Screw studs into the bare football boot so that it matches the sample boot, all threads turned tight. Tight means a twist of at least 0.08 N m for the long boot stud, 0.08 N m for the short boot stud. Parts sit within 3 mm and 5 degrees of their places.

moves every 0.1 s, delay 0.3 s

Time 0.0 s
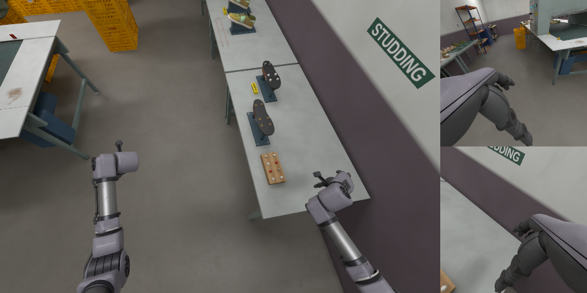C565 R617687297508597522590484540096t515488623i526605624m505606625r484606622l460602603e604639195 L382687316481591537590501543096t515512623i526395624m505394625r484394622l460398603e420646226

hold
Rm500498500
Rm500481499r501490501l500498501
Rm500456485r504458494l505476507
Rm500446462r505437467l511447495
Ri500499500m500461457r503451447l512441467
Rm500484470r501480455l507464454
Rm500496488r500498478l501491467
Ri500501500m500499494r500500493l499502486
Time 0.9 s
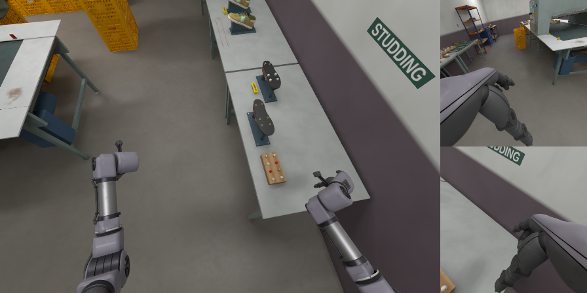C565 R617687297508597522590484540076t515488623i526605624m505552598r489548601l469558605e604639195 L382687316481591537590501543096t515512623i526395624m505394625r484394622l460398603e420646226

Rm500500496l500501494
Rr500500499 B503499501
B511495504
B523489508
B535484511
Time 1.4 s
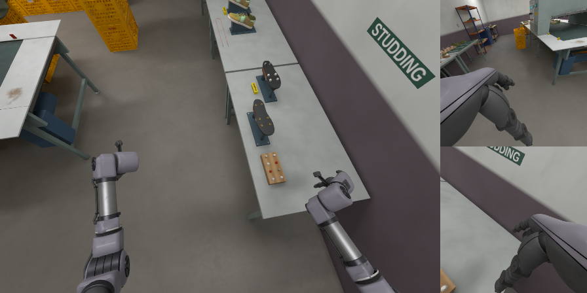C565 R617687297508597522590484540072t515488623i526605624m505544575r489540566l473538561e604639195 L382687316481591537590501543096t515512623i526395624m505394625r484394622l460398603e420646226

B545479514
B553476517
B558474520
B562473521
B563472521
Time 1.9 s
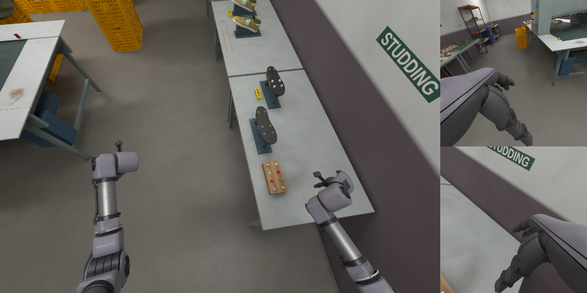C565 R618682303507597522589484542072t515488623i526605625m505544575r489540566l473538560e607634198 L383682317480591537589501545096t515512623i526395624m505394625r484394622l460398603e422641226

B561473520
B556475519
B550477517
B541481514
B530486510
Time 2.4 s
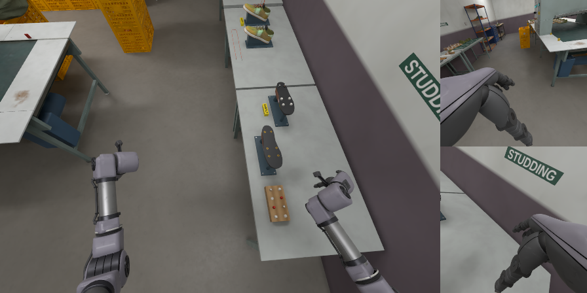C564 R619687298507597522589484542072t515488623i526605625m505544575r489540566l473538560e609638192 L384686310480591537589501546096t515512623i526395624m505394625r484394622l460398603e424646219

B517492506
hold
hold
hold
hold
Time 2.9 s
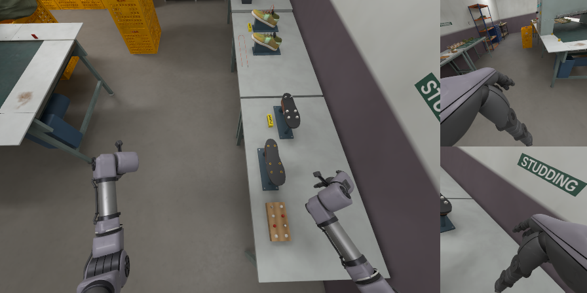C565 R619686298507597522589484542072t515488623i526605625m505544575r489540566l473538560e609638195 L384685311480591537589501546096t515512623i526395624m505394625r484394622l460398603e424645221

hold
hold
hold
R500504500e500504500 L500504500e500504500
R500510500e500510500 L500510500e500510500
R500517500e500517500 L500517500e500518500
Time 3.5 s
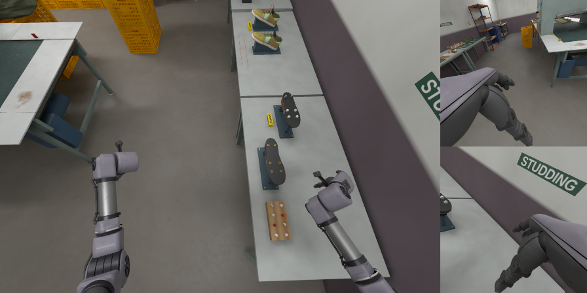C565 R619686297507597522589484542072t515488623i526605625m505544575r489540566l473538560e609638195 L383686310480591537589501545096t515512623i526395624m505394625r484394622l460398603e424645221

R500522500e499522500 L500522500e500521500
R500528500e496525500 L500528500e501523500
R500526500e497524500 L500526500e501522500
R500522500e499521500 L500522500e500521500
R500521500e500521500 L500521500e500521500
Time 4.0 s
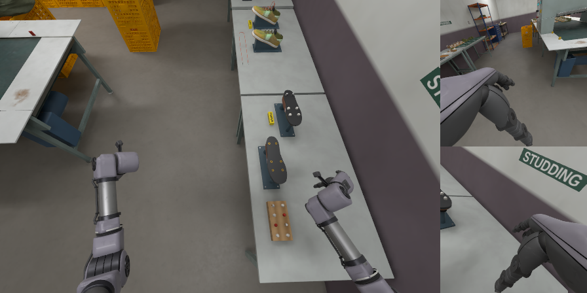C564 R615690302507597522589484542072t515488623i526605625m505544575r489540566l473538560e604640200 L379690316480591537589501545096t515512623i526395624m505394625r484394622l460398603e420647227

R500522499e500521500 L500521500e500521500
R500522499e500521500 L500521500e500522500
R500521500e501521500 L500521500e500522500
R500521500e501522500 L500522500e500522500
R500521500e500522500 L500522500e500522500
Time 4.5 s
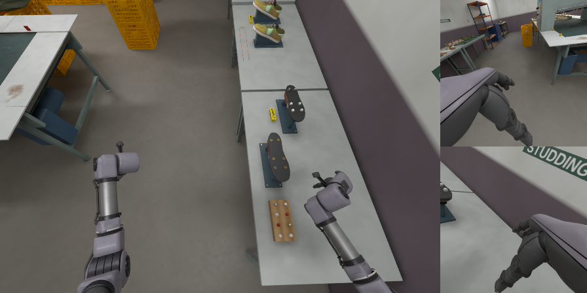C565 R618688296507597522589484542072t515488623i526605625m505544575r489540566l473538560e606638194 L382688309480591537589501545096t515512623i526395624m505394625r484394622l460398603e423645221

R500521500e500521500 L500521500e500521500
R500521500e500522500 L500521500e500522500
R500521500e501521500 L500520500e500522500
R500518500e503521500 L500518500e499522500
R500512500e504516501 L500512500e499518500
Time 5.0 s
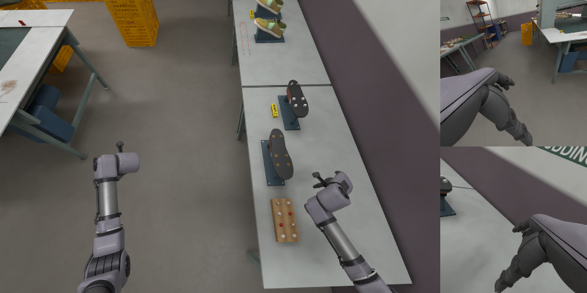C564 R613687297507597522589484542072t515488623i526605625m505544575r489540566l473538560e601637195 L378687311480591537589501545096t515512623i526395624m505394625r484394622l460398603e418644222

R500506500
L500501500
hold
hold
hold
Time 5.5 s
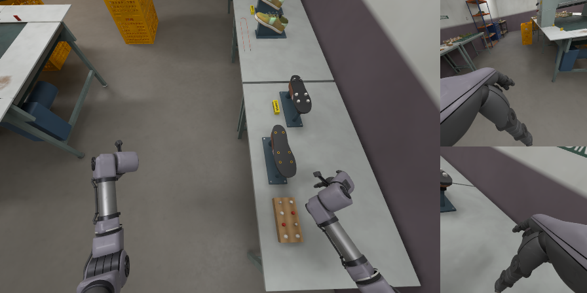C565 R617685296507597522589484542072t515488623i526605625m505544575r489540566l473538560e607637195 L382685310480591537589501545096t515512623i526395624m505394625r484394622l460398603e422645221

R500497501499495500500t500502501i500498501
R500495500499490499500t500505501i499495501
R499493499498485499500t500508501i499492501
R496494497498482499500t500510501i499491500
R492496497498480498500t500511501i499491500
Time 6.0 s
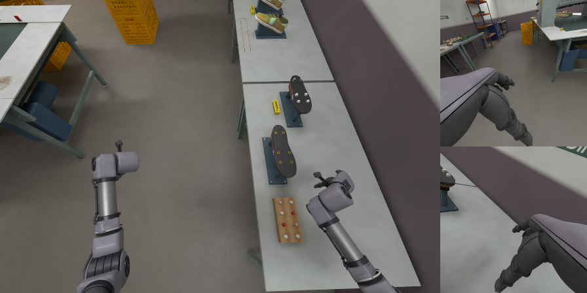C565 R617685297506597522587484546070t515489623i526604625m505544575r489540566l473538560e608636194 L382685310480591537589501545096t515512623i526395624m505394625r484394622l460398603e422645221

R489500495497480498500i499490495
R485505493497481499500i499490491
R484509492497480499500t500502496i500490487
R482512491498480499500t500505492i499491489
R481514492498481499500t500508488i499491494
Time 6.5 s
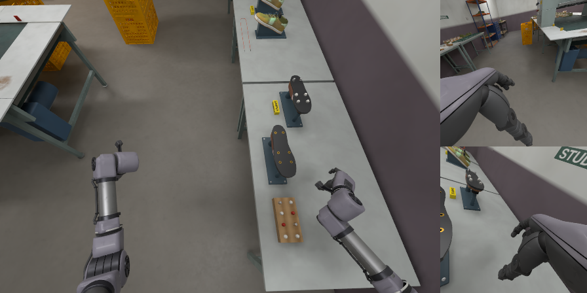C565 R613683295503598519568484572047t515503626i524586623m505544575r489540566l473538560e618626191 L382685310480591537589501545096t515512623i526395624m505394625r484394622l460398603e422645221

R481515492498481499500t500509486i499491497
R481515492497480499500t500510491
R481515491497480499500t500510496i499495500
R480516491498481499500t500511499i500496500
R479517490498480499500t500505499
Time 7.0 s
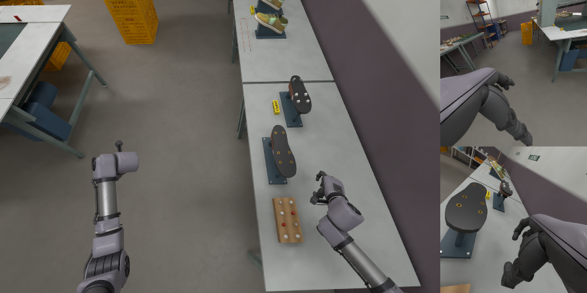C565 R603690290500599515538486591028t515514611i523571610m505544575r489540566l473538560e617625185 L382685310480591537589501545096t515512623i526395624m505394625r484394622l460398603e422645221

R480516491497480499500
R481515491497480499500t500501500
R480515492497481499500
R480515491498480498500t500502500
R480516492497480498500t500501499i500497499m500500499l500500499
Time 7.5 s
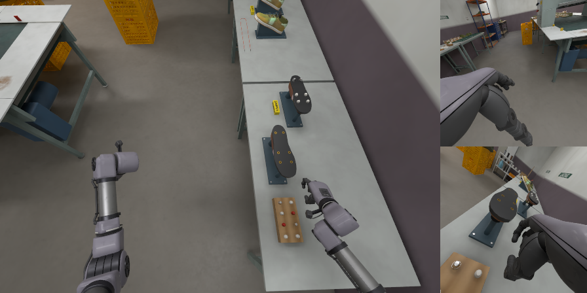C565 R593698285498599510504490599016t515524608i523566609m505544575r489540566l473538560e612628181 L382685310480591537589501545096t515512623i526395624m505394625r484394622l460398603e422645221

R481516492497480498500t500501500i500499500l500500499
R482515492497480499500t500501500i500499500
R484514493497479499500i500501501l500500501
R487514494497480499500
R489513495498483499500i500501500
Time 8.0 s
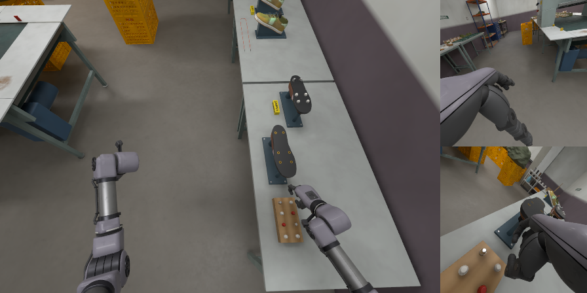C565 R583706281499600505470495595013t516527608i522565609m505544574r489540566l473538559e606632180 L382685310480591537589501545096t515512623i526395624m505394625r484394622l460398603e422645221

R490512496498487499500
R493511497499491499500
R496509499499495500500
R499507499499498500500
R500505499
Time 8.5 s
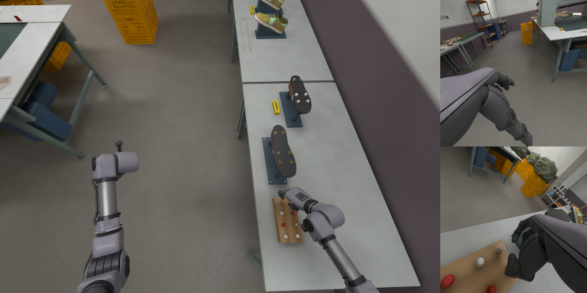C565 R577713278500600501444499583012t516527608i523566609m505544574r489540566l473538560e603635184 L382685310480591537589501545096t515512623i526395624m505394625r484394622l460398603e422645221

R500504500
hold
hold
hold
hold
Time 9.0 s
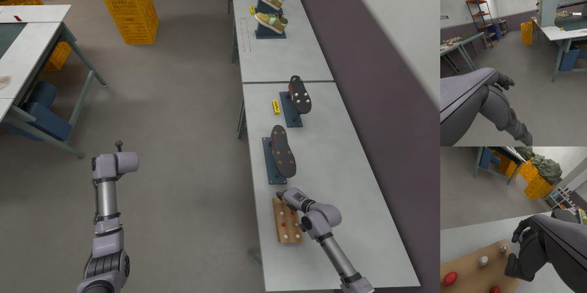C565 R576716278500600500441500581012t516527608i523566609m505544574r489540566l473538560e602637185 L382685310480591537589501545096t515512623i526395624m505394625r484394622l460398603e422645221

R500501500
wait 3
R496503501
R492508502
R493515501
R497520500
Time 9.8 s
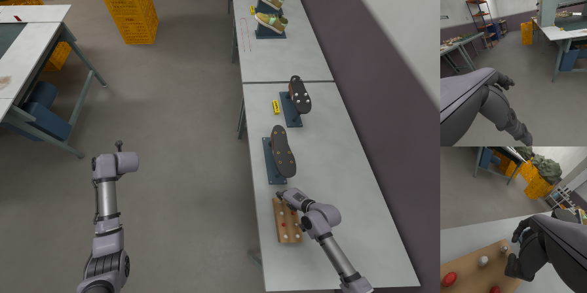C565 R576716278500600500441500581012t516527608i523566609m505544574r489540566l473538560e601637185 L382685310480591537589501545096t515512623i526395624m505394625r484394622l460398603e422645221

R500516500
R500510500
hold
hold
hold
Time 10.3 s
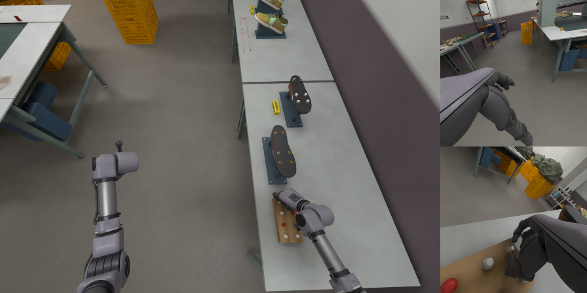C565 R574723278500600500441500581012t516527608i523566609m505544574r489540566l473538560e595641186 L382685310480591537589501545096t515512623i526395624m505394625r484394622l460398603e422645221

R500502500
R500504500
R500505501501499500500
R500506501
R500506500
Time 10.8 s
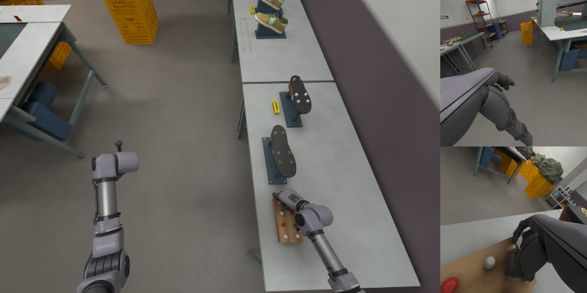C565 R574724278500600500441500581012t516527608i523566609m505544574r489540566l473538560e595642187 L382685310480591537589501545096t515512623i526395624m505394625r484394622l460398603e422645221

R500500499
R500499499
hold
hold
hold
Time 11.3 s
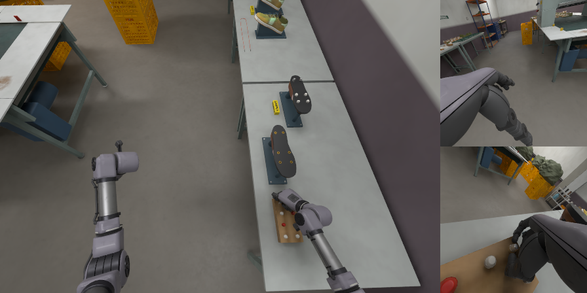C565 R574725278500600501440499580012t516527608i523566609m505544574r489540566l473538560e594642187 L382685310480591537589501545096t515512623i526395624m505394625r484394622l460398603e422645221

hold
hold
R500502499499501500500
R500505499
R500500500500500500500
R500499499t500500501
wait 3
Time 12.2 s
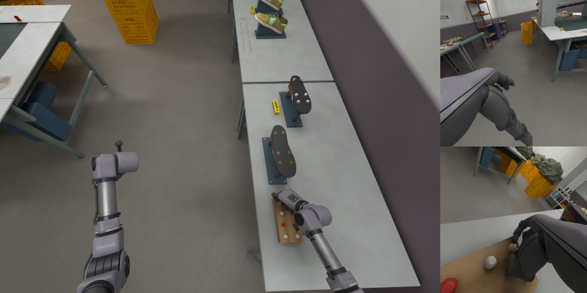C565 R574726278500600500441500581012t516527608i523566609m505544574r489540566l473538560e594642187 L382685310480591537589501545096t515512623i526395624m505394625r484394622l460398603e422645221

hold
R500500499499501500500
hold
R499501499
hold
Rt500503500i500497500
Rt500505500i500495500
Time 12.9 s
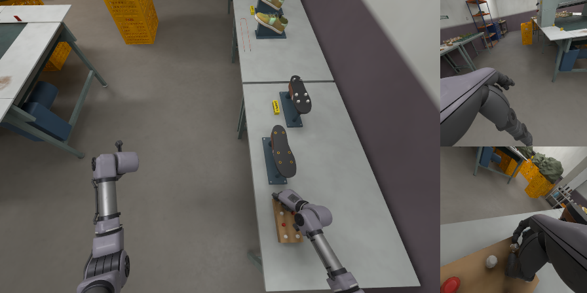C565 R574725278500600499442500581012t516527608i523566609m505544574r489540566l473538560e594642187 L382685310480591537589501545096t515512623i526395624m505394625r484394622l460398603e422645221

hold
Ri500495500
Ri500496500
Rt500498500i500499500
Rt500501498i500498498m500500499r500500499l500500498
Rt501505497i500496497m500500497r500500497
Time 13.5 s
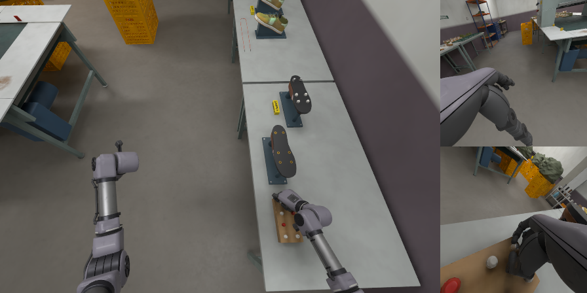C565 R574725278500600499442500581006t516532608i522561609m505544574r489540566l473538560e594642187 L382685310480591537589501545096t515512623i526395624m505394625r484394622l460398603e422645221

Rt501506498i500495498l500500497
Rt501507498i500494498m500500497r500500497
Rm500500497r500500497l500500498
Ri500493497m500500497r500500497l500500498
Rm500500497r500500497l500500498
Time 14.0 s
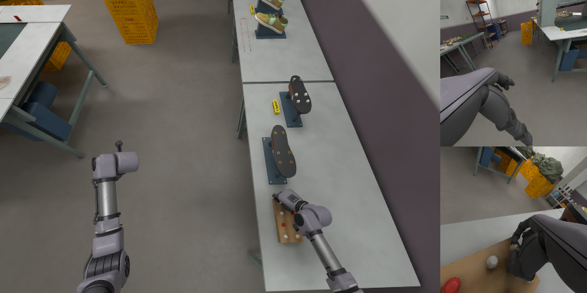C565 R574726278500600499442500581004t516532607i522559608m505544571r489540564l473538558e594642187 L382685310480591537589501545096t515512623i526395624m505394625r484394622l460398603e422645221

R500499500m500500497r500501497l500500498
R500497500
R500492500500499500500m500500497r500501498l500501498
R500485501500498500500
R500475504500497500500
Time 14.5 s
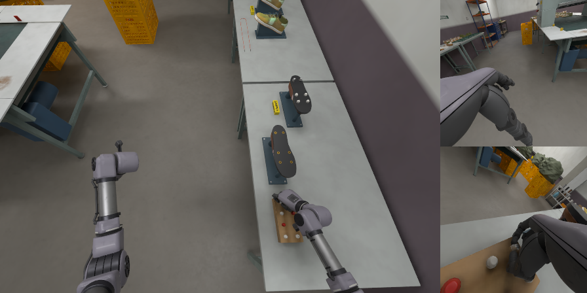C565 R574725278500600500442500581004t515532607i522559609m505544567r489540559l473538554e594642187 L382685310480591537589501545096t515512623i526395624m505394625r484394622l460398603e422645221

R500465508500495500500m500501499r500501499l500501498
R500456513500494500500
R500449517500495500500
R499447522500495500500
R499448526500494500500
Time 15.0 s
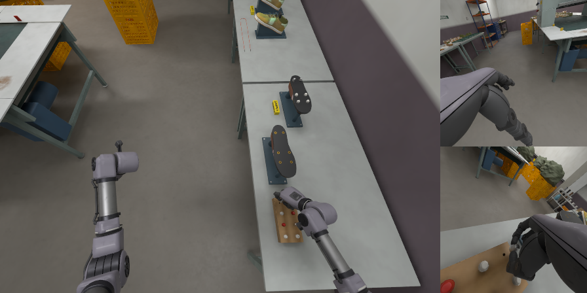C565 R574715279500600500438500579004t515532607i522559609m505544564r488541557l473539552e599639186 L382685310480591537589501545096t515512623i526395624m505394625r484394622l460398603e422645221

R499455535500494500500
R499466545500495500500
R498480553500495500500
R498491556500495500500
R498498558500495500500
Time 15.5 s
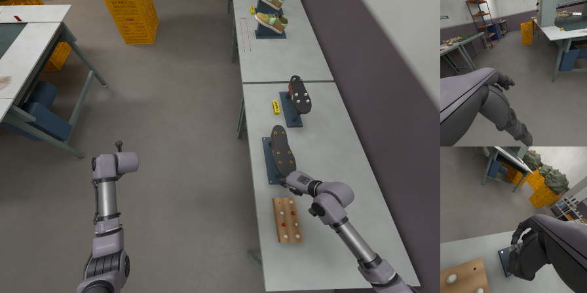C565 R573690291501600500431501572005t515532607i522559609m505545563r488542556l472539551e615632199 L382685310480591537589501545096t515512623i526395624m505394625r484394622l460398603e422645221

R498501559500494500500
R498502559500494500500
R498503559500495500500
R498505559501496500500
R498506558501496499500
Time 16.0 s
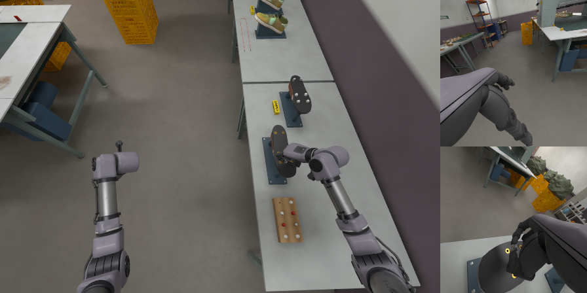C565 R573685320500600499424501565005t515532607i522559609m505545563r488542556l472539551e603641227 L382685310480591537589502545096t515512623i526395624m505394625r484394622l460398603e422645221

R498506555501497499500
R499504548
R500504536501500499500
R500503526
R500502515
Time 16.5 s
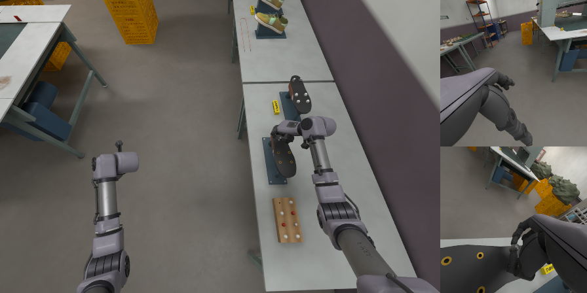C565 R571687350500600499419500558005t515532607i522559609m505545563r488542556l472539551e584637258 L382685310480591537589502545096t515512623i526395624m505394625r484394622l460398603e422645221

R500502507
hold
hold
R501501500500500500500
hold
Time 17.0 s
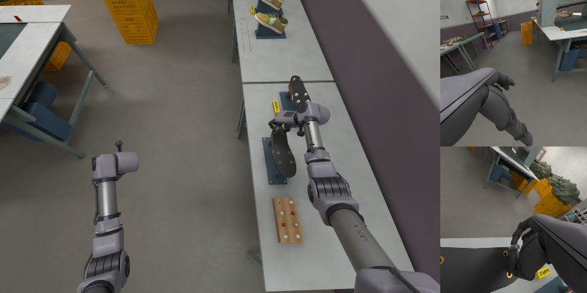C565 R571689362500600500419500558005t515532607i522559609m505545563r488542556l472539551e578629272 L382685310480591537589501545096t515512623i526395624m505394625r484394622l460398603e422645221

hold
hold
hold
R500503499
R500505499
R499506499
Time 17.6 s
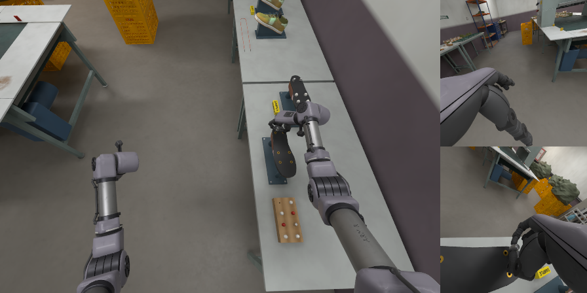C565 R571689362500600500419500558005t515532607i522559609m505545563r488542556l472539551e578628272 L382685310480591537589501545096t515512623i526395624m505394625r484394622l460398603e422645221

R499505500
R500506500
R500506500
R500506500
R500505500
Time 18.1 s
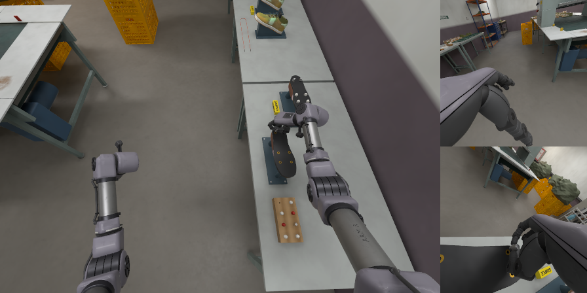C565 R571691362500600500419500558005t515532607i522559609m505545563r488542556l472539551e577628272 L382685310480591537589501545096t515512623i526395624m505394625r484394622l460398603e422645221

R500506500t501506499i499492496r500501499l500501500
R500505500
R500504500
R500500500
hold
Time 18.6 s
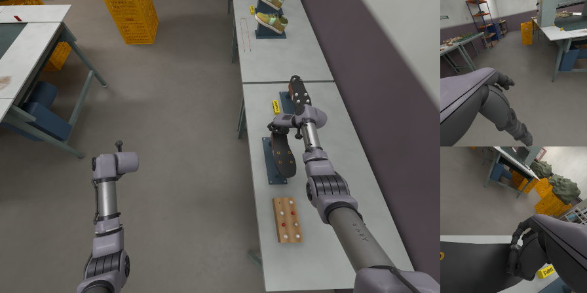C565 R571695362500600500419500558005t515532608i522558609m505545563r488543556l472540551e577628273 L382685310480591537589501545096t515512623i526395624m505394625r484394622l460398603e422645221

R501500500
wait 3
R502500501500508500500
R503500501500519500500t501504499i499495497
R503501500500536500500i500496497
R503501500500549500500t501503499r500500501
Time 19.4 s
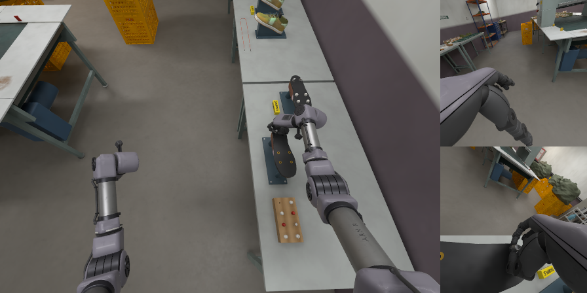C565 R571695362500600500419500559005t515532608i522558609m505545563r488543555l472540551e577628273 L382685310480591537589501545096t515512623i526395624m505394625r484394622l460398603e422645221

R502501499500558500500i500496498m500500501l500500501
R502500499501560499500
R502500499501560499500t500505499i499495498
R501500499501559499500t500505498m500500499
R501500499500560499500i500494497l500500499
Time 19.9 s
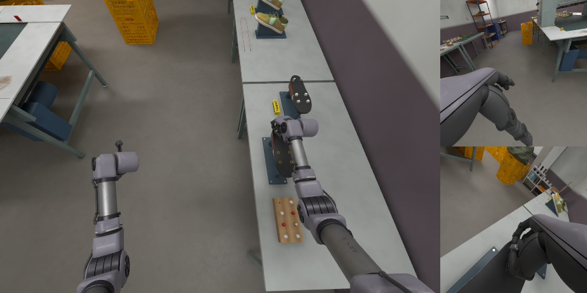C565 R572695362499600499482501598005t516531608i522559609m505545564r488543556l472540551e572640260 L382685310480591537589501545096t515512623i526395624m505394625r484394622l460398603e422645221

R500500499500560499500i500495498
R500500499500560499500
R499500499500555499500t502504499i500497499
R499499500500529499500t501502500i500499500
R500500501500497499500t501500500i500501500
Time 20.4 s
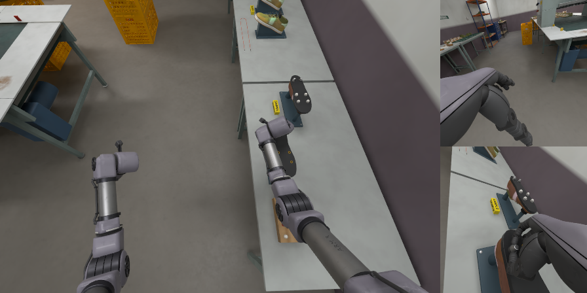C565 R572695361499600500575501566005t514531608i522557609m505545563r488543556l472540551e555640261 L382685310480591537589502545096t515512623i526395624m505394625r484394622l460398603e422645221

R501501501500468499500t501500500
R501501501500450500500t501499500i500502500
R501500501500443500500i500502500
R501499501500441500500t500497500i500503500
R500499502500440500500
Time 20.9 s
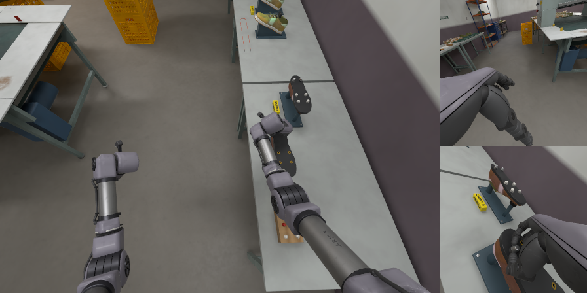C565 R572695361500600500580500560007t514529609i522558609m505545563r488543556l472540551e552635267 L382685310480591537589501545096t515512623i526395624m505394625r484394622l460398603e422645221

R500499502501440501500t500499499i500503500m500499503r500499502l500499502
R499499502501440501500t500501500m500499507r500498506l501498505
R499499501500439501500t501503500i500499501m500499511r500497509l501498508
R499499501500439501500t501506500i500496501
R498498501500446502500
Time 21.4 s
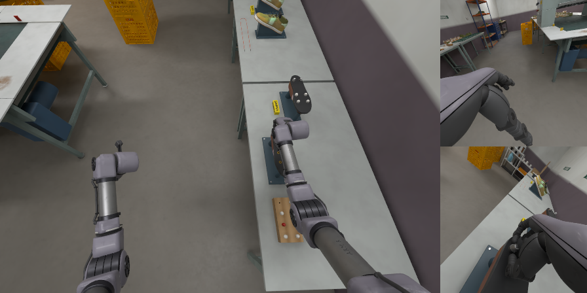C565 R572695362501600499491501600011t515527608i522562609m505544565r488542558l472539552e567642257 L382685310480591537589501545096t515512623i526395624m505394625r484394622l460398603e422645221

R498498500500471502500t500501499i500499499m500500501
R499499499500503502500t501504498i500495497m500500498r500501499l500500499
R500502497499532501500t501509496i499492495m500500497r500500497l500500497
R501501498499550500500t501510496i499491495m500500497r500500497
R500501498500559500500i499490495m500500497r500500497l500500498
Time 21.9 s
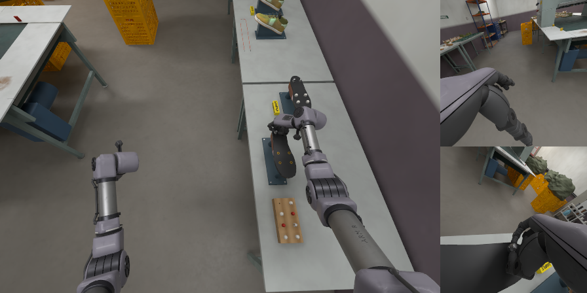C565 R571695362501600500424500564005t515531608i522560609m505543574r489540566l473538559e577630271 L382685310480591537589501545096t515512623i526395624m505394625r484394622l460398603e422645221

R500500499501560500500i499491496m500500497r500500497l500500498
R500500499501559500500m500500497r500500497l500500498
R500501499500560500500t503507497i500492496m500500497r500500497l500500498
R499501499500560499500t503506498i500494497m500500497r500501497l500501498
R499501500500560499500i500495498m500500497l500501498
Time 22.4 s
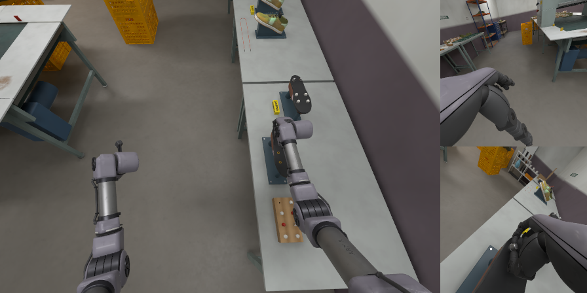C565 R572695361500600499502501600003t514533607i522559609m505544569r489540561l473538555e569641258 L382685310480591537589501545096t515512623i526395624m505394625r484394622l460398603e422645221

R499500500500560499500t503506498i500496498m500500497r500501498l500501498
R499499501500555499500t502504499i500498499
R499499501500528498500t501502500i500499500m500500501r500500501l500500501
R500499502500497499500t501500500i500501500m500500502
R501501502500469500500t501500500i500501500
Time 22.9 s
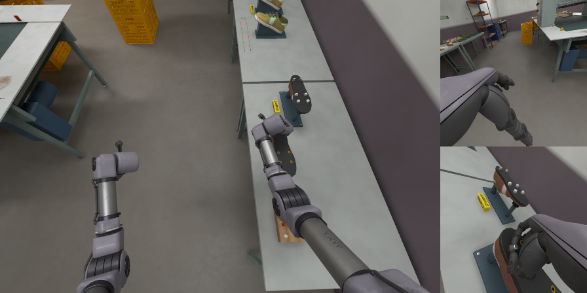C565 R572695360499600500588501548004t514532608i522558608m505544564r488541557l473539552e553637265 L382685309480591537589502545096t515512623i526395624m505394625r484394622l460398603e422645221

R501501502500451500500i500501500
R501500501500442499500t501500500i500502500
R501499501500439500500t500498500i500503500
R501499502500440500500
R500499502501440501500i500502500m500500501
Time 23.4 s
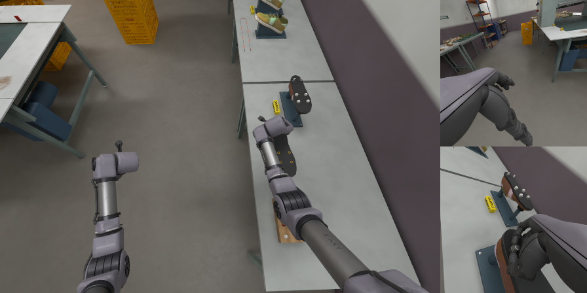C565 R571695361500600500568501574007t514530608i522559609m505544566r488541558l473539553e554638263 L382685310480591537589501545096t515512623i526395624m505394625r484394622l460398603e422645221

R499499502501440501500t501500500i500502501m500500504r500499504l500499503
R499499502500439501500t501503500i500499501m500500508r500499508l500499506
R499499502500441501500
R499499502500444502500t501506498i500496498m500500503r500500503
R499498500500471502500t502512495i499490494m500500498r500500498l500500498
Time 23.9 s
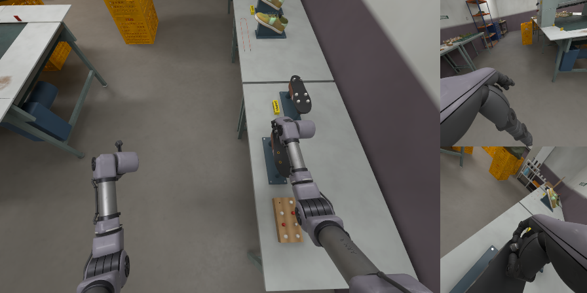C565 R572695361501600500470501595010t515528608i522563609m505543569r489540560l473538555e571641258 L382685310480591537589501545096t515512623i526395624m505394625r484394622l460398603e422645221

R499498499500502501500t502514494i499487493m500500497r500500497
R499501497499532500500m500500497r500500497
R500501497499550500500m500500497r500500497l500500498
R500501498500559501500t504511495i499490495m500500497r500500497l500500498
R500501498501560501500t504509496i499491496m500500497r500500497l500500498
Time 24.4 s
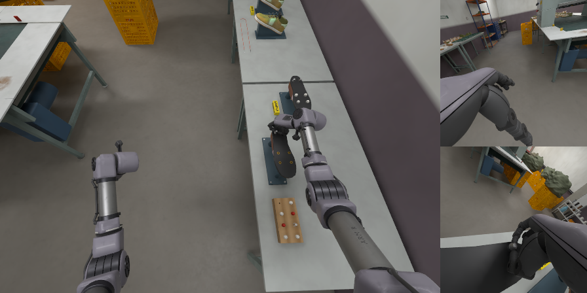C565 R572695362501600500429500571003t514534607i522560608m505544571r489540563l473538557e577631270 L382685310480591537589501545096t515512623i526395624m505394625r484394622l460398603e422645221

R499501499501560500500t504508496i500492496m500500497r500501497l500501498
R498501499500559499500t503507497i499494497m500500497r500501497l500501498
R498501500500560499500t503506498m500500497l500501498
R498501500500560499500t503506498i500496498r500501498l500501498
R498500501501560499500i500497499m500501498
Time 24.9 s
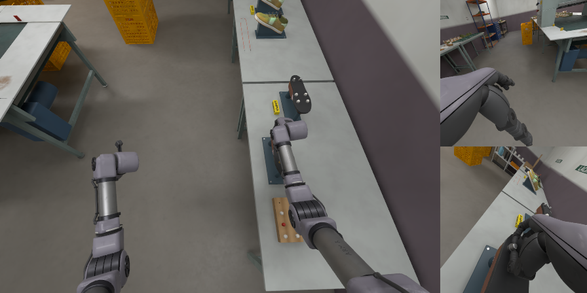C565 R572695361500600499523501597003t514534607i522559609m505544566r488541558l473538554e566642257 L382685309480591537589501545096t515512623i526395624m505394625r484394622l460398603e422645221

R498499501501556499500t504506498r500502499l500501499
R499499501500537499500i500498500m500501499
R500498502500516499500t504505498
R500499502
R500499503i500499499
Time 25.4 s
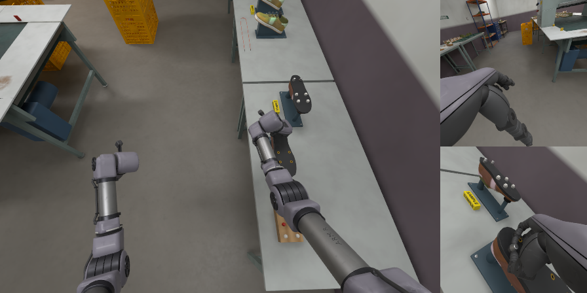C565 R572695360499600500594501534004t513533608i522558608m505545563r488543555l472540551e551633269 L382685309480591537589502545096t515512623i526395624m505394625r484394622l460398603e422645221

hold
R500499501t504505499i500499500
hold
hold
Rt503505498
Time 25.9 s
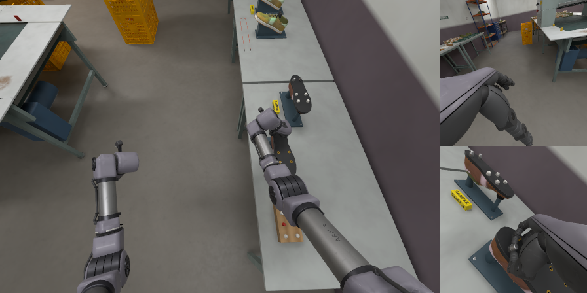C565 R572695360500600500596500528004t514532607i522558608m505545563r488543555l472540551e549630273 L382685309480591537589501545096t515512623i526395624m505394625r484394622l460398603e422645221

R500500502500500500500t502504498
R500500503500494500500t501502500i500499500
R500500504500485500500t500499500i500501500
R501500504499468500500
R501500503499452500500i500501500
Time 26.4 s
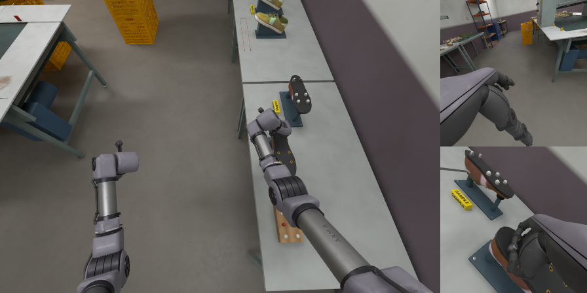C565 R572695360500600500596500529004t514532608i522559609m505545563r488543555l472540551e549630272 L382685309480591537589501545096t515512623i526395624m505394625r484394622l460398603e422645221

R502500501500444500500t501500500i500501500
R502499501501442500500t500498500i500503500
R501499503501441501500
R500499503501441501500i500502500m500500502r500499502l500499501
R499499502500441501500t501500500i500502500m500499506r500498505l500499504
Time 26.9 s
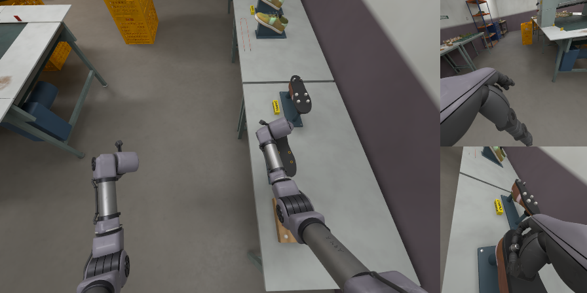C565 R572695361500600499553501585008t515530608i522560609m505545563r488543555l472540551e556640261 L382685310480591537589501545096t515512623i526395624m505394625r484394622l460398603e422645221

R499499501500440501500t501502501i500500501m500499511r500497510l501498508
R499499502500440501500t501505501i500496501m500499509
R499499502500441501500t501504499i500497499m500500504
R498498500500466502500t501511495i499491495m500500498r500500499l500500499
R499498499500496502500t501513494i499489494r500500497l500500497
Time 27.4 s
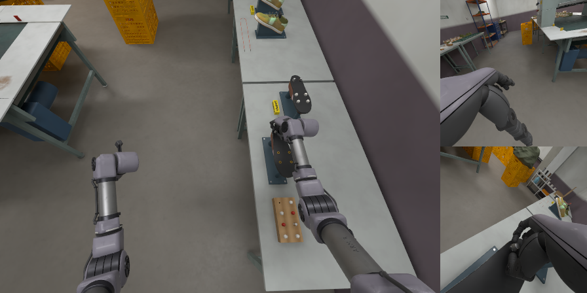C565 R572695362501600499454501589008t515530608i522563609m505543572r489540563l473538557e573639260 L382685310480591537589501545096t515512623i526395624m505394625r484394622l460398603e422645221

R500501498499527501500t501511495i499491495m500500497
R500501498499547500500m500500497r500500497l500500498
R500501498500558500500t503510496i499491496m500500497r500500497l500500498
R500501498501560500500t504508496i500492496m500500497l500500498
R500501499501560500500t504507497i500493497m500500497r500501497l500500498
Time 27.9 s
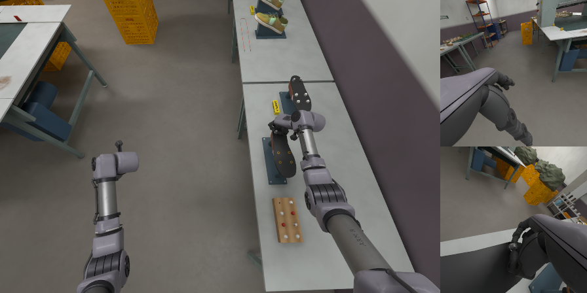C565 R572695362501600499440501580002t514534608i522560608m505544570r489540563l473538556e577633268 L382685310480591537589501545096t515512623i526395624m505394625r484394622l460398603e422645221

R499501499500560500500t504506497i500494497m500500497l500501498
R498501500500561500500i500495498m500500497r500501497l500501498
R498500500500561499500t503506497i500496498r500501498l500501498
R498500500500560499500t503506498i500497499m500501498
R498499501500558498500t502505498i500498499r500501499l500501499
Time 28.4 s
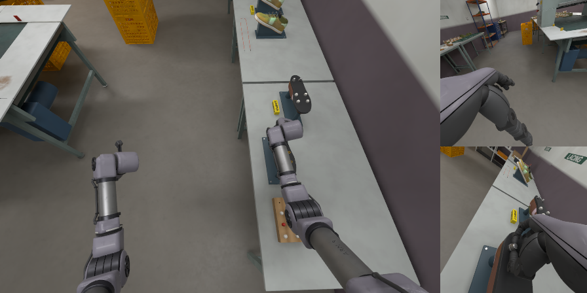C565 R572695361499600499538501593003t514533608i522559608m505544565r488541558l473538553e563642257 L382685310480591537589501545096t515512623i526395624m505394625r484394622l460398603e422645221

Rt501502500i500499500m500501500
R499498503500505498500t501500500i500501500m500499501r500499501l500500501
R501500502500474500500t501500500r500499501l500499501
R501500502500454500500t501500500i500501500
R502500502500444500500t501500500i500501500
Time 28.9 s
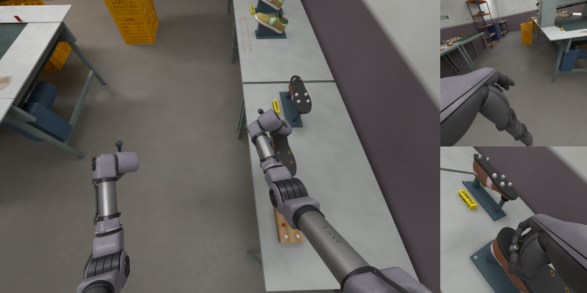C565 R572695360500600500594500535005t513532608i522559608m505545563r488542556l472540551e550632271 L382685310480591537589502545096t515512623i526395624m505394625r484394622l460398603e422645221

R502500502501440500500t500499499i500502500
R501499502501441500500t500498499i500502500
R500498502501441500500
R499498503500441501500t501499500m500500503r500499502l500500502
R500499502500440501500t502501501i500501501m500500510r500499509l500499507
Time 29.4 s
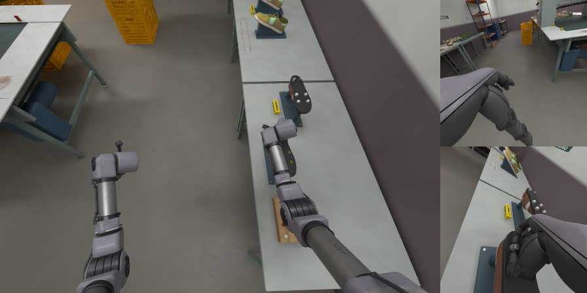C565 R572695361500600499535501594007t514530608i522561608m505544564r488541557l473539552e559642258 L382685310480591537589501545096t515512623i526395624m505394625r484394622l460398603e422645221

R499499502500440501500t502505501i500497501
R499499501500441501500t501503500i500498500
R498498501500466502500t501508497i499493497m500500499r500500499l500500499
R499498500500496502500t501513494i499489493m500500497r500500497
R500501497499527501500i499490495m500500497l500500497
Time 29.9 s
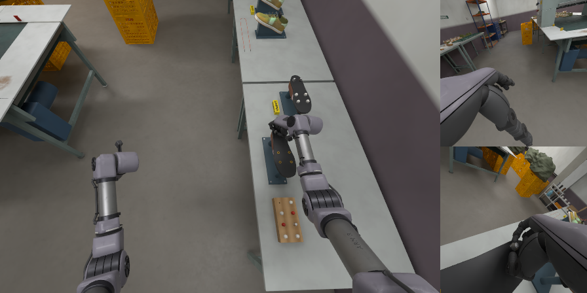C565 R572695362502600500437501578006t516532608i522561609m505543573r489540565l473538559e575636264 L382685310480591537589501545096t515512623i526395624m505394625r484394622l460398603e422645221

R500501498499547500500t502512495i499489495m500500497r500500497
R501501498500557500500t503511496i499490496m500500497r500500497l500500498
R500501498500560500500t504510496i499491496m500500497l500500498
R500501499500560500500t504508496i500492496m500500497r500501497l500500498
R500501499500560500500t504507497i500494497m500500497l500501498
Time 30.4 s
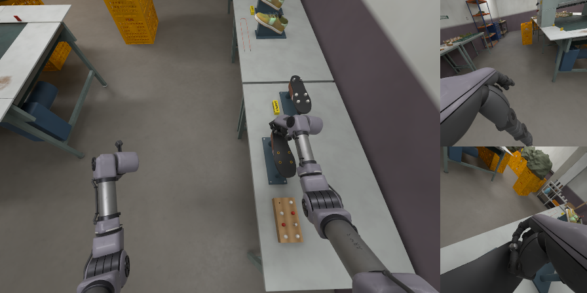C565 R572695362501600499458501591003t513534608i522559608m505543570r489540562l473538556e575637263 L382685310480591537589501545096t515512623i526395624m505394625r484394622l460398603e422645221

R499501499501560499500t503506498i500495498m500500497r500501497l500501498
R499501500501560499500t503506498i500496498m500500497l500501498
R498501501500561499500t503505498m500501498r500501498
R498500501500558499500t502504498i500498499l500501499
Rt501502499i500499500r500501500
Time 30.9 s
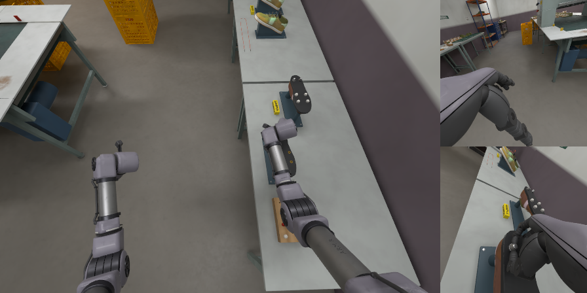C565 R572695361499600499557501582003t514533608i522559608m505544565r488542557l473539553e559642258 L382685309480591537589502545096t515512623i526395624m505394625r484394622l460398603e422645221

R500499502500503499500t501501501i500501501m500499501r500499501l500500501
R501500502499473499500t501500500i500501500l500499501
R502500502499453499500i500501500
R502500501500444500500t501500500i500502500
R502499501501440500500t500499500i500503500
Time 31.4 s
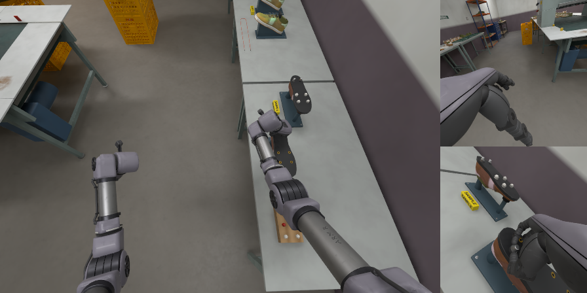C565 R572695361499600500591501542005t513531608i522559609m505544564r488542557l472539552e550632270 L382685310480591537589501545096t515512623i526395624m505394625r484394622l460398603e422645221

R501499502501439500500t500498500
R500499503501440500500
R499499503500441501500i500501500m500500502r500500501l500500501
R499499502500441501500t501502500i500500501m500500510r500499509l500499507
R500499501500439501500t501505500i500497501
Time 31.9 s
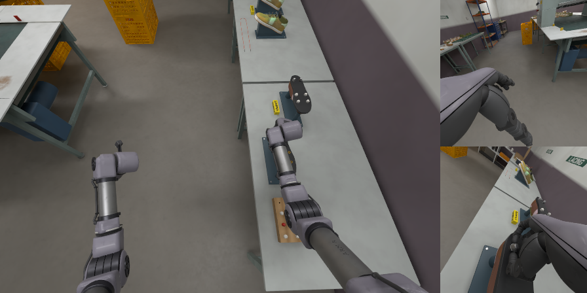C565 R572695361501600499514501599009t514529608i522562608m505543564r488541557l473539552e563642257 L382685310480591537589501545096t515512623i526395624m505394625r484394622l460398603e422645221

R500499501500440501500t501504499i500498499
R499498501500458501500t502510496i500492496m500501499r500500499l500500499
R498498500500482502500t502515493i499487492m500500497r500500497
R499500498t502514494i499488494m500500497l500500497
Rt502512495i499489495m500500497r500500497
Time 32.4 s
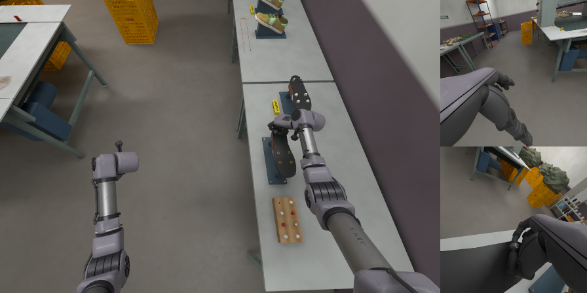C565 R571695362501600500424501565005t515532607i522561609m505543574r489540566l473538559e576632269 L382685310480591537589501545096t515512623i526395624m505394625r484394622l460398603e422645221

Rt503511495m500500497r500500497l500500498
R499500499500506500500t503509496i499491495m500500497l500500498
R500501499500515500500t503508496i499492496m500500497r500501497l500500498
R500501499500532500500t503507497i500494497m500500497l500501498
R501501499499548500500t503506497i500495497m500500497r500501497l500501498
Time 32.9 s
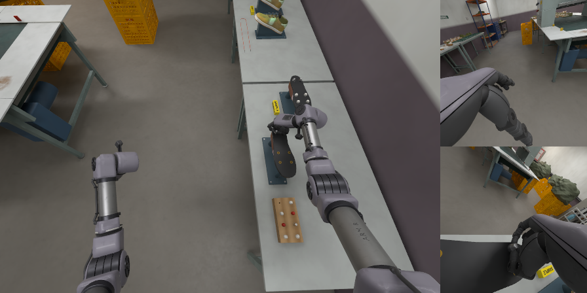C565 R571695362500600500419500559003t514534608i522560609m505544568r489540560l473538555e577627274 L382685310480591537589501545096t515512623i526395624m505394625r484394622l460398603e422645221

R500501498500557500500t503505498i500495498m500500497r500501498l500501498
R500501499500559500500t502504498m500501498
R499500499501559499500i500496498r500501499l500501499
R499500499501559499500m500501499
R499500499501559499500l500501499
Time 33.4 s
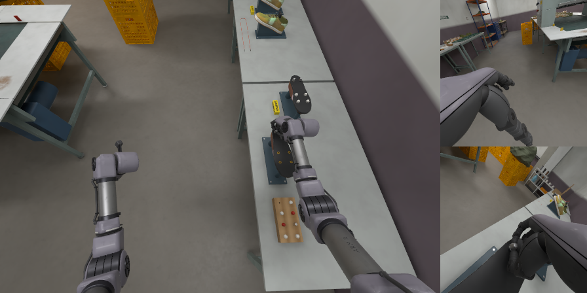C565 R572695362500600499477501597003t515534608i522560609m505544564r488542557l473539552e573639260 L382685310480591537589501545096t515512623i526395624m505394625r484394622l460398603e422645221

R499500500500560499500
R498500501500561499500t502506498
R498499501500558499500
R499498502500534498500t502502500i500499500
R500498503500503498500t501500500i500501500
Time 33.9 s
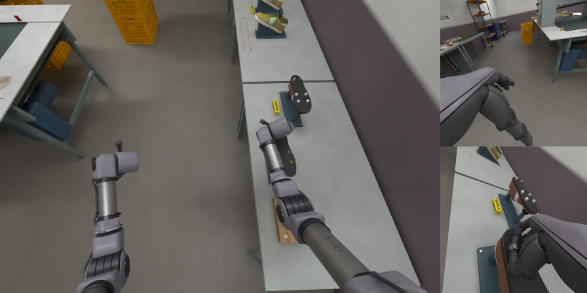C565 R572695360499600499573501568004t514533607i522559608m505545562r488543556l472540551e556640261 L382685309480591537589502545096t515512623i526395624m505394625r484394622l460398603e422645221

R501500502500473499500t501500500i500501500
R502500502499453500500t501500499i500501500
R502500502499443500500t501500499i500502500
R502499502500440500500t500499500i500503500
R501499502501440500500t500499500i500502500
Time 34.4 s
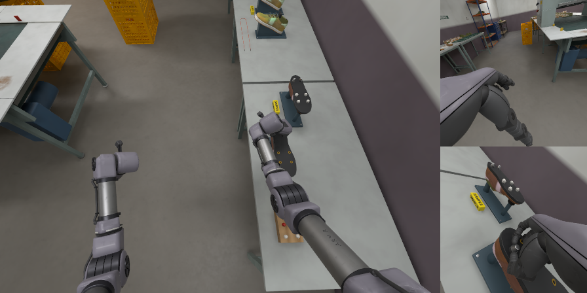C565 R571695361500600500583500555006t514531608i522560608m505545562r488543556l472540551e551635267 L382685310480591537589501545096t515512623i526395624m505394625r484394622l460398603e422645221

R500498502501439500500
R500499502501440501500t501499500m500499502r500499502l500499501
R499499502500440501500t502502501i500501502m500499512r500497510l501497509
R500499502500440501500t501504501i500497501
R499499502500441501500t501504500i500498500m500500507l500499506
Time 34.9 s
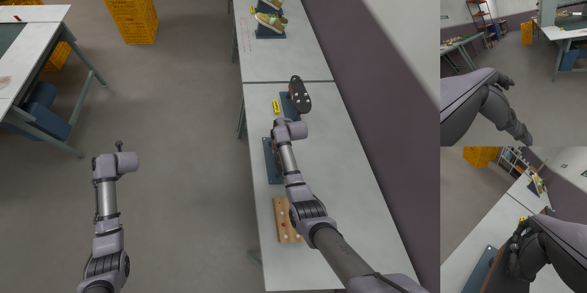C565 R572695361501600499494501600009t514530607i522562608m505545562r488543556l472540551e566642257 L382685310480591537589501545096t515512623i526395624m505394625r484394622l460398603e422645221

R499498501t501510496i499492496m500500499r500501499l500501499
R499498500500496502500t502514493i499488493m500500497r500500497l500500497
R499501498500527501500t502512494i499490494m500500497r500500497
R500501498500547500500t502512495i499490495m500500497r500500497l500500498
R500501498500558500500t503511495m500500497r500500497l500500498
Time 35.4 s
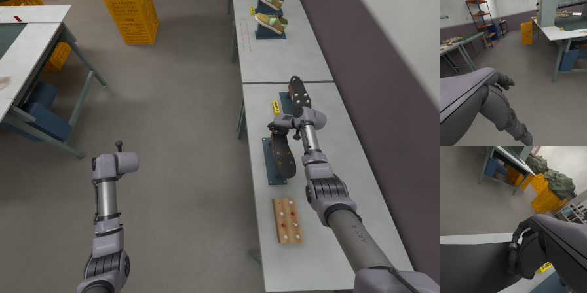C565 R572695362501600500423501564003t515534608i522560608m505544572r489540564l473538558e577630271 L382685310480591537589501545096t515512623i526395624m505394625r484394622l460398603e422645221

R500501499500560500500t503510496i499491496m500500497r500500497l500500498
R500501499501559500500t504509496i500492496m500500497r500501497l500501498
R499500499501560500500t504508497i500493497m500500497r500501497l500501498
R499500500500561499500t504507497i500494497m500500497l500501498
R499501501500561499500i499495498m500500497r500501498l500501498
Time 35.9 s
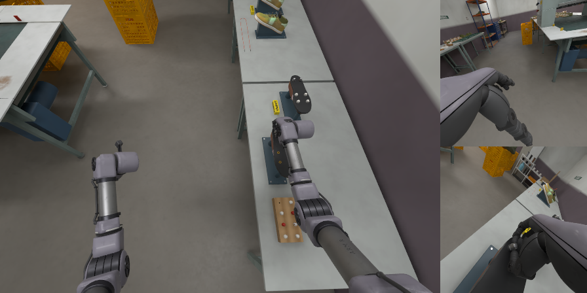C565 R572695361500600499497501600002t513534608i522559608m505544567r489540559l473537554e570641258 L382685310480591537589501545096t515512623i526395624m505394625r484394622l460398603e422645221

R498500501500560499500t503507497i500496498m500501498
R498499501500557499500t503506498i500498499l500501499
R499499502500535498500t501503500i500499500
R500498503500504498500t501500500i500500501m500499501r500499501l500499501
R501500502500474499500t501500500i500501500
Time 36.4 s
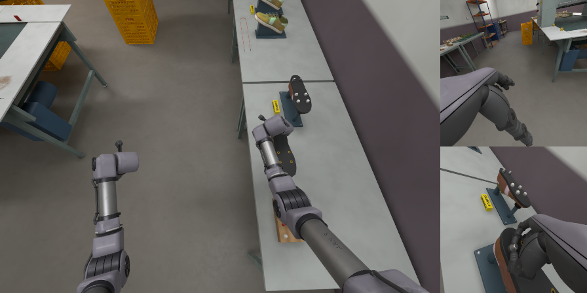C565 R572695360499600499585502552003t514533607i522558608m505544563r488542556l472539551e553638264 L382685309480591537589502545096t515512623i526395624m505394625r484394622l460398603e422645221

R501500503500453500500t501500500
R502500502500443500500t501500499i500502499
R502499502500441500500t501498500i500503500
R502499502500440500500
R501499502501440500500i500501500
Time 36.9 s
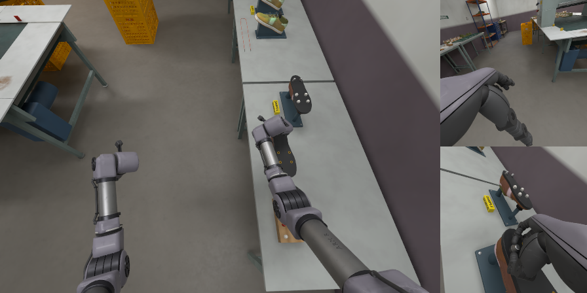C565 R571695361500600499570501571006t513531608i522560608m505544564r488541557l473538552e553638264 L382685309480591537589501545096t515512623i526395624m505394625r484394622l460398603e422645221

R500499502501440501500t500499500
R499499502500439501500t501502500i500501501m500500510r500499509l500499507
R499499502500439501500t501504501i499497502
R499499502500442501500t501504500i500498500
R499499500500466502500t502510496i500492496m500501500r500501500l500501500
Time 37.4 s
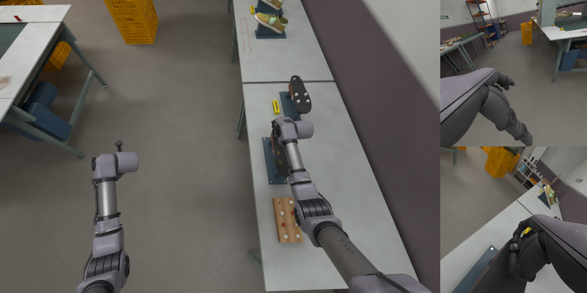C565 R572696361501600499474501597008t514529608i522562608m505543564r488541557l473538553e570641258 L382685310480591537589501545096t515512623i526395624m505394625r484394622l460398603e422645221

R499499499500497502500t502512494i499490494m500500497r500500497l500500497
R500500498499527501500t501510496i499492496r500500497
R500500498499547500500t502510496i499491496m500500497r500500497l500500498
R500500498500558500500m500500497r500500497l500500498
R500500499501560500500m500500497l500500498
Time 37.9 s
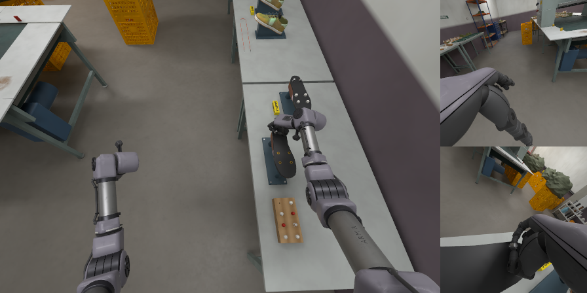C565 R572695362500600500428500569003t514534607i522560608m505544571r489540563l473538557e577630270 L382685310480591537589501545096t515512623i526395624m505394625r484394622l460398603e422645221

R500500499501559500500t504508497i500493497m500500497r500501497l500500498
R499500500501559499500t504507497m500500497l500501498
R499500500500560499500t503506498i499495498m500500497r500501497l500501498
R498500500500560499500i500496498m500500497r500501498l500501498
R498500501501561499500t503505498i500497499m500501498
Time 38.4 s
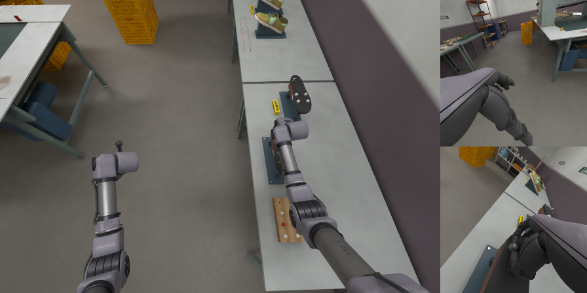C565 R572695361499600499519501598002t514534608i522560609m505544567r488541559l473538554e566642257 L382685309480591537589502545096t515512623i526395624m505394625r484394622l460398603e422645221

R498500502501558499500i500498499r500501499l500501499
R499499502500542498500m500501499r500501499l500501499
R500498502500519498500l500501499
R501498502500505499500
hold
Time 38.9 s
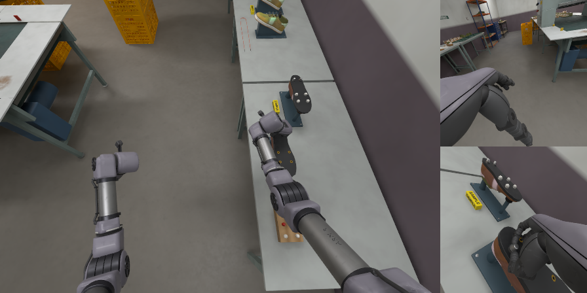C565 R572696360499600500593501536003t513533607i522558608m505545563r488542556l472539551e551634269 L382685309480591537589502545096t515512623i526395624m505394625r484394622l460398603e422645221

R500499501
Rt504506498
hold
Ri500497499
hold
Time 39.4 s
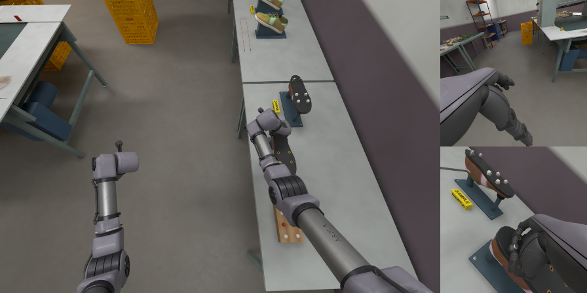C565 R572695360500600500596500528004t514533608i522559608m505545562r488543556l472540550e549630273 L382685310480591537589501545096t515512623i526395624m505394625r484394622l460398603e422645221

R501499503500495500500t502503499i500499499
R501499504500487500500t499500500i500500499
R501499504500472500500t500499500i500501500
R501499504500456500500
R502500502500446500500t501500500i500501501
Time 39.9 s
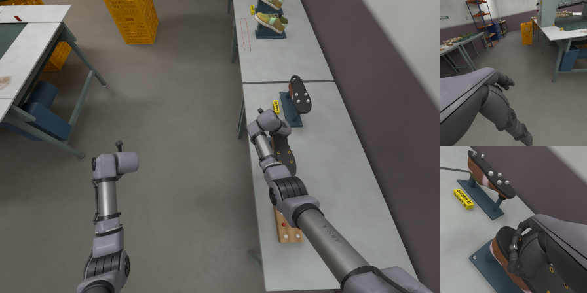C565 R572695360500600500594500533004t514533608i522559608m505545562r488543556l472540550e549631272 L382685309480591537589501545096t515512623i526395624m505394625r484394622l460398603e422645221

R502500502501441500500t501499499i500502500
R501499502501441501500t500498500i500502500
R500499502501440501500t500498500i500502500
R500499502500440501500m500500501r500500501
R500499502500441501500t502501501i500501501m500499508r500498507l501498506
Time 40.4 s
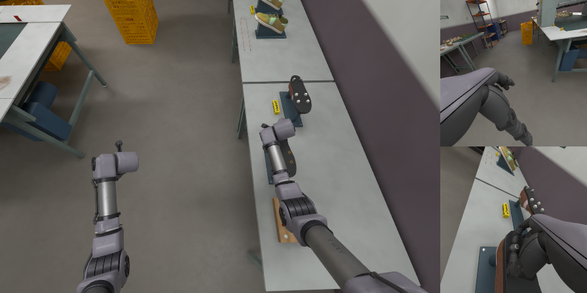C565 R572696361500600499539501592008t514530608i522561608m505545562r488543556l472540550e559641259 L382685310480591537589501545096t515512623i526395624m505394625r484394622l460398603e422645221

R499499502500442501500t502505501i500497501m500499512r500497510l501498509
R499499502500441501500t502504499i500497499m500499509
R498499501500458502500t501511496i499491496m500500501r500500501l500500501
R499499500500488502500t501514493i499488493m500500497r500500497l500500497
R499500498499520501500t501513494i499489494
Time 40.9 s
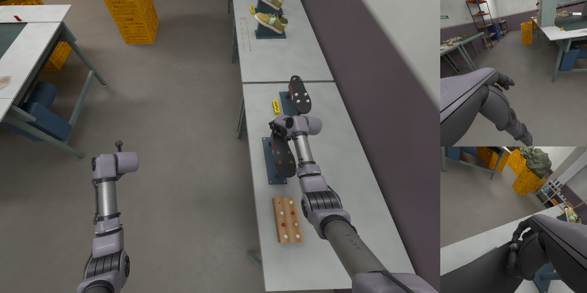C565 R572695362501600500441501581006t516532608i522561609m505544572r489540564l473538558e575637263 L382685310480591537589501545096t515512623i526395624m505394625r484394622l460398603e422645221

R500500498499542500500t502509497i500493497m500500497r500500497l500500498
R501501498500554500500m500500497r500500497l500500498
R500501499501559500500m500500497l500500498
R500501499501560500500m500500497r500501497l500501498
R499500499500560500500t503507497i499494497m500500497l500501498
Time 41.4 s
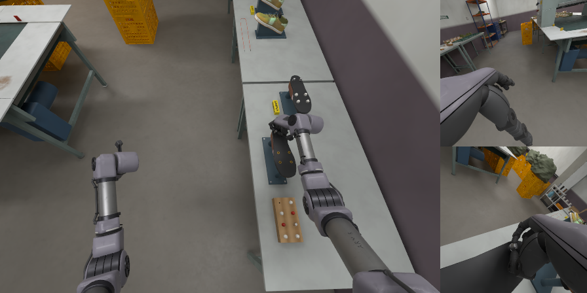C565 R572695362501600499452501588002t514534608i522560609m505544569r489540561l473538555e576635265 L382685310480591537589501545096t515512623i526395624m505394625r484394622l460398603e422645221

R499500500500560500500t503506497m500500497r500501498l500501498
R498500500500559499500t503505498i500496498r500501498
R498500501500560499500m500501498l500501499
R498500501500558499500i500497499r500501499
R499499501500544498500t502503499i500499500
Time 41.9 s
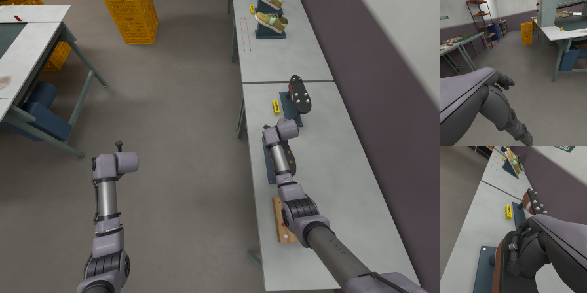C565 R572695361499600499551501586003t514533608i522559608m505544564r488541557l473539552e560642258 L382685309480591537589502545096t515512623i526395624m505394625r484394622l460398603e422645221

R499498502500516498500t501501500i500500501m500499501r500500501l500499500
R501499503500484499500t501500500i500501500r500499501
R501500503500460500500t501500500
R502500502500446500500t501500500i500501500
R502500502500441500500t500499500i500502500
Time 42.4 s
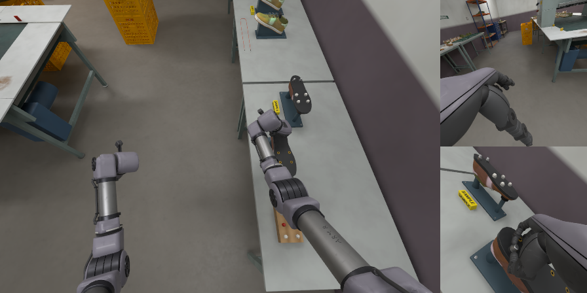C565 R572695360500600500593500538005t513532608i522559609m505544564r488542556l472539551e550632271 L382685310480591537589501545096t515512623i526395624m505394625r484394622l460398603e422645221

R502500502501439500500t500498500i500503500
R501499502501440500500
R500499501500440500500
R499500501500440501500t500499500m500500501r500500501l500500501
R499499502500440501500t502504500i500498501m500500510r500499509l500499508
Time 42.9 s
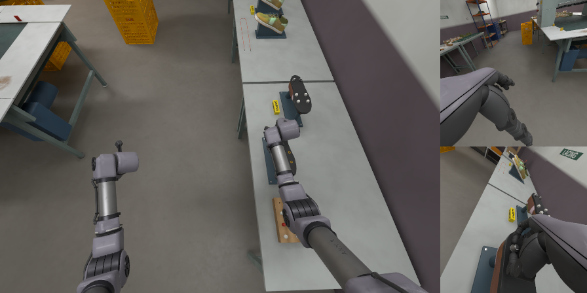C565 R572695361500600499523501597008t514529608i522562608m505544564r488542557l473539551e561642258 L382685310480591537589501545096t515512623i526395624m505394625r484394622l460398603e422645221

R500499502500441501500i500499500
R499499501500453502500t502510497i500493497m500500505r500500504l500500504
R499499500500483502500t502515493i499488493m500500497r500500497l500500498
R499499499500513501500m500500497r500500497
R500500498499538500500t502513494i499489494m500500497r500500497
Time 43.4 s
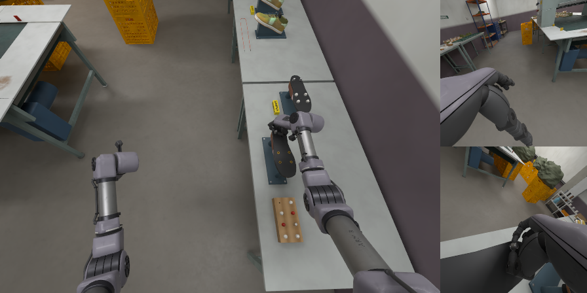C565 R572695362502600500429501570005t516532608i522561609m505543573r489540565l473538559e576634267 L382685310480591537589501545096t515512623i526395624m505394625r484394622l460398603e422645221

R500500499499553500500t502508497i499492497m500500497r500500497l500500498
R500500499500559500500t503509496i499492496m500500497l500500498
R500500499501559500500m500500497r500501497l500500498
R500500499501561500500t504508496m500500497l500501498
R500500500501561499500t504507497i500494497m500500497r500501498l500501498
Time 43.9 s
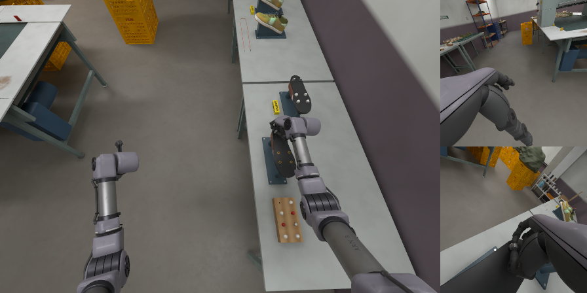C565 R572695362500600499467501594002t514534608i522560609m505543568r489541560l473538555e574638262 L382685310480591537589501545096t515512623i526395624m505394625r484394622l460398603e422645221

R499500500500561499500t503507497m500501498r500501498l500501498
R499499501500560499500i500495498
R499499501500558499500t503507497m500501499r500501499l500501499
R499499502500549498500t502504498i500497499
R500498502500522498500t501501500i500499500
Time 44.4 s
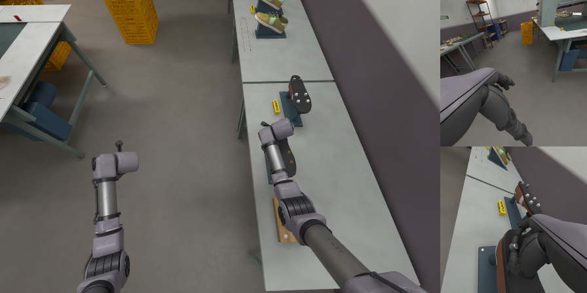C565 R572696360499600499565501576003t514534608i522559608m505544564r488542556l473539552e558641259 L382685309480591537589502545096t515512623i526395624m505394625r484394622l460398603e422645221

R501498503500491499500t501500500i500501500m500499501r500499501l500499501
R501499502500464500500i500502500
R502500502500448500500t501500500
R502500502500442500500t501500500i500502500
R502499502500440500500t501499500i500502500
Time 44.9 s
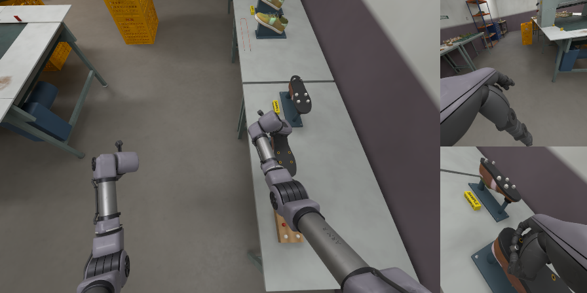C565 R571695361500600500588500547005t513531608i522559608m505544564r488542556l473539552e550633269 L382685310480591537589501545096t515512623i526395624m505394625r484394622l460398603e422645221

R501499502500441500500
R500499502501440500500
R500499502501440501500
R500499502500441501500t501503500i500499501m500500510r500498510l500499507
R500499502500441501500t501501500i500501501
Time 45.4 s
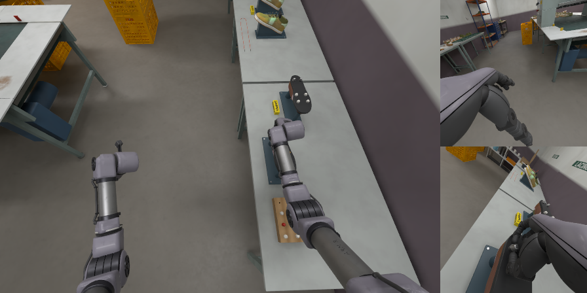C565 R572695361500600499507501600008t515530608i522562608m505544564r488542557l473539552e564642257 L382685310480591537589501545096t515512623i526395624m505394625r484394622l460398603e422645221

R499499501500447501500t501506499i500496499m500500506r500499506l500500504
R499499500500467502500t501512496i499491496m500501498r500501498l500501499
Rt502516493i499487493m500500497r500500497l500500497
R499499499500498501500t502514493m500500497r500500497l500500498
Rt502509496i499492496m500500497r500500497l500500498
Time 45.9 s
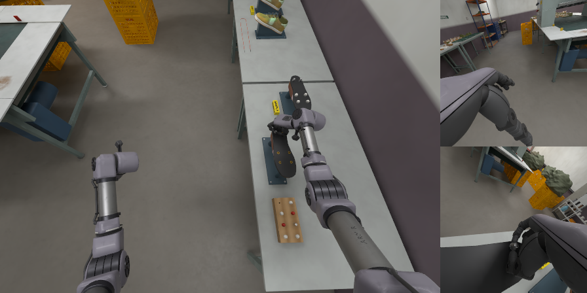C565 R571695362501600500422501562004t516533608i522561609m505543573r489540565l473538558e576631270 L382685310480591537589501545096t515512623i526395624m505394625r484394622l460398603e422645221

Rm500500497l500500498
R499499500500502500500m500500497r500500497l500500498
R499499500500509500500m500500497r500501497l500501498
R500500500499520500500
R500500500499537500500t503507497i500493497m500500497r500501498l500501498
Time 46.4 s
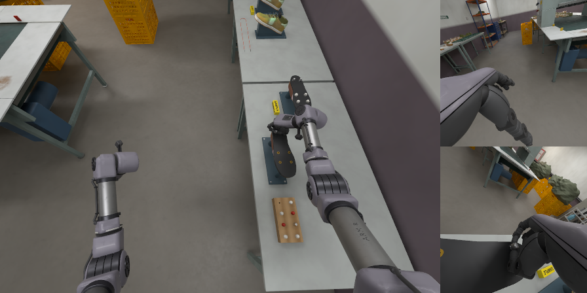C565 R571695362500600500419500558002t514535608i522561609m505544567r489540560l473538554e577627274 L382685310480591537589501545096t515512623i526395624m505394625r484394622l460398603e422645221

R501500500500551500500t503506497i500494497m500501498r500501498
R500500499501558499500l500501498
R500500500501559499500m500501499r500501499
R500500500501559499500i500495498
R500500500501560499500
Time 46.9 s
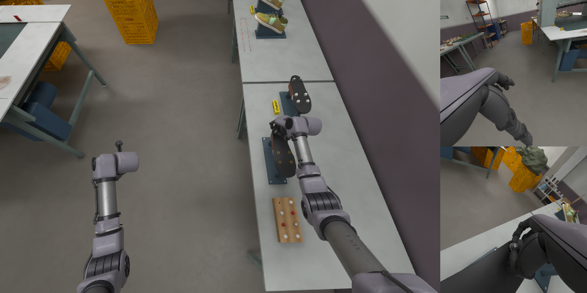C565 R572695362500600499463501593003t515534608i522560609m505544563r488542556l472539552e575637262 L382685309480591537589501545096t515512623i526395624m505394625r484394622l460398603e422645221

R499499500500559499500
R499499501500560499500
R499499501500558499500
R499499502500553499500t502505498i500498499
R499498502500527498500t501502500i500499500
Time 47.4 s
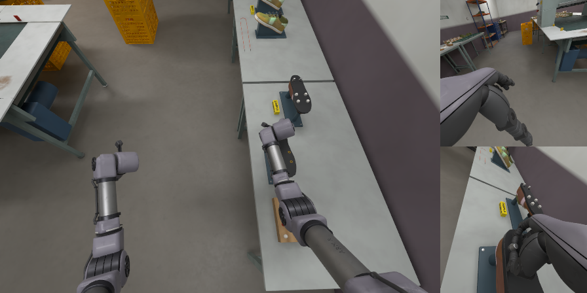C565 R572696361499600499562501579003t514534608i522559608m505545563r488543556l472540551e558641259 L382685309480591537589502545096t515512623i526395624m505394625r484394622l460398603e422645221

R501498503499496499500t501500500i500501500
R502500502499468499500t502500500
R502500502499451500500i500502500
R502500501500441500500t501500499
R502500502500441500500t500499499i500503500
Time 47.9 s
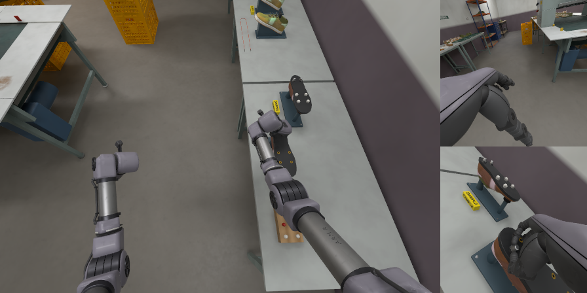C565 R571695361499600500590501544006t513531608i522559609m505545563r488543556l472540551e550633270 L382685309480591537589501545096t515512623i526395624m505394625r484394622l460398603e422645221

R502500502501439500500t500499499
R500499502501440500500
R500499502501439500500
R500499502500440500500t501502501i500500501m500499512r500497510l501498509
R500499501500441501500t501504501i499497501
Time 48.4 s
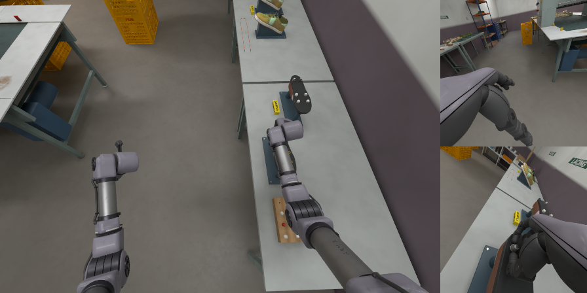C565 R572695361500600499511501599009t514530607i522563608m505545563r488543556l472540551e563642257 L382685310480591537589501545096t515512623i526395624m505394625r484394622l460398603e422645221

R499499501500444501500t501501501i500499501r500499508
R499499500500469502500t501506498i500496498m500500501r500501501l500500501
R499499500500500501500t501511495i499491495m500500497r500500497l500500497
R500501497499530500500t502514494i499489494r500500497
R500501498500548500500t502510496i499492496m500500497r500500497
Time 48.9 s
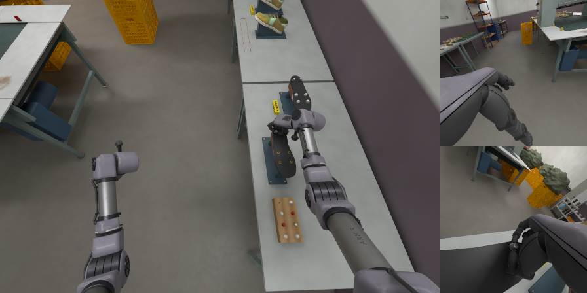C565 R571695362501600500424501565006t515532608i522561609m505544574r489540566l473538559e576632269 L382685310480591537589501545096t515512623i526395624m505394625r484394622l460398603e422645221

R500501498500557501500t503511495i499490495m500500497r500500497l500500498
R500501498501559500500i499491496m500500497l500500498
R499501499501560500500t504509496i499492496m500500497r500501497l500500498
R499501499501561499500i500493497m500500497l500501498
R499501500500560499500t504508497i500494497m500500497r500501497l500501498
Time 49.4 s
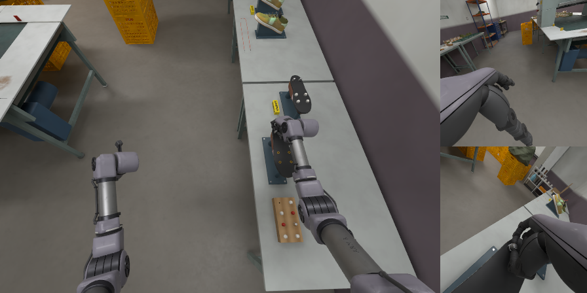C565 R572695362500600499479501598002t513534608i522560608m505544569r489540561l473538555e573639260 L382685310480591537589501545096t515512623i526395624m505394625r484394622l460398603e422645221

R499501500500560499500t504507497i500495498m500500497l500501498
R498501501500559499500m500500497r500501498l500501498
R498501501500556499500t503506498i500497499m500501498
R499500502500533499500t501503499i500499499m500500501r500501500l500500501
R500499503500503499500t501500500i500501500r500499501
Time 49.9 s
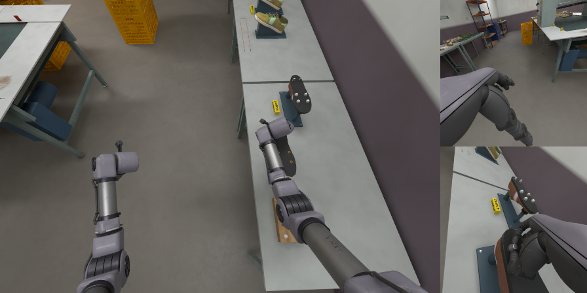C565 R572695360499600500574501567003t513533608i522559608m505544564r488541557l473539552e556640261 L382685309480591537589502545096t515512623i526395624m505394625r484394622l460398603e422645221

R501500502500473499500t501500500
R502500502500453499500t501500500i500501500
R502500502500443500500t501500500i500502500
R502500502500441500500t500498500i500503500
R501499502500440500500t500498500
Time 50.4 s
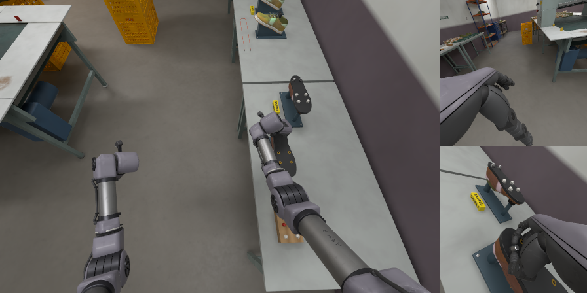C565 R571695361500600500583500556005t512531608i522559608m505544565r488541557l472539553e551635267 L382685310480591537589501545096t515512623i526395624m505394625r484394622l460398603e422645221

R501499502501440500500
R500499502501440501500
R500500501500440501500t502502501i500501502m500500509r500499509l500498507
R499499501500440501500t502504501i500497502
R499499502500442501500t502502501i500498501m500500507
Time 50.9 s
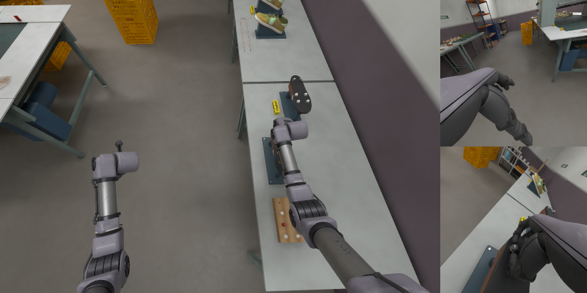C565 R572695362500600499495501600009t513529608i522562608m505544565r488541557l472539553e566642257 L382685310480591537589501545096t515512623i526395624m505394625r484394622l460398603e422645221

R499499501501464501500t502508497i500494497m500500501r500500501l500501500
R499499500501493501500t501512494i499490494m500500497r500500497l500500497
R500501497500524501500t501511495i499492495
R500501498499545501500t501508497i499494498m500500497r500500497l500500498
R500501498500556500500i500494497m500500497r500500497l500500498
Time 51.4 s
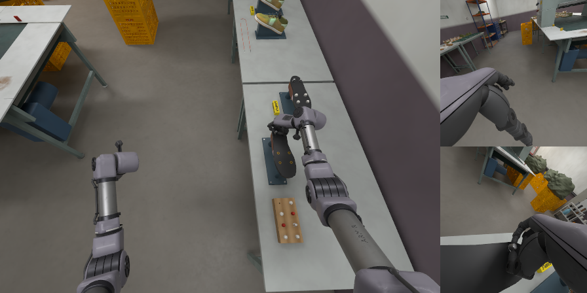C565 R571695362501600500423500564003t516533608i522559608m505543573r489540565l473538559e576630271 L382685310480591537589501545096t515512623i526395624m505394625r484394622l460398603e422645221

R500501498500559500500t503508497i499493497m500500497l500500498
R500501499501560500500m500500497r500500497l500500498
R499501499501561499500i499494497m500500497r500501497l500501498
R499501500500560499500t503507497i499495498m500500497l500501498
R498501500500559499500i500496498m500500497r500501498l500501498
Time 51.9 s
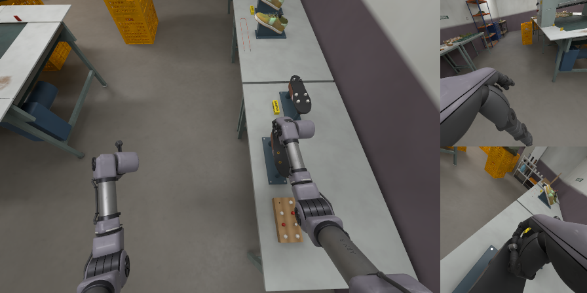C565 R572695361499600499495501600002t514534608i522559609m505544568r489540560l473538555e570641258 L382685310480591537589501545096t515512623i526395624m505394625r484394622l460398603e422645221

R498501501500559499500t504506498i500497499m500501498r500501498l500501498
R498500501500558499500m500501498
R499499502500543499500r500501499l500501499
R499498503500522498500i500498500
Rt506505499i500499500r500501500
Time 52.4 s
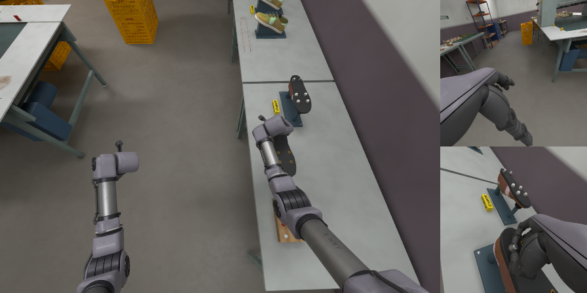C565 R572696360499600499584501554003t512533608i522558608m505544564r488542556l472539552e553638264 L382685309480591537589502545096t515512623i526395624m505394625r484394622l460398603e422645221

Rt506504499
R500499502t506503499i500501500m500500501r500500501
Rm500500502l500500501
Ri500499500r500499502
Ri500499500m500500502l500499502
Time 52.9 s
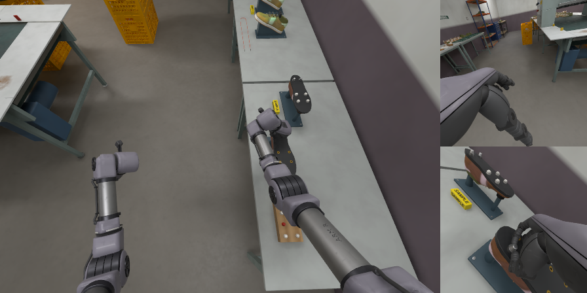C565 R572695360500600500596500528002t512534607i522558608m505545563r488543556l472540551e549630273 L382685309480591537589501545096t515512623i526395624m505394625r484394622l460398603e422645221

hold
R499499504500497500500t502502500l500500501
R499498505500489500500t500501500i500501500m500500499r500500499l500501499
R499498506500476501500t500499500
R499499505500458501500i500501500
R500499504500446500500t502498500i500501500
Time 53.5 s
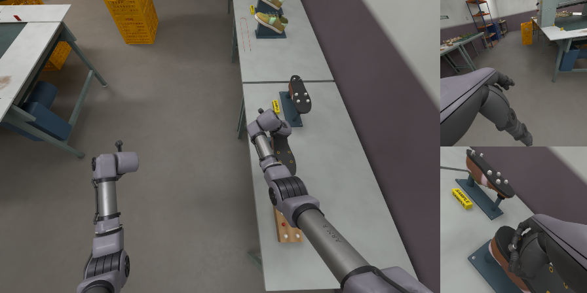C565 R572696360500600500595500531002t513534607i522558609m505545565r488542558l472539553e549631272 L382685309480591537589501545096t515512623i526395624m505394625r484394622l460398603e422645221

R500499503501442500500i500502500
R501499503501441500500t501497500i500503500
R501499502501441500500t501498500
R500499502500441500500
R500500502500440501500m500500502r500500502l500499501
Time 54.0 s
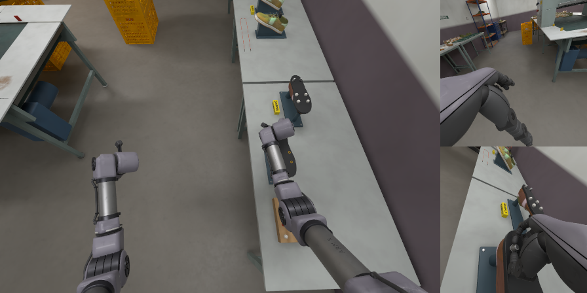C565 R572695361500600499543501590007t513531608i522561609m505545564r488542557l472540552e558641259 L382685310480591537589501545096t515512623i526395624m505394625r484394622l460398603e422645221

R499499502500440501500t502504501i500498501m500499510r500498509l501498508
R500499501499442501500t502504500i500499500
R499499500499453501500t503510497i500493497m500500504r500499504l500499503
R499499500500482502500t502515493i499488493m500500497r500500497l500500497
R499500499499514501500t502513494r500500497l500500497
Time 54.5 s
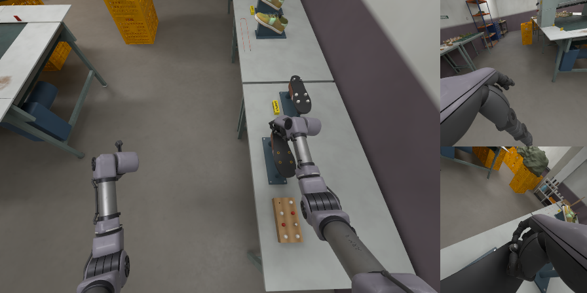C565 R571695362501600500444501583006t514531608i522562609m505543571r489540563l473538557e574638262 L382685310480591537589501545096t515512623i526395624m505394625r484394622l460398603e422645221

R500501498499539501500i499490495m500500497r500500497l500500498
R500501499499553500500t503512495m500500497r500500497l500500498
R500501499500560500500t504510495i499491495m500500497
R499501499501561500500t505508496i499492496m500500497r500501497l500501498
R498501498501560500500t506507497i500495498m500500497r500501497l500501498
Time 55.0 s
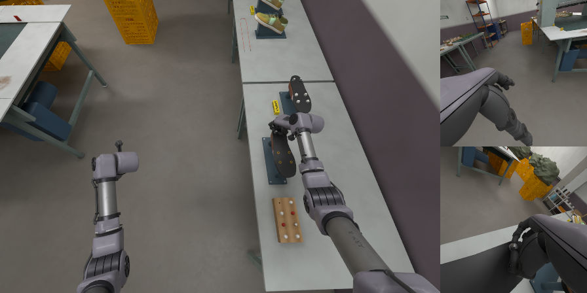C565 R572695362500600499448501585002t513535607i522560608m505544569r489540561l473538556e576635266 L382685310480591537589501545096t515512623i526395624m505394625r484394622l460398603e422645221

R497500498501549500500t504504498i500497499m500500499r500500499l500500499
R495500500501520499500t500499500i500501500m500500501r500499501l500499501
R495500501500489499500m500500502r500499502
R496500502500466500500t501497501i500502501
R497500502500453500500i500502500
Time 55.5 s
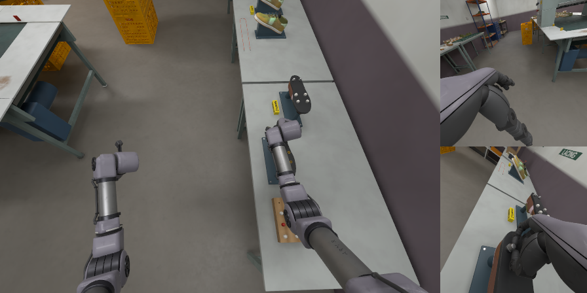C565 R573695361500600500537500593000t511537607i522558608m505544565r488541558l473538553e562642257 L382685310480591537589501545096t515512623i526395624m505394625r484394622l460398603e422645221

R499500501500448500500t502498500i500502500
R499500502500451500500t505503500i500499501m500500507r500500507l500500505
R500499501500462501500t505511497i499493498m500500505r500500505l500500504
R499499501500477501500t505517493i499487494m500501500r500501500l500501500
R499500500500492501500t504519490i499485491m500500497r500500497
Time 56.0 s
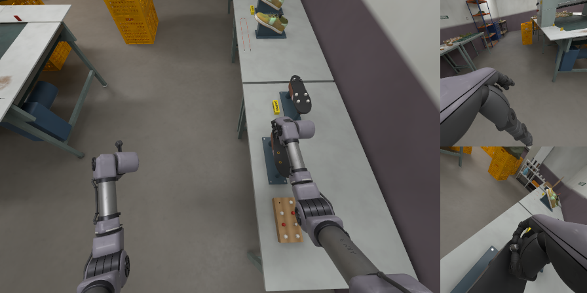C565 R572695362501600500471500596005t512532608i522561608m505544567r489540560l473538554e570641258 L382685310480591537589501545096t515512623i526395624m505394625r484394622l460398603e422645221

R499500500499506500500t503517492i499486492m500500497r500500497
R499500500499524500500t504519490i499485490m500500497r500500497l500500498
R499500499500536500500m500500497l500500498
R499500499500542500500i499485491m500500497r500501497l500501498
R498500499500543500500m500500497l500501498
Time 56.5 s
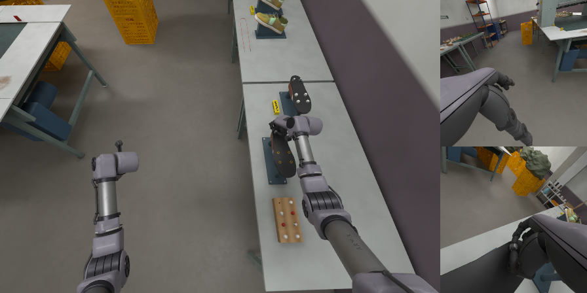C565 R572695362500600500452500588002t513534608i522560609m505544569r489540561l473538556e575637263 L382685310480591537589501545096t515512623i526395624m505394625r484394622l460398603e422645221

R498500500500542500500
R498500500500537499500m500501498r500501498l500501498
R498500500500528499500
R497500500501519500500t510516491i499487491m500501499r500501499
R497500500501511500500
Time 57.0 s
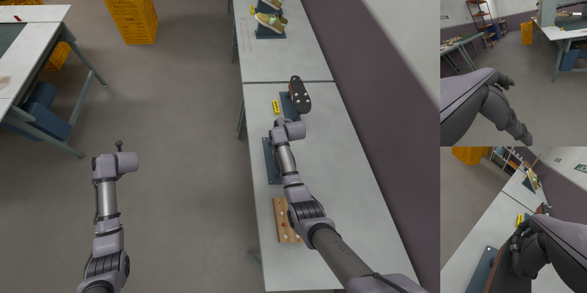C565 R571695361499600499520501598001t509536608i522559609m505544564r488541557l472539552e565643256 L382685310480591537589501545096t515512623i526395624m505394625r484394622l460398603e422645221

R497500500500506500500t511514492i499488492r500501500
Ri499488493
Rt511513493i499489493
hold
hold
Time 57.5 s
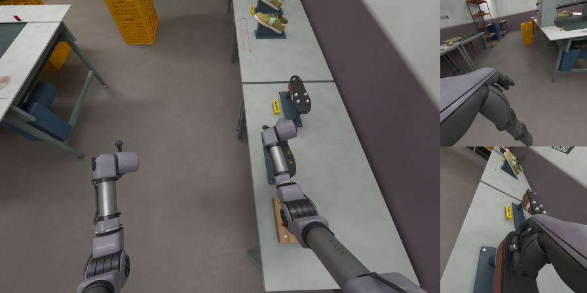C565 R572695361500600500543500590000t509537608i522559609m505545563r488543556l472540551e559642257 L382685310480591537589501545096t515512623i526395624m505394625r484394622l460398603e422645221

R498500500500500500500i499489494
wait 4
R496500501500499500500t505507497i500494497
R495500501500496500500t499500500i500499500
R495500502500489500500t500499500i500501500
R497500502500483501500
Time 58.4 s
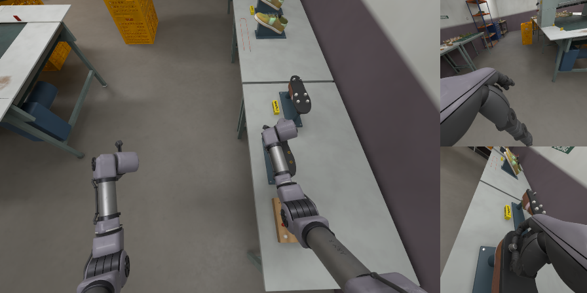C565 R572695361500600500543500590001t511536608i522559609m505545563r488543556l472540551e560642257 L382685310480591537589501545096t515512623i526395624m505394625r484394622l460398603e422645221

R500500501500475501500t502499500i500501500
R500500501501468500500t502499500i500501500
R500500501501465500500t502496500i501505500m500500501
R499500501500465500500t506501500i500499501m500498511r500497510l501497508
R500500501500470500500t506501500i500496501
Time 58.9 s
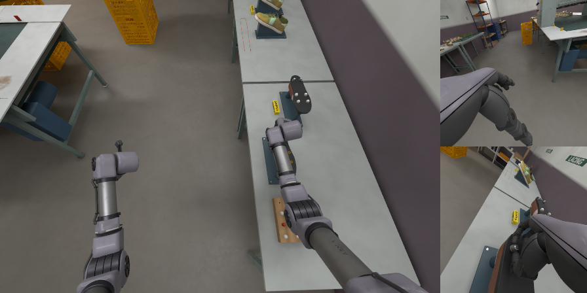C565 R571695361500600499520501598004t509534608i522560609m505545563r488543556l472540551e564642257 L382685310480591537589501545096t515512623i526395624m505394625r484394622l460398603e422645221

R500500501500477500500t504502500
hold
R499500500500500501500t501508497i499494496m500500499r500500499l500501500
R499501499499514501500t502516492i499488492m500500497r500500497l500500498
R499500499499526500500t503520489i499484489m500500497
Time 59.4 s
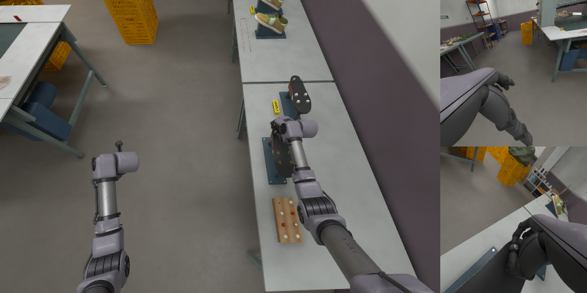C565 R571695362500600500466500594005t515531609i522559610m505543573r489540565l473537559e573640260 L382685310480591537589501545096t515512623i526395624m505394625r484394622l460398603e422645221

R498500499500532500500t504519491m500500497r500500497l500500497
R498500499501533499500m500500497r500500497
R499500499500532499500m500500497l500500498
R499500500500530500500m500500497r500500497l500500498
R499500500500523500500
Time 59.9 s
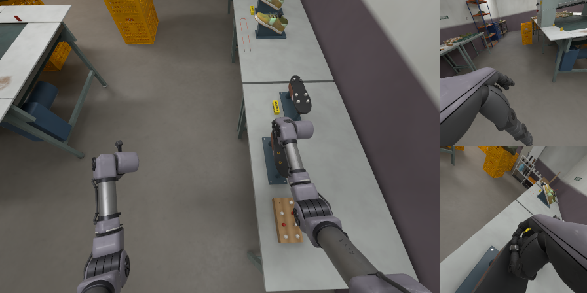C565 R571695361500600500492500600002t511534608i522558609m505543570r489540563l473537557e568642257 L382685310480591537589501545096t515512623i526395624m505394625r484394622l460398603e422645221

R499500500500515499500t511516491i499486491m500500497r500501497l500501498
R499500500500509499500t511515492m500500497l500501498
R499500500500506500500
R498500500i499487492m500501498r500501499l500501499
Rt510514492l500501499
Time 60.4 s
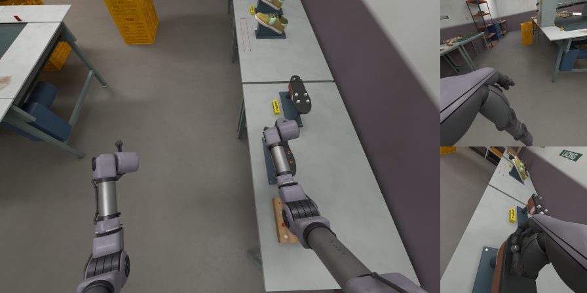C565 R571695361500600500535500594001t508535608i522558609m505543566r489540558l473538554e560642257 L382685310480591537589501545096t515512623i526395624m505394625r484394622l460398603e422645221

Rm500501499r500501499
Rr500501499l500501499
R499500500
hold
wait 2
Rt508512494i499489494
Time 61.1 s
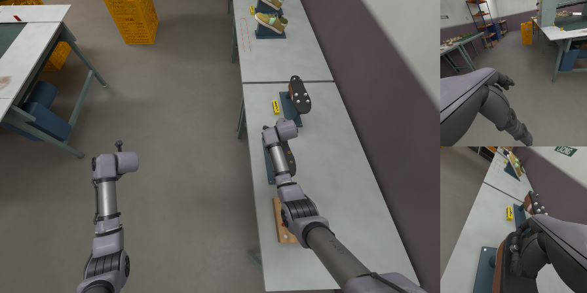C565 R571695361500600500539500592002t510535608i522558609m505545563r488543556l472540551e560642257 L382685310480591537589501545096t515512623i526395624m505394625r484394622l460398603e422645221

Rt504505498i500495498
R497500500t500499500i500500501
Ri500501500
R497500500t500499500
Rt500499500i500501499
Rt500498500i500502500
Rt502493500i501506500m500499502r500499502l500499502
Rt504494500m500499506r500499505l500499504
Rt504496500m500498507r500497506l501498505
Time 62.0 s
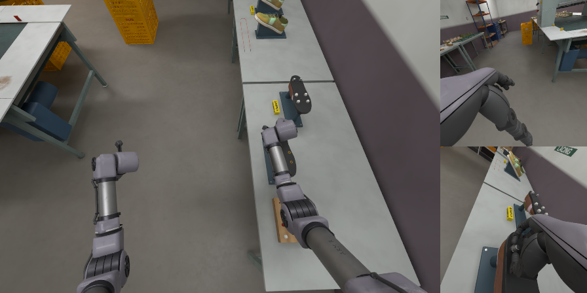C565 R571695361500600500540500592005t509533608i522560610m505545563r488543556l472540551e560642257 L382685310480591537589501545096t515512623i526395624m505394625r484394622l460398603e422645221

Rt503499500i500501500m500499507r500498506l500499505
Rt502500500m500500505r500499505l500499504
R500499500m500501504l500500503
R500494500500498500500t501501500r500500502
R501488498500494500500l500500501
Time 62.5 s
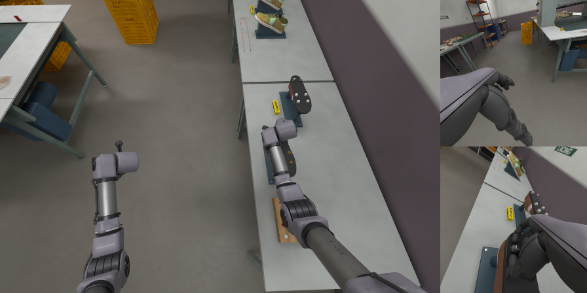C565 R571695361500600500540500592013t514526608i523566610m505542570r489540562l473538556e560642257 L382685310480591537589501545096t515512623i526395624m505394625r484394622l460398603e422645221

R503482489500490500500
R505480476500488500500
R507482462500486500500
R508487452500486500500
R509492446499486500500
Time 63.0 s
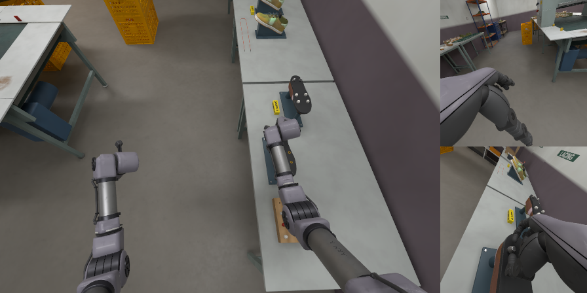C565 R571691360500600500533500595012t515527608i523566610m505543574r489540566l473538559e562644255 L382685310480591537589501545096t515512623i526395624m505394625r484394622l460398603e422645221

R509496443499486500500
R510498444499486501500
R511500443499485501500
R511501443499485501500
R510503443500486500500
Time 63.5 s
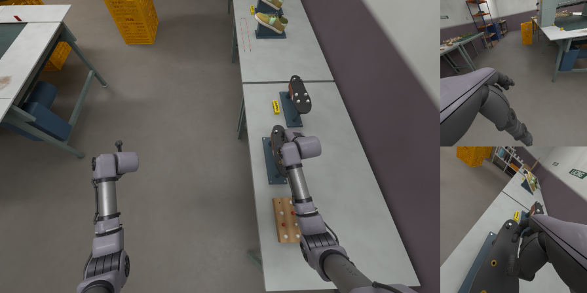C565 R575684336501600500509500600012t515527608i523566610m505543574r489540566l473538559e576650232 L382685310480591537589501545096t515512623i526395624m505394625r484394622l460398603e422645221

R509507444500486501500
R509512444499486501500
R509517447499486501500
R508523450500486501500
R509528449500485501500
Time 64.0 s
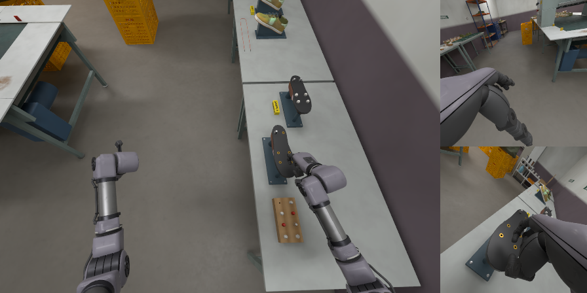C565 R580685307501600501483499599012t515527608i523566610m505543574r489540566l473538559e601642203 L382685310480591537589501545096t515512623i526395624m505394625r484394622l460398603e422645221

R509530451499486500500
R509529454499486500500
R508530454500486501500
R508531452500488501500
R508530454500491500500
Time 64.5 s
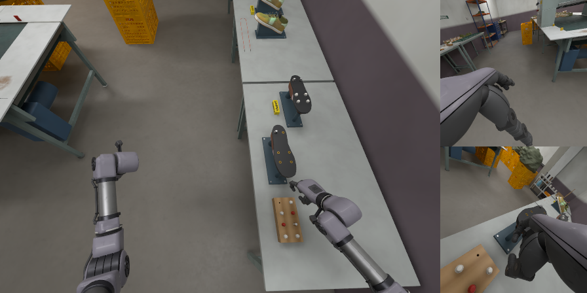C565 R585697281500600500459500591012t515527608i523566610m505543574r489540566l473538559e618624185 L382685310480591537589501545096t515512623i526395624m505394625r484394622l460398603e422645221

R506529460500494500500
R505527468500496500500
R504523480499497500500
R502517490
R501510497
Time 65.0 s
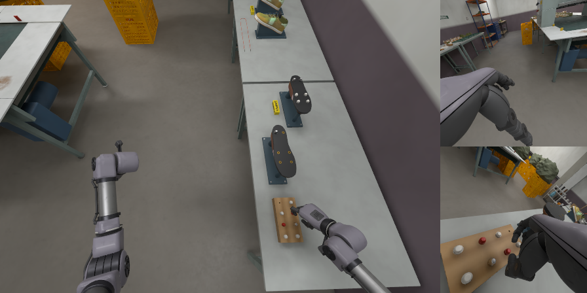C565 R589712258500600500443500582012t515527608i523566610m505543574r489540566l473538559e619617175 L382685310480591537589501545096t515512623i526395624m505394625r484394622l460398603e422645221

hold
R500501500
hold
R500501500
hold
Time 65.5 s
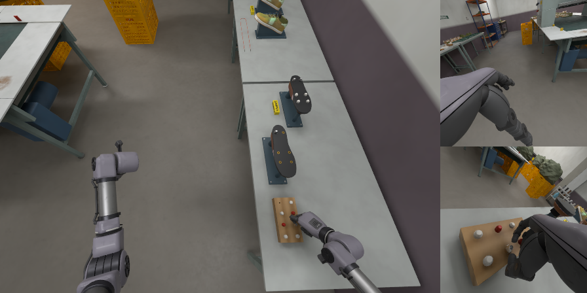C565 R590720252500600500441500580012t515527608i523566610m505543574r489540566l473538559e615619173 L382685310480591537589501545096t515512623i526395624m505394625r484394622l460398603e422645221

hold
hold
R499505501501501500500
R498510502
R496512502
R496509502
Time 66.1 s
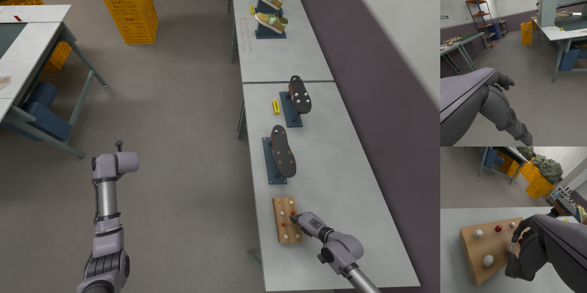C565 R590720252500600500441500581012t515527608i523566610m505543574r489540566l473538559e615619173 L382685310480591537589501545096t515512623i526395624m505394625r484394622l460398603e422645221

R498506501
R500504501
R501503501
R500502500
hold
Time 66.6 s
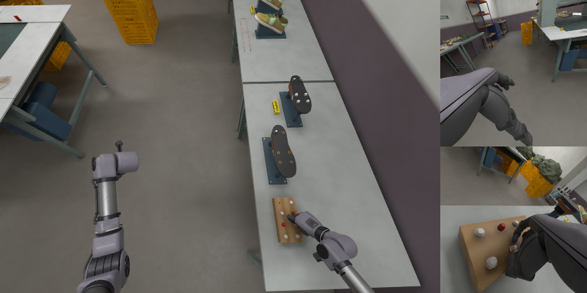C565 R588725253500600500441500581012t515527608i523566610m505543574r489540566l473538559e611624173 L382685310480591537589501545096t515512623i526395624m505394625r484394622l460398603e422645221

hold
Ri500498500
Rt500504500i499495500
hold
Ri499495500
Rt500502500i499495500
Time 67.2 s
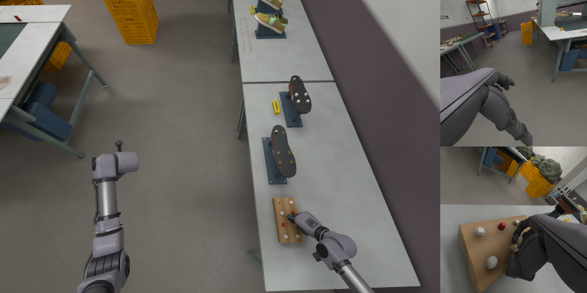C565 R588725253500600500441500581012t515528608i523565610m505543574r489540566l473538559e610624173 L382685310480591537589501545096t515512623i526395624m505394625r484394622l460398603e422645221

Rt500502500
Rt501500499i500499499
Rt501503498i500497497m500500498r500501498l500500498
Rt501506497i499494496m500500497r500500497
Rt501505498i500495498m500500497r500500497l500500497
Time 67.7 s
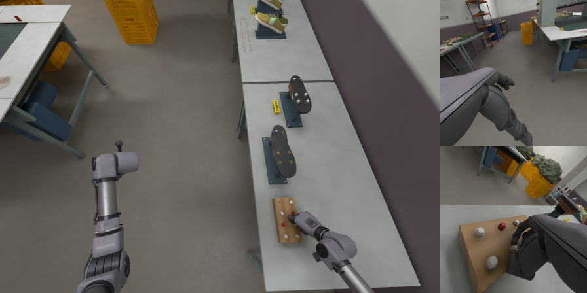C565 R588725253500600500441500581005t515531609i522559610m505543574r489540566l473538559e610624173 L382685310480591537589501545096t515512623i526395624m505394625r484394622l460398603e422645221

Rt501503499i500496499m500500497r500500497
Ri500497499m500500497r500500497l500500498
Rt500502500m500500497l500500498
Rm500500497r500501498l500501498
hold
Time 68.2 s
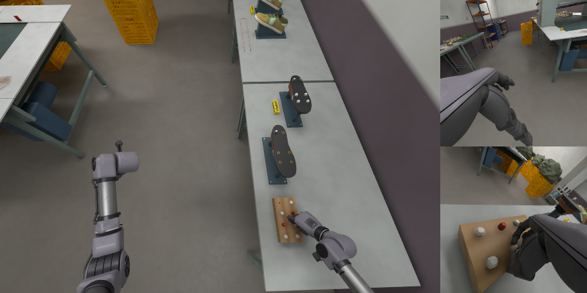C565 R588725253500600500441500581004t516532608i522559609m505544570r489540561l473538556e610624173 L382685310480591537589501545096t515512623i526395624m505394625r484394622l460398603e422645221

hold
R501498500
R501494500
R500489501500499500500
R500483504500498500500
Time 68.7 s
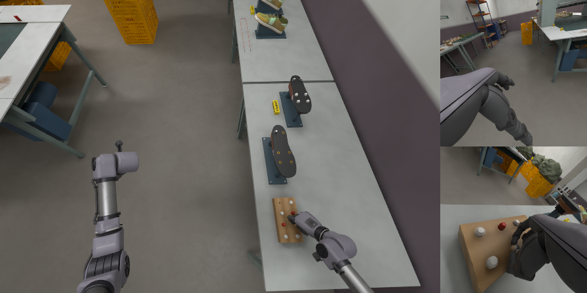C565 R588725253500600500441500581005t515531608i522559609m505544566r488541559l473539554e610624173 L382685310480591537589501545096t515512623i526395624m505394625r484394622l460398603e422645221

R499477513
R499472523500498500500
R498469534500498500500t501504499i500496499m500501500r500501500
R498468541500498500500
R497468545500498500500
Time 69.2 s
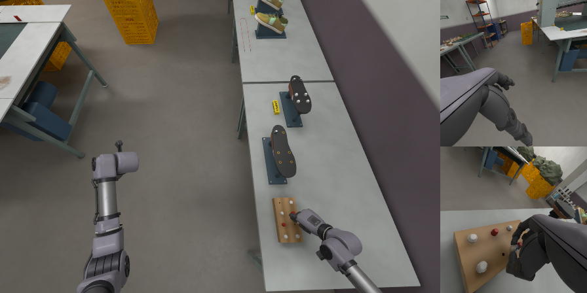C565 R588717256500600500440500580005t515531608i522559609m505544566r488541559l473539554e615620174 L382685310480591537589501545096t515512623i526395624m505394625r484394622l460398603e422645221

R497469546500498500500
R497469546500498500500
R497468547500498500500
R497469547500498500500
R497472546500498500500
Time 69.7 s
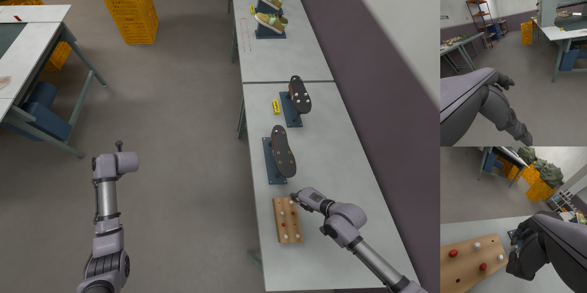C565 R587701278500600500437500578005t515531608i522558610m505544566r488542559l473539554e625618188 L382685310480591537589501545096t515512623i526395624m505394625r484394622l460398603e422645221

R497475549500498500500
R497480551501498500500
R497487554501498500500
R496494555500498500500t500504499i500496498l500501499
R496498555500498500500t500505498i499495497m500500499r500500499
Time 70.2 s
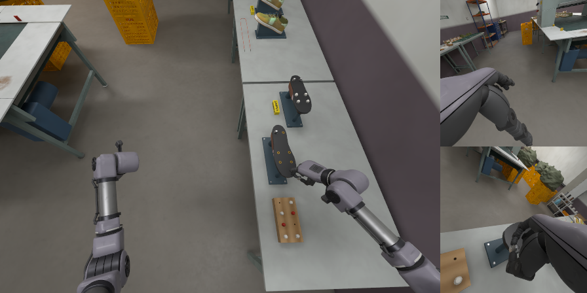C565 R586687302500600500434500575005t515531608i522558610m505544566r488542559l473539554e627621207 L382685310480591537589502545096t515512623i526395624m505394625r484394622l460398603e422645221

R496501556500498500500i500494497m500500498r500500498l500501498
R497503555t501506498m500500497r500501498
R496504555500498500500i500493496r500501498
R496505555t502507497l500500499
R497506554501498499500i500492496
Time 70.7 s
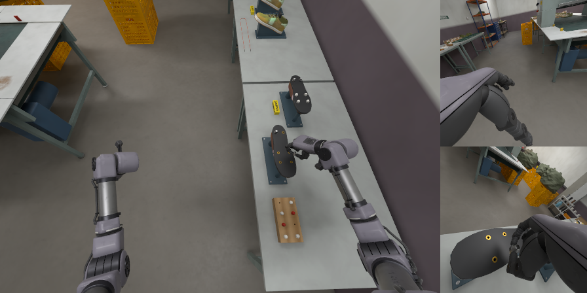C565 R584685330499600500431500573004t514532608i522558610m505544565r488542558l472540552e608637230 L382685310480591537589502545096t515512623i526395624m505394625r484394622l460398603e422645221

R497505547501498499500t502508497
R498504538501498499500
R500504528
R500503518501499499500
R500502509500499499500
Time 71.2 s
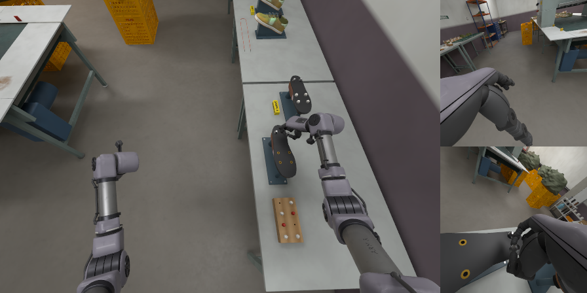C565 R581688356499600499428500570004t515532608i522558610m505544563r488543556l472540551e589635259 L382685310480591537589502545096t515512623i526395624m505394625r484394622l460398603e422645221

hold
hold
R501501499
hold
hold
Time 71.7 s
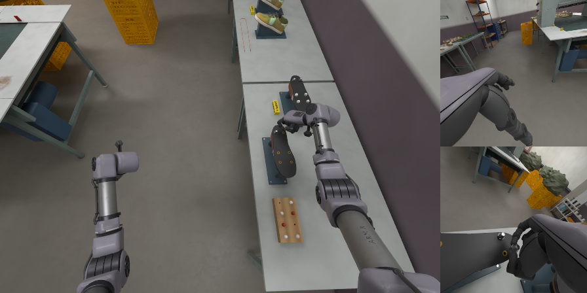C565 R581688363500600500427500569004t515532608i522558610m505544563r488543556l472540551e583628271 L382685310480591537589501545096t515512623i526395624m505394625r484394622l460398603e422645221

hold
R500502499
R499504498
R498505498
R498505499
R499506500
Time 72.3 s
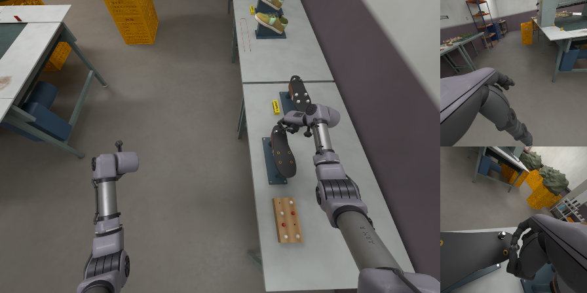C565 R581689362500600500427500569004t515532608i522558610m505544563r488543556l472540551e583628270 L382685310480591537589501545096t515512623i526395624m505394625r484394622l460398603e422645221

R500506500
R500506500
R500505500501500500500
R500506500
R500506500
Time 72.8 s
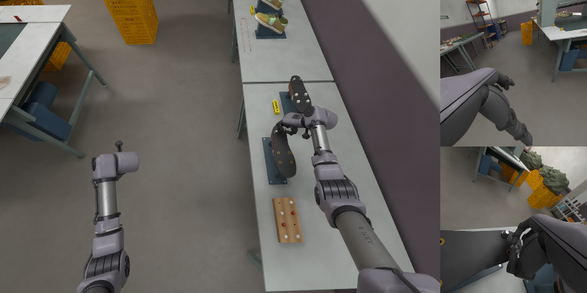C565 R581692362500600500427500569004t515532608i522558610m505544563r488543556l472540551e583629270 L382685310480591537589501545096t515512623i526395624m505394625r484394622l460398603e422645221

R500506500
R500504500t502507498i500491495m500501499
R500500500
R501499500
hold
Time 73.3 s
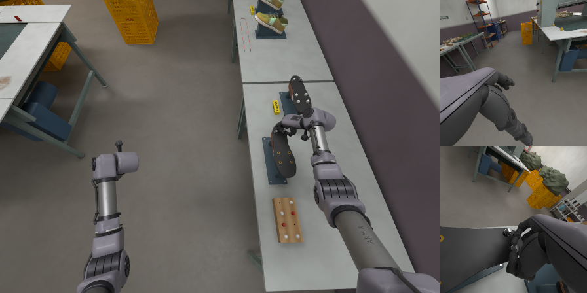C565 R581695362500600501427499569004t515532608i522558609m505545563r488543556l472540551e582629271 L382685310480591537589501545096t515512623i526395624m505394625r484394622l460398603e422645221

hold
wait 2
R502500500500508500500t501506498i500494497
R503501499500519500500t500502499i500498499
R504501499499535500500t499500500i500499500
R504501499499547500500t500499500i500499500
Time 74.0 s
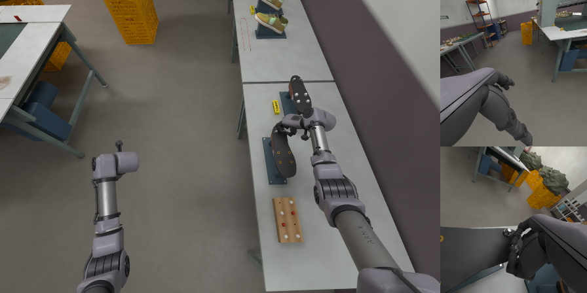C565 R581694362500600500428500569005t515532609i522558610m505545562r488543556l472540551e582628271 L382685310480591537589501545096t515512623i526395624m505394625r484394622l460398603e422645221

R502501498500555500500t501500500
R501501498501557499500t501500500
R501501498500558499500i500498499
R501501498500559499500t500501500
R500500498500561499500i500497498
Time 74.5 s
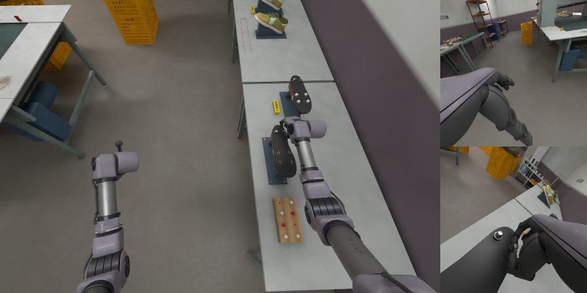C565 R582695362499600499492500600007t515531609i522560611m505545562r488543556l472540551e578639259 L382685310480591537589501545096t515512623i526395624m505394625r484394622l460398603e422645221

R499500498501558499500t500499500i500499499
R498499500501534499500t499495500i500503499
R499499501500504499500t500494500i501504499
R501500500499473499500
R501501500500453500500t501500500i500503501m500499505r500498504l500499503
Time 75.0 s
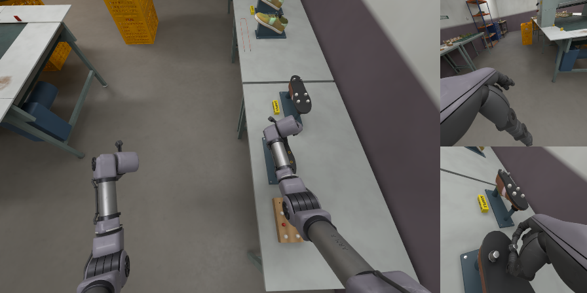C565 R582695361499600500579501562007t515530609i522559610m505545562r488543556l472540551e561639262 L382685310480591537589502545096t515512623i526395624m505394625r484394622l460398603e422645221

R501500500500444500500t500503500i500502501m500498507r500497506l501498505
R500499502501440500500t500503500m500498507r500498507l501498506
R499499502501441500500m500500506r500499505l500499505
R499499502501441501500i500499500m500500505r500500504
R499499502500442501500t501504500i500495500l500500502
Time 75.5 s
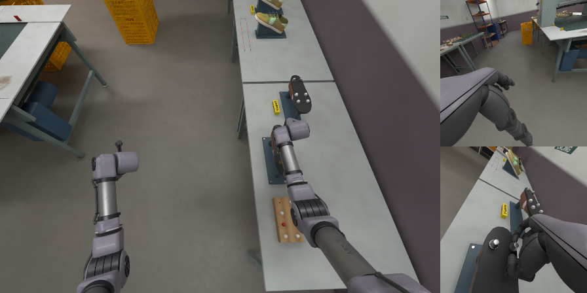C565 R582695361500600499529501596012t515527609i522564610m505544568r489540561l473538555e567642258 L382685309480591537589501545096t515512623i526395624m505394625r484394622l460398603e422645221

R499499502500444501500
R498498501500462502500t500504500i500500499
R499498499500491502500t500499499i500499499
R500501497500521501500t501504497i500493496m500500498r500500498l500500498
R500502498500542500500t501508495i499489495m500500497r500500497
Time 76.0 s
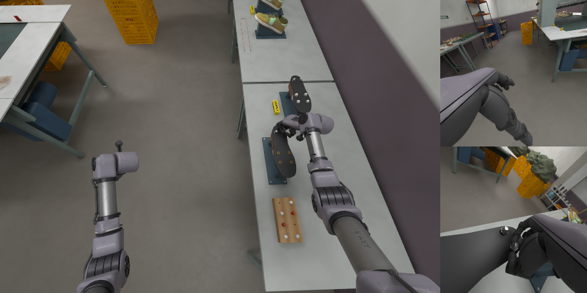C565 R582695362501600500436500576006t516531609i522561610m505543574r489540566l473537559e581633266 L382685310480591537589501545096t515512623i526395624m505394625r484394622l460398603e422645221

R501501498500553500500m500500497r500500497l500500497
R501500498500556500500t501508497i499490495m500500497r500500497
R501500498500557500500t502510497i499489495m500500497r500500497l500500498
R501500498500559500500t502509497m500500497r500500497l500500498
R501501498500560499500t502508497i499490495m500500497r500501497l500500498
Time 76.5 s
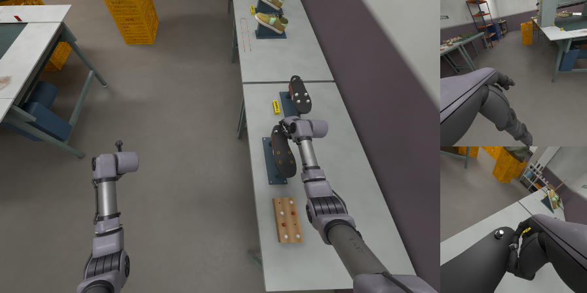C565 R582695362500600500483500599003t515533607i522560609m505543571r489540563l473537557e578639259 L382685310480591537589501545096t515512623i526395624m505394625r484394622l460398603e422645221

R501501498500560499500t502506498i499492496m500500497r500501497l500501498
R501501499500547499500t501504499i500495498m500500499r500500499l500500499
R501500500500516499500t500501500i500499500m500500502r500499502l500500501
R501501500500484499500t500501500i500501501
R502501500500460500500t500500499i500502500
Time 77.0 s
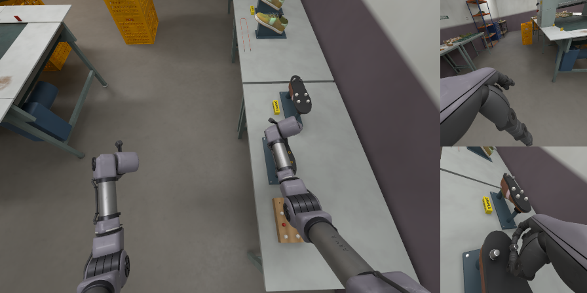C565 R582695361499600500575501566004t515532608i522559609m505543566r488541558l473538554e562640261 L382685310480591537589502545096t515512623i526395624m505394625r484394622l460398603e422645221

R502501501500446500500i500502500
R501500502500440500500t500499500i500502500
R499499502501439500500t500497500i500503500
R499498502501441500500t500498500
R499498502501442500500t501503501i500497500m500500506r500500506l500500505
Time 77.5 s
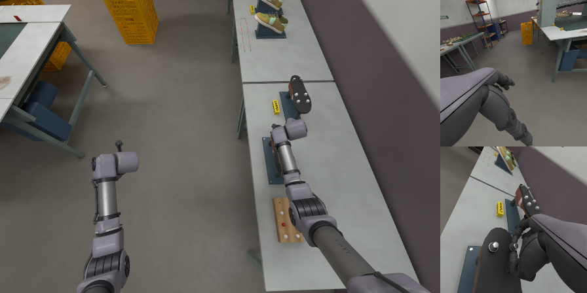C565 R582695361500600499537501593006t514531607i522561610m505543568r489540560l473538555e566641258 L382685310480591537589501545096t515512623i526395624m505394625r484394622l460398603e422645221

R499499502500443501500t502505500i500496499m500500505r500500505l500500504
R498498502501451501500t502510497i499490496m500500501r500501502l500500501
R499498500501478502500t502513494i499487493m500500497r500500497l500500497
R500499499500509501500t501510495i499490494r500500497
R501499499499535501500t501510496m500500497r500500497l500500498
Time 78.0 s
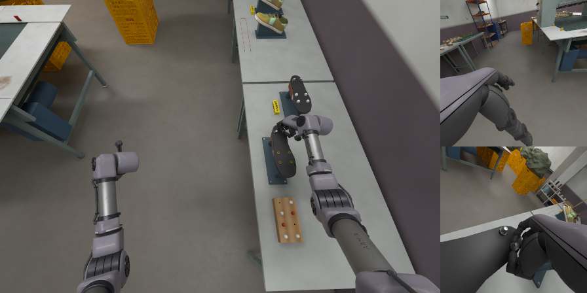C565 R582695362501600499441501581004t516533608i522561610m505543573r489540565l473538559e581634264 L382685310480591537589501545096t515512623i526395624m505394625r484394622l460398603e422645221

R501499499500549500500t502508497i499491495m500500497r500500497l500500498
R501499499501555500500t502507497i499492496m500500497l500500498
R501499499501558500500t502505498i499493497m500500497r500501497l500501498
R501499499501558499500t502504498i499494497m500500497l500501498
R501499499500560499500m500500497r500501498l500501498
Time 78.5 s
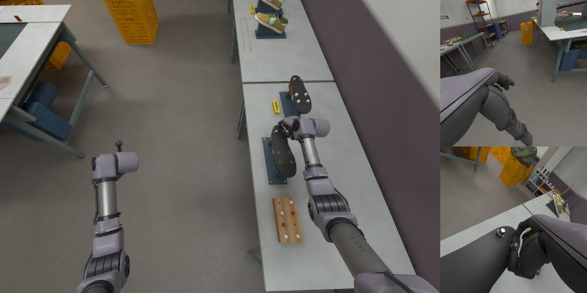C565 R582695361500600499476501597002t514535608i522560609m505543568r489540560l473538555e580637261 L382685310480591537589501545096t515512623i526395624m505394625r484394622l460398603e422645221

R500499499500559499500t502504498i500495498m500501498r500501498
R500499500500555499500t502503499i500497499r500501499
R500498500500528498500t500502500i500499500m500500501r500500501
R501498501500498499500t500501500i500501500l500500501
R501500502500468500500t500500499i500501500r500499501
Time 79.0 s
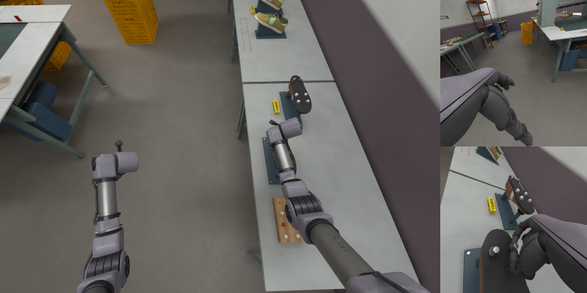C565 R582695361499600500570501572003t515533608i522560609m505544563r488542556l473539552e563640260 L382685310480591537589502545096t515512623i526395624m505394625r484394622l460398603e422645221

R501500502500450500500i500502500
R501500502501442500500t500500499
R501499502501440500500t500498500i500503500
R500499502501440500500
R499498502501441500500t501501501i500498500m500500510r500499508l500499507
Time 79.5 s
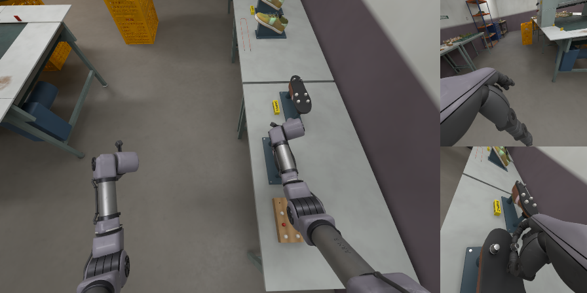C565 R582695361500600499544501590006t514532608i522562610m505544564r488541558l473539553e564641259 L382685310480591537589501545096t515512623i526395624m505394625r484394622l460398603e422645221

R499498502500442501500i500499500
R499499501500445501500t502507498i500494497m500500505r500500505l500499504
R499498501501460501500t502512495i499490495m500500497r500501498l500500498
R499498500501482501500t502513494i499488494m500500497r500500497
R499499499500495501500m500500497r500500497
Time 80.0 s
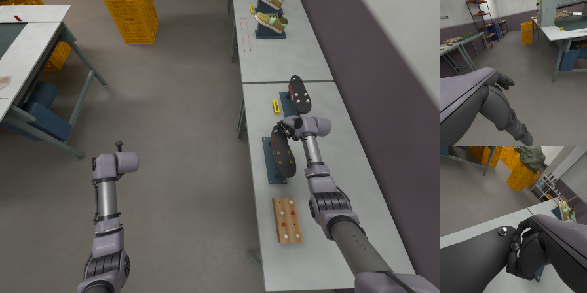C565 R582695362501600499447501585006t515532608i522562610m505543573r489540565l473538559e580636262 L382685310480591537589501545096t515512623i526395624m505394625r484394622l460398603e422645221

Rm500500497r500500497l500500498
Rt502509496i499490495m500500497l500500498
R500499500500501500500t502507497i499492496m500500497r500501497l500500498
R500499500500507500500t502506497m500500497l500501498
R500499500500515500500i499493497m500500497r500501497l500501498
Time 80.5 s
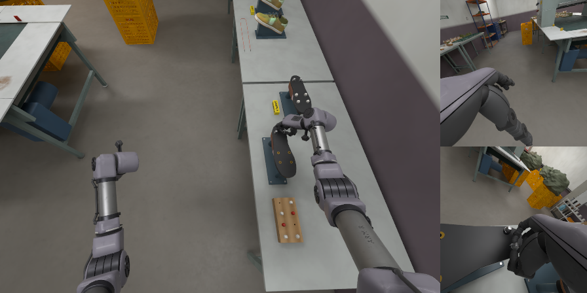C565 R581695362500600500427500568001t514536608i522561609m505543568r489541560l473538555e582628271 L382685310480591537589501545096t515512623i526395624m505394625r484394622l460398603e422645221

R500500499500531500500t502505497i499494497l500501498
R501500499500545500500t502504498m500501498r500501498l500501498
R501500499500554500500i500495497r500501499
R501499499500557500500i500495498m500501499l500501499
R501499499501558500500
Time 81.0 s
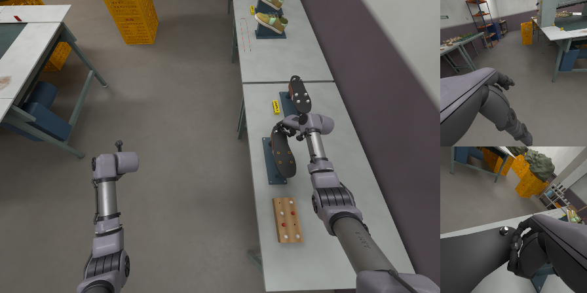C565 R582695362500600500451500587002t514535608i522561609m505544564r488542556l473539552e582633265 L382685310480591537589501545096t515512623i526395624m505394625r484394622l460398603e422645221

R500500499501558499500
R501500500500558499500
R500499500499559499500
R501499500500541499500t501502499i500498499
R501499501500509498500t500501500i500501500
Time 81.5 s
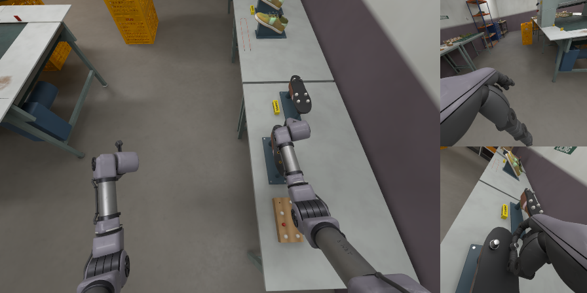C565 R582695361499600500547500588003t515534608i522560609m505545563r488543556l472540551e568642257 L382685310480591537589502545096t515512623i526395624m505394625r484394622l460398603e422645221

R502500501499478499500t501501500
R502500501499456499500t501500499i500502500
R502500501500445500500t501500499i500502500
R501500502500440500500t500499499i500503500
R500499502500440500500t500498500
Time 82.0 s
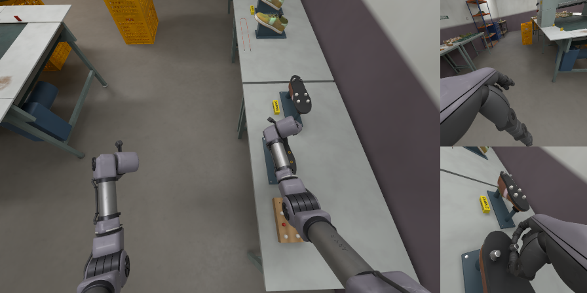C565 R582695361500600500567500574006t514532609i522561609m505545563r488543556l472540551e561639262 L382685310480591537589501545096t515512623i526395624m505394625r484394622l460398603e422645221

R499499502500441500500
R499499502500443501500t501503501i500496501m500499512r500497510l501497509
R500500501500442501500
R500498501501455501500t501501500i500499500
R500499500501484501500t501505498i500497497m500500501r500500501l500501500
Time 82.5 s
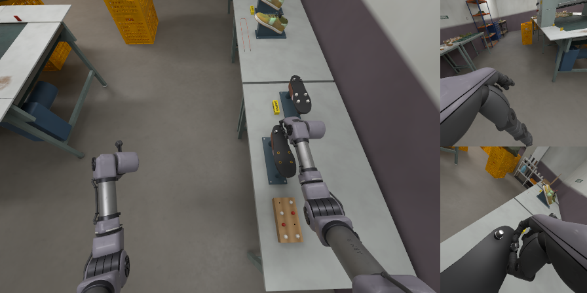C565 R582695361501600500473501596009t515530608i522564609m505545563r488543556l472540551e577640258 L382685310480591537589501545096t515512623i526395624m505394625r484394622l460398603e422645221

R499500498500515501500t501508496i500492495m500500497r500500497l500500497
R500502498499538501500t501511495i499491495
R500501498500550501500m500500497r500500497l500500498
R500501499500556500500i499491495m500500497r500500497l500500498
R500500499500558500500i499491496m500500497l500500498
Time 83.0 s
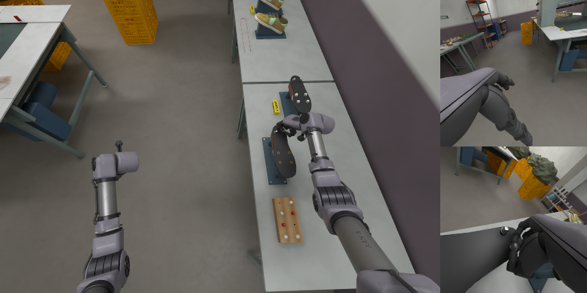C565 R582695362500600500445500584003t515535607i522561609m505544572r489540563l473537557e582633266 L382685310480591537589501545096t515512623i526395624m505394625r484394622l460398603e422645221

R500500499500559500500t503508497m500500497r500501497l500500498
R500500499500559499500i500492497m500500497r500501497l500501498
R500501500500559499500t503508497m500500497l500501498
R500500500500551499500t502505498i500495498m500500499l500500499
R501500501500522499500t500502500i500499500m500500501r500500501l500499501
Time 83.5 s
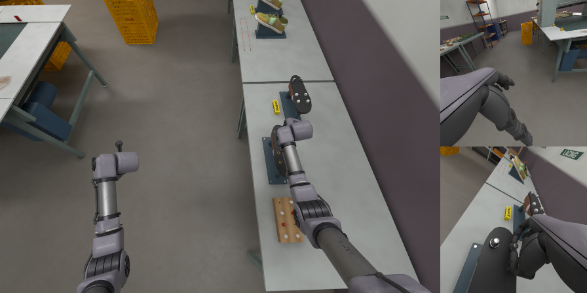C565 R582695361499600500539501592002t514535608i522560609m505544568r489541559l473537554e569642257 L382685310480591537589502545096t515512623i526395624m505394625r484394622l460398603e422645221

R501500501500491499500t500501500i500501500m500500502
R502501501499464499500t501500500i500502500
R502501501499448499500t501500499i500502500
R502500502500440500500t500499499i500502500
R501499502501441500500t500498499i500502500
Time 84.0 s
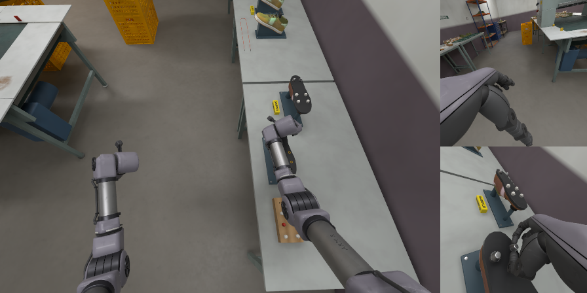C565 R582695361499600501572500569004t514533608i522561609m505544567r488541558l473537554e560639263 L382685310480591537589501545096t515512623i526395624m505394625r484394622l460398603e422645221

R500499502501441500500
R499499502500441500500t501502501i500498501m500500507r500499508l500500505
R499499502500443501500t501501501i500500501
R499499502500448501500t502506499i500496498m500500504r500500504l500501503
R499499500501473502500t502511495i499490494m500500497r500501498l500501499
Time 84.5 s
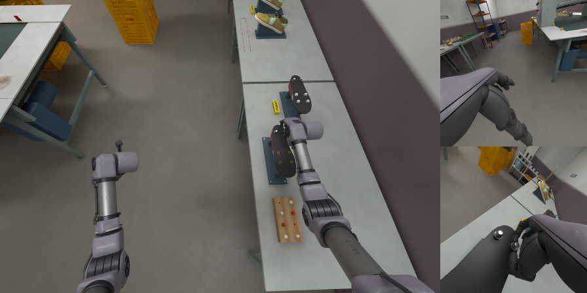C565 R582695361501600500480500598008t514531607i522563609m505544568r488541559l473537554e576640257 L382685310480591537589501545096t515512623i526395624m505394625r484394622l460398603e422645221

R499498500500503501500t502513494i499488493r500500497l500500497
R500500498500531501500i499489495m500500497r500500497l500500498
R501500499500547500500m500500497r500500497l500500498
R501500499500555500500t503511495i499490496m500500497l500500498
R501500499500556500500t503509496i500492496m500500497r500500497l500500498
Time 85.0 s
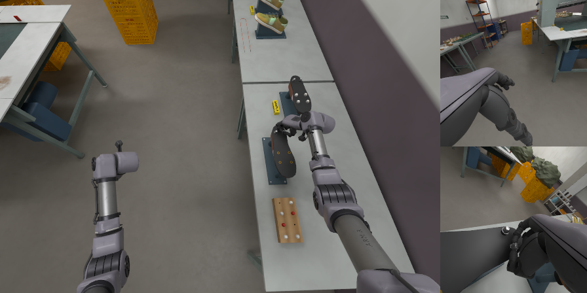C565 R581695362500600500440500580002t514535608i522561608m505543570r489540563l473538556e582631267 L382685310480591537589501545096t515512623i526395624m505394625r484394622l460398603e422645221

R501500499500558500500t503508496m500500497l500501498
R501500499500560499500t502507497i499494497m500500497r500501497l500501498
R500499499500559499500m500500497l500501498
R500499500500558499500t502506497i500495498m500501498
R501499501500535499500t501503499i500498499m500500501r500500501l500500501
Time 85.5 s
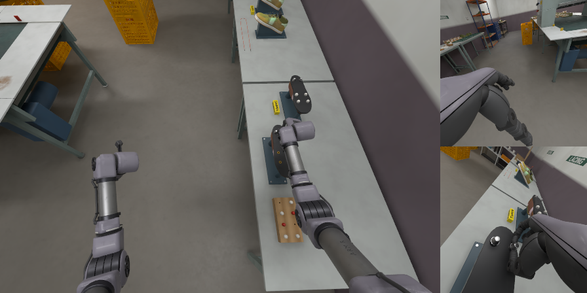C565 R582695361499600500531501595002t515535608i522560609m505544566r489540559l473538553e571642257 L382685310480591537589502545096t515512623i526395624m505394625r484394622l460398603e422645221

R501499501500504499500t501500500i500501500r500499501
R502499501500473499500t501500500
R502500502500453499500i500501500
R502500502500442499500t500500499i500501500
R501499502500440500500t500499500i500503500
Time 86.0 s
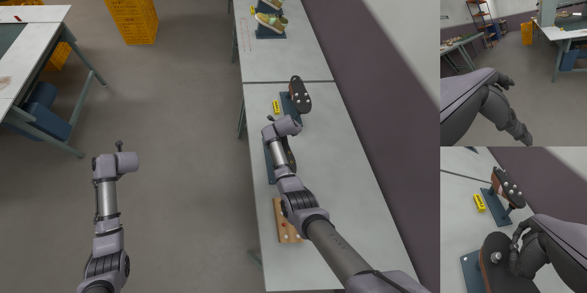C565 R582695361499600500576501565004t515533608i522561609m505544565r488541558l473539553e559638264 L382685310480591537589501545096t515512623i526395624m505394625r484394622l460398603e422645221

R500499502501440500500t500498500
R500499502501441501500t500500501i500501501m500500506r500500505l500499504
R499499502500443501500t501502500i500496501m500500509r500500508l500499506
R500499502500442501500r500500507
R499498501500457501500t501500500i500500499
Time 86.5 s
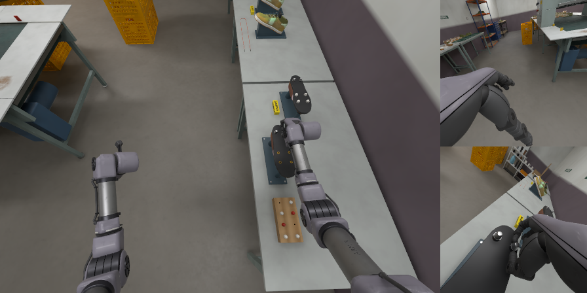C565 R582695361501600500488500599007t515531608i522564609m505543566r489540558l473539554e574641257 L382685310480591537589501545096t515512623i526395624m505394625r484394622l460398603e422645221

R499498499500478501500t501506498i500496498m500500499r500500499l500500499
R499500498500494501500t501511495i499491495m500500497r500500497l500500497
Rt501511495i499491495m500500497
R500500500t502511495i499490495m500500497r500500497l500500498
Rm500500497r500500497l500500498
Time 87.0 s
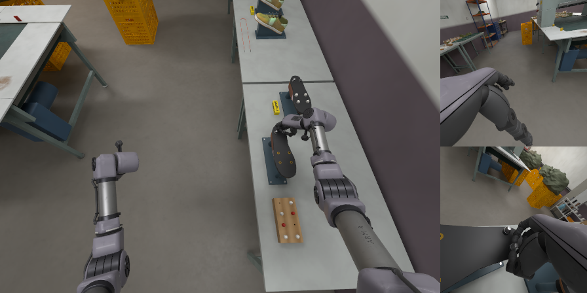C565 R581695362500600500427500569003t516534608i522561609m505543573r489540565l473538558e582629271 L382685310480591537589501545096t515512623i526395624m505394625r484394622l460398603e422645221

R500500500500505500500t502510496m500500497l500500498
R500500500500513500500t502509496m500500497r500500497l500500498
R501500500500528500500i499491496m500500497l500501498
R501500500500543500500t502508496i499492496m500500497r500501497l500501498
R501501499500553500500t502507497m500500497l500501498
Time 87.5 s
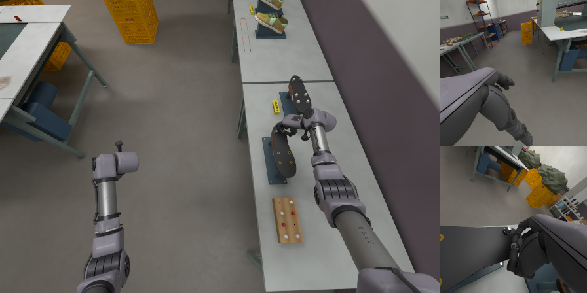C565 R581695362500600500430500572002t515535608i522561609m505544568r489540560l473538555e582629270 L382685310480591537589501545096t515512623i526395624m505394625r484394622l460398603e422645221

R501500499500557500500i500493497m500501498r500501498
R501500499500557499500m500501498r500501499l500501499
R501500499500559499500m500501499r500501499
R501500500500559499500r500501499l500501499
R501500500500559499500t501507497
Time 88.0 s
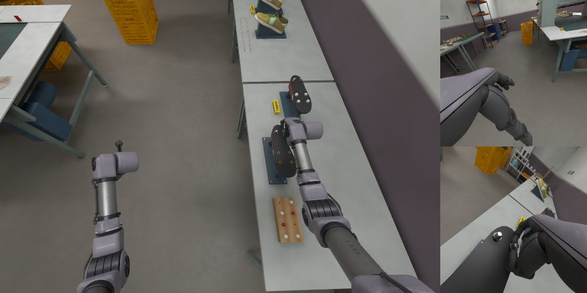C565 R582695361499600500504500600003t515534608i522561609m505544564r488541557l473539552e576640257 L382685310480591537589502545096t515512623i526395624m505394625r484394622l460398603e422645221

R501500500500545499500t501504499i500497499
R501500500500516499500t500501500i500501500r500500501l500500501
R502500501499484499500t501500500
R503501501499459499500i500502500
R502500501499446499500t501500499
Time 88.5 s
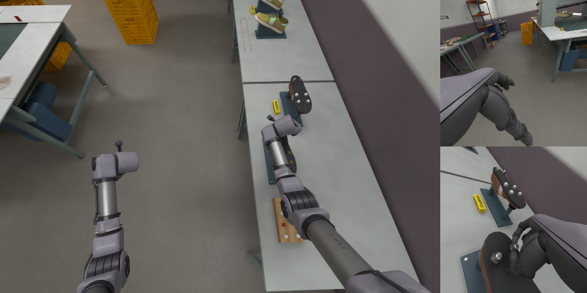C565 R581695361499600501581500559004t514533608i522560609m505545563r488543556l472540551e559638263 L382685310480591537589502545096t515512623i526395624m505394625r484394622l460398603e422645221

R502500501500441500500t500500499i500502500
R501499502500441500500t500499499i500502500
R500499502501441500500t500499500
R499499502501442501500t500502501i500498501m500499511r500497510l501497508
R499500502500442501500i500496501
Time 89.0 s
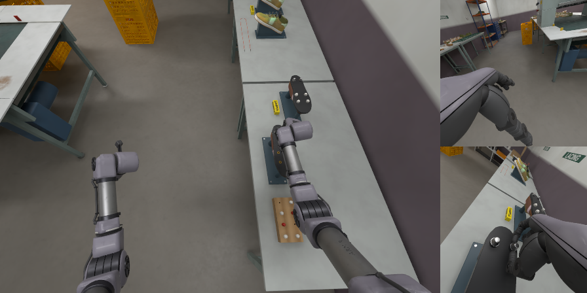C565 R582695361500600499516501599007t515532608i522563609m505545563r488543557l472540552e569642257 L382685310480591537589501545096t515512623i526395624m505394625r484394622l460398603e422645221

R499498502500451501500i500498501r500499507
R499498500500479501500t501503498i500498498r500500501l500500501
R499500498500509501500t501508495i499493495m500500497r500500497l500500498
R500502497500535501500t501511494i499491494
R500501498500549501500t501508496i499492496m500500497r500500497l500500497
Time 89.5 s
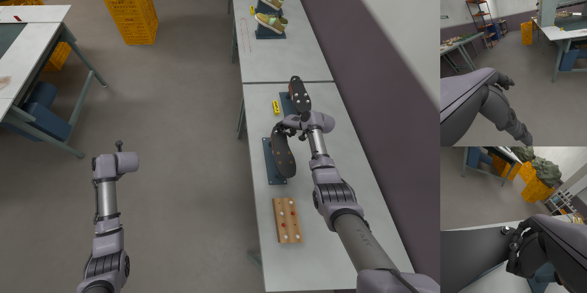C565 R582695362501600500432500574005t515533609i522562610m505544574r489540566l473537559e582631268 L382685310480591537589501545096t515512623i526395624m505394625r484394622l460398603e422645221

R500500499500556500500t502508497i499491496m500500497r500500497
R500500499500557500500t503508497m500500497r500500497l500500498
R500500499500558499500t503509497i499490496m500500497r500500497l500500498
R500500499500560499500i499491496m500500497r500501497l500500498
R500500500500559499500i499492496m500500497r500501497l500501498
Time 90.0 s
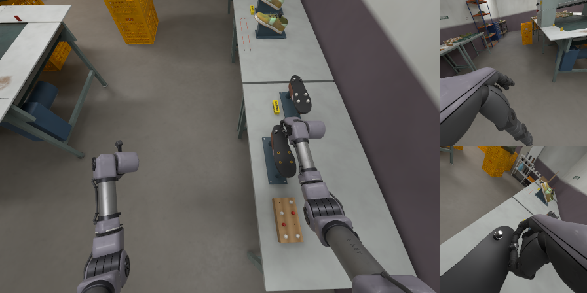C565 R582695361499600499495501600003t514535607i522561609m505544569r489540561l473537556e577640258 L382685310480591537589501545096t515512623i526395624m505394625r484394622l460398603e422645221

R500500500500554499500t502506497i500494497r500500499
R501500500500529499500t501502499i500498499m500500501r500499501l500500501
R501500501500497499500t501500500i500501500m500500502
R502500501500468499500t501500500
R502501502500450499500i500502500r500500501
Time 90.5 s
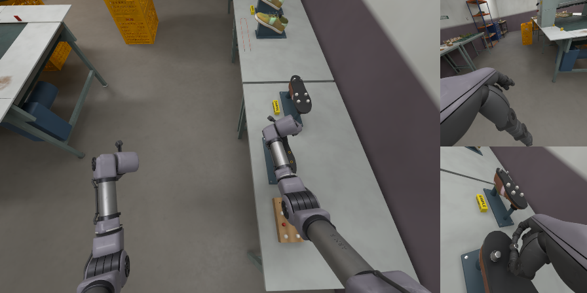C565 R582695361499600500580501560003t514534608i522560609m505544565r488540558l473538553e560639263 L382685310480591537589502545096t515512623i526395624m505394625r484394622l460398603e422645221

R501500502500442500500t500499500i500502500
R501499502501440500500t500498499i500503500
R500499502501442500500t500498500i500502500
R499499502501443501500t501501501i500499501m500500508r500500507l500500505
R499499502500443501500t501503501i500496501
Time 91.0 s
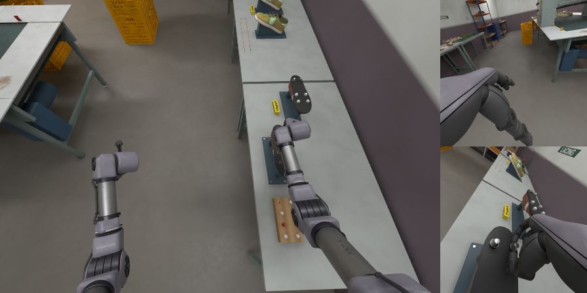C565 R582695361500600499524501597006t515532608i522563609m505544567r489540559l473537555e568642257 L382685310480591537589501545096t515512623i526395624m505394625r484394622l460398603e422645221

R500499502500445501500
R499499501t501504498i500497498m500500501r500501500
R499499499500497501500t501509496i500493496m500500497r500500497l500500498
R499501497500526501500t501512494i499490494
R500501498500544501500t501510495i499491495m500500497r500500497l500500497
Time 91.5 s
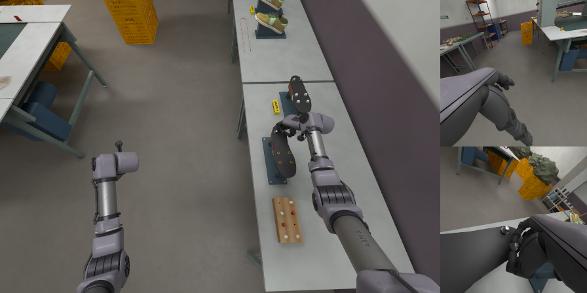C565 R582695362501600500434500575005t516533609i522561610m505544574r489540566l473537559e582632267 L382685310480591537589501545096t515512623i526395624m505394625r484394622l460398603e422645221

R500500498500555500500t502508496m500500497r500500497
R500500499500557500500i499492496m500500497r500500497l500500498
R500500499500558500500t503507497m500500497r500500497l500500498
R500500499500559500500i499493497m500500497r500501497l500500498
R500500499500559499500t503506497i500494497m500500497r500501497l500501498
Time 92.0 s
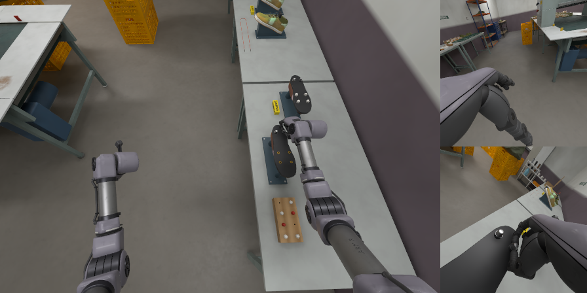C565 R582695361500600499487501599002t514535607i522561609m505544570r489540561l473537556e578639259 L382685310480591537589501545096t515512623i526395624m505394625r484394622l460398603e422645221

R500500500500560499500m500500497l500501498
R500499501500540498500t501503499i500498499m500500499r500499500l500500499
R500499501500510498500t500501500i500501500m500500502r500499502l500499501
R501499502500479499500t500501500
R502500502500456500500t501500500i500502501
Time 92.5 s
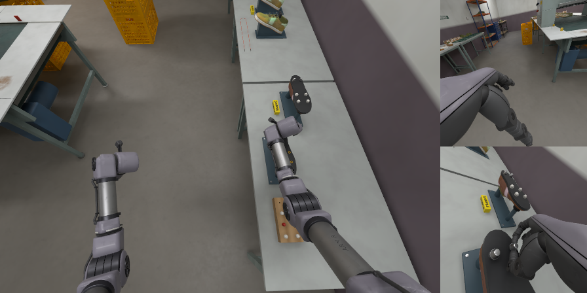C565 R582695361498600500577501563003t515534607i522560608m505544565r488541557l473538553e561639262 L382685310480591537589502545096t515512623i526395624m505394625r484394622l460398603e422645221

R502500502500445500500t500499500
R501499502501441500500t500499500i500502500
R500499502501441500500t500498500i500502500
R500499502501441500500
R499499502500442501500t501502501i500497501m500500507r500500507l500500505
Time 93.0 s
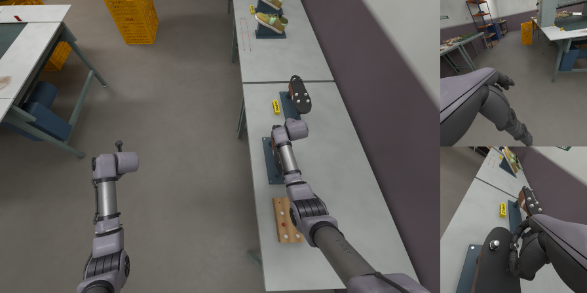C565 R582695361500600499533501594006t515532608i522562609m505544567r489540559l473537554e567642258 L382685310480591537589501545096t515512623i526395624m505394625r484394622l460398603e422645221

R499499502500442501500
R499499501500453501500t501500501i500498501
R499499500501473501500t501504498i500497498m500500501r500501500
R499499499500491501500t501509495i499493495m500500497r500500497l500500498
Rt501512494i499491494r500500497
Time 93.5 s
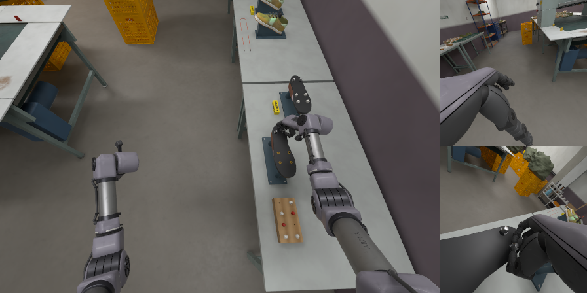C565 R582695362501600500438501578005t515533609i522561610m505544573r489540565l473537559e581634265 L382685310480591537589501545096t515512623i526395624m505394625r484394622l460398603e422645221

Rt501509496m500500497r500500497l500500497
R500499500500504501500t502509496m500500497r500500497
R500499500500511500500i499491496m500500497l500500498
R501499500500524500500t502509497m500500497r500500497l500500498
R501500500500540500500i499492496m500500497l500500498
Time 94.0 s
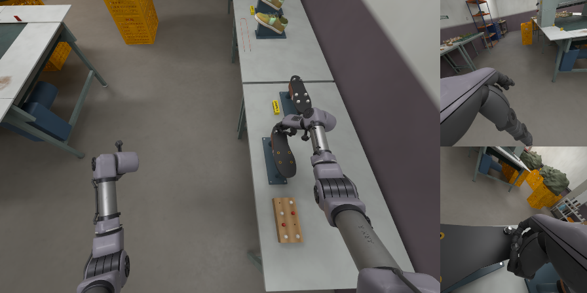C565 R581695362500600500428500569003t515535607i522561609m505544570r489540562l473537556e582628271 L382685310480591537589501545096t515512623i526395624m505394625r484394622l460398603e422645221

R501500499500551500500t502507497i499493497m500500497r500501497l500501498
R501500499500555500500m500500497l500501498
R501500499500557500500t502506497i499494497m500500497r500501498
R501500499500558499500t502505498m500501498r500501499l500501499
R501500499500559499500i500495498r500501499l500501499
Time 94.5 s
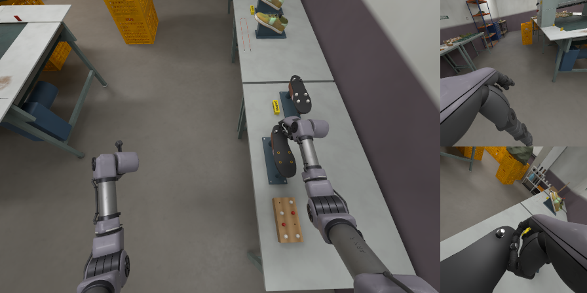C565 R582695361500600500480500598003t514535608i522561609m505544565r488541558l473538553e579638260 L382685310480591537589501545096t515512623i526395624m505394625r484394622l460398603e422645221

R501500500500559499500r500501499l500501499
R501499500500551499500t501504499i500497499
R501499501499523499500t500501500i500499500r500500501
R502500501499490499500t501500500i500501500r500499501l500499501
R502500501499463499500t501500499i500502500
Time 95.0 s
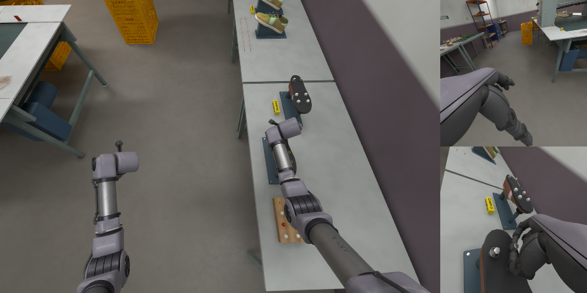C565 R582695361499600501573500568004t515533608i522560609m505545563r488542556l472539551e562640260 L382685309480591537589502545096t515512623i526395624m505394625r484394622l460398603e422645221

R501501501499448500500i500502500
R501500501500441500500t500500499i500502500
R501500502500439500500t500498500i500503500
R500500502501440500500i500502500
R499499502500441501500t501502500i500498500m500499511r500498510l500499507
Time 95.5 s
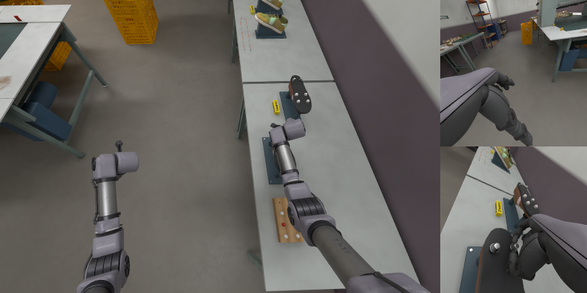C565 R582695361500600500541501591006t515532608i522562609m505545563r488542557l473538552e565641259 L382685310480591537589501545096t515512623i526395624m505394625r484394622l460398603e422645221

R499500501500443501500t501501500i500499500
R499499501500446501500t501508497i499494497m500500507r500500505l500500504
R499499501501472501500t502514494i499488494m500500498r500501498l500501498
R499499500500502501500t502515493i499487493r500500497
R500500498500530501500m500500497r500500497
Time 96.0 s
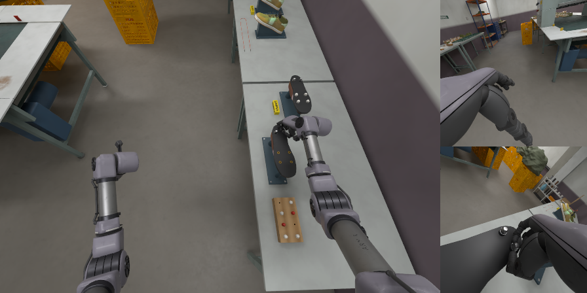C565 R582696362501600500445501583006t516532608i522562609m505544573r489540565l473537558e581635263 L382685310480591537589501545096t515512623i526395624m505394625r484394622l460398603e422645221

R501500498499547501500t503513494i499488494m500500497r500500497l500500498
R501500498500555501500t503512495i499489495m500500497l500500498
R501501499500556500500t503510495i499490495m500500497r500501497l500501498
R501501499500558499500t503509496i499492496m500500497l500501498
R501501499500558499500t503508496m500500497r500501497l500501498
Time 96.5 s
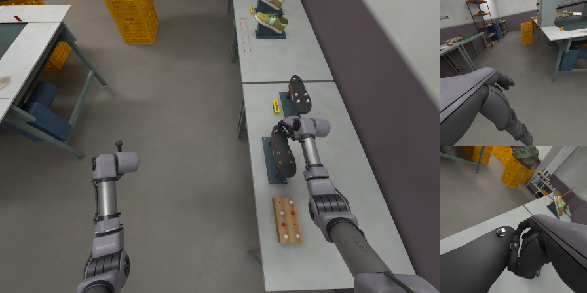C565 R582695361500600499472500596002t514535608i522561609m505544568r489540561l473538555e580637261 L382685310480591537589501545096t515512623i526395624m505394625r484394622l460398603e422645221

R500500500500558499500t502508497i499493497l500501498
R500500500500557499500t502507497i500495497m500501499
R501500500500535499500t501503499i500498499r500500501l500500501
R502500501500504499500t501500500i500501500m500500501
R503500501499473499500t501500500
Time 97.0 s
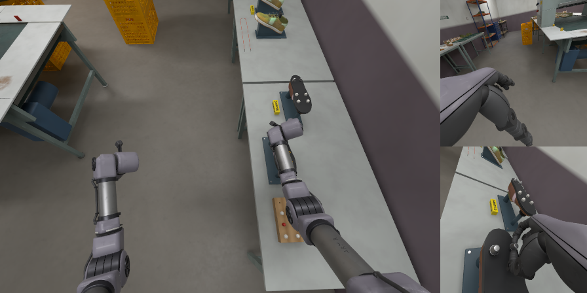C565 R582695361499600500567500574003t514534608i522560609m505544564r488542557l472540552e564641259 L382685309480591537589502545096t515512623i526395624m505394625r484394622l460398603e422645221

R502500501499453500500t501500500i500502500
R502500502499443500500i500502500
R501500502500440500500t500499499i500503500
R500500502500440500500i500502500
R500500502500441500500t501500500i500500501m500499506r500499505l500498504
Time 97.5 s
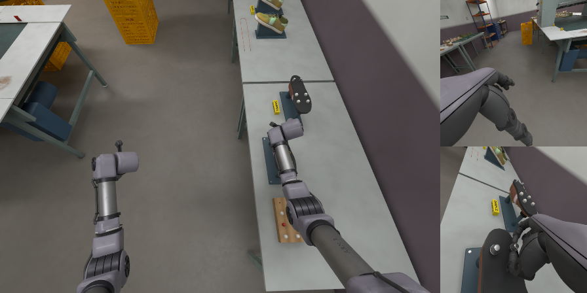C565 R582695361499600500548500588006t515532608i522562609m505544565r488542558l472540553e564641259 L382685310480591537589501545096t515512623i526395624m505394625r484394622l460398603e422645221

R500499502500443501500t501502501i500496501m500500510r500498508l501498507
R499499501500443501500m500500508r500499507
R499499500501461501500t500503499i500498499
R499499499501490501500t501508496i500494496m500500498r500501498l500500498
R500501498500521501500t501513494i499489493m500500497r500500497
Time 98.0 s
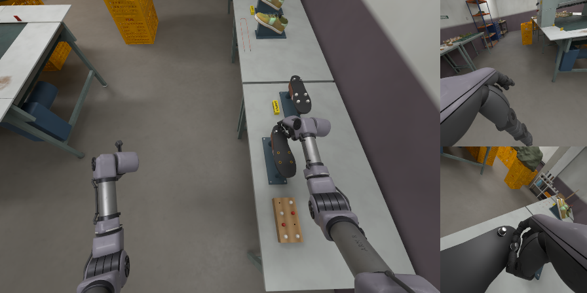C565 R582695362501600500451501587005t516532608i522562609m505543572r489540564l473538558e580636262 L382685310480591537589501545096t515512623i526395624m505394625r484394622l460398603e422645221

R500501498499542501500m500500497r500500497
R501500499500552501500i499489495m500500497r500500497l500500498
R501500499500556500500t503510496i499490495m500500497r500500497l500500498
R501500499500558500500t503509497i499491496m500500497r500500497l500500498
R501501499500558499500t503508497m500500497r500501497l500500498
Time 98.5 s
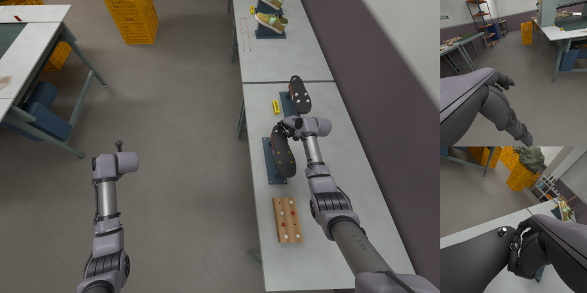C565 R582695362500600500464500593002t514535607i522561609m505543571r489540563l473538557e581636262 L382685310480591537589501545096t515512623i526395624m505394625r484394622l460398603e422645221

R500501499500560499500i500492497m500500497l500501498
R500500500500559499500t502507497i499493497m500500497r500501498l500501498
R501500500500546499500t502504498i500496498m500500499r500500499l500500499
R501500501500517499500t500501500i500501500m500500502r500499501l500499501
R502500501500484499500t501500500
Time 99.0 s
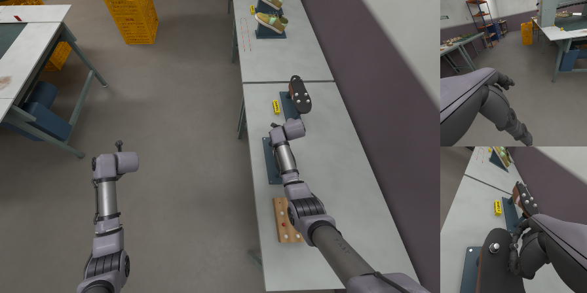C565 R582695361499600500561501580003t515534608i522560609m505544566r488541558l473538554e565641259 L382685310480591537589502545096t515512623i526395624m505394625r484394622l460398603e422645221

R502500501499459499500t501500500i500502500
R502500501499446499500
R501500502500441500500t500499500i500502500
R500500502500441500500t500498500i500503500
R500500502500442501500i500502500
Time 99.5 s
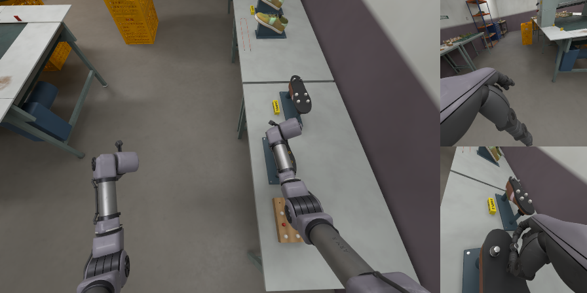C565 R582695361500600500554500584005t515532608i522561609m505544567r489540559l473537554e563641260 L382685310480591537589501545096t515512623i526395624m505394625r484394622l460398603e422645221

R499499502500443501500t501502501i500498501m500500507r500500507l500500505
R500499501500443501500i500496501
R499499501501449501500
R499499500501468501500t500503499i500498499m500500501
R499500499t501508496i500493496m500500497r500500498l500501498
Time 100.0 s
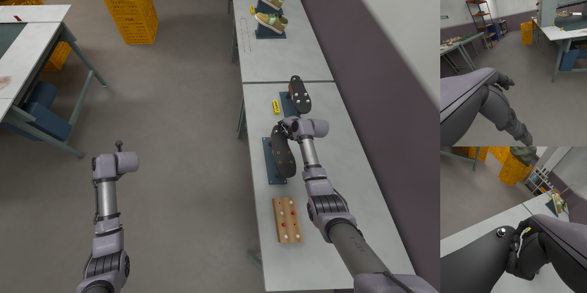C565 R582695362501600499458501591005t516532608i522562609m505543571r489540563l473537557e579638260 L382685310480591537589501545096t515512623i526395624m505394625r484394622l460398603e422645221

Rt501512494i499490494r500500497l500500497
Rt501509495i499492495m500500497r500500497
R500499500500502501500i499491496m500500497r500500497l500500498
R500499500500509501500t502509496m500500497r500500497l500500498
R501499500500521500500t502508497i499492496m500500497l500500498
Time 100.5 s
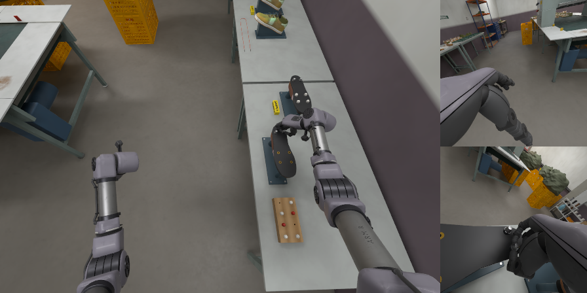C565 R581695362500600500427500569002t515535608i522561609m505543571r489540563l473538557e582628271 L382685310480591537589501545096t515512623i526395624m505394625r484394622l460398603e422645221

R501500500499537499500m500500497r500501497l500501498
R501500499500550500500t502507497i499493496m500500497l500501498
R501500499500555500500t502506497i499494497m500500497r500501497l500501498
R501500499500556500500t502505498i500495498r500501498l500501498
R501500499500558500500m500501498
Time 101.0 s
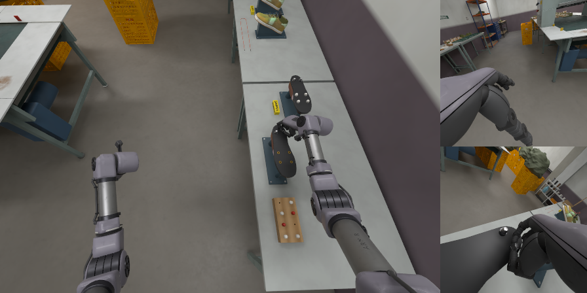C565 R582695362500600499458501591002t515535608i522561609m505544566r488541559l473538554e581635264 L382685310480591537589501545096t515512623i526395624m505394625r484394622l460398603e422645221

R501500499500559499500r500501499l500501499
R501500500500560499500m500501499
R500500500500555499500t501504498i500496498
R501499501500528499500t501502499i500499499
R501499501499498499500t500501500i500501500
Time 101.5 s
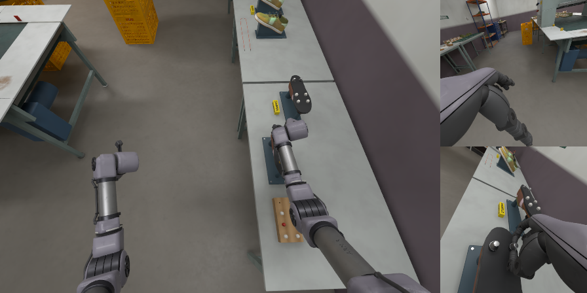C565 R582695361499600500554501584003t515534608i522560609m505545563r488543556l472540551e567642258 L382685309480591537589502545096t515512623i526395624m505394625r484394622l460398603e422645221

R502500501499468499500t501501500i500502501r500499501
R501501502499450500500t501500499i500502500
R502500501500442500500i500502500
R502500501500441500500t500498500i500503500
R501499502500441500500i500502500
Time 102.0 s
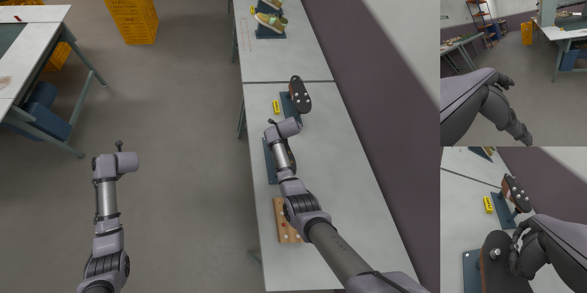C565 R582695361500600500561500579006t515532609i522561609m505545563r488542556l472540551e561640261 L382685310480591537589501545096t515512623i526395624m505394625r484394622l460398603e422645221

R499499502500441501500t500501501i500499501m500499512r500498509l501498508
R498500502500441501500t500503500i500496500
R499500501500445501500i500496500r500499507
R499499500501467502500t501504498i500496498m500500501r500500501
R499499499501496502500t501509496i499493496m500500497r500500498l500500498
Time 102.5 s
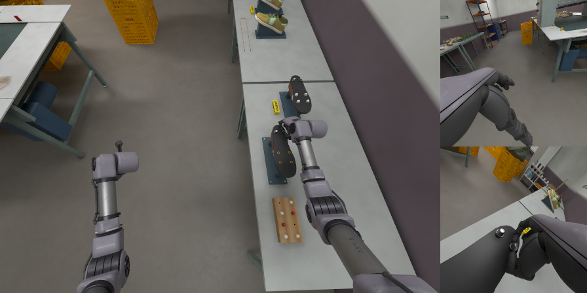C565 R582695362501600499465501594006t515532608i522563609m505543570r489540562l473538556e578639259 L382685310480591537589501545096t515512623i526395624m505394625r484394622l460398603e422645221

R500502497500525501500t501512494i499491494r500500497
R500501498499544501500t501510496i499491495m500500497r500500497l500500498
R500501498500555501500t502510496m500500497r500500497l500500498
R500501499500557500500t503509497m500500497r500500497l500500498
R500501499500558500500i499491496m500500497r500500497l500500498
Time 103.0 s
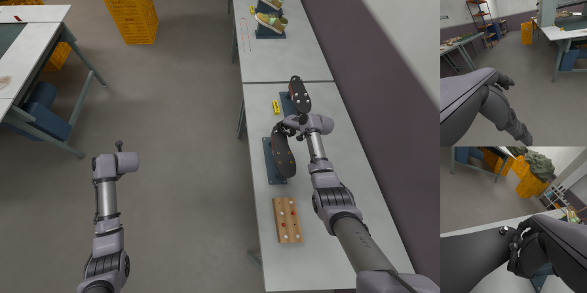C565 R582695362500600500451500587002t514535607i522561609m505544571r489540563l473538557e582633265 L382685310480591537589501545096t515512623i526395624m505394625r484394622l460398603e422645221

R500501499500559500500t503508497m500500497r500501497l500500498
R500501499500560499500i500492497m500500497l500501498
R500501500500559499500t502507497i499494497m500500497r500501498l500501498
R500500500500540499500t501504499i500497499m500500499r500500499l500500499
R500500501500510499500t500501500i500501500m500500502r500499501l500499501
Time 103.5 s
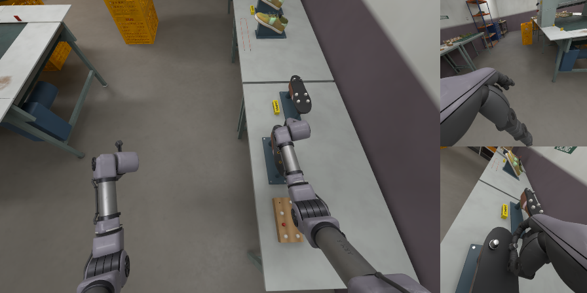C565 R582695361499600500547501588003t515534608i522560609m505544567r488541558l473538554e568642257 L382685310480591537589502545096t515512623i526395624m505394625r484394622l460398603e422645221

R501501501499478499500t501500500
R502501502499456500500i500502500
R502501502500445500500t501500500i500502500
R501500502501441500500t500499500i500502500
R500499502501441500500t500498500
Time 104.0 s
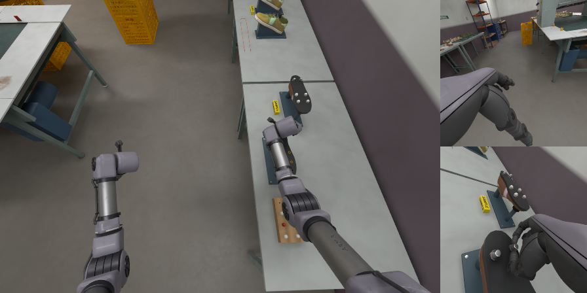C565 R582695361500600500567500575005t514533608i522561609m505544567r489540558l473538554e561639262 L382685310480591537589501545096t515512623i526395624m505394625r484394622l460398603e422645221

R500499502500441500500
R500499502500442501500t501500501i500497501m500500507r500500508l500500506
R499500501500443501500t501503500i500498500
R499499501501455501500t501510497i499493497m500500503r500501503l500500502
R499499499500484502500t502515493i499488493m500500497r500500497l500500497
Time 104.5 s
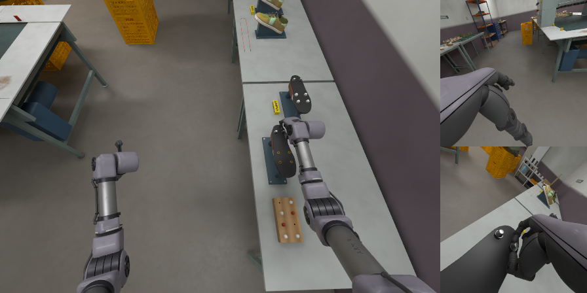C565 R582695362501600500473501596007t515531608i522563609m505544567r489540559l473538554e577639258 L382685310480591537589501545096t515512623i526395624m505394625r484394622l460398603e422645221

R499500499500515501500t501511495i499490495r500500497l500500497
R500500499500539501500i499490495m500500497r500500497l500500498
R501500499500551500500m500500497r500500497l500500498
R501500499500557500500t503509496i499491495m500500497l500500498
R501500499500557500500t503507497i499492496m500500497r500501497l500501498
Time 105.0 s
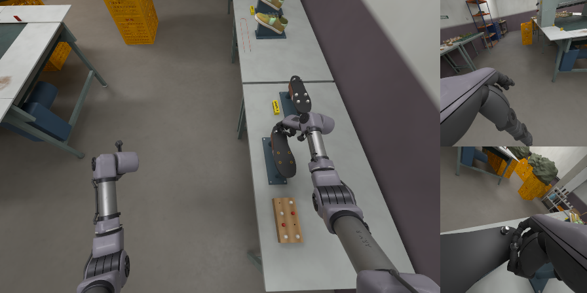C565 R582695362500600500445500583002t514535607i522561609m505544570r489540562l473538556e582632266 L382685310480591537589501545096t515512623i526395624m505394625r484394622l460398603e422645221

R500500499501558500500m500500497l500501498
R500500500500559499500t502507497i499493497m500500497r500501498l500501498
R500500500500559499500t502507497m500501498r500501498l500501498
R500499500500551499500t501505498i499496498r500501499l500500499
R501499501500521499500t501502500i500499500m500500501r500500501l500500501
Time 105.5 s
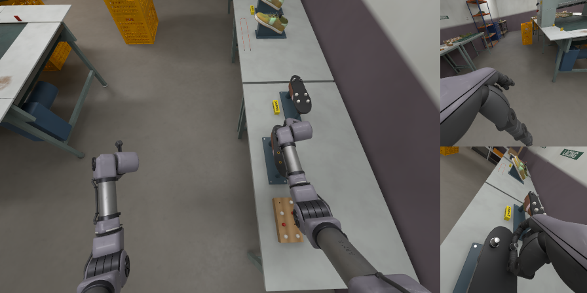C565 R582695361499600500539500592003t515535608i522561609m505544565r488541558l473538553e569642257 L382685310480591537589502545096t515512623i526395624m505394625r484394622l460398603e422645221

R502499501500491499500t501500500i500501500
R502499501500464499500t501500500i500502500r500499501
R502500502500448500500t501500500i500502500
R502500502500441500500t500499500i500502500
R501500502500439500500t500498500i500502500
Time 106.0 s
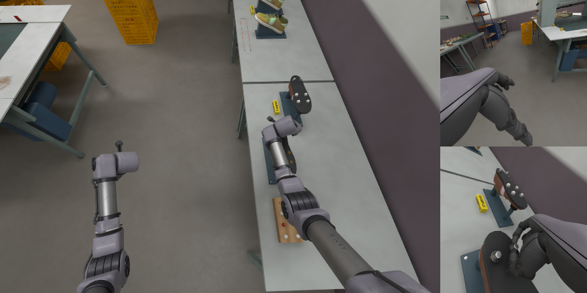C565 R582695361500600500572500569005t514533608i522561609m505544565r488542558l473539553e560639263 L382685310480591537589501545096t515512623i526395624m505394625r484394622l460398603e422645221

R500499502501440500500i500501500
R499499502501442501500t500502501i500498501m500500510r500499508l500499507
R499500501500443501500t500500501i500500501
R499499501500446501500t501507498i500495498m500500505r500500505l500499504
R499499500500464501500t501512495i499490495m500500497r500501498l500500498
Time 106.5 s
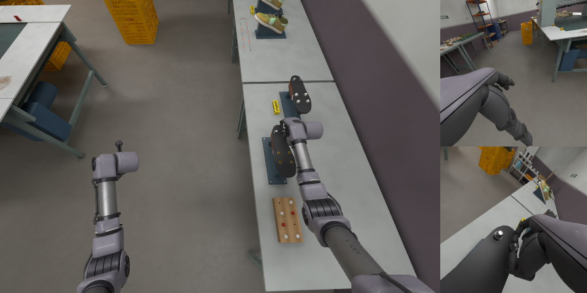C565 R582695361501600500480500598007t515531608i522563609m505544565r488541558l473539553e576640258 L382685310480591537589501545096t515512623i526395624m505394625r484394622l460398603e422645221

R499499500500485501500t502514493i499488493m500500497r500500497
Rt502512494i499489494m500500497r500500497
Rt503511495m500500497r500500497l500500498
R500499500500502501500t502510495i499490495m500500497l500500498
R500499500500508500500t502509496i499491496m500500497r500501497l500500498
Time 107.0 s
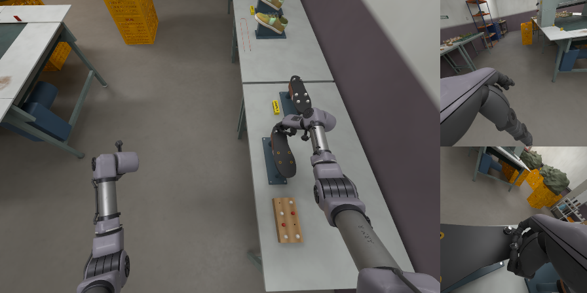C565 R581695362500600500427500568002t514535608i522561609m505544570r489540562l473538557e582628271 L382685310480591537589501545096t515512623i526395624m505394625r484394622l460398603e422645221

R500500500500518500500t502508496i499492496m500500497r500501497l500501498
R501500500500534500500m500500497l500501498
R501500499500547500500t503506497i500494497m500500497r500501498l500501498
R501500499500554500500m500501498l500501498
R501500499500556500500t502505498r500501499
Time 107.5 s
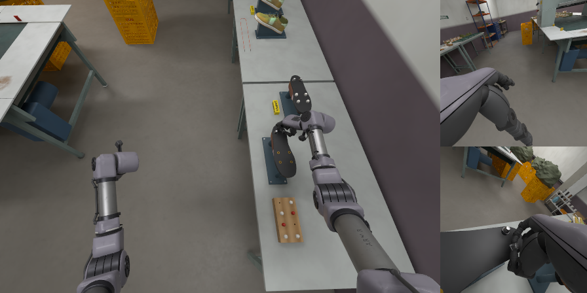C565 R582695362500600499441500580002t514535608i522561609m505544566r488541558l473538554e582631268 L382685310480591537589501545096t515512623i526395624m505394625r484394622l460398603e422645221

R501500499500557499500m500501499l500501499
R500500500500558499500
R500500500500559499500i500495498
R500500500500558499500t502505498i500496498
R500499500t501502499i500499499
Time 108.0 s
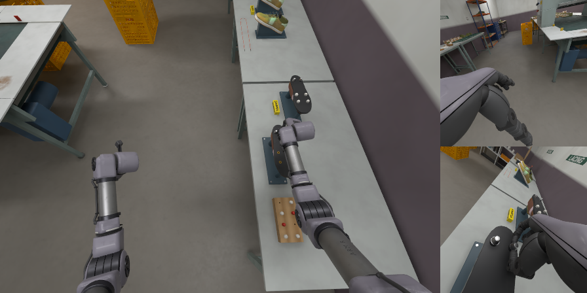C565 R582695361499600500532501595003t515535608i522561609m505545563r488543556l472540551e571642257 L382685310480591537589502545096t515512623i526395624m505394625r484394622l460398603e422645221

R501499501500503498500t500501500i500501500
R502500501499473499500t501500500i500501500
R502500502499453500500i500502500
R502500502499442500500t501500499
R502500501500439500500t500499499i500503500
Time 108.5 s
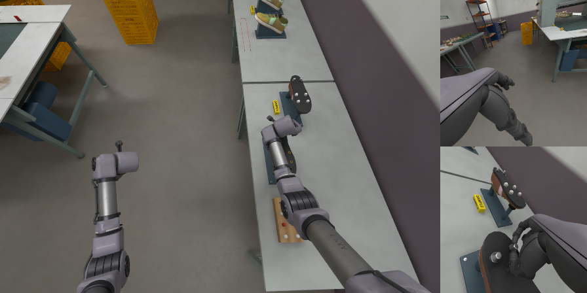C565 R582695361500600501576499565005t514533609i522561609m505545562r488543556l472540551e559638263 L382685309480591537589501545096t515512623i526395624m505394625r484394622l460398603e422645221

R500500502500441500500i500501500
R500500502501442500500t500500501i500500501m500499506r500498505l500498504
R499499502500443501500t500502501i499496501m500499512r500497510l501497509
R500500501500442501500
R499499500500461501500t501506498i500495498m500500504r500500503l500500503
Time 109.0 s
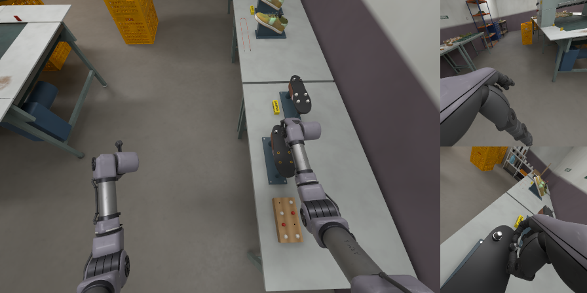C565 R582695361501600500488501599008t515531608i522563609m505545563r488543556l472540551e574641257 L382685310480591537589501545096t515512623i526395624m505394625r484394622l460398603e422645221

R499499499500491502500t501511495i499491495m500500497r500501498l500501498
R499501497500521501500t502512494i499490493r500500497
R500501498500542501500t502510495i499491494m500500497r500500497l500500498
R500501498500553500500t502509496i499491495m500500497r500500497l500500498
R500501498500556500500t503508497i499492496m500500497r500500497l500500498
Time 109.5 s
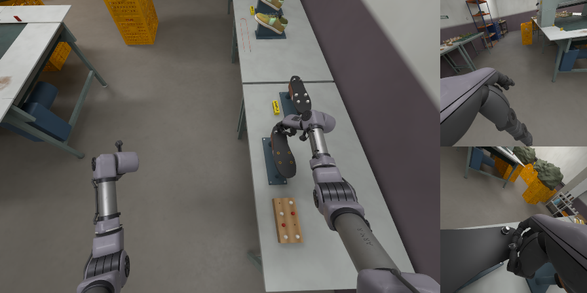C565 R582695362500600500436500577002t514535608i522561609m505544571r489541564l473538558e582630268 L382685310480591537589501545096t515512623i526395624m505394625r484394622l460398603e422645221

R500501499500557500500t503507497m500500497r500500497l500500498
R500501499500559500500i500493497m500500497r500501497l500500498
R500500500501545499500t501504499i499496499m500500499r500500499l500500499
R500500501501515499500t500501500i500499500m500500502r500500502l500500501
R500500502500484499500t500500499i500501500m500500502
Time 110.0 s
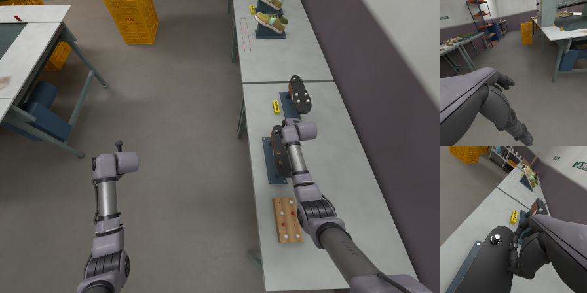C565 R582695361499600499524501597002t514535608i522560609m505544567r489540559l473538555e572641257 L382685310480591537589501545096t515512623i526395624m505394625r484394622l460398603e422645221

R501500502500460500500t500500499i500502500
R500500501500447500500t501500500i500502500
R500500501500443500500t500499500i500502500
R499499502500443500500t502501500i500499500m500500507r500499506l500500504
R499500502500443501500t502506498i500494498m500500505r500500504l500500503
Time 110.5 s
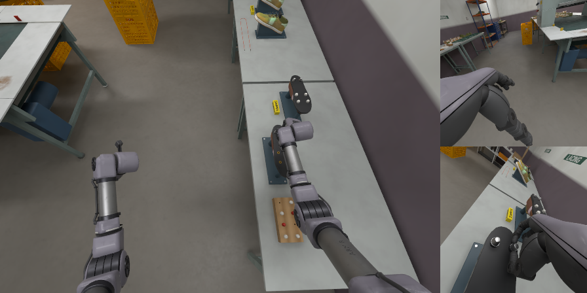C565 R582695361500600500516500599005t514533608i522562609m505544567r489541560l473538555e570642257 L382685310480591537589501545096t515512623i526395624m505394625r484394622l460398603e422645221

R499499501500451501500t502511496i499490496m500500501r500501500l500501500
R499498500500479501500t502513495i499488495m500500497r500500497l500500498
R500499499500509501500t501511495i499489494m500500497r500500497l500500498
R501500499500535501500t502511495i499490494m500500497r500500497l500500498
R501500499500550500500t502509496i499492495m500500497l500500498
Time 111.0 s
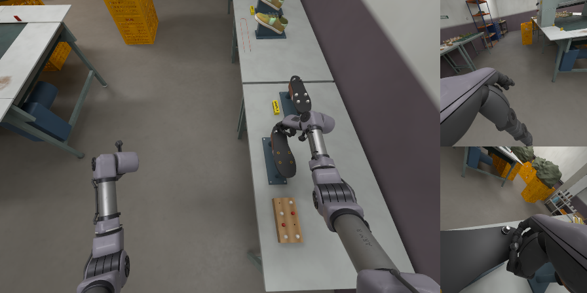C565 R582695362501600500432500573003t515535608i522561609m505544571r489541563l473538557e582631268 L382685310480591537589501545096t515512623i526395624m505394625r484394622l460398603e422645221

R501500499500556500500t502507497i499493496m500500497r500501497l500500498
R501500499500556500500t502506498i499493497m500500497l500501498
R501500499500558500500i499494497m500500497r500501498l500501498
R501500500500555499500r500501498l500501498
R501499500500537499500t502505498m500501498l500501498
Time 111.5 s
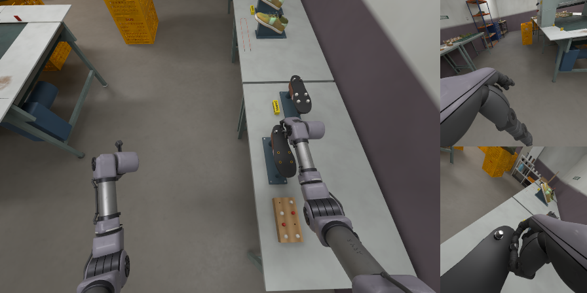C565 R582695361499600500496500600002t514535608i522561609m505544566r488541558l473538554e577640258 L382685310480591537589502545096t515512623i526395624m505394625r484394622l460398603e422645221

R501499501500516499500i500495498r500501499
R501499501500503499500i500496498
Ri500497499
R500500501500498499500t502504498i500498499
R500500501500492500500t501501500i500499500
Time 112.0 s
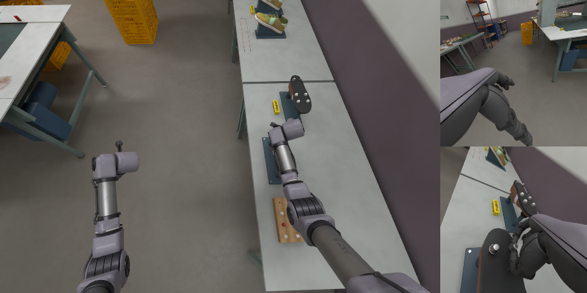C565 R582695361499600500556500583003t514534608i522559609m505545563r488543556l472540551e564641259 L382685309480591537589501545096t515512623i526395624m505394625r484394622l460398603e422645221

R500500501499483500500t500499500i500500499
R500500501499468500500i500501500
R500500501500455500500t500499500
R501500501500448500500t500499500i500501500
R500500501500448500500t502504499i500498499m500499511r500497510l501498509
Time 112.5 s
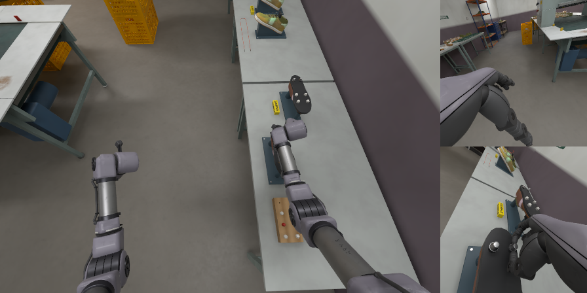C565 R582695361500600500541500591005t514532609i522560609m505545563r488543556l472540551e566642258 L382685310480591537589501545096t515512623i526395624m505394625r484394622l460398603e422645221

R499500501500459501500t503511496i500491496m500499509r500497508l501498507
R499500500500472501500t504517492i499485492m500500503r500499503l500499502
R499500500500488501500t503517491i499484491m500500497r500500497
R499500500500500501500
R499500499500518501500t503517491m500500497r500500497l500500498
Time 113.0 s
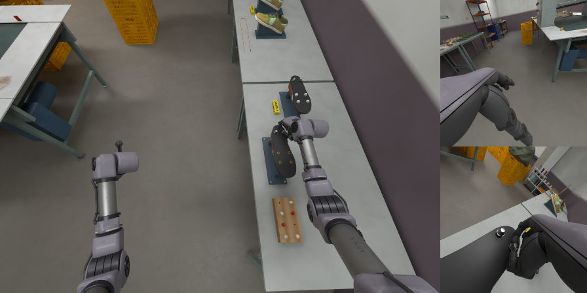C565 R582695362501600500464500593003t515534608i522560609m505543571r489540563l473538558e579638260 L382685310480591537589501545096t515512623i526395624m505394625r484394622l460398603e422645221

R499500499500533500500m500500497r500501497l500501498
R499500498500541500500m500500497l500501498
R499500499500543500500
R499500499500542500500m500501498r500501498l500501498
R499500499500539499500
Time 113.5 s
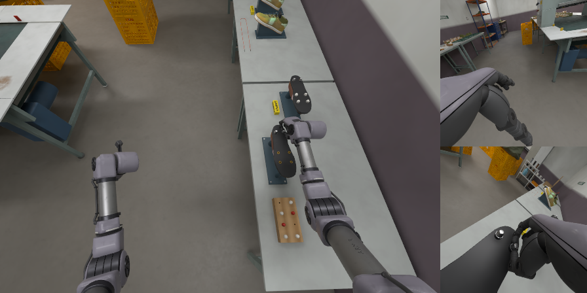C565 R581695361500600500487500599002t512535608i522560609m505544566r488541558l473539554e578639258 L382685310480591537589501545096t515512623i526395624m505394625r484394622l460398603e422645221

R499500499500530499500
R499500500500520500500
R499500500500512500500
R498500500500507500500t510515491m500501499r500501500l500501499
hold
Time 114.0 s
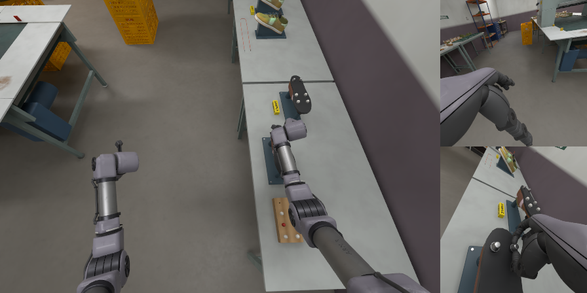C565 R581695361500600500548500588001t509536608i522560609m505545564r488542556l472540551e566642258 L382685310480591537589501545096t515512623i526395624m505394625r484394622l460398603e422645221

hold
R498500500
Rt511514492i499486492
R499500500
hold
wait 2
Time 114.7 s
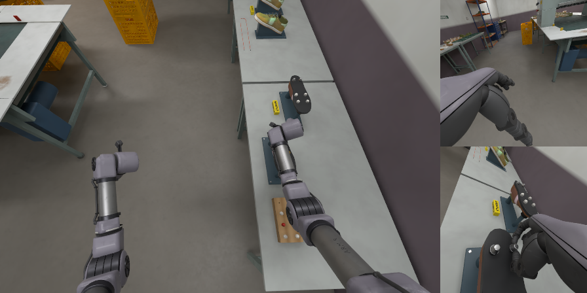C565 R582695361500600500555500584001t510536608i522559609m505546563r488543556l472541550e564641259 L382685310480591537589501545096t515512623i526395624m505394625r484394622l460398603e422645221

R497500501500498500500t508512493i499488493
R497500501500495500500t504505498i500495498
R498500501500489500500t500499500i500500501
R499500501500483500500i500501500
R499501501500475500500t500499500
R500501501500468500500i500501499
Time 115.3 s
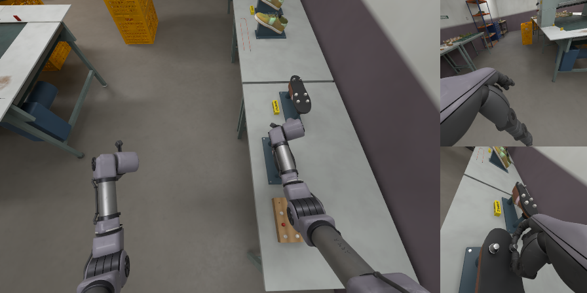C565 R582695361500600500551500586002t511536608i522559609m505546563r488543556l472541550e564641259 L382685310480591537589501545096t515512623i526395624m505394625r484394622l460398603e422645221

R500500501500464500500t500498500i500502500
R500500501500465500500t506503499i500498499m500498511r500497510l501497509
R500500501500469501500t506511496i499491496m500498509r500497508l501497507
R500499501500477501500t506517492i499485492m500499504r500499503l500499503
Rt505519491i499484491m500500497r500500497l500500498
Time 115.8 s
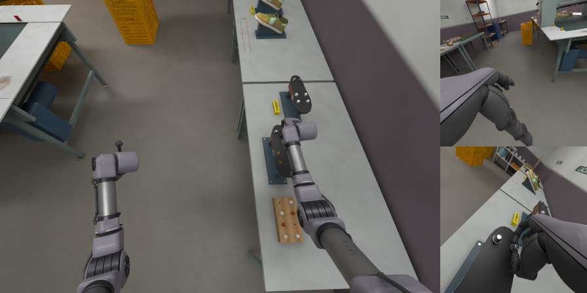C565 R581695361500600500502500600005t510533608i522562609m505545563r488543556l472540551e572641257 L382685310480591537589501545096t515512623i526395624m505394625r484394622l460398603e422645221

R499499500500500500500t503516492i499486492
R499500500500514500500t503517491i499485491m500500497r500500497l500500498
R499500500500525500500t503518490i499484490m500500497r500501497l500501498
R499500500500531500500m500500497l500501498
R499500500500533500500m500500497r500501498l500501498
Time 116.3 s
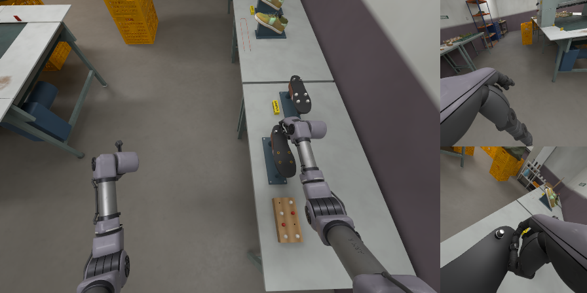C565 R581695361500600500480500598002t514535608i522560609m505543568r489540560l473538555e578639259 L382685310480591537589501545096t515512623i526395624m505394625r484394622l460398603e422645221

R499500500500533500500
R499500500500531500500
R499500500500524499500t509517491m500501499r500501499l500501499
R499500499500516499500
R500500499500510500500
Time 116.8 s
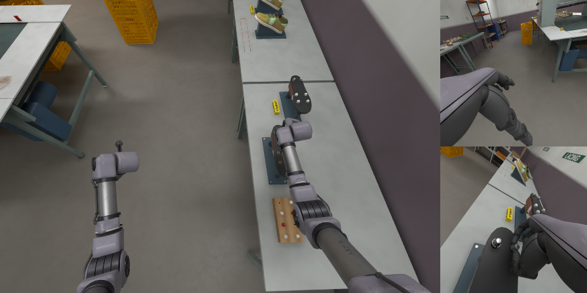C565 R581695361499600500532500595001t508536608i522560609m505543564r488542557l473539552e569642257 L382685310480591537589501545096t515512623i526395624m505394625r484394622l460398603e422645221

R500500500500505500500t511515491i499485491
hold
Rt511515492i499486492m500501500r500501500
R500500499500501500500
R499500500t510514492
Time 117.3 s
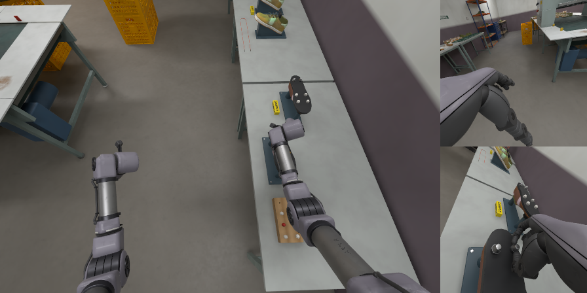C565 R581695361500600500551500586001t508536608i522560609m505544563r488542556l472540551e564641258 L382685310480591537589501545096t515512623i526395624m505394625r484394622l460398603e422645221

hold
Rt507511494i499490494
R498500500500498500500t503504498i500496498
R498499500500495500500t500499500i500501500
R499500500500489500500
R501500501500482500500t500499500i500501500
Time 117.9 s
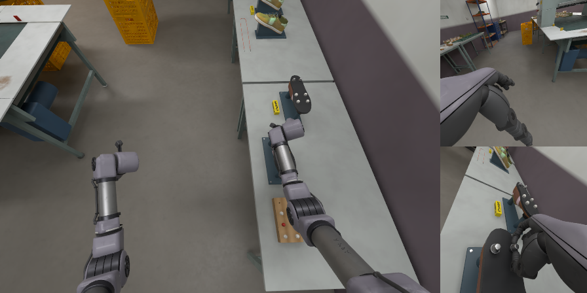C565 R581695361500600500552500586002t509536608i522560609m505545563r488543556l472540551e564641258 L382685310480591537589501545096t515512623i526395624m505394625r484394622l460398603e422645221

R502500501500474500500t500499500i500501500
R501500501500468500500t500497500i500503500
R500500501500465500500t500495500i500503500
R500500501500466500500t507500500i500498500m500498511r501497510l501498508
R501499500501470500500t507501500i500495500
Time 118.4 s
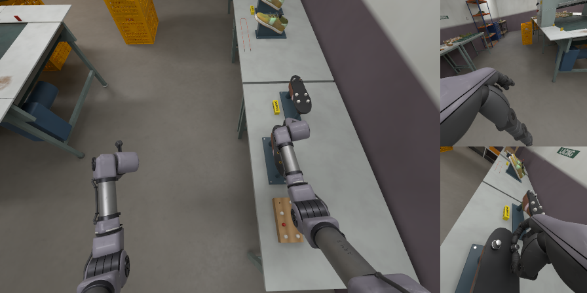C565 R581695361500600500529500596005t509534608i522562610m505545563r488543556l472540551e569642257 L382685310480591537589501545096t515512623i526395624m505394625r484394622l460398603e422645221

R500500500500477501500t505501500
R500500500500488501500
R500500500500500501500t501507498i500494497m500500499r500500499
R500500499500514500500t501514494i499489493m500500497r500500497l500500497
R499500499500525500500t502519491i499484490
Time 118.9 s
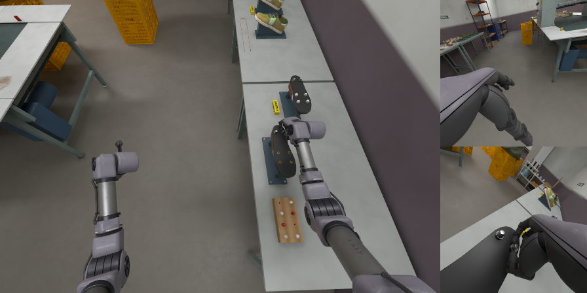C565 R581695361500600500475500597005t515532608i522560610m505543573r489540566l473538559e578639259 L382685310480591537589501545096t515512623i526395624m505394625r484394622l460398603e422645221

R499500499500531500500t503515493i499486491m500500497r500500497
R499500499500532500500t504513494i499487492m500500497r500500497l500500498
R500500499500532500500t506514493i499485491m500500497l500500498
R500500499500530500500t506512494i499487492m500500497r500500497l500500498
R501500499499524499500t507513494i499486492m500500497l500501498
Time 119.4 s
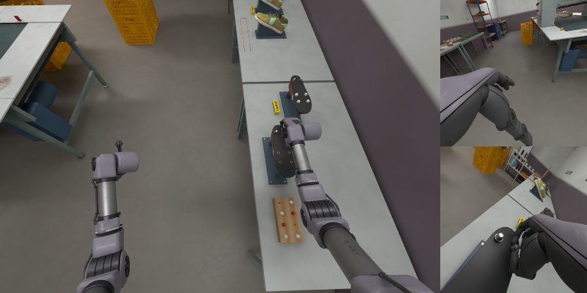C565 R581695361499600500501500600002t512534608i522560610m505543571r489540563l473538556e574641257 L382685310480591537589502545096t515512623i526395624m505394625r484394622l460398603e422645221

R502500499499516499500t507514493i499485490m500500497r500501497l500501498
R502500499500509500500t506516492i499483489m500500497l500501498
R503500499500505500500i499484489m500501498r500501498l500501498
Rt506515492r500501499
Rm500501499r500501499l500501499
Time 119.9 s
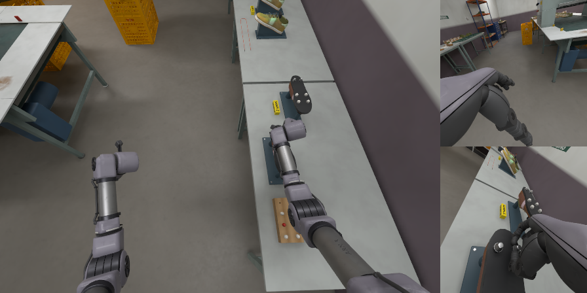C565 R580695361500600500545500589001t512535607i522559610m505543565r488541558l473539553e565642258 L381685310480591537589502545096t515512623i526395624m505394625r484394622l460398603e422645221

hold
Rt507514493i499485490r500501499
R501500500
hold
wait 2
R500500500
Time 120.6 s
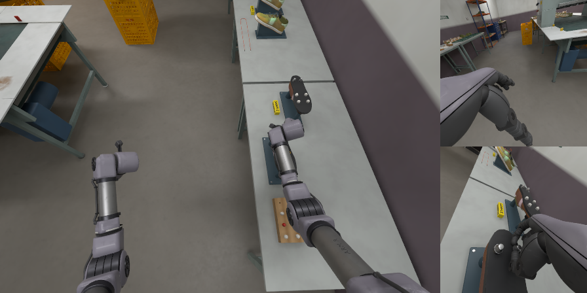C565 R580695361500600500549500587002t512535607i522559610m505545563r488543555l472540551e564642258 L382685310480591537589501545096t515512623i526395624m505394625r484394622l460398603e422645221

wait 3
Rt507513494
R501500500t503506498i499492496
R503500499t499500500i500500501
Rt500499500i500501500
hold
Rt500499500i500502500
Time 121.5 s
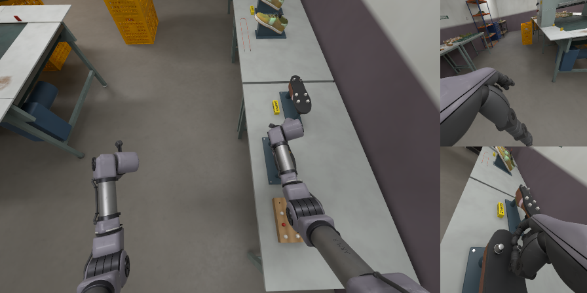C565 R580695361500600500548500588002t512535608i522559610m505545563r488543555l472540551e564641258 L382685310480591537589501545096t515512623i526395624m505394625r484394622l460398603e422645221

R501500499t500498500i500502500
Rt500494501i501506499m500500501r500499501l500500501
Rt502494500i501506499m500499505r500499505l500499504
Ri500504499m500498507r500497506l500499504
Rt502498500i500501500m500499507r500498507l500499505
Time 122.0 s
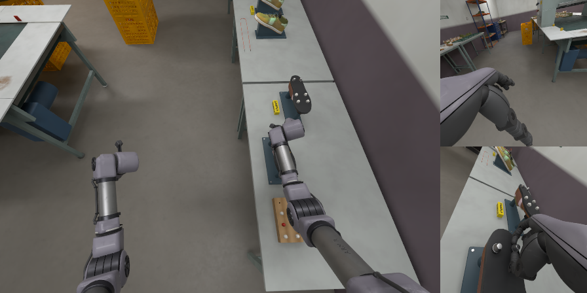C565 R580695361500600500548500587005t512533608i522562610m505545563r488543555l472540551e564642258 L382685310480591537589501545096t515512623i526395624m505394625r484394622l460398603e422645221

Rt502500500i500499500m500500506r500499505l500499504
Rr500500504l500499504
R500496500500497500500t501500500l500499502
R500489499500493500500m500500501l500499501
R500482493500487500500
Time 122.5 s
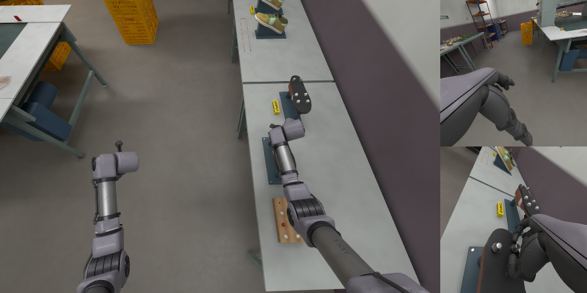C565 R581695361500600500548500587013t514527608i523567609m505543572r489540564l473539557e565642258 L382685310480591537589501545096t515512623i526395624m505394625r484394622l460398603e422645221

R498476484500483500500
R497475471500481500500
R495476460500480500500
R496483450499479500500
R497490446499479500500
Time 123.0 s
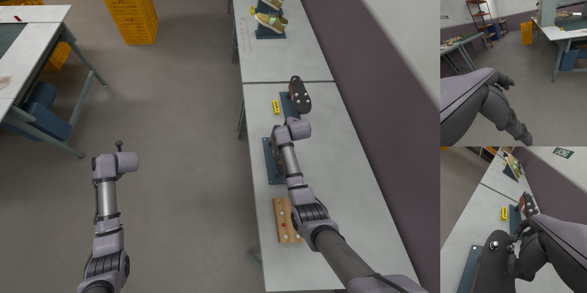C565 R580688358500600500534500594012t515527608i523566609m505543574r489540566l473537559e569644253 L382685310480591537589501545096t515512623i526395624m505394625r484394622l460398603e422645221

R499495444499479501500
R500499444499480501500
R501501445499480501500
R501502443499480501500
R502506444500480501500
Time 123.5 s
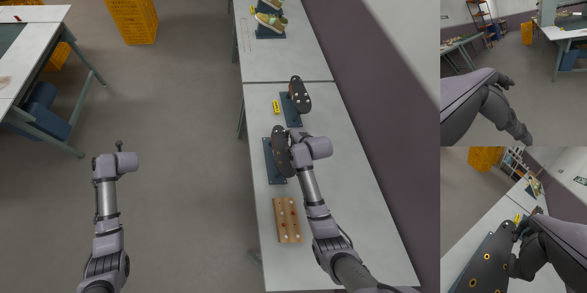C565 R579680334501600501498499600012t515527608i523566609m505543574r489540566l473537559e585649230 L382685310480591537589501545096t515512623i526395624m505394625r484394622l460398603e422645221

R503513446500480501500
R506523450499479501500
R509531457499480501500
R512539462499480500500
R513543466500480500500
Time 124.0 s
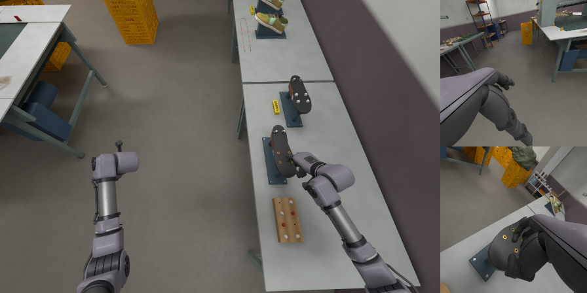C565 R579683306500600501464499593012t515527608i523566609m505543574r489540566l473537559e610637205 L382685310480591537589501545096t515512623i526395624m505394625r484394622l460398603e422645221

R513544470500482501500
R513544471500486501500
R511541475500490500500
R509537479500493500500
R506528487
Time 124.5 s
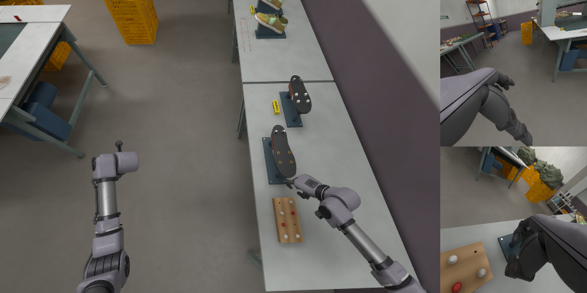C565 R585702287500600500434500575012t515527608i523566609m505543574r489540566l473537559e620626196 L382685310480591537589501545096t515512623i526395624m505394625r484394622l460398603e422645221

R503520494
R501512498
R500506499
hold
hold
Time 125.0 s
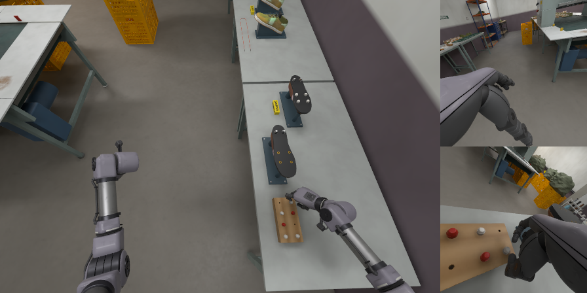C565 R589719278499600501426499568012t515527608i523566609m505543574r489540566l473537559e616630193 L382685310480591537589501545096t515512623i526395624m505394625r484394622l460398603e422645221

hold
R499505502499499499500
R498510503
R497512504
R498509503
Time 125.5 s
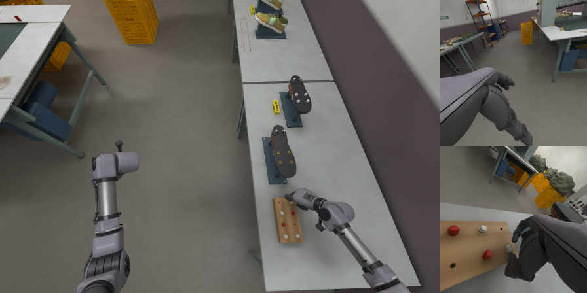C565 R589720277500600500426499568012t515527608i523566609m505543574r489540566l473537559e615630193 L382685310480591537589501545096t515512623i526395624m505394625r484394622l460398603e422645221

R499506501
R500504500
R500503500
R500502500
hold
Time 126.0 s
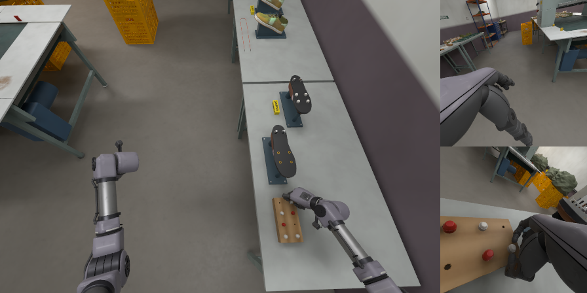C565 R588725279500600500426500567012t515527608i523566609m505543574r489540566l473537559e610635195 L382685310480591537589501545096t515512623i526395624m505394625r484394622l460398603e422645221

Rt500501500i500499500
Rt500504500i500496500
hold
Ri500496501
Rt500502501i500496501
Rt500502500i500496500
Rt500498500i500499500
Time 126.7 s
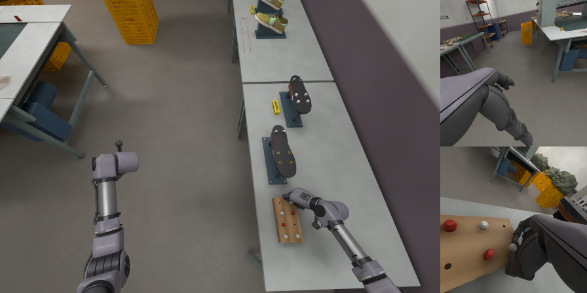C565 R588726279500600500426500567008t515530608i522563609m505543574r489540566l473537559e610635195 L382685310480591537589501545096t515512623i526395624m505394625r484394622l460398603e422645221

Rt500501499i500498499
Rt501504498i500496497m500500497r500500497l500500498
Rt501507498i500494497
Rt501506498m500500497r500500497l500500497
Rt501506498i500493498m500500497r500500497
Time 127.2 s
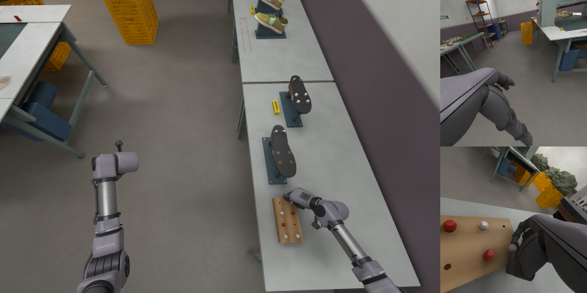C565 R588725279500600500426500567006t515530608i522560609m505543574r489540566l473537559e610635195 L382685310480591537589501545096t515512623i526395624m505394625r484394622l460398603e422645221

Rt501506498m500500497l500500498
Rm500500497r500500497l500500498
Rm500500497r500501497l500500498
hold
R501498500m500500497r500501498l500501498
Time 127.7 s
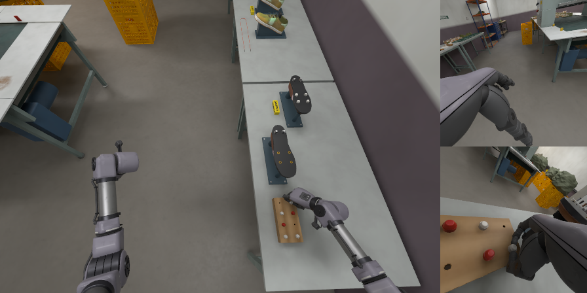C565 R588726279500600500426500567004t515532608i522559609m505543569r489540561l473537556e610635195 L382685310480591537589501545096t515512623i526395624m505394625r484394622l460398603e422645221

R501495500
R500489501500496500500
R500482502500493500500i499493496m500501498r500501499l500501499
R498471507500489500500
R497463512500486500500t501504499i500495498m500501499r500501499l500501499
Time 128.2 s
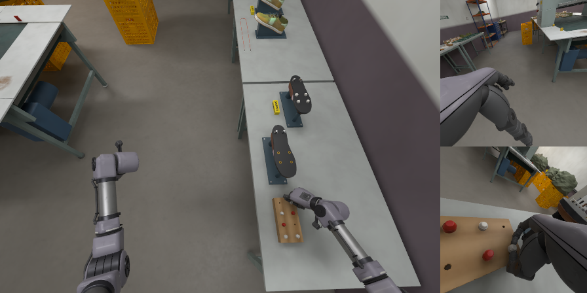C565 R588725279500600500426500567004t515532608i522559610m505543564r488541557l473538553e610635195 L382685310480591537589501545096t515512623i526395624m505394625r484394622l460398603e422645221

R494455518500485500500t501503499i500496498l500501499
R493451523500485500500t501504499
R491450526500485501500t501505498i499495497
R491453529499485501500t501506498i499494497
R489459535499485501500t502507497
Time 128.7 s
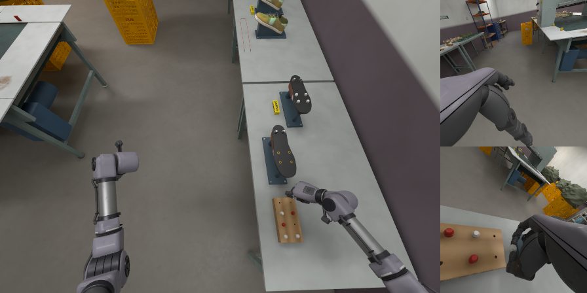C565 R587709283501600500414501552005t515532608i522558609m505545563r488543556l472540551e621627200 L382685310480591537589501545096t515512623i526395624m505394625r484394622l460398603e422645221

R487466543500485500500
R485480548500485500500t502507498
R483489553500485500500t501506498
R482498555500487500500t501505499
R482503552500491500500t501506498
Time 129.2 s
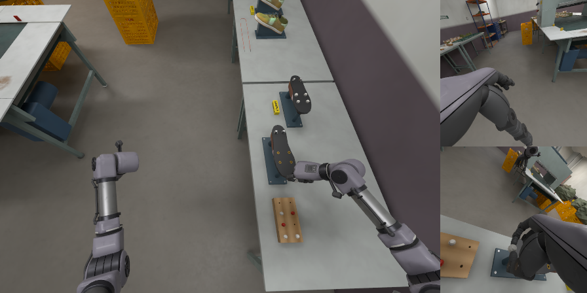C565 R582687299500600500404500527004t515532608i522558609m505545563r488543556l472540551e624625218 L382685310480591537589501545096t515512623i526395624m505394625r484394622l460398603e422645221

R484507546500494500500
R487508537500496499500t502508497i499493496
R492508526500498499500
R495507517i499492496
R498505508t502506498i499493497
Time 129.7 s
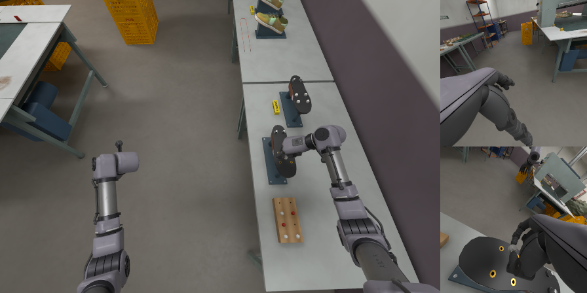C565 R573686326499600500400499507004t515532608i522558609m505545563r488543556l472540551e596638247 L382685310480591537589502545096t515512623i526395624m505394625r484394622l460398603e422645221

Rt502504498i500496498
Rt502503499m500500501r500500501l500500501
R501501499m500500502r500499502
Ri500496498m500500502l500499502
R500501500m500500502
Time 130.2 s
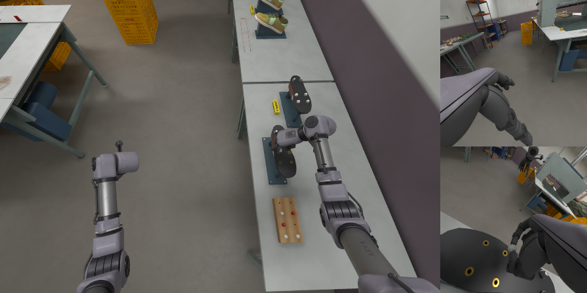C565 R570688334500600500400500506004t515532608i522558610m505545563r488543556l472540551e588637256 L382685310480591537589501545096t515512623i526395624m505394625r484394622l460398603e422645221

hold
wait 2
R500501500
R500504500
R500506500
R500506500
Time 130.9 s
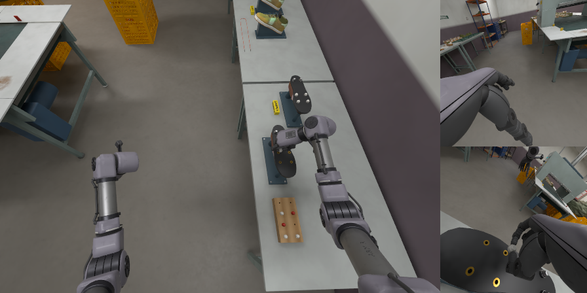C565 R570689334500600500400500506005t516532608i522558610m505545565r488542558l473539553e588637256 L382685310480591537589501545096t515512623i526395624m505394625r484394622l460398603e422645221

R500505500
R500506501
R500506500
R499506500
R500506500
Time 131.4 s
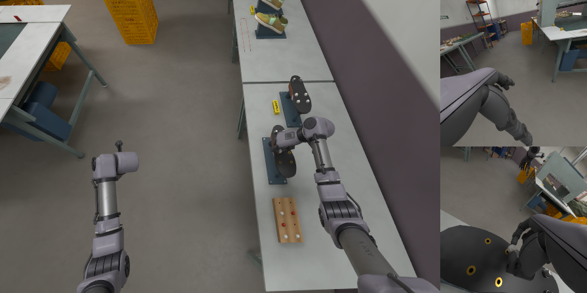C565 R570691334500600500400500506005t516532608i522558610m505545565r488542558l473539553e587638256 L382685310480591537589501545096t515512623i526395624m505394625r484394622l460398603e422645221

R500506500
R500505500
R500503500
R500500500r500500501
R501499499t500504499
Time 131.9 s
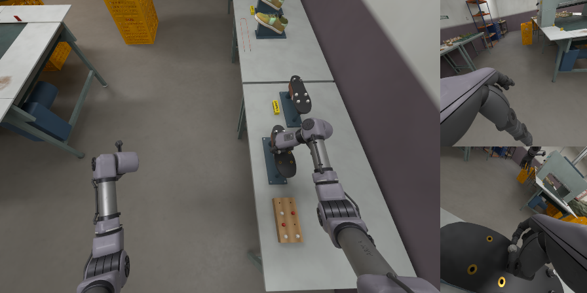C565 R570694334500600500400500506005t516532608i522559610m505545565r488542558l473539553e586638257 L382685310480591537589501545096t515512623i526395624m505394625r484394622l460398603e422645221

hold
hold
R500500500r500500499
hold
R501500500500502500500t501503499i500497499
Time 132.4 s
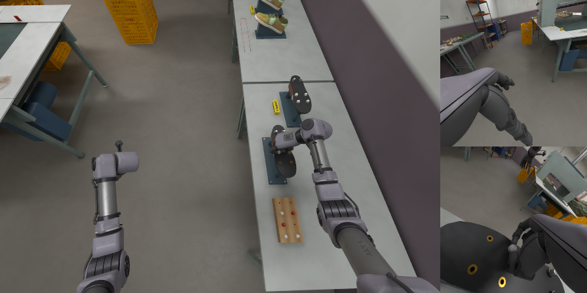C565 R570695334500600500400500506005t515532608i522559610m505545565r488542559l473539553e586638257 L382685310480591537589501545096t515512623i526395624m505394625r484394622l460398603e422645221

R501500499500509500500t500501500i500499500r500500501
R502500499500521500500
R502501499500538500500t500501500
R502501499500551500500
R502501499501558500500
R501501499501559500500
R501500499501560500500
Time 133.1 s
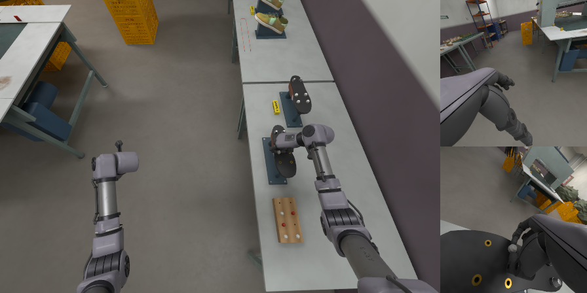C565 R570695334500600499406501534005t514532609i522559610m505545565r488542559l473539553e589641249 L382685310480591537589501545096t515512623i526395624m505394625r484394622l460398603e422645221

R501500499501559500500
R501500499501560499500t501501499i500498499
R500500499500560499500i500497499
R500500499500560499500t501502499
R500500499500560499500
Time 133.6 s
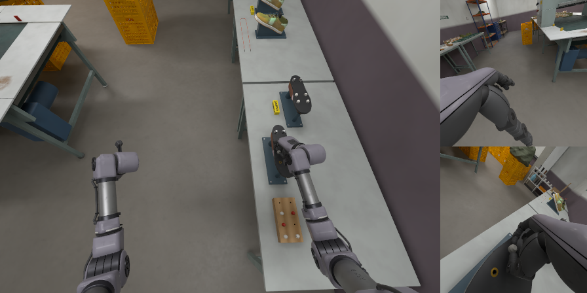C565 R571695333499600499480501598006t514531609i522559610m505545565r488542559l473539553e579650229 L382685310480591537589501545096t515512623i526395624m505394625r484394622l460398603e422645221

R499500499500559498500
R499500500500559498500
R498500500499559499500
R499499500499550499500t502500499i500501498
R499499501499524499500t502497500i500504499
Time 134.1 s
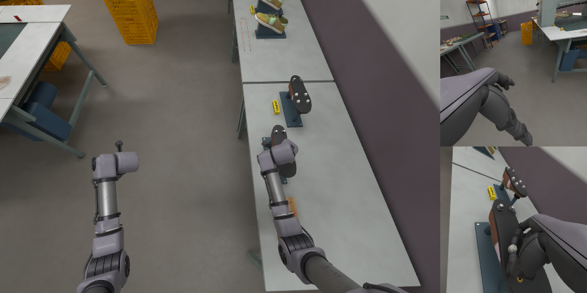C565 R571695332499600500575501566005t514531608i522558610m505545565r488542559l473539553e556651234 L382685310480591537589502545096t515512623i526395624m505394625r484394622l460398603e422645221

R500500501500492499500i500505499
R501501499499464500500t501497500i500504501
R502501499500448500500t500499500i500503501m500500502r500499502l500499502
R501500501500442500500t499501500m500499505r500499504l500499504
R501499502501440500500m500500506r500499505l500499505
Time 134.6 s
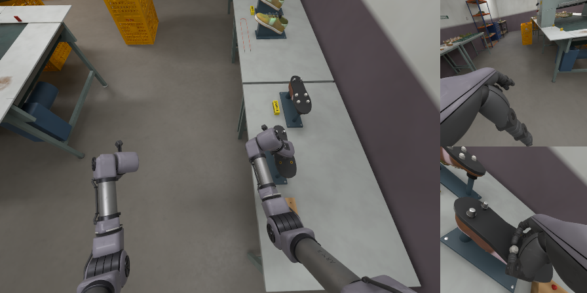C565 R571695333500600500599500516009t516529608i522562608m505545565r488542559l473539553e549647246 L382685310480591537589501545096t515512623i526395624m505394625r484394622l460398603e422645221

R500499502501441500500t500501500m500499505r500499504
R500499501501440500500m500500504r500499503l500500502
R500499501500441501500l500500501
R500499502500441501500m500500501r500500501l500500501
R499499502500441501500
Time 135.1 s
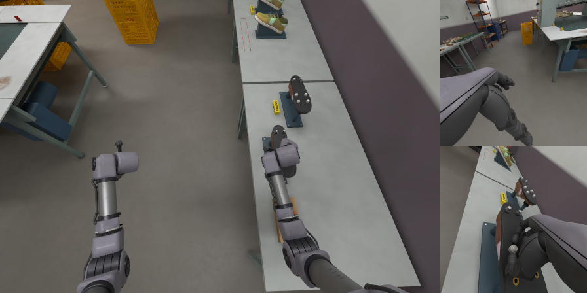C565 R571695333500600499542501591011t515529608i522564609m505544572r489540564l473538558e563652230 L382685310480591537589501545096t515512623i526395624m505394625r484394622l460398603e422645221

R498499502500440501500
R498499501500441502500
R498499501499440502500t500502500i500498500
R499499500499440501500t500505500i500495500
R498498501499450502500
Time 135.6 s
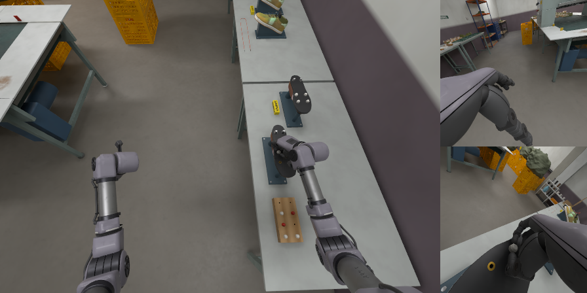C565 R571695333502600500443501582010t516529608i522564609m505544574r489540566l473538559e586647234 L382685310480591537589501545096t515512623i526395624m505394625r484394622l460398603e422645221

R498498500499478502500t500501500i500499500
R500499499499509501500t501503498i500496497m500500499r500500499l500500499
R501501498500536500500t501509495i499491495m500500497r500500497l500500497
R501501499500552500500t502512494i499489493
R501500499500559500500t501509496i499490495m500500497r500500497l500500498
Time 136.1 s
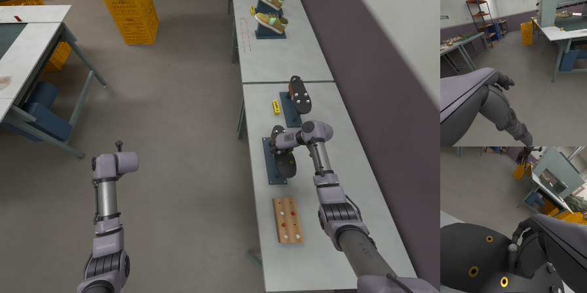C565 R570695334500600500401500512006t515532609i522561610m505544574r489540566l473538559e587639255 L382685310480591537589501545096t515512623i526395624m505394625r484394622l460398603e422645221

R501500500500561500500t502510496i499489495m500500497r500500497l500500498
R501500500500560500500i499490496m500500497l500500498
R501500499501560500500t503509496i500491496m500500497r500500497l500500498
R501500499501561500500t503508497i500493497m500500497l500501498
R500500499500560499500t502506497i499494497m500500497r500501497l500501498
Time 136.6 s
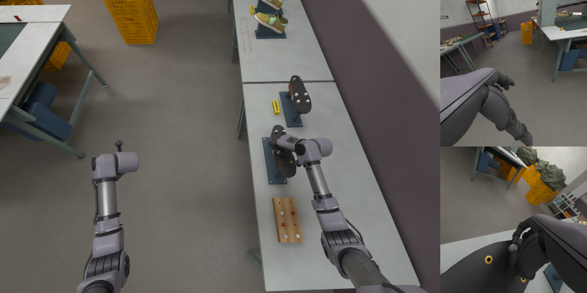C565 R571695333500600499442501581003t514533608i522559608m505544570r489540562l473538556e587647235 L382685310480591537589501545096t515512623i526395624m505394625r484394622l460398603e422645221

R500500499500560499500t502506498i500495498m500500497l500501498
R500500500500561499500t502505498r500501498l500501498
R500500500500560499500t502505498i500496498m500501498r500501499
R499500500499560499500t502504498r500501499l500501499
R499499500499561499500i500497499r500502499
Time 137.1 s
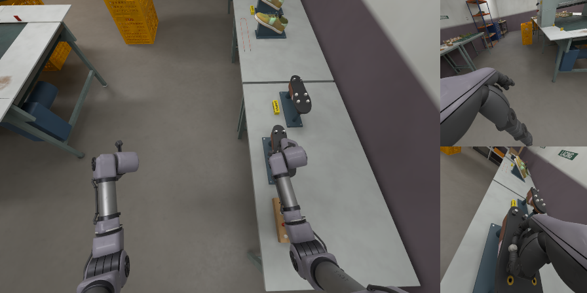C565 R571695333499600500541501591004t515532608i522559609m505544565r488541557l473539552e564652229 L382685310480591537589502545096t515512623i526395624m505394625r484394622l460398603e422645221

R499499500500553499500
R500499501500533498500t502506499
hold
R501499501
Rt503504498
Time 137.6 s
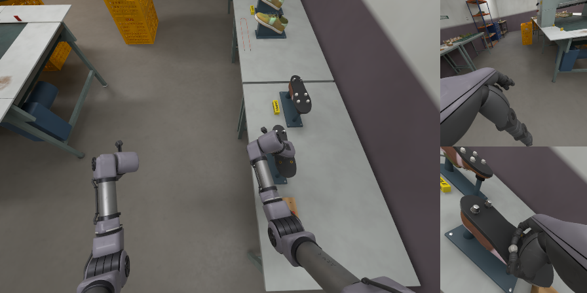C565 R571695332499600500599501513005t515532608i522558609m505545563r488543556l472540551e549647247 L382685310480591537589502545096t515512623i526395624m505394625r484394622l460398603e422645221

R501500501499498500500t502503499i500499499
R501500501500491500500t500501500i500499500
R501500501500479501500t499500500i500501500
R501500501500462501500t500499500
R502501501500449500500i500501500
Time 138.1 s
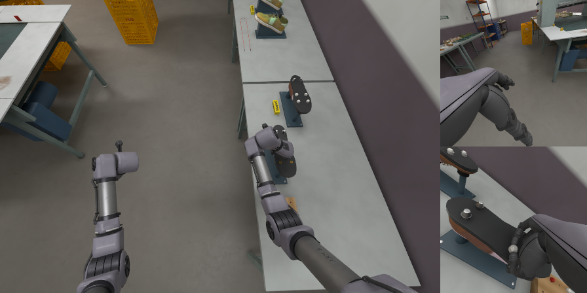C565 R571695332500600500600500503005t515532608i522558609m505545563r488543556l472540551e548645249 L382685310480591537589501545096t515512623i526395624m505394625r484394622l460398603e422645221

R502500501500442499500t500499500i500501500
R501500501500441500500t500497500i500503500
R501499502501439500500
R500499502501441501500t500499500i500503500m500499502r500499502l500499502
R499499501500441501500t501501500m500499506r500498506l500499504
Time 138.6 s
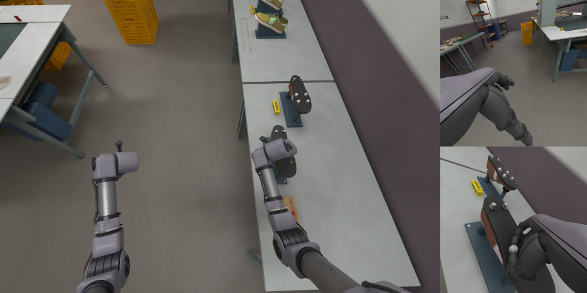C565 R571695332500600499576501565008t514530609i522560609m505545563r488543556l472540551e555651235 L382685309480591537589501545096t515512623i526395624m505394625r484394622l460398603e422645221

R499500502500440501500m500498507r500497507l501498505
R499500502500440501500m500500506r500498506l500498505
R499499501500440502500m500500505r500499504l500499504
R499499501500441502500r500500503
R499499501500440501500t501503500i500498500m500500503l500500502
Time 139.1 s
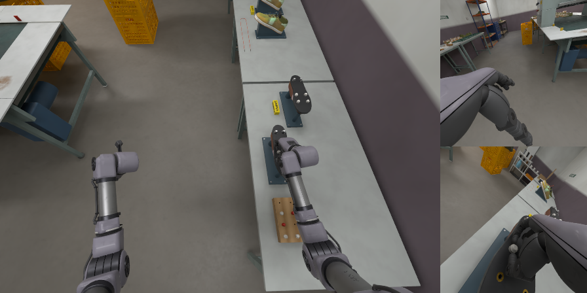C565 R571695333501600499481501598010t515528609i522564609m505543568r489541561l473539555e578651229 L382685310480591537589501545096t515512623i526395624m505394625r484394622l460398603e422645221

R498499501499440501500
R498498500499449502500t501505498i500495498m500501500r500500499l500500499
R499498500499477502500t501511495i499490495m500500497r500500497l500500498
R500499499499509501500t502516492i499486492l500500497
R501500499499536500500t502514494m500500497r500500497
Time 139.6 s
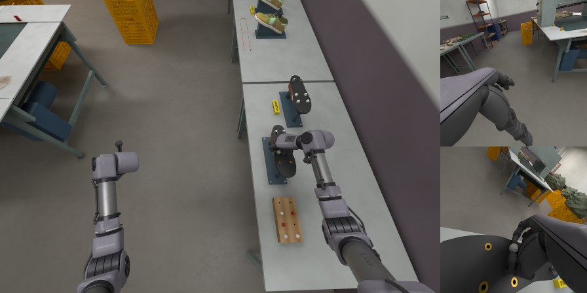C565 R571695334502600501406501533007t516531608i522562609m505543574r489540566l473537559e589641248 L382685310480591537589501545096t515512623i526395624m505394625r484394622l460398603e422645221

R501500499499552500500i499488494m500500497r500500497l500500498
R501500499500559500500t503512495i499489494m500500497l500500498
R501500499500560500500t503511495i499490495m500500497r500500497l500500498
R500501499501560500500t503509496i499491496m500500497l500500498
R500501500501560500500t503508496i500492496m500500497r500501497l500501498
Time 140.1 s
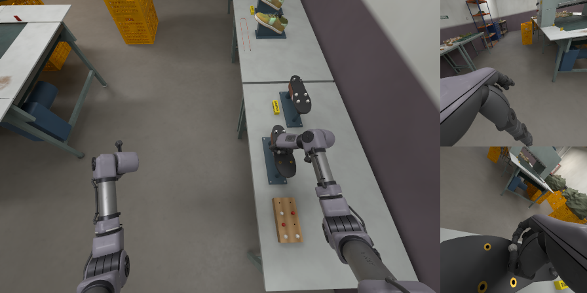C565 R571695334500600499414501551003t514534607i522560608m505544570r489540561l473537556e590643244 L382685310480591537589501545096t515512623i526395624m505394625r484394622l460398603e422645221

R500500500500560500500t502507497i499493497m500500497l500501498
R500500500500560499500t502507497i499494497m500500497l500501498
R500500500500561499500t502506497m500501498r500501499
R499500500500560499500t502506498i499495498l500501499
R499500500500560499500i500496498m500501499r500501499l500501499
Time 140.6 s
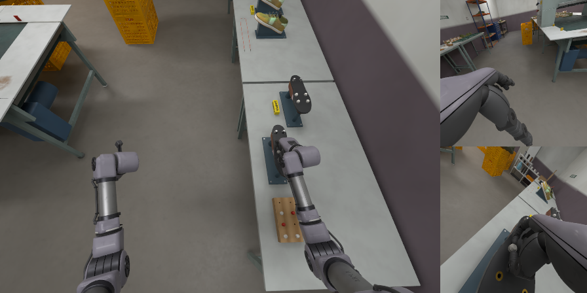C565 R571695333499600499500501600003t515533608i522559609m505544565r488541557l473538553e574651228 L382685309480591537589501545096t515512623i526395624m505394625r484394622l460398603e422645221

R499500500500559499500r500501499l500501499
R499500500499559499500t503506498
R499499501499551499500t502504499i500498499
R500499501499523499500t500501500i500499500
R501500501499492499500t500499500i500501500r500499501
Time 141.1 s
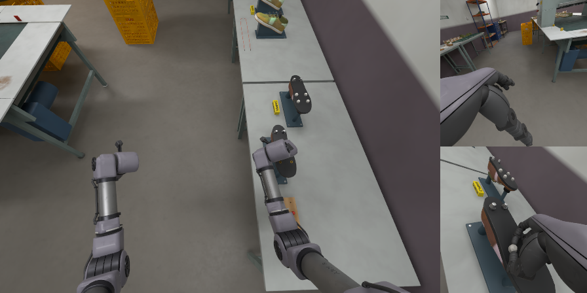C565 R571695332499600500587501550004t514532608i522559608m505545563r488542556l472540551e553650238 L382685309480591537589502545096t515512623i526395624m505394625r484394622l460398603e422645221

R502500501499464499500
R502500501500449500500t501499500i500501500
R502500501500441500500i500502500
R501500501500441500500t500498499i500503500
R500500502501440500500i500502500
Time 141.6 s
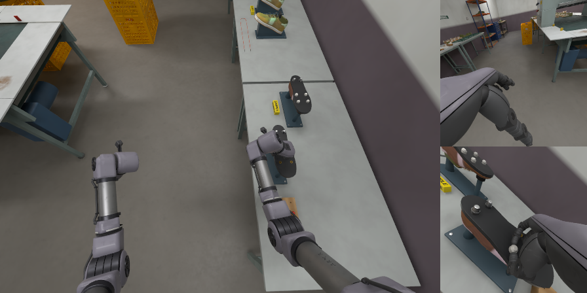C565 R571695332500600500595500530007t514530608i522560608m505545562r488542556l472540550e550648243 L382685310480591537589501545096t515512623i526395624m505394625r484394622l460398603e422645221

R500500502501440501500
R500499501500440501500t500500501i500501500m500499504r500499503l500499503
R500499502500440501500t501500501i500501501m500499506r500499505l500499504
R499499502500440501500i500501501m500500507r500499505l500499504
R498499501500441501500i500501501m500500506r500499506l500499505
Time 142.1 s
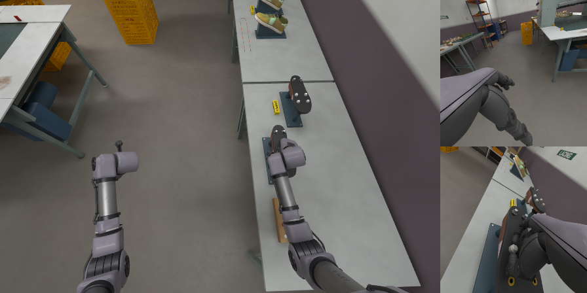C565 R571695333501600499523501597010t514528607i522562608m505545562r488542556l472540550e567652228 L382685310480591537589501545096t515512623i526395624m505394625r484394622l460398603e422645221

R498499501500440501500m500500505l500499504
R498499501499440502500t500503500i500498500m500500504r500500503l500499504
R499499501499440502500t500501500i500499500
R498498500499446502500t501506498i500495498m500499500r500500499l500500501
R498498499499467502500t501512495i499490494m500500497r500500497l500500498
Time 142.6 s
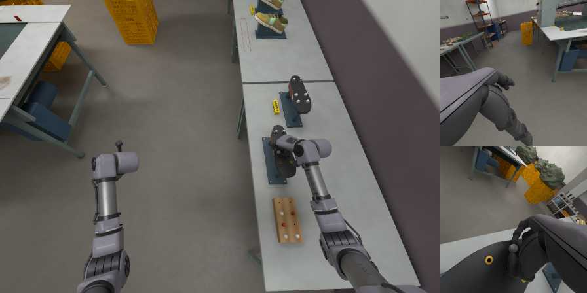C565 R571695333502600500427501569010t515528608i522564610m505544572r489540565l473538557e588645238 L382685310480591537589501545096t515512623i526395624m505394625r484394622l460398603e422645221

R498499499499487501500t502517492i499485491m500500497
Rt502513494i499488494m500500497r500500497l500500497
Rt503513495m500500497r500500497
R500500499500503500500t503512495i499489494m500500497l500500498
R500501500500510500500t503511495i499490495m500500497r500501497l500500498
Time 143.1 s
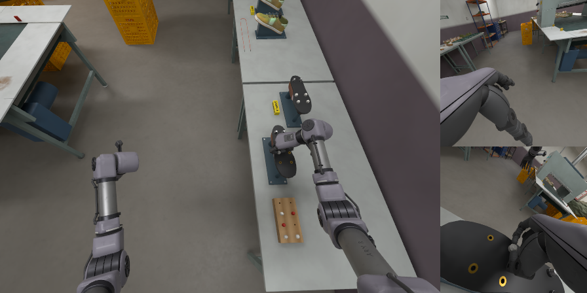C565 R570695334500600500400500505003t515533607i522560608m505544571r489540563l473538558e586638257 L382685310480591537589501545096t515512623i526395624m505394625r484394622l460398603e422645221

R500501500500521500500t503509495i499491495m500500497l500500498
R501501500499538500500t503508496i500492496m500500497r500501497l500501498
R501501500500552500500t502507497i499493497m500500497l500501498
R501501499500558500500i499494497r500501498l500501498
R501501499501560500500t502506498m500501498l500501498
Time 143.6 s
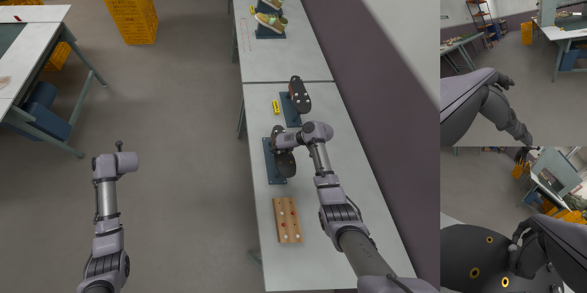C565 R570695334500600500402500519003t515534607i522560609m505544567r488541559l473538554e588639253 L382685310480591537589501545096t515512623i526395624m505394625r484394622l460398603e422645221

R501501499501559500500i499495498r500501499
R500500499501560499500l500501499
R500500499500560499500r500501500
R500500500500559499500t502505498
R500500500500560499500i500496498
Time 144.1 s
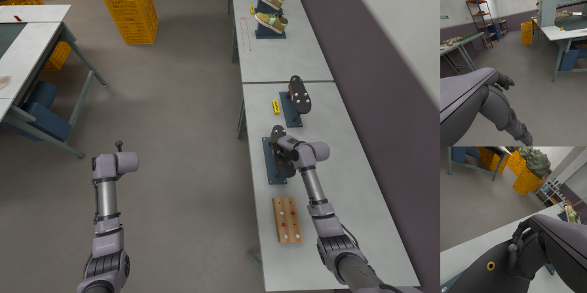C565 R571695333500600499461500592004t515533607i522559609m505545563r488542556l472539551e584649231 L382685310480591537589501545096t515512623i526395624m505394625r484394622l460398603e422645221

R500500500500560499500
R499500500500560499500
R499500500500560498500
R499500500499560498500
R500500501499550499500t502504499i500498499
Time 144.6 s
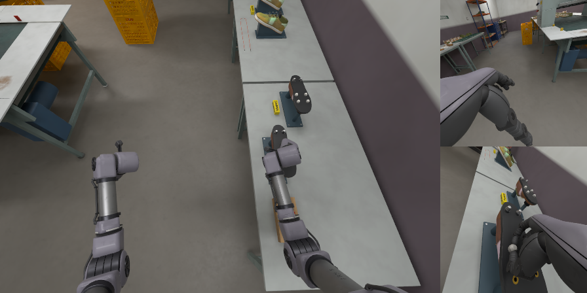C565 R571695332499600499559501581004t515533608i522559609m505545563r488543556l472540551e559652231 L382685309480591537589502545096t515512623i526395624m505394625r484394622l460398603e422645221

R500499501500522499500t500501500i500499500
R501500501500491499500t501500500i500501500
R502501501499464500500t501499500
R502501501499449500500i500501500
R502500501500442500500t500499500i500502500
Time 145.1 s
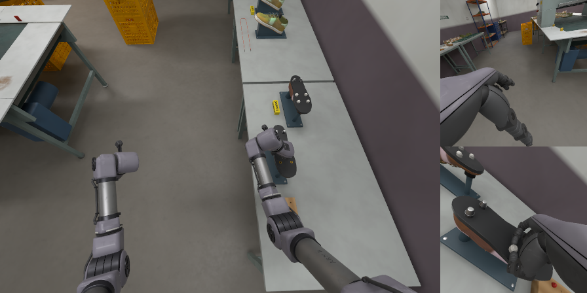C565 R571695332500600501600500509005t514532608i522559609m505545563r488543556l472540551e549646247 L382685310480591537589501545096t515512623i526395624m505394625r484394622l460398603e422645221

R502500501501441500500t500498500
R501499502501441500500i500502500
R500499502501440500500t500499499
R499499502500441500500i500501500m500499503r500499502l500499502
R500499501500441501500t500500501i500501501m500500506r500499505l500499504
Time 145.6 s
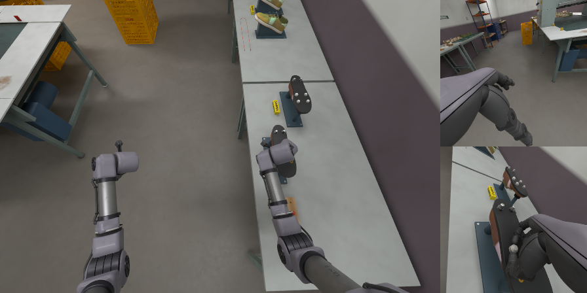C565 R571695333500600499560501580009t515529608i522561609m505545563r488543556l472540551e559652232 L382685310480591537589501545096t515512623i526395624m505394625r484394622l460398603e422645221

R499499501500439501500i500501501m500500506r500499505l501498505
R499499501500440501500i500501501m500500506r500499505l500499505
R499499501500441501500m500499505r500499505l500499504
R499499501499440502500t501503500i500498500m500499504r500498505l500500503
R499499500499439502500t501501500i500499500r500499503
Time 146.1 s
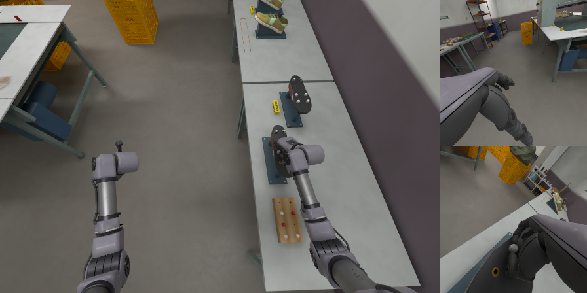C565 R571695333501600499461501592010t515528608i522563609m505544568r488542560l473538555e583649231 L382685310480591537589501545096t515512623i526395624m505394625r484394622l460398603e422645221

R498499500499448502500t501508497i499493497m500500499r500500499l500500499
R498499500500478501500t502514494i499487493m500500497r500500497l500500497
R499499499499509500500t502517492i499485491m500500497r500500497
R501500499499536500500t502513494i499489494m500500497r500500497l500500498
R502500499500552500500t503513494i499488494m500500497r500500497l500500498
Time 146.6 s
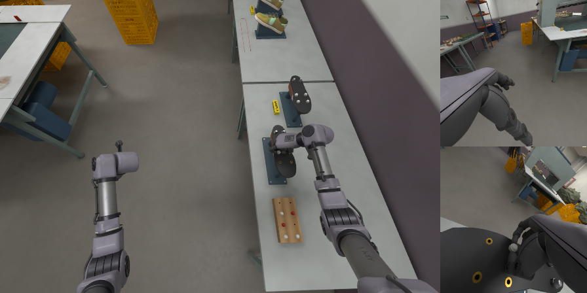C565 R570695334500600500401500516006t516532608i522561609m505543573r489540566l473538559e587639253 L382685310480591537589501545096t515512623i526395624m505394625r484394622l460398603e422645221

R501500499500558500500t503512495i499489495m500500497r500500497l500500498
R501500499500560500500t503510495i499490495m500500497r500500497l500500498
R501500500501561500500t503509496i499492496m500500497r500501497l500501498
R501500500501560500500t503507496i500493496m500500497r500501497l500501498
R500500500501559500500t502506497i499494497m500500497l500501498
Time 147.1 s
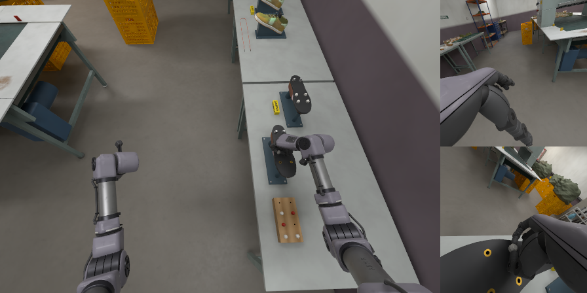C565 R571695334501600499426501567003t514534608i522560609m505543568r489540560l473538555e589645239 L382685310480591537589501545096t515512623i526395624m505394625r484394622l460398603e422645221

R500500500500561499500i500495497m500501498r500501499
R500500500500561499500t502506498l500501499
R500499500500561499500i500496498m500501499r500501499
R499499500500561499500t502506498r500501499l500501499
R499499500500560499500
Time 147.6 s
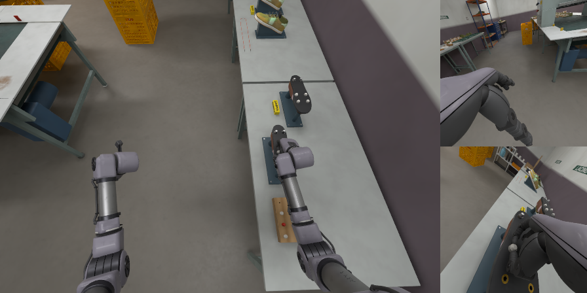C565 R571695333499600499521501598003t515533607i522559609m505544564r488542557l473539552e569652228 L382685309480591537589502545096t515512623i526395624m505394625r484394622l460398603e422645221

R499499501499559499500
R500499501499554498500
R500498501499533498500
hold
hold
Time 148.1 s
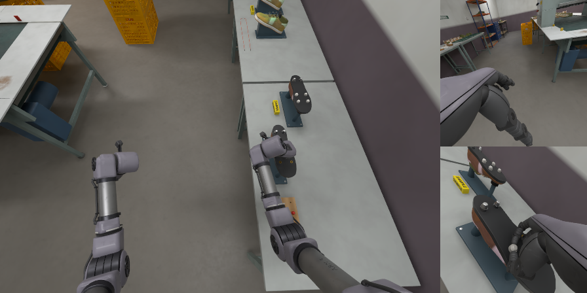C565 R571695332499600500595501530004t515533608i522559608m505545563r488543556l472540551e551649242 L382685309480591537589502545096t515512623i526395624m505394625r484394622l460398603e422645221

Rt503506498
R501499501500498500500t502504499i500497499
R502500502500490500500t500501500i500499500
R502500502500479500500t500499500i500501500
R502500502500462500500
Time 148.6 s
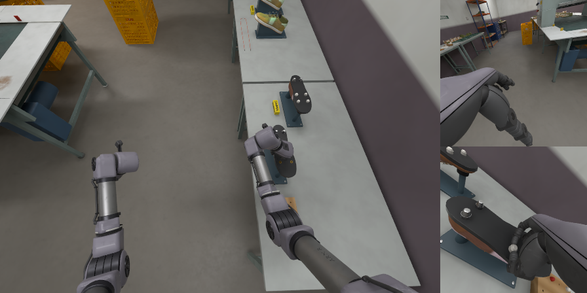C565 R571695332500600500600500502004t514533608i522559609m505545563r488543556l472540551e548645250 L382685310480591537589501545096t515512623i526395624m505394625r484394622l460398603e422645221

R502500501500448500500i500502500
R502500500500442500500t501500500
R502500501500440500500t500498500i500503500
R501499502500440500500i500502500
R500499502501440500500t500498499
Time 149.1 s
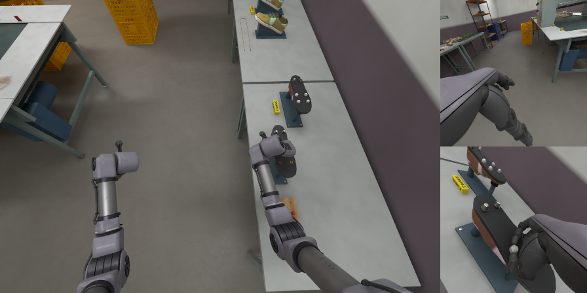C565 R571695333500600500587500549007t514530608i522560609m505545563r488543556l472540551e552650239 L382685310480591537589501545096t515512623i526395624m505394625r484394622l460398603e422645221

R500500501501440501500
R500500501500440501500t501500500i500501500m500499505r500498504l500498504
R499499502500440501500m500498507r500499505l500499504
R498499502500441501500m500499507r500499505l500499505
R499499501500441501500m500500505r500499505l500499504
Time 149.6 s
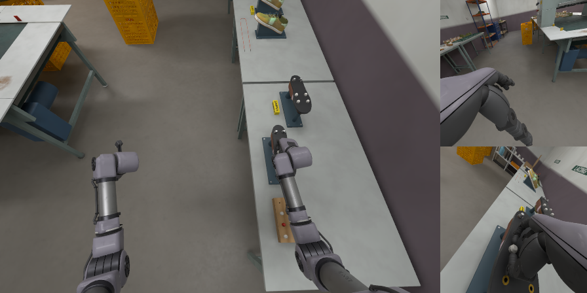C565 R571695333501600500502500600011t514528607i522563609m505545563r488543556l472540551e573652228 L382685310480591537589501545096t515512623i526395624m505394625r484394622l460398603e422645221

R499499500499441502500t500502501i500498501m500501505r500499506l500499505
R499499500499440502500t500505501i499496501r500499504
R498498500499449501500
R498499500499477501500t501503498i500497498
R499500499499509501500t501508496i499492495m500500497r500500497l500500497
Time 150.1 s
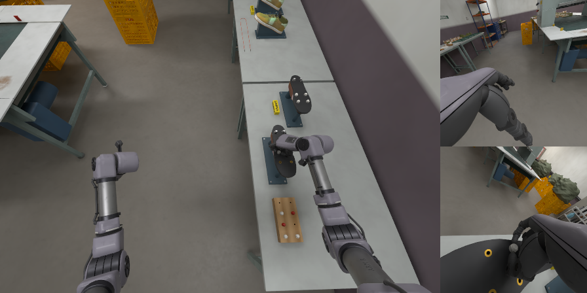C565 R571695333501600500415501552009t515529608i522563609m505543572r489540564l473538558e590643243 L382685310480591537589501545096t515512623i526395624m505394625r484394622l460398603e422645221

R501501499499537500500t501511494i499490494
R501500499500552500500i499492495m500500497r500500497
R502500499500558500500i499491496m500500497r500500497l500500498
R501500499501559500500t503509496m500500497l500500498
R501500500501560500500t503508497i499491497m500500497r500500497l500500498
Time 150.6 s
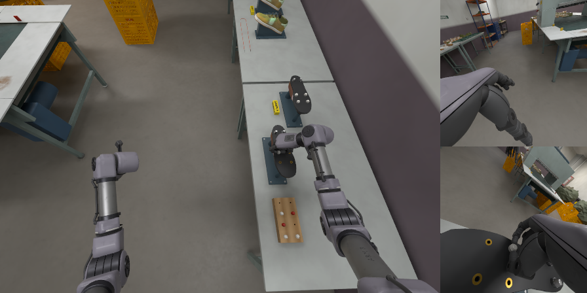C565 R570695334501600499406501534003t515533608i522559608m505544572r489540563l473538557e589641249 L382685310480591537589501545096t515512623i526395624m505394625r484394622l460398603e422645221

R501500499501560500500i499492497m500500497r500501497l500500498
R501500499500560500500t503507497i500494497m500500497l500501498
R500500499500561499500t503506498m500500497r500501498l500501498
R500500500500560499500t502505498i499496498m500500497r500501498l500501498
R499500500500560499500m500501498l500501498
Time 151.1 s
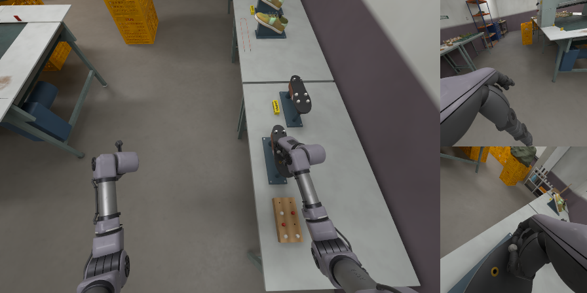C565 R571695333500600499480501598003t514533608i522559609m505544567r489540559l473538554e579650229 L382685310480591537589501545096t515512623i526395624m505394625r484394622l460398603e422645221

R499499500500561499500t502505498i500497499m500501498r500501499
R499499500500560498500r500501499l500501499
R499499500500559499500t502505498
R499499501500551499500t502503499i500498499
R500499501499523499500t500501500i500499500
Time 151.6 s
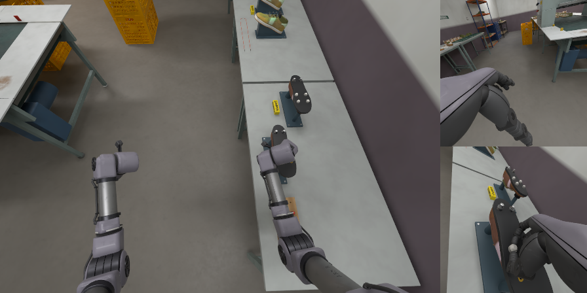C565 R571695332499600500575501566004t515532608i522559609m505545563r488542556l472539551e556651234 L382685310480591537589502545096t515512623i526395624m505394625r484394622l460398603e422645221

R501499502499492499500t500499500i500501500r500499501l500499500
R502500501499465500500
R502500501500449500500t501499500i500501500
R502500501500442500500i500502500
R501500501501439500500t500498500i500503500
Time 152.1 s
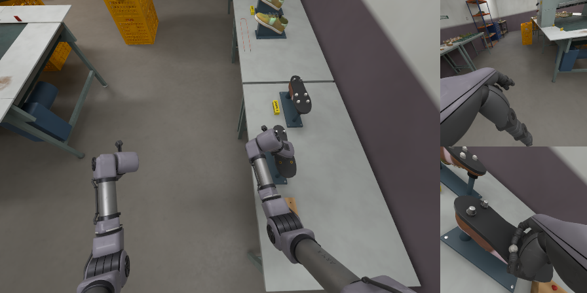C565 R571695332500600500599500517006t514531608i522559609m505545562r488543556l472540551e549647246 L382685310480591537589501545096t515512623i526395624m505394625r484394622l460398603e422645221

R501499502501441500500
R500499501501442500500t500498499
R500500502500440501500t500499500i500501500m500499503r500500502l500500502
R500500501500441501500t501500500m500499507r500499505l500499504
R499499502500441501500i500501501m500498507r500499505l500499505
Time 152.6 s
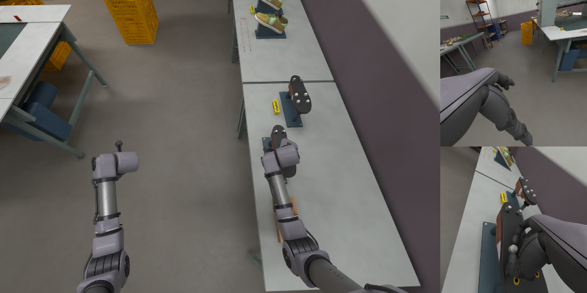C565 R571695333500600499542501591010t515529608i522562609m505545562r488542556l472539551e563652230 L382685310480591537589501545096t515512623i526395624m505394625r484394622l460398603e422645221

R498499501500441501500m500500505r500499505l500499504
R498499501500440502500m500500503l500499503
R499500500499440502500t500503500i500498500m500500504r500499504l500500504
R499500500499440501500t500505500i500496500l500500503
R498499500499448501500r500500502
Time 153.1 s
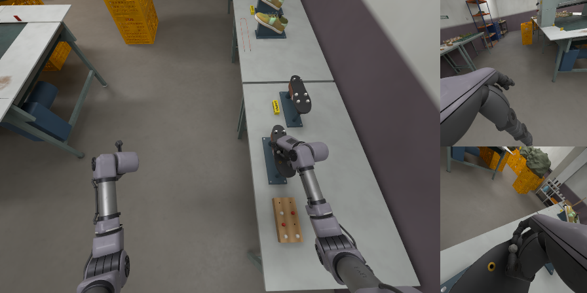C565 R571695334502600500443501582010t515528608i522563609m505543570r489541562l473538556e586647235 L382685310480591537589501545096t515512623i526395624m505394625r484394622l460398603e422645221

R498499499499467502500t500501499i500499499
R499499498499488501500t501505497i500494496m500500498r500501498l500500498
R500500498t501510495i499490494m500500497r500500497
Rm500500497r500500497l500500497
R500500500499502500500t502511496i499490495m500500497r500500497
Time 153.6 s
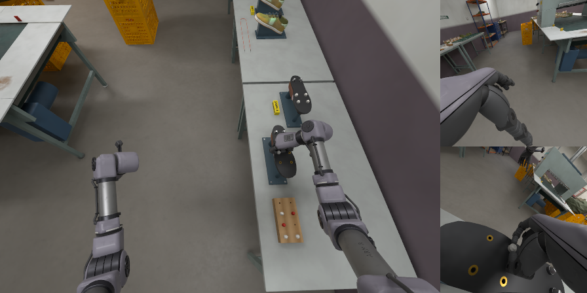C565 R570695334500600501400500507005t515532608i522561610m505543574r489540566l473538560e586638256 L382685310480591537589502545096t515512623i526395624m505394625r484394622l460398603e422645221

R500500500500510500500m500500497r500500497l500500498
R501500500500521500500i499490496m500500497r500500497l500500498
R501500500500538500500t502509496i499491496m500500497r500500497l500500498
R502501500500552500500t502508497i499492496m500500497r500501497l500500498
R502501500500559500500t502507498i499493497m500500497r500501497l500501498
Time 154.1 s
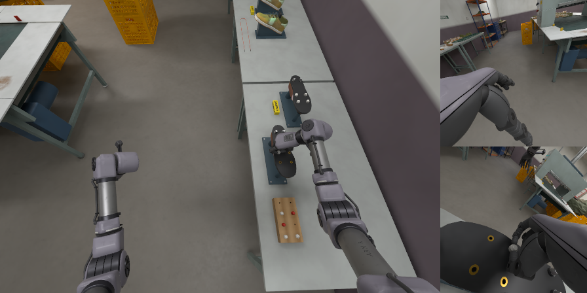C565 R570695334500600500401500510003t515533607i522559608m505543569r489540561l473538556e586638255 L382685310480591537589501545096t515512623i526395624m505394625r484394622l460398603e422645221

R502501500500560500500t502506498i499494497l500501498
R501501500501560499500t502505498i500495498m500501498r500501498l500501498
R501500499501559499500
R501500499501559499500t502504498i500496498m500501499r500501499l500501499
R500500499500560499500m500501499r500501500
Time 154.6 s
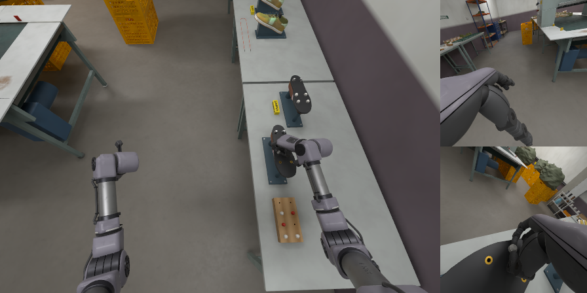C565 R571695333500600499443501582003t515533608i522559609m505543564r488541557l473539553e587647235 L382685310480591537589501545096t515512623i526395624m505394625r484394622l460398603e422645221

R500500499500559499500l500501499
R500500500500560499500
R500500500500559499500
R499500500499559499500
R499500500499561499500
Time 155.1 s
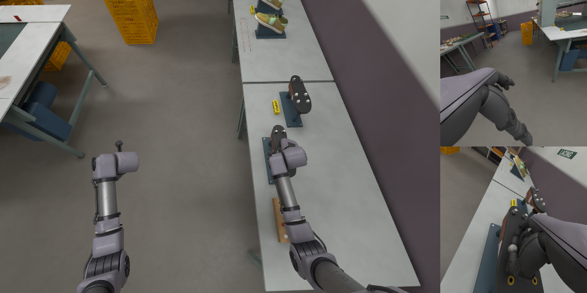C565 R571695333499600500542501591005t515532608i522559609m505545563r488543556l472540551e563652229 L382685310480591537589502545096t515512623i526395624m505394625r484394622l460398603e422645221

R499499500499551498500t501504499i500498499
R500499501499523498500t501501500i500499500
R501499501499491499500t501499500i500501500
R502500501499463500500t501499500
R502501501499448500500t501499500i500501500
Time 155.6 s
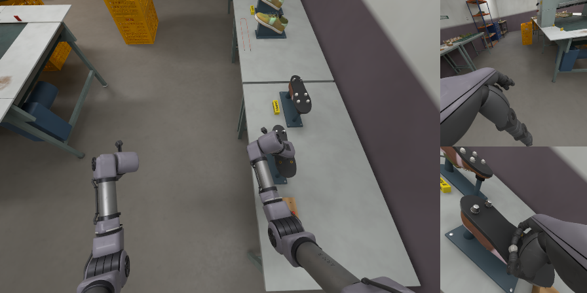C565 R571695332499600501599501514005t515532608i522558609m505545562r488543556l472540551e549647246 L382685310480591537589502545096t515512623i526395624m505394625r484394622l460398603e422645221

R501501501500441500500i500502500
R501500500500440500500t499498500i500503500
R501499501500440500500
R501499502501441500500t500499500i500502500m500500501r500499501l500500501
R500500502501441501500m500499505r500498505l500499504
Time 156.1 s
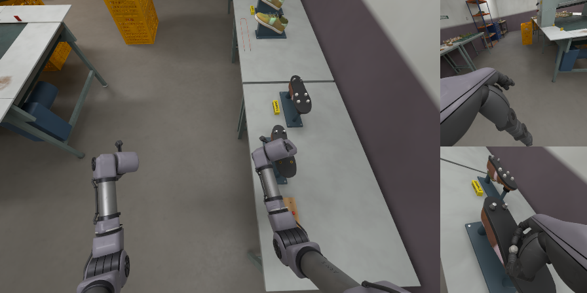C565 R571695333500600499576501565008t516529608i522560609m505545562r488543556l472540551e555651235 L382685310480591537589501545096t515512623i526395624m505394625r484394622l460398603e422645221

R499500501500440501500t500501500i500501501m500498507r500499505l500499504
R499499501500439501500t500501500i500501501m500498508r500499505l500499505
R499499502500441501500m500500505r500499505l500499504
R499500501500441501500m500501503l500499503
R498500500499441501500t500502500i500498500m500501503r500499503l500499503
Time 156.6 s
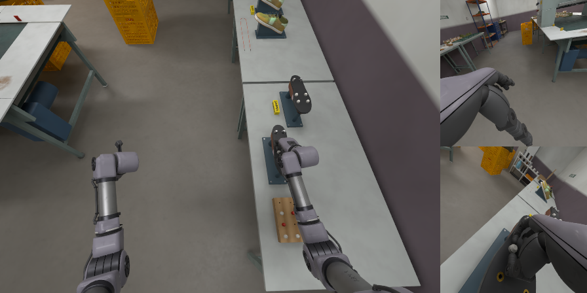C565 R571695333501600499481501598010t515528608i522563609m505544567r488541560l473539554e578650229 L382685309480591537589501545096t515512623i526395624m505394625r484394622l460398603e422645221

R498499500499440501500t501503500m500500502r500500502
R498499500499449502500t501505498i500496498m500499500r500501500l500499500
R499499500499476502500t501511496i499490495m500500497r500500497l500500498
R500500499499509501500t502516493i499485492m500500497r500500497
R501500498499536500500i499488493m500500497r500500497l500500497
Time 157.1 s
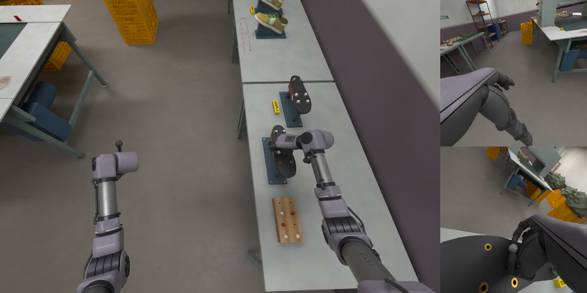C565 R571695334501600500406501534007t515530608i522562609m505544574r489540566l473538559e589641248 L382685310480591537589501545096t515512623i526395624m505394625r484394622l460398603e422645221

R501501499500552500500i499487493m500500497r500500497
R501501499500558500500t503513494i499488494m500500497l500500498
R501501499500560500500t503511495i499490495m500500497r500500497l500500498
R501501499500560500500t503509496i499491496m500500497l500500498
R500501499501560500500t503508496i499492496m500500497r500501497l500501498
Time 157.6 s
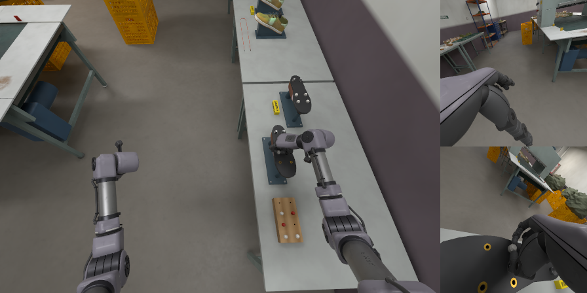C565 R571695334500600499414501551003t514534607i522560608m505543570r489540562l473537556e590643244 L382685310480591537589501545096t515512623i526395624m505394625r484394622l460398603e422645221

R500501499501560499500t503507497i500493497m500500497l500501498
R500501499500561499500t502506497i499494497r500501498
R499501500500561499500t502506498i499495498m500501498r500501499l500501498
R499501500500559499500r500501499
R499500500500560499500i500496498m500501499r500501499l500501499
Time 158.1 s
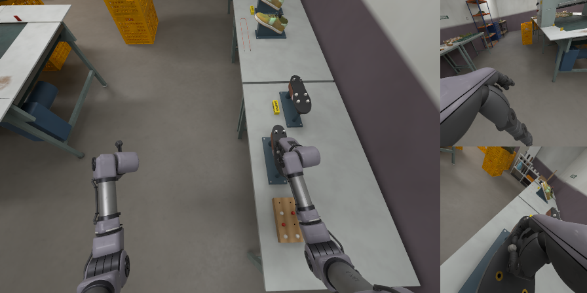C565 R571695333499600500501500600003t515533608i522559609m505543565r488541557l473538553e574651228 L382685310480591537589501545096t515512623i526395624m505394625r484394622l460398603e422645221

R499500500500560499500t503506498i500497498l500501500
R499500500499561499500l500501500
R499500501499554499500i500497499
R500499501499533499500
Rt503507497i500496498
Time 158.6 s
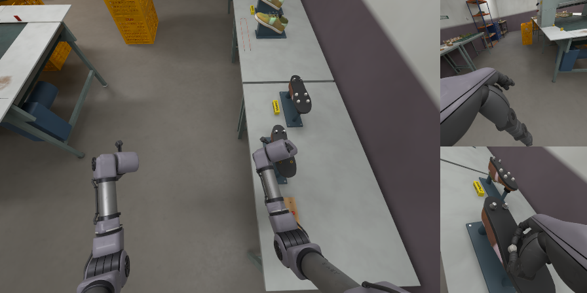C565 R571695332499600500587501550004t514532608i522559608m505545563r488543556l472540551e553650238 L382685309480591537589502545096t515512623i526395624m505394625r484394622l460398603e422645221

hold
Rt503506498
R500500501500500500500i500496498
hold
hold
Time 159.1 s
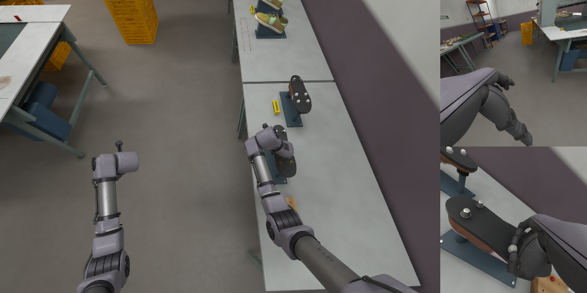C565 R571695332500600500600500502004t515533607i522559608m505545563r488543556l472540551e548645250 L382685309480591537589501545096t515512623i526395624m505394625r484394622l460398603e422645221

hold
R501500501499492499500t502505499i500497499
R502500502499481499500t501502500i500499500
R502500502500464500500t500499500i500501500
R502500503500450501500
R502501501500443500500i500501500
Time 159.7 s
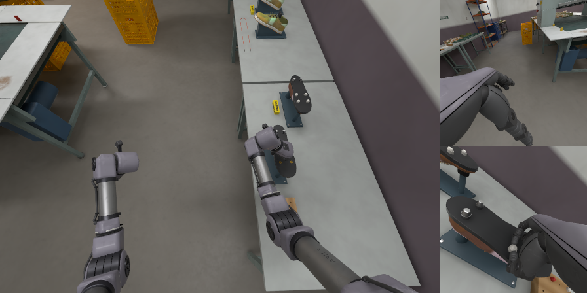C565 R571695332500600500600500505004t515532608i522559609m505545563r488543556l472540551e548646249 L382685310480591537589501545096t515512623i526395624m505394625r484394622l460398603e422645221

R502500501500440500500t500499500i500502500
R502500501501439500500t500498500i500503500
R501499502501439500500i500502500
R500499502501440500500t500499499
R499499502500440501500t500500499i500501500m500499503r500499503l500499502
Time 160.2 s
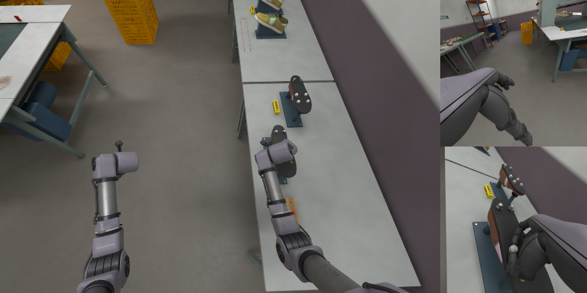C565 R571695333500600499564501577007t515530608i522561609m505545563r488543556l472540551e558652233 L382685310480591537589501545096t515512623i526395624m505394625r484394622l460398603e422645221

R499499502500439501500t500500501m500499506r500499505l500499504
R499499502500441501500i500501501m500500506r500499505l500499504
R498499501500440501500i500501501m500500506r500499506l500499505
R499499500500441501500t501502500i500499500m500500506r500498506l500498505
R499500500500440501500t501505500i500496500
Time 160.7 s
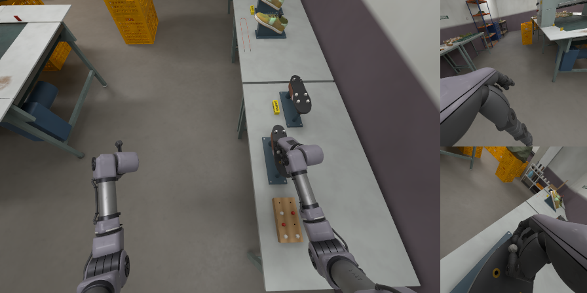C565 R571695333501600499465501594010t515529607i522563609m505544566r488542558l472539553e582649231 L382685310480591537589501545096t515512623i526395624m505394625r484394622l460398603e422645221

R498499500499444502500t501506498i500494498m500500501r500500501l500500501
R498499500499471502500t501512495i499489495m500500497r500500497l500500498
R499499500499503501500t502515493i499487492
R501500499500532500500t501514493i499489493m500500497r500500497l500500497
R501500500500549500500t503514494i499488494m500500497r500500497
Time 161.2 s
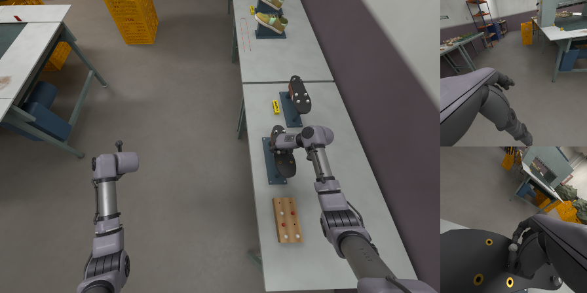C565 R570695334501600500402501519005t516532608i522561609m505544574r489540566l473537559e587640253 L382685310480591537589501545096t515512623i526395624m505394625r484394622l460398603e422645221

R501500500500558500500t503512495i499489495m500500497l500500498
R501500500500559500500t503510495i499490495m500500497r500500497l500500498
R501500500500560500500t503509496i499492496m500500497r500501497l500500498
R501500500501560500500t503507497i500494497m500500497l500501498
R501500500501560499500t503506497i500495497m500500497r500501498l500501498
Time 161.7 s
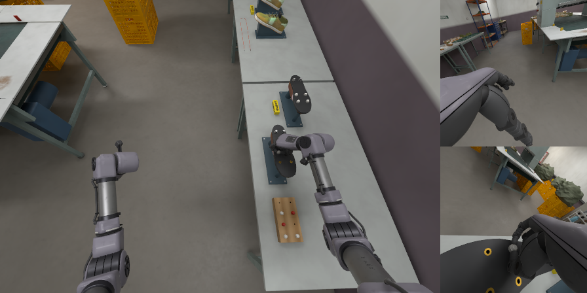C565 R571695334500600499424501565003t514534608i522560609m505544568r489540561l473538555e589644240 L382685309480591537589501545096t515512623i526395624m505394625r484394622l460398603e422645221

R500500500500559499500t502505498m500501498r500501498l500501498
R500500500500560499500i500496498m500501498
R500500500500560499500t502505498r500501499l500501499
R500500500499560498500i500497499r500501499
R500500500499560499500l500501499
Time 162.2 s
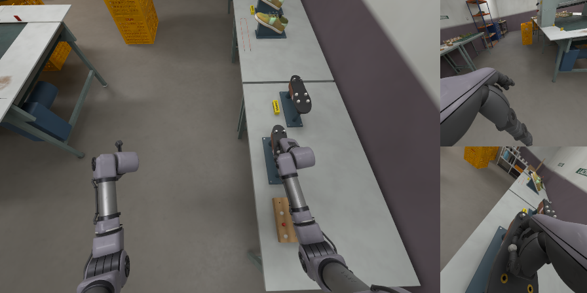C565 R571695333499600500517501598004t515533608i522559609m505544564r488541557l473539552e570652228 L382685309480591537589502545096t515512623i526395624m505394625r484394622l460398603e422645221

R499499501499560499500
R500499501499555499500t501504498i500498499
R500499501499529498500t501501500i500499500
R501499501499497498500t501500500i500501500l500500501
R502500501499468499500t501500500
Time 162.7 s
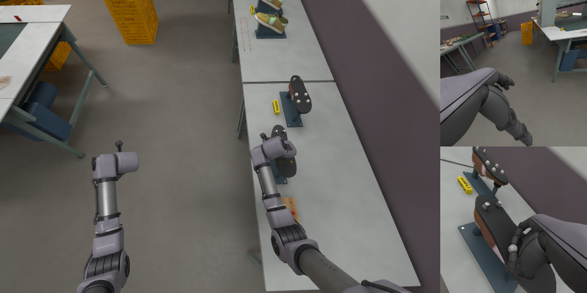C565 R571695332498600501594501534005t515532608i522559609m505545562r488543555l472540551e551649241 L382685309480591537589502545096t515512623i526395624m505394625r484394622l460398603e422645221

R502500501499451500500t501499500i500501500
R502500501499443500500i500502500
R502500501500441500500t500498500i500503500
R501500501500440500500t500498499
R500500501500440500500
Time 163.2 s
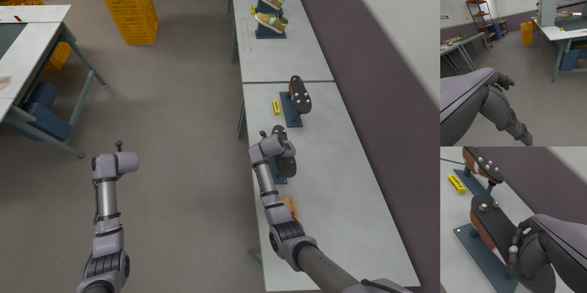C565 R571695333500600500589500545007t515530609i522560609m505545562r488543555l472540551e552650239 L382685310480591537589501545096t515512623i526395624m505394625r484394622l460398603e422645221

R500500502500440500500i500501500m500500502r500499502l500499501
R499500502500441501500t500500501m500499506r500499505l500499504
R499499501500440501500m500498507r500498508l500499504
R499499501500441501500i500501501m500499507l500499505
R499500501500440501500r500499504
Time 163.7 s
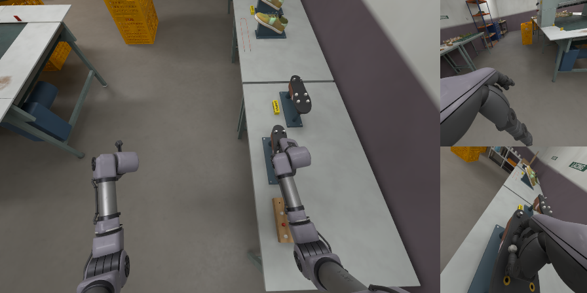C565 R571695333501600499506501600011t515528608i522563609m505545563r488542556l472540552e571652228 L382685310480591537589501545096t515512623i526395624m505394625r484394622l460398603e422645221

R499500501500439501500t500502500i500499501m500501504r500500503l500499503
R499500500499439501500t500505500i499495500
R498499499499444502500m500500502
R498499499499470502500t501502499i500498499
R500499499499502501500t501507496i499493495m500500497r500500498l500500498
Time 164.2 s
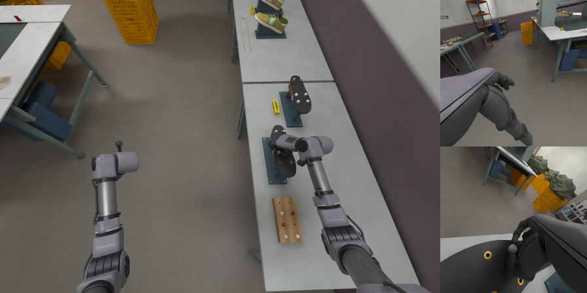C565 R571695334502600500417501556010t515529608i522563609m505543572r489540565l473538558e589644242 L382685310480591537589501545096t515512623i526395624m505394625r484394622l460398603e422645221

R501501498499532500500t501511494i499490494m500500497r500500497
R502501499499549500500i499491495m500500497r500500497l500500497
R501500499500558500500t502510496i499490495m500500497r500500497
R501500500500559500500t504509497i499491496m500500497r500500497l500500498
R501500499501560500500m500500497r500500497l500500498
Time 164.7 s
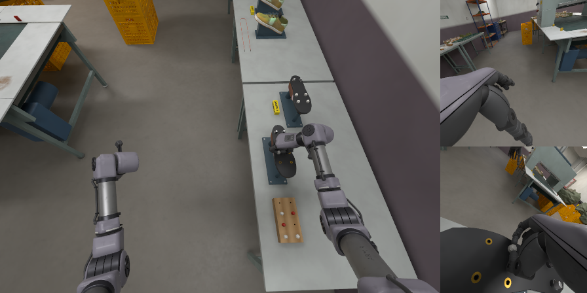C565 R570695334500600500405500530003t514533607i522559608m505544572r489540564l473538557e589641250 L382685310480591537589501545096t515512623i526395624m505394625r484394622l460398603e422645221

R501501499501557500500t505507497i499493497m500500497r500501497l500500498
R499501498501537500500t506505498i500495498m500500497r500501497l500501498
Rt506503498i500497499m500500497l500501498
Rt506501499i500499500m500500497r500501498
Rt505501499m500501499r500501499l500501499
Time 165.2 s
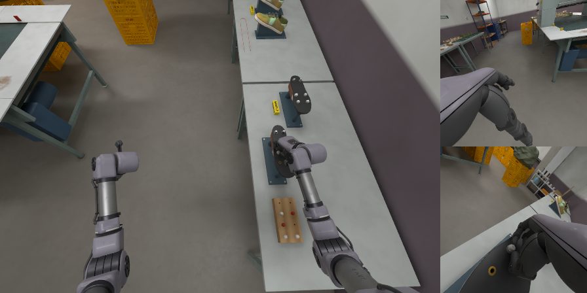C565 R572695334500600500475500597001t512534608i522558608m505544567r488541559l473538554e580650230 L382685310480591537589501545096t515512623i526395624m505394625r484394622l460398603e422645221

R499501500t504500499i500501500m500501501r500500501l500501500
Rm500500503r500499503l500500502
hold
Ri500499500m500499502r500500502
R500500500t501502500l500500501
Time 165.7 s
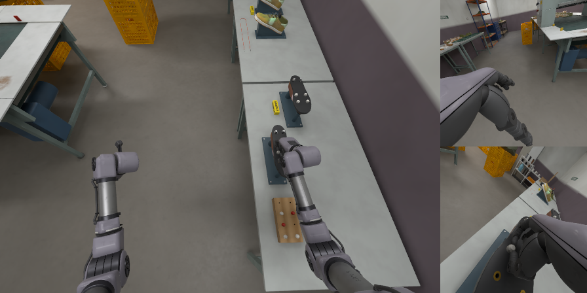C565 R572695333500600500488500599004t515533608i522559609m505544564r488542557l472539552e577651229 L382685310480591537589501545096t515512623i526395624m505394625r484394622l460398603e422645221

Rm500500501r500500501
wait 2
R499501500500499500500
R498501500500492500500t500501500
R496501500500483500500t500499500i500501500
R496501500500468500500
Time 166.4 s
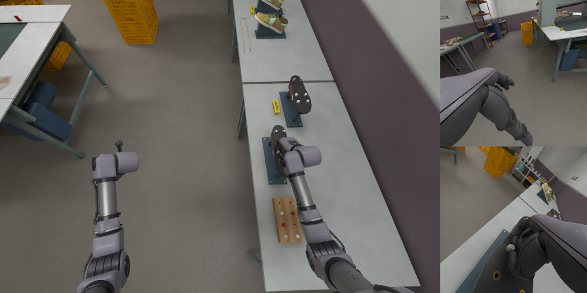C565 R572695334500600500488500599004t516532608i522559609m505544568r488541560l473539555e578651229 L382685310480591537589501545096t515512623i526395624m505394625r484394622l460398603e422645221

R497501500500455500500i500501500
R500500501500448500500t501499500i500501500
R500499501500450501500t500501501i500499501m500500507r500499506l500499505
R499499501500459501500t500504499i500498499m500500506
R499499500500473501500t501511496i500492496m500500502r500500502l500499502
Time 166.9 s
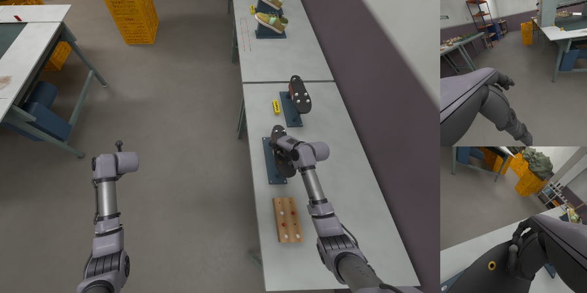C565 R571695333501600500442500581006t516531608i522560609m505544568r488541560l473539555e586648233 L382685310480591537589501545096t515512623i526395624m505394625r484394622l460398603e422645221

Rt502517492i499486491m500500497r500500497l500500498
R500499500499500500500t502518491i499485491
R500499500499518500500m500500497r500500497l500500498
R500500499500533500500i499484491m500500497r500500497l500500498
R500500499500541500500m500500497l500500498
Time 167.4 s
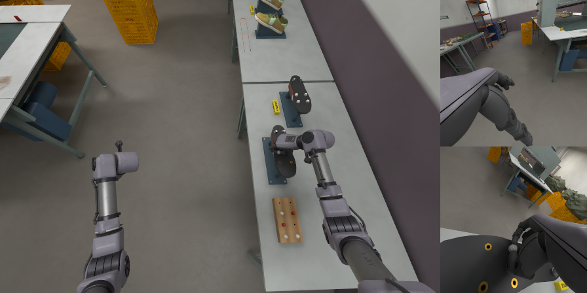C565 R570695333500600500409500542003t516533608i522559609m505544571r489541563l473538557e590642246 L382685310480591537589501545096t515512623i526395624m505394625r484394622l460398603e422645221

R500500499500543500500m500500497r500501497l500500498
R500500499500542499500
R500500499500539499500t508517491m500500497r500501497l500501498
R500500499500530499500
R500500499500520500500
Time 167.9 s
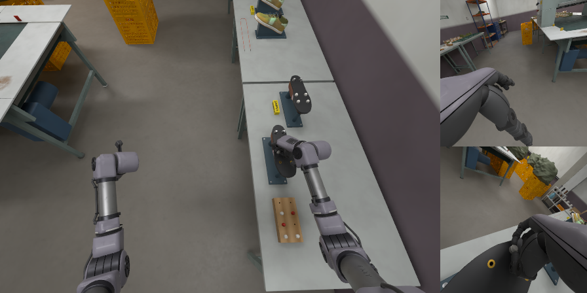C565 R570695333499600500448500586002t510534608i522559609m505544566r488541559l473538554e587647234 L382685310480591537589501545096t515512623i526395624m505394625r484394622l460398603e422645221

R501500500500512499500t510516491i499485490m500501498r500501499l500501498
R501500500500507499500
hold
R501500500500501500500t511515492i499486491l500501500
R501500500500501500500l500501500
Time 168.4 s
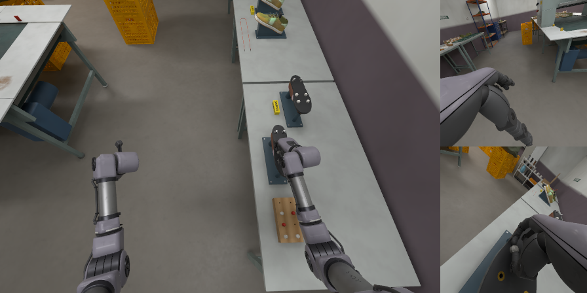C565 R570695333500600500486500599002t510534608i522559610m505544563r488542556l472539552e577651228 L382685310480591537589502545096t515512623i526395624m505394625r484394622l460398603e422645221

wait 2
Rt506512495i499489493
Rt502504499i500496498
Rt499500500i500501500
Rt500499500
Rt500499500i500501500
Rt500499500i500501500
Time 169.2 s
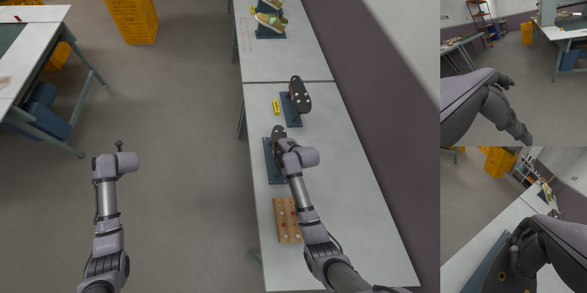C565 R570695333500600500488500599003t512534608i522559610m505545562r488543556l472540551e576651228 L382685310480591537589501545096t515512623i526395624m505394625r484394622l460398603e422645221

Rt500497500i500503500
Rt501493500i500506500m500499503r500499503l500499502
R500500500t502494500m500499506r500498506l501498505
Rt502497500i500502499r500497507l501498506
Rt502500500m500500506r500499506l500499505
Rm500500506r500500504l500499503
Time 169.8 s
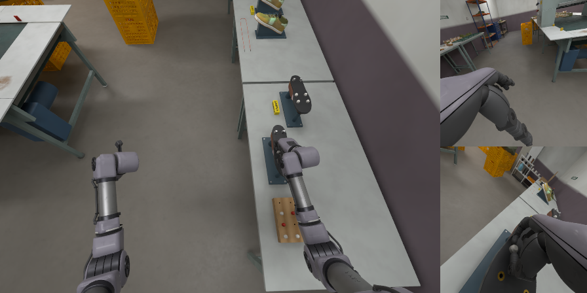C565 R571695333500600500488500599009t512530608i522564610m505544563r488542556l472540551e576651228 L382685310480591537589501545096t515512623i526395624m505394625r484394622l460398603e422645221

R500498500m500500505l500500502
R500493498500498500500l500500501
R501488495500495500500r500500501l500500501
R502485485500492500500
R502483473500491500500
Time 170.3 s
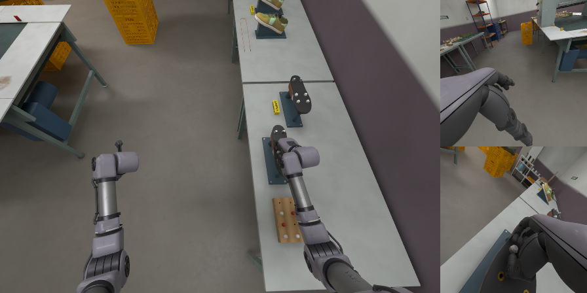C565 R570695333500600500488500599013t515527608i523566609m505543573r489540565l473538559e576651228 L382685310480591537589501545096t515512623i526395624m505394625r484394622l460398603e422645221

R503486459500490500500
R504488450500490500500
R504491446499490500500
R504493446499490501500
R504501446499490501500
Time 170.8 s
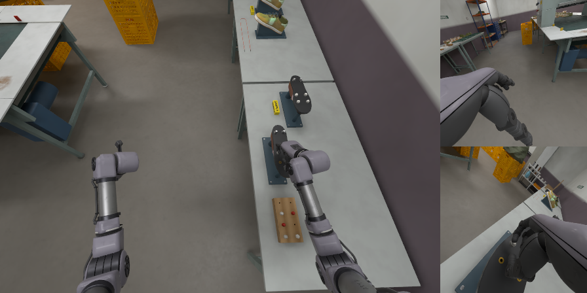C565 R571688323500600501476499597013t515527608i523566609m505544574r489540566l473538559e585650219 L382685310480591537589501545096t515512623i526395624m505394625r484394622l460398603e422645221

R504511448499490501500
R503524452500490501500
R503533457500490501500
R503538460500490500500
R503539462500490500500
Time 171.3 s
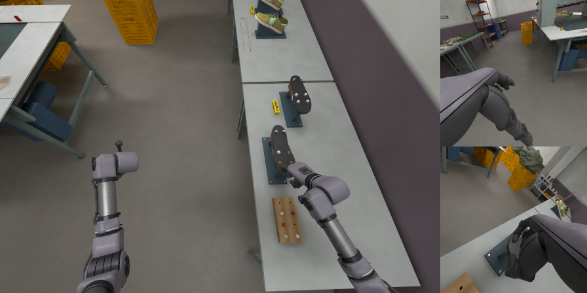C565 R574687296500600500459500591013t515527608i523566609m505544574r489540566l473538559e605639196 L382685310480591537589501545096t515512623i526395624m505394625r484394622l460398603e422645221

R503540462499492500500
R503539464499494500500
R502534471500496500500
R502531477500497500500
R501523486
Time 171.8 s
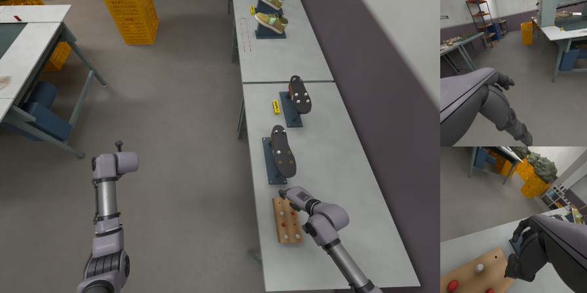C565 R575705275500600500444500583013t515527608i523566609m505544574r489540566l473538559e606632180 L382685310480591537589501545096t515512623i526395624m505394625r484394622l460398603e422645221

R500516494
R500509499
R500504500
hold
hold
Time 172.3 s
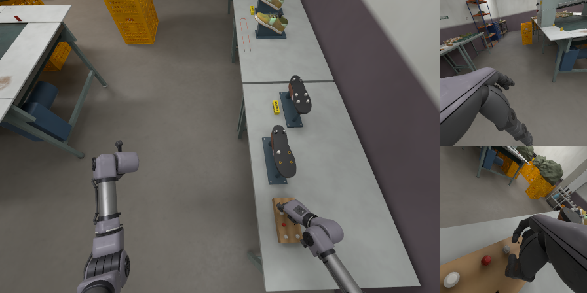C565 R576719265500600500441500580013t515527608i523566609m505544574r489540566l473538559e600633175 L382685310480591537589501545096t515512623i526395624m505394625r484394622l460398603e422645221

hold
R499506501
R498511502
R496511503500501501500
R496509503
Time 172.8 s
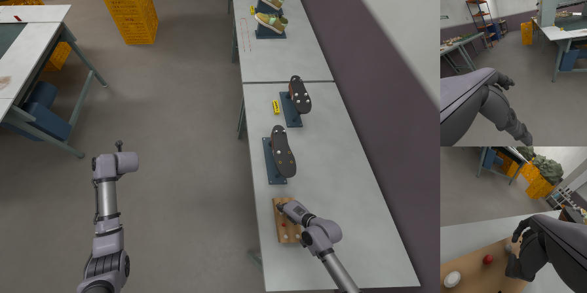C565 R576720265500600500441500580013t515527608i523566609m505544574r489540566l473538559e600633176 L382685310480591537589501545096t515512623i526395624m505394625r484394622l460398603e422645221

R498506502500500500500
R499505500
hold
R500502500
Rt501501501i500499501
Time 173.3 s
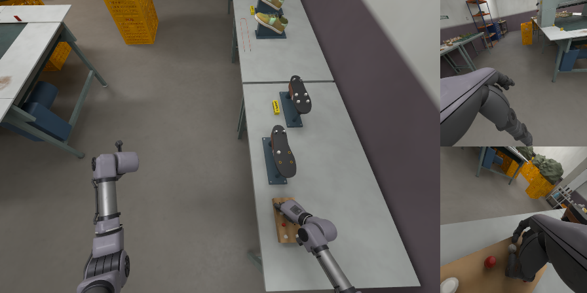C565 R575725266500600500441500581013t515527608i523566609m505544574r489540566l473538559e596637177 L382685310480591537589501545096t515512623i526395624m505394625r484394622l460398603e422645221

Rt501504501i500496501
hold
Rt500504500i500495500
Ri500495500
Ri500495500
Rt500499500i500499500
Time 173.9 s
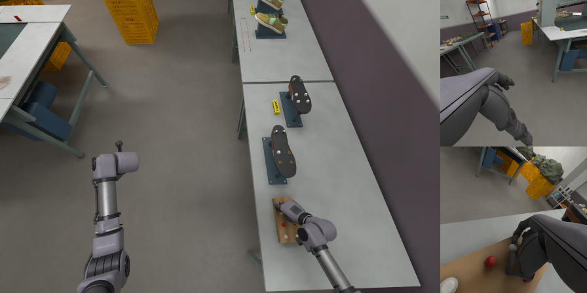C565 R575725266500600500441500581008t516530608i522562609m505544574r489540566l473538559e596637178 L382685310480591537589501545096t515512623i526395624m505394625r484394622l460398603e422645221

Rt500502498i500498498m500500499r500500498l500500499
Rt501505498i500495497m500500497r500500497l500500497
Rt501506498r500500497
Rt501507498i500494498m500500497r500500497l500500498
Rm500500497r500500497l500500498
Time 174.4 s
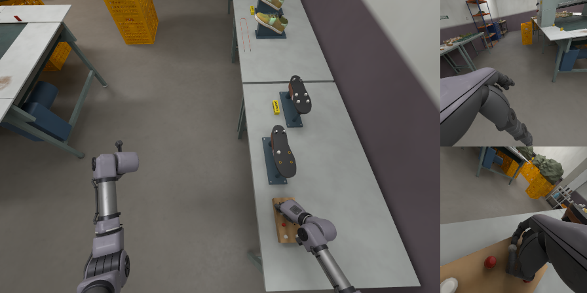C565 R575726266500600500441500581006t516531608i522559609m505544574r489540566l473538559e596637178 L382685310480591537589501545096t515512623i526395624m505394625r484394622l460398603e422645221

Rm500500497r500500497l500500498
Ri499493497m500500497r500500497l500500498
hold
Rm500500497r500501497l500501498
R500498500
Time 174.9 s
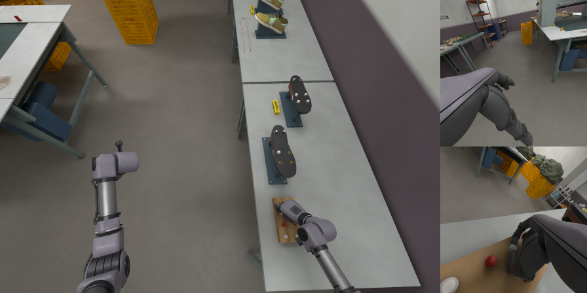C565 R575726266500600500441500581004t515532607i522558609m505544569r489540560l473538555e596637178 L382685310480591537589501545096t515512623i526395624m505394625r484394622l460398603e422645221

R500496500m500500497l500501498
R500492500500496500500m500501498r500501499l500501498
R500488501500491500500
R502484505500486500500
R502481510500483500500
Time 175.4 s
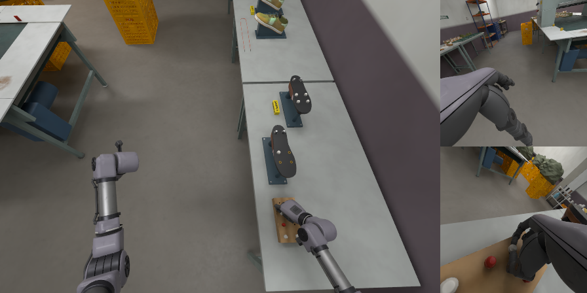C565 R575725266500600500441500581004t515532608i522558609m505544564r488541557l473539553e596637177 L382685310480591537589501545096t515512623i526395624m505394625r484394622l460398603e422645221

R502477516500481500500
R502474522500481500500
R504474526500481500500
R504474529500481500500
R504474530500482501500
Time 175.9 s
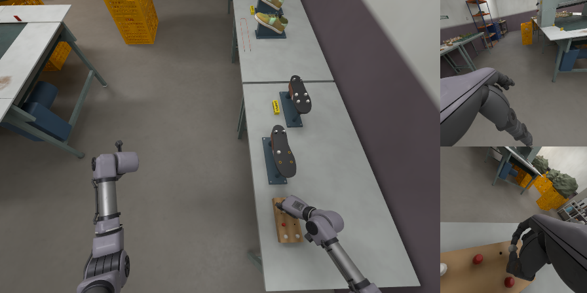C565 R575716269500600500423500564005t515532608i522558609m505545563r488542556l472539551e607633184 L382685310480591537589501545096t515512623i526395624m505394625r484394622l460398603e422645221

R504473531499482501500
R505473532499481500500
R504474532500481500500
R504474532500481500500
R504475531500482500500
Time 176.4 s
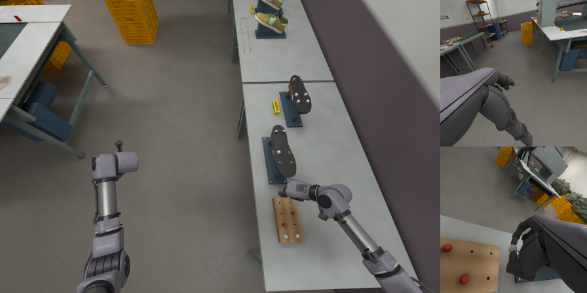C565 R577703284500600500406500535005t515532608i522558609m505545563r488542556l472539551e618630203 L382685310480591537589502545096t515512623i526395624m505394625r484394622l460398603e422645221

R504475532500482500500
R504477533500481500500
R505483536500481500500
R505490538500481499500
R505498539499482499500
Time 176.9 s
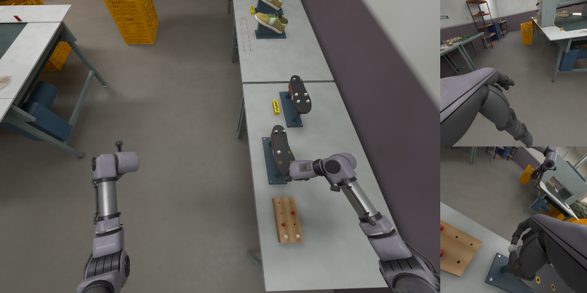C565 R579690300500600500400500503005t515532608i522558609m505545563r488542556l472539551e616632223 L382685310480591537589501545096t515512623i526395624m505394625r484394622l460398603e422645221

R504503539499482499500
R504506536500484500500
R504507533500488499500
R504507526500492499500
R502505522500495499500
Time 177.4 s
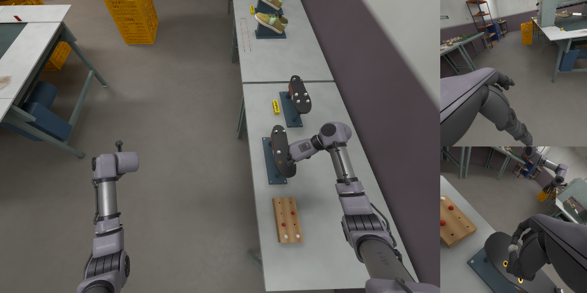C565 R582685319500600500405500470005t515532608i522558609m505545563r488542556l472539551e599635250 L382685310480591537589502545096t515512623i526395624m505394625r484394622l460398603e422645221

R502504515
R502503510
R501502505
hold
R500501500
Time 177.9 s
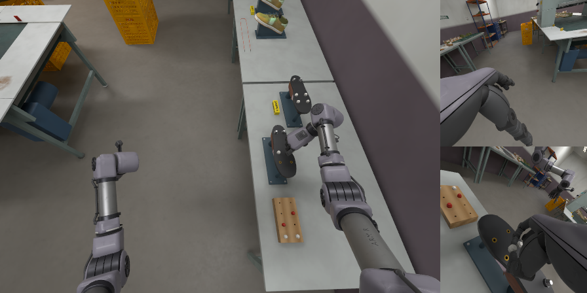C565 R583688332499600500410499457005t515532608i522558609m505545563r488542556l472539551e586628269 L382685310480591537589502545096t515512623i526395624m505394625r484394622l460398603e422645221

hold
R500501500
hold
hold
hold
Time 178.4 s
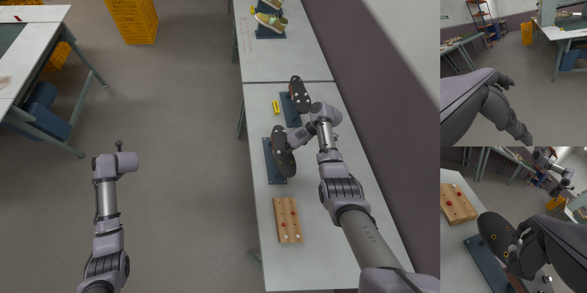C565 R583688333500600500410500457005t515532608i522558609m505545563r488542556l472539551e585627271 L382685310480591537589501545096t515512623i526395624m505394625r484394622l460398603e422645221

R500502501
R500505502500499499500
R500506502
R500506500
R500506499
R500506500
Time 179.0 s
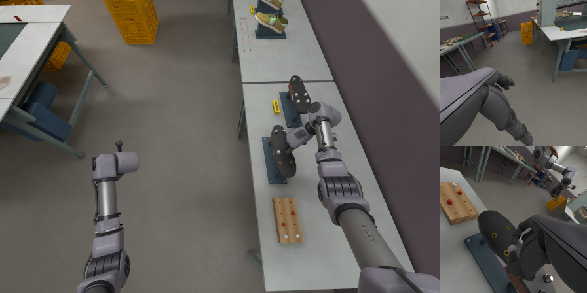C565 R583690334501600500410500457005t515532608i522558609m505545563r488542556l472539551e584626272 L382685310480591537589501545096t515512623i526395624m505394625r484394622l460398603e422645221

R499506501
R500506501
R500506500
R500506499
R500505499
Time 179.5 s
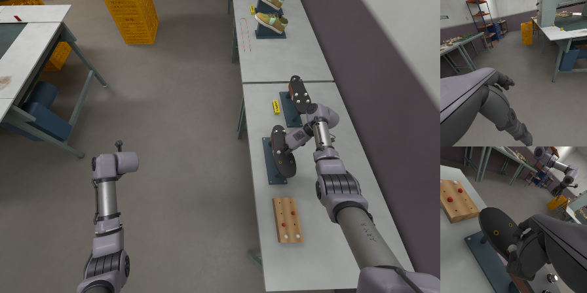C565 R583693334501600500410501457005t515532608i522558609m505545563r488542556l472539551e583626274 L382685310480591537589501545096t515512623i526395624m505394625r484394622l460398603e422645221

R501503500
R500500500
hold
hold
Rt503507498r500501500l500501500
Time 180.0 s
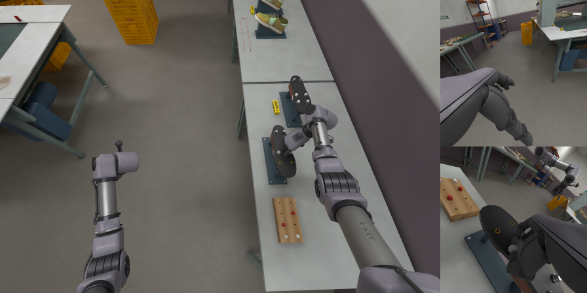C565 R583695334500600500410500456005t515532608i522558609m505545563r488542556l472539551e582625275 L382685310480591537589501545096t515512623i526395624m505394625r484394622l460398603e422645221

hold
hold
R502500499500508500500
R503500499500519500500t502505498i500495497
R504501499500536500500t502504499i500495498
R504501500501550500500t502503499i500496498
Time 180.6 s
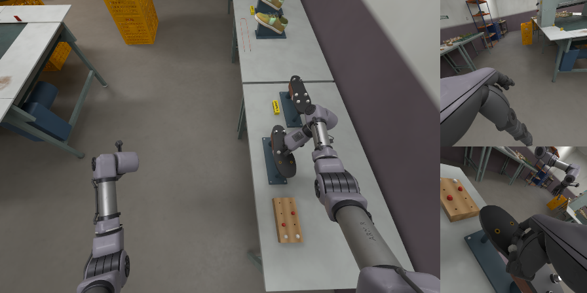C565 R583695334501600500410501457005t515532608i522558609m505545563r488543556l472540551e582625274 L382685310480591537589501545096t515512623i526395624m505394625r484394622l460398603e422645221

R503500499501558500500
R502500498501559501500m500500501r500499501l500499501
R502500498501560501500
R502500498501560501500
R501501498501560501500
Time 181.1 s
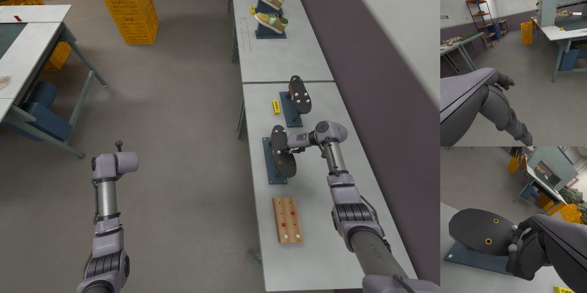C565 R584695334502600500405502531005t516532608i522559609m505545563r488543556l472540551e595635254 L382685310480591537589501545096t515512623i526395624m505394625r484394622l460398603e422645221

R501501498501560500500
R500500498501561500500
R500500498501561499500
R500500498501560499500
R499500499501560499500
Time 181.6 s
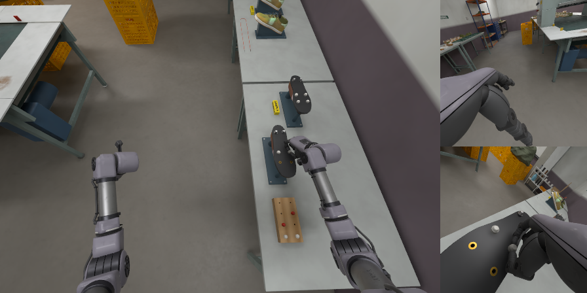C565 R585695334500600499479501598005t516532608i522559609m505545564r488542557l472539552e594645231 L382685310480591537589501545096t515512623i526395624m505394625r484394622l460398603e422645221

R499500499500560499500
R499500499500556499500t501503499i500497498
R499499500500530498500t500501500i500499500
R499500501500498498500t501500500i500501500
R501500501500468499500t501500500i500501500
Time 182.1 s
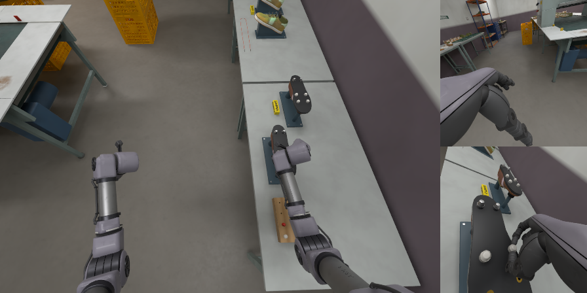C565 R585695333499600500573501568005t516531608i522558609m505545564r488542557l472539552e570651233 L382685310480591537589502545096t515512623i526395624m505394625r484394622l460398603e422645221

R501500501500451500500t501499500i500501500
R501500501500442500500i500502500
R500500501500440500500t499497500i500503500
R500499502500440501500i500503500
R499499502500440501500t499499500i500503500m500499503r500499502l500499502
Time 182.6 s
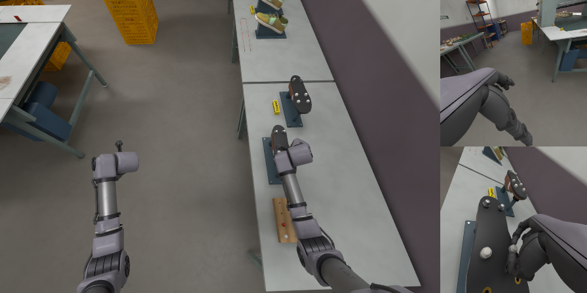C565 R585695333501600500548500588008t517530609i522560609m505545564r488542557l472539552e571651231 L382685310480591537589501545096t515512623i526395624m505394625r484394622l460398603e422645221

R499498502500441501500m500499506r500499505l500499504
R499499501500440501500t500501500m500499507r500498506l500499505
R499499501500440501500m500500506r500499505l500499505
R498499501499440501500m500500504r500499504
R498499500499441501500
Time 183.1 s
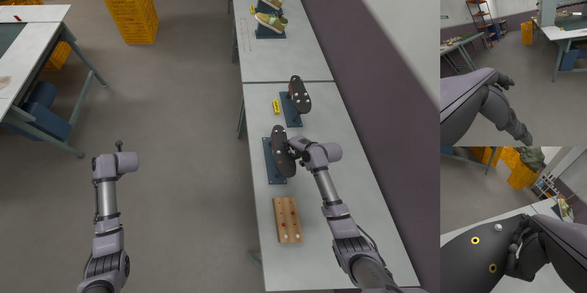C565 R584695334502600500449501586011t516528609i522564609m505543569r488541560l473538555e595644232 L382685310480591537589501545096t515512623i526395624m505394625r484394622l460398603e422645221

R498499500499440501500t500502500i500499500r500500502l500500501
R498499499499440501500t500505500i500495500m500500501
R497498499498446501500
R497498499498471501500t500501500i500499500
R499498499498502500500t500502498i500497498m500500499r500500499l500500499
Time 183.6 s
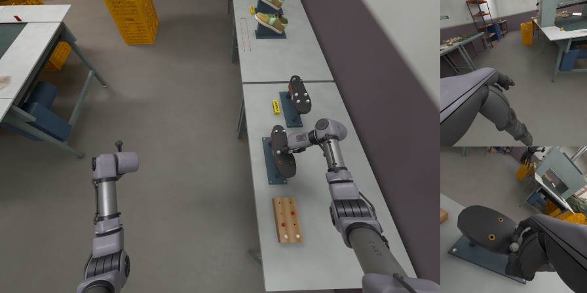C565 R584695334501600501400501499009t516530608i522564609m505543574r489540566l473538559e594634257 L382685310480591537589502545096t515512623i526395624m505394625r484394622l460398603e422645221

R502501498499532499500t501508495i499492495m500500497r500500497l500500497
R502501499500549499500t502512494i499488493
R501500500500558500500t502510495i499490494m500500497r500500497l500500498
R501499500500560501500t502511496i499489495m500500497r500500497l500500498
R501499500501560501500t502510496m500500497r500500497l500500498
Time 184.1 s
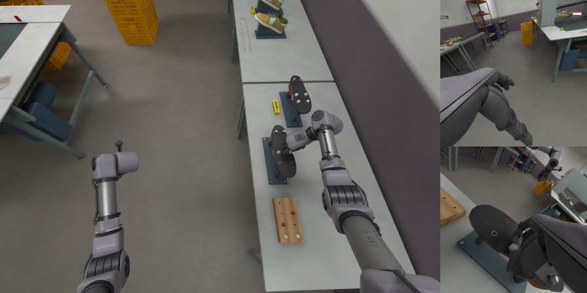C565 R584695334501600500400501491003t515533607i522560608m505543572r489540564l473538557e588630266 L382685310480591537589501545096t515512623i526395624m505394625r484394622l460398603e422645221

R501499500501560500500i499490495m500500497r500500497l500500498
R501500500501559500500t502508496i499491495m500500497r500501497l500501498
R501500500501560500500t502507497i499492496m500500497r500501497l500501498
R501500500501559500500t502506498m500500497l500501498
R501500499501561500500i499493497m500500497r500501498l500501498
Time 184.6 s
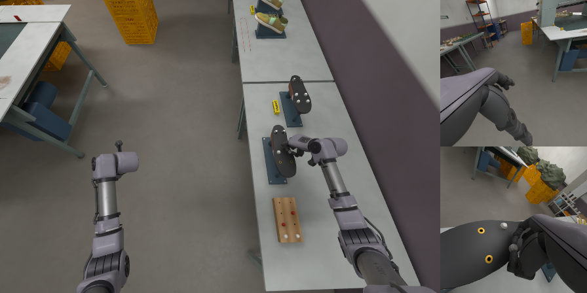C565 R584695334501600499442501581003t515534607i522560609m505543568r489540559l473538554e599641238 L382685310480591537589501545096t515512623i526395624m505394625r484394622l460398603e422645221

R501500499501560499500t502506498i500494497m500501498
R500500499500559499500t502505498r500501499l500501499
R500500499500560499500i500495498m500501499r500501499
R500499500500555499500
R500499500500537498500t501505498r500501500
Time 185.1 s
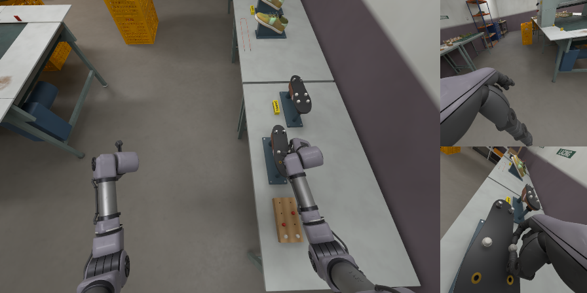C565 R585695333499600500541500591004t515533608i522559609m505544563r488542556l472539551e579650228 L382685310480591537589502545096t515512623i526395624m505394625r484394622l460398603e422645221

Ri500496498
R501500500499504499500t502505498i500497498
Rt502504498
hold
R501499501500498500500t501503499i500498499
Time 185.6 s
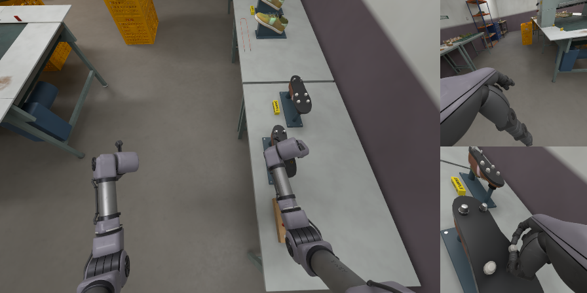C565 R585695333500600501587499550005t515532608i522559609m505545563r488543556l472540551e563650238 L382685310480591537589502545096t515512623i526395624m505394625r484394622l460398603e422645221

R501500501500491500500t500501500i500499500
R501500501500482500500t499500500i500501500
R501500501499466500500t500499500
R501500501499451501500i500501500
R501500501500442501500t500499500i500502500
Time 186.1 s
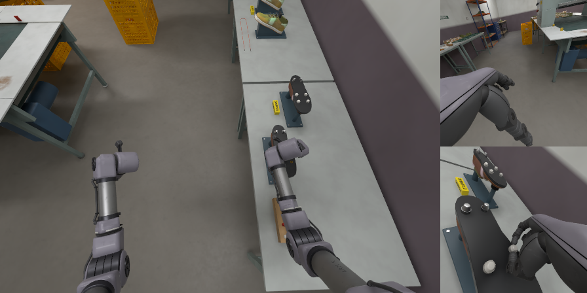C565 R585695333501600500583499556006t515531608i522559609m505545563r488543556l472540551e564651237 L382685310480591537589501545096t515512623i526395624m505394625r484394622l460398603e422645221

R501500501501440501500t500498500i500503500
R500500501501440500500
R499499501500441501500t500499500i500502500m500499504r500499503l500499503
R499499501500440501500m500498507r500499505l500499504
R499499502500440501500m500499508r500499505l500499505
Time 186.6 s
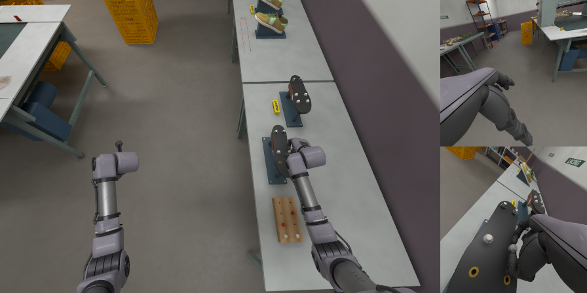C565 R585695333501600500508500600009t515529608i522562609m505545563r488543556l472540551e581650228 L382685310480591537589501545096t515512623i526395624m505394625r484394622l460398603e422645221

R499499501499440501500m500500506r500499505l500499504
R498499501499439501500m500501504r500499505l500499504
R498498501499440501500m500500503r500498504
R498499500499440501500t500502500i500499500m500500502
R497499499499440501500t500505500i499496500
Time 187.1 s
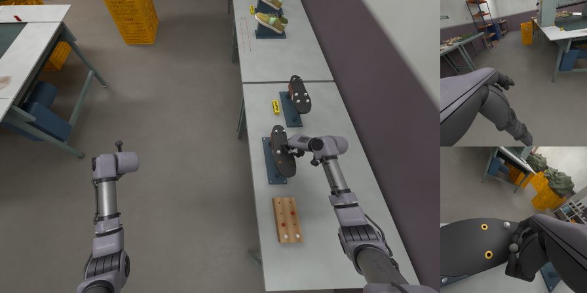C565 R584695334502600500419502558010t515528608i522564609m505543572r489541563l473538557e599640240 L382685310480591537589501545096t515512623i526395624m505394625r484394622l460398603e422645221

R497499499499445501500
R497498499498472501500t501501499i500499499
R499499499498502500500t501505498i500495497m500500498r500501498l500500499
R502501498499531499500t502511494i499490494m500500497r500500497l500500497
R502501499500550499500m500500497r500500497
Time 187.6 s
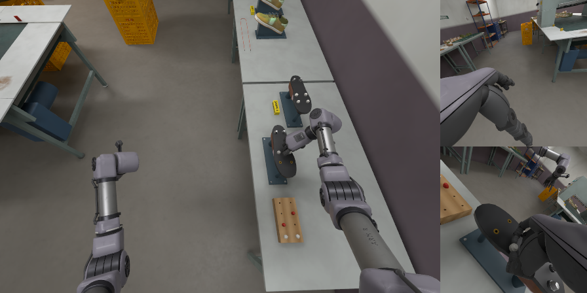C565 R583695334500600502406500465005t515532608i522561610m505543574r489540566l473538559e586628269 L382685310480591537589502545096t515512623i526395624m505394625r484394622l460398603e422645221

R502500499500558500500t502510495i499490494m500500497r500500497l500500498
R502500499500560501500i499490495m500500497r500500497l500500498
R501500499501559501500t502509496i499491495m500500497r500500497l500500498
R501500499501559501500t503508497i500492496m500500497r500501497l500500498
R501500499501560501500t503507497m500500497r500501497l500501498
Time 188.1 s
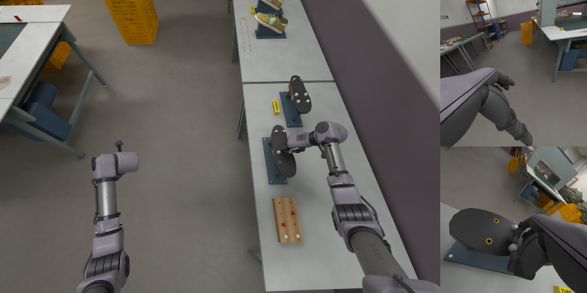C565 R584695334502600500405502532003t514534607i522560608m505544570r489540562l473538556e595635254 L382685310480591537589501545096t515512623i526395624m505394625r484394622l460398603e422645221

R500500499501559500500m500500497l500501498
R500500499501561500500t502509497i499491496m500500497r500501498l500501498
R500500499501561500500m500501498
R500500499501560499500t502509497m500501498r500501499l500501499
R500500499500560499500t502508497i499492497m500501499r500501499l500501499
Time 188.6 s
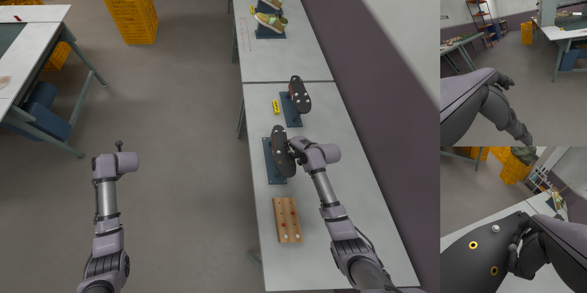C565 R585695334500600499479501598003t515534607i522560608m505544565r488541557l473539553e594645231 L382685310480591537589501545096t515512623i526395624m505394625r484394622l460398603e422645221

R500500499500560499500i499493497
R499500500500555499500t502506498i500495498
R500500500500530499500t501502499i500499499
R500500501500498499500t501500500i500501500r500499501
R501501501500468499500t501500500i500501500
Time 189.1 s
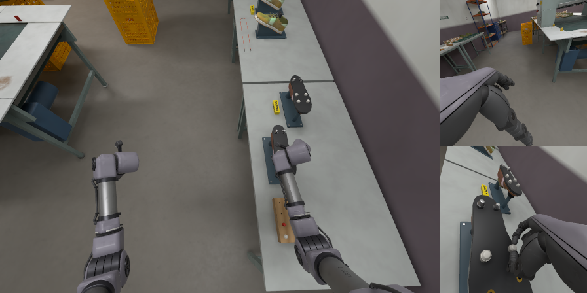C565 R585695333499600500573500568004t514533608i522559609m505545563r488543555l472540551e570651232 L382685310480591537589502545096t515512623i526395624m505394625r484394622l460398603e422645221

R501501502499451500500t501500500i500501500
R501500502499442500500t500499500i500502500
R501499502500440500500t500498500i500503500
R500499502501441501500i500502500
R499500501500440501500t500499499
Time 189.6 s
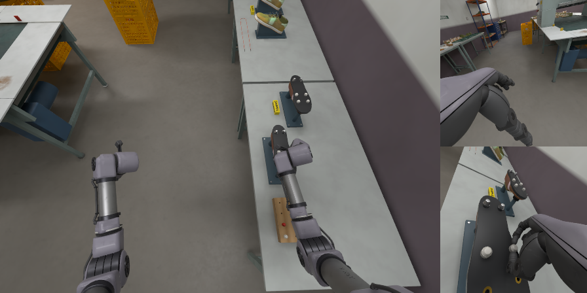C565 R585695333500600499548501588006t515531608i522561609m505545563r488542556l472540551e571651231 L382685310480591537589501545096t515512623i526395624m505394625r484394622l460398603e422645221

R499499501500440501500t500499500m500499503r500500502l500499502
R499499501500440501500i500501500m500499507r500499505l500499504
R499499501500440501500t501499501m500498507r500499505l500499504
R498499501499440501500m500500506r500499506l500499505
R498499501499440501500i500501501m500500504r500499505l500499504
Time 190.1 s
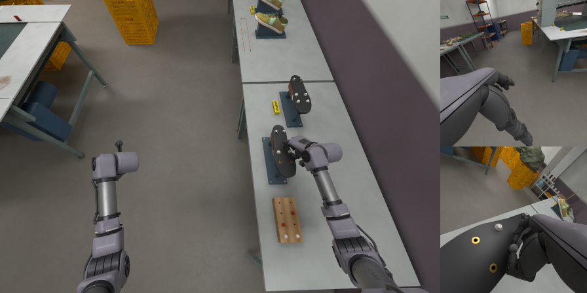C565 R584695334502600500449501586009t515529608i522563609m505544565r488542558l472539552e595644232 L382685310480591537589501545096t515512623i526395624m505394625r484394622l460398603e422645221

R498499501499439501500t500502500i500499501m500501504l500499504
R498499500499440501500t500505500i500496501r500500502
R497499498498443501500t500501500i500499500m500500501
R497499497498463500500t501504498i500496498m500500499r500500499l500500499
Rt501509496i499491495m500500497r500500497l500500497
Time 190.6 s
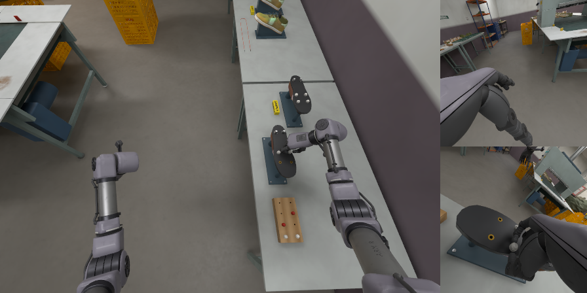C565 R584695334501600501400501499009t515530609i522564610m505544574r489540566l473538559e594634257 L382685310480591537589502545096t515512623i526395624m505394625r484394622l460398603e422645221

R500500498t502515493i499486492m500500497
Ri499488493m500500497r500500497l500500498
Ri499488494m500500497r500500497l500500498
R500499499500501500500t502512495i499489495m500500497l500500498
R500499500500508500500t502511495i499490495m500500497r500500497l500500498
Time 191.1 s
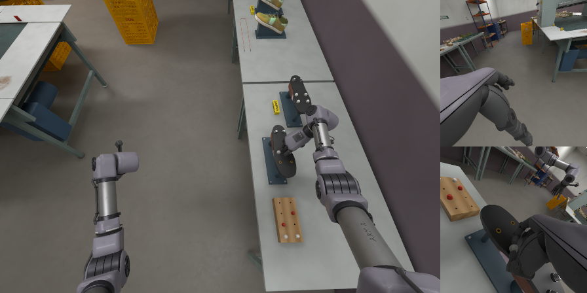C565 R584695334500600501410501457003t515533607i522560608m505544571r489540563l473538557e583625274 L382685310480591537589501545096t515512623i526395624m505394625r484394622l460398603e422645221

R500500500500518500500t502510495i499491495m500500497l500501498
R501501501500535500500t502508496i499493496m500500497r500501497l500501498
R501501501500550500500t502507497i499494497m500500497l500501498
R501500500501557500500t502505498i500494497m500500497r500501498l500501498
R501500500501559500500m500501498r500501499
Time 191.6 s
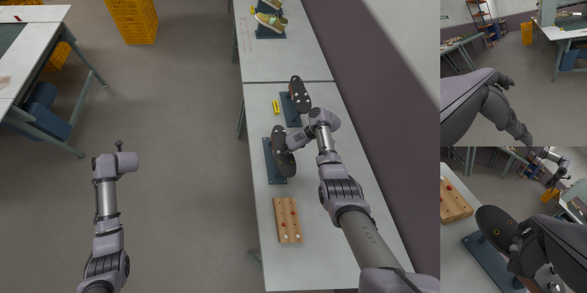C565 R584695334501600500404501473003t515534608i522560609m505544566r489540559l473538554e585628270 L382685310480591537589501545096t515512623i526395624m505394625r484394622l460398603e422645221

R501500500501559501500i500495497r500501499l500501499
R501500500501560501500m500501499r500501499
R501500500501560500500r500501499
R501500500501559500500
R501500500502560499500
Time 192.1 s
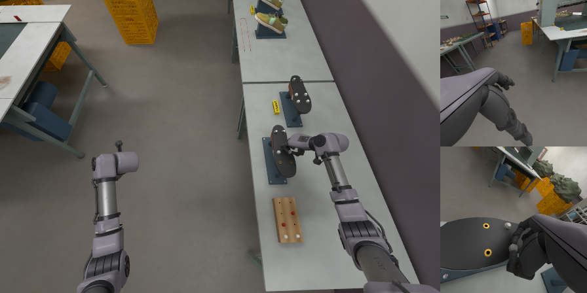C565 R584695334501600499426501567004t515533608i522560609m505545563r488542556l472540551e599639242 L382685310480591537589501545096t515512623i526395624m505394625r484394622l460398603e422645221

R501500500501560499500t501507497i499493497
R500499500500560498500
R501499500500559498500
R501500500500560498500
R501500500500555498500t502505498i500496498
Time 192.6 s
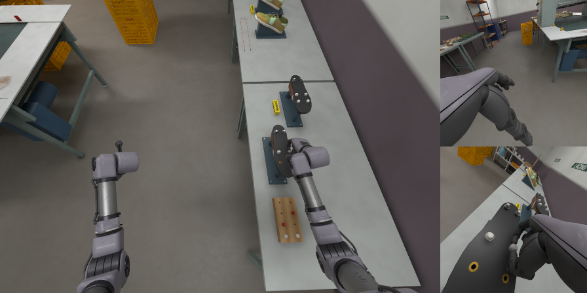C565 R585695333499600499521501598004t515533608i522560609m505545562r488543556l472540551e585649228 L382685310480591537589502545096t515512623i526395624m505394625r484394622l460398603e422645221

R500499500500529498500t501502499i500499499
R501499501500498499500t500501500i500501500
R502500501499468499500t500499500i500501500
R502500501499450499500i500501500
R502500501500441499500i500502500
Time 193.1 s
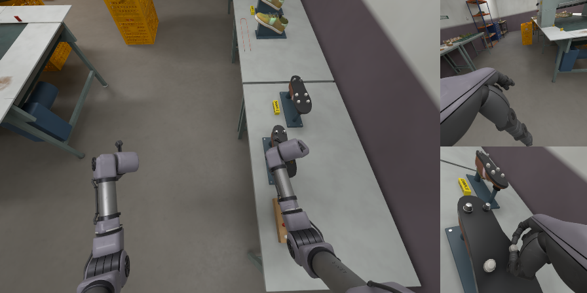C565 R584695333500600501583500556005t515532608i522560609m505545562r488543556l472540551e564651237 L382685310480591537589502545096t515512623i526395624m505394625r484394622l460398603e422645221

R501500501500440500500t500498499i500503500
R500499502500440500500
R499499502500439501500t500498500m500499502r500499502l500499501
R500499502500439501500m500499506r500499505l500499504
R500499502500440501500t501499501i500501501r500497506l501498505
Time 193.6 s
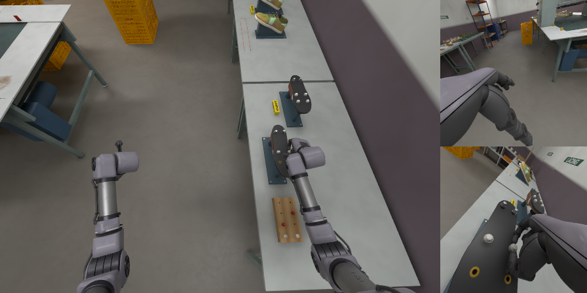C565 R585695333501600500510500600009t515530608i522563609m505545562r488543556l472540551e581650228 L382685310480591537589501545096t515512623i526395624m505394625r484394622l460398603e422645221

R499499502500439501500m500500506r500498506l500498505
R499499501500440501500m500500506r500499505l500499504
R499499500500440501500l500500503
R498499500499441500500t500502500i500498500m500500503r500500502
R498500500499440500500t500505500i500495500
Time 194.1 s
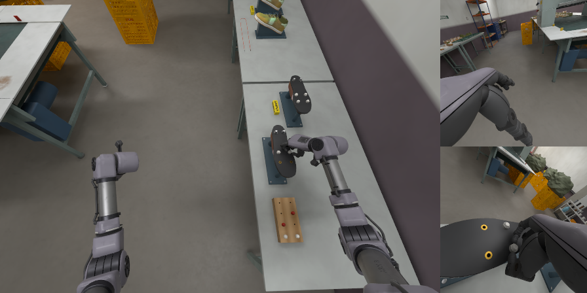C565 R584695334501600500418501557011t515528608i522564610m505544570r489540563l473537557e599640240 L382685310480591537589501545096t515512623i526395624m505394625r484394622l460398603e422645221

R497499500499444500500t501505498i500496498
R498498499499470501500t501510496i499491495m500500497r500501498l500500498
R499499498498502500500t502514493i499487492r500500497
R502501498499532499500m500500497r500500497l500500497
R502500499499549499500t502514494i499488494m500500497r500500497
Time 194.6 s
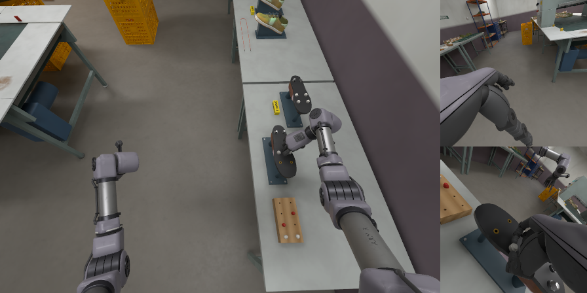C565 R583695334500600501407501464005t516532608i522561609m505544574r489540565l473538559e586628269 L382685310480591537589502545096t515512623i526395624m505394625r484394622l460398603e422645221

R502500499500558500500t503512494m500500497r500500497l500500498
R502500499500559501500t503511495i499489495m500500497r500500497l500500498
R501501499501559501500t503509495i499490495m500500497r500501497l500500498
R501501499501560500500t503508496i499492496m500500497r500501497l500501498
R501501499501560500500t503507497i499493497m500500497l500501498
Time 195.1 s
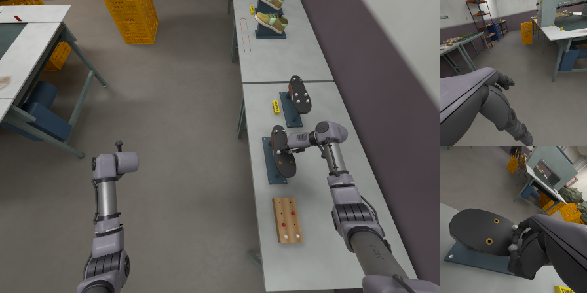C565 R584695334501600499405501531003t514534608i522560609m505544568r489540560l473538555e595635254 L382685310480591537589501545096t515512623i526395624m505394625r484394622l460398603e422645221

R501500499501560500500t503506497i499494497m500500497r500501498l500501498
R500500499501560500500m500501498
R500500499501560499500t503505498i500495498r500501499l500501499
R500500499501561499500
R500500500500560499500t502505498r500501500l500501499
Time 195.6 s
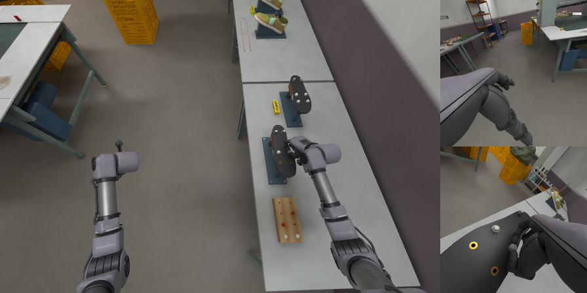C565 R585695333500600499478501598003t515534608i522560609m505544564r488542556l473539552e594645231 L382685310480591537589501545096t515512623i526395624m505394625r484394622l460398603e422645221

R500500500500559499500
R499500500500556498500i500496498
R499499500500536498500t502505498
R500499501499515498500i500497499
hold
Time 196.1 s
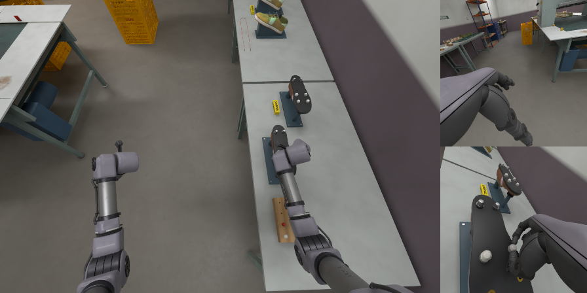C565 R585695333499600500574501567004t515533608i522559609m505545563r488543556l472540551e570651232 L382685310480591537589502545096t515512623i526395624m505394625r484394622l460398603e422645221

hold
R500500502500492500500t502504499i500498499
R501500502500481500500t501501500i500499500
R501500502500464500500t500499500i500501500
R501500502499450500500
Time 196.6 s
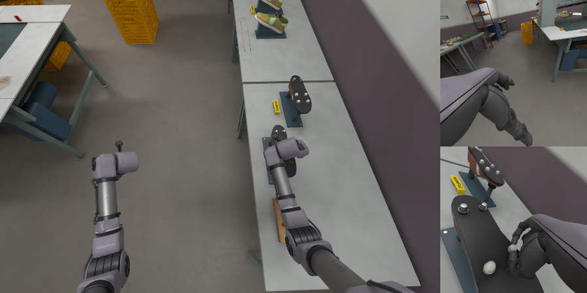C565 R585695333500600500587500550005t515533608i522559609m505545563r488543556l472540551e563650238 L382685310480591537589501545096t515512623i526395624m505394625r484394622l460398603e422645221

R501500502499442500500i500501500
R501500502500441500500t500499500i500501500
R500500502501440500500t500498500i500503500
R499499501500439501500t500497500
R499499501500439501500t500498500m500500501
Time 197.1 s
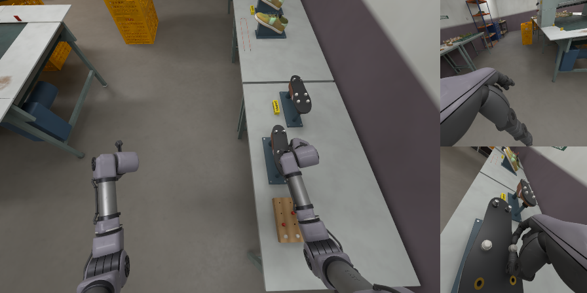C565 R585695333500600499530501595007t515531608i522561609m505545563r488543556l472540551e576651229 L382685310480591537589501545096t515512623i526395624m505394625r484394622l460398603e422645221

R499499502500439501500t500499500m500499503r500499502l500499502
R499499502500440501500m500499506r500498506l500499504
R499499501500440501500i500501500m500500506r500498506l500499504
R499499501500439501500m500500506r500499505l500499505
R498499501499439501500t500502500i500499500m500500506r500499505l500499505
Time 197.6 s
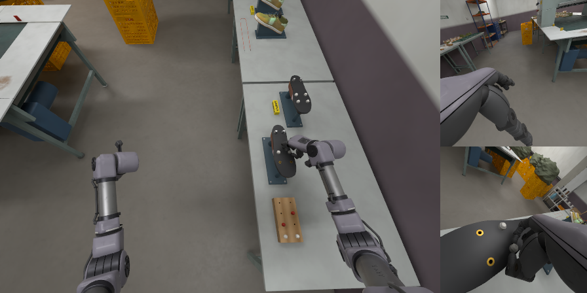C565 R584695334501600500433501574011t515528608i522563609m505544565r488542557l472539552e598642235 L382685310480591537589501545096t515512623i526395624m505394625r484394622l460398603e422645221

R498499500499439500500t500505500i499496500
R497499499499445500500t500505500
R497498498499470501500t500501500i500500501
R499499499499503500500t501502499i500497499m500500499r500500499
R502501499499532499500t501508496i499492495m500500497r500500497l500500498
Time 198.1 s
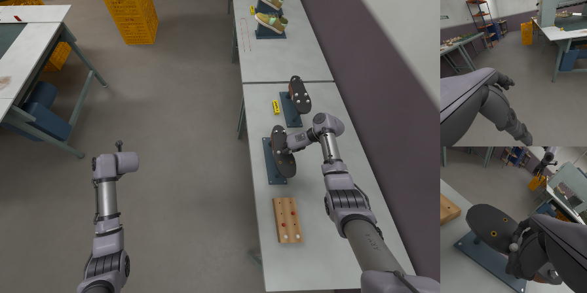C565 R584695334501600501402501479007t515531608i522562609m505544574r489540566l473538559e590631263 L382685310480591537589502545096t515512623i526395624m505394625r484394622l460398603e422645221

R502501499499549500500t502512494i499488493
R502500500500558501500m500500497r500500497l500500497
R502500500501559501500t502511495i499488494m500500497r500500497
R501500500501560500500t502510496i499489495m500500497l500500498
R501500500501559500500i499490495m500500497r500500497l500500498
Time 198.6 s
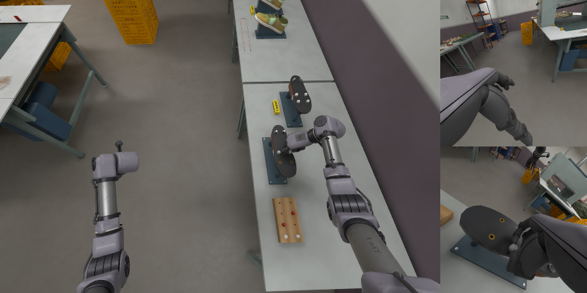C565 R584695334501600500401501511003t515534607i522560609m505544572r489540563l473538557e592633260 L382685310480591537589501545096t515512623i526395624m505394625r484394622l460398603e422645221

R501500500501559500500t502509497m500500497l500500498
R501500500501559500500t502507497i499492496m500500497r500501497l500501498
R501500500501561500500m500500497l500501498
R501500499501560499500t502506498i499493497m500500497r500501498l500501498
R501500499501560499500t502505498i499494497r500501499l500501498
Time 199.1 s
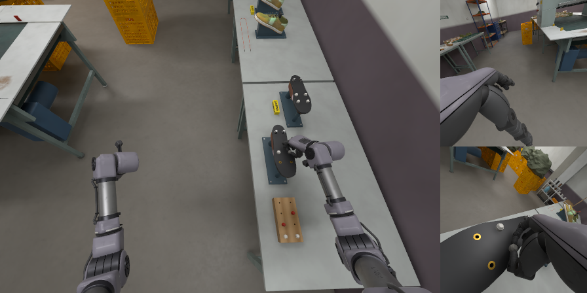C565 R585695334500600499459501591003t514534607i522560609m505544567r489540559l473538554e597643234 L382685310480591537589501545096t515512623i526395624m505394625r484394622l460398603e422645221

R501500500500559499500m500501498r500501499
R500500500500560499500t502505498i500495497r500501499l500501499
R500500500500555498500t501504499i500497499
R500499500500529498500t500502500i500499500m500499501
R501499501499497499500t500501500i500501500r500499501l500499501
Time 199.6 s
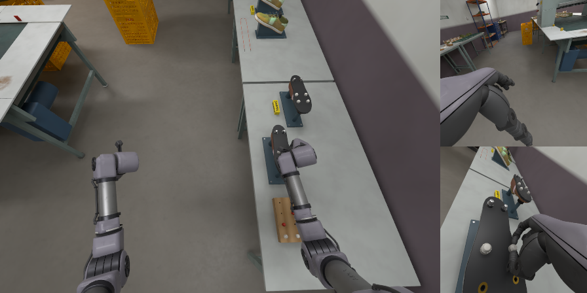C565 R585695333499600500558501581004t515533608i522559609m505545563r488542556l472540551e574651230 L382685309480591537589502545096t515512623i526395624m505394625r484394622l460398603e422645221

R502500501499468499500t501500500i500501500
R501501501499451499500t501500500i500501500
R501500501500441500500t500499499i500502500
R501500502500439500500t499498500i500503500
R500499502500440500500t499498500i500503500
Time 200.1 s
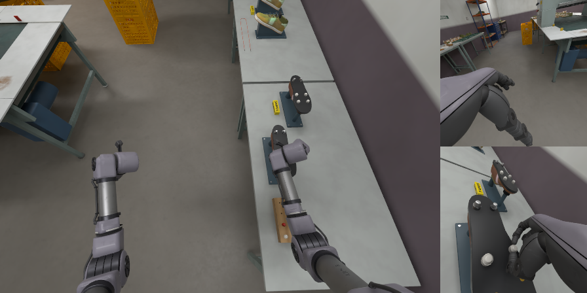C565 R585695333500600500566500575006t515531608i522560609m505544563r488542557l472539552e567651234 L382685310480591537589501545096t515512623i526395624m505394625r484394622l460398603e422645221

R499500502500440501500t500499500m500500503r500499503l500499502
R499499502500440501500m500499506r500499505l500499504
R500499501500440501500m500500506r500499505l500499505
R499499501500439501500m500500504
R499499501500440501500l500500501
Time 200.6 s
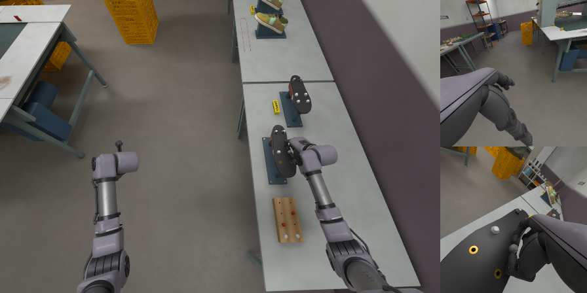C565 R584695334501600499468501595009t515529608i522564609m505544565r488541559l473539553e591646230 L382685310480591537589501545096t515512623i526395624m505394625r484394622l460398603e422645221

R498499501499440501500m500500502r500500501l500500501
R498500501499441501500t501502500i500499500m500500504r500500504l500500503
R497500500499439501500t501505500i500496500
R497499499499443501500
R497498498499462500500t501500500i500499500
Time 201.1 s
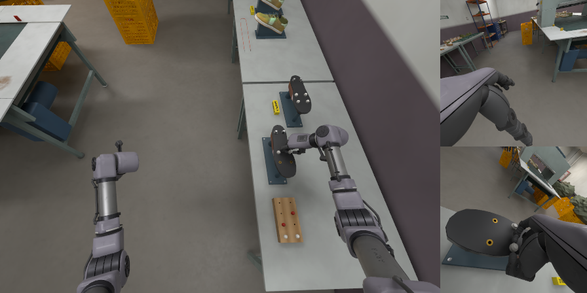C565 R584695334502600500402501520009t515529608i522564609m505544571r489540563l473538557e597636250 L382685310480591537589501545096t515512623i526395624m505394625r484394622l460398603e422645221

R499499498499483500500t501504498i500495497m500500498r500500498l500500498
R500500498t501511495i499490494m500500497r500500497
Rt501511495m500500497r500500497l500500497
R499499500499502500500t501511495i499490495m500500497r500500497
R500499500499508500500i499491496m500500497r500500497l500500498
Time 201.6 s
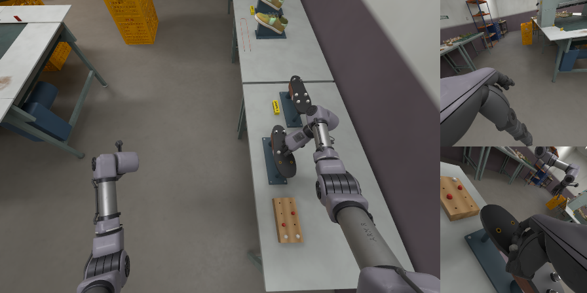C565 R584695334500600501410500457004t516533608i522560608m505544573r489540565l473538559e583625274 L382685310480591537589501545096t515512623i526395624m505394625r484394622l460398603e422645221

R500500500500518500500m500500497r500500497l500500498
R501500501501535499500t502510496m500500497r500500497l500500498
R501500501501550499500t502509496i499492496m500500497r500501497l500500498
R501500501500558500500t502508497m500500497r500501497l500501498
R501500501501559501500t502507497i499493497m500500497l500501498
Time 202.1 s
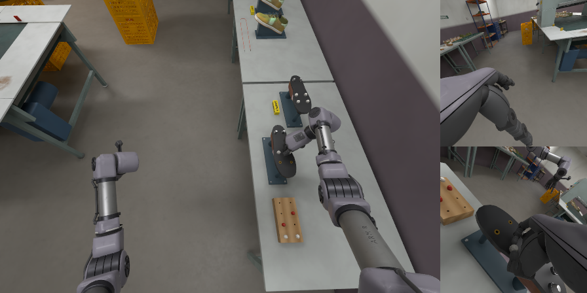C565 R584695334500600500404500473003t515534608i522560609m505544568r489540560l473538555e585627271 L382685310480591537589501545096t515512623i526395624m505394625r484394622l460398603e422645221

R501500501501560501500i499494497r500501498l500501498
R501500500501559500500t502506497m500501498l500501498
R501500500501559500500i500495497r500502499
R501500500501559500500l500501499
R501500500501560499500t501506498
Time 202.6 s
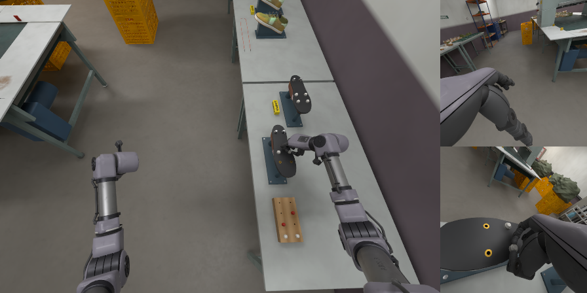C565 R584695334500600499426501568003t515534608i522560609m505544564r488542556l472539552e599639242 L382685309480591537589501545096t515512623i526395624m505394625r484394622l460398603e422645221

R501500500501559499500
R501500500500560499500
R501500500500560499500
R501500500500559498500
R501500500499556498500t501505498i499496499
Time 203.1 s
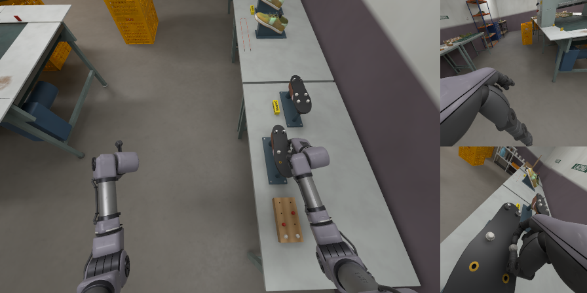C565 R585695333499600500521500598004t515533608i522560609m505545563r488543555l472540551e584649228 L382685310480591537589502545096t515512623i526395624m505394625r484394622l460398603e422645221

R501499500499529498500t501502499i500499499
R501499501499498499500t501500500i500501500
R503500500499468499500t501500500
R502500501499450499500t500499500i500501500
R501500501499442499500i500502500
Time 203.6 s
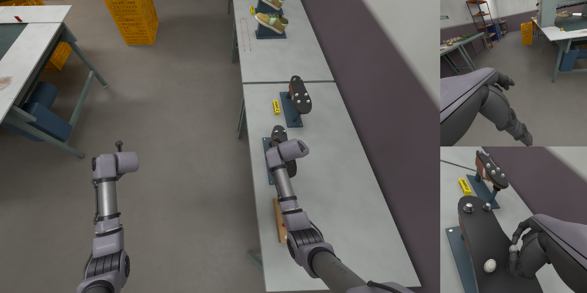C565 R584695333500600501583500556005t515532608i522560609m505545563r488543555l472540551e565651237 L382685310480591537589502545096t515512623i526395624m505394625r484394622l460398603e422645221

R501500502500440500500t499498499i500503500
R501500502500439500500i500502500
R501500502500439500500t500499500
R499500502500440500500m500499503r500499503l500499502
R499499502500440501500t501499501i500500501m500499507r500497506l500499504
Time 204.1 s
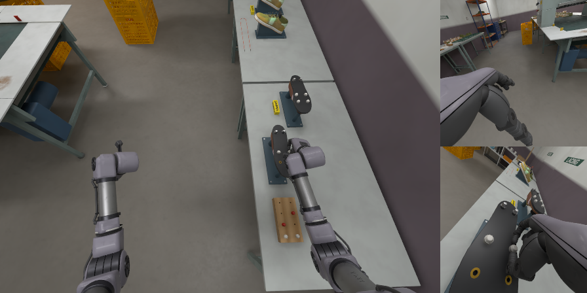C565 R584695333500600500508500600009t515530608i522563609m505545563r488543555l472540551e581650228 L382685310480591537589501545096t515512623i526395624m505394625r484394622l460398603e422645221

R499499501499440501500i500501501m500498507r500497506l500499504
R500499501499440501500m500500506r500499505l500499505
R499499500500439501500m500500504r500500504
R499500500500440501500t500502500i500498500m500501504r500500504l500499504
R498500499499439500500t500505500i500495500
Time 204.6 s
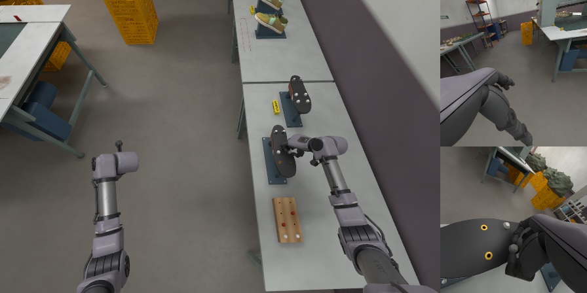C565 R584695334501600500418501558010t516529609i522564609m505543570r489540562l473539555e599640240 L382685310480591537589501545096t515512623i526395624m505394625r484394622l460398603e422645221

R497499499498445500500t500507498i499494498m500501500r500499500l500499500
R498499498498470501500t501512494i499489494m500500497r500500497l500500497
R500499498499501501500t501512494i499489493
R502500499500531499500m500500497r500500497l500500498
R502500499500549499500t503512495i499489495m500500497r500500497l500500498
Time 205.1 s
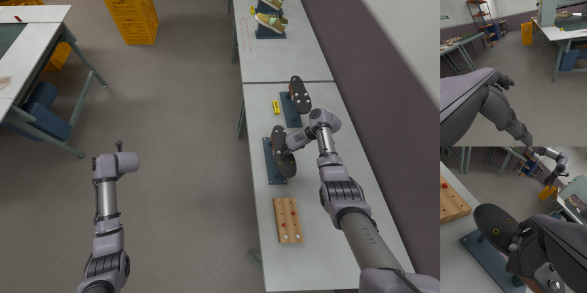C565 R583695334500600501406501465004t516533608i522560609m505544574r489540565l473538559e586629269 L382685310480591537589502545096t515512623i526395624m505394625r484394622l460398603e422645221

R502499500500557500500i499489495m500500497l500500498
R502499499500559501500t503510496i499490496m500500497r500500497l500500498
R501500499501560501500t503509496i499491496m500500497l500501498
R501500499501559501500t503507496i500493496m500500497r500501497l500501498
R501500499501559500500t503506497i500494497m500500497l500501498
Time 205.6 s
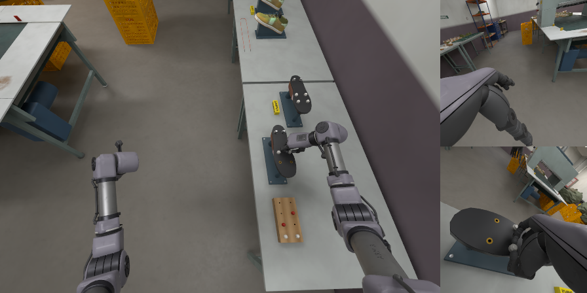C565 R584695334501600499405502532003t514534608i522560609m505544568r489540560l473538555e595635254 L382685310480591537589501545096t515512623i526395624m505394625r484394622l460398603e422645221

R501500499501559500500t503505497i500495497m500500497r500501498l500501498
R500500500501558500500t502504498i500495498m500501498r500501499
R500500500501559499500r500501499l500501499
R500500500500561499500i500496498r500502499
R500500500500559499500
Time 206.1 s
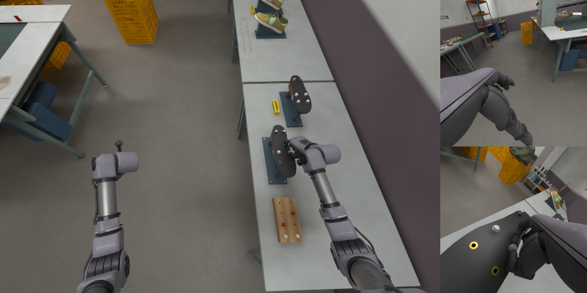C565 R585695333500600499479500598003t515534608i522560609m505544564r488541557l472539551e594645230 L382685310480591537589501545096t515512623i526395624m505394625r484394622l460398603e422645221

R500500500500561499500
R500499500500555498500
R500498501499537498500
R500499501499515498500t502506498i500496498
R501499501
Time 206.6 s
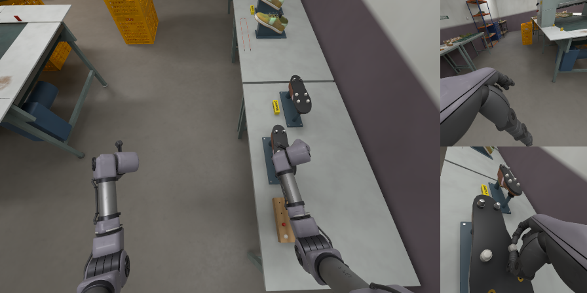C565 R585695333498600501574501567004t515533608i522560609m505545563r488543556l472540551e570651232 L382685309480591537589502545096t515512623i526395624m505394625r484394622l460398603e422645221

hold
R501499501499499500500t502505498i500497499
R501499502499492500500t501502500i500499500
R501499502499482500500t500499500i500501500
R501500502500465500500
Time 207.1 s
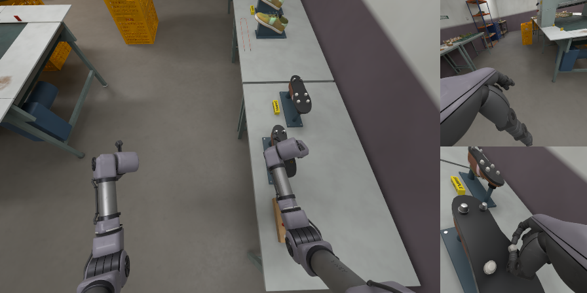C565 R585695333500600501587500549004t515533608i522559609m505545563r488543556l472540551e563650238 L382685310480591537589501545096t515512623i526395624m505394625r484394622l460398603e422645221

R501500502500450500500t500499499
R501500501500443499500i500501500
R501499501500440499500t500498500i500503500
R500500501500441500500t500498500
R500500502500439501500m500500501r500499501l500500501
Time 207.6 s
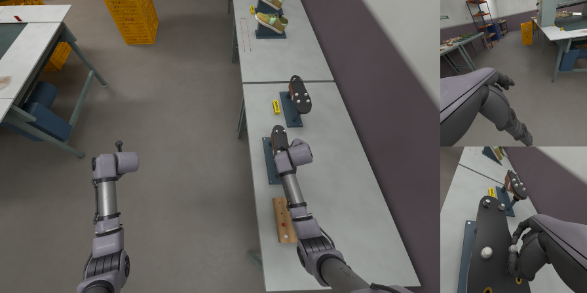C565 R585695333500600500548500588007t515530608i522560609m505545563r488543556l472540551e571651231 L382685310480591537589501545096t515512623i526395624m505394625r484394622l460398603e422645221

R500499502500439501500m500499505r500498505l500499504
R499499502499440501500m500500506r500499505l501498505
R499500501499441501500i500501500m500500506r500499505l500498505
R498499501500439501500m500499505r500499505l500499504
R499499500500440501500i500501501m500499504
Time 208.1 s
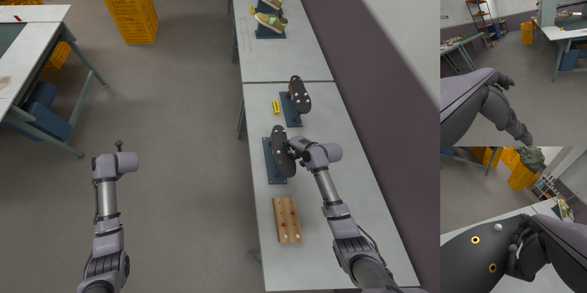C565 R585695334501600500449501586010t515528608i522563609m505544566r488542559l472539553e595644232 L382685310480591537589501545096t515512623i526395624m505394625r484394622l460398603e422645221

R498499500499439501500t501502501i500499501m500500504r500499504l500500502
R498500500499439500500t501505500i500496500m500500502r500499502
R497499499499445500500t500505500i499495500
R497499498498470501500t500503499i500497499r500500499
R500499498498502500500t501508496i500492495m500500497r500500497l500500498
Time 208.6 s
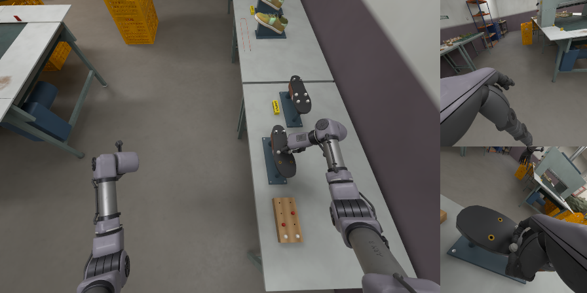C565 R584695334501600501400501500009t515529609i522563610m505544574r489540566l473538559e594634257 L382685310480591537589502545096t515512623i526395624m505394625r484394622l460398603e422645221

R503501498499531499500t502513493i499489493
R502500499500549499500t502511494i499490494m500500497r500500497l500500497
R502500499500558500500t502511496i499489495m500500497r500500497
R501500499500559501500t503510496m500500497r500500497l500500498
R501500499501560501500t503509496i499490496m500500497r500500497l500500498
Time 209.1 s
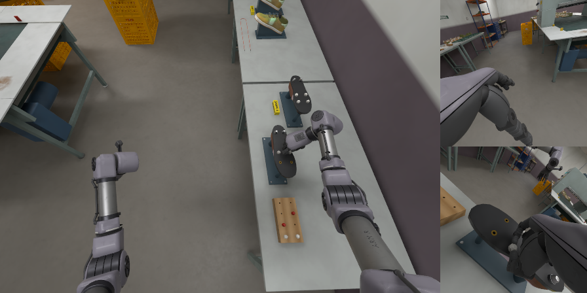C565 R584695334501600500400501491003t515534607i522560608m505544571r489540563l473538557e588630266 L382685310480591537589501545096t515512623i526395624m505394625r484394622l460398603e422645221

R501500499501560501500t503508496i499491496m500500497r500501497l500500498
R501500499501559501500t503507497i500493497m500500497r500501497l500501498
R501500499501560500500t503506497i500494497m500500497l500501498
R500500499501560500500t502505498m500500497r500501498l500501498
R500500499501561499500t502504498i500495498m500501498
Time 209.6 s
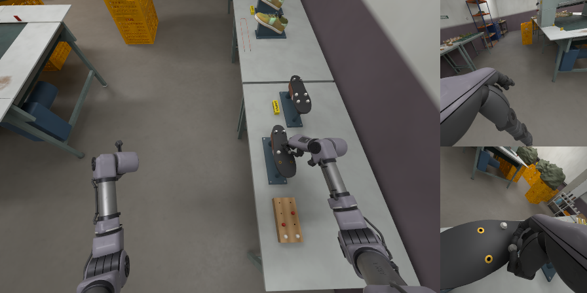C565 R585695334501600499441501581003t514534608i522560609m505544567r488541558l473538554e599641238 L382685310480591537589501545096t515512623i526395624m505394625r484394622l460398603e422645221

R500500499501560499500i500496498r500502499l500501499
R499500499500561499500t502504498m500501499
R499500500500560499500t502504498i500497498l500501499
R498500500500556499500t502503499i500498499
R498499501500529498500t501501500i500499500
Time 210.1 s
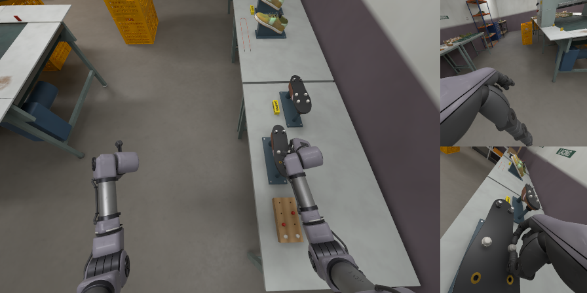C565 R585695333499600500540500592004t514533608i522559609m505545563r488543556l472539551e579650228 L382685310480591537589502545096t515512623i526395624m505394625r484394622l460398603e422645221

R499499502500497499500t501500500i500501501m500500501l500499501
R501500502499468499500t501500500i500501500
R500500502499450499500t501500500i500502500
R500500502500442500500t501499500
R501500502500440500500t500498500i500503500
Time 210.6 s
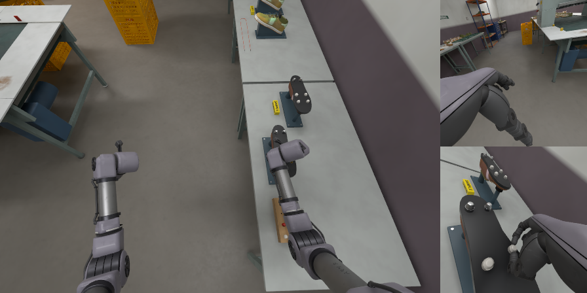C565 R585695333500600500577500563006t514532608i522560609m505545563r488543556l472540551e565651236 L382685310480591537589501545096t515512623i526395624m505394625r484394622l460398603e422645221

R501500502500441500500t500497500
R499500502500440501500
R499499501500440501500t500499500m500499501r500499502l500500501
R499499501500441501500m500499502l500500502
R499499501499441501500t501500500m500499505r500498505l500499504
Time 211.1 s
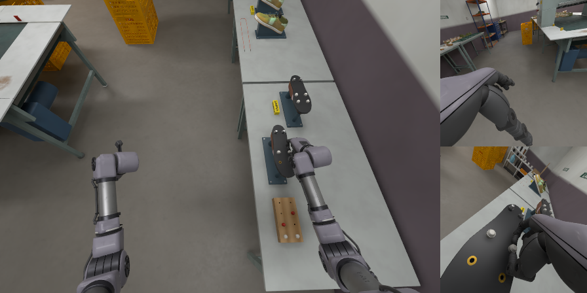C565 R585695334501600500487501599010t514529608i522563609m505545563r488543556l472539552e586648228 L382685310480591537589501545096t515512623i526395624m505394625r484394622l460398603e422645221

R498499501499441501500m500500506r500499505l500499504
R499499500499439501500m500500506r500499505l500499504
R498500500499440501500t501502500i500499500m500500506r500499505l500499504
R498499500499440501500t500505500i499496500r500499504
R497499499499444501500t501504499i500497499m500500501r500500502l500500501
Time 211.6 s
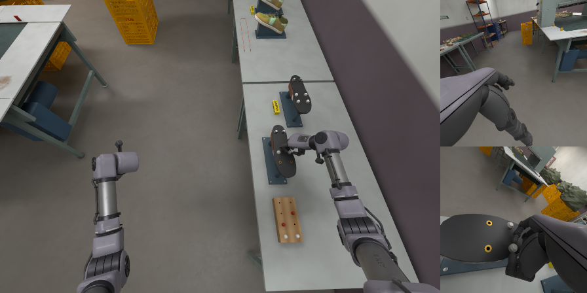C565 R584695334502600500408501540010t515529608i522563609m505544569r489541561l473538556e598638245 L382685310480591537589501545096t515512623i526395624m505394625r484394622l460398603e422645221

R497498498498470500500t501509496i499492496m500500497r500500498l500501498
R499499498498502500500t502513493i499487492r500500497l500500497
R502501498499532499500t502513494m500500497r500500497
R502501499499549499500t503514494i499488494m500500497r500500497l500500498
R502501499500558500500m500500497r500500497l500500498
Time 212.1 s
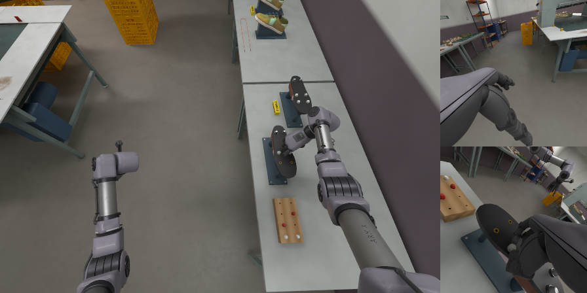C565 R583695334500600501406500465003t516533607i522560608m505544572r489540564l473538558e584627272 L382685310480591537589501545096t515512623i526395624m505394625r484394622l460398603e422645221

R502501499500560501500t505511495i499489495m500500497r500500497l500500498
R501501498501560501500t505510495i499490495m500500497r500501497l500500498
R501501498501557501500t506508496i499492496m500500497r500501497l500501498
R499501497501536501500t506506497i499494497m500500497l500501498
R498501497501515501500t507504498i500496499r500501498l500501498
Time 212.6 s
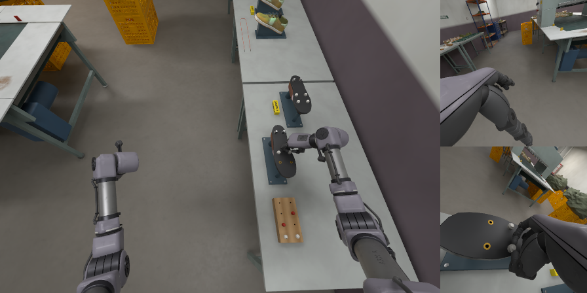C565 R584695334501600499414501550002t512535607i522560608m505544567r489540559l473538554e598637248 L382685310480591537589501545096t515512623i526395624m505394625r484394622l460398603e422645221

Rt507503498i500497499m500501498
Rt507501499i500499500r500501499l500501499
R499501499t506500499i500499500m500501500r500501500
Ri500499500m500500501r500500501l500501500
Rl500500501
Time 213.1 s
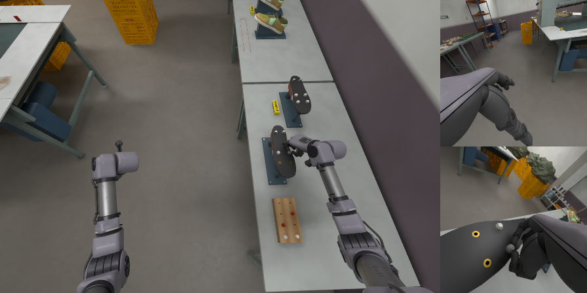C565 R585695334500600501443500582002t513534608i522559608m505544563r488542556l473539552e598642235 L382685310480591537589501545096t515512623i526395624m505394625r484394622l460398603e422645221

Rm500500501r500500501
R499500500
hold
Rt501504499i500498500m500500501r500500501
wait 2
R499502499500495500500t500502499i500499499
R498503498499487500500t500500499i500500499m500500499r500500499
R497503498499473500500t500499500i500501500
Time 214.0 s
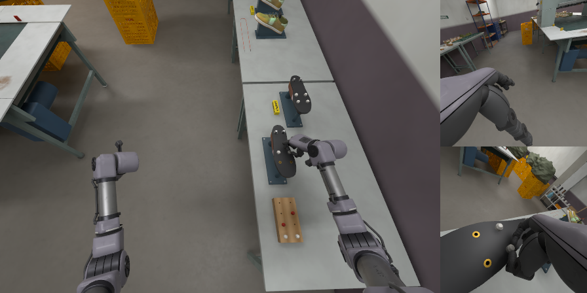C565 R585694334500600500443500582004t516533608i522559609m505545565r488542558l472540552e599642235 L382685310480591537589501545096t515512623i526395624m505394625r484394622l460398603e422645221

R498503498499459500500t500499500
R499502500500451500500t500498501i500501501
R499500500500447500500t499500501i500501501m500499503r500499503l500499502
R498499500500454500500t500508498i499494497m500499509r500498508l501498506
R499499499499467500500t501515494i499487493m500499505r500499504l500499504
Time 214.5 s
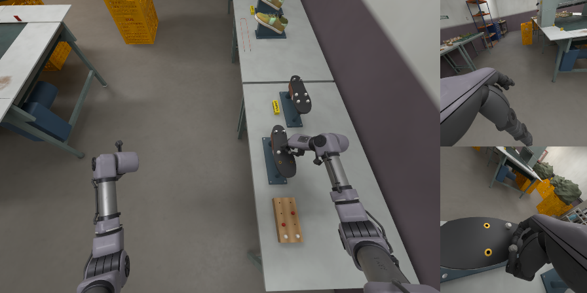C565 R584695334501600500413501550006t516531607i522561609m505545564r488542557l472540552e599639242 L382685310480591537589501545096t515512623i526395624m505394625r484394622l460398603e422645221

R499499499499482500500t503518491i499484490m500500499r500500499l500501499
R500499500499495500500m500500497l500500498
R500500499499511500500t502515493i499486492m500500497r500500497l500500498
R501500499500528500500t502517492i499485491m500500497r500501497l500501498
R501500499500538500500t503515493i499486492m500500497l500501498
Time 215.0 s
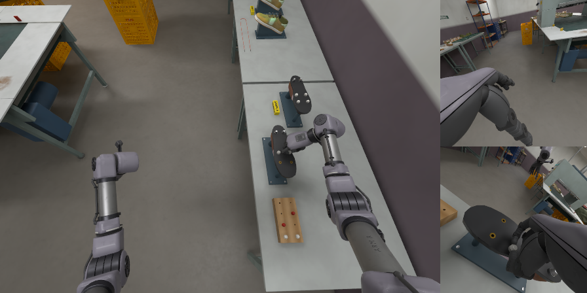C565 R584695334500600501400500494003t516533608i522560609m505544569r488541561l473539555e591632262 L382685310480591537589501545096t515512623i526395624m505394625r484394622l460398603e422645221

R501500499500542500500t504516492i499485491m500500497r500501498l500501498
R501500499500542500500t506517491i499484490m500501498r500501498l500501498
R501500499501541500500m500501498
R501500499501534500500m500501499
R501500500501523500500
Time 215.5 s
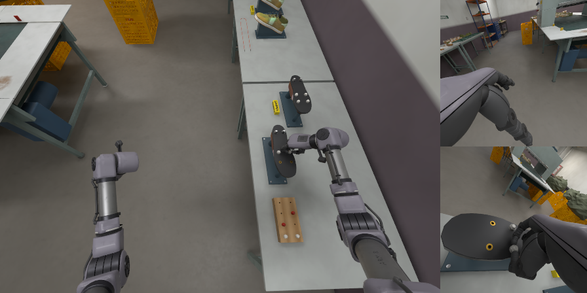C565 R584695333500600499411500546002t511534608i522560609m505544564r488542557l472540552e598637248 L382685310480591537589501545096t515512623i526395624m505394625r484394622l460398603e422645221

R501500501500514500500
R502500501500509499500
R502500501500505499500
Rt510516492
hold
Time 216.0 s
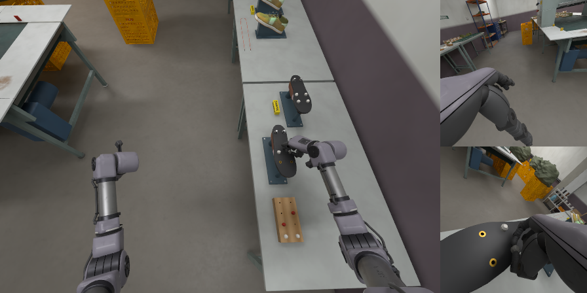C565 R584695333499600500440500580002t510535607i522559609m505545563r488543556l472540551e599641234 L382685309480591537589502545096t515512623i526395624m505394625r484394622l460398603e422645221

hold
R501500501500500500500
hold
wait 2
R500500500
hold
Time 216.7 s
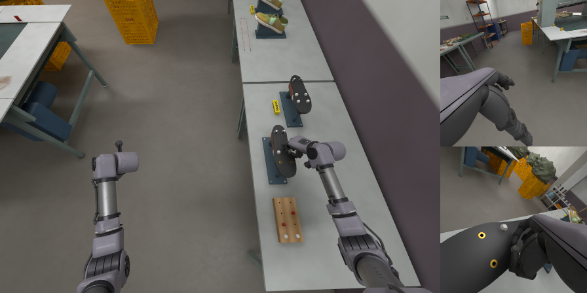C565 R584695333500600500443500582002t512535608i522559610m505545563r488543556l472540551e599642233 L382685310480591537589501545096t515512623i526395624m505394625r484394622l460398603e422645221

Rt509516491i499484489
hold
Rt508514492i499485490
R501500501500498500500t502507497i499493496
R502500502500496500500t498500500i500500501
R503500503500491499500i500501500
R503500505500485499500t498499500
R502500505500476500500t499499500i500502500
R501500504500469500500t499498500i500502500
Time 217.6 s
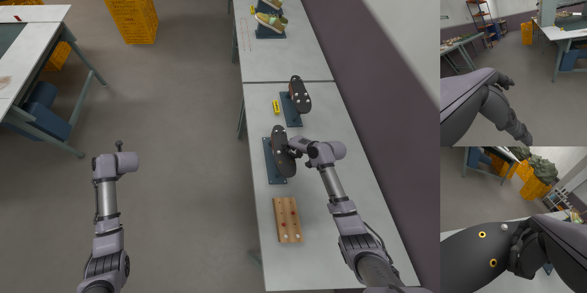C565 R584695333500600500439500579003t514534608i522560610m505545563r488543556l472540551e599642234 L382685309480591537589502545096t515512623i526395624m505394625r484394622l460398603e422645221

R499500502500464500500t499496500i500504500
R499499501500464500500t503500500i500499499m500499505r500498505l500498504
R499499500499468501500t503506500i499495500m500499511r500497510l501497508
R499500500499474500500t502506500m500499510
R499500500499485500500t501500500i500499500
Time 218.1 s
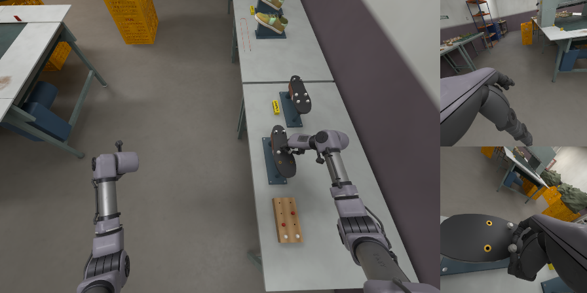C565 R584695334501600501409500542009t512530608i522564610m505545563r488543556l472540551e598638245 L382685310480591537589501545096t515512623i526395624m505394625r484394622l460398603e422645221

R499500499500496500500t501506496i499493495m500501500r500501500l500501500
R500501499500510500500t502514493i499487492m500500497r500500497l500500498
R501501499500523500500t503518491i499485490r500500497l500500497
R501500498500530500500m500500497r500500497
R501500498500532500500t505518491i499484490m500500497r500500497l500500498
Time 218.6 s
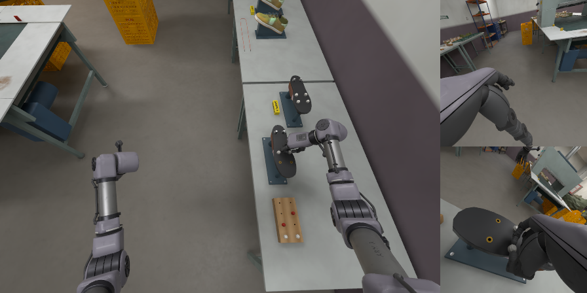C565 R584695334500600500401500514004t515533608i522559609m505544573r489540565l473538558e594634256 L382685310480591537589501545096t515512623i526395624m505394625r484394622l460398603e422645221

R500500499500533500500m500500497l500500498
R500500499500532500500m500500497r500501497l500500498
R500500498501526500500
R500501498501518500500m500500497r500501497l500501498
R500501498500511500500
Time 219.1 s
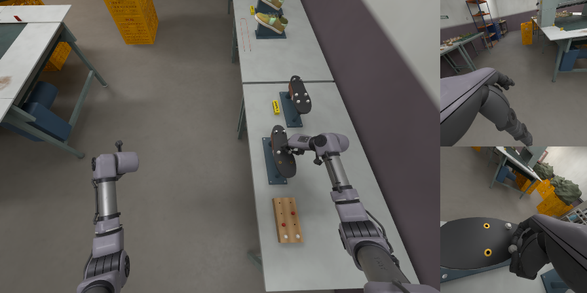C565 R584695334500600500421501562002t510535608i522559609m505544568r489540560l473537555e599639242 L382685310480591537589501545096t515512623i526395624m505394625r484394622l460398603e422645221

R499501498500507500500t510515491i499485491m500500497r500501498
Ri499486492m500501498l500501499
Rr500501499
Rt511514492l500501499
Ri499487493l500501499
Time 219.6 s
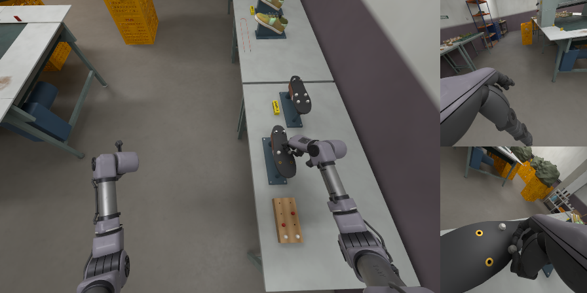C565 R584695334500600500439500579001t509535608i522559609m505544564r488542556l473538552e599641235 L382685310480591537589501545096t515512623i526395624m505394625r484394622l460398603e422645221

R499501499
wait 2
R499501498
hold
Rt505507496i499493496
R498501497t499500500i500499500
Rt500499500i500501500
R499501497
Rt501499500i500501500
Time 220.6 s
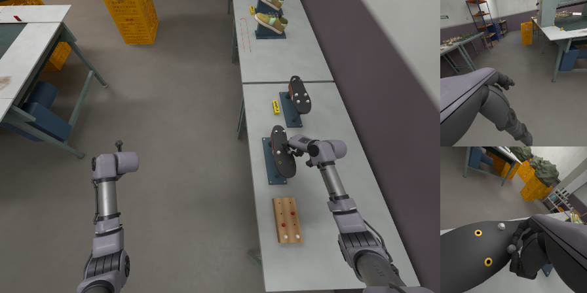C565 R584695334500600501439500579002t510535608i522559609m505545563r488543556l472540551e599641235 L382685310480591537589501545096t515512623i526395624m505394625r484394622l460398603e422645221

Rt501498500i500501500
Rt501494500i500505500m500500501r500500501
Rt504492500i501507500m500499505r500498505l500499504
Rt504495500m500500506r500497506
Ri500501500m500500506r500498506l500499505
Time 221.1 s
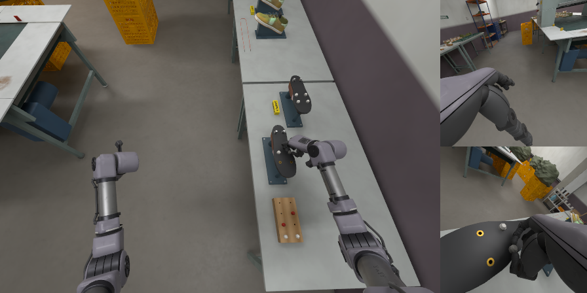C565 R584695333500600500439500579005t510533609i522561609m505545563r488543556l472540551e599641235 L382685310480591537589501545096t515512623i526395624m505394625r484394622l460398603e422645221

R500499500t502500500m500500506r500500505l500499504
Rr500500504l500499504
R500496499m500499503
R500490498
R500483491m500500501
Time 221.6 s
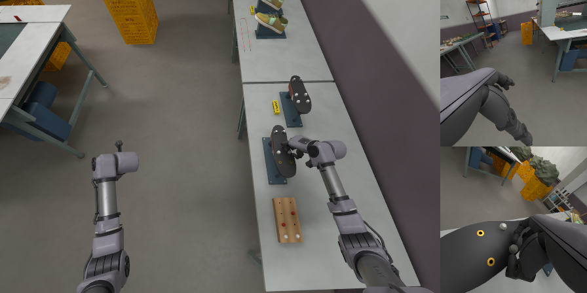C565 R584695333500600500439500579014t514526608i523566609m505544571r489540563l473538557e599641235 L382685310480591537589501545096t515512623i526395624m505394625r484394622l460398603e422645221

R499478479
R497480464
R496484451
R494495445
R494506442499499501500
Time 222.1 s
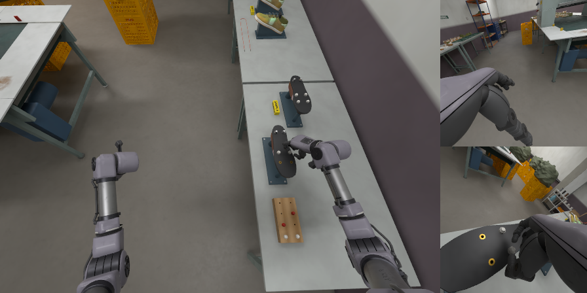C565 R584689329501600501439500579013t515526608i523566609m505543574r489540566l473538559e604640230 L382685310480591537589501545096t515512623i526395624m505394625r484394622l460398603e422645221

R494516443
R495521445
R495523445
R495524445
R495524446500499500500
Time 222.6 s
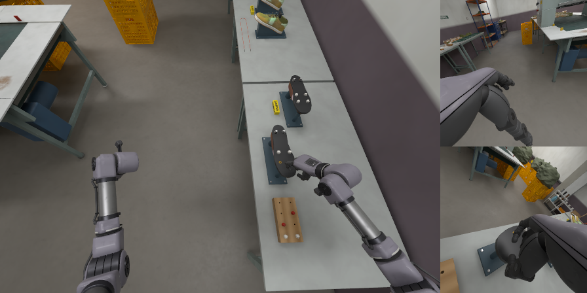C565 R582687303500600500439500579013t515527608i523566609m505544574r489540566l473538559e619629207 L382685310480591537589501545096t515512623i526395624m505394625r484394622l460398603e422645221

R495525446
R495525447
R495525446
R496524447
R496524448
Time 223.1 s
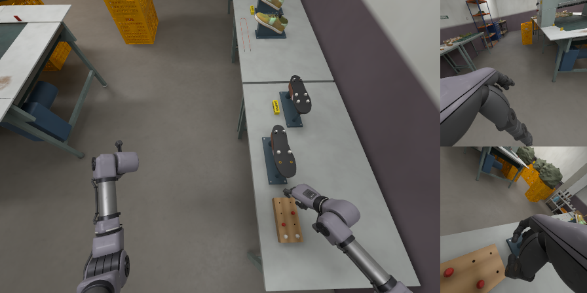C565 R579699275500600500438500578013t515527608i523566609m505544574r489540566l473538559e618623184 L382685310480591537589501545096t515512623i526395624m505394625r484394622l460398603e422645221

R496524452
R496523459
R497521470500499500500
R499518484
R500513494
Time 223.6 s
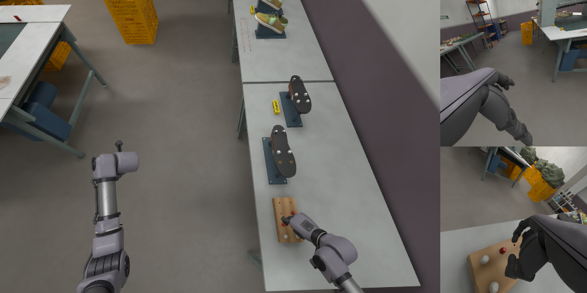C565 R577712248500600500438500578013t515527608i523566609m505544574r489540566l473538559e607619164 L382685309480591537589501545096t515512623i526395624m505394625r484394622l460398603e422645221

R500506499
R500502500
hold
hold
hold
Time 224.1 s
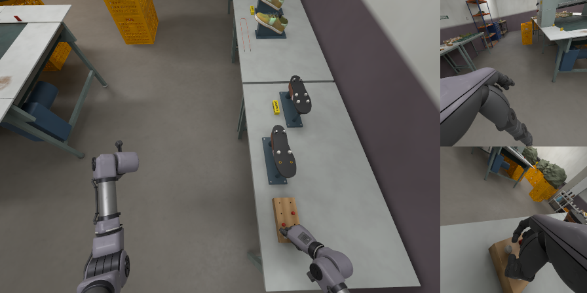C565 R576720239500600501437500578013t515527608i523566609m505544574r489540566l473538559e602620160 L382685310480591537589501545096t515512623i526395624m505394625r484394622l460398603e422645221

R499506502499500500500
R498511503499500501500
R496512503
R497509503
R498507501
R500504501
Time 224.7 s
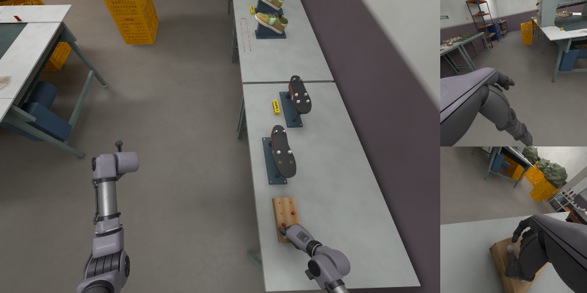C565 R576723240500600500437500578013t515527608i523566609m505544574r489540566l473538559e600622161 L382685310480591537589501545096t515512623i526395624m505394625r484394622l460398603e422645221

R500503500
hold
hold
Rt500501500i500499500
Rt500505500i499495500
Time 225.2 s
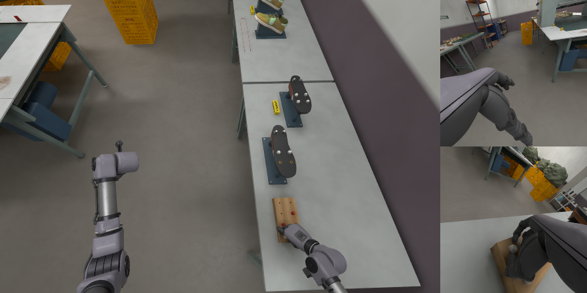C565 R575725241500600500437500578013t515527608i523566609m505544574r489540566l473538559e598625162 L382685310480591537589501545096t515512623i526395624m505394625r484394622l460398603e422645221

hold
Ri499496500
Ri499496500
R500501500t500502500i499496500
Rt500499500i500499500
Rt501502498i500498498m500500497r500500498l500500499
Rt501505498i500495497r500500497l500500497
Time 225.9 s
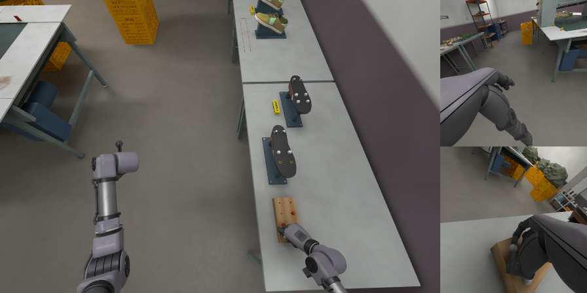C565 R575726241499600500437500578006t515531608i522560609m505544574r489540566l473538559e598625162 L382685310480591537589501545096t515512623i526395624m505394625r484394622l460398603e422645221

Rm500500497r500500497
Rt501507498i500494498m500500497r500500497l500500498
Rm500500497r500500497l500500498
Ri499494498m500500497r500500497l500500498
Rt501507498m500500497r500501497l500500498
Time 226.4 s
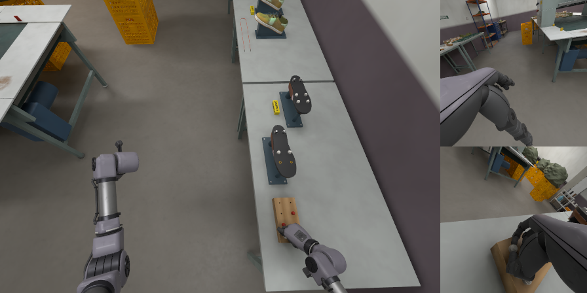C565 R575726241499600499437500578005t515531607i522558608m505544571r489540563l473538557e598625162 L382685310480591537589501545096t515512623i526395624m505394625r484394622l460398603e422645221

hold
Rm500500497r500501498l500501498
R500499500
R500495500500499500500m500500497r500501498l500501498
R500489502500496500500
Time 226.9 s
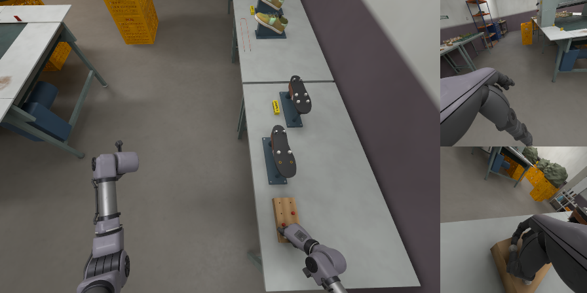C565 R575726241499600500437500578004t515532607i522558609m505544567r488541558l473538554e598625162 L382685310480591537589501545096t515512623i526395624m505394625r484394622l460398603e422645221

R500483505500492500500
R500477515500487500500i500493497m500501499r500501499l500501499
R499473526500484500500
R498471539500483500500
R497470546500483500500
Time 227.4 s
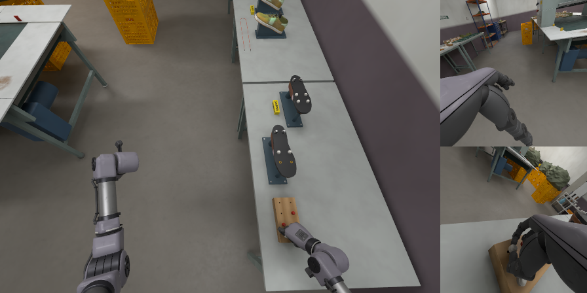C565 R575722242500600500433500574004t515532608i522558609m505544563r488542556l472539551e602623163 L382685310480591537589501545096t515512623i526395624m505394625r484394622l460398603e422645221

R496471549500484500500
R497471550500483500500
R497472550500483500500
R497472550500483500500
R497472550500484500500
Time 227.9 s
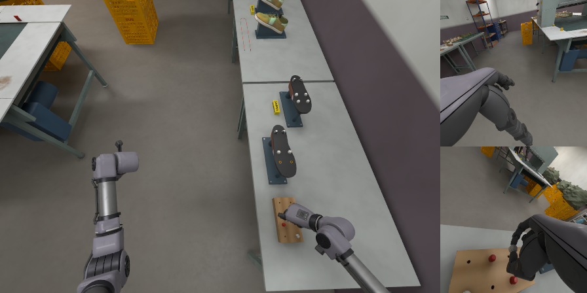C565 R574707261500600500415500552004t515532608i522558610m505545562r488543555l472540551e616623181 L382685310480591537589501545096t515512623i526395624m505394625r484394622l460398603e422645221

R497472551500483500500
R497473550500483500500
R496475552500484501500
R497483553500487500500
R497492552500490500500
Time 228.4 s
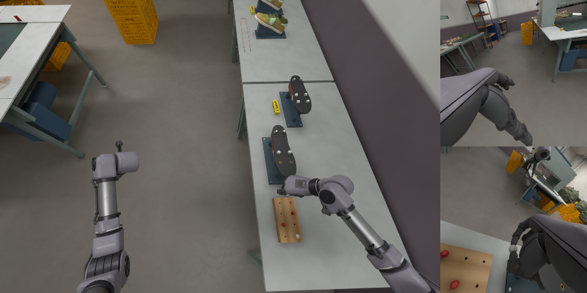C565 R572693286501600500403501524004t515532608i522558610m505545562r488543555l472540551e619629207 L382685310480591537589502545096t515512623i526395624m505394625r484394622l460398603e422645221

R497501547500493500500
R497507541500495500500
R498509528
R498506518500499499500
R500504508
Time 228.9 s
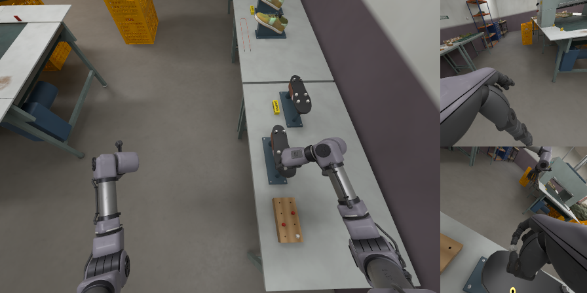C565 R571686312499600500400499503004t515532608i522558610m505545562r488543555l472540551e602639235 L382685310480591537589502545096t515512623i526395624m505394625r484394622l460398603e422645221

R500502503
hold
hold
hold
Rt502506498i499493496
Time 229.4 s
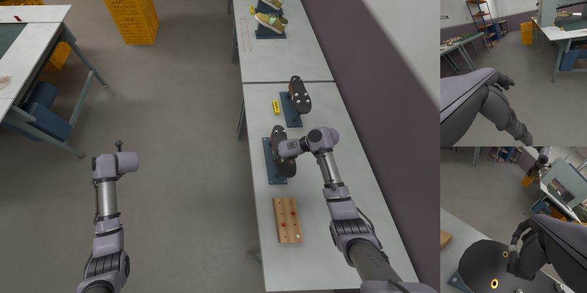C565 R570689321500600500400500500004t515532608i522558610m505545562r488543555l472540551e594640244 L382685310480591537589501545096t515512623i526395624m505394625r484394622l460398603e422645221

R501501500
hold
R500500500
hold
R500500500
R501503500
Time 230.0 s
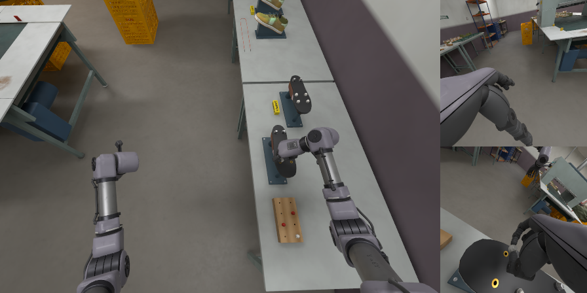C565 R570689321500600500400500500004t515532608i522558609m505545562r488543555l472540551e594641244 L382685310480591537589501545096t515512623i526395624m505394625r484394622l460398603e422645221

R501505500
R501506500
R500505500
R500505500
R500506500
R500506500
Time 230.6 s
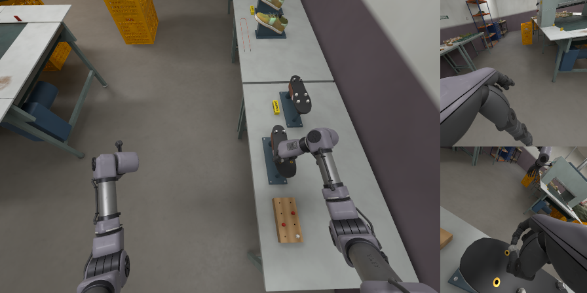C565 R570691321500600500400500500004t515532608i522558609m505545562r488543555l472540551e594641244 L382685310480591537589501545096t515512623i526395624m505394625r484394622l460398603e422645221

R500506500
R500506500
R500506500
R500504500
R500500500
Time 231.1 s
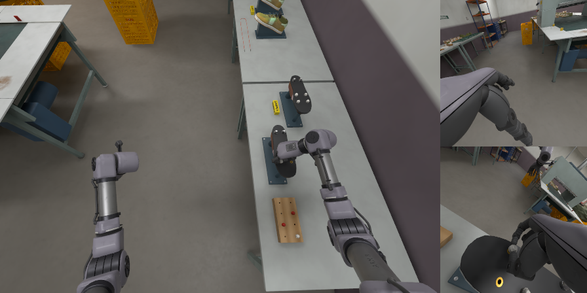C565 R570693321500600500400500500004t515532608i522558609m505545562r488543555l472540551e593641245 L382685310480591537589501545096t515512623i526395624m505394625r484394622l460398603e422645221

hold
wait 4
R501500500500509500500
R502500500500519500500t502505499i500494497
R503500500500536500500t502504499i500495497
R503501500500550499500t502503499i500496498m500500501r500500501
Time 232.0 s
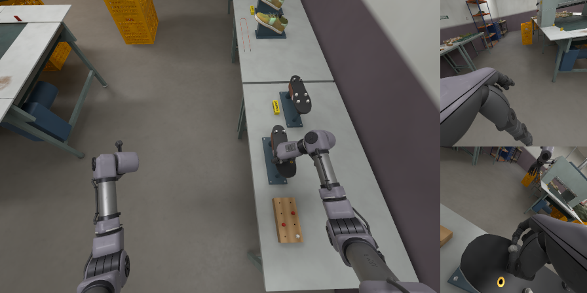C565 R570695321500600500400500500005t515532608i522558609m505545562r488543555l472540551e592641245 L382685310480591537589501545096t515512623i526395624m505394625r484394622l460398603e422645221

R503501499501558500500t501502499l500500501
R502500499501559500500i500496498m500500502r500499502l500500502
R501500499501560500500m500500502r500499502l500499502
R501500499501559500500t501503499
R501500498501561499500
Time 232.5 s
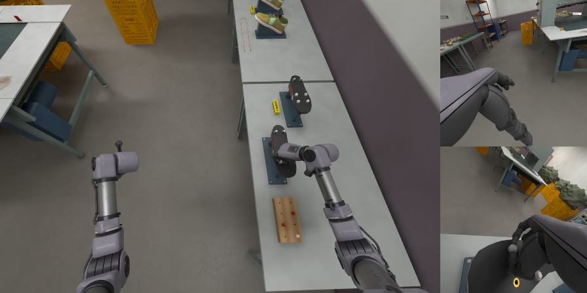C565 R571695321500600499421501561005t516532608i522559609m505545563r488543556l472540551e596644228 L382685310480591537589501545096t515512623i526395624m505394625r484394622l460398603e422645221

R501500498500561499500
R500500499500560499500
R500500499500559499500
R499500499500560499500i500496498m500500499r500500499l500501499
R499500499500560499500
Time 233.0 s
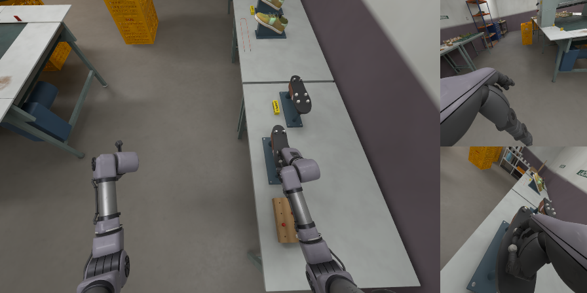C565 R572695321499600499515501599005t516531608i522559609m505545565r488542558l473539553e573653216 L382685310480591537589502545096t515512623i526395624m505394625r484394622l460398603e422645221

R499500499500560498500
R499500500499555499500t501503499i500497499
R499499500499529499500t500501500i500499500
R500499501499497499500t501500500i500501500
R501501500499468499500t501500500
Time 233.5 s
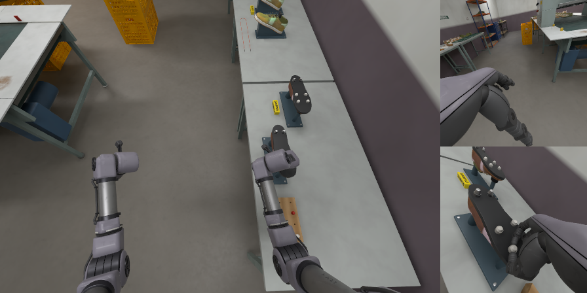C565 R572695320499600501593501538005t515531608i522558609m505545564r488542557l472540552e551652228 L382685310480591537589502545096t515512623i526395624m505394625r484394622l460398603e422645221

R501501501500451500500t501499500i500501500
R501500501500443500500i500502500
R501499501500441500500t500497500i500503500
R501499501500440500500
R500500502501440501500i500503500m500500502r500500502l500499501
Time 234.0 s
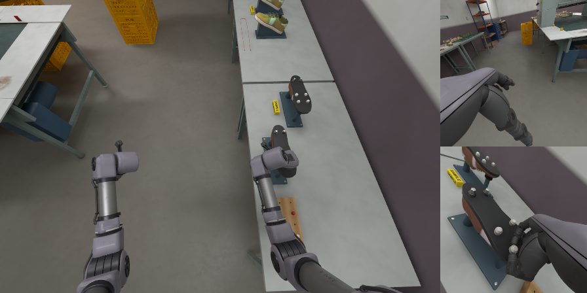C565 R572695320500600500587500549007t516529609i522559609m505545564r488542557l472540552e552653226 L382685310480591537589501545096t515512623i526395624m505394625r484394622l460398603e422645221

R499500502501440501500t500501500m500499505r500499505l500499504
R499499501500441501500m500500506r500499505l500499505
R499499501500441501500m500500506r500499505l500499505
R499499501500441501500m500500505r500499504l500499504
R499499501500440501500i500501501
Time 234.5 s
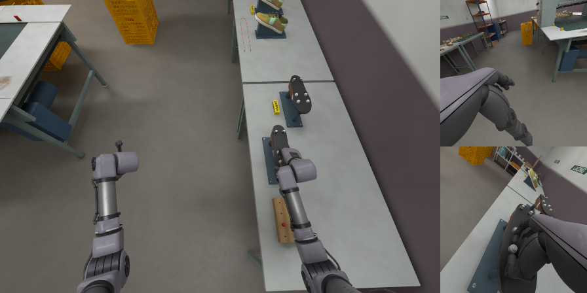C565 R572695321501600500502500600012t516527609i522563609m505544566r488541559l473539553e576652216 L382685310480591537589501545096t515512623i526395624m505394625r484394622l460398603e422645221

R498499501499440501500t500502500i500499501m500499502r500500502
R498499501499441501500t500505500i500495501
R498498500499446502500i500495500
R498498500499472502500t500500499i500499499
R500499499499503501500t500502498i500497497m500500499r500500499l500500499
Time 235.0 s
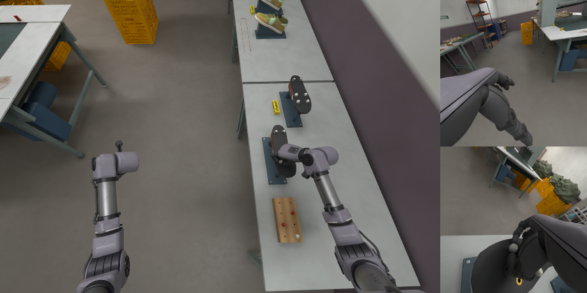C565 R571695321502600500414501552010t516528609i522564610m505544574r489540565l473538559e596644230 L382685310480591537589501545096t515512623i526395624m505394625r484394622l460398603e422645221

R501501498499532500500t501507496i500493495m500500497r500500497l500500497
R502501499500549500500t501510496i499491495
R501500499500558500500i499490495m500500497r500500497l500500498
R501500499501560500500i499491496m500500497r500500497l500500498
R501500499501560500500t502509497i499490496m500500497l500500498
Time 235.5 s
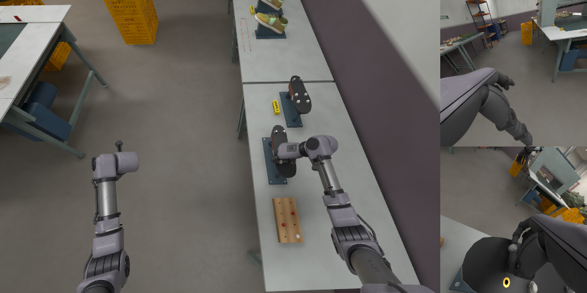C565 R571695321501600500404501526004t515533607i522560608m505543573r489540565l473538558e596642237 L382685310480591537589501545096t515512623i526395624m505394625r484394622l460398603e422645221

R501500499501560500500i499491496m500500497r500500497l500500498
R501500499500561500500t502508497i499492496m500500497l500501498
R501500499500560500500t502506497i499493496m500500497r500501497l500501498
R501500499500561499500t502505498i499494497m500500497l500501498
R500500500500559499500i499495497r500501498l500501498
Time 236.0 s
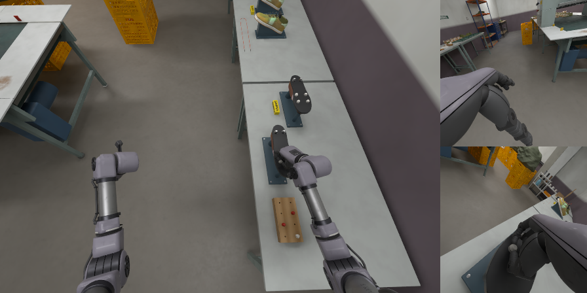C565 R572695321500600500473500596003t514533608i522559609m505543568r489540560l473538554e585650217 L382685310480591537589501545096t515512623i526395624m505394625r484394622l460398603e422645221

R499500500500560499500t502505499i500495498m500501498r500501498
R499500500500560499500t502505498i500496498r500501499l500501499
R499500500499560499500m500501499r500501499
R499500500499557499500t502505498
R500499500499538498500i500497499
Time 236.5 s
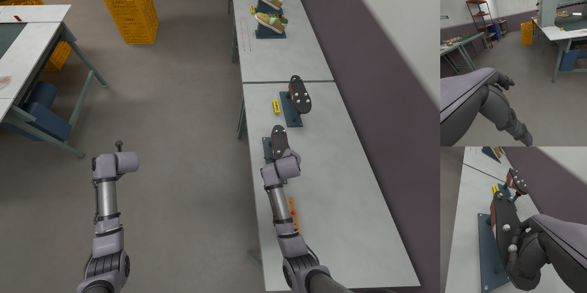C565 R572695320499600500569501572004t515532608i522558609m505544564r488542556l472540551e557654221 L382685309480591537589502545096t515512623i526395624m505394625r484394622l460398603e422645221

hold
Ri500496498
R501500501500501500500
Ri500497498
hold
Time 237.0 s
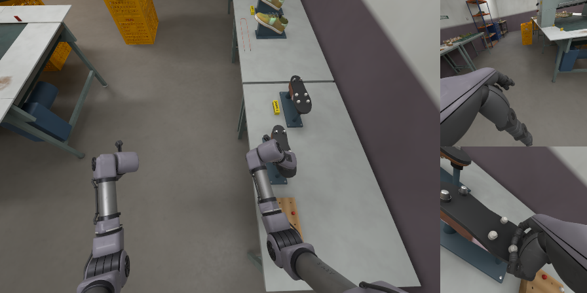C565 R571695319500600500600500506005t514532608i522558609m505545563r488543555l472540551e549650236 L382685310480591537589502545096t515512623i526395624m505394625r484394622l460398603e422645221

R501499501499498500500t502504499i500498499
R501500501499492500500t501501500i500499500
R501500501500482500500t500499500i500500501
R501500501500465500500i500501500
R501501501500450500500t500499500
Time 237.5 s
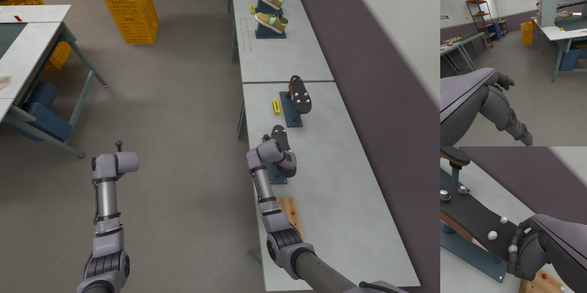C565 R571695320500600500600500507005t514532608i522558609m505545563r488543555l472540551e549650236 L382685310480591537589501545096t515512623i526395624m505394625r484394622l460398603e422645221

R502501501500443500500i500501499
R502500501500442500500t500498500i500503500
R501499502500440501500t500498500
R499499502500441501500
R499499501501441501500i500502500m500499504r500499503l500499503
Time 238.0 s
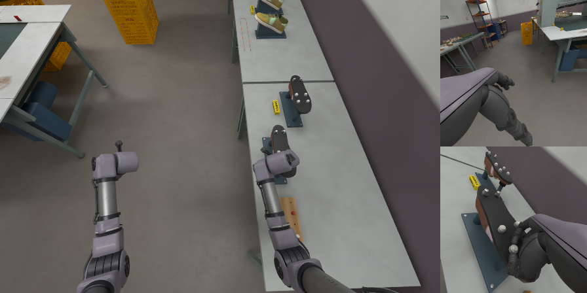C565 R572695320500600499575500566008t514530608i522560609m505545563r488543555l472540551e555653222 L382685309480591537589501545096t515512623i526395624m505394625r484394622l460398603e422645221

R499499501501441501500t501501500m500500506r500498506l501498505
R499500501500439501500m500500506r500497507l501498506
R499499502500440501500m500500506r500499506
R498499502499441501500m500499505r500500504l500499503
R499499500499440501500t500502501i500499501m500499504r500500503l500500502
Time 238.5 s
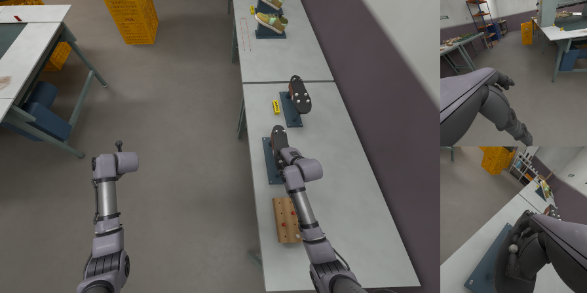C565 R572695321501600500481500598011t515528608i522563609m505544567r488541559l473539554e582651217 L382685309480591537589501545096t515512623i526395624m505394625r484394622l460398603e422645221

R499499500499440502500t500505501i499496501m500500502l500500502
R498499500499444502500t500502500i500498500
R498498501499472501500t501504498i500496498m500500499r500500499l500500499
R499499500499502501500t501508496i499492495m500500497r500500497l500500497
R502501498499532500500t502513494i499489494
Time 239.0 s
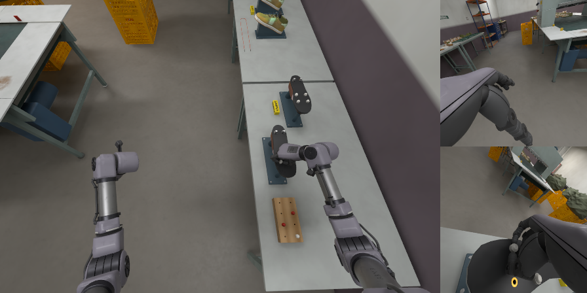C565 R571695321501600500406501533007t515531609i522562610m505543574r489540566l473538559e596643235 L382685310480591537589501545096t515512623i526395624m505394625r484394622l460398603e422645221

R502501499500550500500m500500497r500500497l500500498
R501500499500558500500m500500497r500500497l500500498
R501500499500560501500t503510496i499490496m500500497l500500498
R501500499500559501500t503509496i499491496m500500497r500500497l500500498
R500500499501560500500t503508496i499492496m500500497l500501498
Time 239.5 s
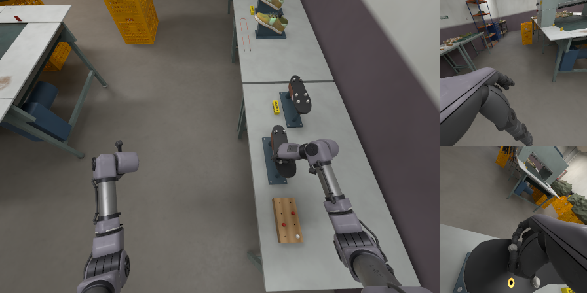C565 R571695321501600500410501544003t514534608i522560608m505543571r489540563l473538557e597643233 L382685310480591537589501545096t515512623i526395624m505394625r484394622l460398603e422645221

R500500499501559499500t503507497i500493497m500500497r500501497l500501498
R500500499500561499500t502506497i499494497m500500497l500501498
R500500499500561499500i499495498l500501498
R499500500500560499500t502505498i500496498m500501498r500501499
R499500500500560499500l500501499
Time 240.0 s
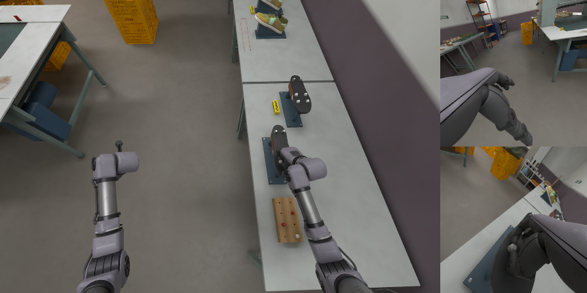C565 R572695321500600500493500600003t514533608i522559609m505544566r489540558l473538553e579651216 L382685310480591537589501545096t515512623i526395624m505394625r484394622l460398603e422645221

R499500500500560499500m500501499r500501499
R499500500500559499500t503505498i500497499r500501499
R499499501499556499500t502504499i500498500
R499499501499530499500t501501500i500499500
R500499502499498499500t500500501i500501500r500499501
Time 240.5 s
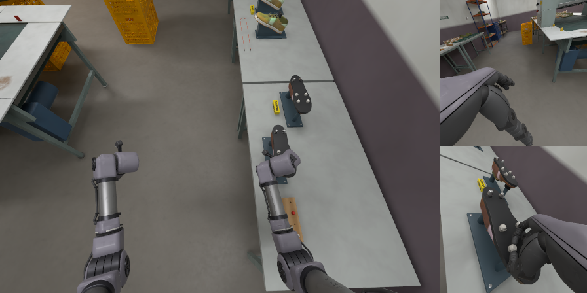C565 R572695320499600500582501557004t514533608i522559608m505545563r488542556l472540551e554653224 L382685309480591537589502545096t515512623i526395624m505394625r484394622l460398603e422645221

R501501501499469500500t500500499
R502501502500451500500t500500499i500501499
R502500501500443500500t500499500i500501500
R502500500500440500500t500498500i500503500
R501499501501441500500
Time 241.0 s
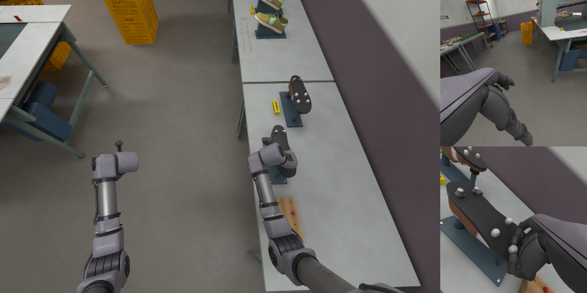C565 R571695320500600500595500531006t514531609i522560609m505545563r488542556l472540551e550652230 L382685310480591537589501545096t515512623i526395624m505394625r484394622l460398603e422645221

R500499502501439500500t501499500
R499500502500441501500i500501501m500499505r500499504l500498504
R499500502500441501500t501500500i500501501m500500506r500499505l501498505
R499499501500440501500t501500500i500501501m500500506r500499506l501498505
R499499501500440501500m500500506r500500505l500500504
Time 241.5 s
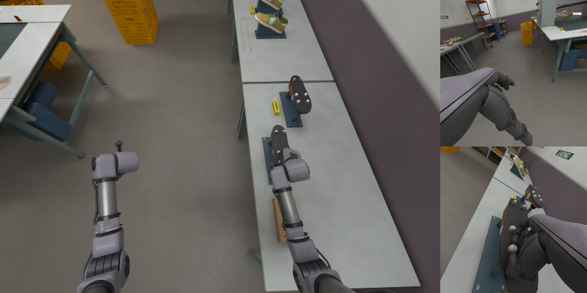C565 R572695320501600500522500598010t514529608i522562608m505545563r488542557l472540551e570653216 L382685310480591537589501545096t515512623i526395624m505394625r484394622l460398603e422645221

R498499501499440501500i500501500m500499505r500500504l500500503
R498499501499439502500t500502500i500498500m500499504l500500503
R498499500499441502500t500503500
R499499500499444502500t501505498i500496498m500500499l500500499
R498498500499464501500t500501500i500499500m500501500l500500499
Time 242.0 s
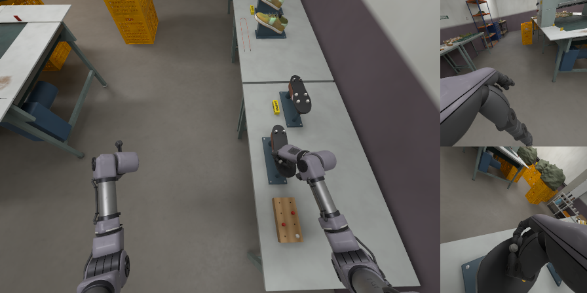C565 R571695321502600500427501568010t515528608i522564609m505544572r489540565l473538558e595645226 L382685310480591537589501545096t515512623i526395624m505394625r484394622l460398603e422645221

R499498500499484501500t500502500l500500501
Rt501504499i500495499m500500499r500500499l500501500
Rt501510495i499490494m500500497r500500497l500500498
R499500500500501500500t502512494i499487493
R500500500500508500500t501510495i499490494m500500497r500500497l500500498
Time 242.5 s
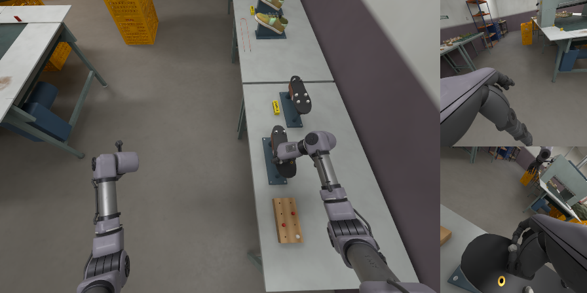C565 R571695321500600500400500501006t515531608i522561609m505544574r489540566l473537559e593641244 L382685310480591537589501545096t515512623i526395624m505394625r484394622l460398603e422645221

R500500500500518500500t501509497i499491496m500500497r500500497l500500498
R501500501500535500500t501504499i499495498m500500497l500500498
R502501501500550500500t502503500i500496499m500500497r500500497l500500498
R502501500500557500500m500500497l500500498
R501501500500558500500t501503499m500500497r500501497l500501498
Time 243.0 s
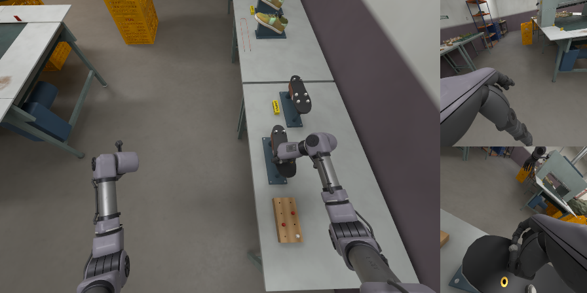C565 R571695321500600500401500513003t515533607i522559609m505544569r489540561l473538556e594642241 L382685310480591537589501545096t515512623i526395624m505394625r484394622l460398603e422645221

R501501499501560500500i500496498m500500497l500501498
R501501499501560499500
R501501499500560499500t501504498m500501498r500501499l500501498
R501500499500560499500t501505498i500496498
R501500499500559499500r500501499l500501499
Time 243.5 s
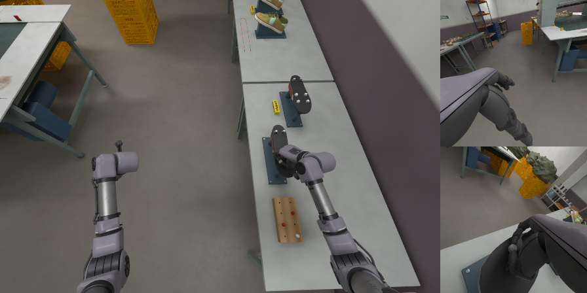C565 R571695321499600499453500588004t515532608i522559609m505544565r488541557l473539553e591648220 L382685310480591537589501545096t515512623i526395624m505394625r484394622l460398603e422645221

R500500499500560498500
R500500500499560498500
R500500500499560499500
R500500500499561499500
R500500500499554499500t501504499i500498499
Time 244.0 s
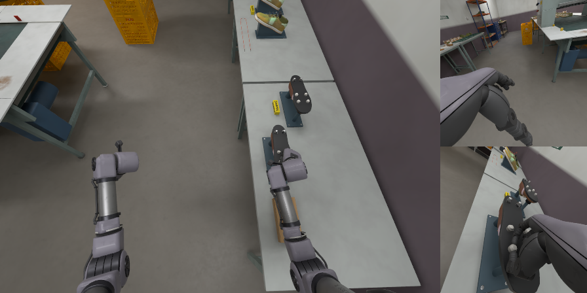C565 R572695320499600500553501585005t515532608i522559609m505545563r488543556l472540551e562654218 L382685309480591537589502545096t515512623i526395624m505394625r484394622l460398603e422645221

R500500500499529498500t501501500i500499500
R501500501499497499500t501500500i500501500
R501501500499468499500t501500500
R501501501499451500500t501500500i500502500
R501501500499441500500t500500499
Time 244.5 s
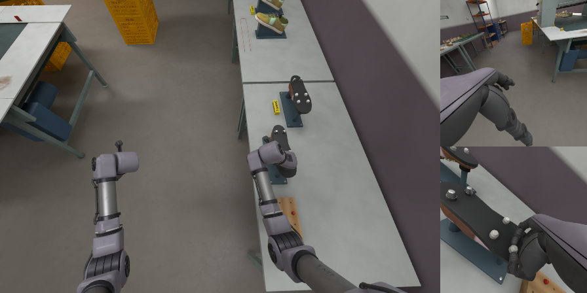C565 R571695320500600501599500512005t514531608i522558609m505545563r488543556l472540551e549651234 L382685310480591537589502545096t515512623i526395624m505394625r484394622l460398603e422645221

R502500501500439500500t500498500i500503500
R501499501500441500500
R500499502500441500500t500498500
R499500501500441500500t500499500i500501500m500499503r500499502l500499502
R500500501501439500500t501500500i500501501m500499507r500499505l500499504
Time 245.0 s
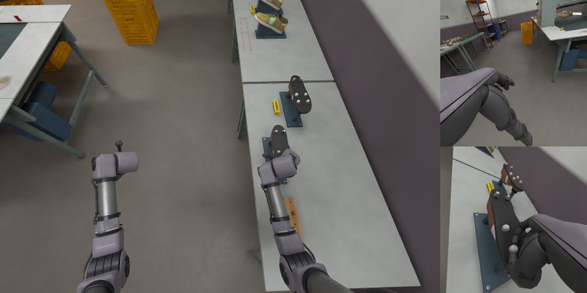C565 R572695320500600500560501580009t515529608i522561609m505545563r488543556l472540551e560654219 L382685310480591537589501545096t515512623i526395624m505394625r484394622l460398603e422645221

R499500501500440501500m500498507r500499505l501498505
R499499501500440501500i500501500m500500506r500499506l500499505
R498499501499440501500i500501500m500500504r500499505l500499504
R499500500499439501500t500502500i500498500m500500504r500499504l500500503
R498499501499440502500t500505500i500495500
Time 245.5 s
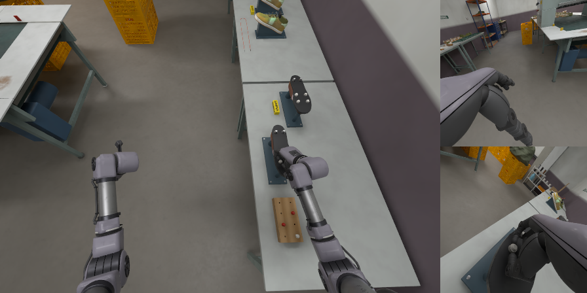C565 R572695321501600500462501592010t515528608i522563610m505543569r488541560l473538555e587649219 L382685309480591537589501545096t515512623i526395624m505394625r484394622l460398603e422645221

R498499500500445502500
R498499500500471501500t500499500i500499500
R500500499499502501500t501502499i500497498m500500499l500500499
R501500499499532500500t501508496i499492495m500500497r500500497l500500497
R502500499499550500500t501512495i499489494
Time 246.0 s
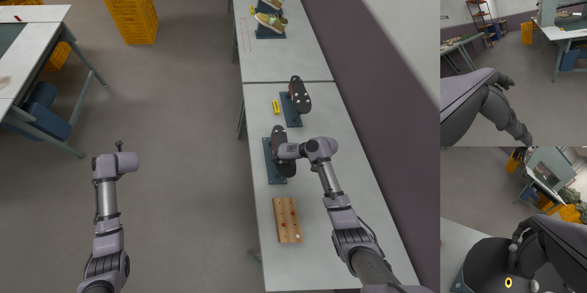C565 R571695321501600501401501515005t516532608i522561610m505543574r489540566l473538560e594642240 L382685310480591537589501545096t515512623i526395624m505394625r484394622l460398603e422645221

R501500499500557500500t501509496i499491495m500500497r500500497l500500498
R502500499501559500500t502509497i499490495m500500497r500500497l500500498
R501500499501559500500i499491496m500500497l500500498
R501500499501561500500t502508497m500500497r500500497l500500498
R501500499501560500500t502507497i499492496m500500497r500501497l500501498
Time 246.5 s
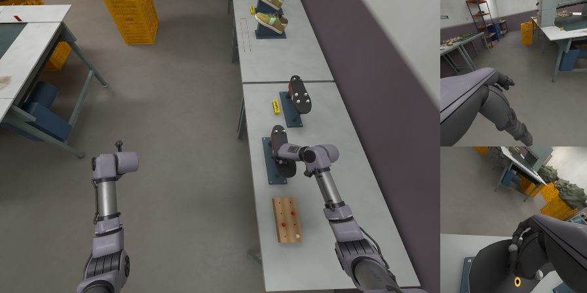C565 R571695321501600499422501562003t514533607i522559609m505543571r489540563l473538557e596644228 L382685310480591537589501545096t515512623i526395624m505394625r484394622l460398603e422645221

R501500499500560499500t502506498i499493497m500500497l500501498
R501500500500560499500t502505498i500494497m500500497r500501498l500501498
R500500500500560499500t502504498i500495497r500501498l500501498
R500500499500560499500i500496498m500501498
R500500499499560499500t502504499r500501499l500501499
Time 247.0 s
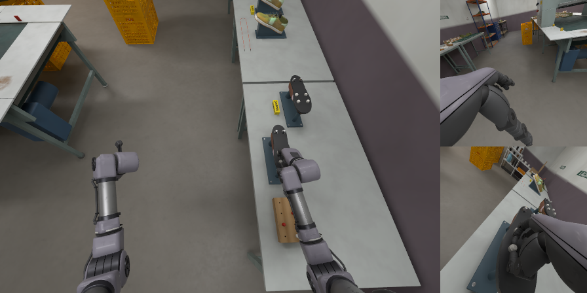C565 R572695320499600500514500599003t515533608i522559609m505543566r488541558l473539553e573653215 L382685309480591537589502545096t515512623i526395624m505394625r484394622l460398603e422645221

R499500500499560499500i500497499m500501499
R499499500499557499500
R500499500499536499500
R500499501499516499500
hold
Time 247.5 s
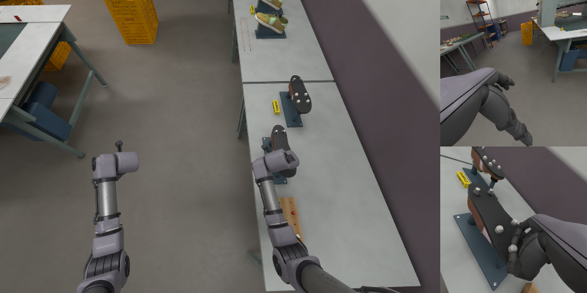C565 R572695320499600500593501537005t515531608i522558609m505544563r488542556l472540551e551652228 L382685310480591537589502545096t515512623i526395624m505394625r484394622l460398603e422645221

Ri500498499
R501500501500498500500t501503499m500500501r500500501
R501500501500492500500t500501500i500499500m500500501r500500501
R501500501499482500500t500499500i500501500m500500499r500500499
R501500501499465500500m500500499r500500499
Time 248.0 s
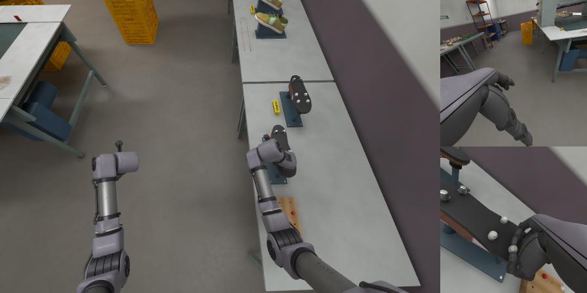C565 R571695320500600500600500506005t515531608i522558609m505545563r488542556l472540551e549650236 L382685310480591537589501545096t515512623i526395624m505394625r484394622l460398603e422645221

R501501501500450500500t500499500i500501500
R501500500500443500500i500502500
R501500501500440500500t500497500i500503500
R501499502501441500500
R500500502501439500500t500499500i500503500m500499505r500499504l500499503
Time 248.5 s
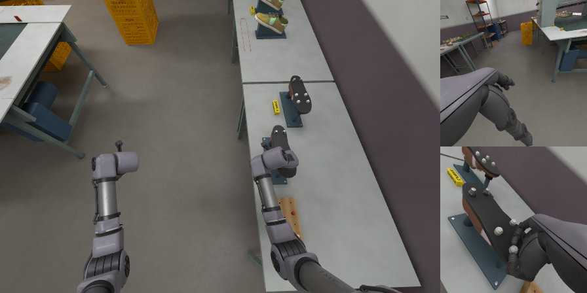C565 R572695320500600500587501549008t515529608i522559609m505545563r488542556l472540551e552653226 L382685310480591537589501545096t515512623i526395624m505394625r484394622l460398603e422645221

R500500501501441501500m500500506r500499505l500499504
R499499501500441501500t501501500m500500506r500499505l500499504
R499499501500440501500t501501500m500500505r500499505l500499504
R498499501500439501500m500499504r500499504l500499504
R499499501499440501500m500500503r500499503l500499503
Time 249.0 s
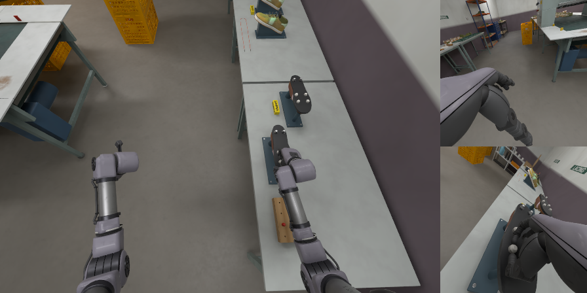C565 R572695321501600500502500600011t515528608i522563609m505544567r488541559l473539554e575652216 L382685310480591537589501545096t515512623i526395624m505394625r484394622l460398603e422645221

R499499501499441501500t500502500i500499500m500500503r500500503
R498499501499441502500t500505500i500495500m500500502r500500502
R498499500499445502500
R498499500499470502500t500499500i500499500
R499499499499502501500t500502498i500497497m500500499r500500499
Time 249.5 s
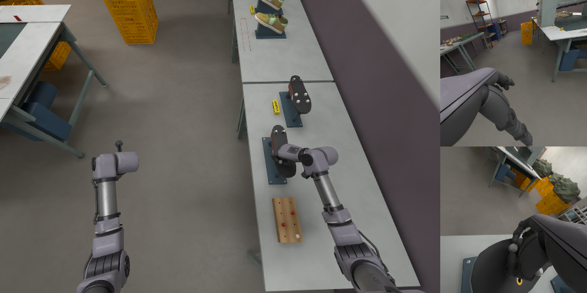C565 R571695321502600500415502552010t516529608i522564609m505544573r489540565l473538559e596644230 L382685310480591537589501545096t515512623i526395624m505394625r484394622l460398603e422645221

R501501498499532500500t501508496i499492495m500500497r500500497l500500498
R502501499500550500500t501511495i499491495
R502500499500557500500t502510496i499491495m500500497r500500497l500500497
R502500499500559500500i499491496m500500497r500500497
R501500500500560500500i499490495m500500497r500500497l500500498
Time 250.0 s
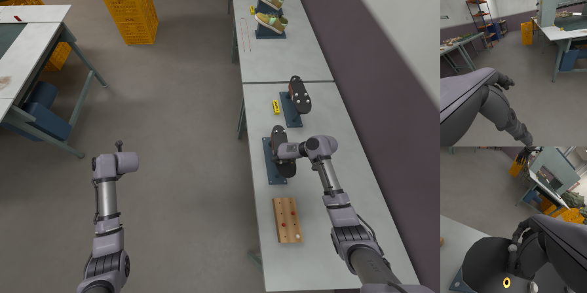C565 R571695321500600500404500527004t515533607i522560608m505543573r489540565l473538559e595642237 L382685310480591537589501545096t515512623i526395624m505394625r484394622l460398603e422645221

R501500499501560500500i499490496m500500497r500500497l500500498
R501500499501559499500t502509497i499491496m500500497r500501497l500500498
R501500499500559499500t502508497i499492496m500500497l500501498
R500501499500559499500t502507497i500493496m500500497r500501498l500501498
R500501500500560499500t502506498i500494497m500500497r500501498l500501498
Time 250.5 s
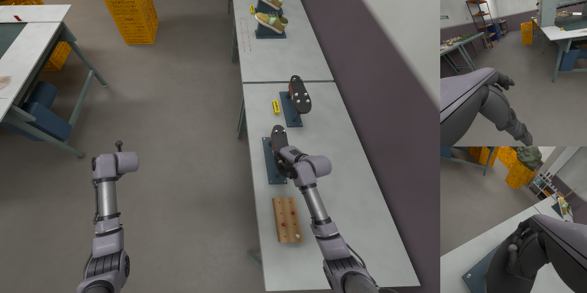C565 R572695321499600499473501596003t515533607i522559609m505544568r489540560l473538555e585650218 L382685310480591537589501545096t515512623i526395624m505394625r484394622l460398603e422645221

R500500500500560499500t502506498i500495498m500501498
R500500500500560499500t502506498r500501499l500501499
R499500500499560499500t502506498i500496498m500501499r500501499
R499500500499554499500t502504499i500497499
R500499501499529499500t501502500i500499500
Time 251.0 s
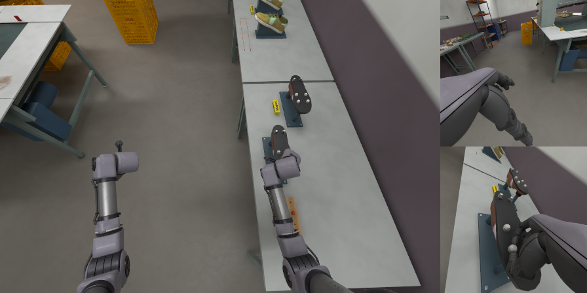C565 R572695320499600500569501572004t515532608i522558608m505544564r488542557l473539552e558654221 L382685309480591537589502545096t515512623i526395624m505394625r484394622l460398603e422645221

R501500501500498499500t501500500i500501500m500499501r500499501l500499500
R502501500499468500500t501500500
R501501501499450500500t501500500i500501500
R501500501500443499500t500499500i500502500
R501500501500441500500t499498499i500503500
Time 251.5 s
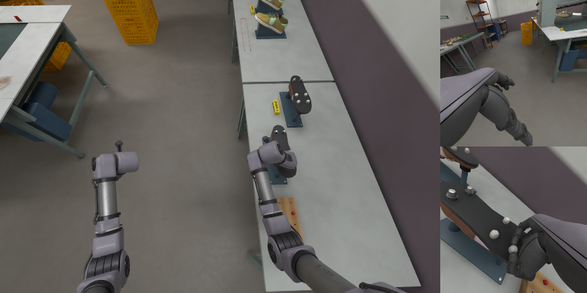C565 R571695320500600501598500518006t514531608i522559609m505545563r488543556l472539551e549651233 L382685310480591537589501545096t515512623i526395624m505394625r484394622l460398603e422645221

R501500501500441500500t499498499
R501499502501439500500t500498500l500500501
R500499502501440501500t501500500i500502500m500500505r500499504l500499504
R499499502500439501500t501500501i500502501m500500506r500498506l500499505
R499499502500439501500m500500506r500498506l500499505
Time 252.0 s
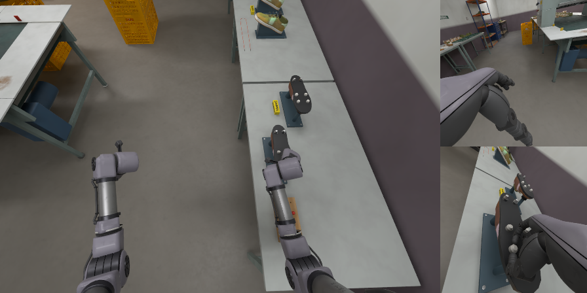C565 R572695320500600499543501591009t515529608i522562609m505544564r488542557l473539551e564654217 L382685310480591537589501545096t515512623i526395624m505394625r484394622l460398603e422645221

R498499501500440501500m500500505r500499505l500500504
R498499501500440501500m500500504r500500503
R498500501500441501500t500502500i500498500m500500503r500500502l500500502
R499499500499439501500t500505500i500495500
R499499500499443501500
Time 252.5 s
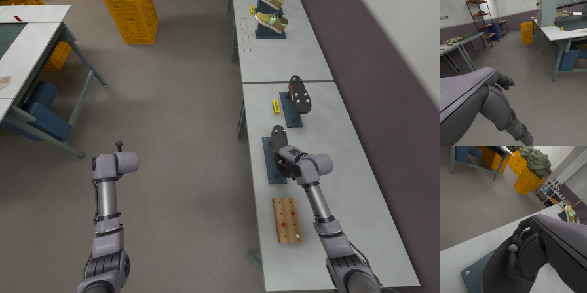C565 R571695321501600500443501582011t515528608i522564609m505544571r489540564l473538558e592647222 L382685310480591537589501545096t515512623i526395624m505394625r484394622l460398603e422645221

R498499500499463502500i500501500
Rt501503498i500495497m500500499r500501499l500500499
R500500499499496500500t501508495i499491494m500500497r500500497l500500497
R500500500500499500500t501509495i499490495r500500497
R500499500t501508496i499492496m500500497r500500497l500500497
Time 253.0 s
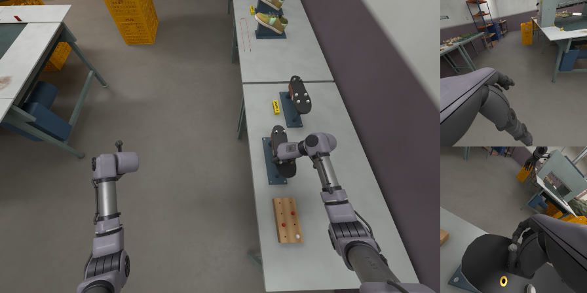C565 R571695321500600501400500504005t516532609i522561610m505544574r489540566l473538560e593642243 L382685310480591537589502545096t515512623i526395624m505394625r484394622l460398603e422645221

Rt501509496i499491496m500500497r500500497
R500499500500502500500t501509497i499491496m500500497r500500497l500500498
R500499500500508500500m500500497r500500497l500500498
R501500501500518500500t501507497i499492496m500500497r500501497l500501498
R501500501500535499500t502506497i500493497m500500497l500501498
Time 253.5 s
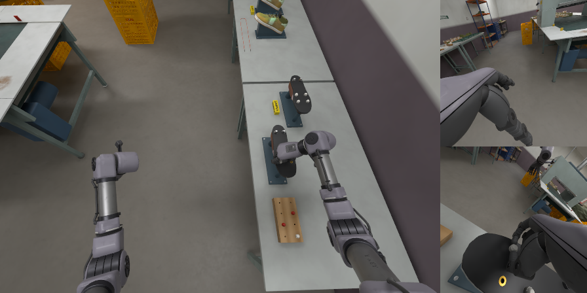C565 R571695321500600500400500501004t515533607i522559609m505544570r489540561l473538556e592641244 L382685310480591537589501545096t515512623i526395624m505394625r484394622l460398603e422645221

R502500501500550499500t502505498i500494497m500500497r500501498l500501498
R502500500500558500500r500501499
R502500500500559500500t501504499i499495498m500501498r500501499l500501499
R501500500501560500500r500502499l500501499
R501500499501560500500i500496498l500501499
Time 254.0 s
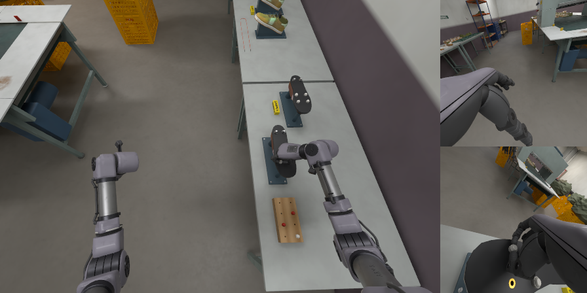C565 R571695321501600500410501544004t515533608i522559609m505544565r488541557l473539552e596643233 L382685310480591537589501545096t515512623i526395624m505394625r484394622l460398603e422645221

R501500499501560500500t501504498
R501500499500560499500t501503498i500497498r500500501
R501501499500560499500m500500501r500499501l500500501
R500501499499560499500r500499501
R500500499499560499500t501505499
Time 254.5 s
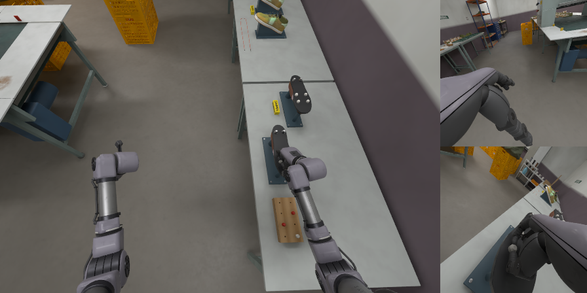C565 R572695321499600500493500600005t515532608i522559609m505545563r488543556l472540551e579652216 L382685310480591537589501545096t515512623i526395624m505394625r484394622l460398603e422645221

R499500500499560499500t502506498i500496498
R499500500499560499500m500500499r500500499l500500499
R499500500499554499500t501504498i500497499
R500499500499528499500t500502500i500499500m500501500r500501500l500501500
R501499501499498500500t500499500i500501500m500500501r500500501l500500501
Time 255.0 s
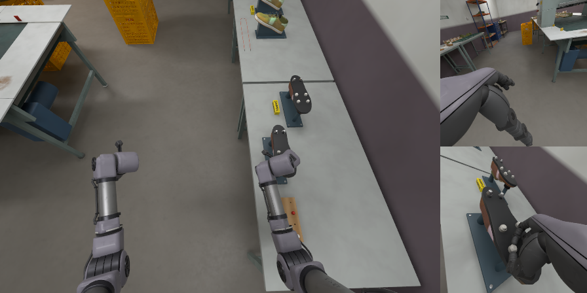C565 R572695320499600501583500556005t515532608i522558609m505545564r488542557l472540552e554653224 L382685309480591537589502545096t515512623i526395624m505394625r484394622l460398603e422645221

R502501500498468500500
R501501501499450500500t501499500i500501500
R501501500499442500500i500502500
R501500500500440500500t500498500i500503500
R501500501500439500500
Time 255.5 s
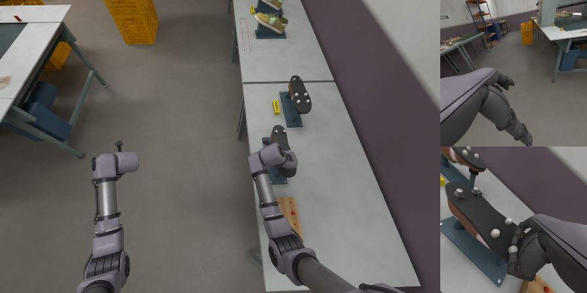C565 R572695320500600500595500531007t514530609i522559609m505545564r488542557l472540552e550652230 L382685310480591537589501545096t515512623i526395624m505394625r484394622l460398603e422645221

R500500502500440500500i500502500
R499500502500440501500t501500500m500499504r500499504l500499503
R499500501500440501500i500502501m500499507r500498506l501498505
R499500501500440501500m500499507r500498506l500498505
R499500501500440501500t500501500m500500505r500499504l500499504
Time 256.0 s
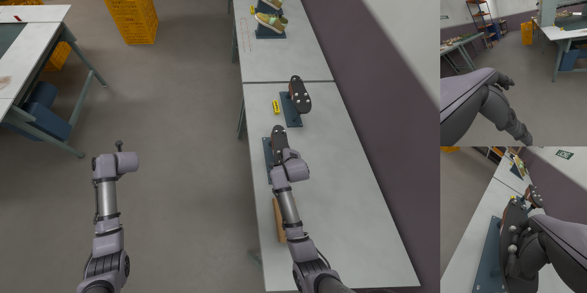C565 R572695321501600500523500597011t515528609i522562609m505545564r488542557l472540552e569653216 L382685310480591537589501545096t515512623i526395624m505394625r484394622l460398603e422645221

R498500501499441501500
R498500500499440501500t500502500i500498500m500500502r500500502l500500502
R498500500499440502500t500505500i500499500
R499499499499445502500t501506498i500494498r500501500l500500499
R499499499499471502500t501512494i499488494m500500497r500500497l500500497
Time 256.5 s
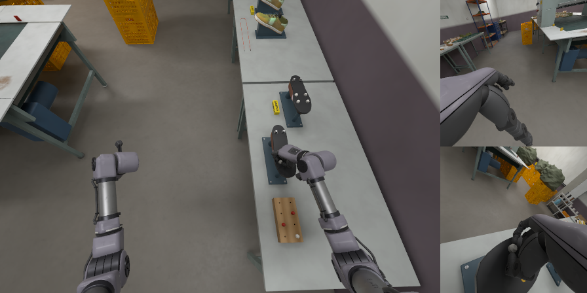C565 R571695321502600501427501569010t516529609i522564609m505544573r489540564l473538559e595645226 L382685310480591537589501545096t515512623i526395624m505394625r484394622l460398603e422645221

R499499499499502501500t502516492i499485491r500500497
R501500499499531500500t501514493i499487492m500500497r500500497l500500498
R501500499499549500500i499487493m500500497r500500497l500500498
R501500500500557500500t503512494i499488493m500500497l500500498
R501500500500560500500t504511495i499489494m500500497r500500497l500500498
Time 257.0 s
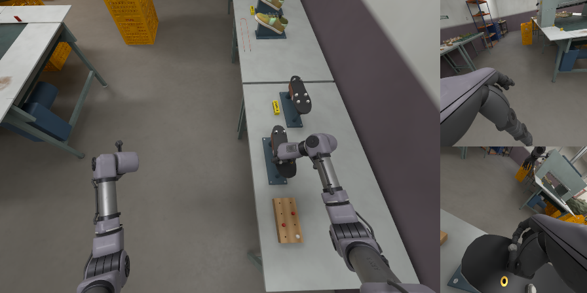C565 R571695321500600501401500513003t515534607i522560609m505543571r489540563l473538557e594642241 L382685310480591537589501545096t515512623i526395624m505394625r484394622l460398603e422645221

R501500500501559500500t503509496i499490495m500500497l500501498
R501500500501559500500t503508497i499492496m500500497r500501497l500501498
R500500500501559500500t503507497m500500497l500501498
R500500500500559500500i499493497m500501498r500501498l500501498
R500500500500559500500t502506497i499494497m500501498r500501499
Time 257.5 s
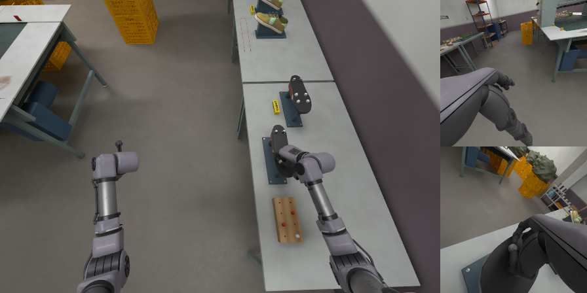C565 R572695321500600499454501589003t515534608i522560609m505544567r489540559l473538554e590648220 L382685310480591537589501545096t515512623i526395624m505394625r484394622l460398603e422645221

R500500500500561499500t502506498i500495498r500501499l500501499
R499500500499560499500t502506498i500496498m500501499r500501499
R499500500499561499500t502505498
R499500500499560499500i500497498
R499499500499556499500
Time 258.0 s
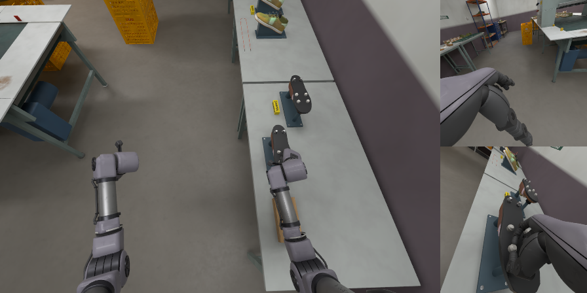C565 R572695320499600500552500585004t515533608i522559609m505545563r488542556l472540551e562654218 L382685309480591537589502545096t515512623i526395624m505394625r484394622l460398603e422645221

R500499501499536499500
R501499501499515499500t502506498
hold
hold
R501500501500500500500
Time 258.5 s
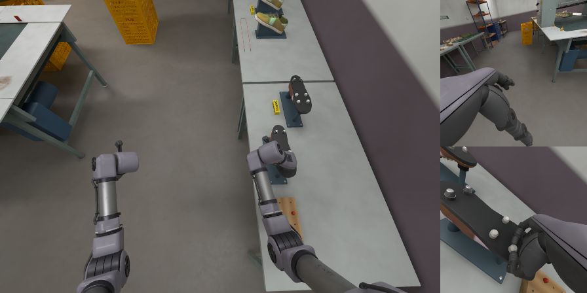C565 R571695320500600501600500509005t515532608i522559609m505545562r488543555l472540551e549651235 L382685310480591537589502545096t515512623i526395624m505394625r484394622l460398603e422645221

hold
hold
hold
R501499501498492500500
R502499502498481500500t501502499i500499499
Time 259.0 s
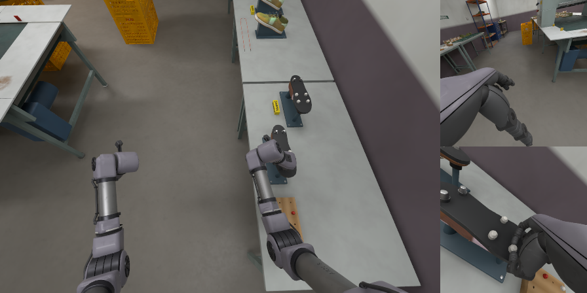C565 R571695319500600502600500506005t515532608i522559608m505545562r488543555l472540551e549650236 L382685310480591537589501545096t515512623i526395624m505394625r484394622l460398603e422645221

R502500502499464500500t500499500i500500499
R502500502500450500500i500501500
R502500501500443500500
R502500501500441500500t500500499i500502501
R501500501500441500500t500498499i500503500
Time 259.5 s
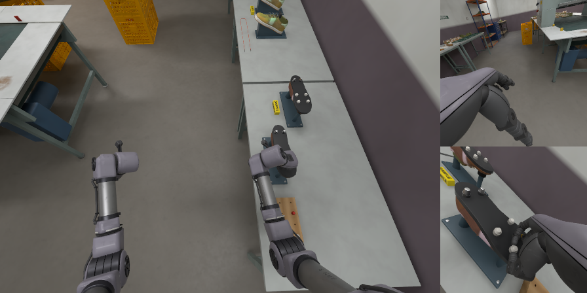C565 R571695320500600500592500540007t515531608i522559608m505545562r488543555l472540551e550652230 L382685310480591537589501545096t515512623i526395624m505394625r484394622l460398603e422645221

R500500501500440500500t500498500
R500500501500440500500
R499500502500440501500t500500501i500501501m500499504r500499503l500499503
R499500501500439501500i500501501m500499506r500498506l500499504
R499499501500440501500i500501501m500500506r500497506l500499504
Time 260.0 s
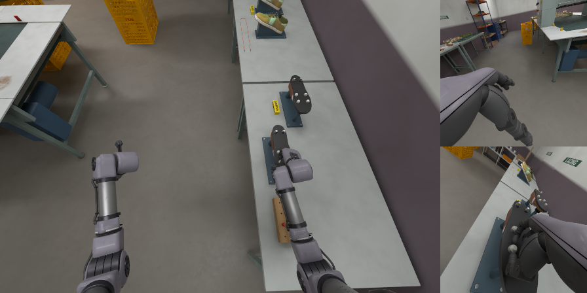C565 R572695321501600500513500599010t515528608i522562608m505545562r488543555l472540551e569653216 L382685310480591537589501545096t515512623i526395624m505394625r484394622l460398603e422645221

R499499501500439501500m500499505r500499505l500499504
R499499501499440501500t500502500i500499500m500499506r500500505l500499505
R498499500499440501500t500505500i499496500
R498499500499445501500t501507498i500494498m500500501r500500501l500500501
R498499500499470502500t502512495i499489494m500500497r500500497l500500497
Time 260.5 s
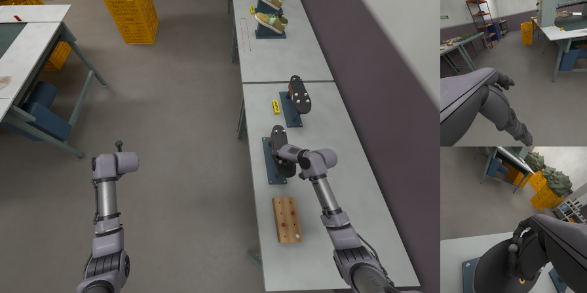C565 R571695321501600500421501561010t515529608i522563609m505544570r489540563l473538557e595645226 L382685310480591537589501545096t515512623i526395624m505394625r484394622l460398603e422645221

R499499500499501501500t502513493i499487492
R501500499500531500500t501512494i499489494m500500497r500500497
R501500499500550500500t502512495m500500497r500500497l500500498
R502500500500557501500t503511495m500500497l500500498
R501500500500559501500t503509496i499491495m500500497r500501497l500500498
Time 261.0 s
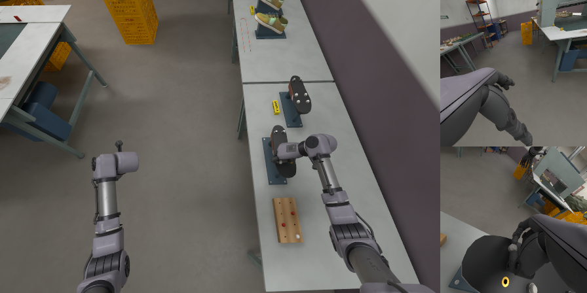C565 R571695321501600500402501519003t515534608i522560609m505543571r489540562l473538556e594642241 L382685310480591537589501545096t515512623i526395624m505394625r484394622l460398603e422645221

R501500500501559500500t503508497i499492496m500500497r500501497l500501498
R501500500501559499500t502507497i499493496m500500497l500501498
R501500500500558499500t502506497i499494497m500500497r500501498l500501498
R500500500500560499500m500501498l500501498
R500499500500560499500t502505498i500495498r500501499
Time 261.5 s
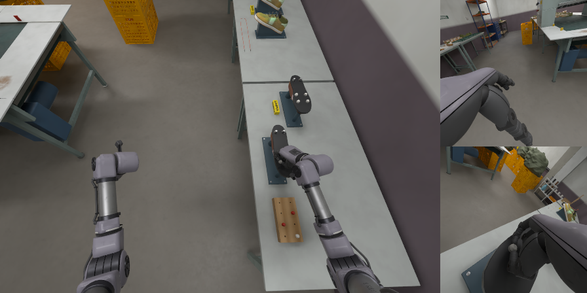C565 R572695321500600500463500593003t514534608i522560609m505543566r488541558l473539553e590648220 L382685309480591537589501545096t515512623i526395624m505394625r484394622l460398603e422645221

R500499500500560499500m500501499r500501499l500501499
R500500500500559499500
R500500500499560499500i500496498
R499500500499559499500t502505498i500497498
R499499501499555499500t502504499i500498499
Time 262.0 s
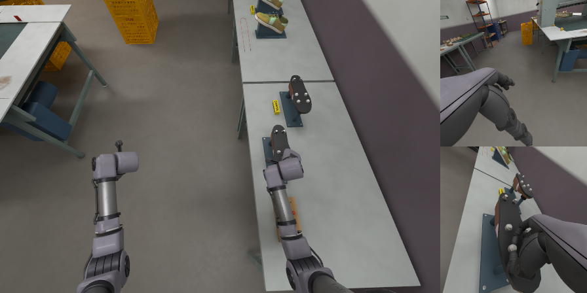C565 R572695320499600500562501578004t515533608i522559609m505545563r488543556l472540551e562654218 L382685309480591537589502545096t515512623i526395624m505394625r484394622l460398603e422645221

R499499502499530499500t502501500i500499500
R500499502499497499500t501500500i500501501
R501500501499468499500t501500499i500501500
R501500501499450500500t501500500i500502500
R502500501499442500500t501499500
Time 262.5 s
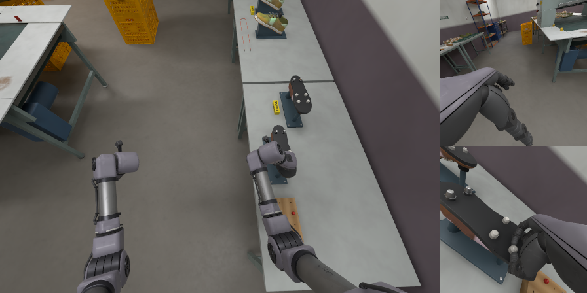C565 R571695320500600501599500514005t513531608i522559609m505545563r488543556l472540551e549651234 L382685310480591537589501545096t515512623i526395624m505394625r484394622l460398603e422645221

R502500501500440500500t500498500i500503500
R501500501500440500500t500498499
R500500502500439500500
R500500502500440500500t501500500i500501500m500499503r500499502l500499502
R499500502500439501500m500499507r500498506l501498505
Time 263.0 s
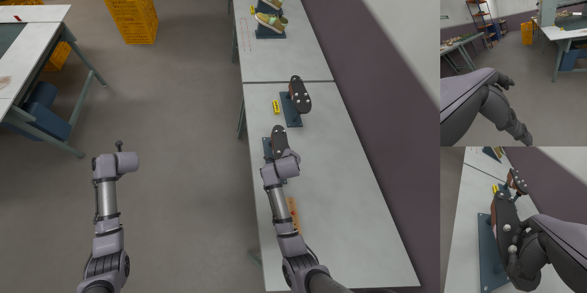C565 R572695320500600500552500585009t514529608i522562609m505545563r488543556l472540551e559654219 L382685310480591537589501545096t515512623i526395624m505394625r484394622l460398603e422645221

R499500501500439501500t501500501i500501501m500499507r500497506l501498505
R499499501500440501500m500500506r500499506l500499505
R498499500500440501500m500500504
R498500500499440501500t501502500i500498500m500500504r500500504l500500503
R499500500499441501500t501505500i500496500
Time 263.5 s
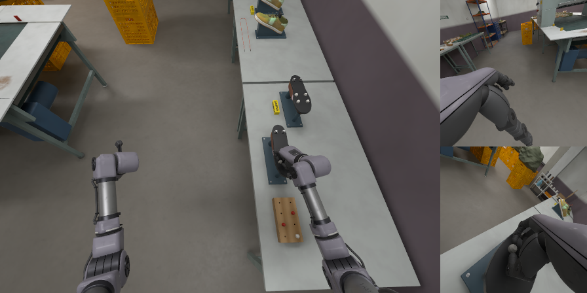C565 R572695321501600500452501588010t515529608i522563609m505543570r489540562l473538556e587649219 L382685310480591537589501545096t515512623i526395624m505394625r484394622l460398603e422645221

R499499500499444501500t501505498i500496498m500500501r500500501
R499499499499470502500t501511495i499490495m500500497r500500497l500500498
R499499499499501501500t501513494i499488493
R501501498499532500500m500500497r500500497l500500497
R501501499499550500500t503512495i499489494m500500497r500500497
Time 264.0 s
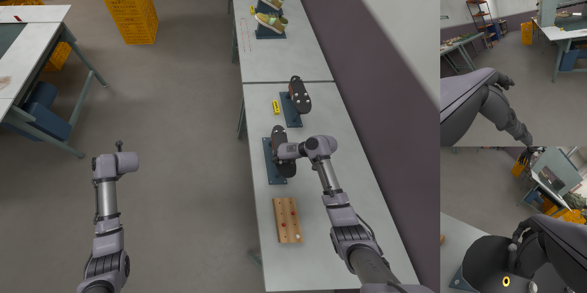C565 R571695321501600501400501509004t516533608i522561609m505543574r489540566l473538559e594642240 L382685310480591537589502545096t515512623i526395624m505394625r484394622l460398603e422645221

R502501499500558501500t504511496i499489495m500500497l500500498
R501501499500560501500t505509496i499490495m500500497r500500497l500500498
R500501498501559500500t505508496i499492496m500500497r500501497l500500498
R500501497501556500500t506506497i500494497m500500497l500501498
R498501497501537500500t506504498i500497499m500500497r500501498l500501498
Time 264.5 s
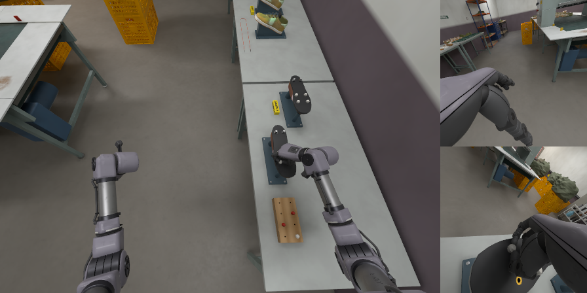C565 R571695321500600500428500570002t512535608i522559609m505543568r489540561l473538555e596644228 L382685310480591537589501545096t515512623i526395624m505394625r484394622l460398603e422645221

Rt507501499i500499500m500500497r500501498l500501498
Rt506500499m500501498r500501499
R496501498t506499500i500501501m500501501r500501501
R498501500t504499500m500500503r500500502l500500501
Ri500501500m500500504r500499503l500500502
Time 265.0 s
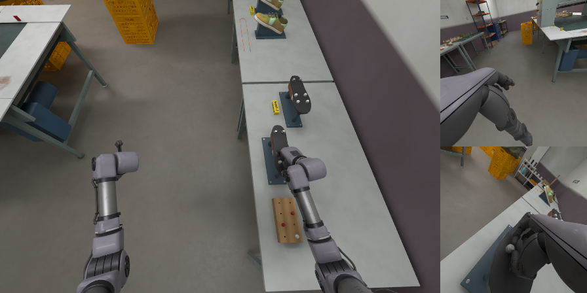C565 R573695321500600501484499599001t512535607i522558608m505544564r488542557l473539552e582651216 L382685310480591537589501545096t515512623i526395624m505394625r484394622l460398603e422645221

Rl500499503
R499501500m500500502r500499502
R499500500t500502500
Rr500500501
Rm500500501
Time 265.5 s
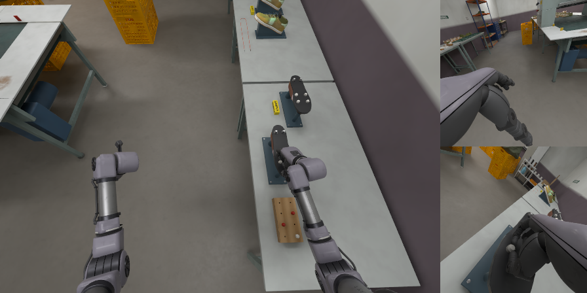C565 R572695321500600501484499599005t515532608i522559609m505544567r488541560l473538554e582651216 L382685310480591537589501545096t515512623i526395624m505394625r484394622l460398603e422645221

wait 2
R499501500500495500500t501501499m500500501r500500501l500500501
R498501500500488500500t501499500i500502501m500500503r500499503l500500502
R497501500499474500500t501497500i500504501m500500505r500499504l500499504
R497501500499460500500t501496501i500504501r500499504
R499500501500450500500m500500502
R500500501500447500500t500501500i500499500
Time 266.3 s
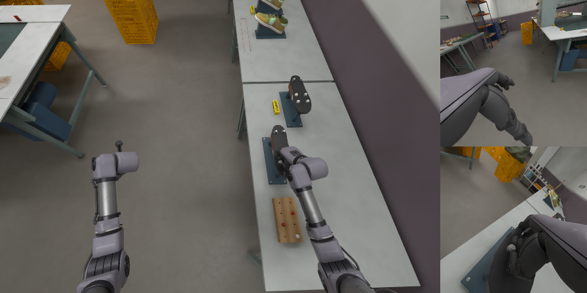C565 R572695321500600500473500596006t515532608i522561609m505544571r489540563l473538557e584650217 L382685310480591537589501545096t515512623i526395624m505394625r484394622l460398603e422645221

R499499500500455501500t500506500i500495500
R499499500500466501500
R500500499499482501500t500502500i499495500
R500500500499495500500t501502498i500496498
R500501500499511500500t501509495i499490494m500500498r500500498l500501498
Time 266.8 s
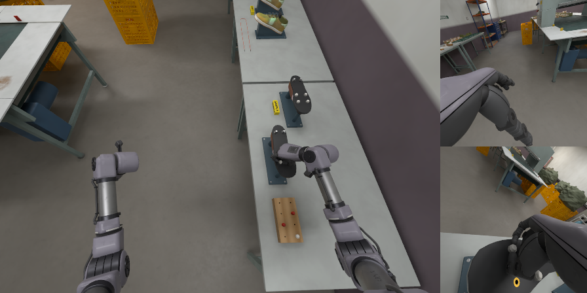C565 R571695321501600501412500547006t515532609i522561610m505544574r489540566l473537559e597644230 L382685310480591537589501545096t515512623i526395624m505394625r484394622l460398603e422645221

R500501499500528500500t502515492i499486490m500500497r500500497l500500497
R501500498500539500500t501509496i499491495m500500497r500500497
R500500498500543500500t502506497i499493496m500500497r500500497l500500498
R500500498500543500500t504508497i499491495m500500497r500500497l500500498
R500500498501541500500t505510496i499490494m500500497r500500497l500500498
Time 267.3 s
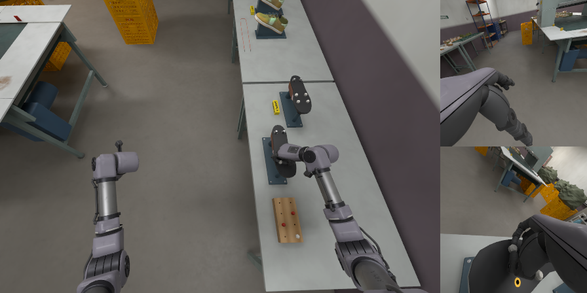C565 R571695321500600500419500559003t514533608i522559609m505544572r489540564l473538557e597644230 L382685310480591537589501545096t515512623i526395624m505394625r484394622l460398603e422645221

R500500498501534500500t505511495i499488493m500500497r500500497l500500498
R500500498500524499500t506513494i499486492m500500497r500501497l500501498
R500501499500515499500t506515493i499485490m500500497l500501498
R500501499500508499500i499484489m500500497r500501498l500501498
R500501499500504500500r500501498
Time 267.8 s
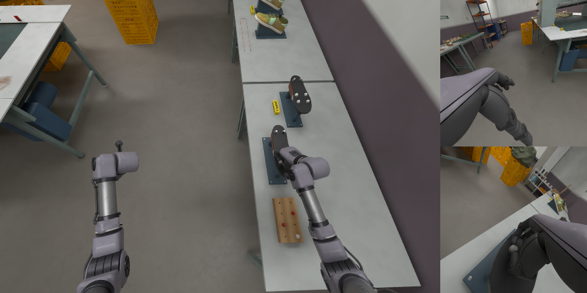C565 R571695320499600500473500596003t512534607i522559610m505544567r489540559l473538554e586650217 L382685310480591537589501545096t515512623i526395624m505394625r484394622l460398603e422645221

Rm500501498r500501499l500501499
hold
Rt507515493r500501499l500501499
Rt507514493
Rt503507497i499492495r500501500
Rt500499500i500499500r500499501l500500501
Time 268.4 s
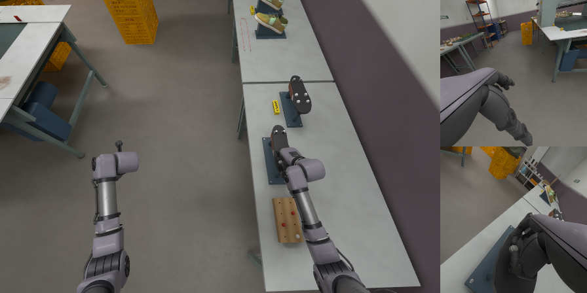C565 R571695320500600500484500599003t512534607i522559610m505545562r488542556l472540551e581651216 L382685310480591537589501545096t515512623i526395624m505394625r484394622l460398603e422645221

Ri500501500
Rt500499500
R501500500t500499500i500502500
Rt500498500i500502500
Rt501494500i501506500m500500501r500500501l500499501
Rt502495501m500499505r500499505l500498504
Rt502497501i500503500m500498507r500499505l500499505
Rt502499501m500498508r500499506l500499505
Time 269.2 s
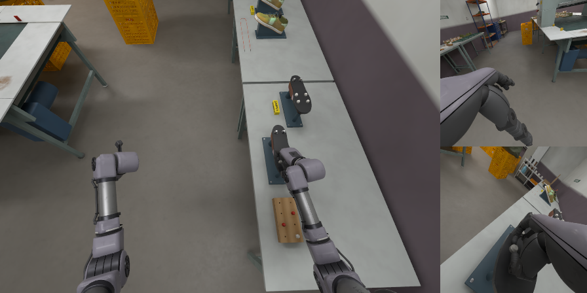C565 R571695320500600500484500599006t512532607i522562610m505545562r488542556l472540552e581651216 L382685310480591537589501545096t515512623i526395624m505394625r484394622l460398603e422645221

Rm500500506r500499505l500499504
R500499500t501500500m500501504
R500496499500499500500t501500500r500500502
R500490499500496500500m500500501
R501484493500493500500
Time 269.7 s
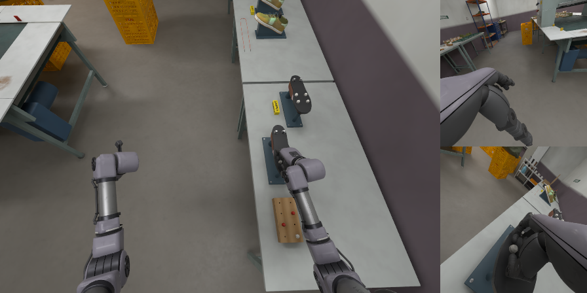C565 R571695320500600500484500599012t514527609i523566610m505543572r489540564l473538558e581651216 L382685310480591537589501545096t515512623i526395624m505394625r484394622l460398603e422645221

R504479483500490500500
R508479470500489500500
R511483458500489500500
R511493451500489500500
R510506448499488500500
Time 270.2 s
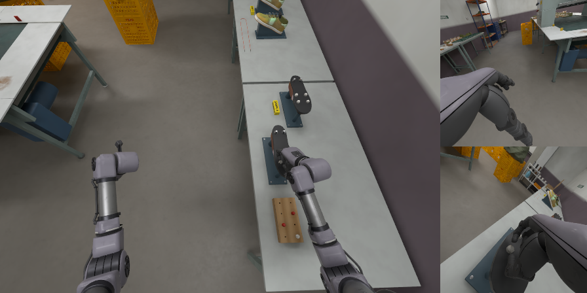C565 R572689317500600500475500597013t515527609i523566610m505544574r489540566l473537559e587649214 L382685310480591537589501545096t515512623i526395624m505394625r484394622l460398603e422645221

R510516449499488501500
R511522452499489501500
R511524452500489501500
R511525452500489500500
R511525452500489500500
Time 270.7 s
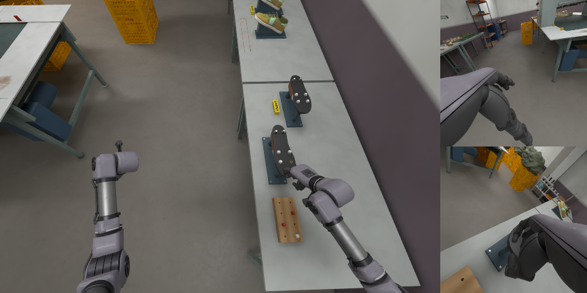C565 R577688294501600500457500590013t515527609i523566610m505544574r489540566l473537559e611634195 L382685310480591537589501545096t515512623i526395624m505394625r484394622l460398603e422645221

R511525453500489500500
R511525453499489501500
R511525453499489500500
R511526453500490500500
R510525454500492500500
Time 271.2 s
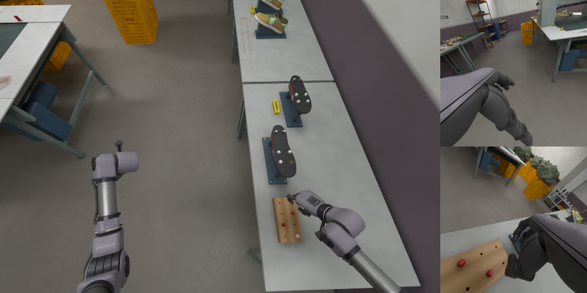C565 R583700269501600501440500580013t515527609i523566610m505544574r489540566l473537559e622617181 L382685310480591537589501545096t515512623i526395624m505394625r484394622l460398603e422645221

R509524460500494500500
R508523467499496500500
R505520479
R502517489
R501511496500499500500
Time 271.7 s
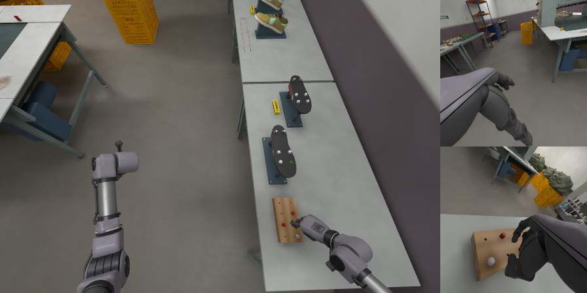C565 R588713246500600501428500569013t515527609i523566610m505543574r489540566l473537559e623609173 L382685310480591537589501545096t515512623i526395624m505394625r484394622l460398603e422645221

R500505499
hold
hold
hold
R500506501
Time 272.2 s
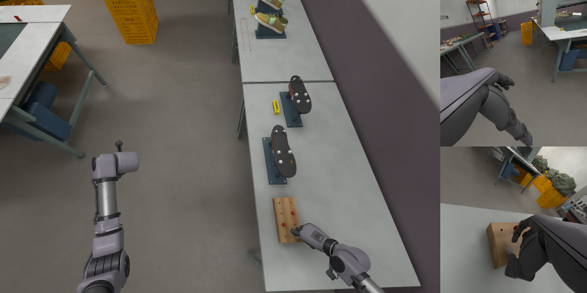C565 R590720240500600500426500568013t515527609i523566610m505543574r489540566l473537559e620612172 L382685310480591537589501545096t515512623i526395624m505394625r484394622l460398603e422645221

R499511502
R498512503
R498509503
R499507501
R500504501
R500503500
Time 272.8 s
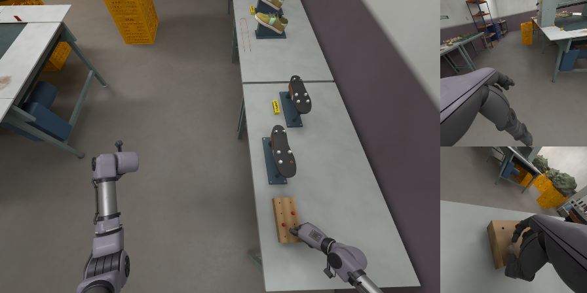C565 R589723241500600500426500568013t515527609i523566610m505544574r489540566l473537559e618615172 L382685310480591537589501545096t515512623i526395624m505394625r484394622l460398603e422645221

hold
hold
Rt500501500i500498500
Rt500504500i499495500
hold
Ri500495500
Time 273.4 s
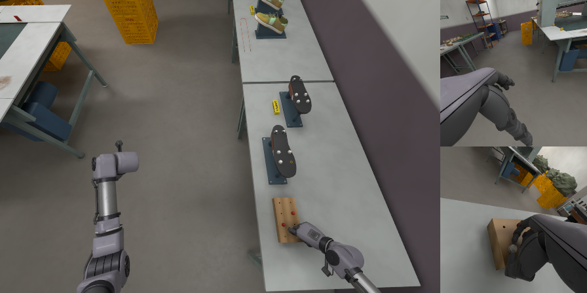C565 R589725241500600500426500568013t515527608i523566609m505543574r489540566l473537559e616617172 L382685310480591537589501545096t515512623i526395624m505394625r484394622l460398603e422645221

Rt500502500i500496500
Rt500502500i500496500
Rt500499500i500499500
Rt501502499i500497498m500500498r500500498l500501499
Rt501506498i500495497m500500497r500500497l500500497
Rt501506498m500500497r500500497
R500501500t501507498i500493498m500500497r500500497l500500498
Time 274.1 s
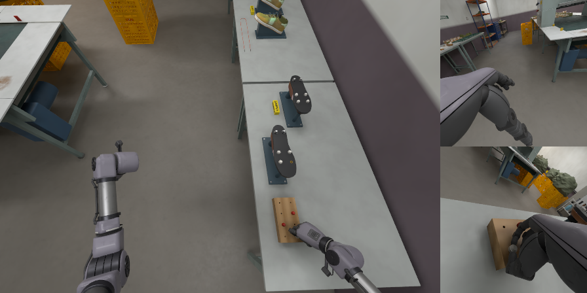C565 R589725241500600500426500568006t515531608i522559609m505543574r489540566l473537559e616617172 L382685310480591537589501545096t515512623i526395624m505394625r484394622l460398603e422645221

Rm500500497r500500497l500500498
Rm500500497r500500497l500500498
Rm500500497r500500497l500500498
hold
Rm500500497r500501498l500501498
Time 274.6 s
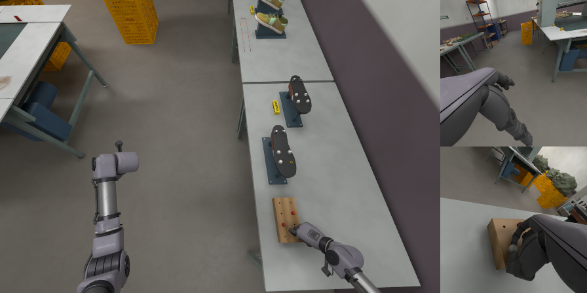C565 R589726241500600500426500568004t515532608i522558609m505544569r489540561l473538556e616618172 L382685310480591537589501545096t515512623i526395624m505394625r484394622l460398603e422645221

R500499500
R500496500499499500500
R500490501499495500500m500501498r500501499l500501499
R501484504500491500500
R500479512500487500500
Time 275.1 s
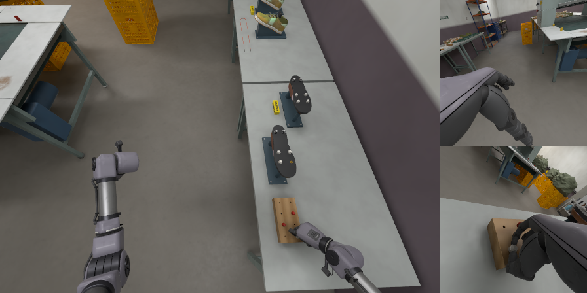C565 R589725241500600500426500568004t515532608i522558609m505544565r488541558l473538553e616617172 L382685310480591537589501545096t515512623i526395624m505394625r484394622l460398603e422645221

R499476521500483501500i499494496r500501499l500501499
R498474532500482501500
R498473540500482500500
R497473545500482500500
R497474545500481500500
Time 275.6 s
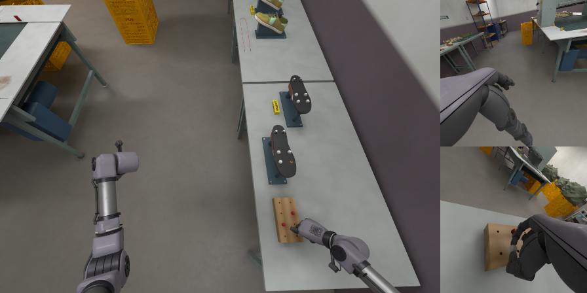C565 R589717245500600499416500554005t515532608i522558610m505545563r488542556l472539551e625611179 L382685310480591537589501545096t515512623i526395624m505394625r484394622l460398603e422645221

R497474545500481501500
R497475545500482501500
R497475545500483500500
R497475545500482500500
R497476545500482500500
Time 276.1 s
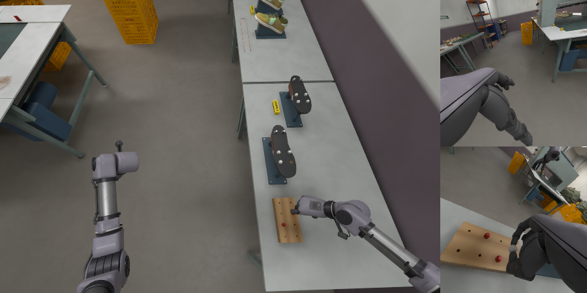C565 R587704267500600500403500523005t515532608i522558609m505545563r488543556l472540551e633610201 L382685310480591537589501545096t515512623i526395624m505394625r484394622l460398603e422645221

R497475546500482500500
R497477547500482500500
R498480548500482500500
R497489548499485499500
R497498547499488499500
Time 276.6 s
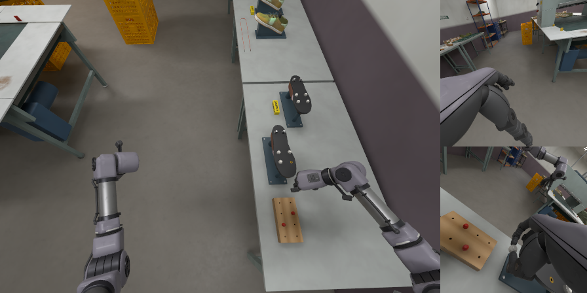C565 R586691290499600500400499492005t515532608i522558609m505545563r488543556l472540551e625623219 L382685310480591537589502545096t515512623i526395624m505394625r484394622l460398603e422645221

R496506541500492499500
R497509532500495499500
R499509522
R499507516
R500504508
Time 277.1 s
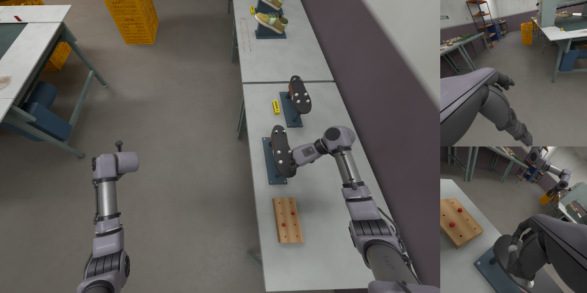C565 R584686314499600500405499468005t515532608i522558609m505545563r488543556l472540551e603635246 L382685310480591537589502545096t515512623i526395624m505394625r484394622l460398603e422645221

hold
R501501500
hold
hold
R500501500
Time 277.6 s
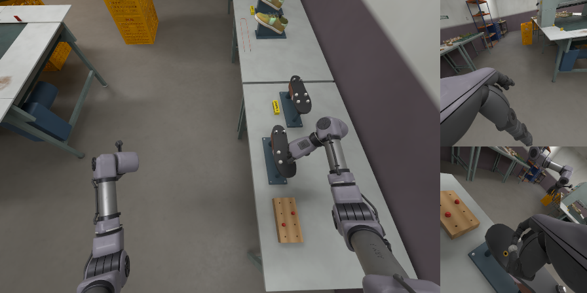C565 R583689321500600499406499466005t515532608i522558609m505545563r488543556l472540551e595635255 L382685310480591537589501545096t515512623i526395624m505394625r484394622l460398603e422645221

hold
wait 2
R500501499
R500503499
R500505500
R500506500
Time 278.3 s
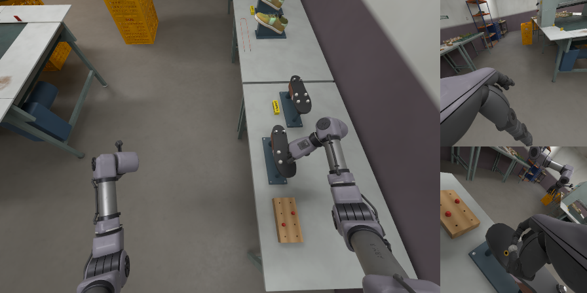C565 R584689321500600499406500466005t515532608i522558609m505545563r488543556l472540551e595635254 L382685310480591537589501545096t515512623i526395624m505394625r484394622l460398603e422645221

R500506500
R500506500
R500506500
R500506500
R499506500
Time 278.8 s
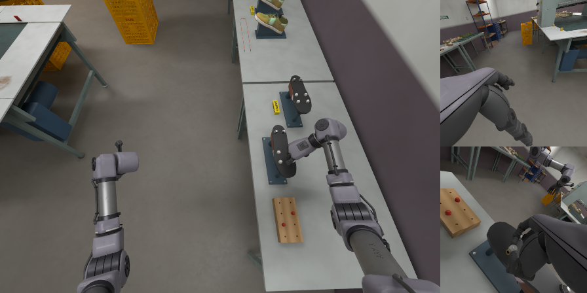C565 R584692321500600499406500466005t515532608i522558609m505545563r488543556l472540551e594635255 L382685310480591537589501545096t515512623i526395624m505394625r484394622l460398603e422645221

R499506500
R500504500
R500500500
hold
hold
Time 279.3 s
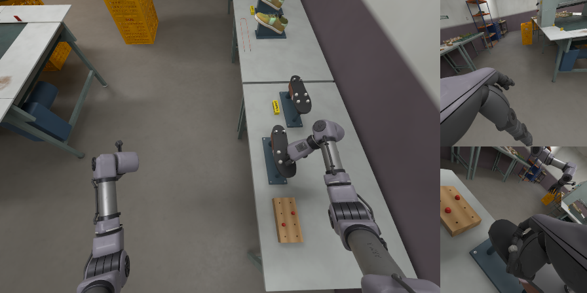C565 R583695321500600499406500466005t515531608i522558609m505545563r488543556l472540551e593636255 L382685310480591537589501545096t515512623i526395624m505394625r484394622l460398603e422645221

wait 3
R501500500501508500500
R502500500501518500500t502506498
R502500500500535500500t501505499i499495498
R502501500500550500500
R503501500500558500500t501504499
R502501499500561500500t501503499i499496498
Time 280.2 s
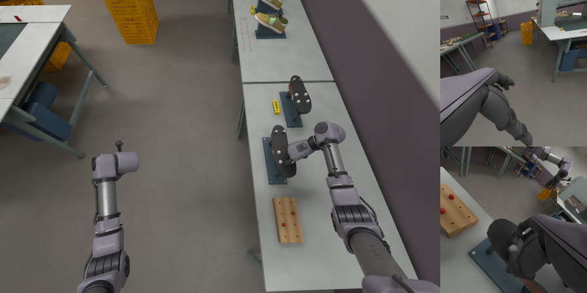C565 R584695321500600500403500477005t515531608i522558609m505545563r488543556l472540551e596636252 L382685310480591537589501545096t515512623i526395624m505394625r484394622l460398603e422645221

R502501499500560500500
R502501499501559500500m500500501r500500501l500500501
R501501499501559500500
R501500498501560500500m500500502
R501500498501560500500m500500501
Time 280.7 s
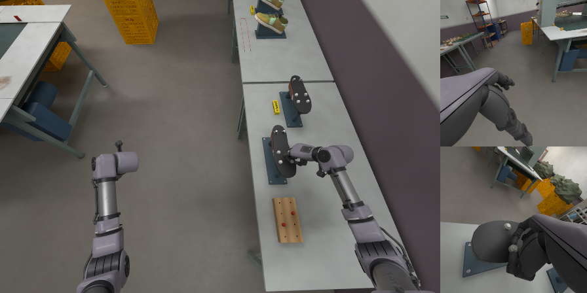C565 R585695321501600499425501567005t515532608i522559609m505545563r488543556l472540551e607638227 L382685310480591537589501545096t515512623i526395624m505394625r484394622l460398603e422645221

R501500498501560499500
R501501498500560499500
R500501498500561499500
R500500498499561499500
R499500499499555499500t501502499i500497499r500500501
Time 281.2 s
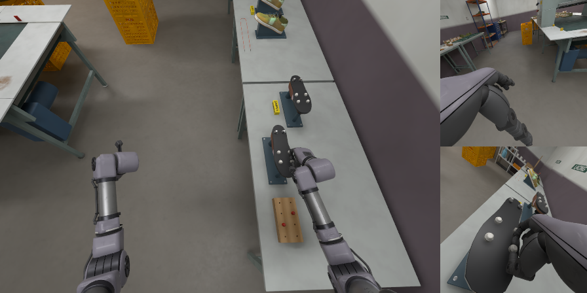C565 R585695321499600500519501598005t515531608i522559609m505545565r488543557l472540552e587649216 L382685310480591537589501545096t515512623i526395624m505394625r484394622l460398603e422645221

R499500500500529498500t500501500i500499500r500500501
R500500500500498498500t501500500i500501500r500500499
R501501499499468499500t501500500r500500499
R501501501499450500500t500499500i500501500
R501500501500443500500i500501500
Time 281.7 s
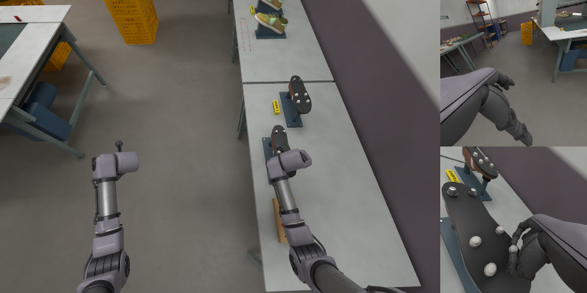C565 R585695321499600501588501547006t515531608i522558609m505545565r488543557l472540552e565653226 L382685310480591537589502545096t515512623i526395624m505394625r484394622l460398603e422645221

R500500501501440501500t499497500i500503500
R500499501501440501500
R500499502501441501500
R499499502500440501500t501500500i500502500m500499504r500498504l500499503
R499499501500440501500t501501500m500499507r500499505l500499504
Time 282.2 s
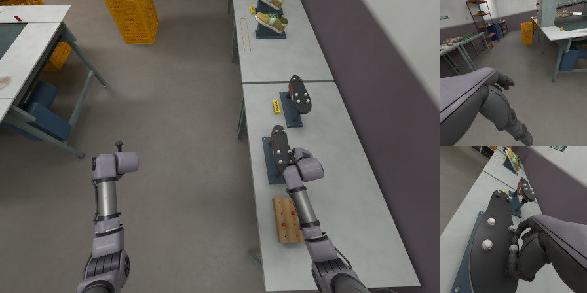C565 R585695321500600499527501596009t515529608i522561609m505545565r488543557l472540552e583651216 L382685310480591537589501545096t515512623i526395624m505394625r484394622l460398603e422645221

R499499501500441501500m500500506r500499505l500499504
R499499501500441501500m500500505r500499505l500499504
R498498501500439501500r500499504l500499503
R498498500499440502500t500502500i500499500m500500502r500499503l500499503
R498499500499441501500t500505500i500495500m500500501
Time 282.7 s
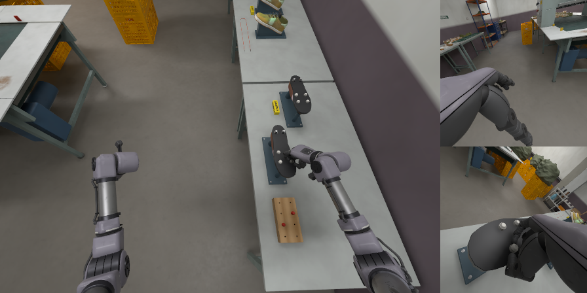C565 R585695321501600500432501573011t516528608i522564609m505544571r488541561l473539556e606639225 L382685310480591537589501545096t515512623i526395624m505394625r484394622l460398603e422645221

R497499500499445501500m500500501r500500501
R497499500499471501500t500499500i500500499
R499499499498503500500t501504497i500496497m500500499r500500499l500500499
R502500498499532499500t501511495i499492495m500500497r500500497l500500497
R502500499499550500500t501512494i499490495
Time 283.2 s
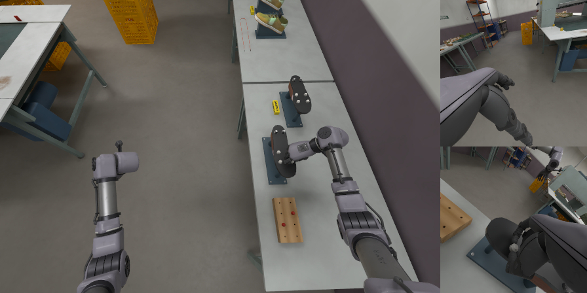C565 R584695321500600501402500479005t516532609i522561610m505544574r489540566l473538560e596636251 L382685310480591537589502545096t515512623i526395624m505394625r484394622l460398603e422645221

R502500499500557500500t502511495i499490495m500500497r500500497l500500497
R502500500500560500500t503512495i499489495m500500497r500500497
R501500499501560500500t503511496m500500497l500500498
R501500499501561501500t503510496i499490496m500500497r500500497l500500498
R501500499501561501500t503509496i499491496m500500497l500501498
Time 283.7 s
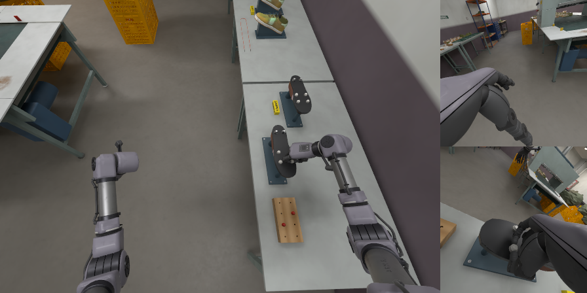C565 R584695321501600499405501530003t514533607i522560608m505544571r489540563l473538556e605637238 L382685310480591537589501545096t515512623i526395624m505394625r484394622l460398603e422645221

R501500499500560500500t503508496i500492496m500500497r500501497l500501498
R501500499500559499500t502507497i499493497m500500497l500501498
R500500499500561499500t502506497i500494497m500500497r500501498l500501498
R500500499500560499500m500501498r500501499
R500500499500560499500t502506498i500495498r500501499l500501499
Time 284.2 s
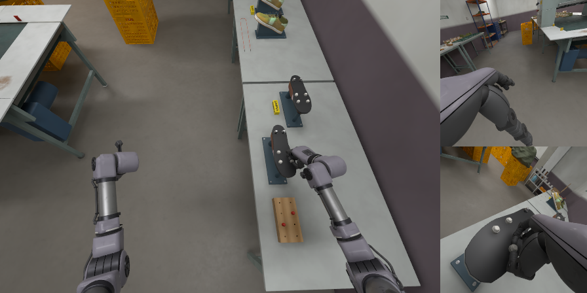C565 R585695321499600499477501597003t515533608i522559608m505544566r489540558l473538553e598644217 L382685310480591537589501545096t515512623i526395624m505394625r484394622l460398603e422645221

R500500499500561499500t502505498r500501499
R499500499499557499500r500501499
R499499500499538499500
hold
R500500500500503499500
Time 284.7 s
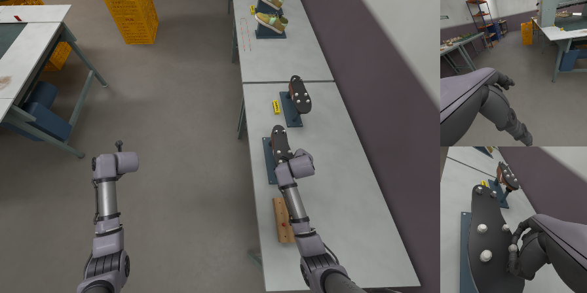C565 R585695320499600500573501568004t515532608i522559608m505545563r488542556l472540551e570653221 L382685310480591537589502545096t515512623i526395624m505394625r484394622l460398603e422645221

Ri500496498
hold
R501500501499499500500t501504499i500497499
R501500501499492500500t501501500i500499500
R501500501500482500500t500499500i500501500
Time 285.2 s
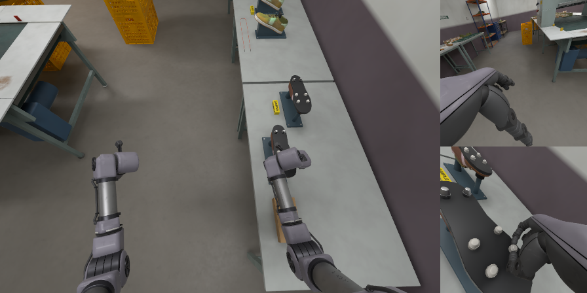C565 R585695320500600500591500541005t515532608i522559609m505545563r488543556l472540551e563653228 L382685310480591537589501545096t515512623i526395624m505394625r484394622l460398603e422645221

R501501501500465500500
R501501501500450500500i500501500
R501500501500442500500t500499500i500502500
R501499501501440501500t500498500i500503500
R500499502501440501500t500497500
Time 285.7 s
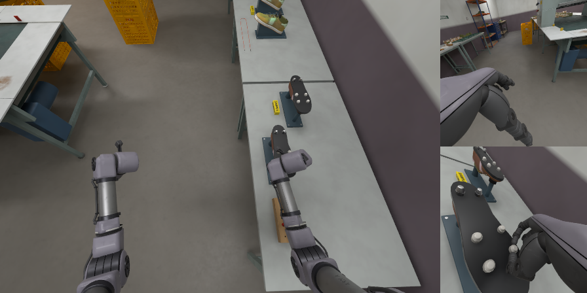C565 R585695321500600499578501562007t515530609i522560609m505545563r488543556l472540551e568653223 L382685310480591537589501545096t515512623i526395624m505394625r484394622l460398603e422645221

R499499501501440501500t500499500m500500502r500499502l500499501
R499499501500440501500i500501501m500499506r500499505l500499504
R499499501500439501500m500500506r500497506l500499504
R499499501500440501500m500500506r500498506l500499505
R498499501500440502500i500501500m500500505r500499505l500499504
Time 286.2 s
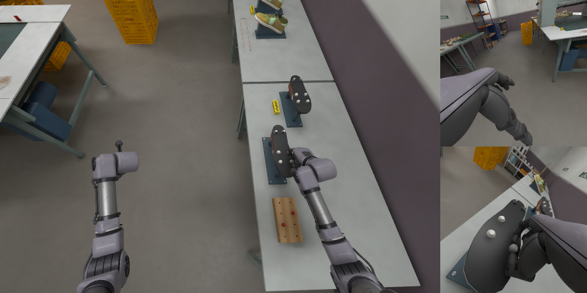C565 R585695321501600499488501599011t515528608i522563609m505545563r488542556l472540551e594646216 L382685310480591537589501545096t515512623i526395624m505394625r484394622l460398603e422645221

R498499500499440502500m500499504l500499503
R498499500499440501500t501502500i500498500r500500502l500500502
R498499500499439501500t501505500i500495500m500500501
R497499500499445501500t501507497i500494497m500500499r500501500
R498498499499471501500t500499500i500499500m500500501r500500501
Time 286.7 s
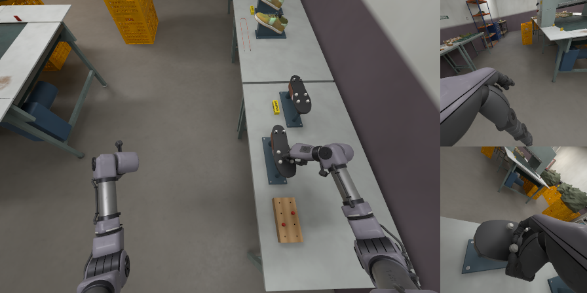C565 R585695321501600500408501540010t515529608i522564610m505544573r489540565l473538558e606637234 L382685310480591537589501545096t515512623i526395624m505394625r484394622l460398603e422645221

R499499499499503500500t500501499i500497499
R501500499499532499500t500507497i499493497m500500498r500500498l500500498
R502501500499549500500t501513494i499488494r500500497
R502500500500558500500i499490494m500500497r500500497l500500498
R502500500500560500500t502511496i499490495m500500497r500500497l500500498
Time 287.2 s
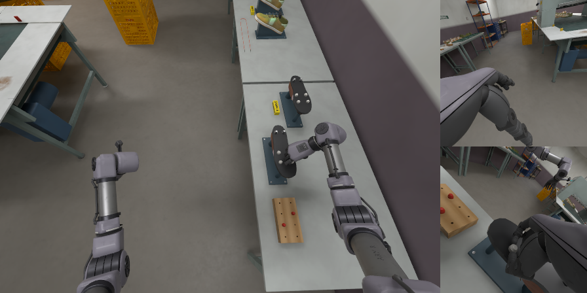C565 R584695321500600501403500477006t516531608i522560609m505543574r489540566l473538559e596636252 L382685310480591537589501545096t515512623i526395624m505394625r484394622l460398603e422645221

R502500499500560500500t502509497i499491496m500500497r500500497l500500498
R502500499501560501500t503508497i499492496m500500497r500500497l500500498
R501500499501559500500t503507497i500492496m500500497r500500497l500500498
R501500499501559500500t502506498i499493497m500500497r500501497l500501498
R501500499500560500500t502505498i500494497m500500497l500501498
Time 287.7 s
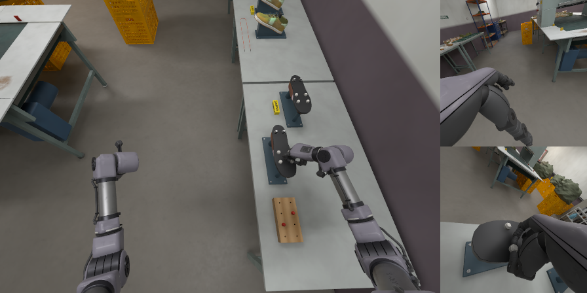C565 R585695321501600499426501567003t514533608i522559609m505543569r489540561l473538556e607638227 L382685310480591537589501545096t515512623i526395624m505394625r484394622l460398603e422645221

R501500499500561499500t502504498i500495498m500500497r500501498l500501498
R500500499500561499500m500501498r500501498l500501498
R500500499500560499500t501504498i500496498r500501499
R500500499499560499500t501504499r500501500
R499500499499556498500t501503499i500498499
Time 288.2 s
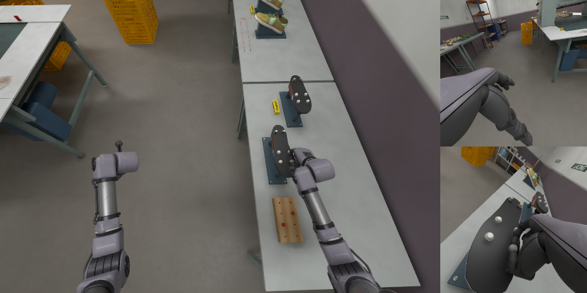C565 R585695321499600499520501598004t515532608i522559609m505544564r488541557l473539553e587649216 L382685310480591537589501545096t515512623i526395624m505394625r484394622l460398603e422645221

R499500500499529498500t500501500i500499500
R500500500500498499500t501500500i500501500r500499500
R502500500499468500500t501499500i500501500
R501500501500451500500i500501500
R501500501500442500500t500499500i500501500
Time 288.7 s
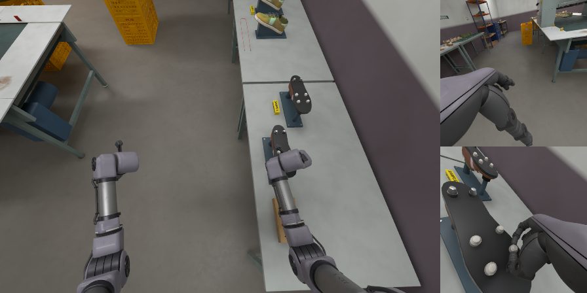C565 R585695320499600500588500547005t515532608i522559609m505544563r488542556l472540551e565653226 L382685310480591537589502545096t515512623i526395624m505394625r484394622l460398603e422645221

R501500501500440500500t499497500i500503500
R500499502501440500500
R499499502501441501500t500499500i500502500m500500501l500500501
R499500501500440501500i500502500m500499505r500499504l500499504
R499499501500439501500i500501500m500499507r500499505l501498505
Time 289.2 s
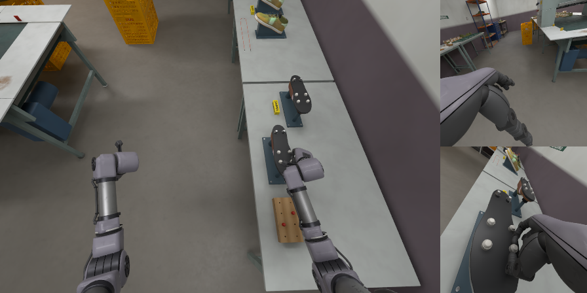C565 R585695321500600499528501596008t515529608i522561609m505544563r488541556l472540551e583650216 L382685310480591537589501545096t515512623i526395624m505394625r484394622l460398603e422645221

R499499501500440501500m500499507r500499506l500498505
R499499501500441501500r500500505
R498499501500440501500m500500503l500500502
R498499500499439501500t500502500i500499500m500501503r500500503l500500502
R498499500499439501500t500505500i499495500
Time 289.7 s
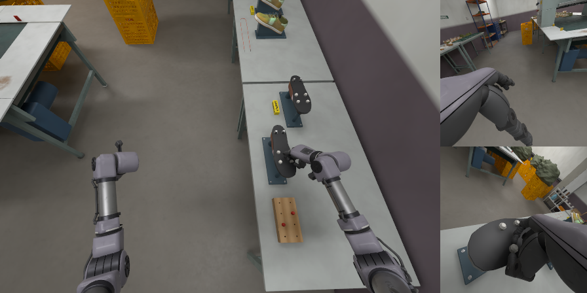C565 R585695321501600500432501573010t515528608i522564609m505543570r489540561l473538556e606639225 L382685310480591537589501545096t515512623i526395624m505394625r484394622l460398603e422645221

R498499499499444501500m500500501
R497498499499463501500t500502499i500498499
R498499499498484500500t501507497i500493496m500500497r500500498l500500498
Rt501512494i499490494m500500497r500500497
Rm500500497r500500497l500500497
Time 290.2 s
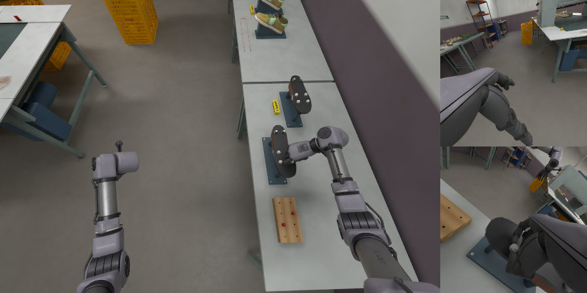C565 R584695321500600501402500479005t515532608i522561610m505544574r489540566l473538559e597636251 L382685310480591537589502545096t515512623i526395624m505394625r484394622l460398603e422645221

R500499500500501500500i499491496m500500497r500500497
R500499500500508500500t502510496m500500497r500500497l500500498
R500500500500518500500t502509496i499492496m500500497r500500497l500500498
R501500501500535500500t502508497i499493497m500500497r500500497l500500498
R501500501500550500500t502507497i499495498m500500497r500501497l500501498
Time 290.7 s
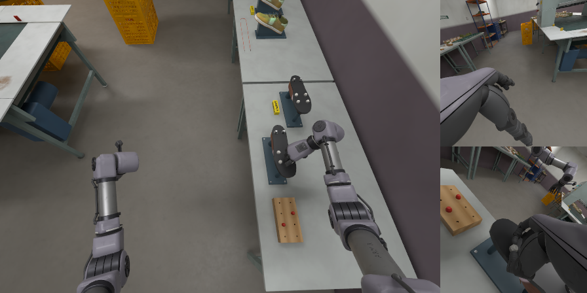C565 R584695321500600500406500466003t515533608i522559609m505544570r489540562l473538556e593636255 L382685310480591537589501545096t515512623i526395624m505394625r484394622l460398603e422645221

R501500500500557500500t502506497m500500497l500501498
R501500500500559500500t502505498i500496498m500500497r500501498l500501498
R501500500501560500500m500501498r500501498
R501500500501559500500t501504498i500497498m500501498r500501499l500501499
R501500500501559500500r500501499
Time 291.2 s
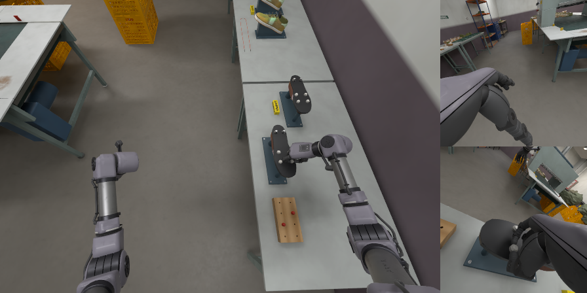C565 R584695321500600499405500530004t515533608i522559609m505544565r488541558l473538553e605637238 L382685310480591537589501545096t515512623i526395624m505394625r484394622l460398603e422645221

R501500500501560499500i500497499r500501500l500501499
R501500499501560499500t501505498
R501500499500559499500i500496499
R501500499500560499500
R501500499499559498500t502506498i500495498
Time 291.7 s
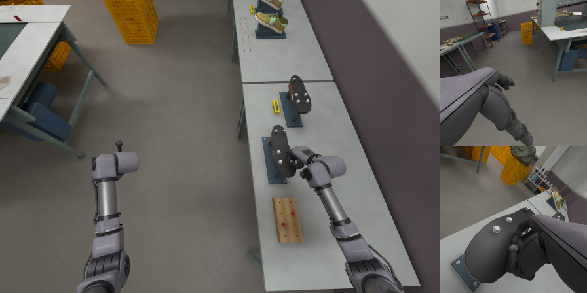C565 R585695321499600499479501598005t515533608i522560609m505545563r488543556l472540551e598645217 L382685309480591537589501545096t515512623i526395624m505394625r484394622l460398603e422645221

R500500499499560498500
R500500499499554498500t501504499i500497499
R500500500499528498500t500501500i500499500
R500500501499498498500t500500499i500501500
R502501500499468499500t501500500
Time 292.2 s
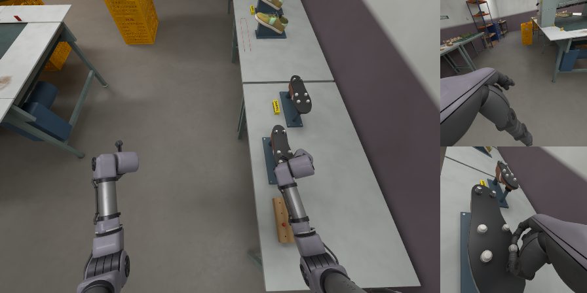C565 R585695320498600500574501567004t515533608i522559609m505545563r488543556l472540551e570653222 L382685310480591537589502545096t515512623i526395624m505394625r484394622l460398603e422645221

R501500501499451500500t501500500i500502500
R502500501500442500500t500499500
R501500501500441500500t500497500i501503500
R500500501500441500500
R500499501501440501500t500497500
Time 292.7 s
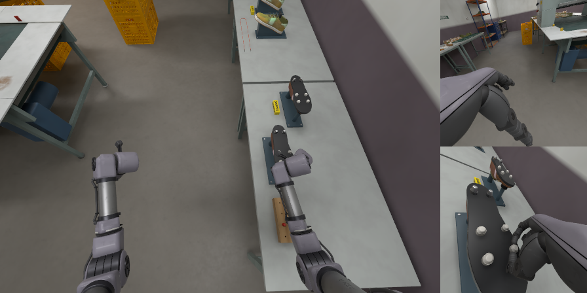C565 R585695321499600500564501577007t515531609i522560609m505545563r488543556l472540551e572653220 L382685310480591537589501545096t515512623i526395624m505394625r484394622l460398603e422645221

R500499501500440501500t500499500i500501500m500499503r500499503l500499502
R500499501500440501500m500499504l500499503
R499500502500440501500t500501500m500500506r500499505l500499504
R499500501500439501500m500500506r500499505l500499505
R499499500500439501500m500500506r500499505l500499504
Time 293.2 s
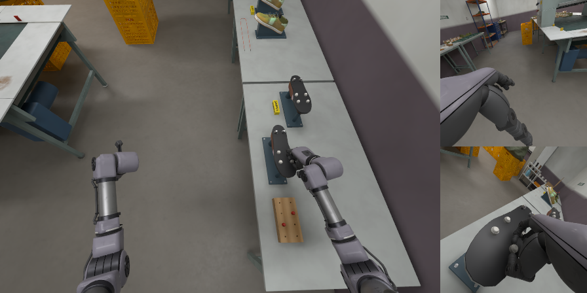C565 R585695321501600499467501594011t515528608i522564609m505544563r488543557l472540551e600644218 L382685309480591537589501545096t515512623i526395624m505394625r484394622l460398603e422645221

R498499500500439501500t500502500i500499500m500500505r500499505l500499504
R498499500499441501500t500505500i499495500r500499503
R498499499499445501500
R498499499499470501500t501502499i500498499
R499499499499501500500t501507497i499494496m500500497r500500497l500500498
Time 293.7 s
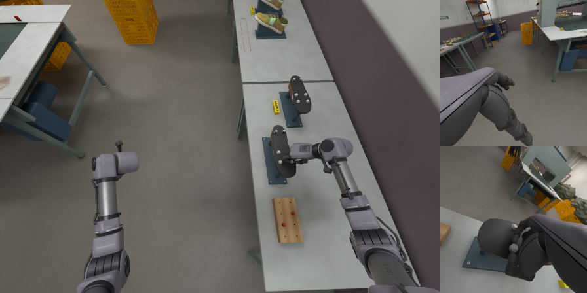C565 R584695321501600501402501519010t515529608i522564609m505544573r489541565l473538558e604637240 L382685310480591537589502545096t515512623i526395624m505394625r484394622l460398603e422645221

R501500499499531499500t501512494i499490494
R502500500499550500500t501511495i499491495m500500497r500500497l500500497
R502500500499558500500t502511495i499490495m500500497r500500497
R502500499500561500500t503510496i500491496m500500497r500500497l500500498
R501500499501559500500t503509496m500500497r500500497l500500498
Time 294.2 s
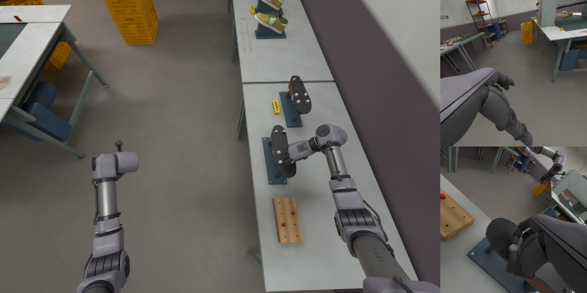C565 R584695321500600500400500490004t515533608i522559608m505544572r489540564l473538558e598637248 L382685310480591537589501545096t515512623i526395624m505394625r484394622l460398603e422645221

R501500499501559500500t503508496i500492497m500500497r500501497l500500498
R501500499501559500500t502507497i499493497m500500497l500501498
R501500499501560500500i499494497m500500497r500501498l500501498
R501500499500559500500t502506498i500495498m500500497r500501498l500501498
R500500499500560499500t502505498m500501498l500501498
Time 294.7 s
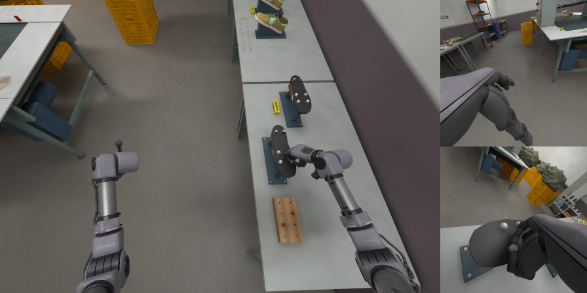C565 R585695321500600499440501580003t515533608i522560609m505544567r489540559l473538554e606640223 L382685310480591537589501545096t515512623i526395624m505394625r484394622l460398603e422645221

R500500499500560499500i500496498r500501499
R500500499500560499500m500501499r500501499l500501499
R500500499499560499500t502504498
R500500500499557498500i500497499
R500499500499537498500
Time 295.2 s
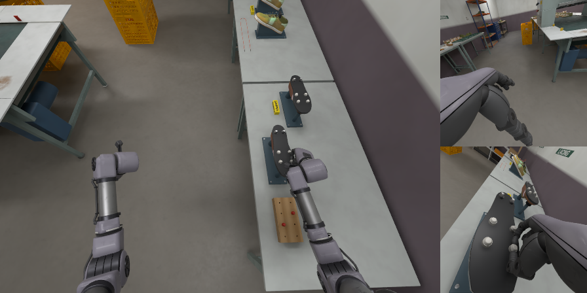C565 R585695321499600500540501592004t515533608i522560609m505545563r488542557l472539551e580651216 L382685310480591537589502545096t515512623i526395624m505394625r484394622l460398603e422645221

R500499500i500497499
Rt502506498
hold
R501500501500499500500t501504498i500498499
R501500501500493500500t500501500i500499500
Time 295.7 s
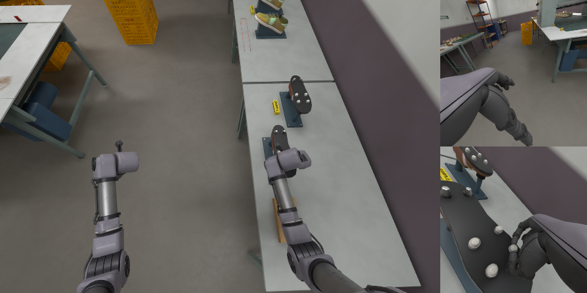C565 R585695320499600500591500541005t515532608i522559609m505545562r488543556l472540551e564653228 L382685310480591537589501545096t515512623i526395624m505394625r484394622l460398603e422645221

R501500501500482500500t500499500i500501500
R501500501500465500500
R501500501500450500500t500499500i500501500
R501500501500442500500t500499500i500502500
R501500501500441500500t500497500i500503500
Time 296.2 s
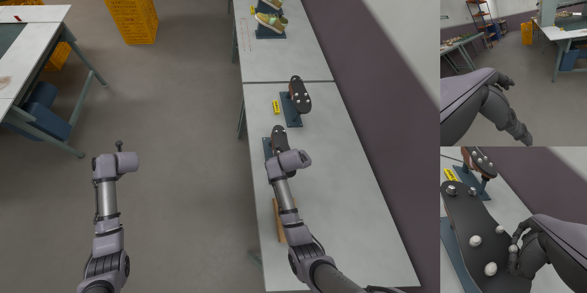C565 R585695320500600500586500551006t515531609i522560609m505545562r488543556l472540551e565653226 L382685310480591537589501545096t515512623i526395624m505394625r484394622l460398603e422645221

R500500501500440501500
R499499501500440501500
R499499501500439501500i500501500m500499503r500499502l500499502
R499500501500441502500t501500500m500499504r500499504l500499503
R499500501500440502500t500501500m500499506r500499505l500499504
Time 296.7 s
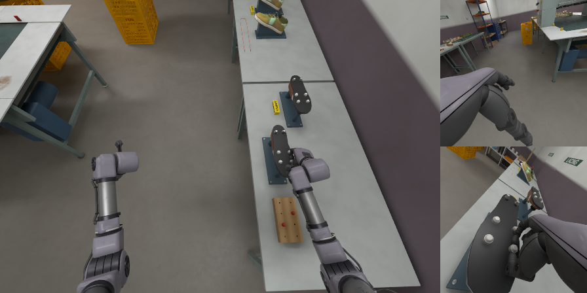C565 R585695321501600499509501600010t515529608i522563609m505545562r488543556l472540551e588649216 L382685310480591537589501545096t515512623i526395624m505394625r484394622l460398603e422645221

R499499500500440502500m500499505r500499505l500499504
R498499500500441501500r500499503
R498499500500440501500t500502500i500499500m500500506r500499505l500499504
R497499500499441501500t500505500i499496500
R497499499499445501500t500502500i500498500
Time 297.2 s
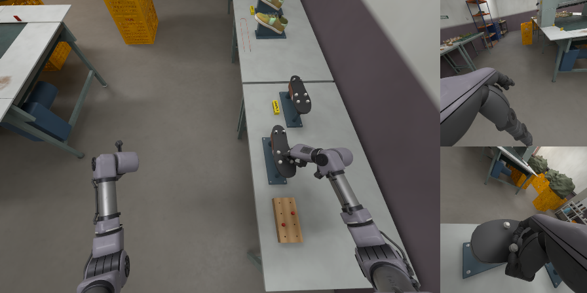C565 R585695321501600500418501557010t515529608i522563609m505544569r488541561l473538555e607638230 L382685310480591537589501545096t515512623i526395624m505394625r484394622l460398603e422645221

R498499499499471501500t501506498i500495498m500500499r500500499l500501500
R499499499498503500500t502512494i499489494m500500497r500500497l500500498
R501501499498532500500t502514493i499488493m500500497
R501501500499549500500t502512495i499490495m500500497r500500497l500500498
R502500499500557500500i499489495m500500497r500500497l500500498
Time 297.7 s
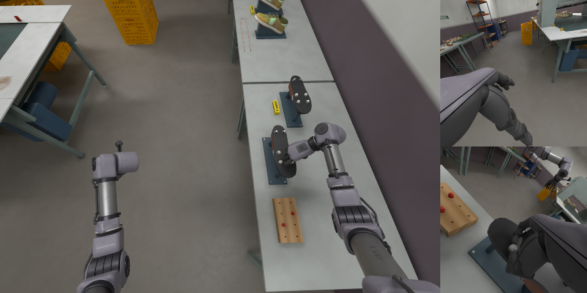C565 R584695322499600501404500472005t515532608i522560609m505544574r489540566l473538559e595636253 L382685310480591537589502545096t515512623i526395624m505394625r484394622l460398603e422645221

R501500499500560500500i499490495m500500497l500500498
R501501499500560500500t502510496i499491496m500500497r500500497l500500498
R501501499501561500500t503508496i500492496m500500497l500500498
R501501499501559500500t503507497i500493497m500500497r500501497l500501498
R500500499501560500500i500494497m500500497l500501498
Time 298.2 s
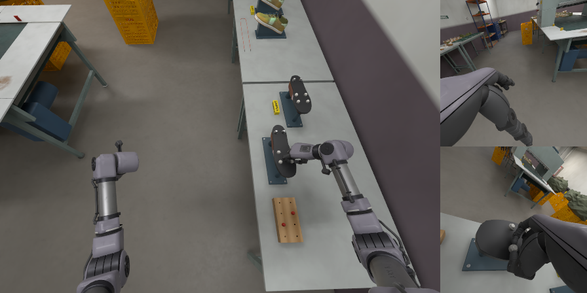C565 R585695321501600499413501549003t514534608i522560609m505544569r489540561l473538556e607637232 L382685310480591537589501545096t515512623i526395624m505394625r484394622l460398603e422645221

R500500499500559500500t502506497m500500497r500501498l500501498
R500500499500560499500i500495498m500501498r500501499l500501498
R500500499500560499500t502505498r500501499
R499500499500561499500r500501499l500501499
R500500499500560499500
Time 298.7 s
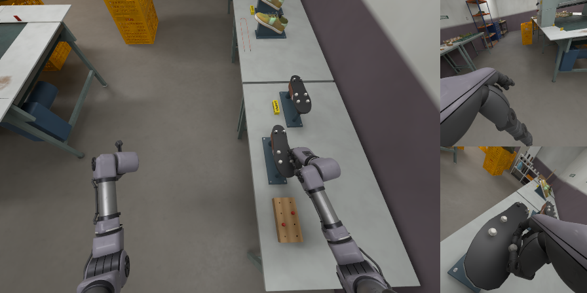C565 R585695321499600499499501600003t515533608i522560609m505544564r488541557l473539552e592647216 L382685309480591537589501545096t515512623i526395624m505394625r484394622l460398603e422645221

R499500500500555499500t501504498i500497498
R499500500500528499500t500502499i500499499
R500500501499498499500t500501500i500501500
R501500501499469499500t501500500
R501500502500451500500t501499500i500501500
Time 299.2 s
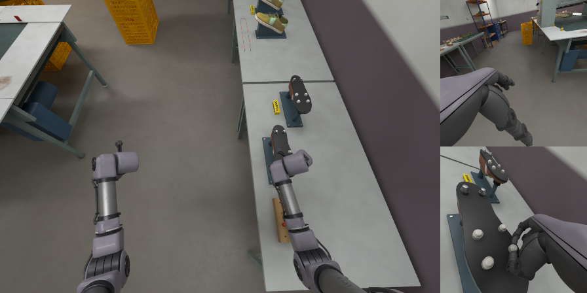C565 R585695320499600500584501554004t515532608i522559609m505545563r488543556l472540551e567653225 L382685310480591537589502545096t515512623i526395624m505394625r484394622l460398603e422645221

R501500501500442500500t501499500i500502500
R501500501500441500500t500498500i500503500
R500499502501440500500t500498500
R500499501501441501500t500498500
R500500501500441501500
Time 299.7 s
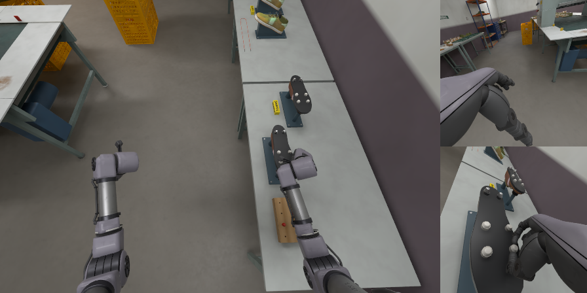C565 R585695321500600499548501588007t515531608i522561609m505545563r488543556l472540551e577652218 L382685309480591537589501545096t515512623i526395624m505394625r484394622l460398603e422645221

R499500501500441501500m500499503r500499503l500499503
R498499501500440501500i500501501m500499505r500499505l500499504
R498499500499441502500r500499504l500499503
R499499500499440502500r500499502
R499499500500440501500t500502501i500499501m500500507r500499506l500499505
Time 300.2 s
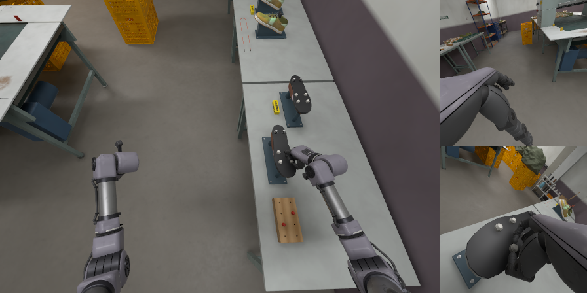C565 R585696321501600500447501585010t516529608i522563609m505544564r488542556l472540552e604641221 L382685310480591537589501545096t515512623i526395624m505394625r484394622l460398603e422645221

R498500499500440501500t500505500i500496500r500499506
R497500499499444501500t501505499i500496499m500500504r500500504
R497499499498463501500t501510496i499491496m500500498r500500498l500500499
R498499499498483500500t502514493i499487492l500500497
Ri499489493m500500497r500500497
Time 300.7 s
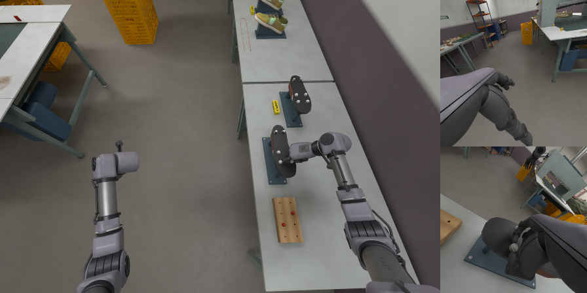C565 R584695321501600501400501498007t516531608i522562609m505543573r489540565l473538558e600637246 L382685310480591537589502545096t515512623i526395624m505394625r484394622l460398603e422645221

Ri499489494m500500497r500500497l500500498
R499499499500501500500t501512495i499490495m500500497l500500498
R500500500500508500500t501510495i499491495m500500497r500500497l500500498
R500500500500518500500t501509496i499492496m500500497r500501497l500500498
R500500500500535499500t502508497i499493497m500500497l500501498
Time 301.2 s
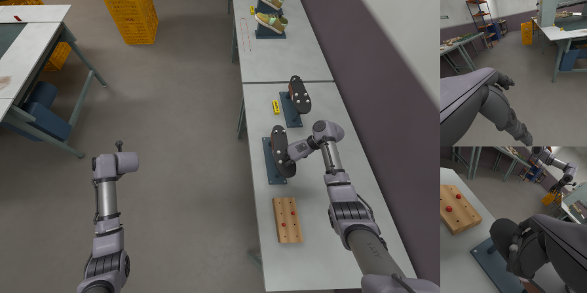C565 R584695321500600500406500466003t515533608i522560609m505543570r489540562l473538556e593636255 L382685310480591537589501545096t515512623i526395624m505394625r484394622l460398603e422645221

R501500501500550499500t502507497i499494497m500500497r500501498l500501498
R501500500500558500500t502506497i499495497r500501498l500501498
R501500500500560501500t502505498m500501498
R501500500501559501500i500496498r500501499l500501499
R501500500501559500500m500501499r500501499
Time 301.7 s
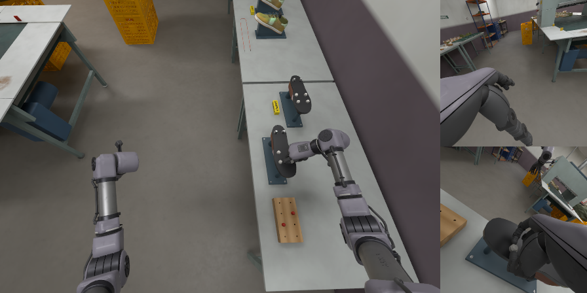C565 R584695321501600500400501510003t515533608i522560609m505544565r488541558l473539553e602637243 L382685310480591537589501545096t515512623i526395624m505394625r484394622l460398603e422645221

R501500499501560500500
R500500500501559499500
R500500500500560499500
R501500500500560499500t501506498i499495498
R501500500500561499500
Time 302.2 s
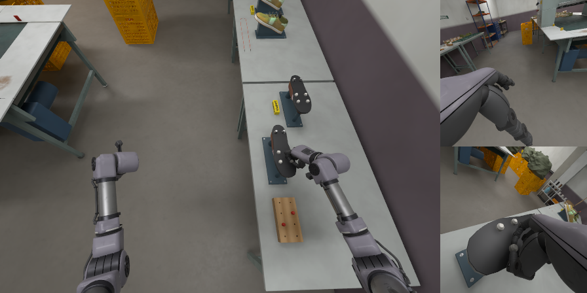C565 R585695321499600499458501591004t515533608i522560609m505545563r488543556l472540551e603642220 L382685310480591537589501545096t515512623i526395624m505394625r484394622l460398603e422645221

R500500499500560498500
R500500499499560498500
R500499499499555498500t502504498i500497498
R500499500499528498500t501502499i500499499
R501499501499497499500t500499500i500501500
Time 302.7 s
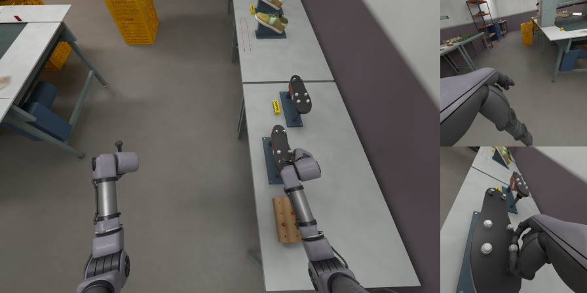C565 R585695320498600500558501582004t515533608i522559609m505545563r488543556l472540551e575652218 L382685310480591537589502545096t515512623i526395624m505394625r484394622l460398603e422645221

R502500500499468499500
R502500501500451500500t500499500i500501500
R501500501500442500500i500501500
R501500501500441500500t500498500i500503500
R500500502500439500500t500497500
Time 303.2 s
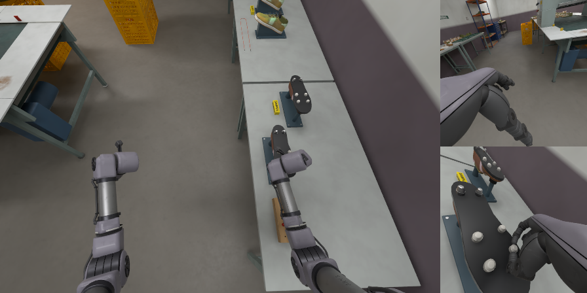C565 R585695321499600500578501562007t515531608i522560609m505545563r488543556l472540551e568653223 L382685310480591537589501545096t515512623i526395624m505394625r484394622l460398603e422645221

R500500501500440500500
R500500501500440501500
R499500501500440501500t499500500
R499499501500440501500t500501500m500500502r500499502l500499501
R499499500500441501500
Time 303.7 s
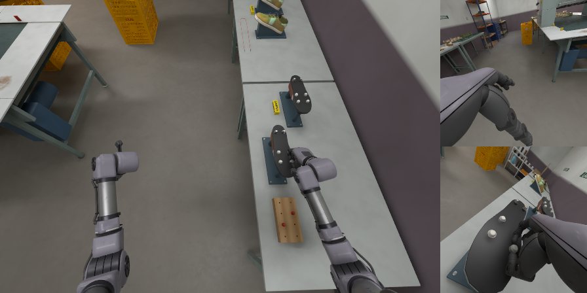C565 R585695321501600499487501599010t515529608i522563609m505545563r488543556l472540551e594646217 L382685310480591537589501545096t515512623i526395624m505394625r484394622l460398603e422645221

R499499500500440501500m500499502r500499502l500499502
R499499500500440501500t501501500i500499500m500499510r500498509l500498508
R498500500499439501500t501504500i500496500
R497499500499444501500t501504499i500496499m500500506r500499505l500500504
R497499500498471501500t501510496i499492496m500500498r500500499l500501499
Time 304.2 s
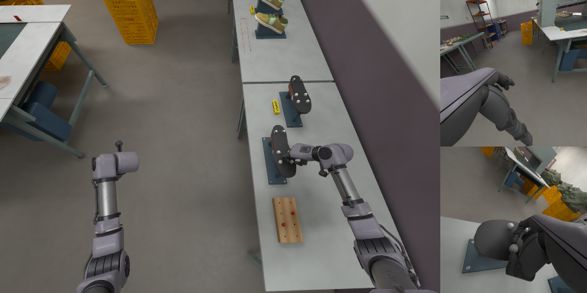C565 R585695321501600500408501540010t515529608i522563609m505544565r488542558l473539552e606637234 L382685310480591537589501545096t515512623i526395624m505394625r484394622l460398603e422645221

R499499499498503500500t502514494i499488493r500500497l500500497
R501500499499532500500i499490494m500500497r500500497l500500497
R502500499500549500500i499489494m500500497r500500497
R502500499500557500500i499489495m500500497r500500497l500500498
R501500499500560500500t503511495i499490495m500500497r500500497l500500498
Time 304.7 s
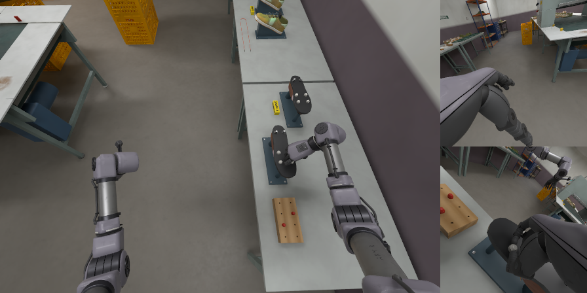C565 R584695321500600500403500478003t515533607i522559608m505543571r489540564l473538558e596636252 L382685310480591537589501545096t515512623i526395624m505394625r484394622l460398603e422645221

R501501499500560500500t503510496i500491496m500500497r500501497l500500498
R501501499500559500500t503508496i500492496m500500497r500501497l500501498
R501501499501560500500i499493497m500500497l500501498
R500501499501560500500t502507497i499494497m500501498r500501498l500501498
R500500499501560500500t502506497m500501498
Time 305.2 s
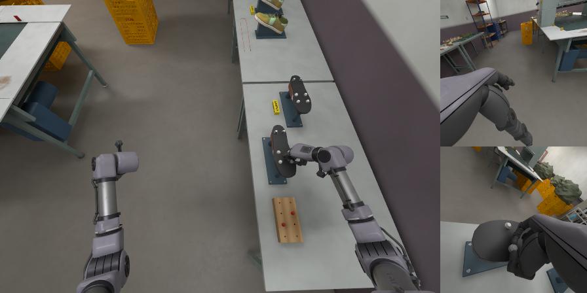C565 R585695321500600499425501566003t514534608i522560609m505544567r489540559l473538554e607638227 L382685310480591537589501545096t515512623i526395624m505394625r484394622l460398603e422645221

R500500499500559499500i500495498m500501499r500502499l500501499
R500500499500560499500t502506498
R500500499499561499500l500501499
R500500499499561499500i500496498
R499500500499557498500t502505498
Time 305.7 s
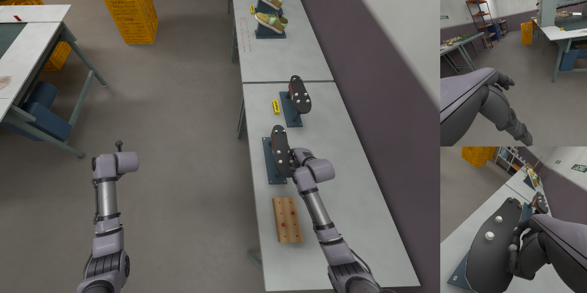C565 R585695321499600500518501598004t515533608i522560609m505545563r488542556l472539551e587649216 L382685309480591537589501545096t515512623i526395624m505394625r484394622l460398603e422645221

R499500500499537498500
hold
hold
hold
R501500501500492499500t502504498i500497499
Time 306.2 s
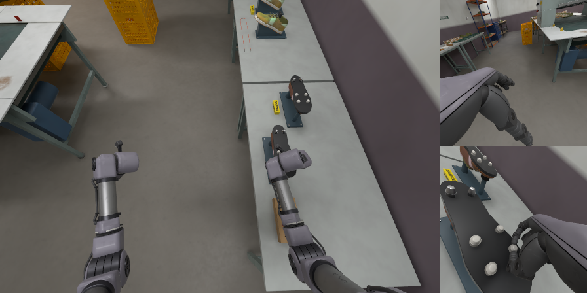C565 R585695320499600500590501543004t515533608i522559609m505545563r488543555l472540550e564653227 L382685310480591537589502545096t515512623i526395624m505394625r484394622l460398603e422645221

R501500501500482500500t501501500i500499500
R501500501500465500500t500499500i500501500
R501500502500451500500
R501500501500443500500i500501500
R501500501500440500500t500499500i500501500
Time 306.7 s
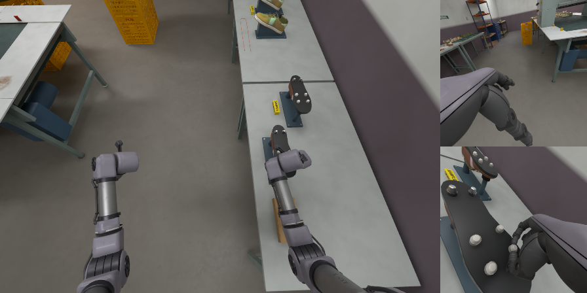C565 R585695320500600500586500551005t515532608i522559609m505545563r488543555l472540550e565653225 L382685309480591537589501545096t515512623i526395624m505394625r484394622l460398603e422645221

R500499502500440501500t499498500i500503500
R499499502500440501500i500502500
R500500501500440501500t499498500
R499500501500441501500t500499500i500501500m500499504r500498504l500499503
R499499501500440502500t501499500m500499506r500498506l500499504
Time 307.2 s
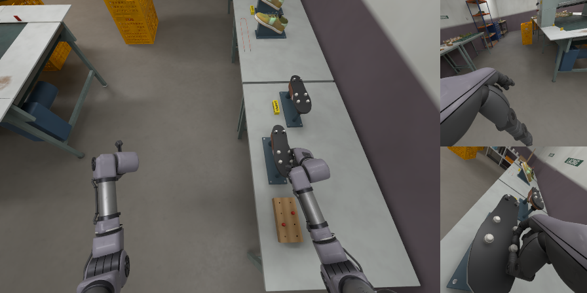C565 R585695321501600499508501600008t515530608i522562609m505545563r488543555l472540550e589649216 L382685310480591537589501545096t515512623i526395624m505394625r484394622l460398603e422645221

R499499500500440502500l500499504
R499499500500440501500i500501501m500500503l500499503
R498499500500439501500t500502501i500499501m500500506r500499505l500498505
R497499500499439501500t500505501i500496501
R498499499499445501500t500501500i500499500
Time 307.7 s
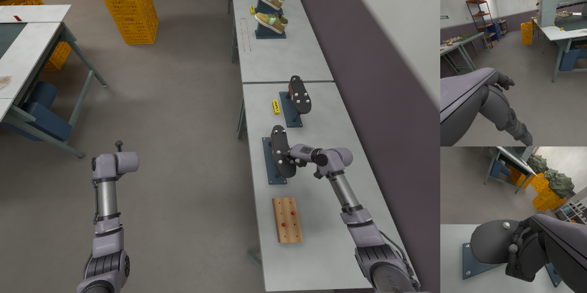C565 R585695321501600500418501558010t515528608i522563609m505544568r488541561l473539554e607638229 L382685310480591537589501545096t515512623i526395624m505394625r484394622l460398603e422645221

R498499499498471501500t501505498i500495498m500500499
R499500499498503500500t501511495i499490494m500500497r500500497l500500498
R502501498499532499500t502515493i499487493m500500497
R502501499499549500500t502513494i499490494m500500497r500500497l500500497
R502501499500558500500t503512495i499489495m500500497r500500497
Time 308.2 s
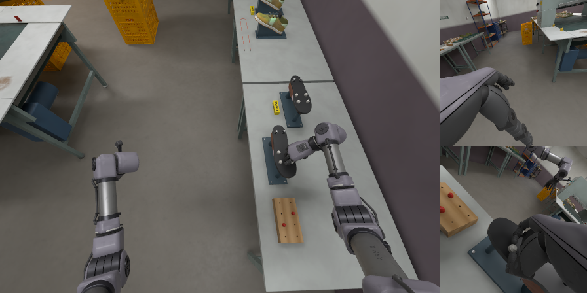C565 R584695322499600501404499473006t516531608i522561609m505544574r489540566l473537559e595636253 L382685310480591537589502545096t515512623i526395624m505394625r484394622l460398603e422645221

R501501499500560500500t503511495i499490495m500500497l500500498
R501501499500559500500t503510496i499491496m500500497r500500497l500500498
R501501499500560501500t503508496i499492496m500500497r500501497l500500498
R501501499501559500500t503507497i500493497m500500497l500501498
R500501499501560500500i500494497m500500497r500501498l500501498
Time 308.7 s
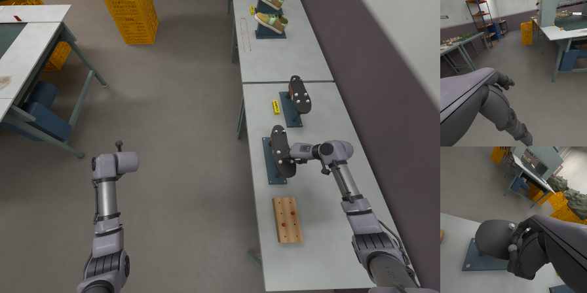C565 R585695322501600499413501549003t514534608i522560609m505544568r489540561l473537556e607637232 L382685310480591537589501545096t515512623i526395624m505394625r484394622l460398603e422645221

R500501499501560499500t502506498m500501498r500501498
R500501499500561499500i499495498m500501498l500501499
R500501499500560499500r500501499l500501499
R500501499500559499500t502506498l500501499
R499500499500560499500i499496498l500501499
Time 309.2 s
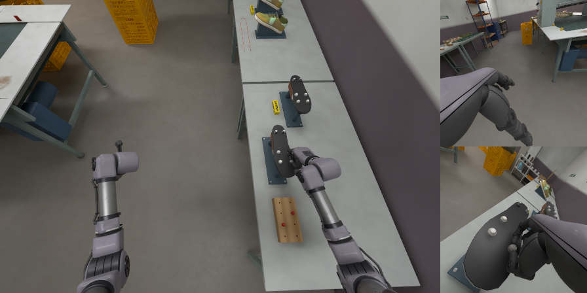C565 R585695321499600499499501600004t515533608i522559609m505544564r488542557l473538552e592647216 L382685309480591537589501545096t515512623i526395624m505394625r484394622l460398603e422645221

R499500500499554499500t502504499i500497499
R499500501499529499500t501501500i500499500
R499500502500497499500t501500500i500501500l500499501
R500501501500469499500t502499500
R500501502500451499500i500501500
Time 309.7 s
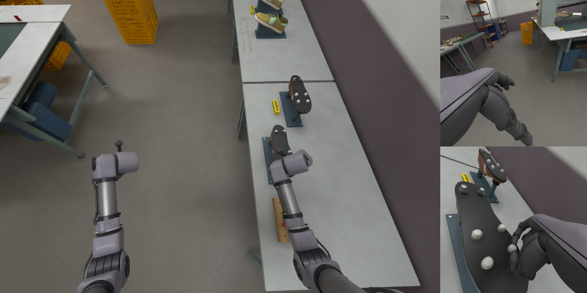C565 R585695320499600500585501553004t513533608i522559609m505545563r488543556l472540551e566653225 L382685309480591537589502545096t515512623i526395624m505394625r484394622l460398603e422645221

R501500502500442500500t501499500i500501500
R501500501500441500500t500497500i500503500
R501499501500440500500t500497500
R500499501500441501500
R499500501500440501500t500499500m500500501r500499501
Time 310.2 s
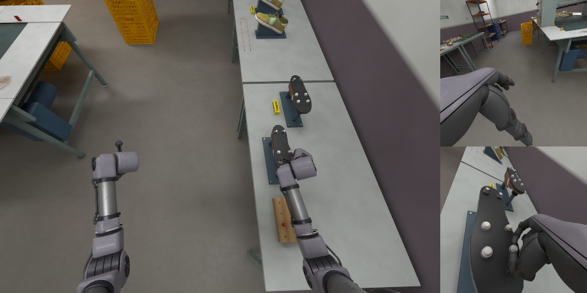C565 R585695321500600500548500588007t515531608i522560609m505545563r488543556l473539552e577652218 L382685310480591537589501545096t515512623i526395624m505394625r484394622l460398603e422645221

R499500501500440501500i500501500m500499505r500499505l500499504
R499499501500440501500t501500500m500499506r500499505l500499505
R499499501500441501500i500501501m500500506r500499505
R498499500500440501500m500500504r500499503l500500502
R498499500499440501500t500502501i500499501m500500506r500499505l500500503
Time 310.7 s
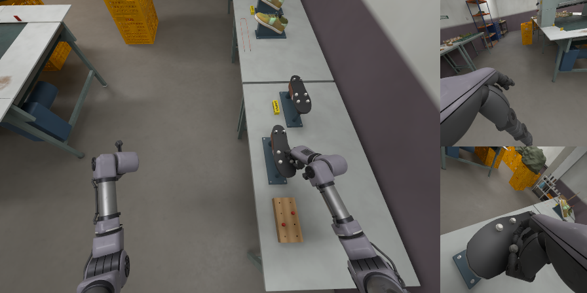C565 R585696321501600500447501585010t515528608i522563609m505544564r488542558l473538553e604641221 L382685310480591537589501545096t515512623i526395624m505394625r484394622l460398603e422645221

R498500499499439501500t500505500i500496500
R498500499498445501500t500505500i500496500
R498499499498471501500t500502499i500497499
R499499499498503500500t501508497i499492496m500500497r500500497l500500498
R502501498499532499500t502514493i499488492
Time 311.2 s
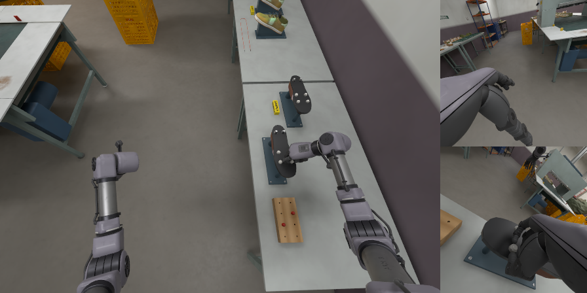C565 R584695321501600501400501498008t515530608i522562609m505544574r489540565l473538559e600637246 L382685310480591537589502545096t515512623i526395624m505394625r484394622l460398603e422645221

R502501499499550499500t502512495i499491495m500500497r500500497l500500497
R502500500500558500500t503512495i499489495m500500497r500500497
R502500500500559501500t504510496i499490496m500500497l500500498
R501500499501560501500t505509496i499491496m500500497r500500497l500500498
R501500498501557500500t505507497i499493496m500500497r500501497l500500498
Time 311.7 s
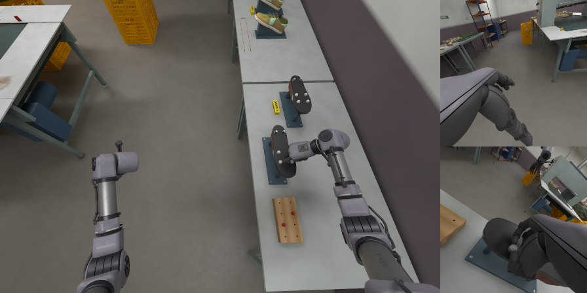C565 R584695321501600500401501511003t513534607i522559608m505544572r489540563l473538557e602637243 L382685310480591537589501545096t515512623i526395624m505394625r484394622l460398603e422645221

R499500498501537501500t506505497i500495497m500500497l500501498
Rt506503498i500497498m500500497r500501497l500501498
Rt506502499i500498499m500500497r500501498l500501498
Rt505502499m500501499r500501500l500501499
R499501499500499500500t502502499i500499499
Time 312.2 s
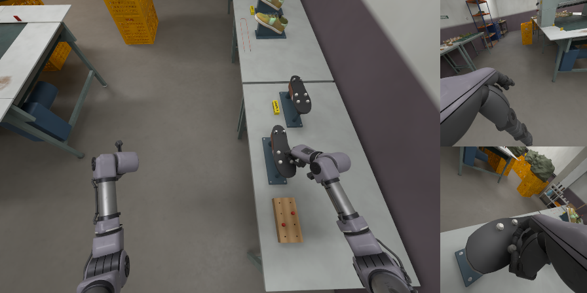C565 R585695321500600500448500585003t512534608i522559609m505544567r488541558l473538554e605641221 L382685309480591537589501545096t515512623i526395624m505394625r484394622l460398603e422645221

R499501499500493499500t500501500i500499500m500500501l500500501
R499501500500483499500t499500500i500500499r500499500
R499501500499468500500i500501500
R499501500499455500500t499499500
R499500501500449500500t500499500i500501500
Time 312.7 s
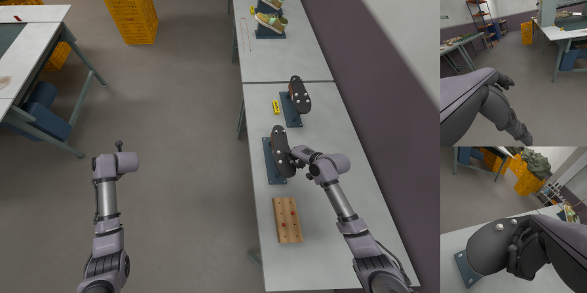C565 R585695321500600500447500585005t515533608i522560609m505545565r488542558l472539552e605640221 L382685310480591537589501545096t515512623i526395624m505394625r484394622l460398603e422645221

R499499501500448501500t502503499i500498499m500499509r500499508l500498506
R499499500500459501500t503511497i499491496m500499507r500499506l500499505
R499499500500473500500t503517493i499486492m500500502r500500502l500500501
R499500499499487500500t503518492i499485491m500500497r500500497
R499500499499501500500i499484490m500500497r500500497l500500498
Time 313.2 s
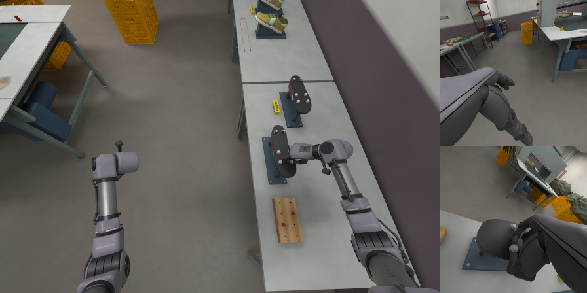C565 R584695321500600500404500527006t514532608i522561609m505543567r489541559l473538555e605637238 L382685310480591537589502545096t515512623i526395624m505394625r484394622l460398603e422645221

R500500499499518500500m500500497r500500497l500500498
R500500498499533500500m500500497r500501497l500500498
R500500498500541500500t503517491m500500497l500501498
R500500498500543500500
R500500499500542500500m500501497r500501498l500501498
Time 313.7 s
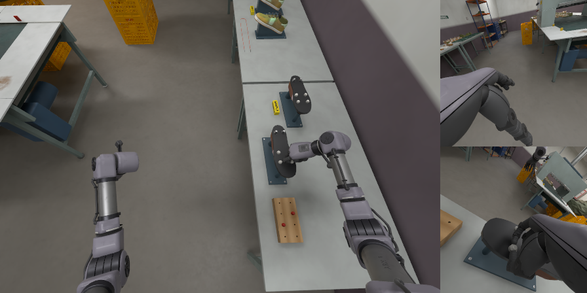C565 R584695321500600500401500512003t515534608i522560609m505543568r489540560l473538555e603637242 L382685310480591537589501545096t515512623i526395624m505394625r484394622l460398603e422645221

R501500499500539500500
R501500500501530500500
R501500500501520500500
R501500500500512499500t511516491m500501499r500501500l500501499
R502500501500507499500
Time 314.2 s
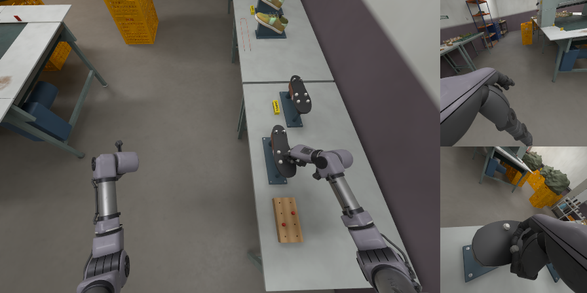C565 R584695320499600499433500574002t509535607i522559609m505544563r488542556l472539552e607639224 L382685310480591537589501545096t515512623i526395624m505394625r484394622l460398603e422645221

R502500501
hold
hold
hold
R501500501500500500500
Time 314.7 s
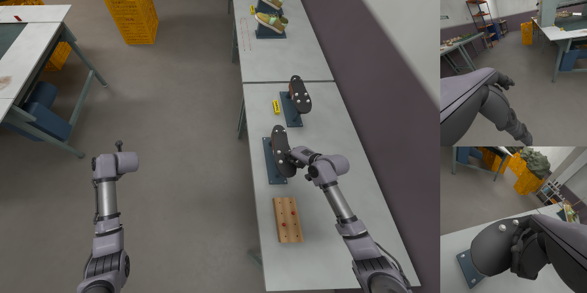C565 R584695320499600500450500587002t510535607i522559609m505545562r488543556l472540551e604641220 L382685309480591537589502545096t515512623i526395624m505394625r484394622l460398603e422645221

hold
hold
hold
R500500500
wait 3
Rt507512494i499488493
R501500501t502503499i500496499
R502500501t500499500i500501500
hold
R502500501t500499500i500501500
Rt500499500i500501500
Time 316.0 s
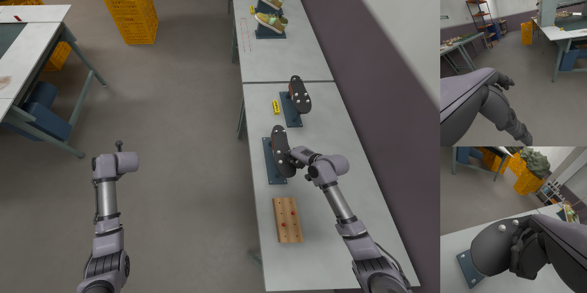C565 R584695320499600500450500587003t511535608i522559609m505545562r488543556l472540551e604641220 L382685310480591537589501545096t515512623i526395624m505394625r484394622l460398603e422645221

Rt500496500i501504500
Rt501493502i500506500m500499504r500499503l500499503
Rt503495501m500499506r500498506l500499504
Rt503497500i500502500m500500506r500497507l500499504
Rt503499500m500500506r500498506l500499504
Ri500499500m500500505l500499504
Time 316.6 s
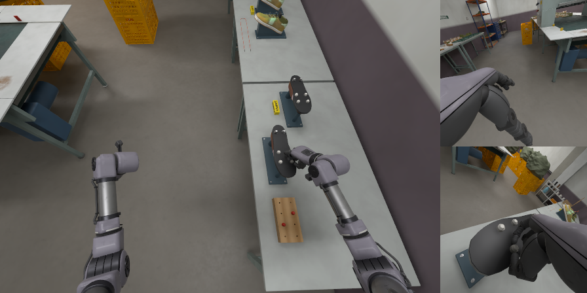C565 R584695320500600500450500587010t511530608i522564610m505545563r488543557l472540552e605641220 L382685310480591537589501545096t515512623i526395624m505394625r484394622l460398603e422645221

R500499500t501498500i500501500m500499504r500500502l500499503
R500496500t501495500i501505500l500499502
R500494500500501500500t500495500r500500501
R500492499503503501500t500496500m500500501
R500489499506505502500
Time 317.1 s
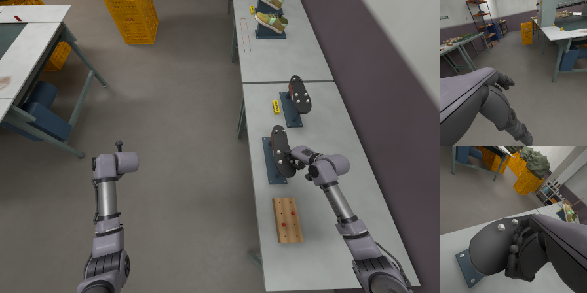C565 R584695320500600500450500587014t515526609i523566610m505544573r489540565l473538558e605641220 L382685310480591537589501545096t515512623i526395624m505394625r484394622l460398603e422645221

R502486497508506503500
R503483497510508503500
R505481495511509504500
R506480493511509504500
R508479491512508504500
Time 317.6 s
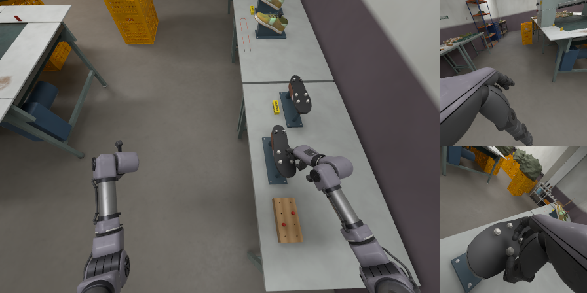C565 R585690320497600507456493589021t515521608i523571610m505543574r489540566l473538559e608639216 L382685310480591537589501545096t515512623i526395624m505394625r484394622l460398603e422645221

R510479490512508504500
R511481489511509504500
R510483489511509504500
R509486490509507503500
R509488491508505503500
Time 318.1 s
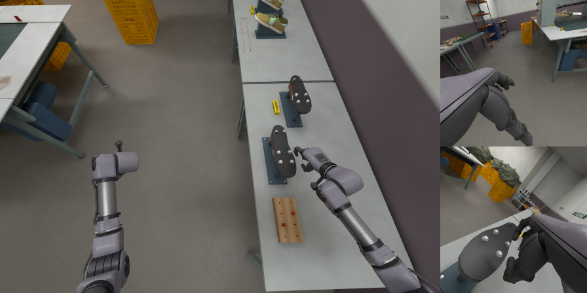C565 R588679317493596527471472591021t515521608i523571610m505543574r489540566l473538559e618630204 L382685310480591537589501545096t515512623i526395624m505394625r484394622l460398603e422645221

R509490494505504502500
R506494494503502501500
R504496495
R502498496
hold
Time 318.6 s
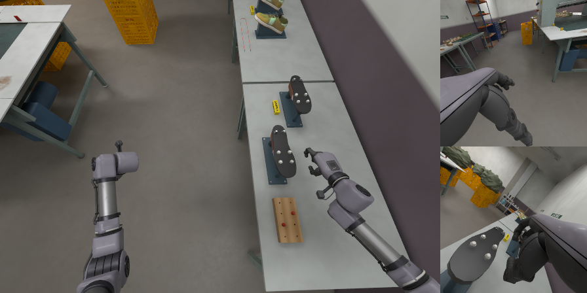C565 R593672313492591542483458589021t515521608i523571610m505543574r489540566l473538559e628618198 L382685310480591537589501545096t515512623i526395624m505394625r484394622l460398603e422645221

R500499500
hold
hold
hold
hold
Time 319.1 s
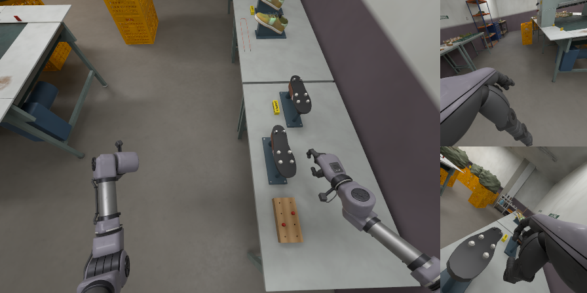C565 R594670312492590543484457589021t515521608i523571610m505543574r489540566l473538559e634609202 L382685310480591537589501545096t515512623i526395624m505394625r484394622l460398603e422645221

hold
hold
hold
hold
hold
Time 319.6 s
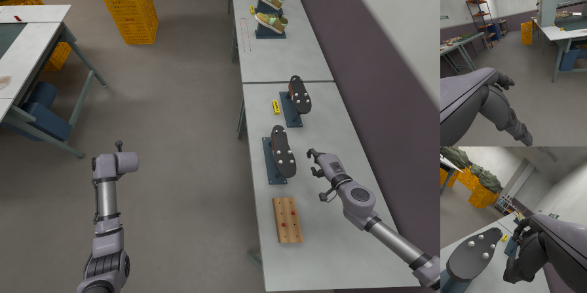C565 R594670312492590543484456589021t515521608i523571610m505543574r489540566l473538559e634609202 L382685310480591537589501545096t515512623i526395624m505394625r484394622l460398603e422645221

hold
hold
hold
hold
hold
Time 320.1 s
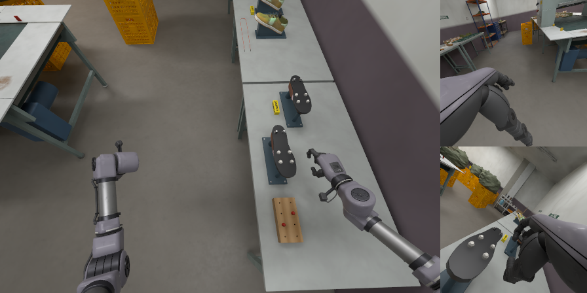C565 R594670312492590543484456589021t515521608i523571610m505543574r489540566l473538559e634609202 L382685310480591537589501545096t515512623i526395624m505394625r484394622l460398603e422645221

done
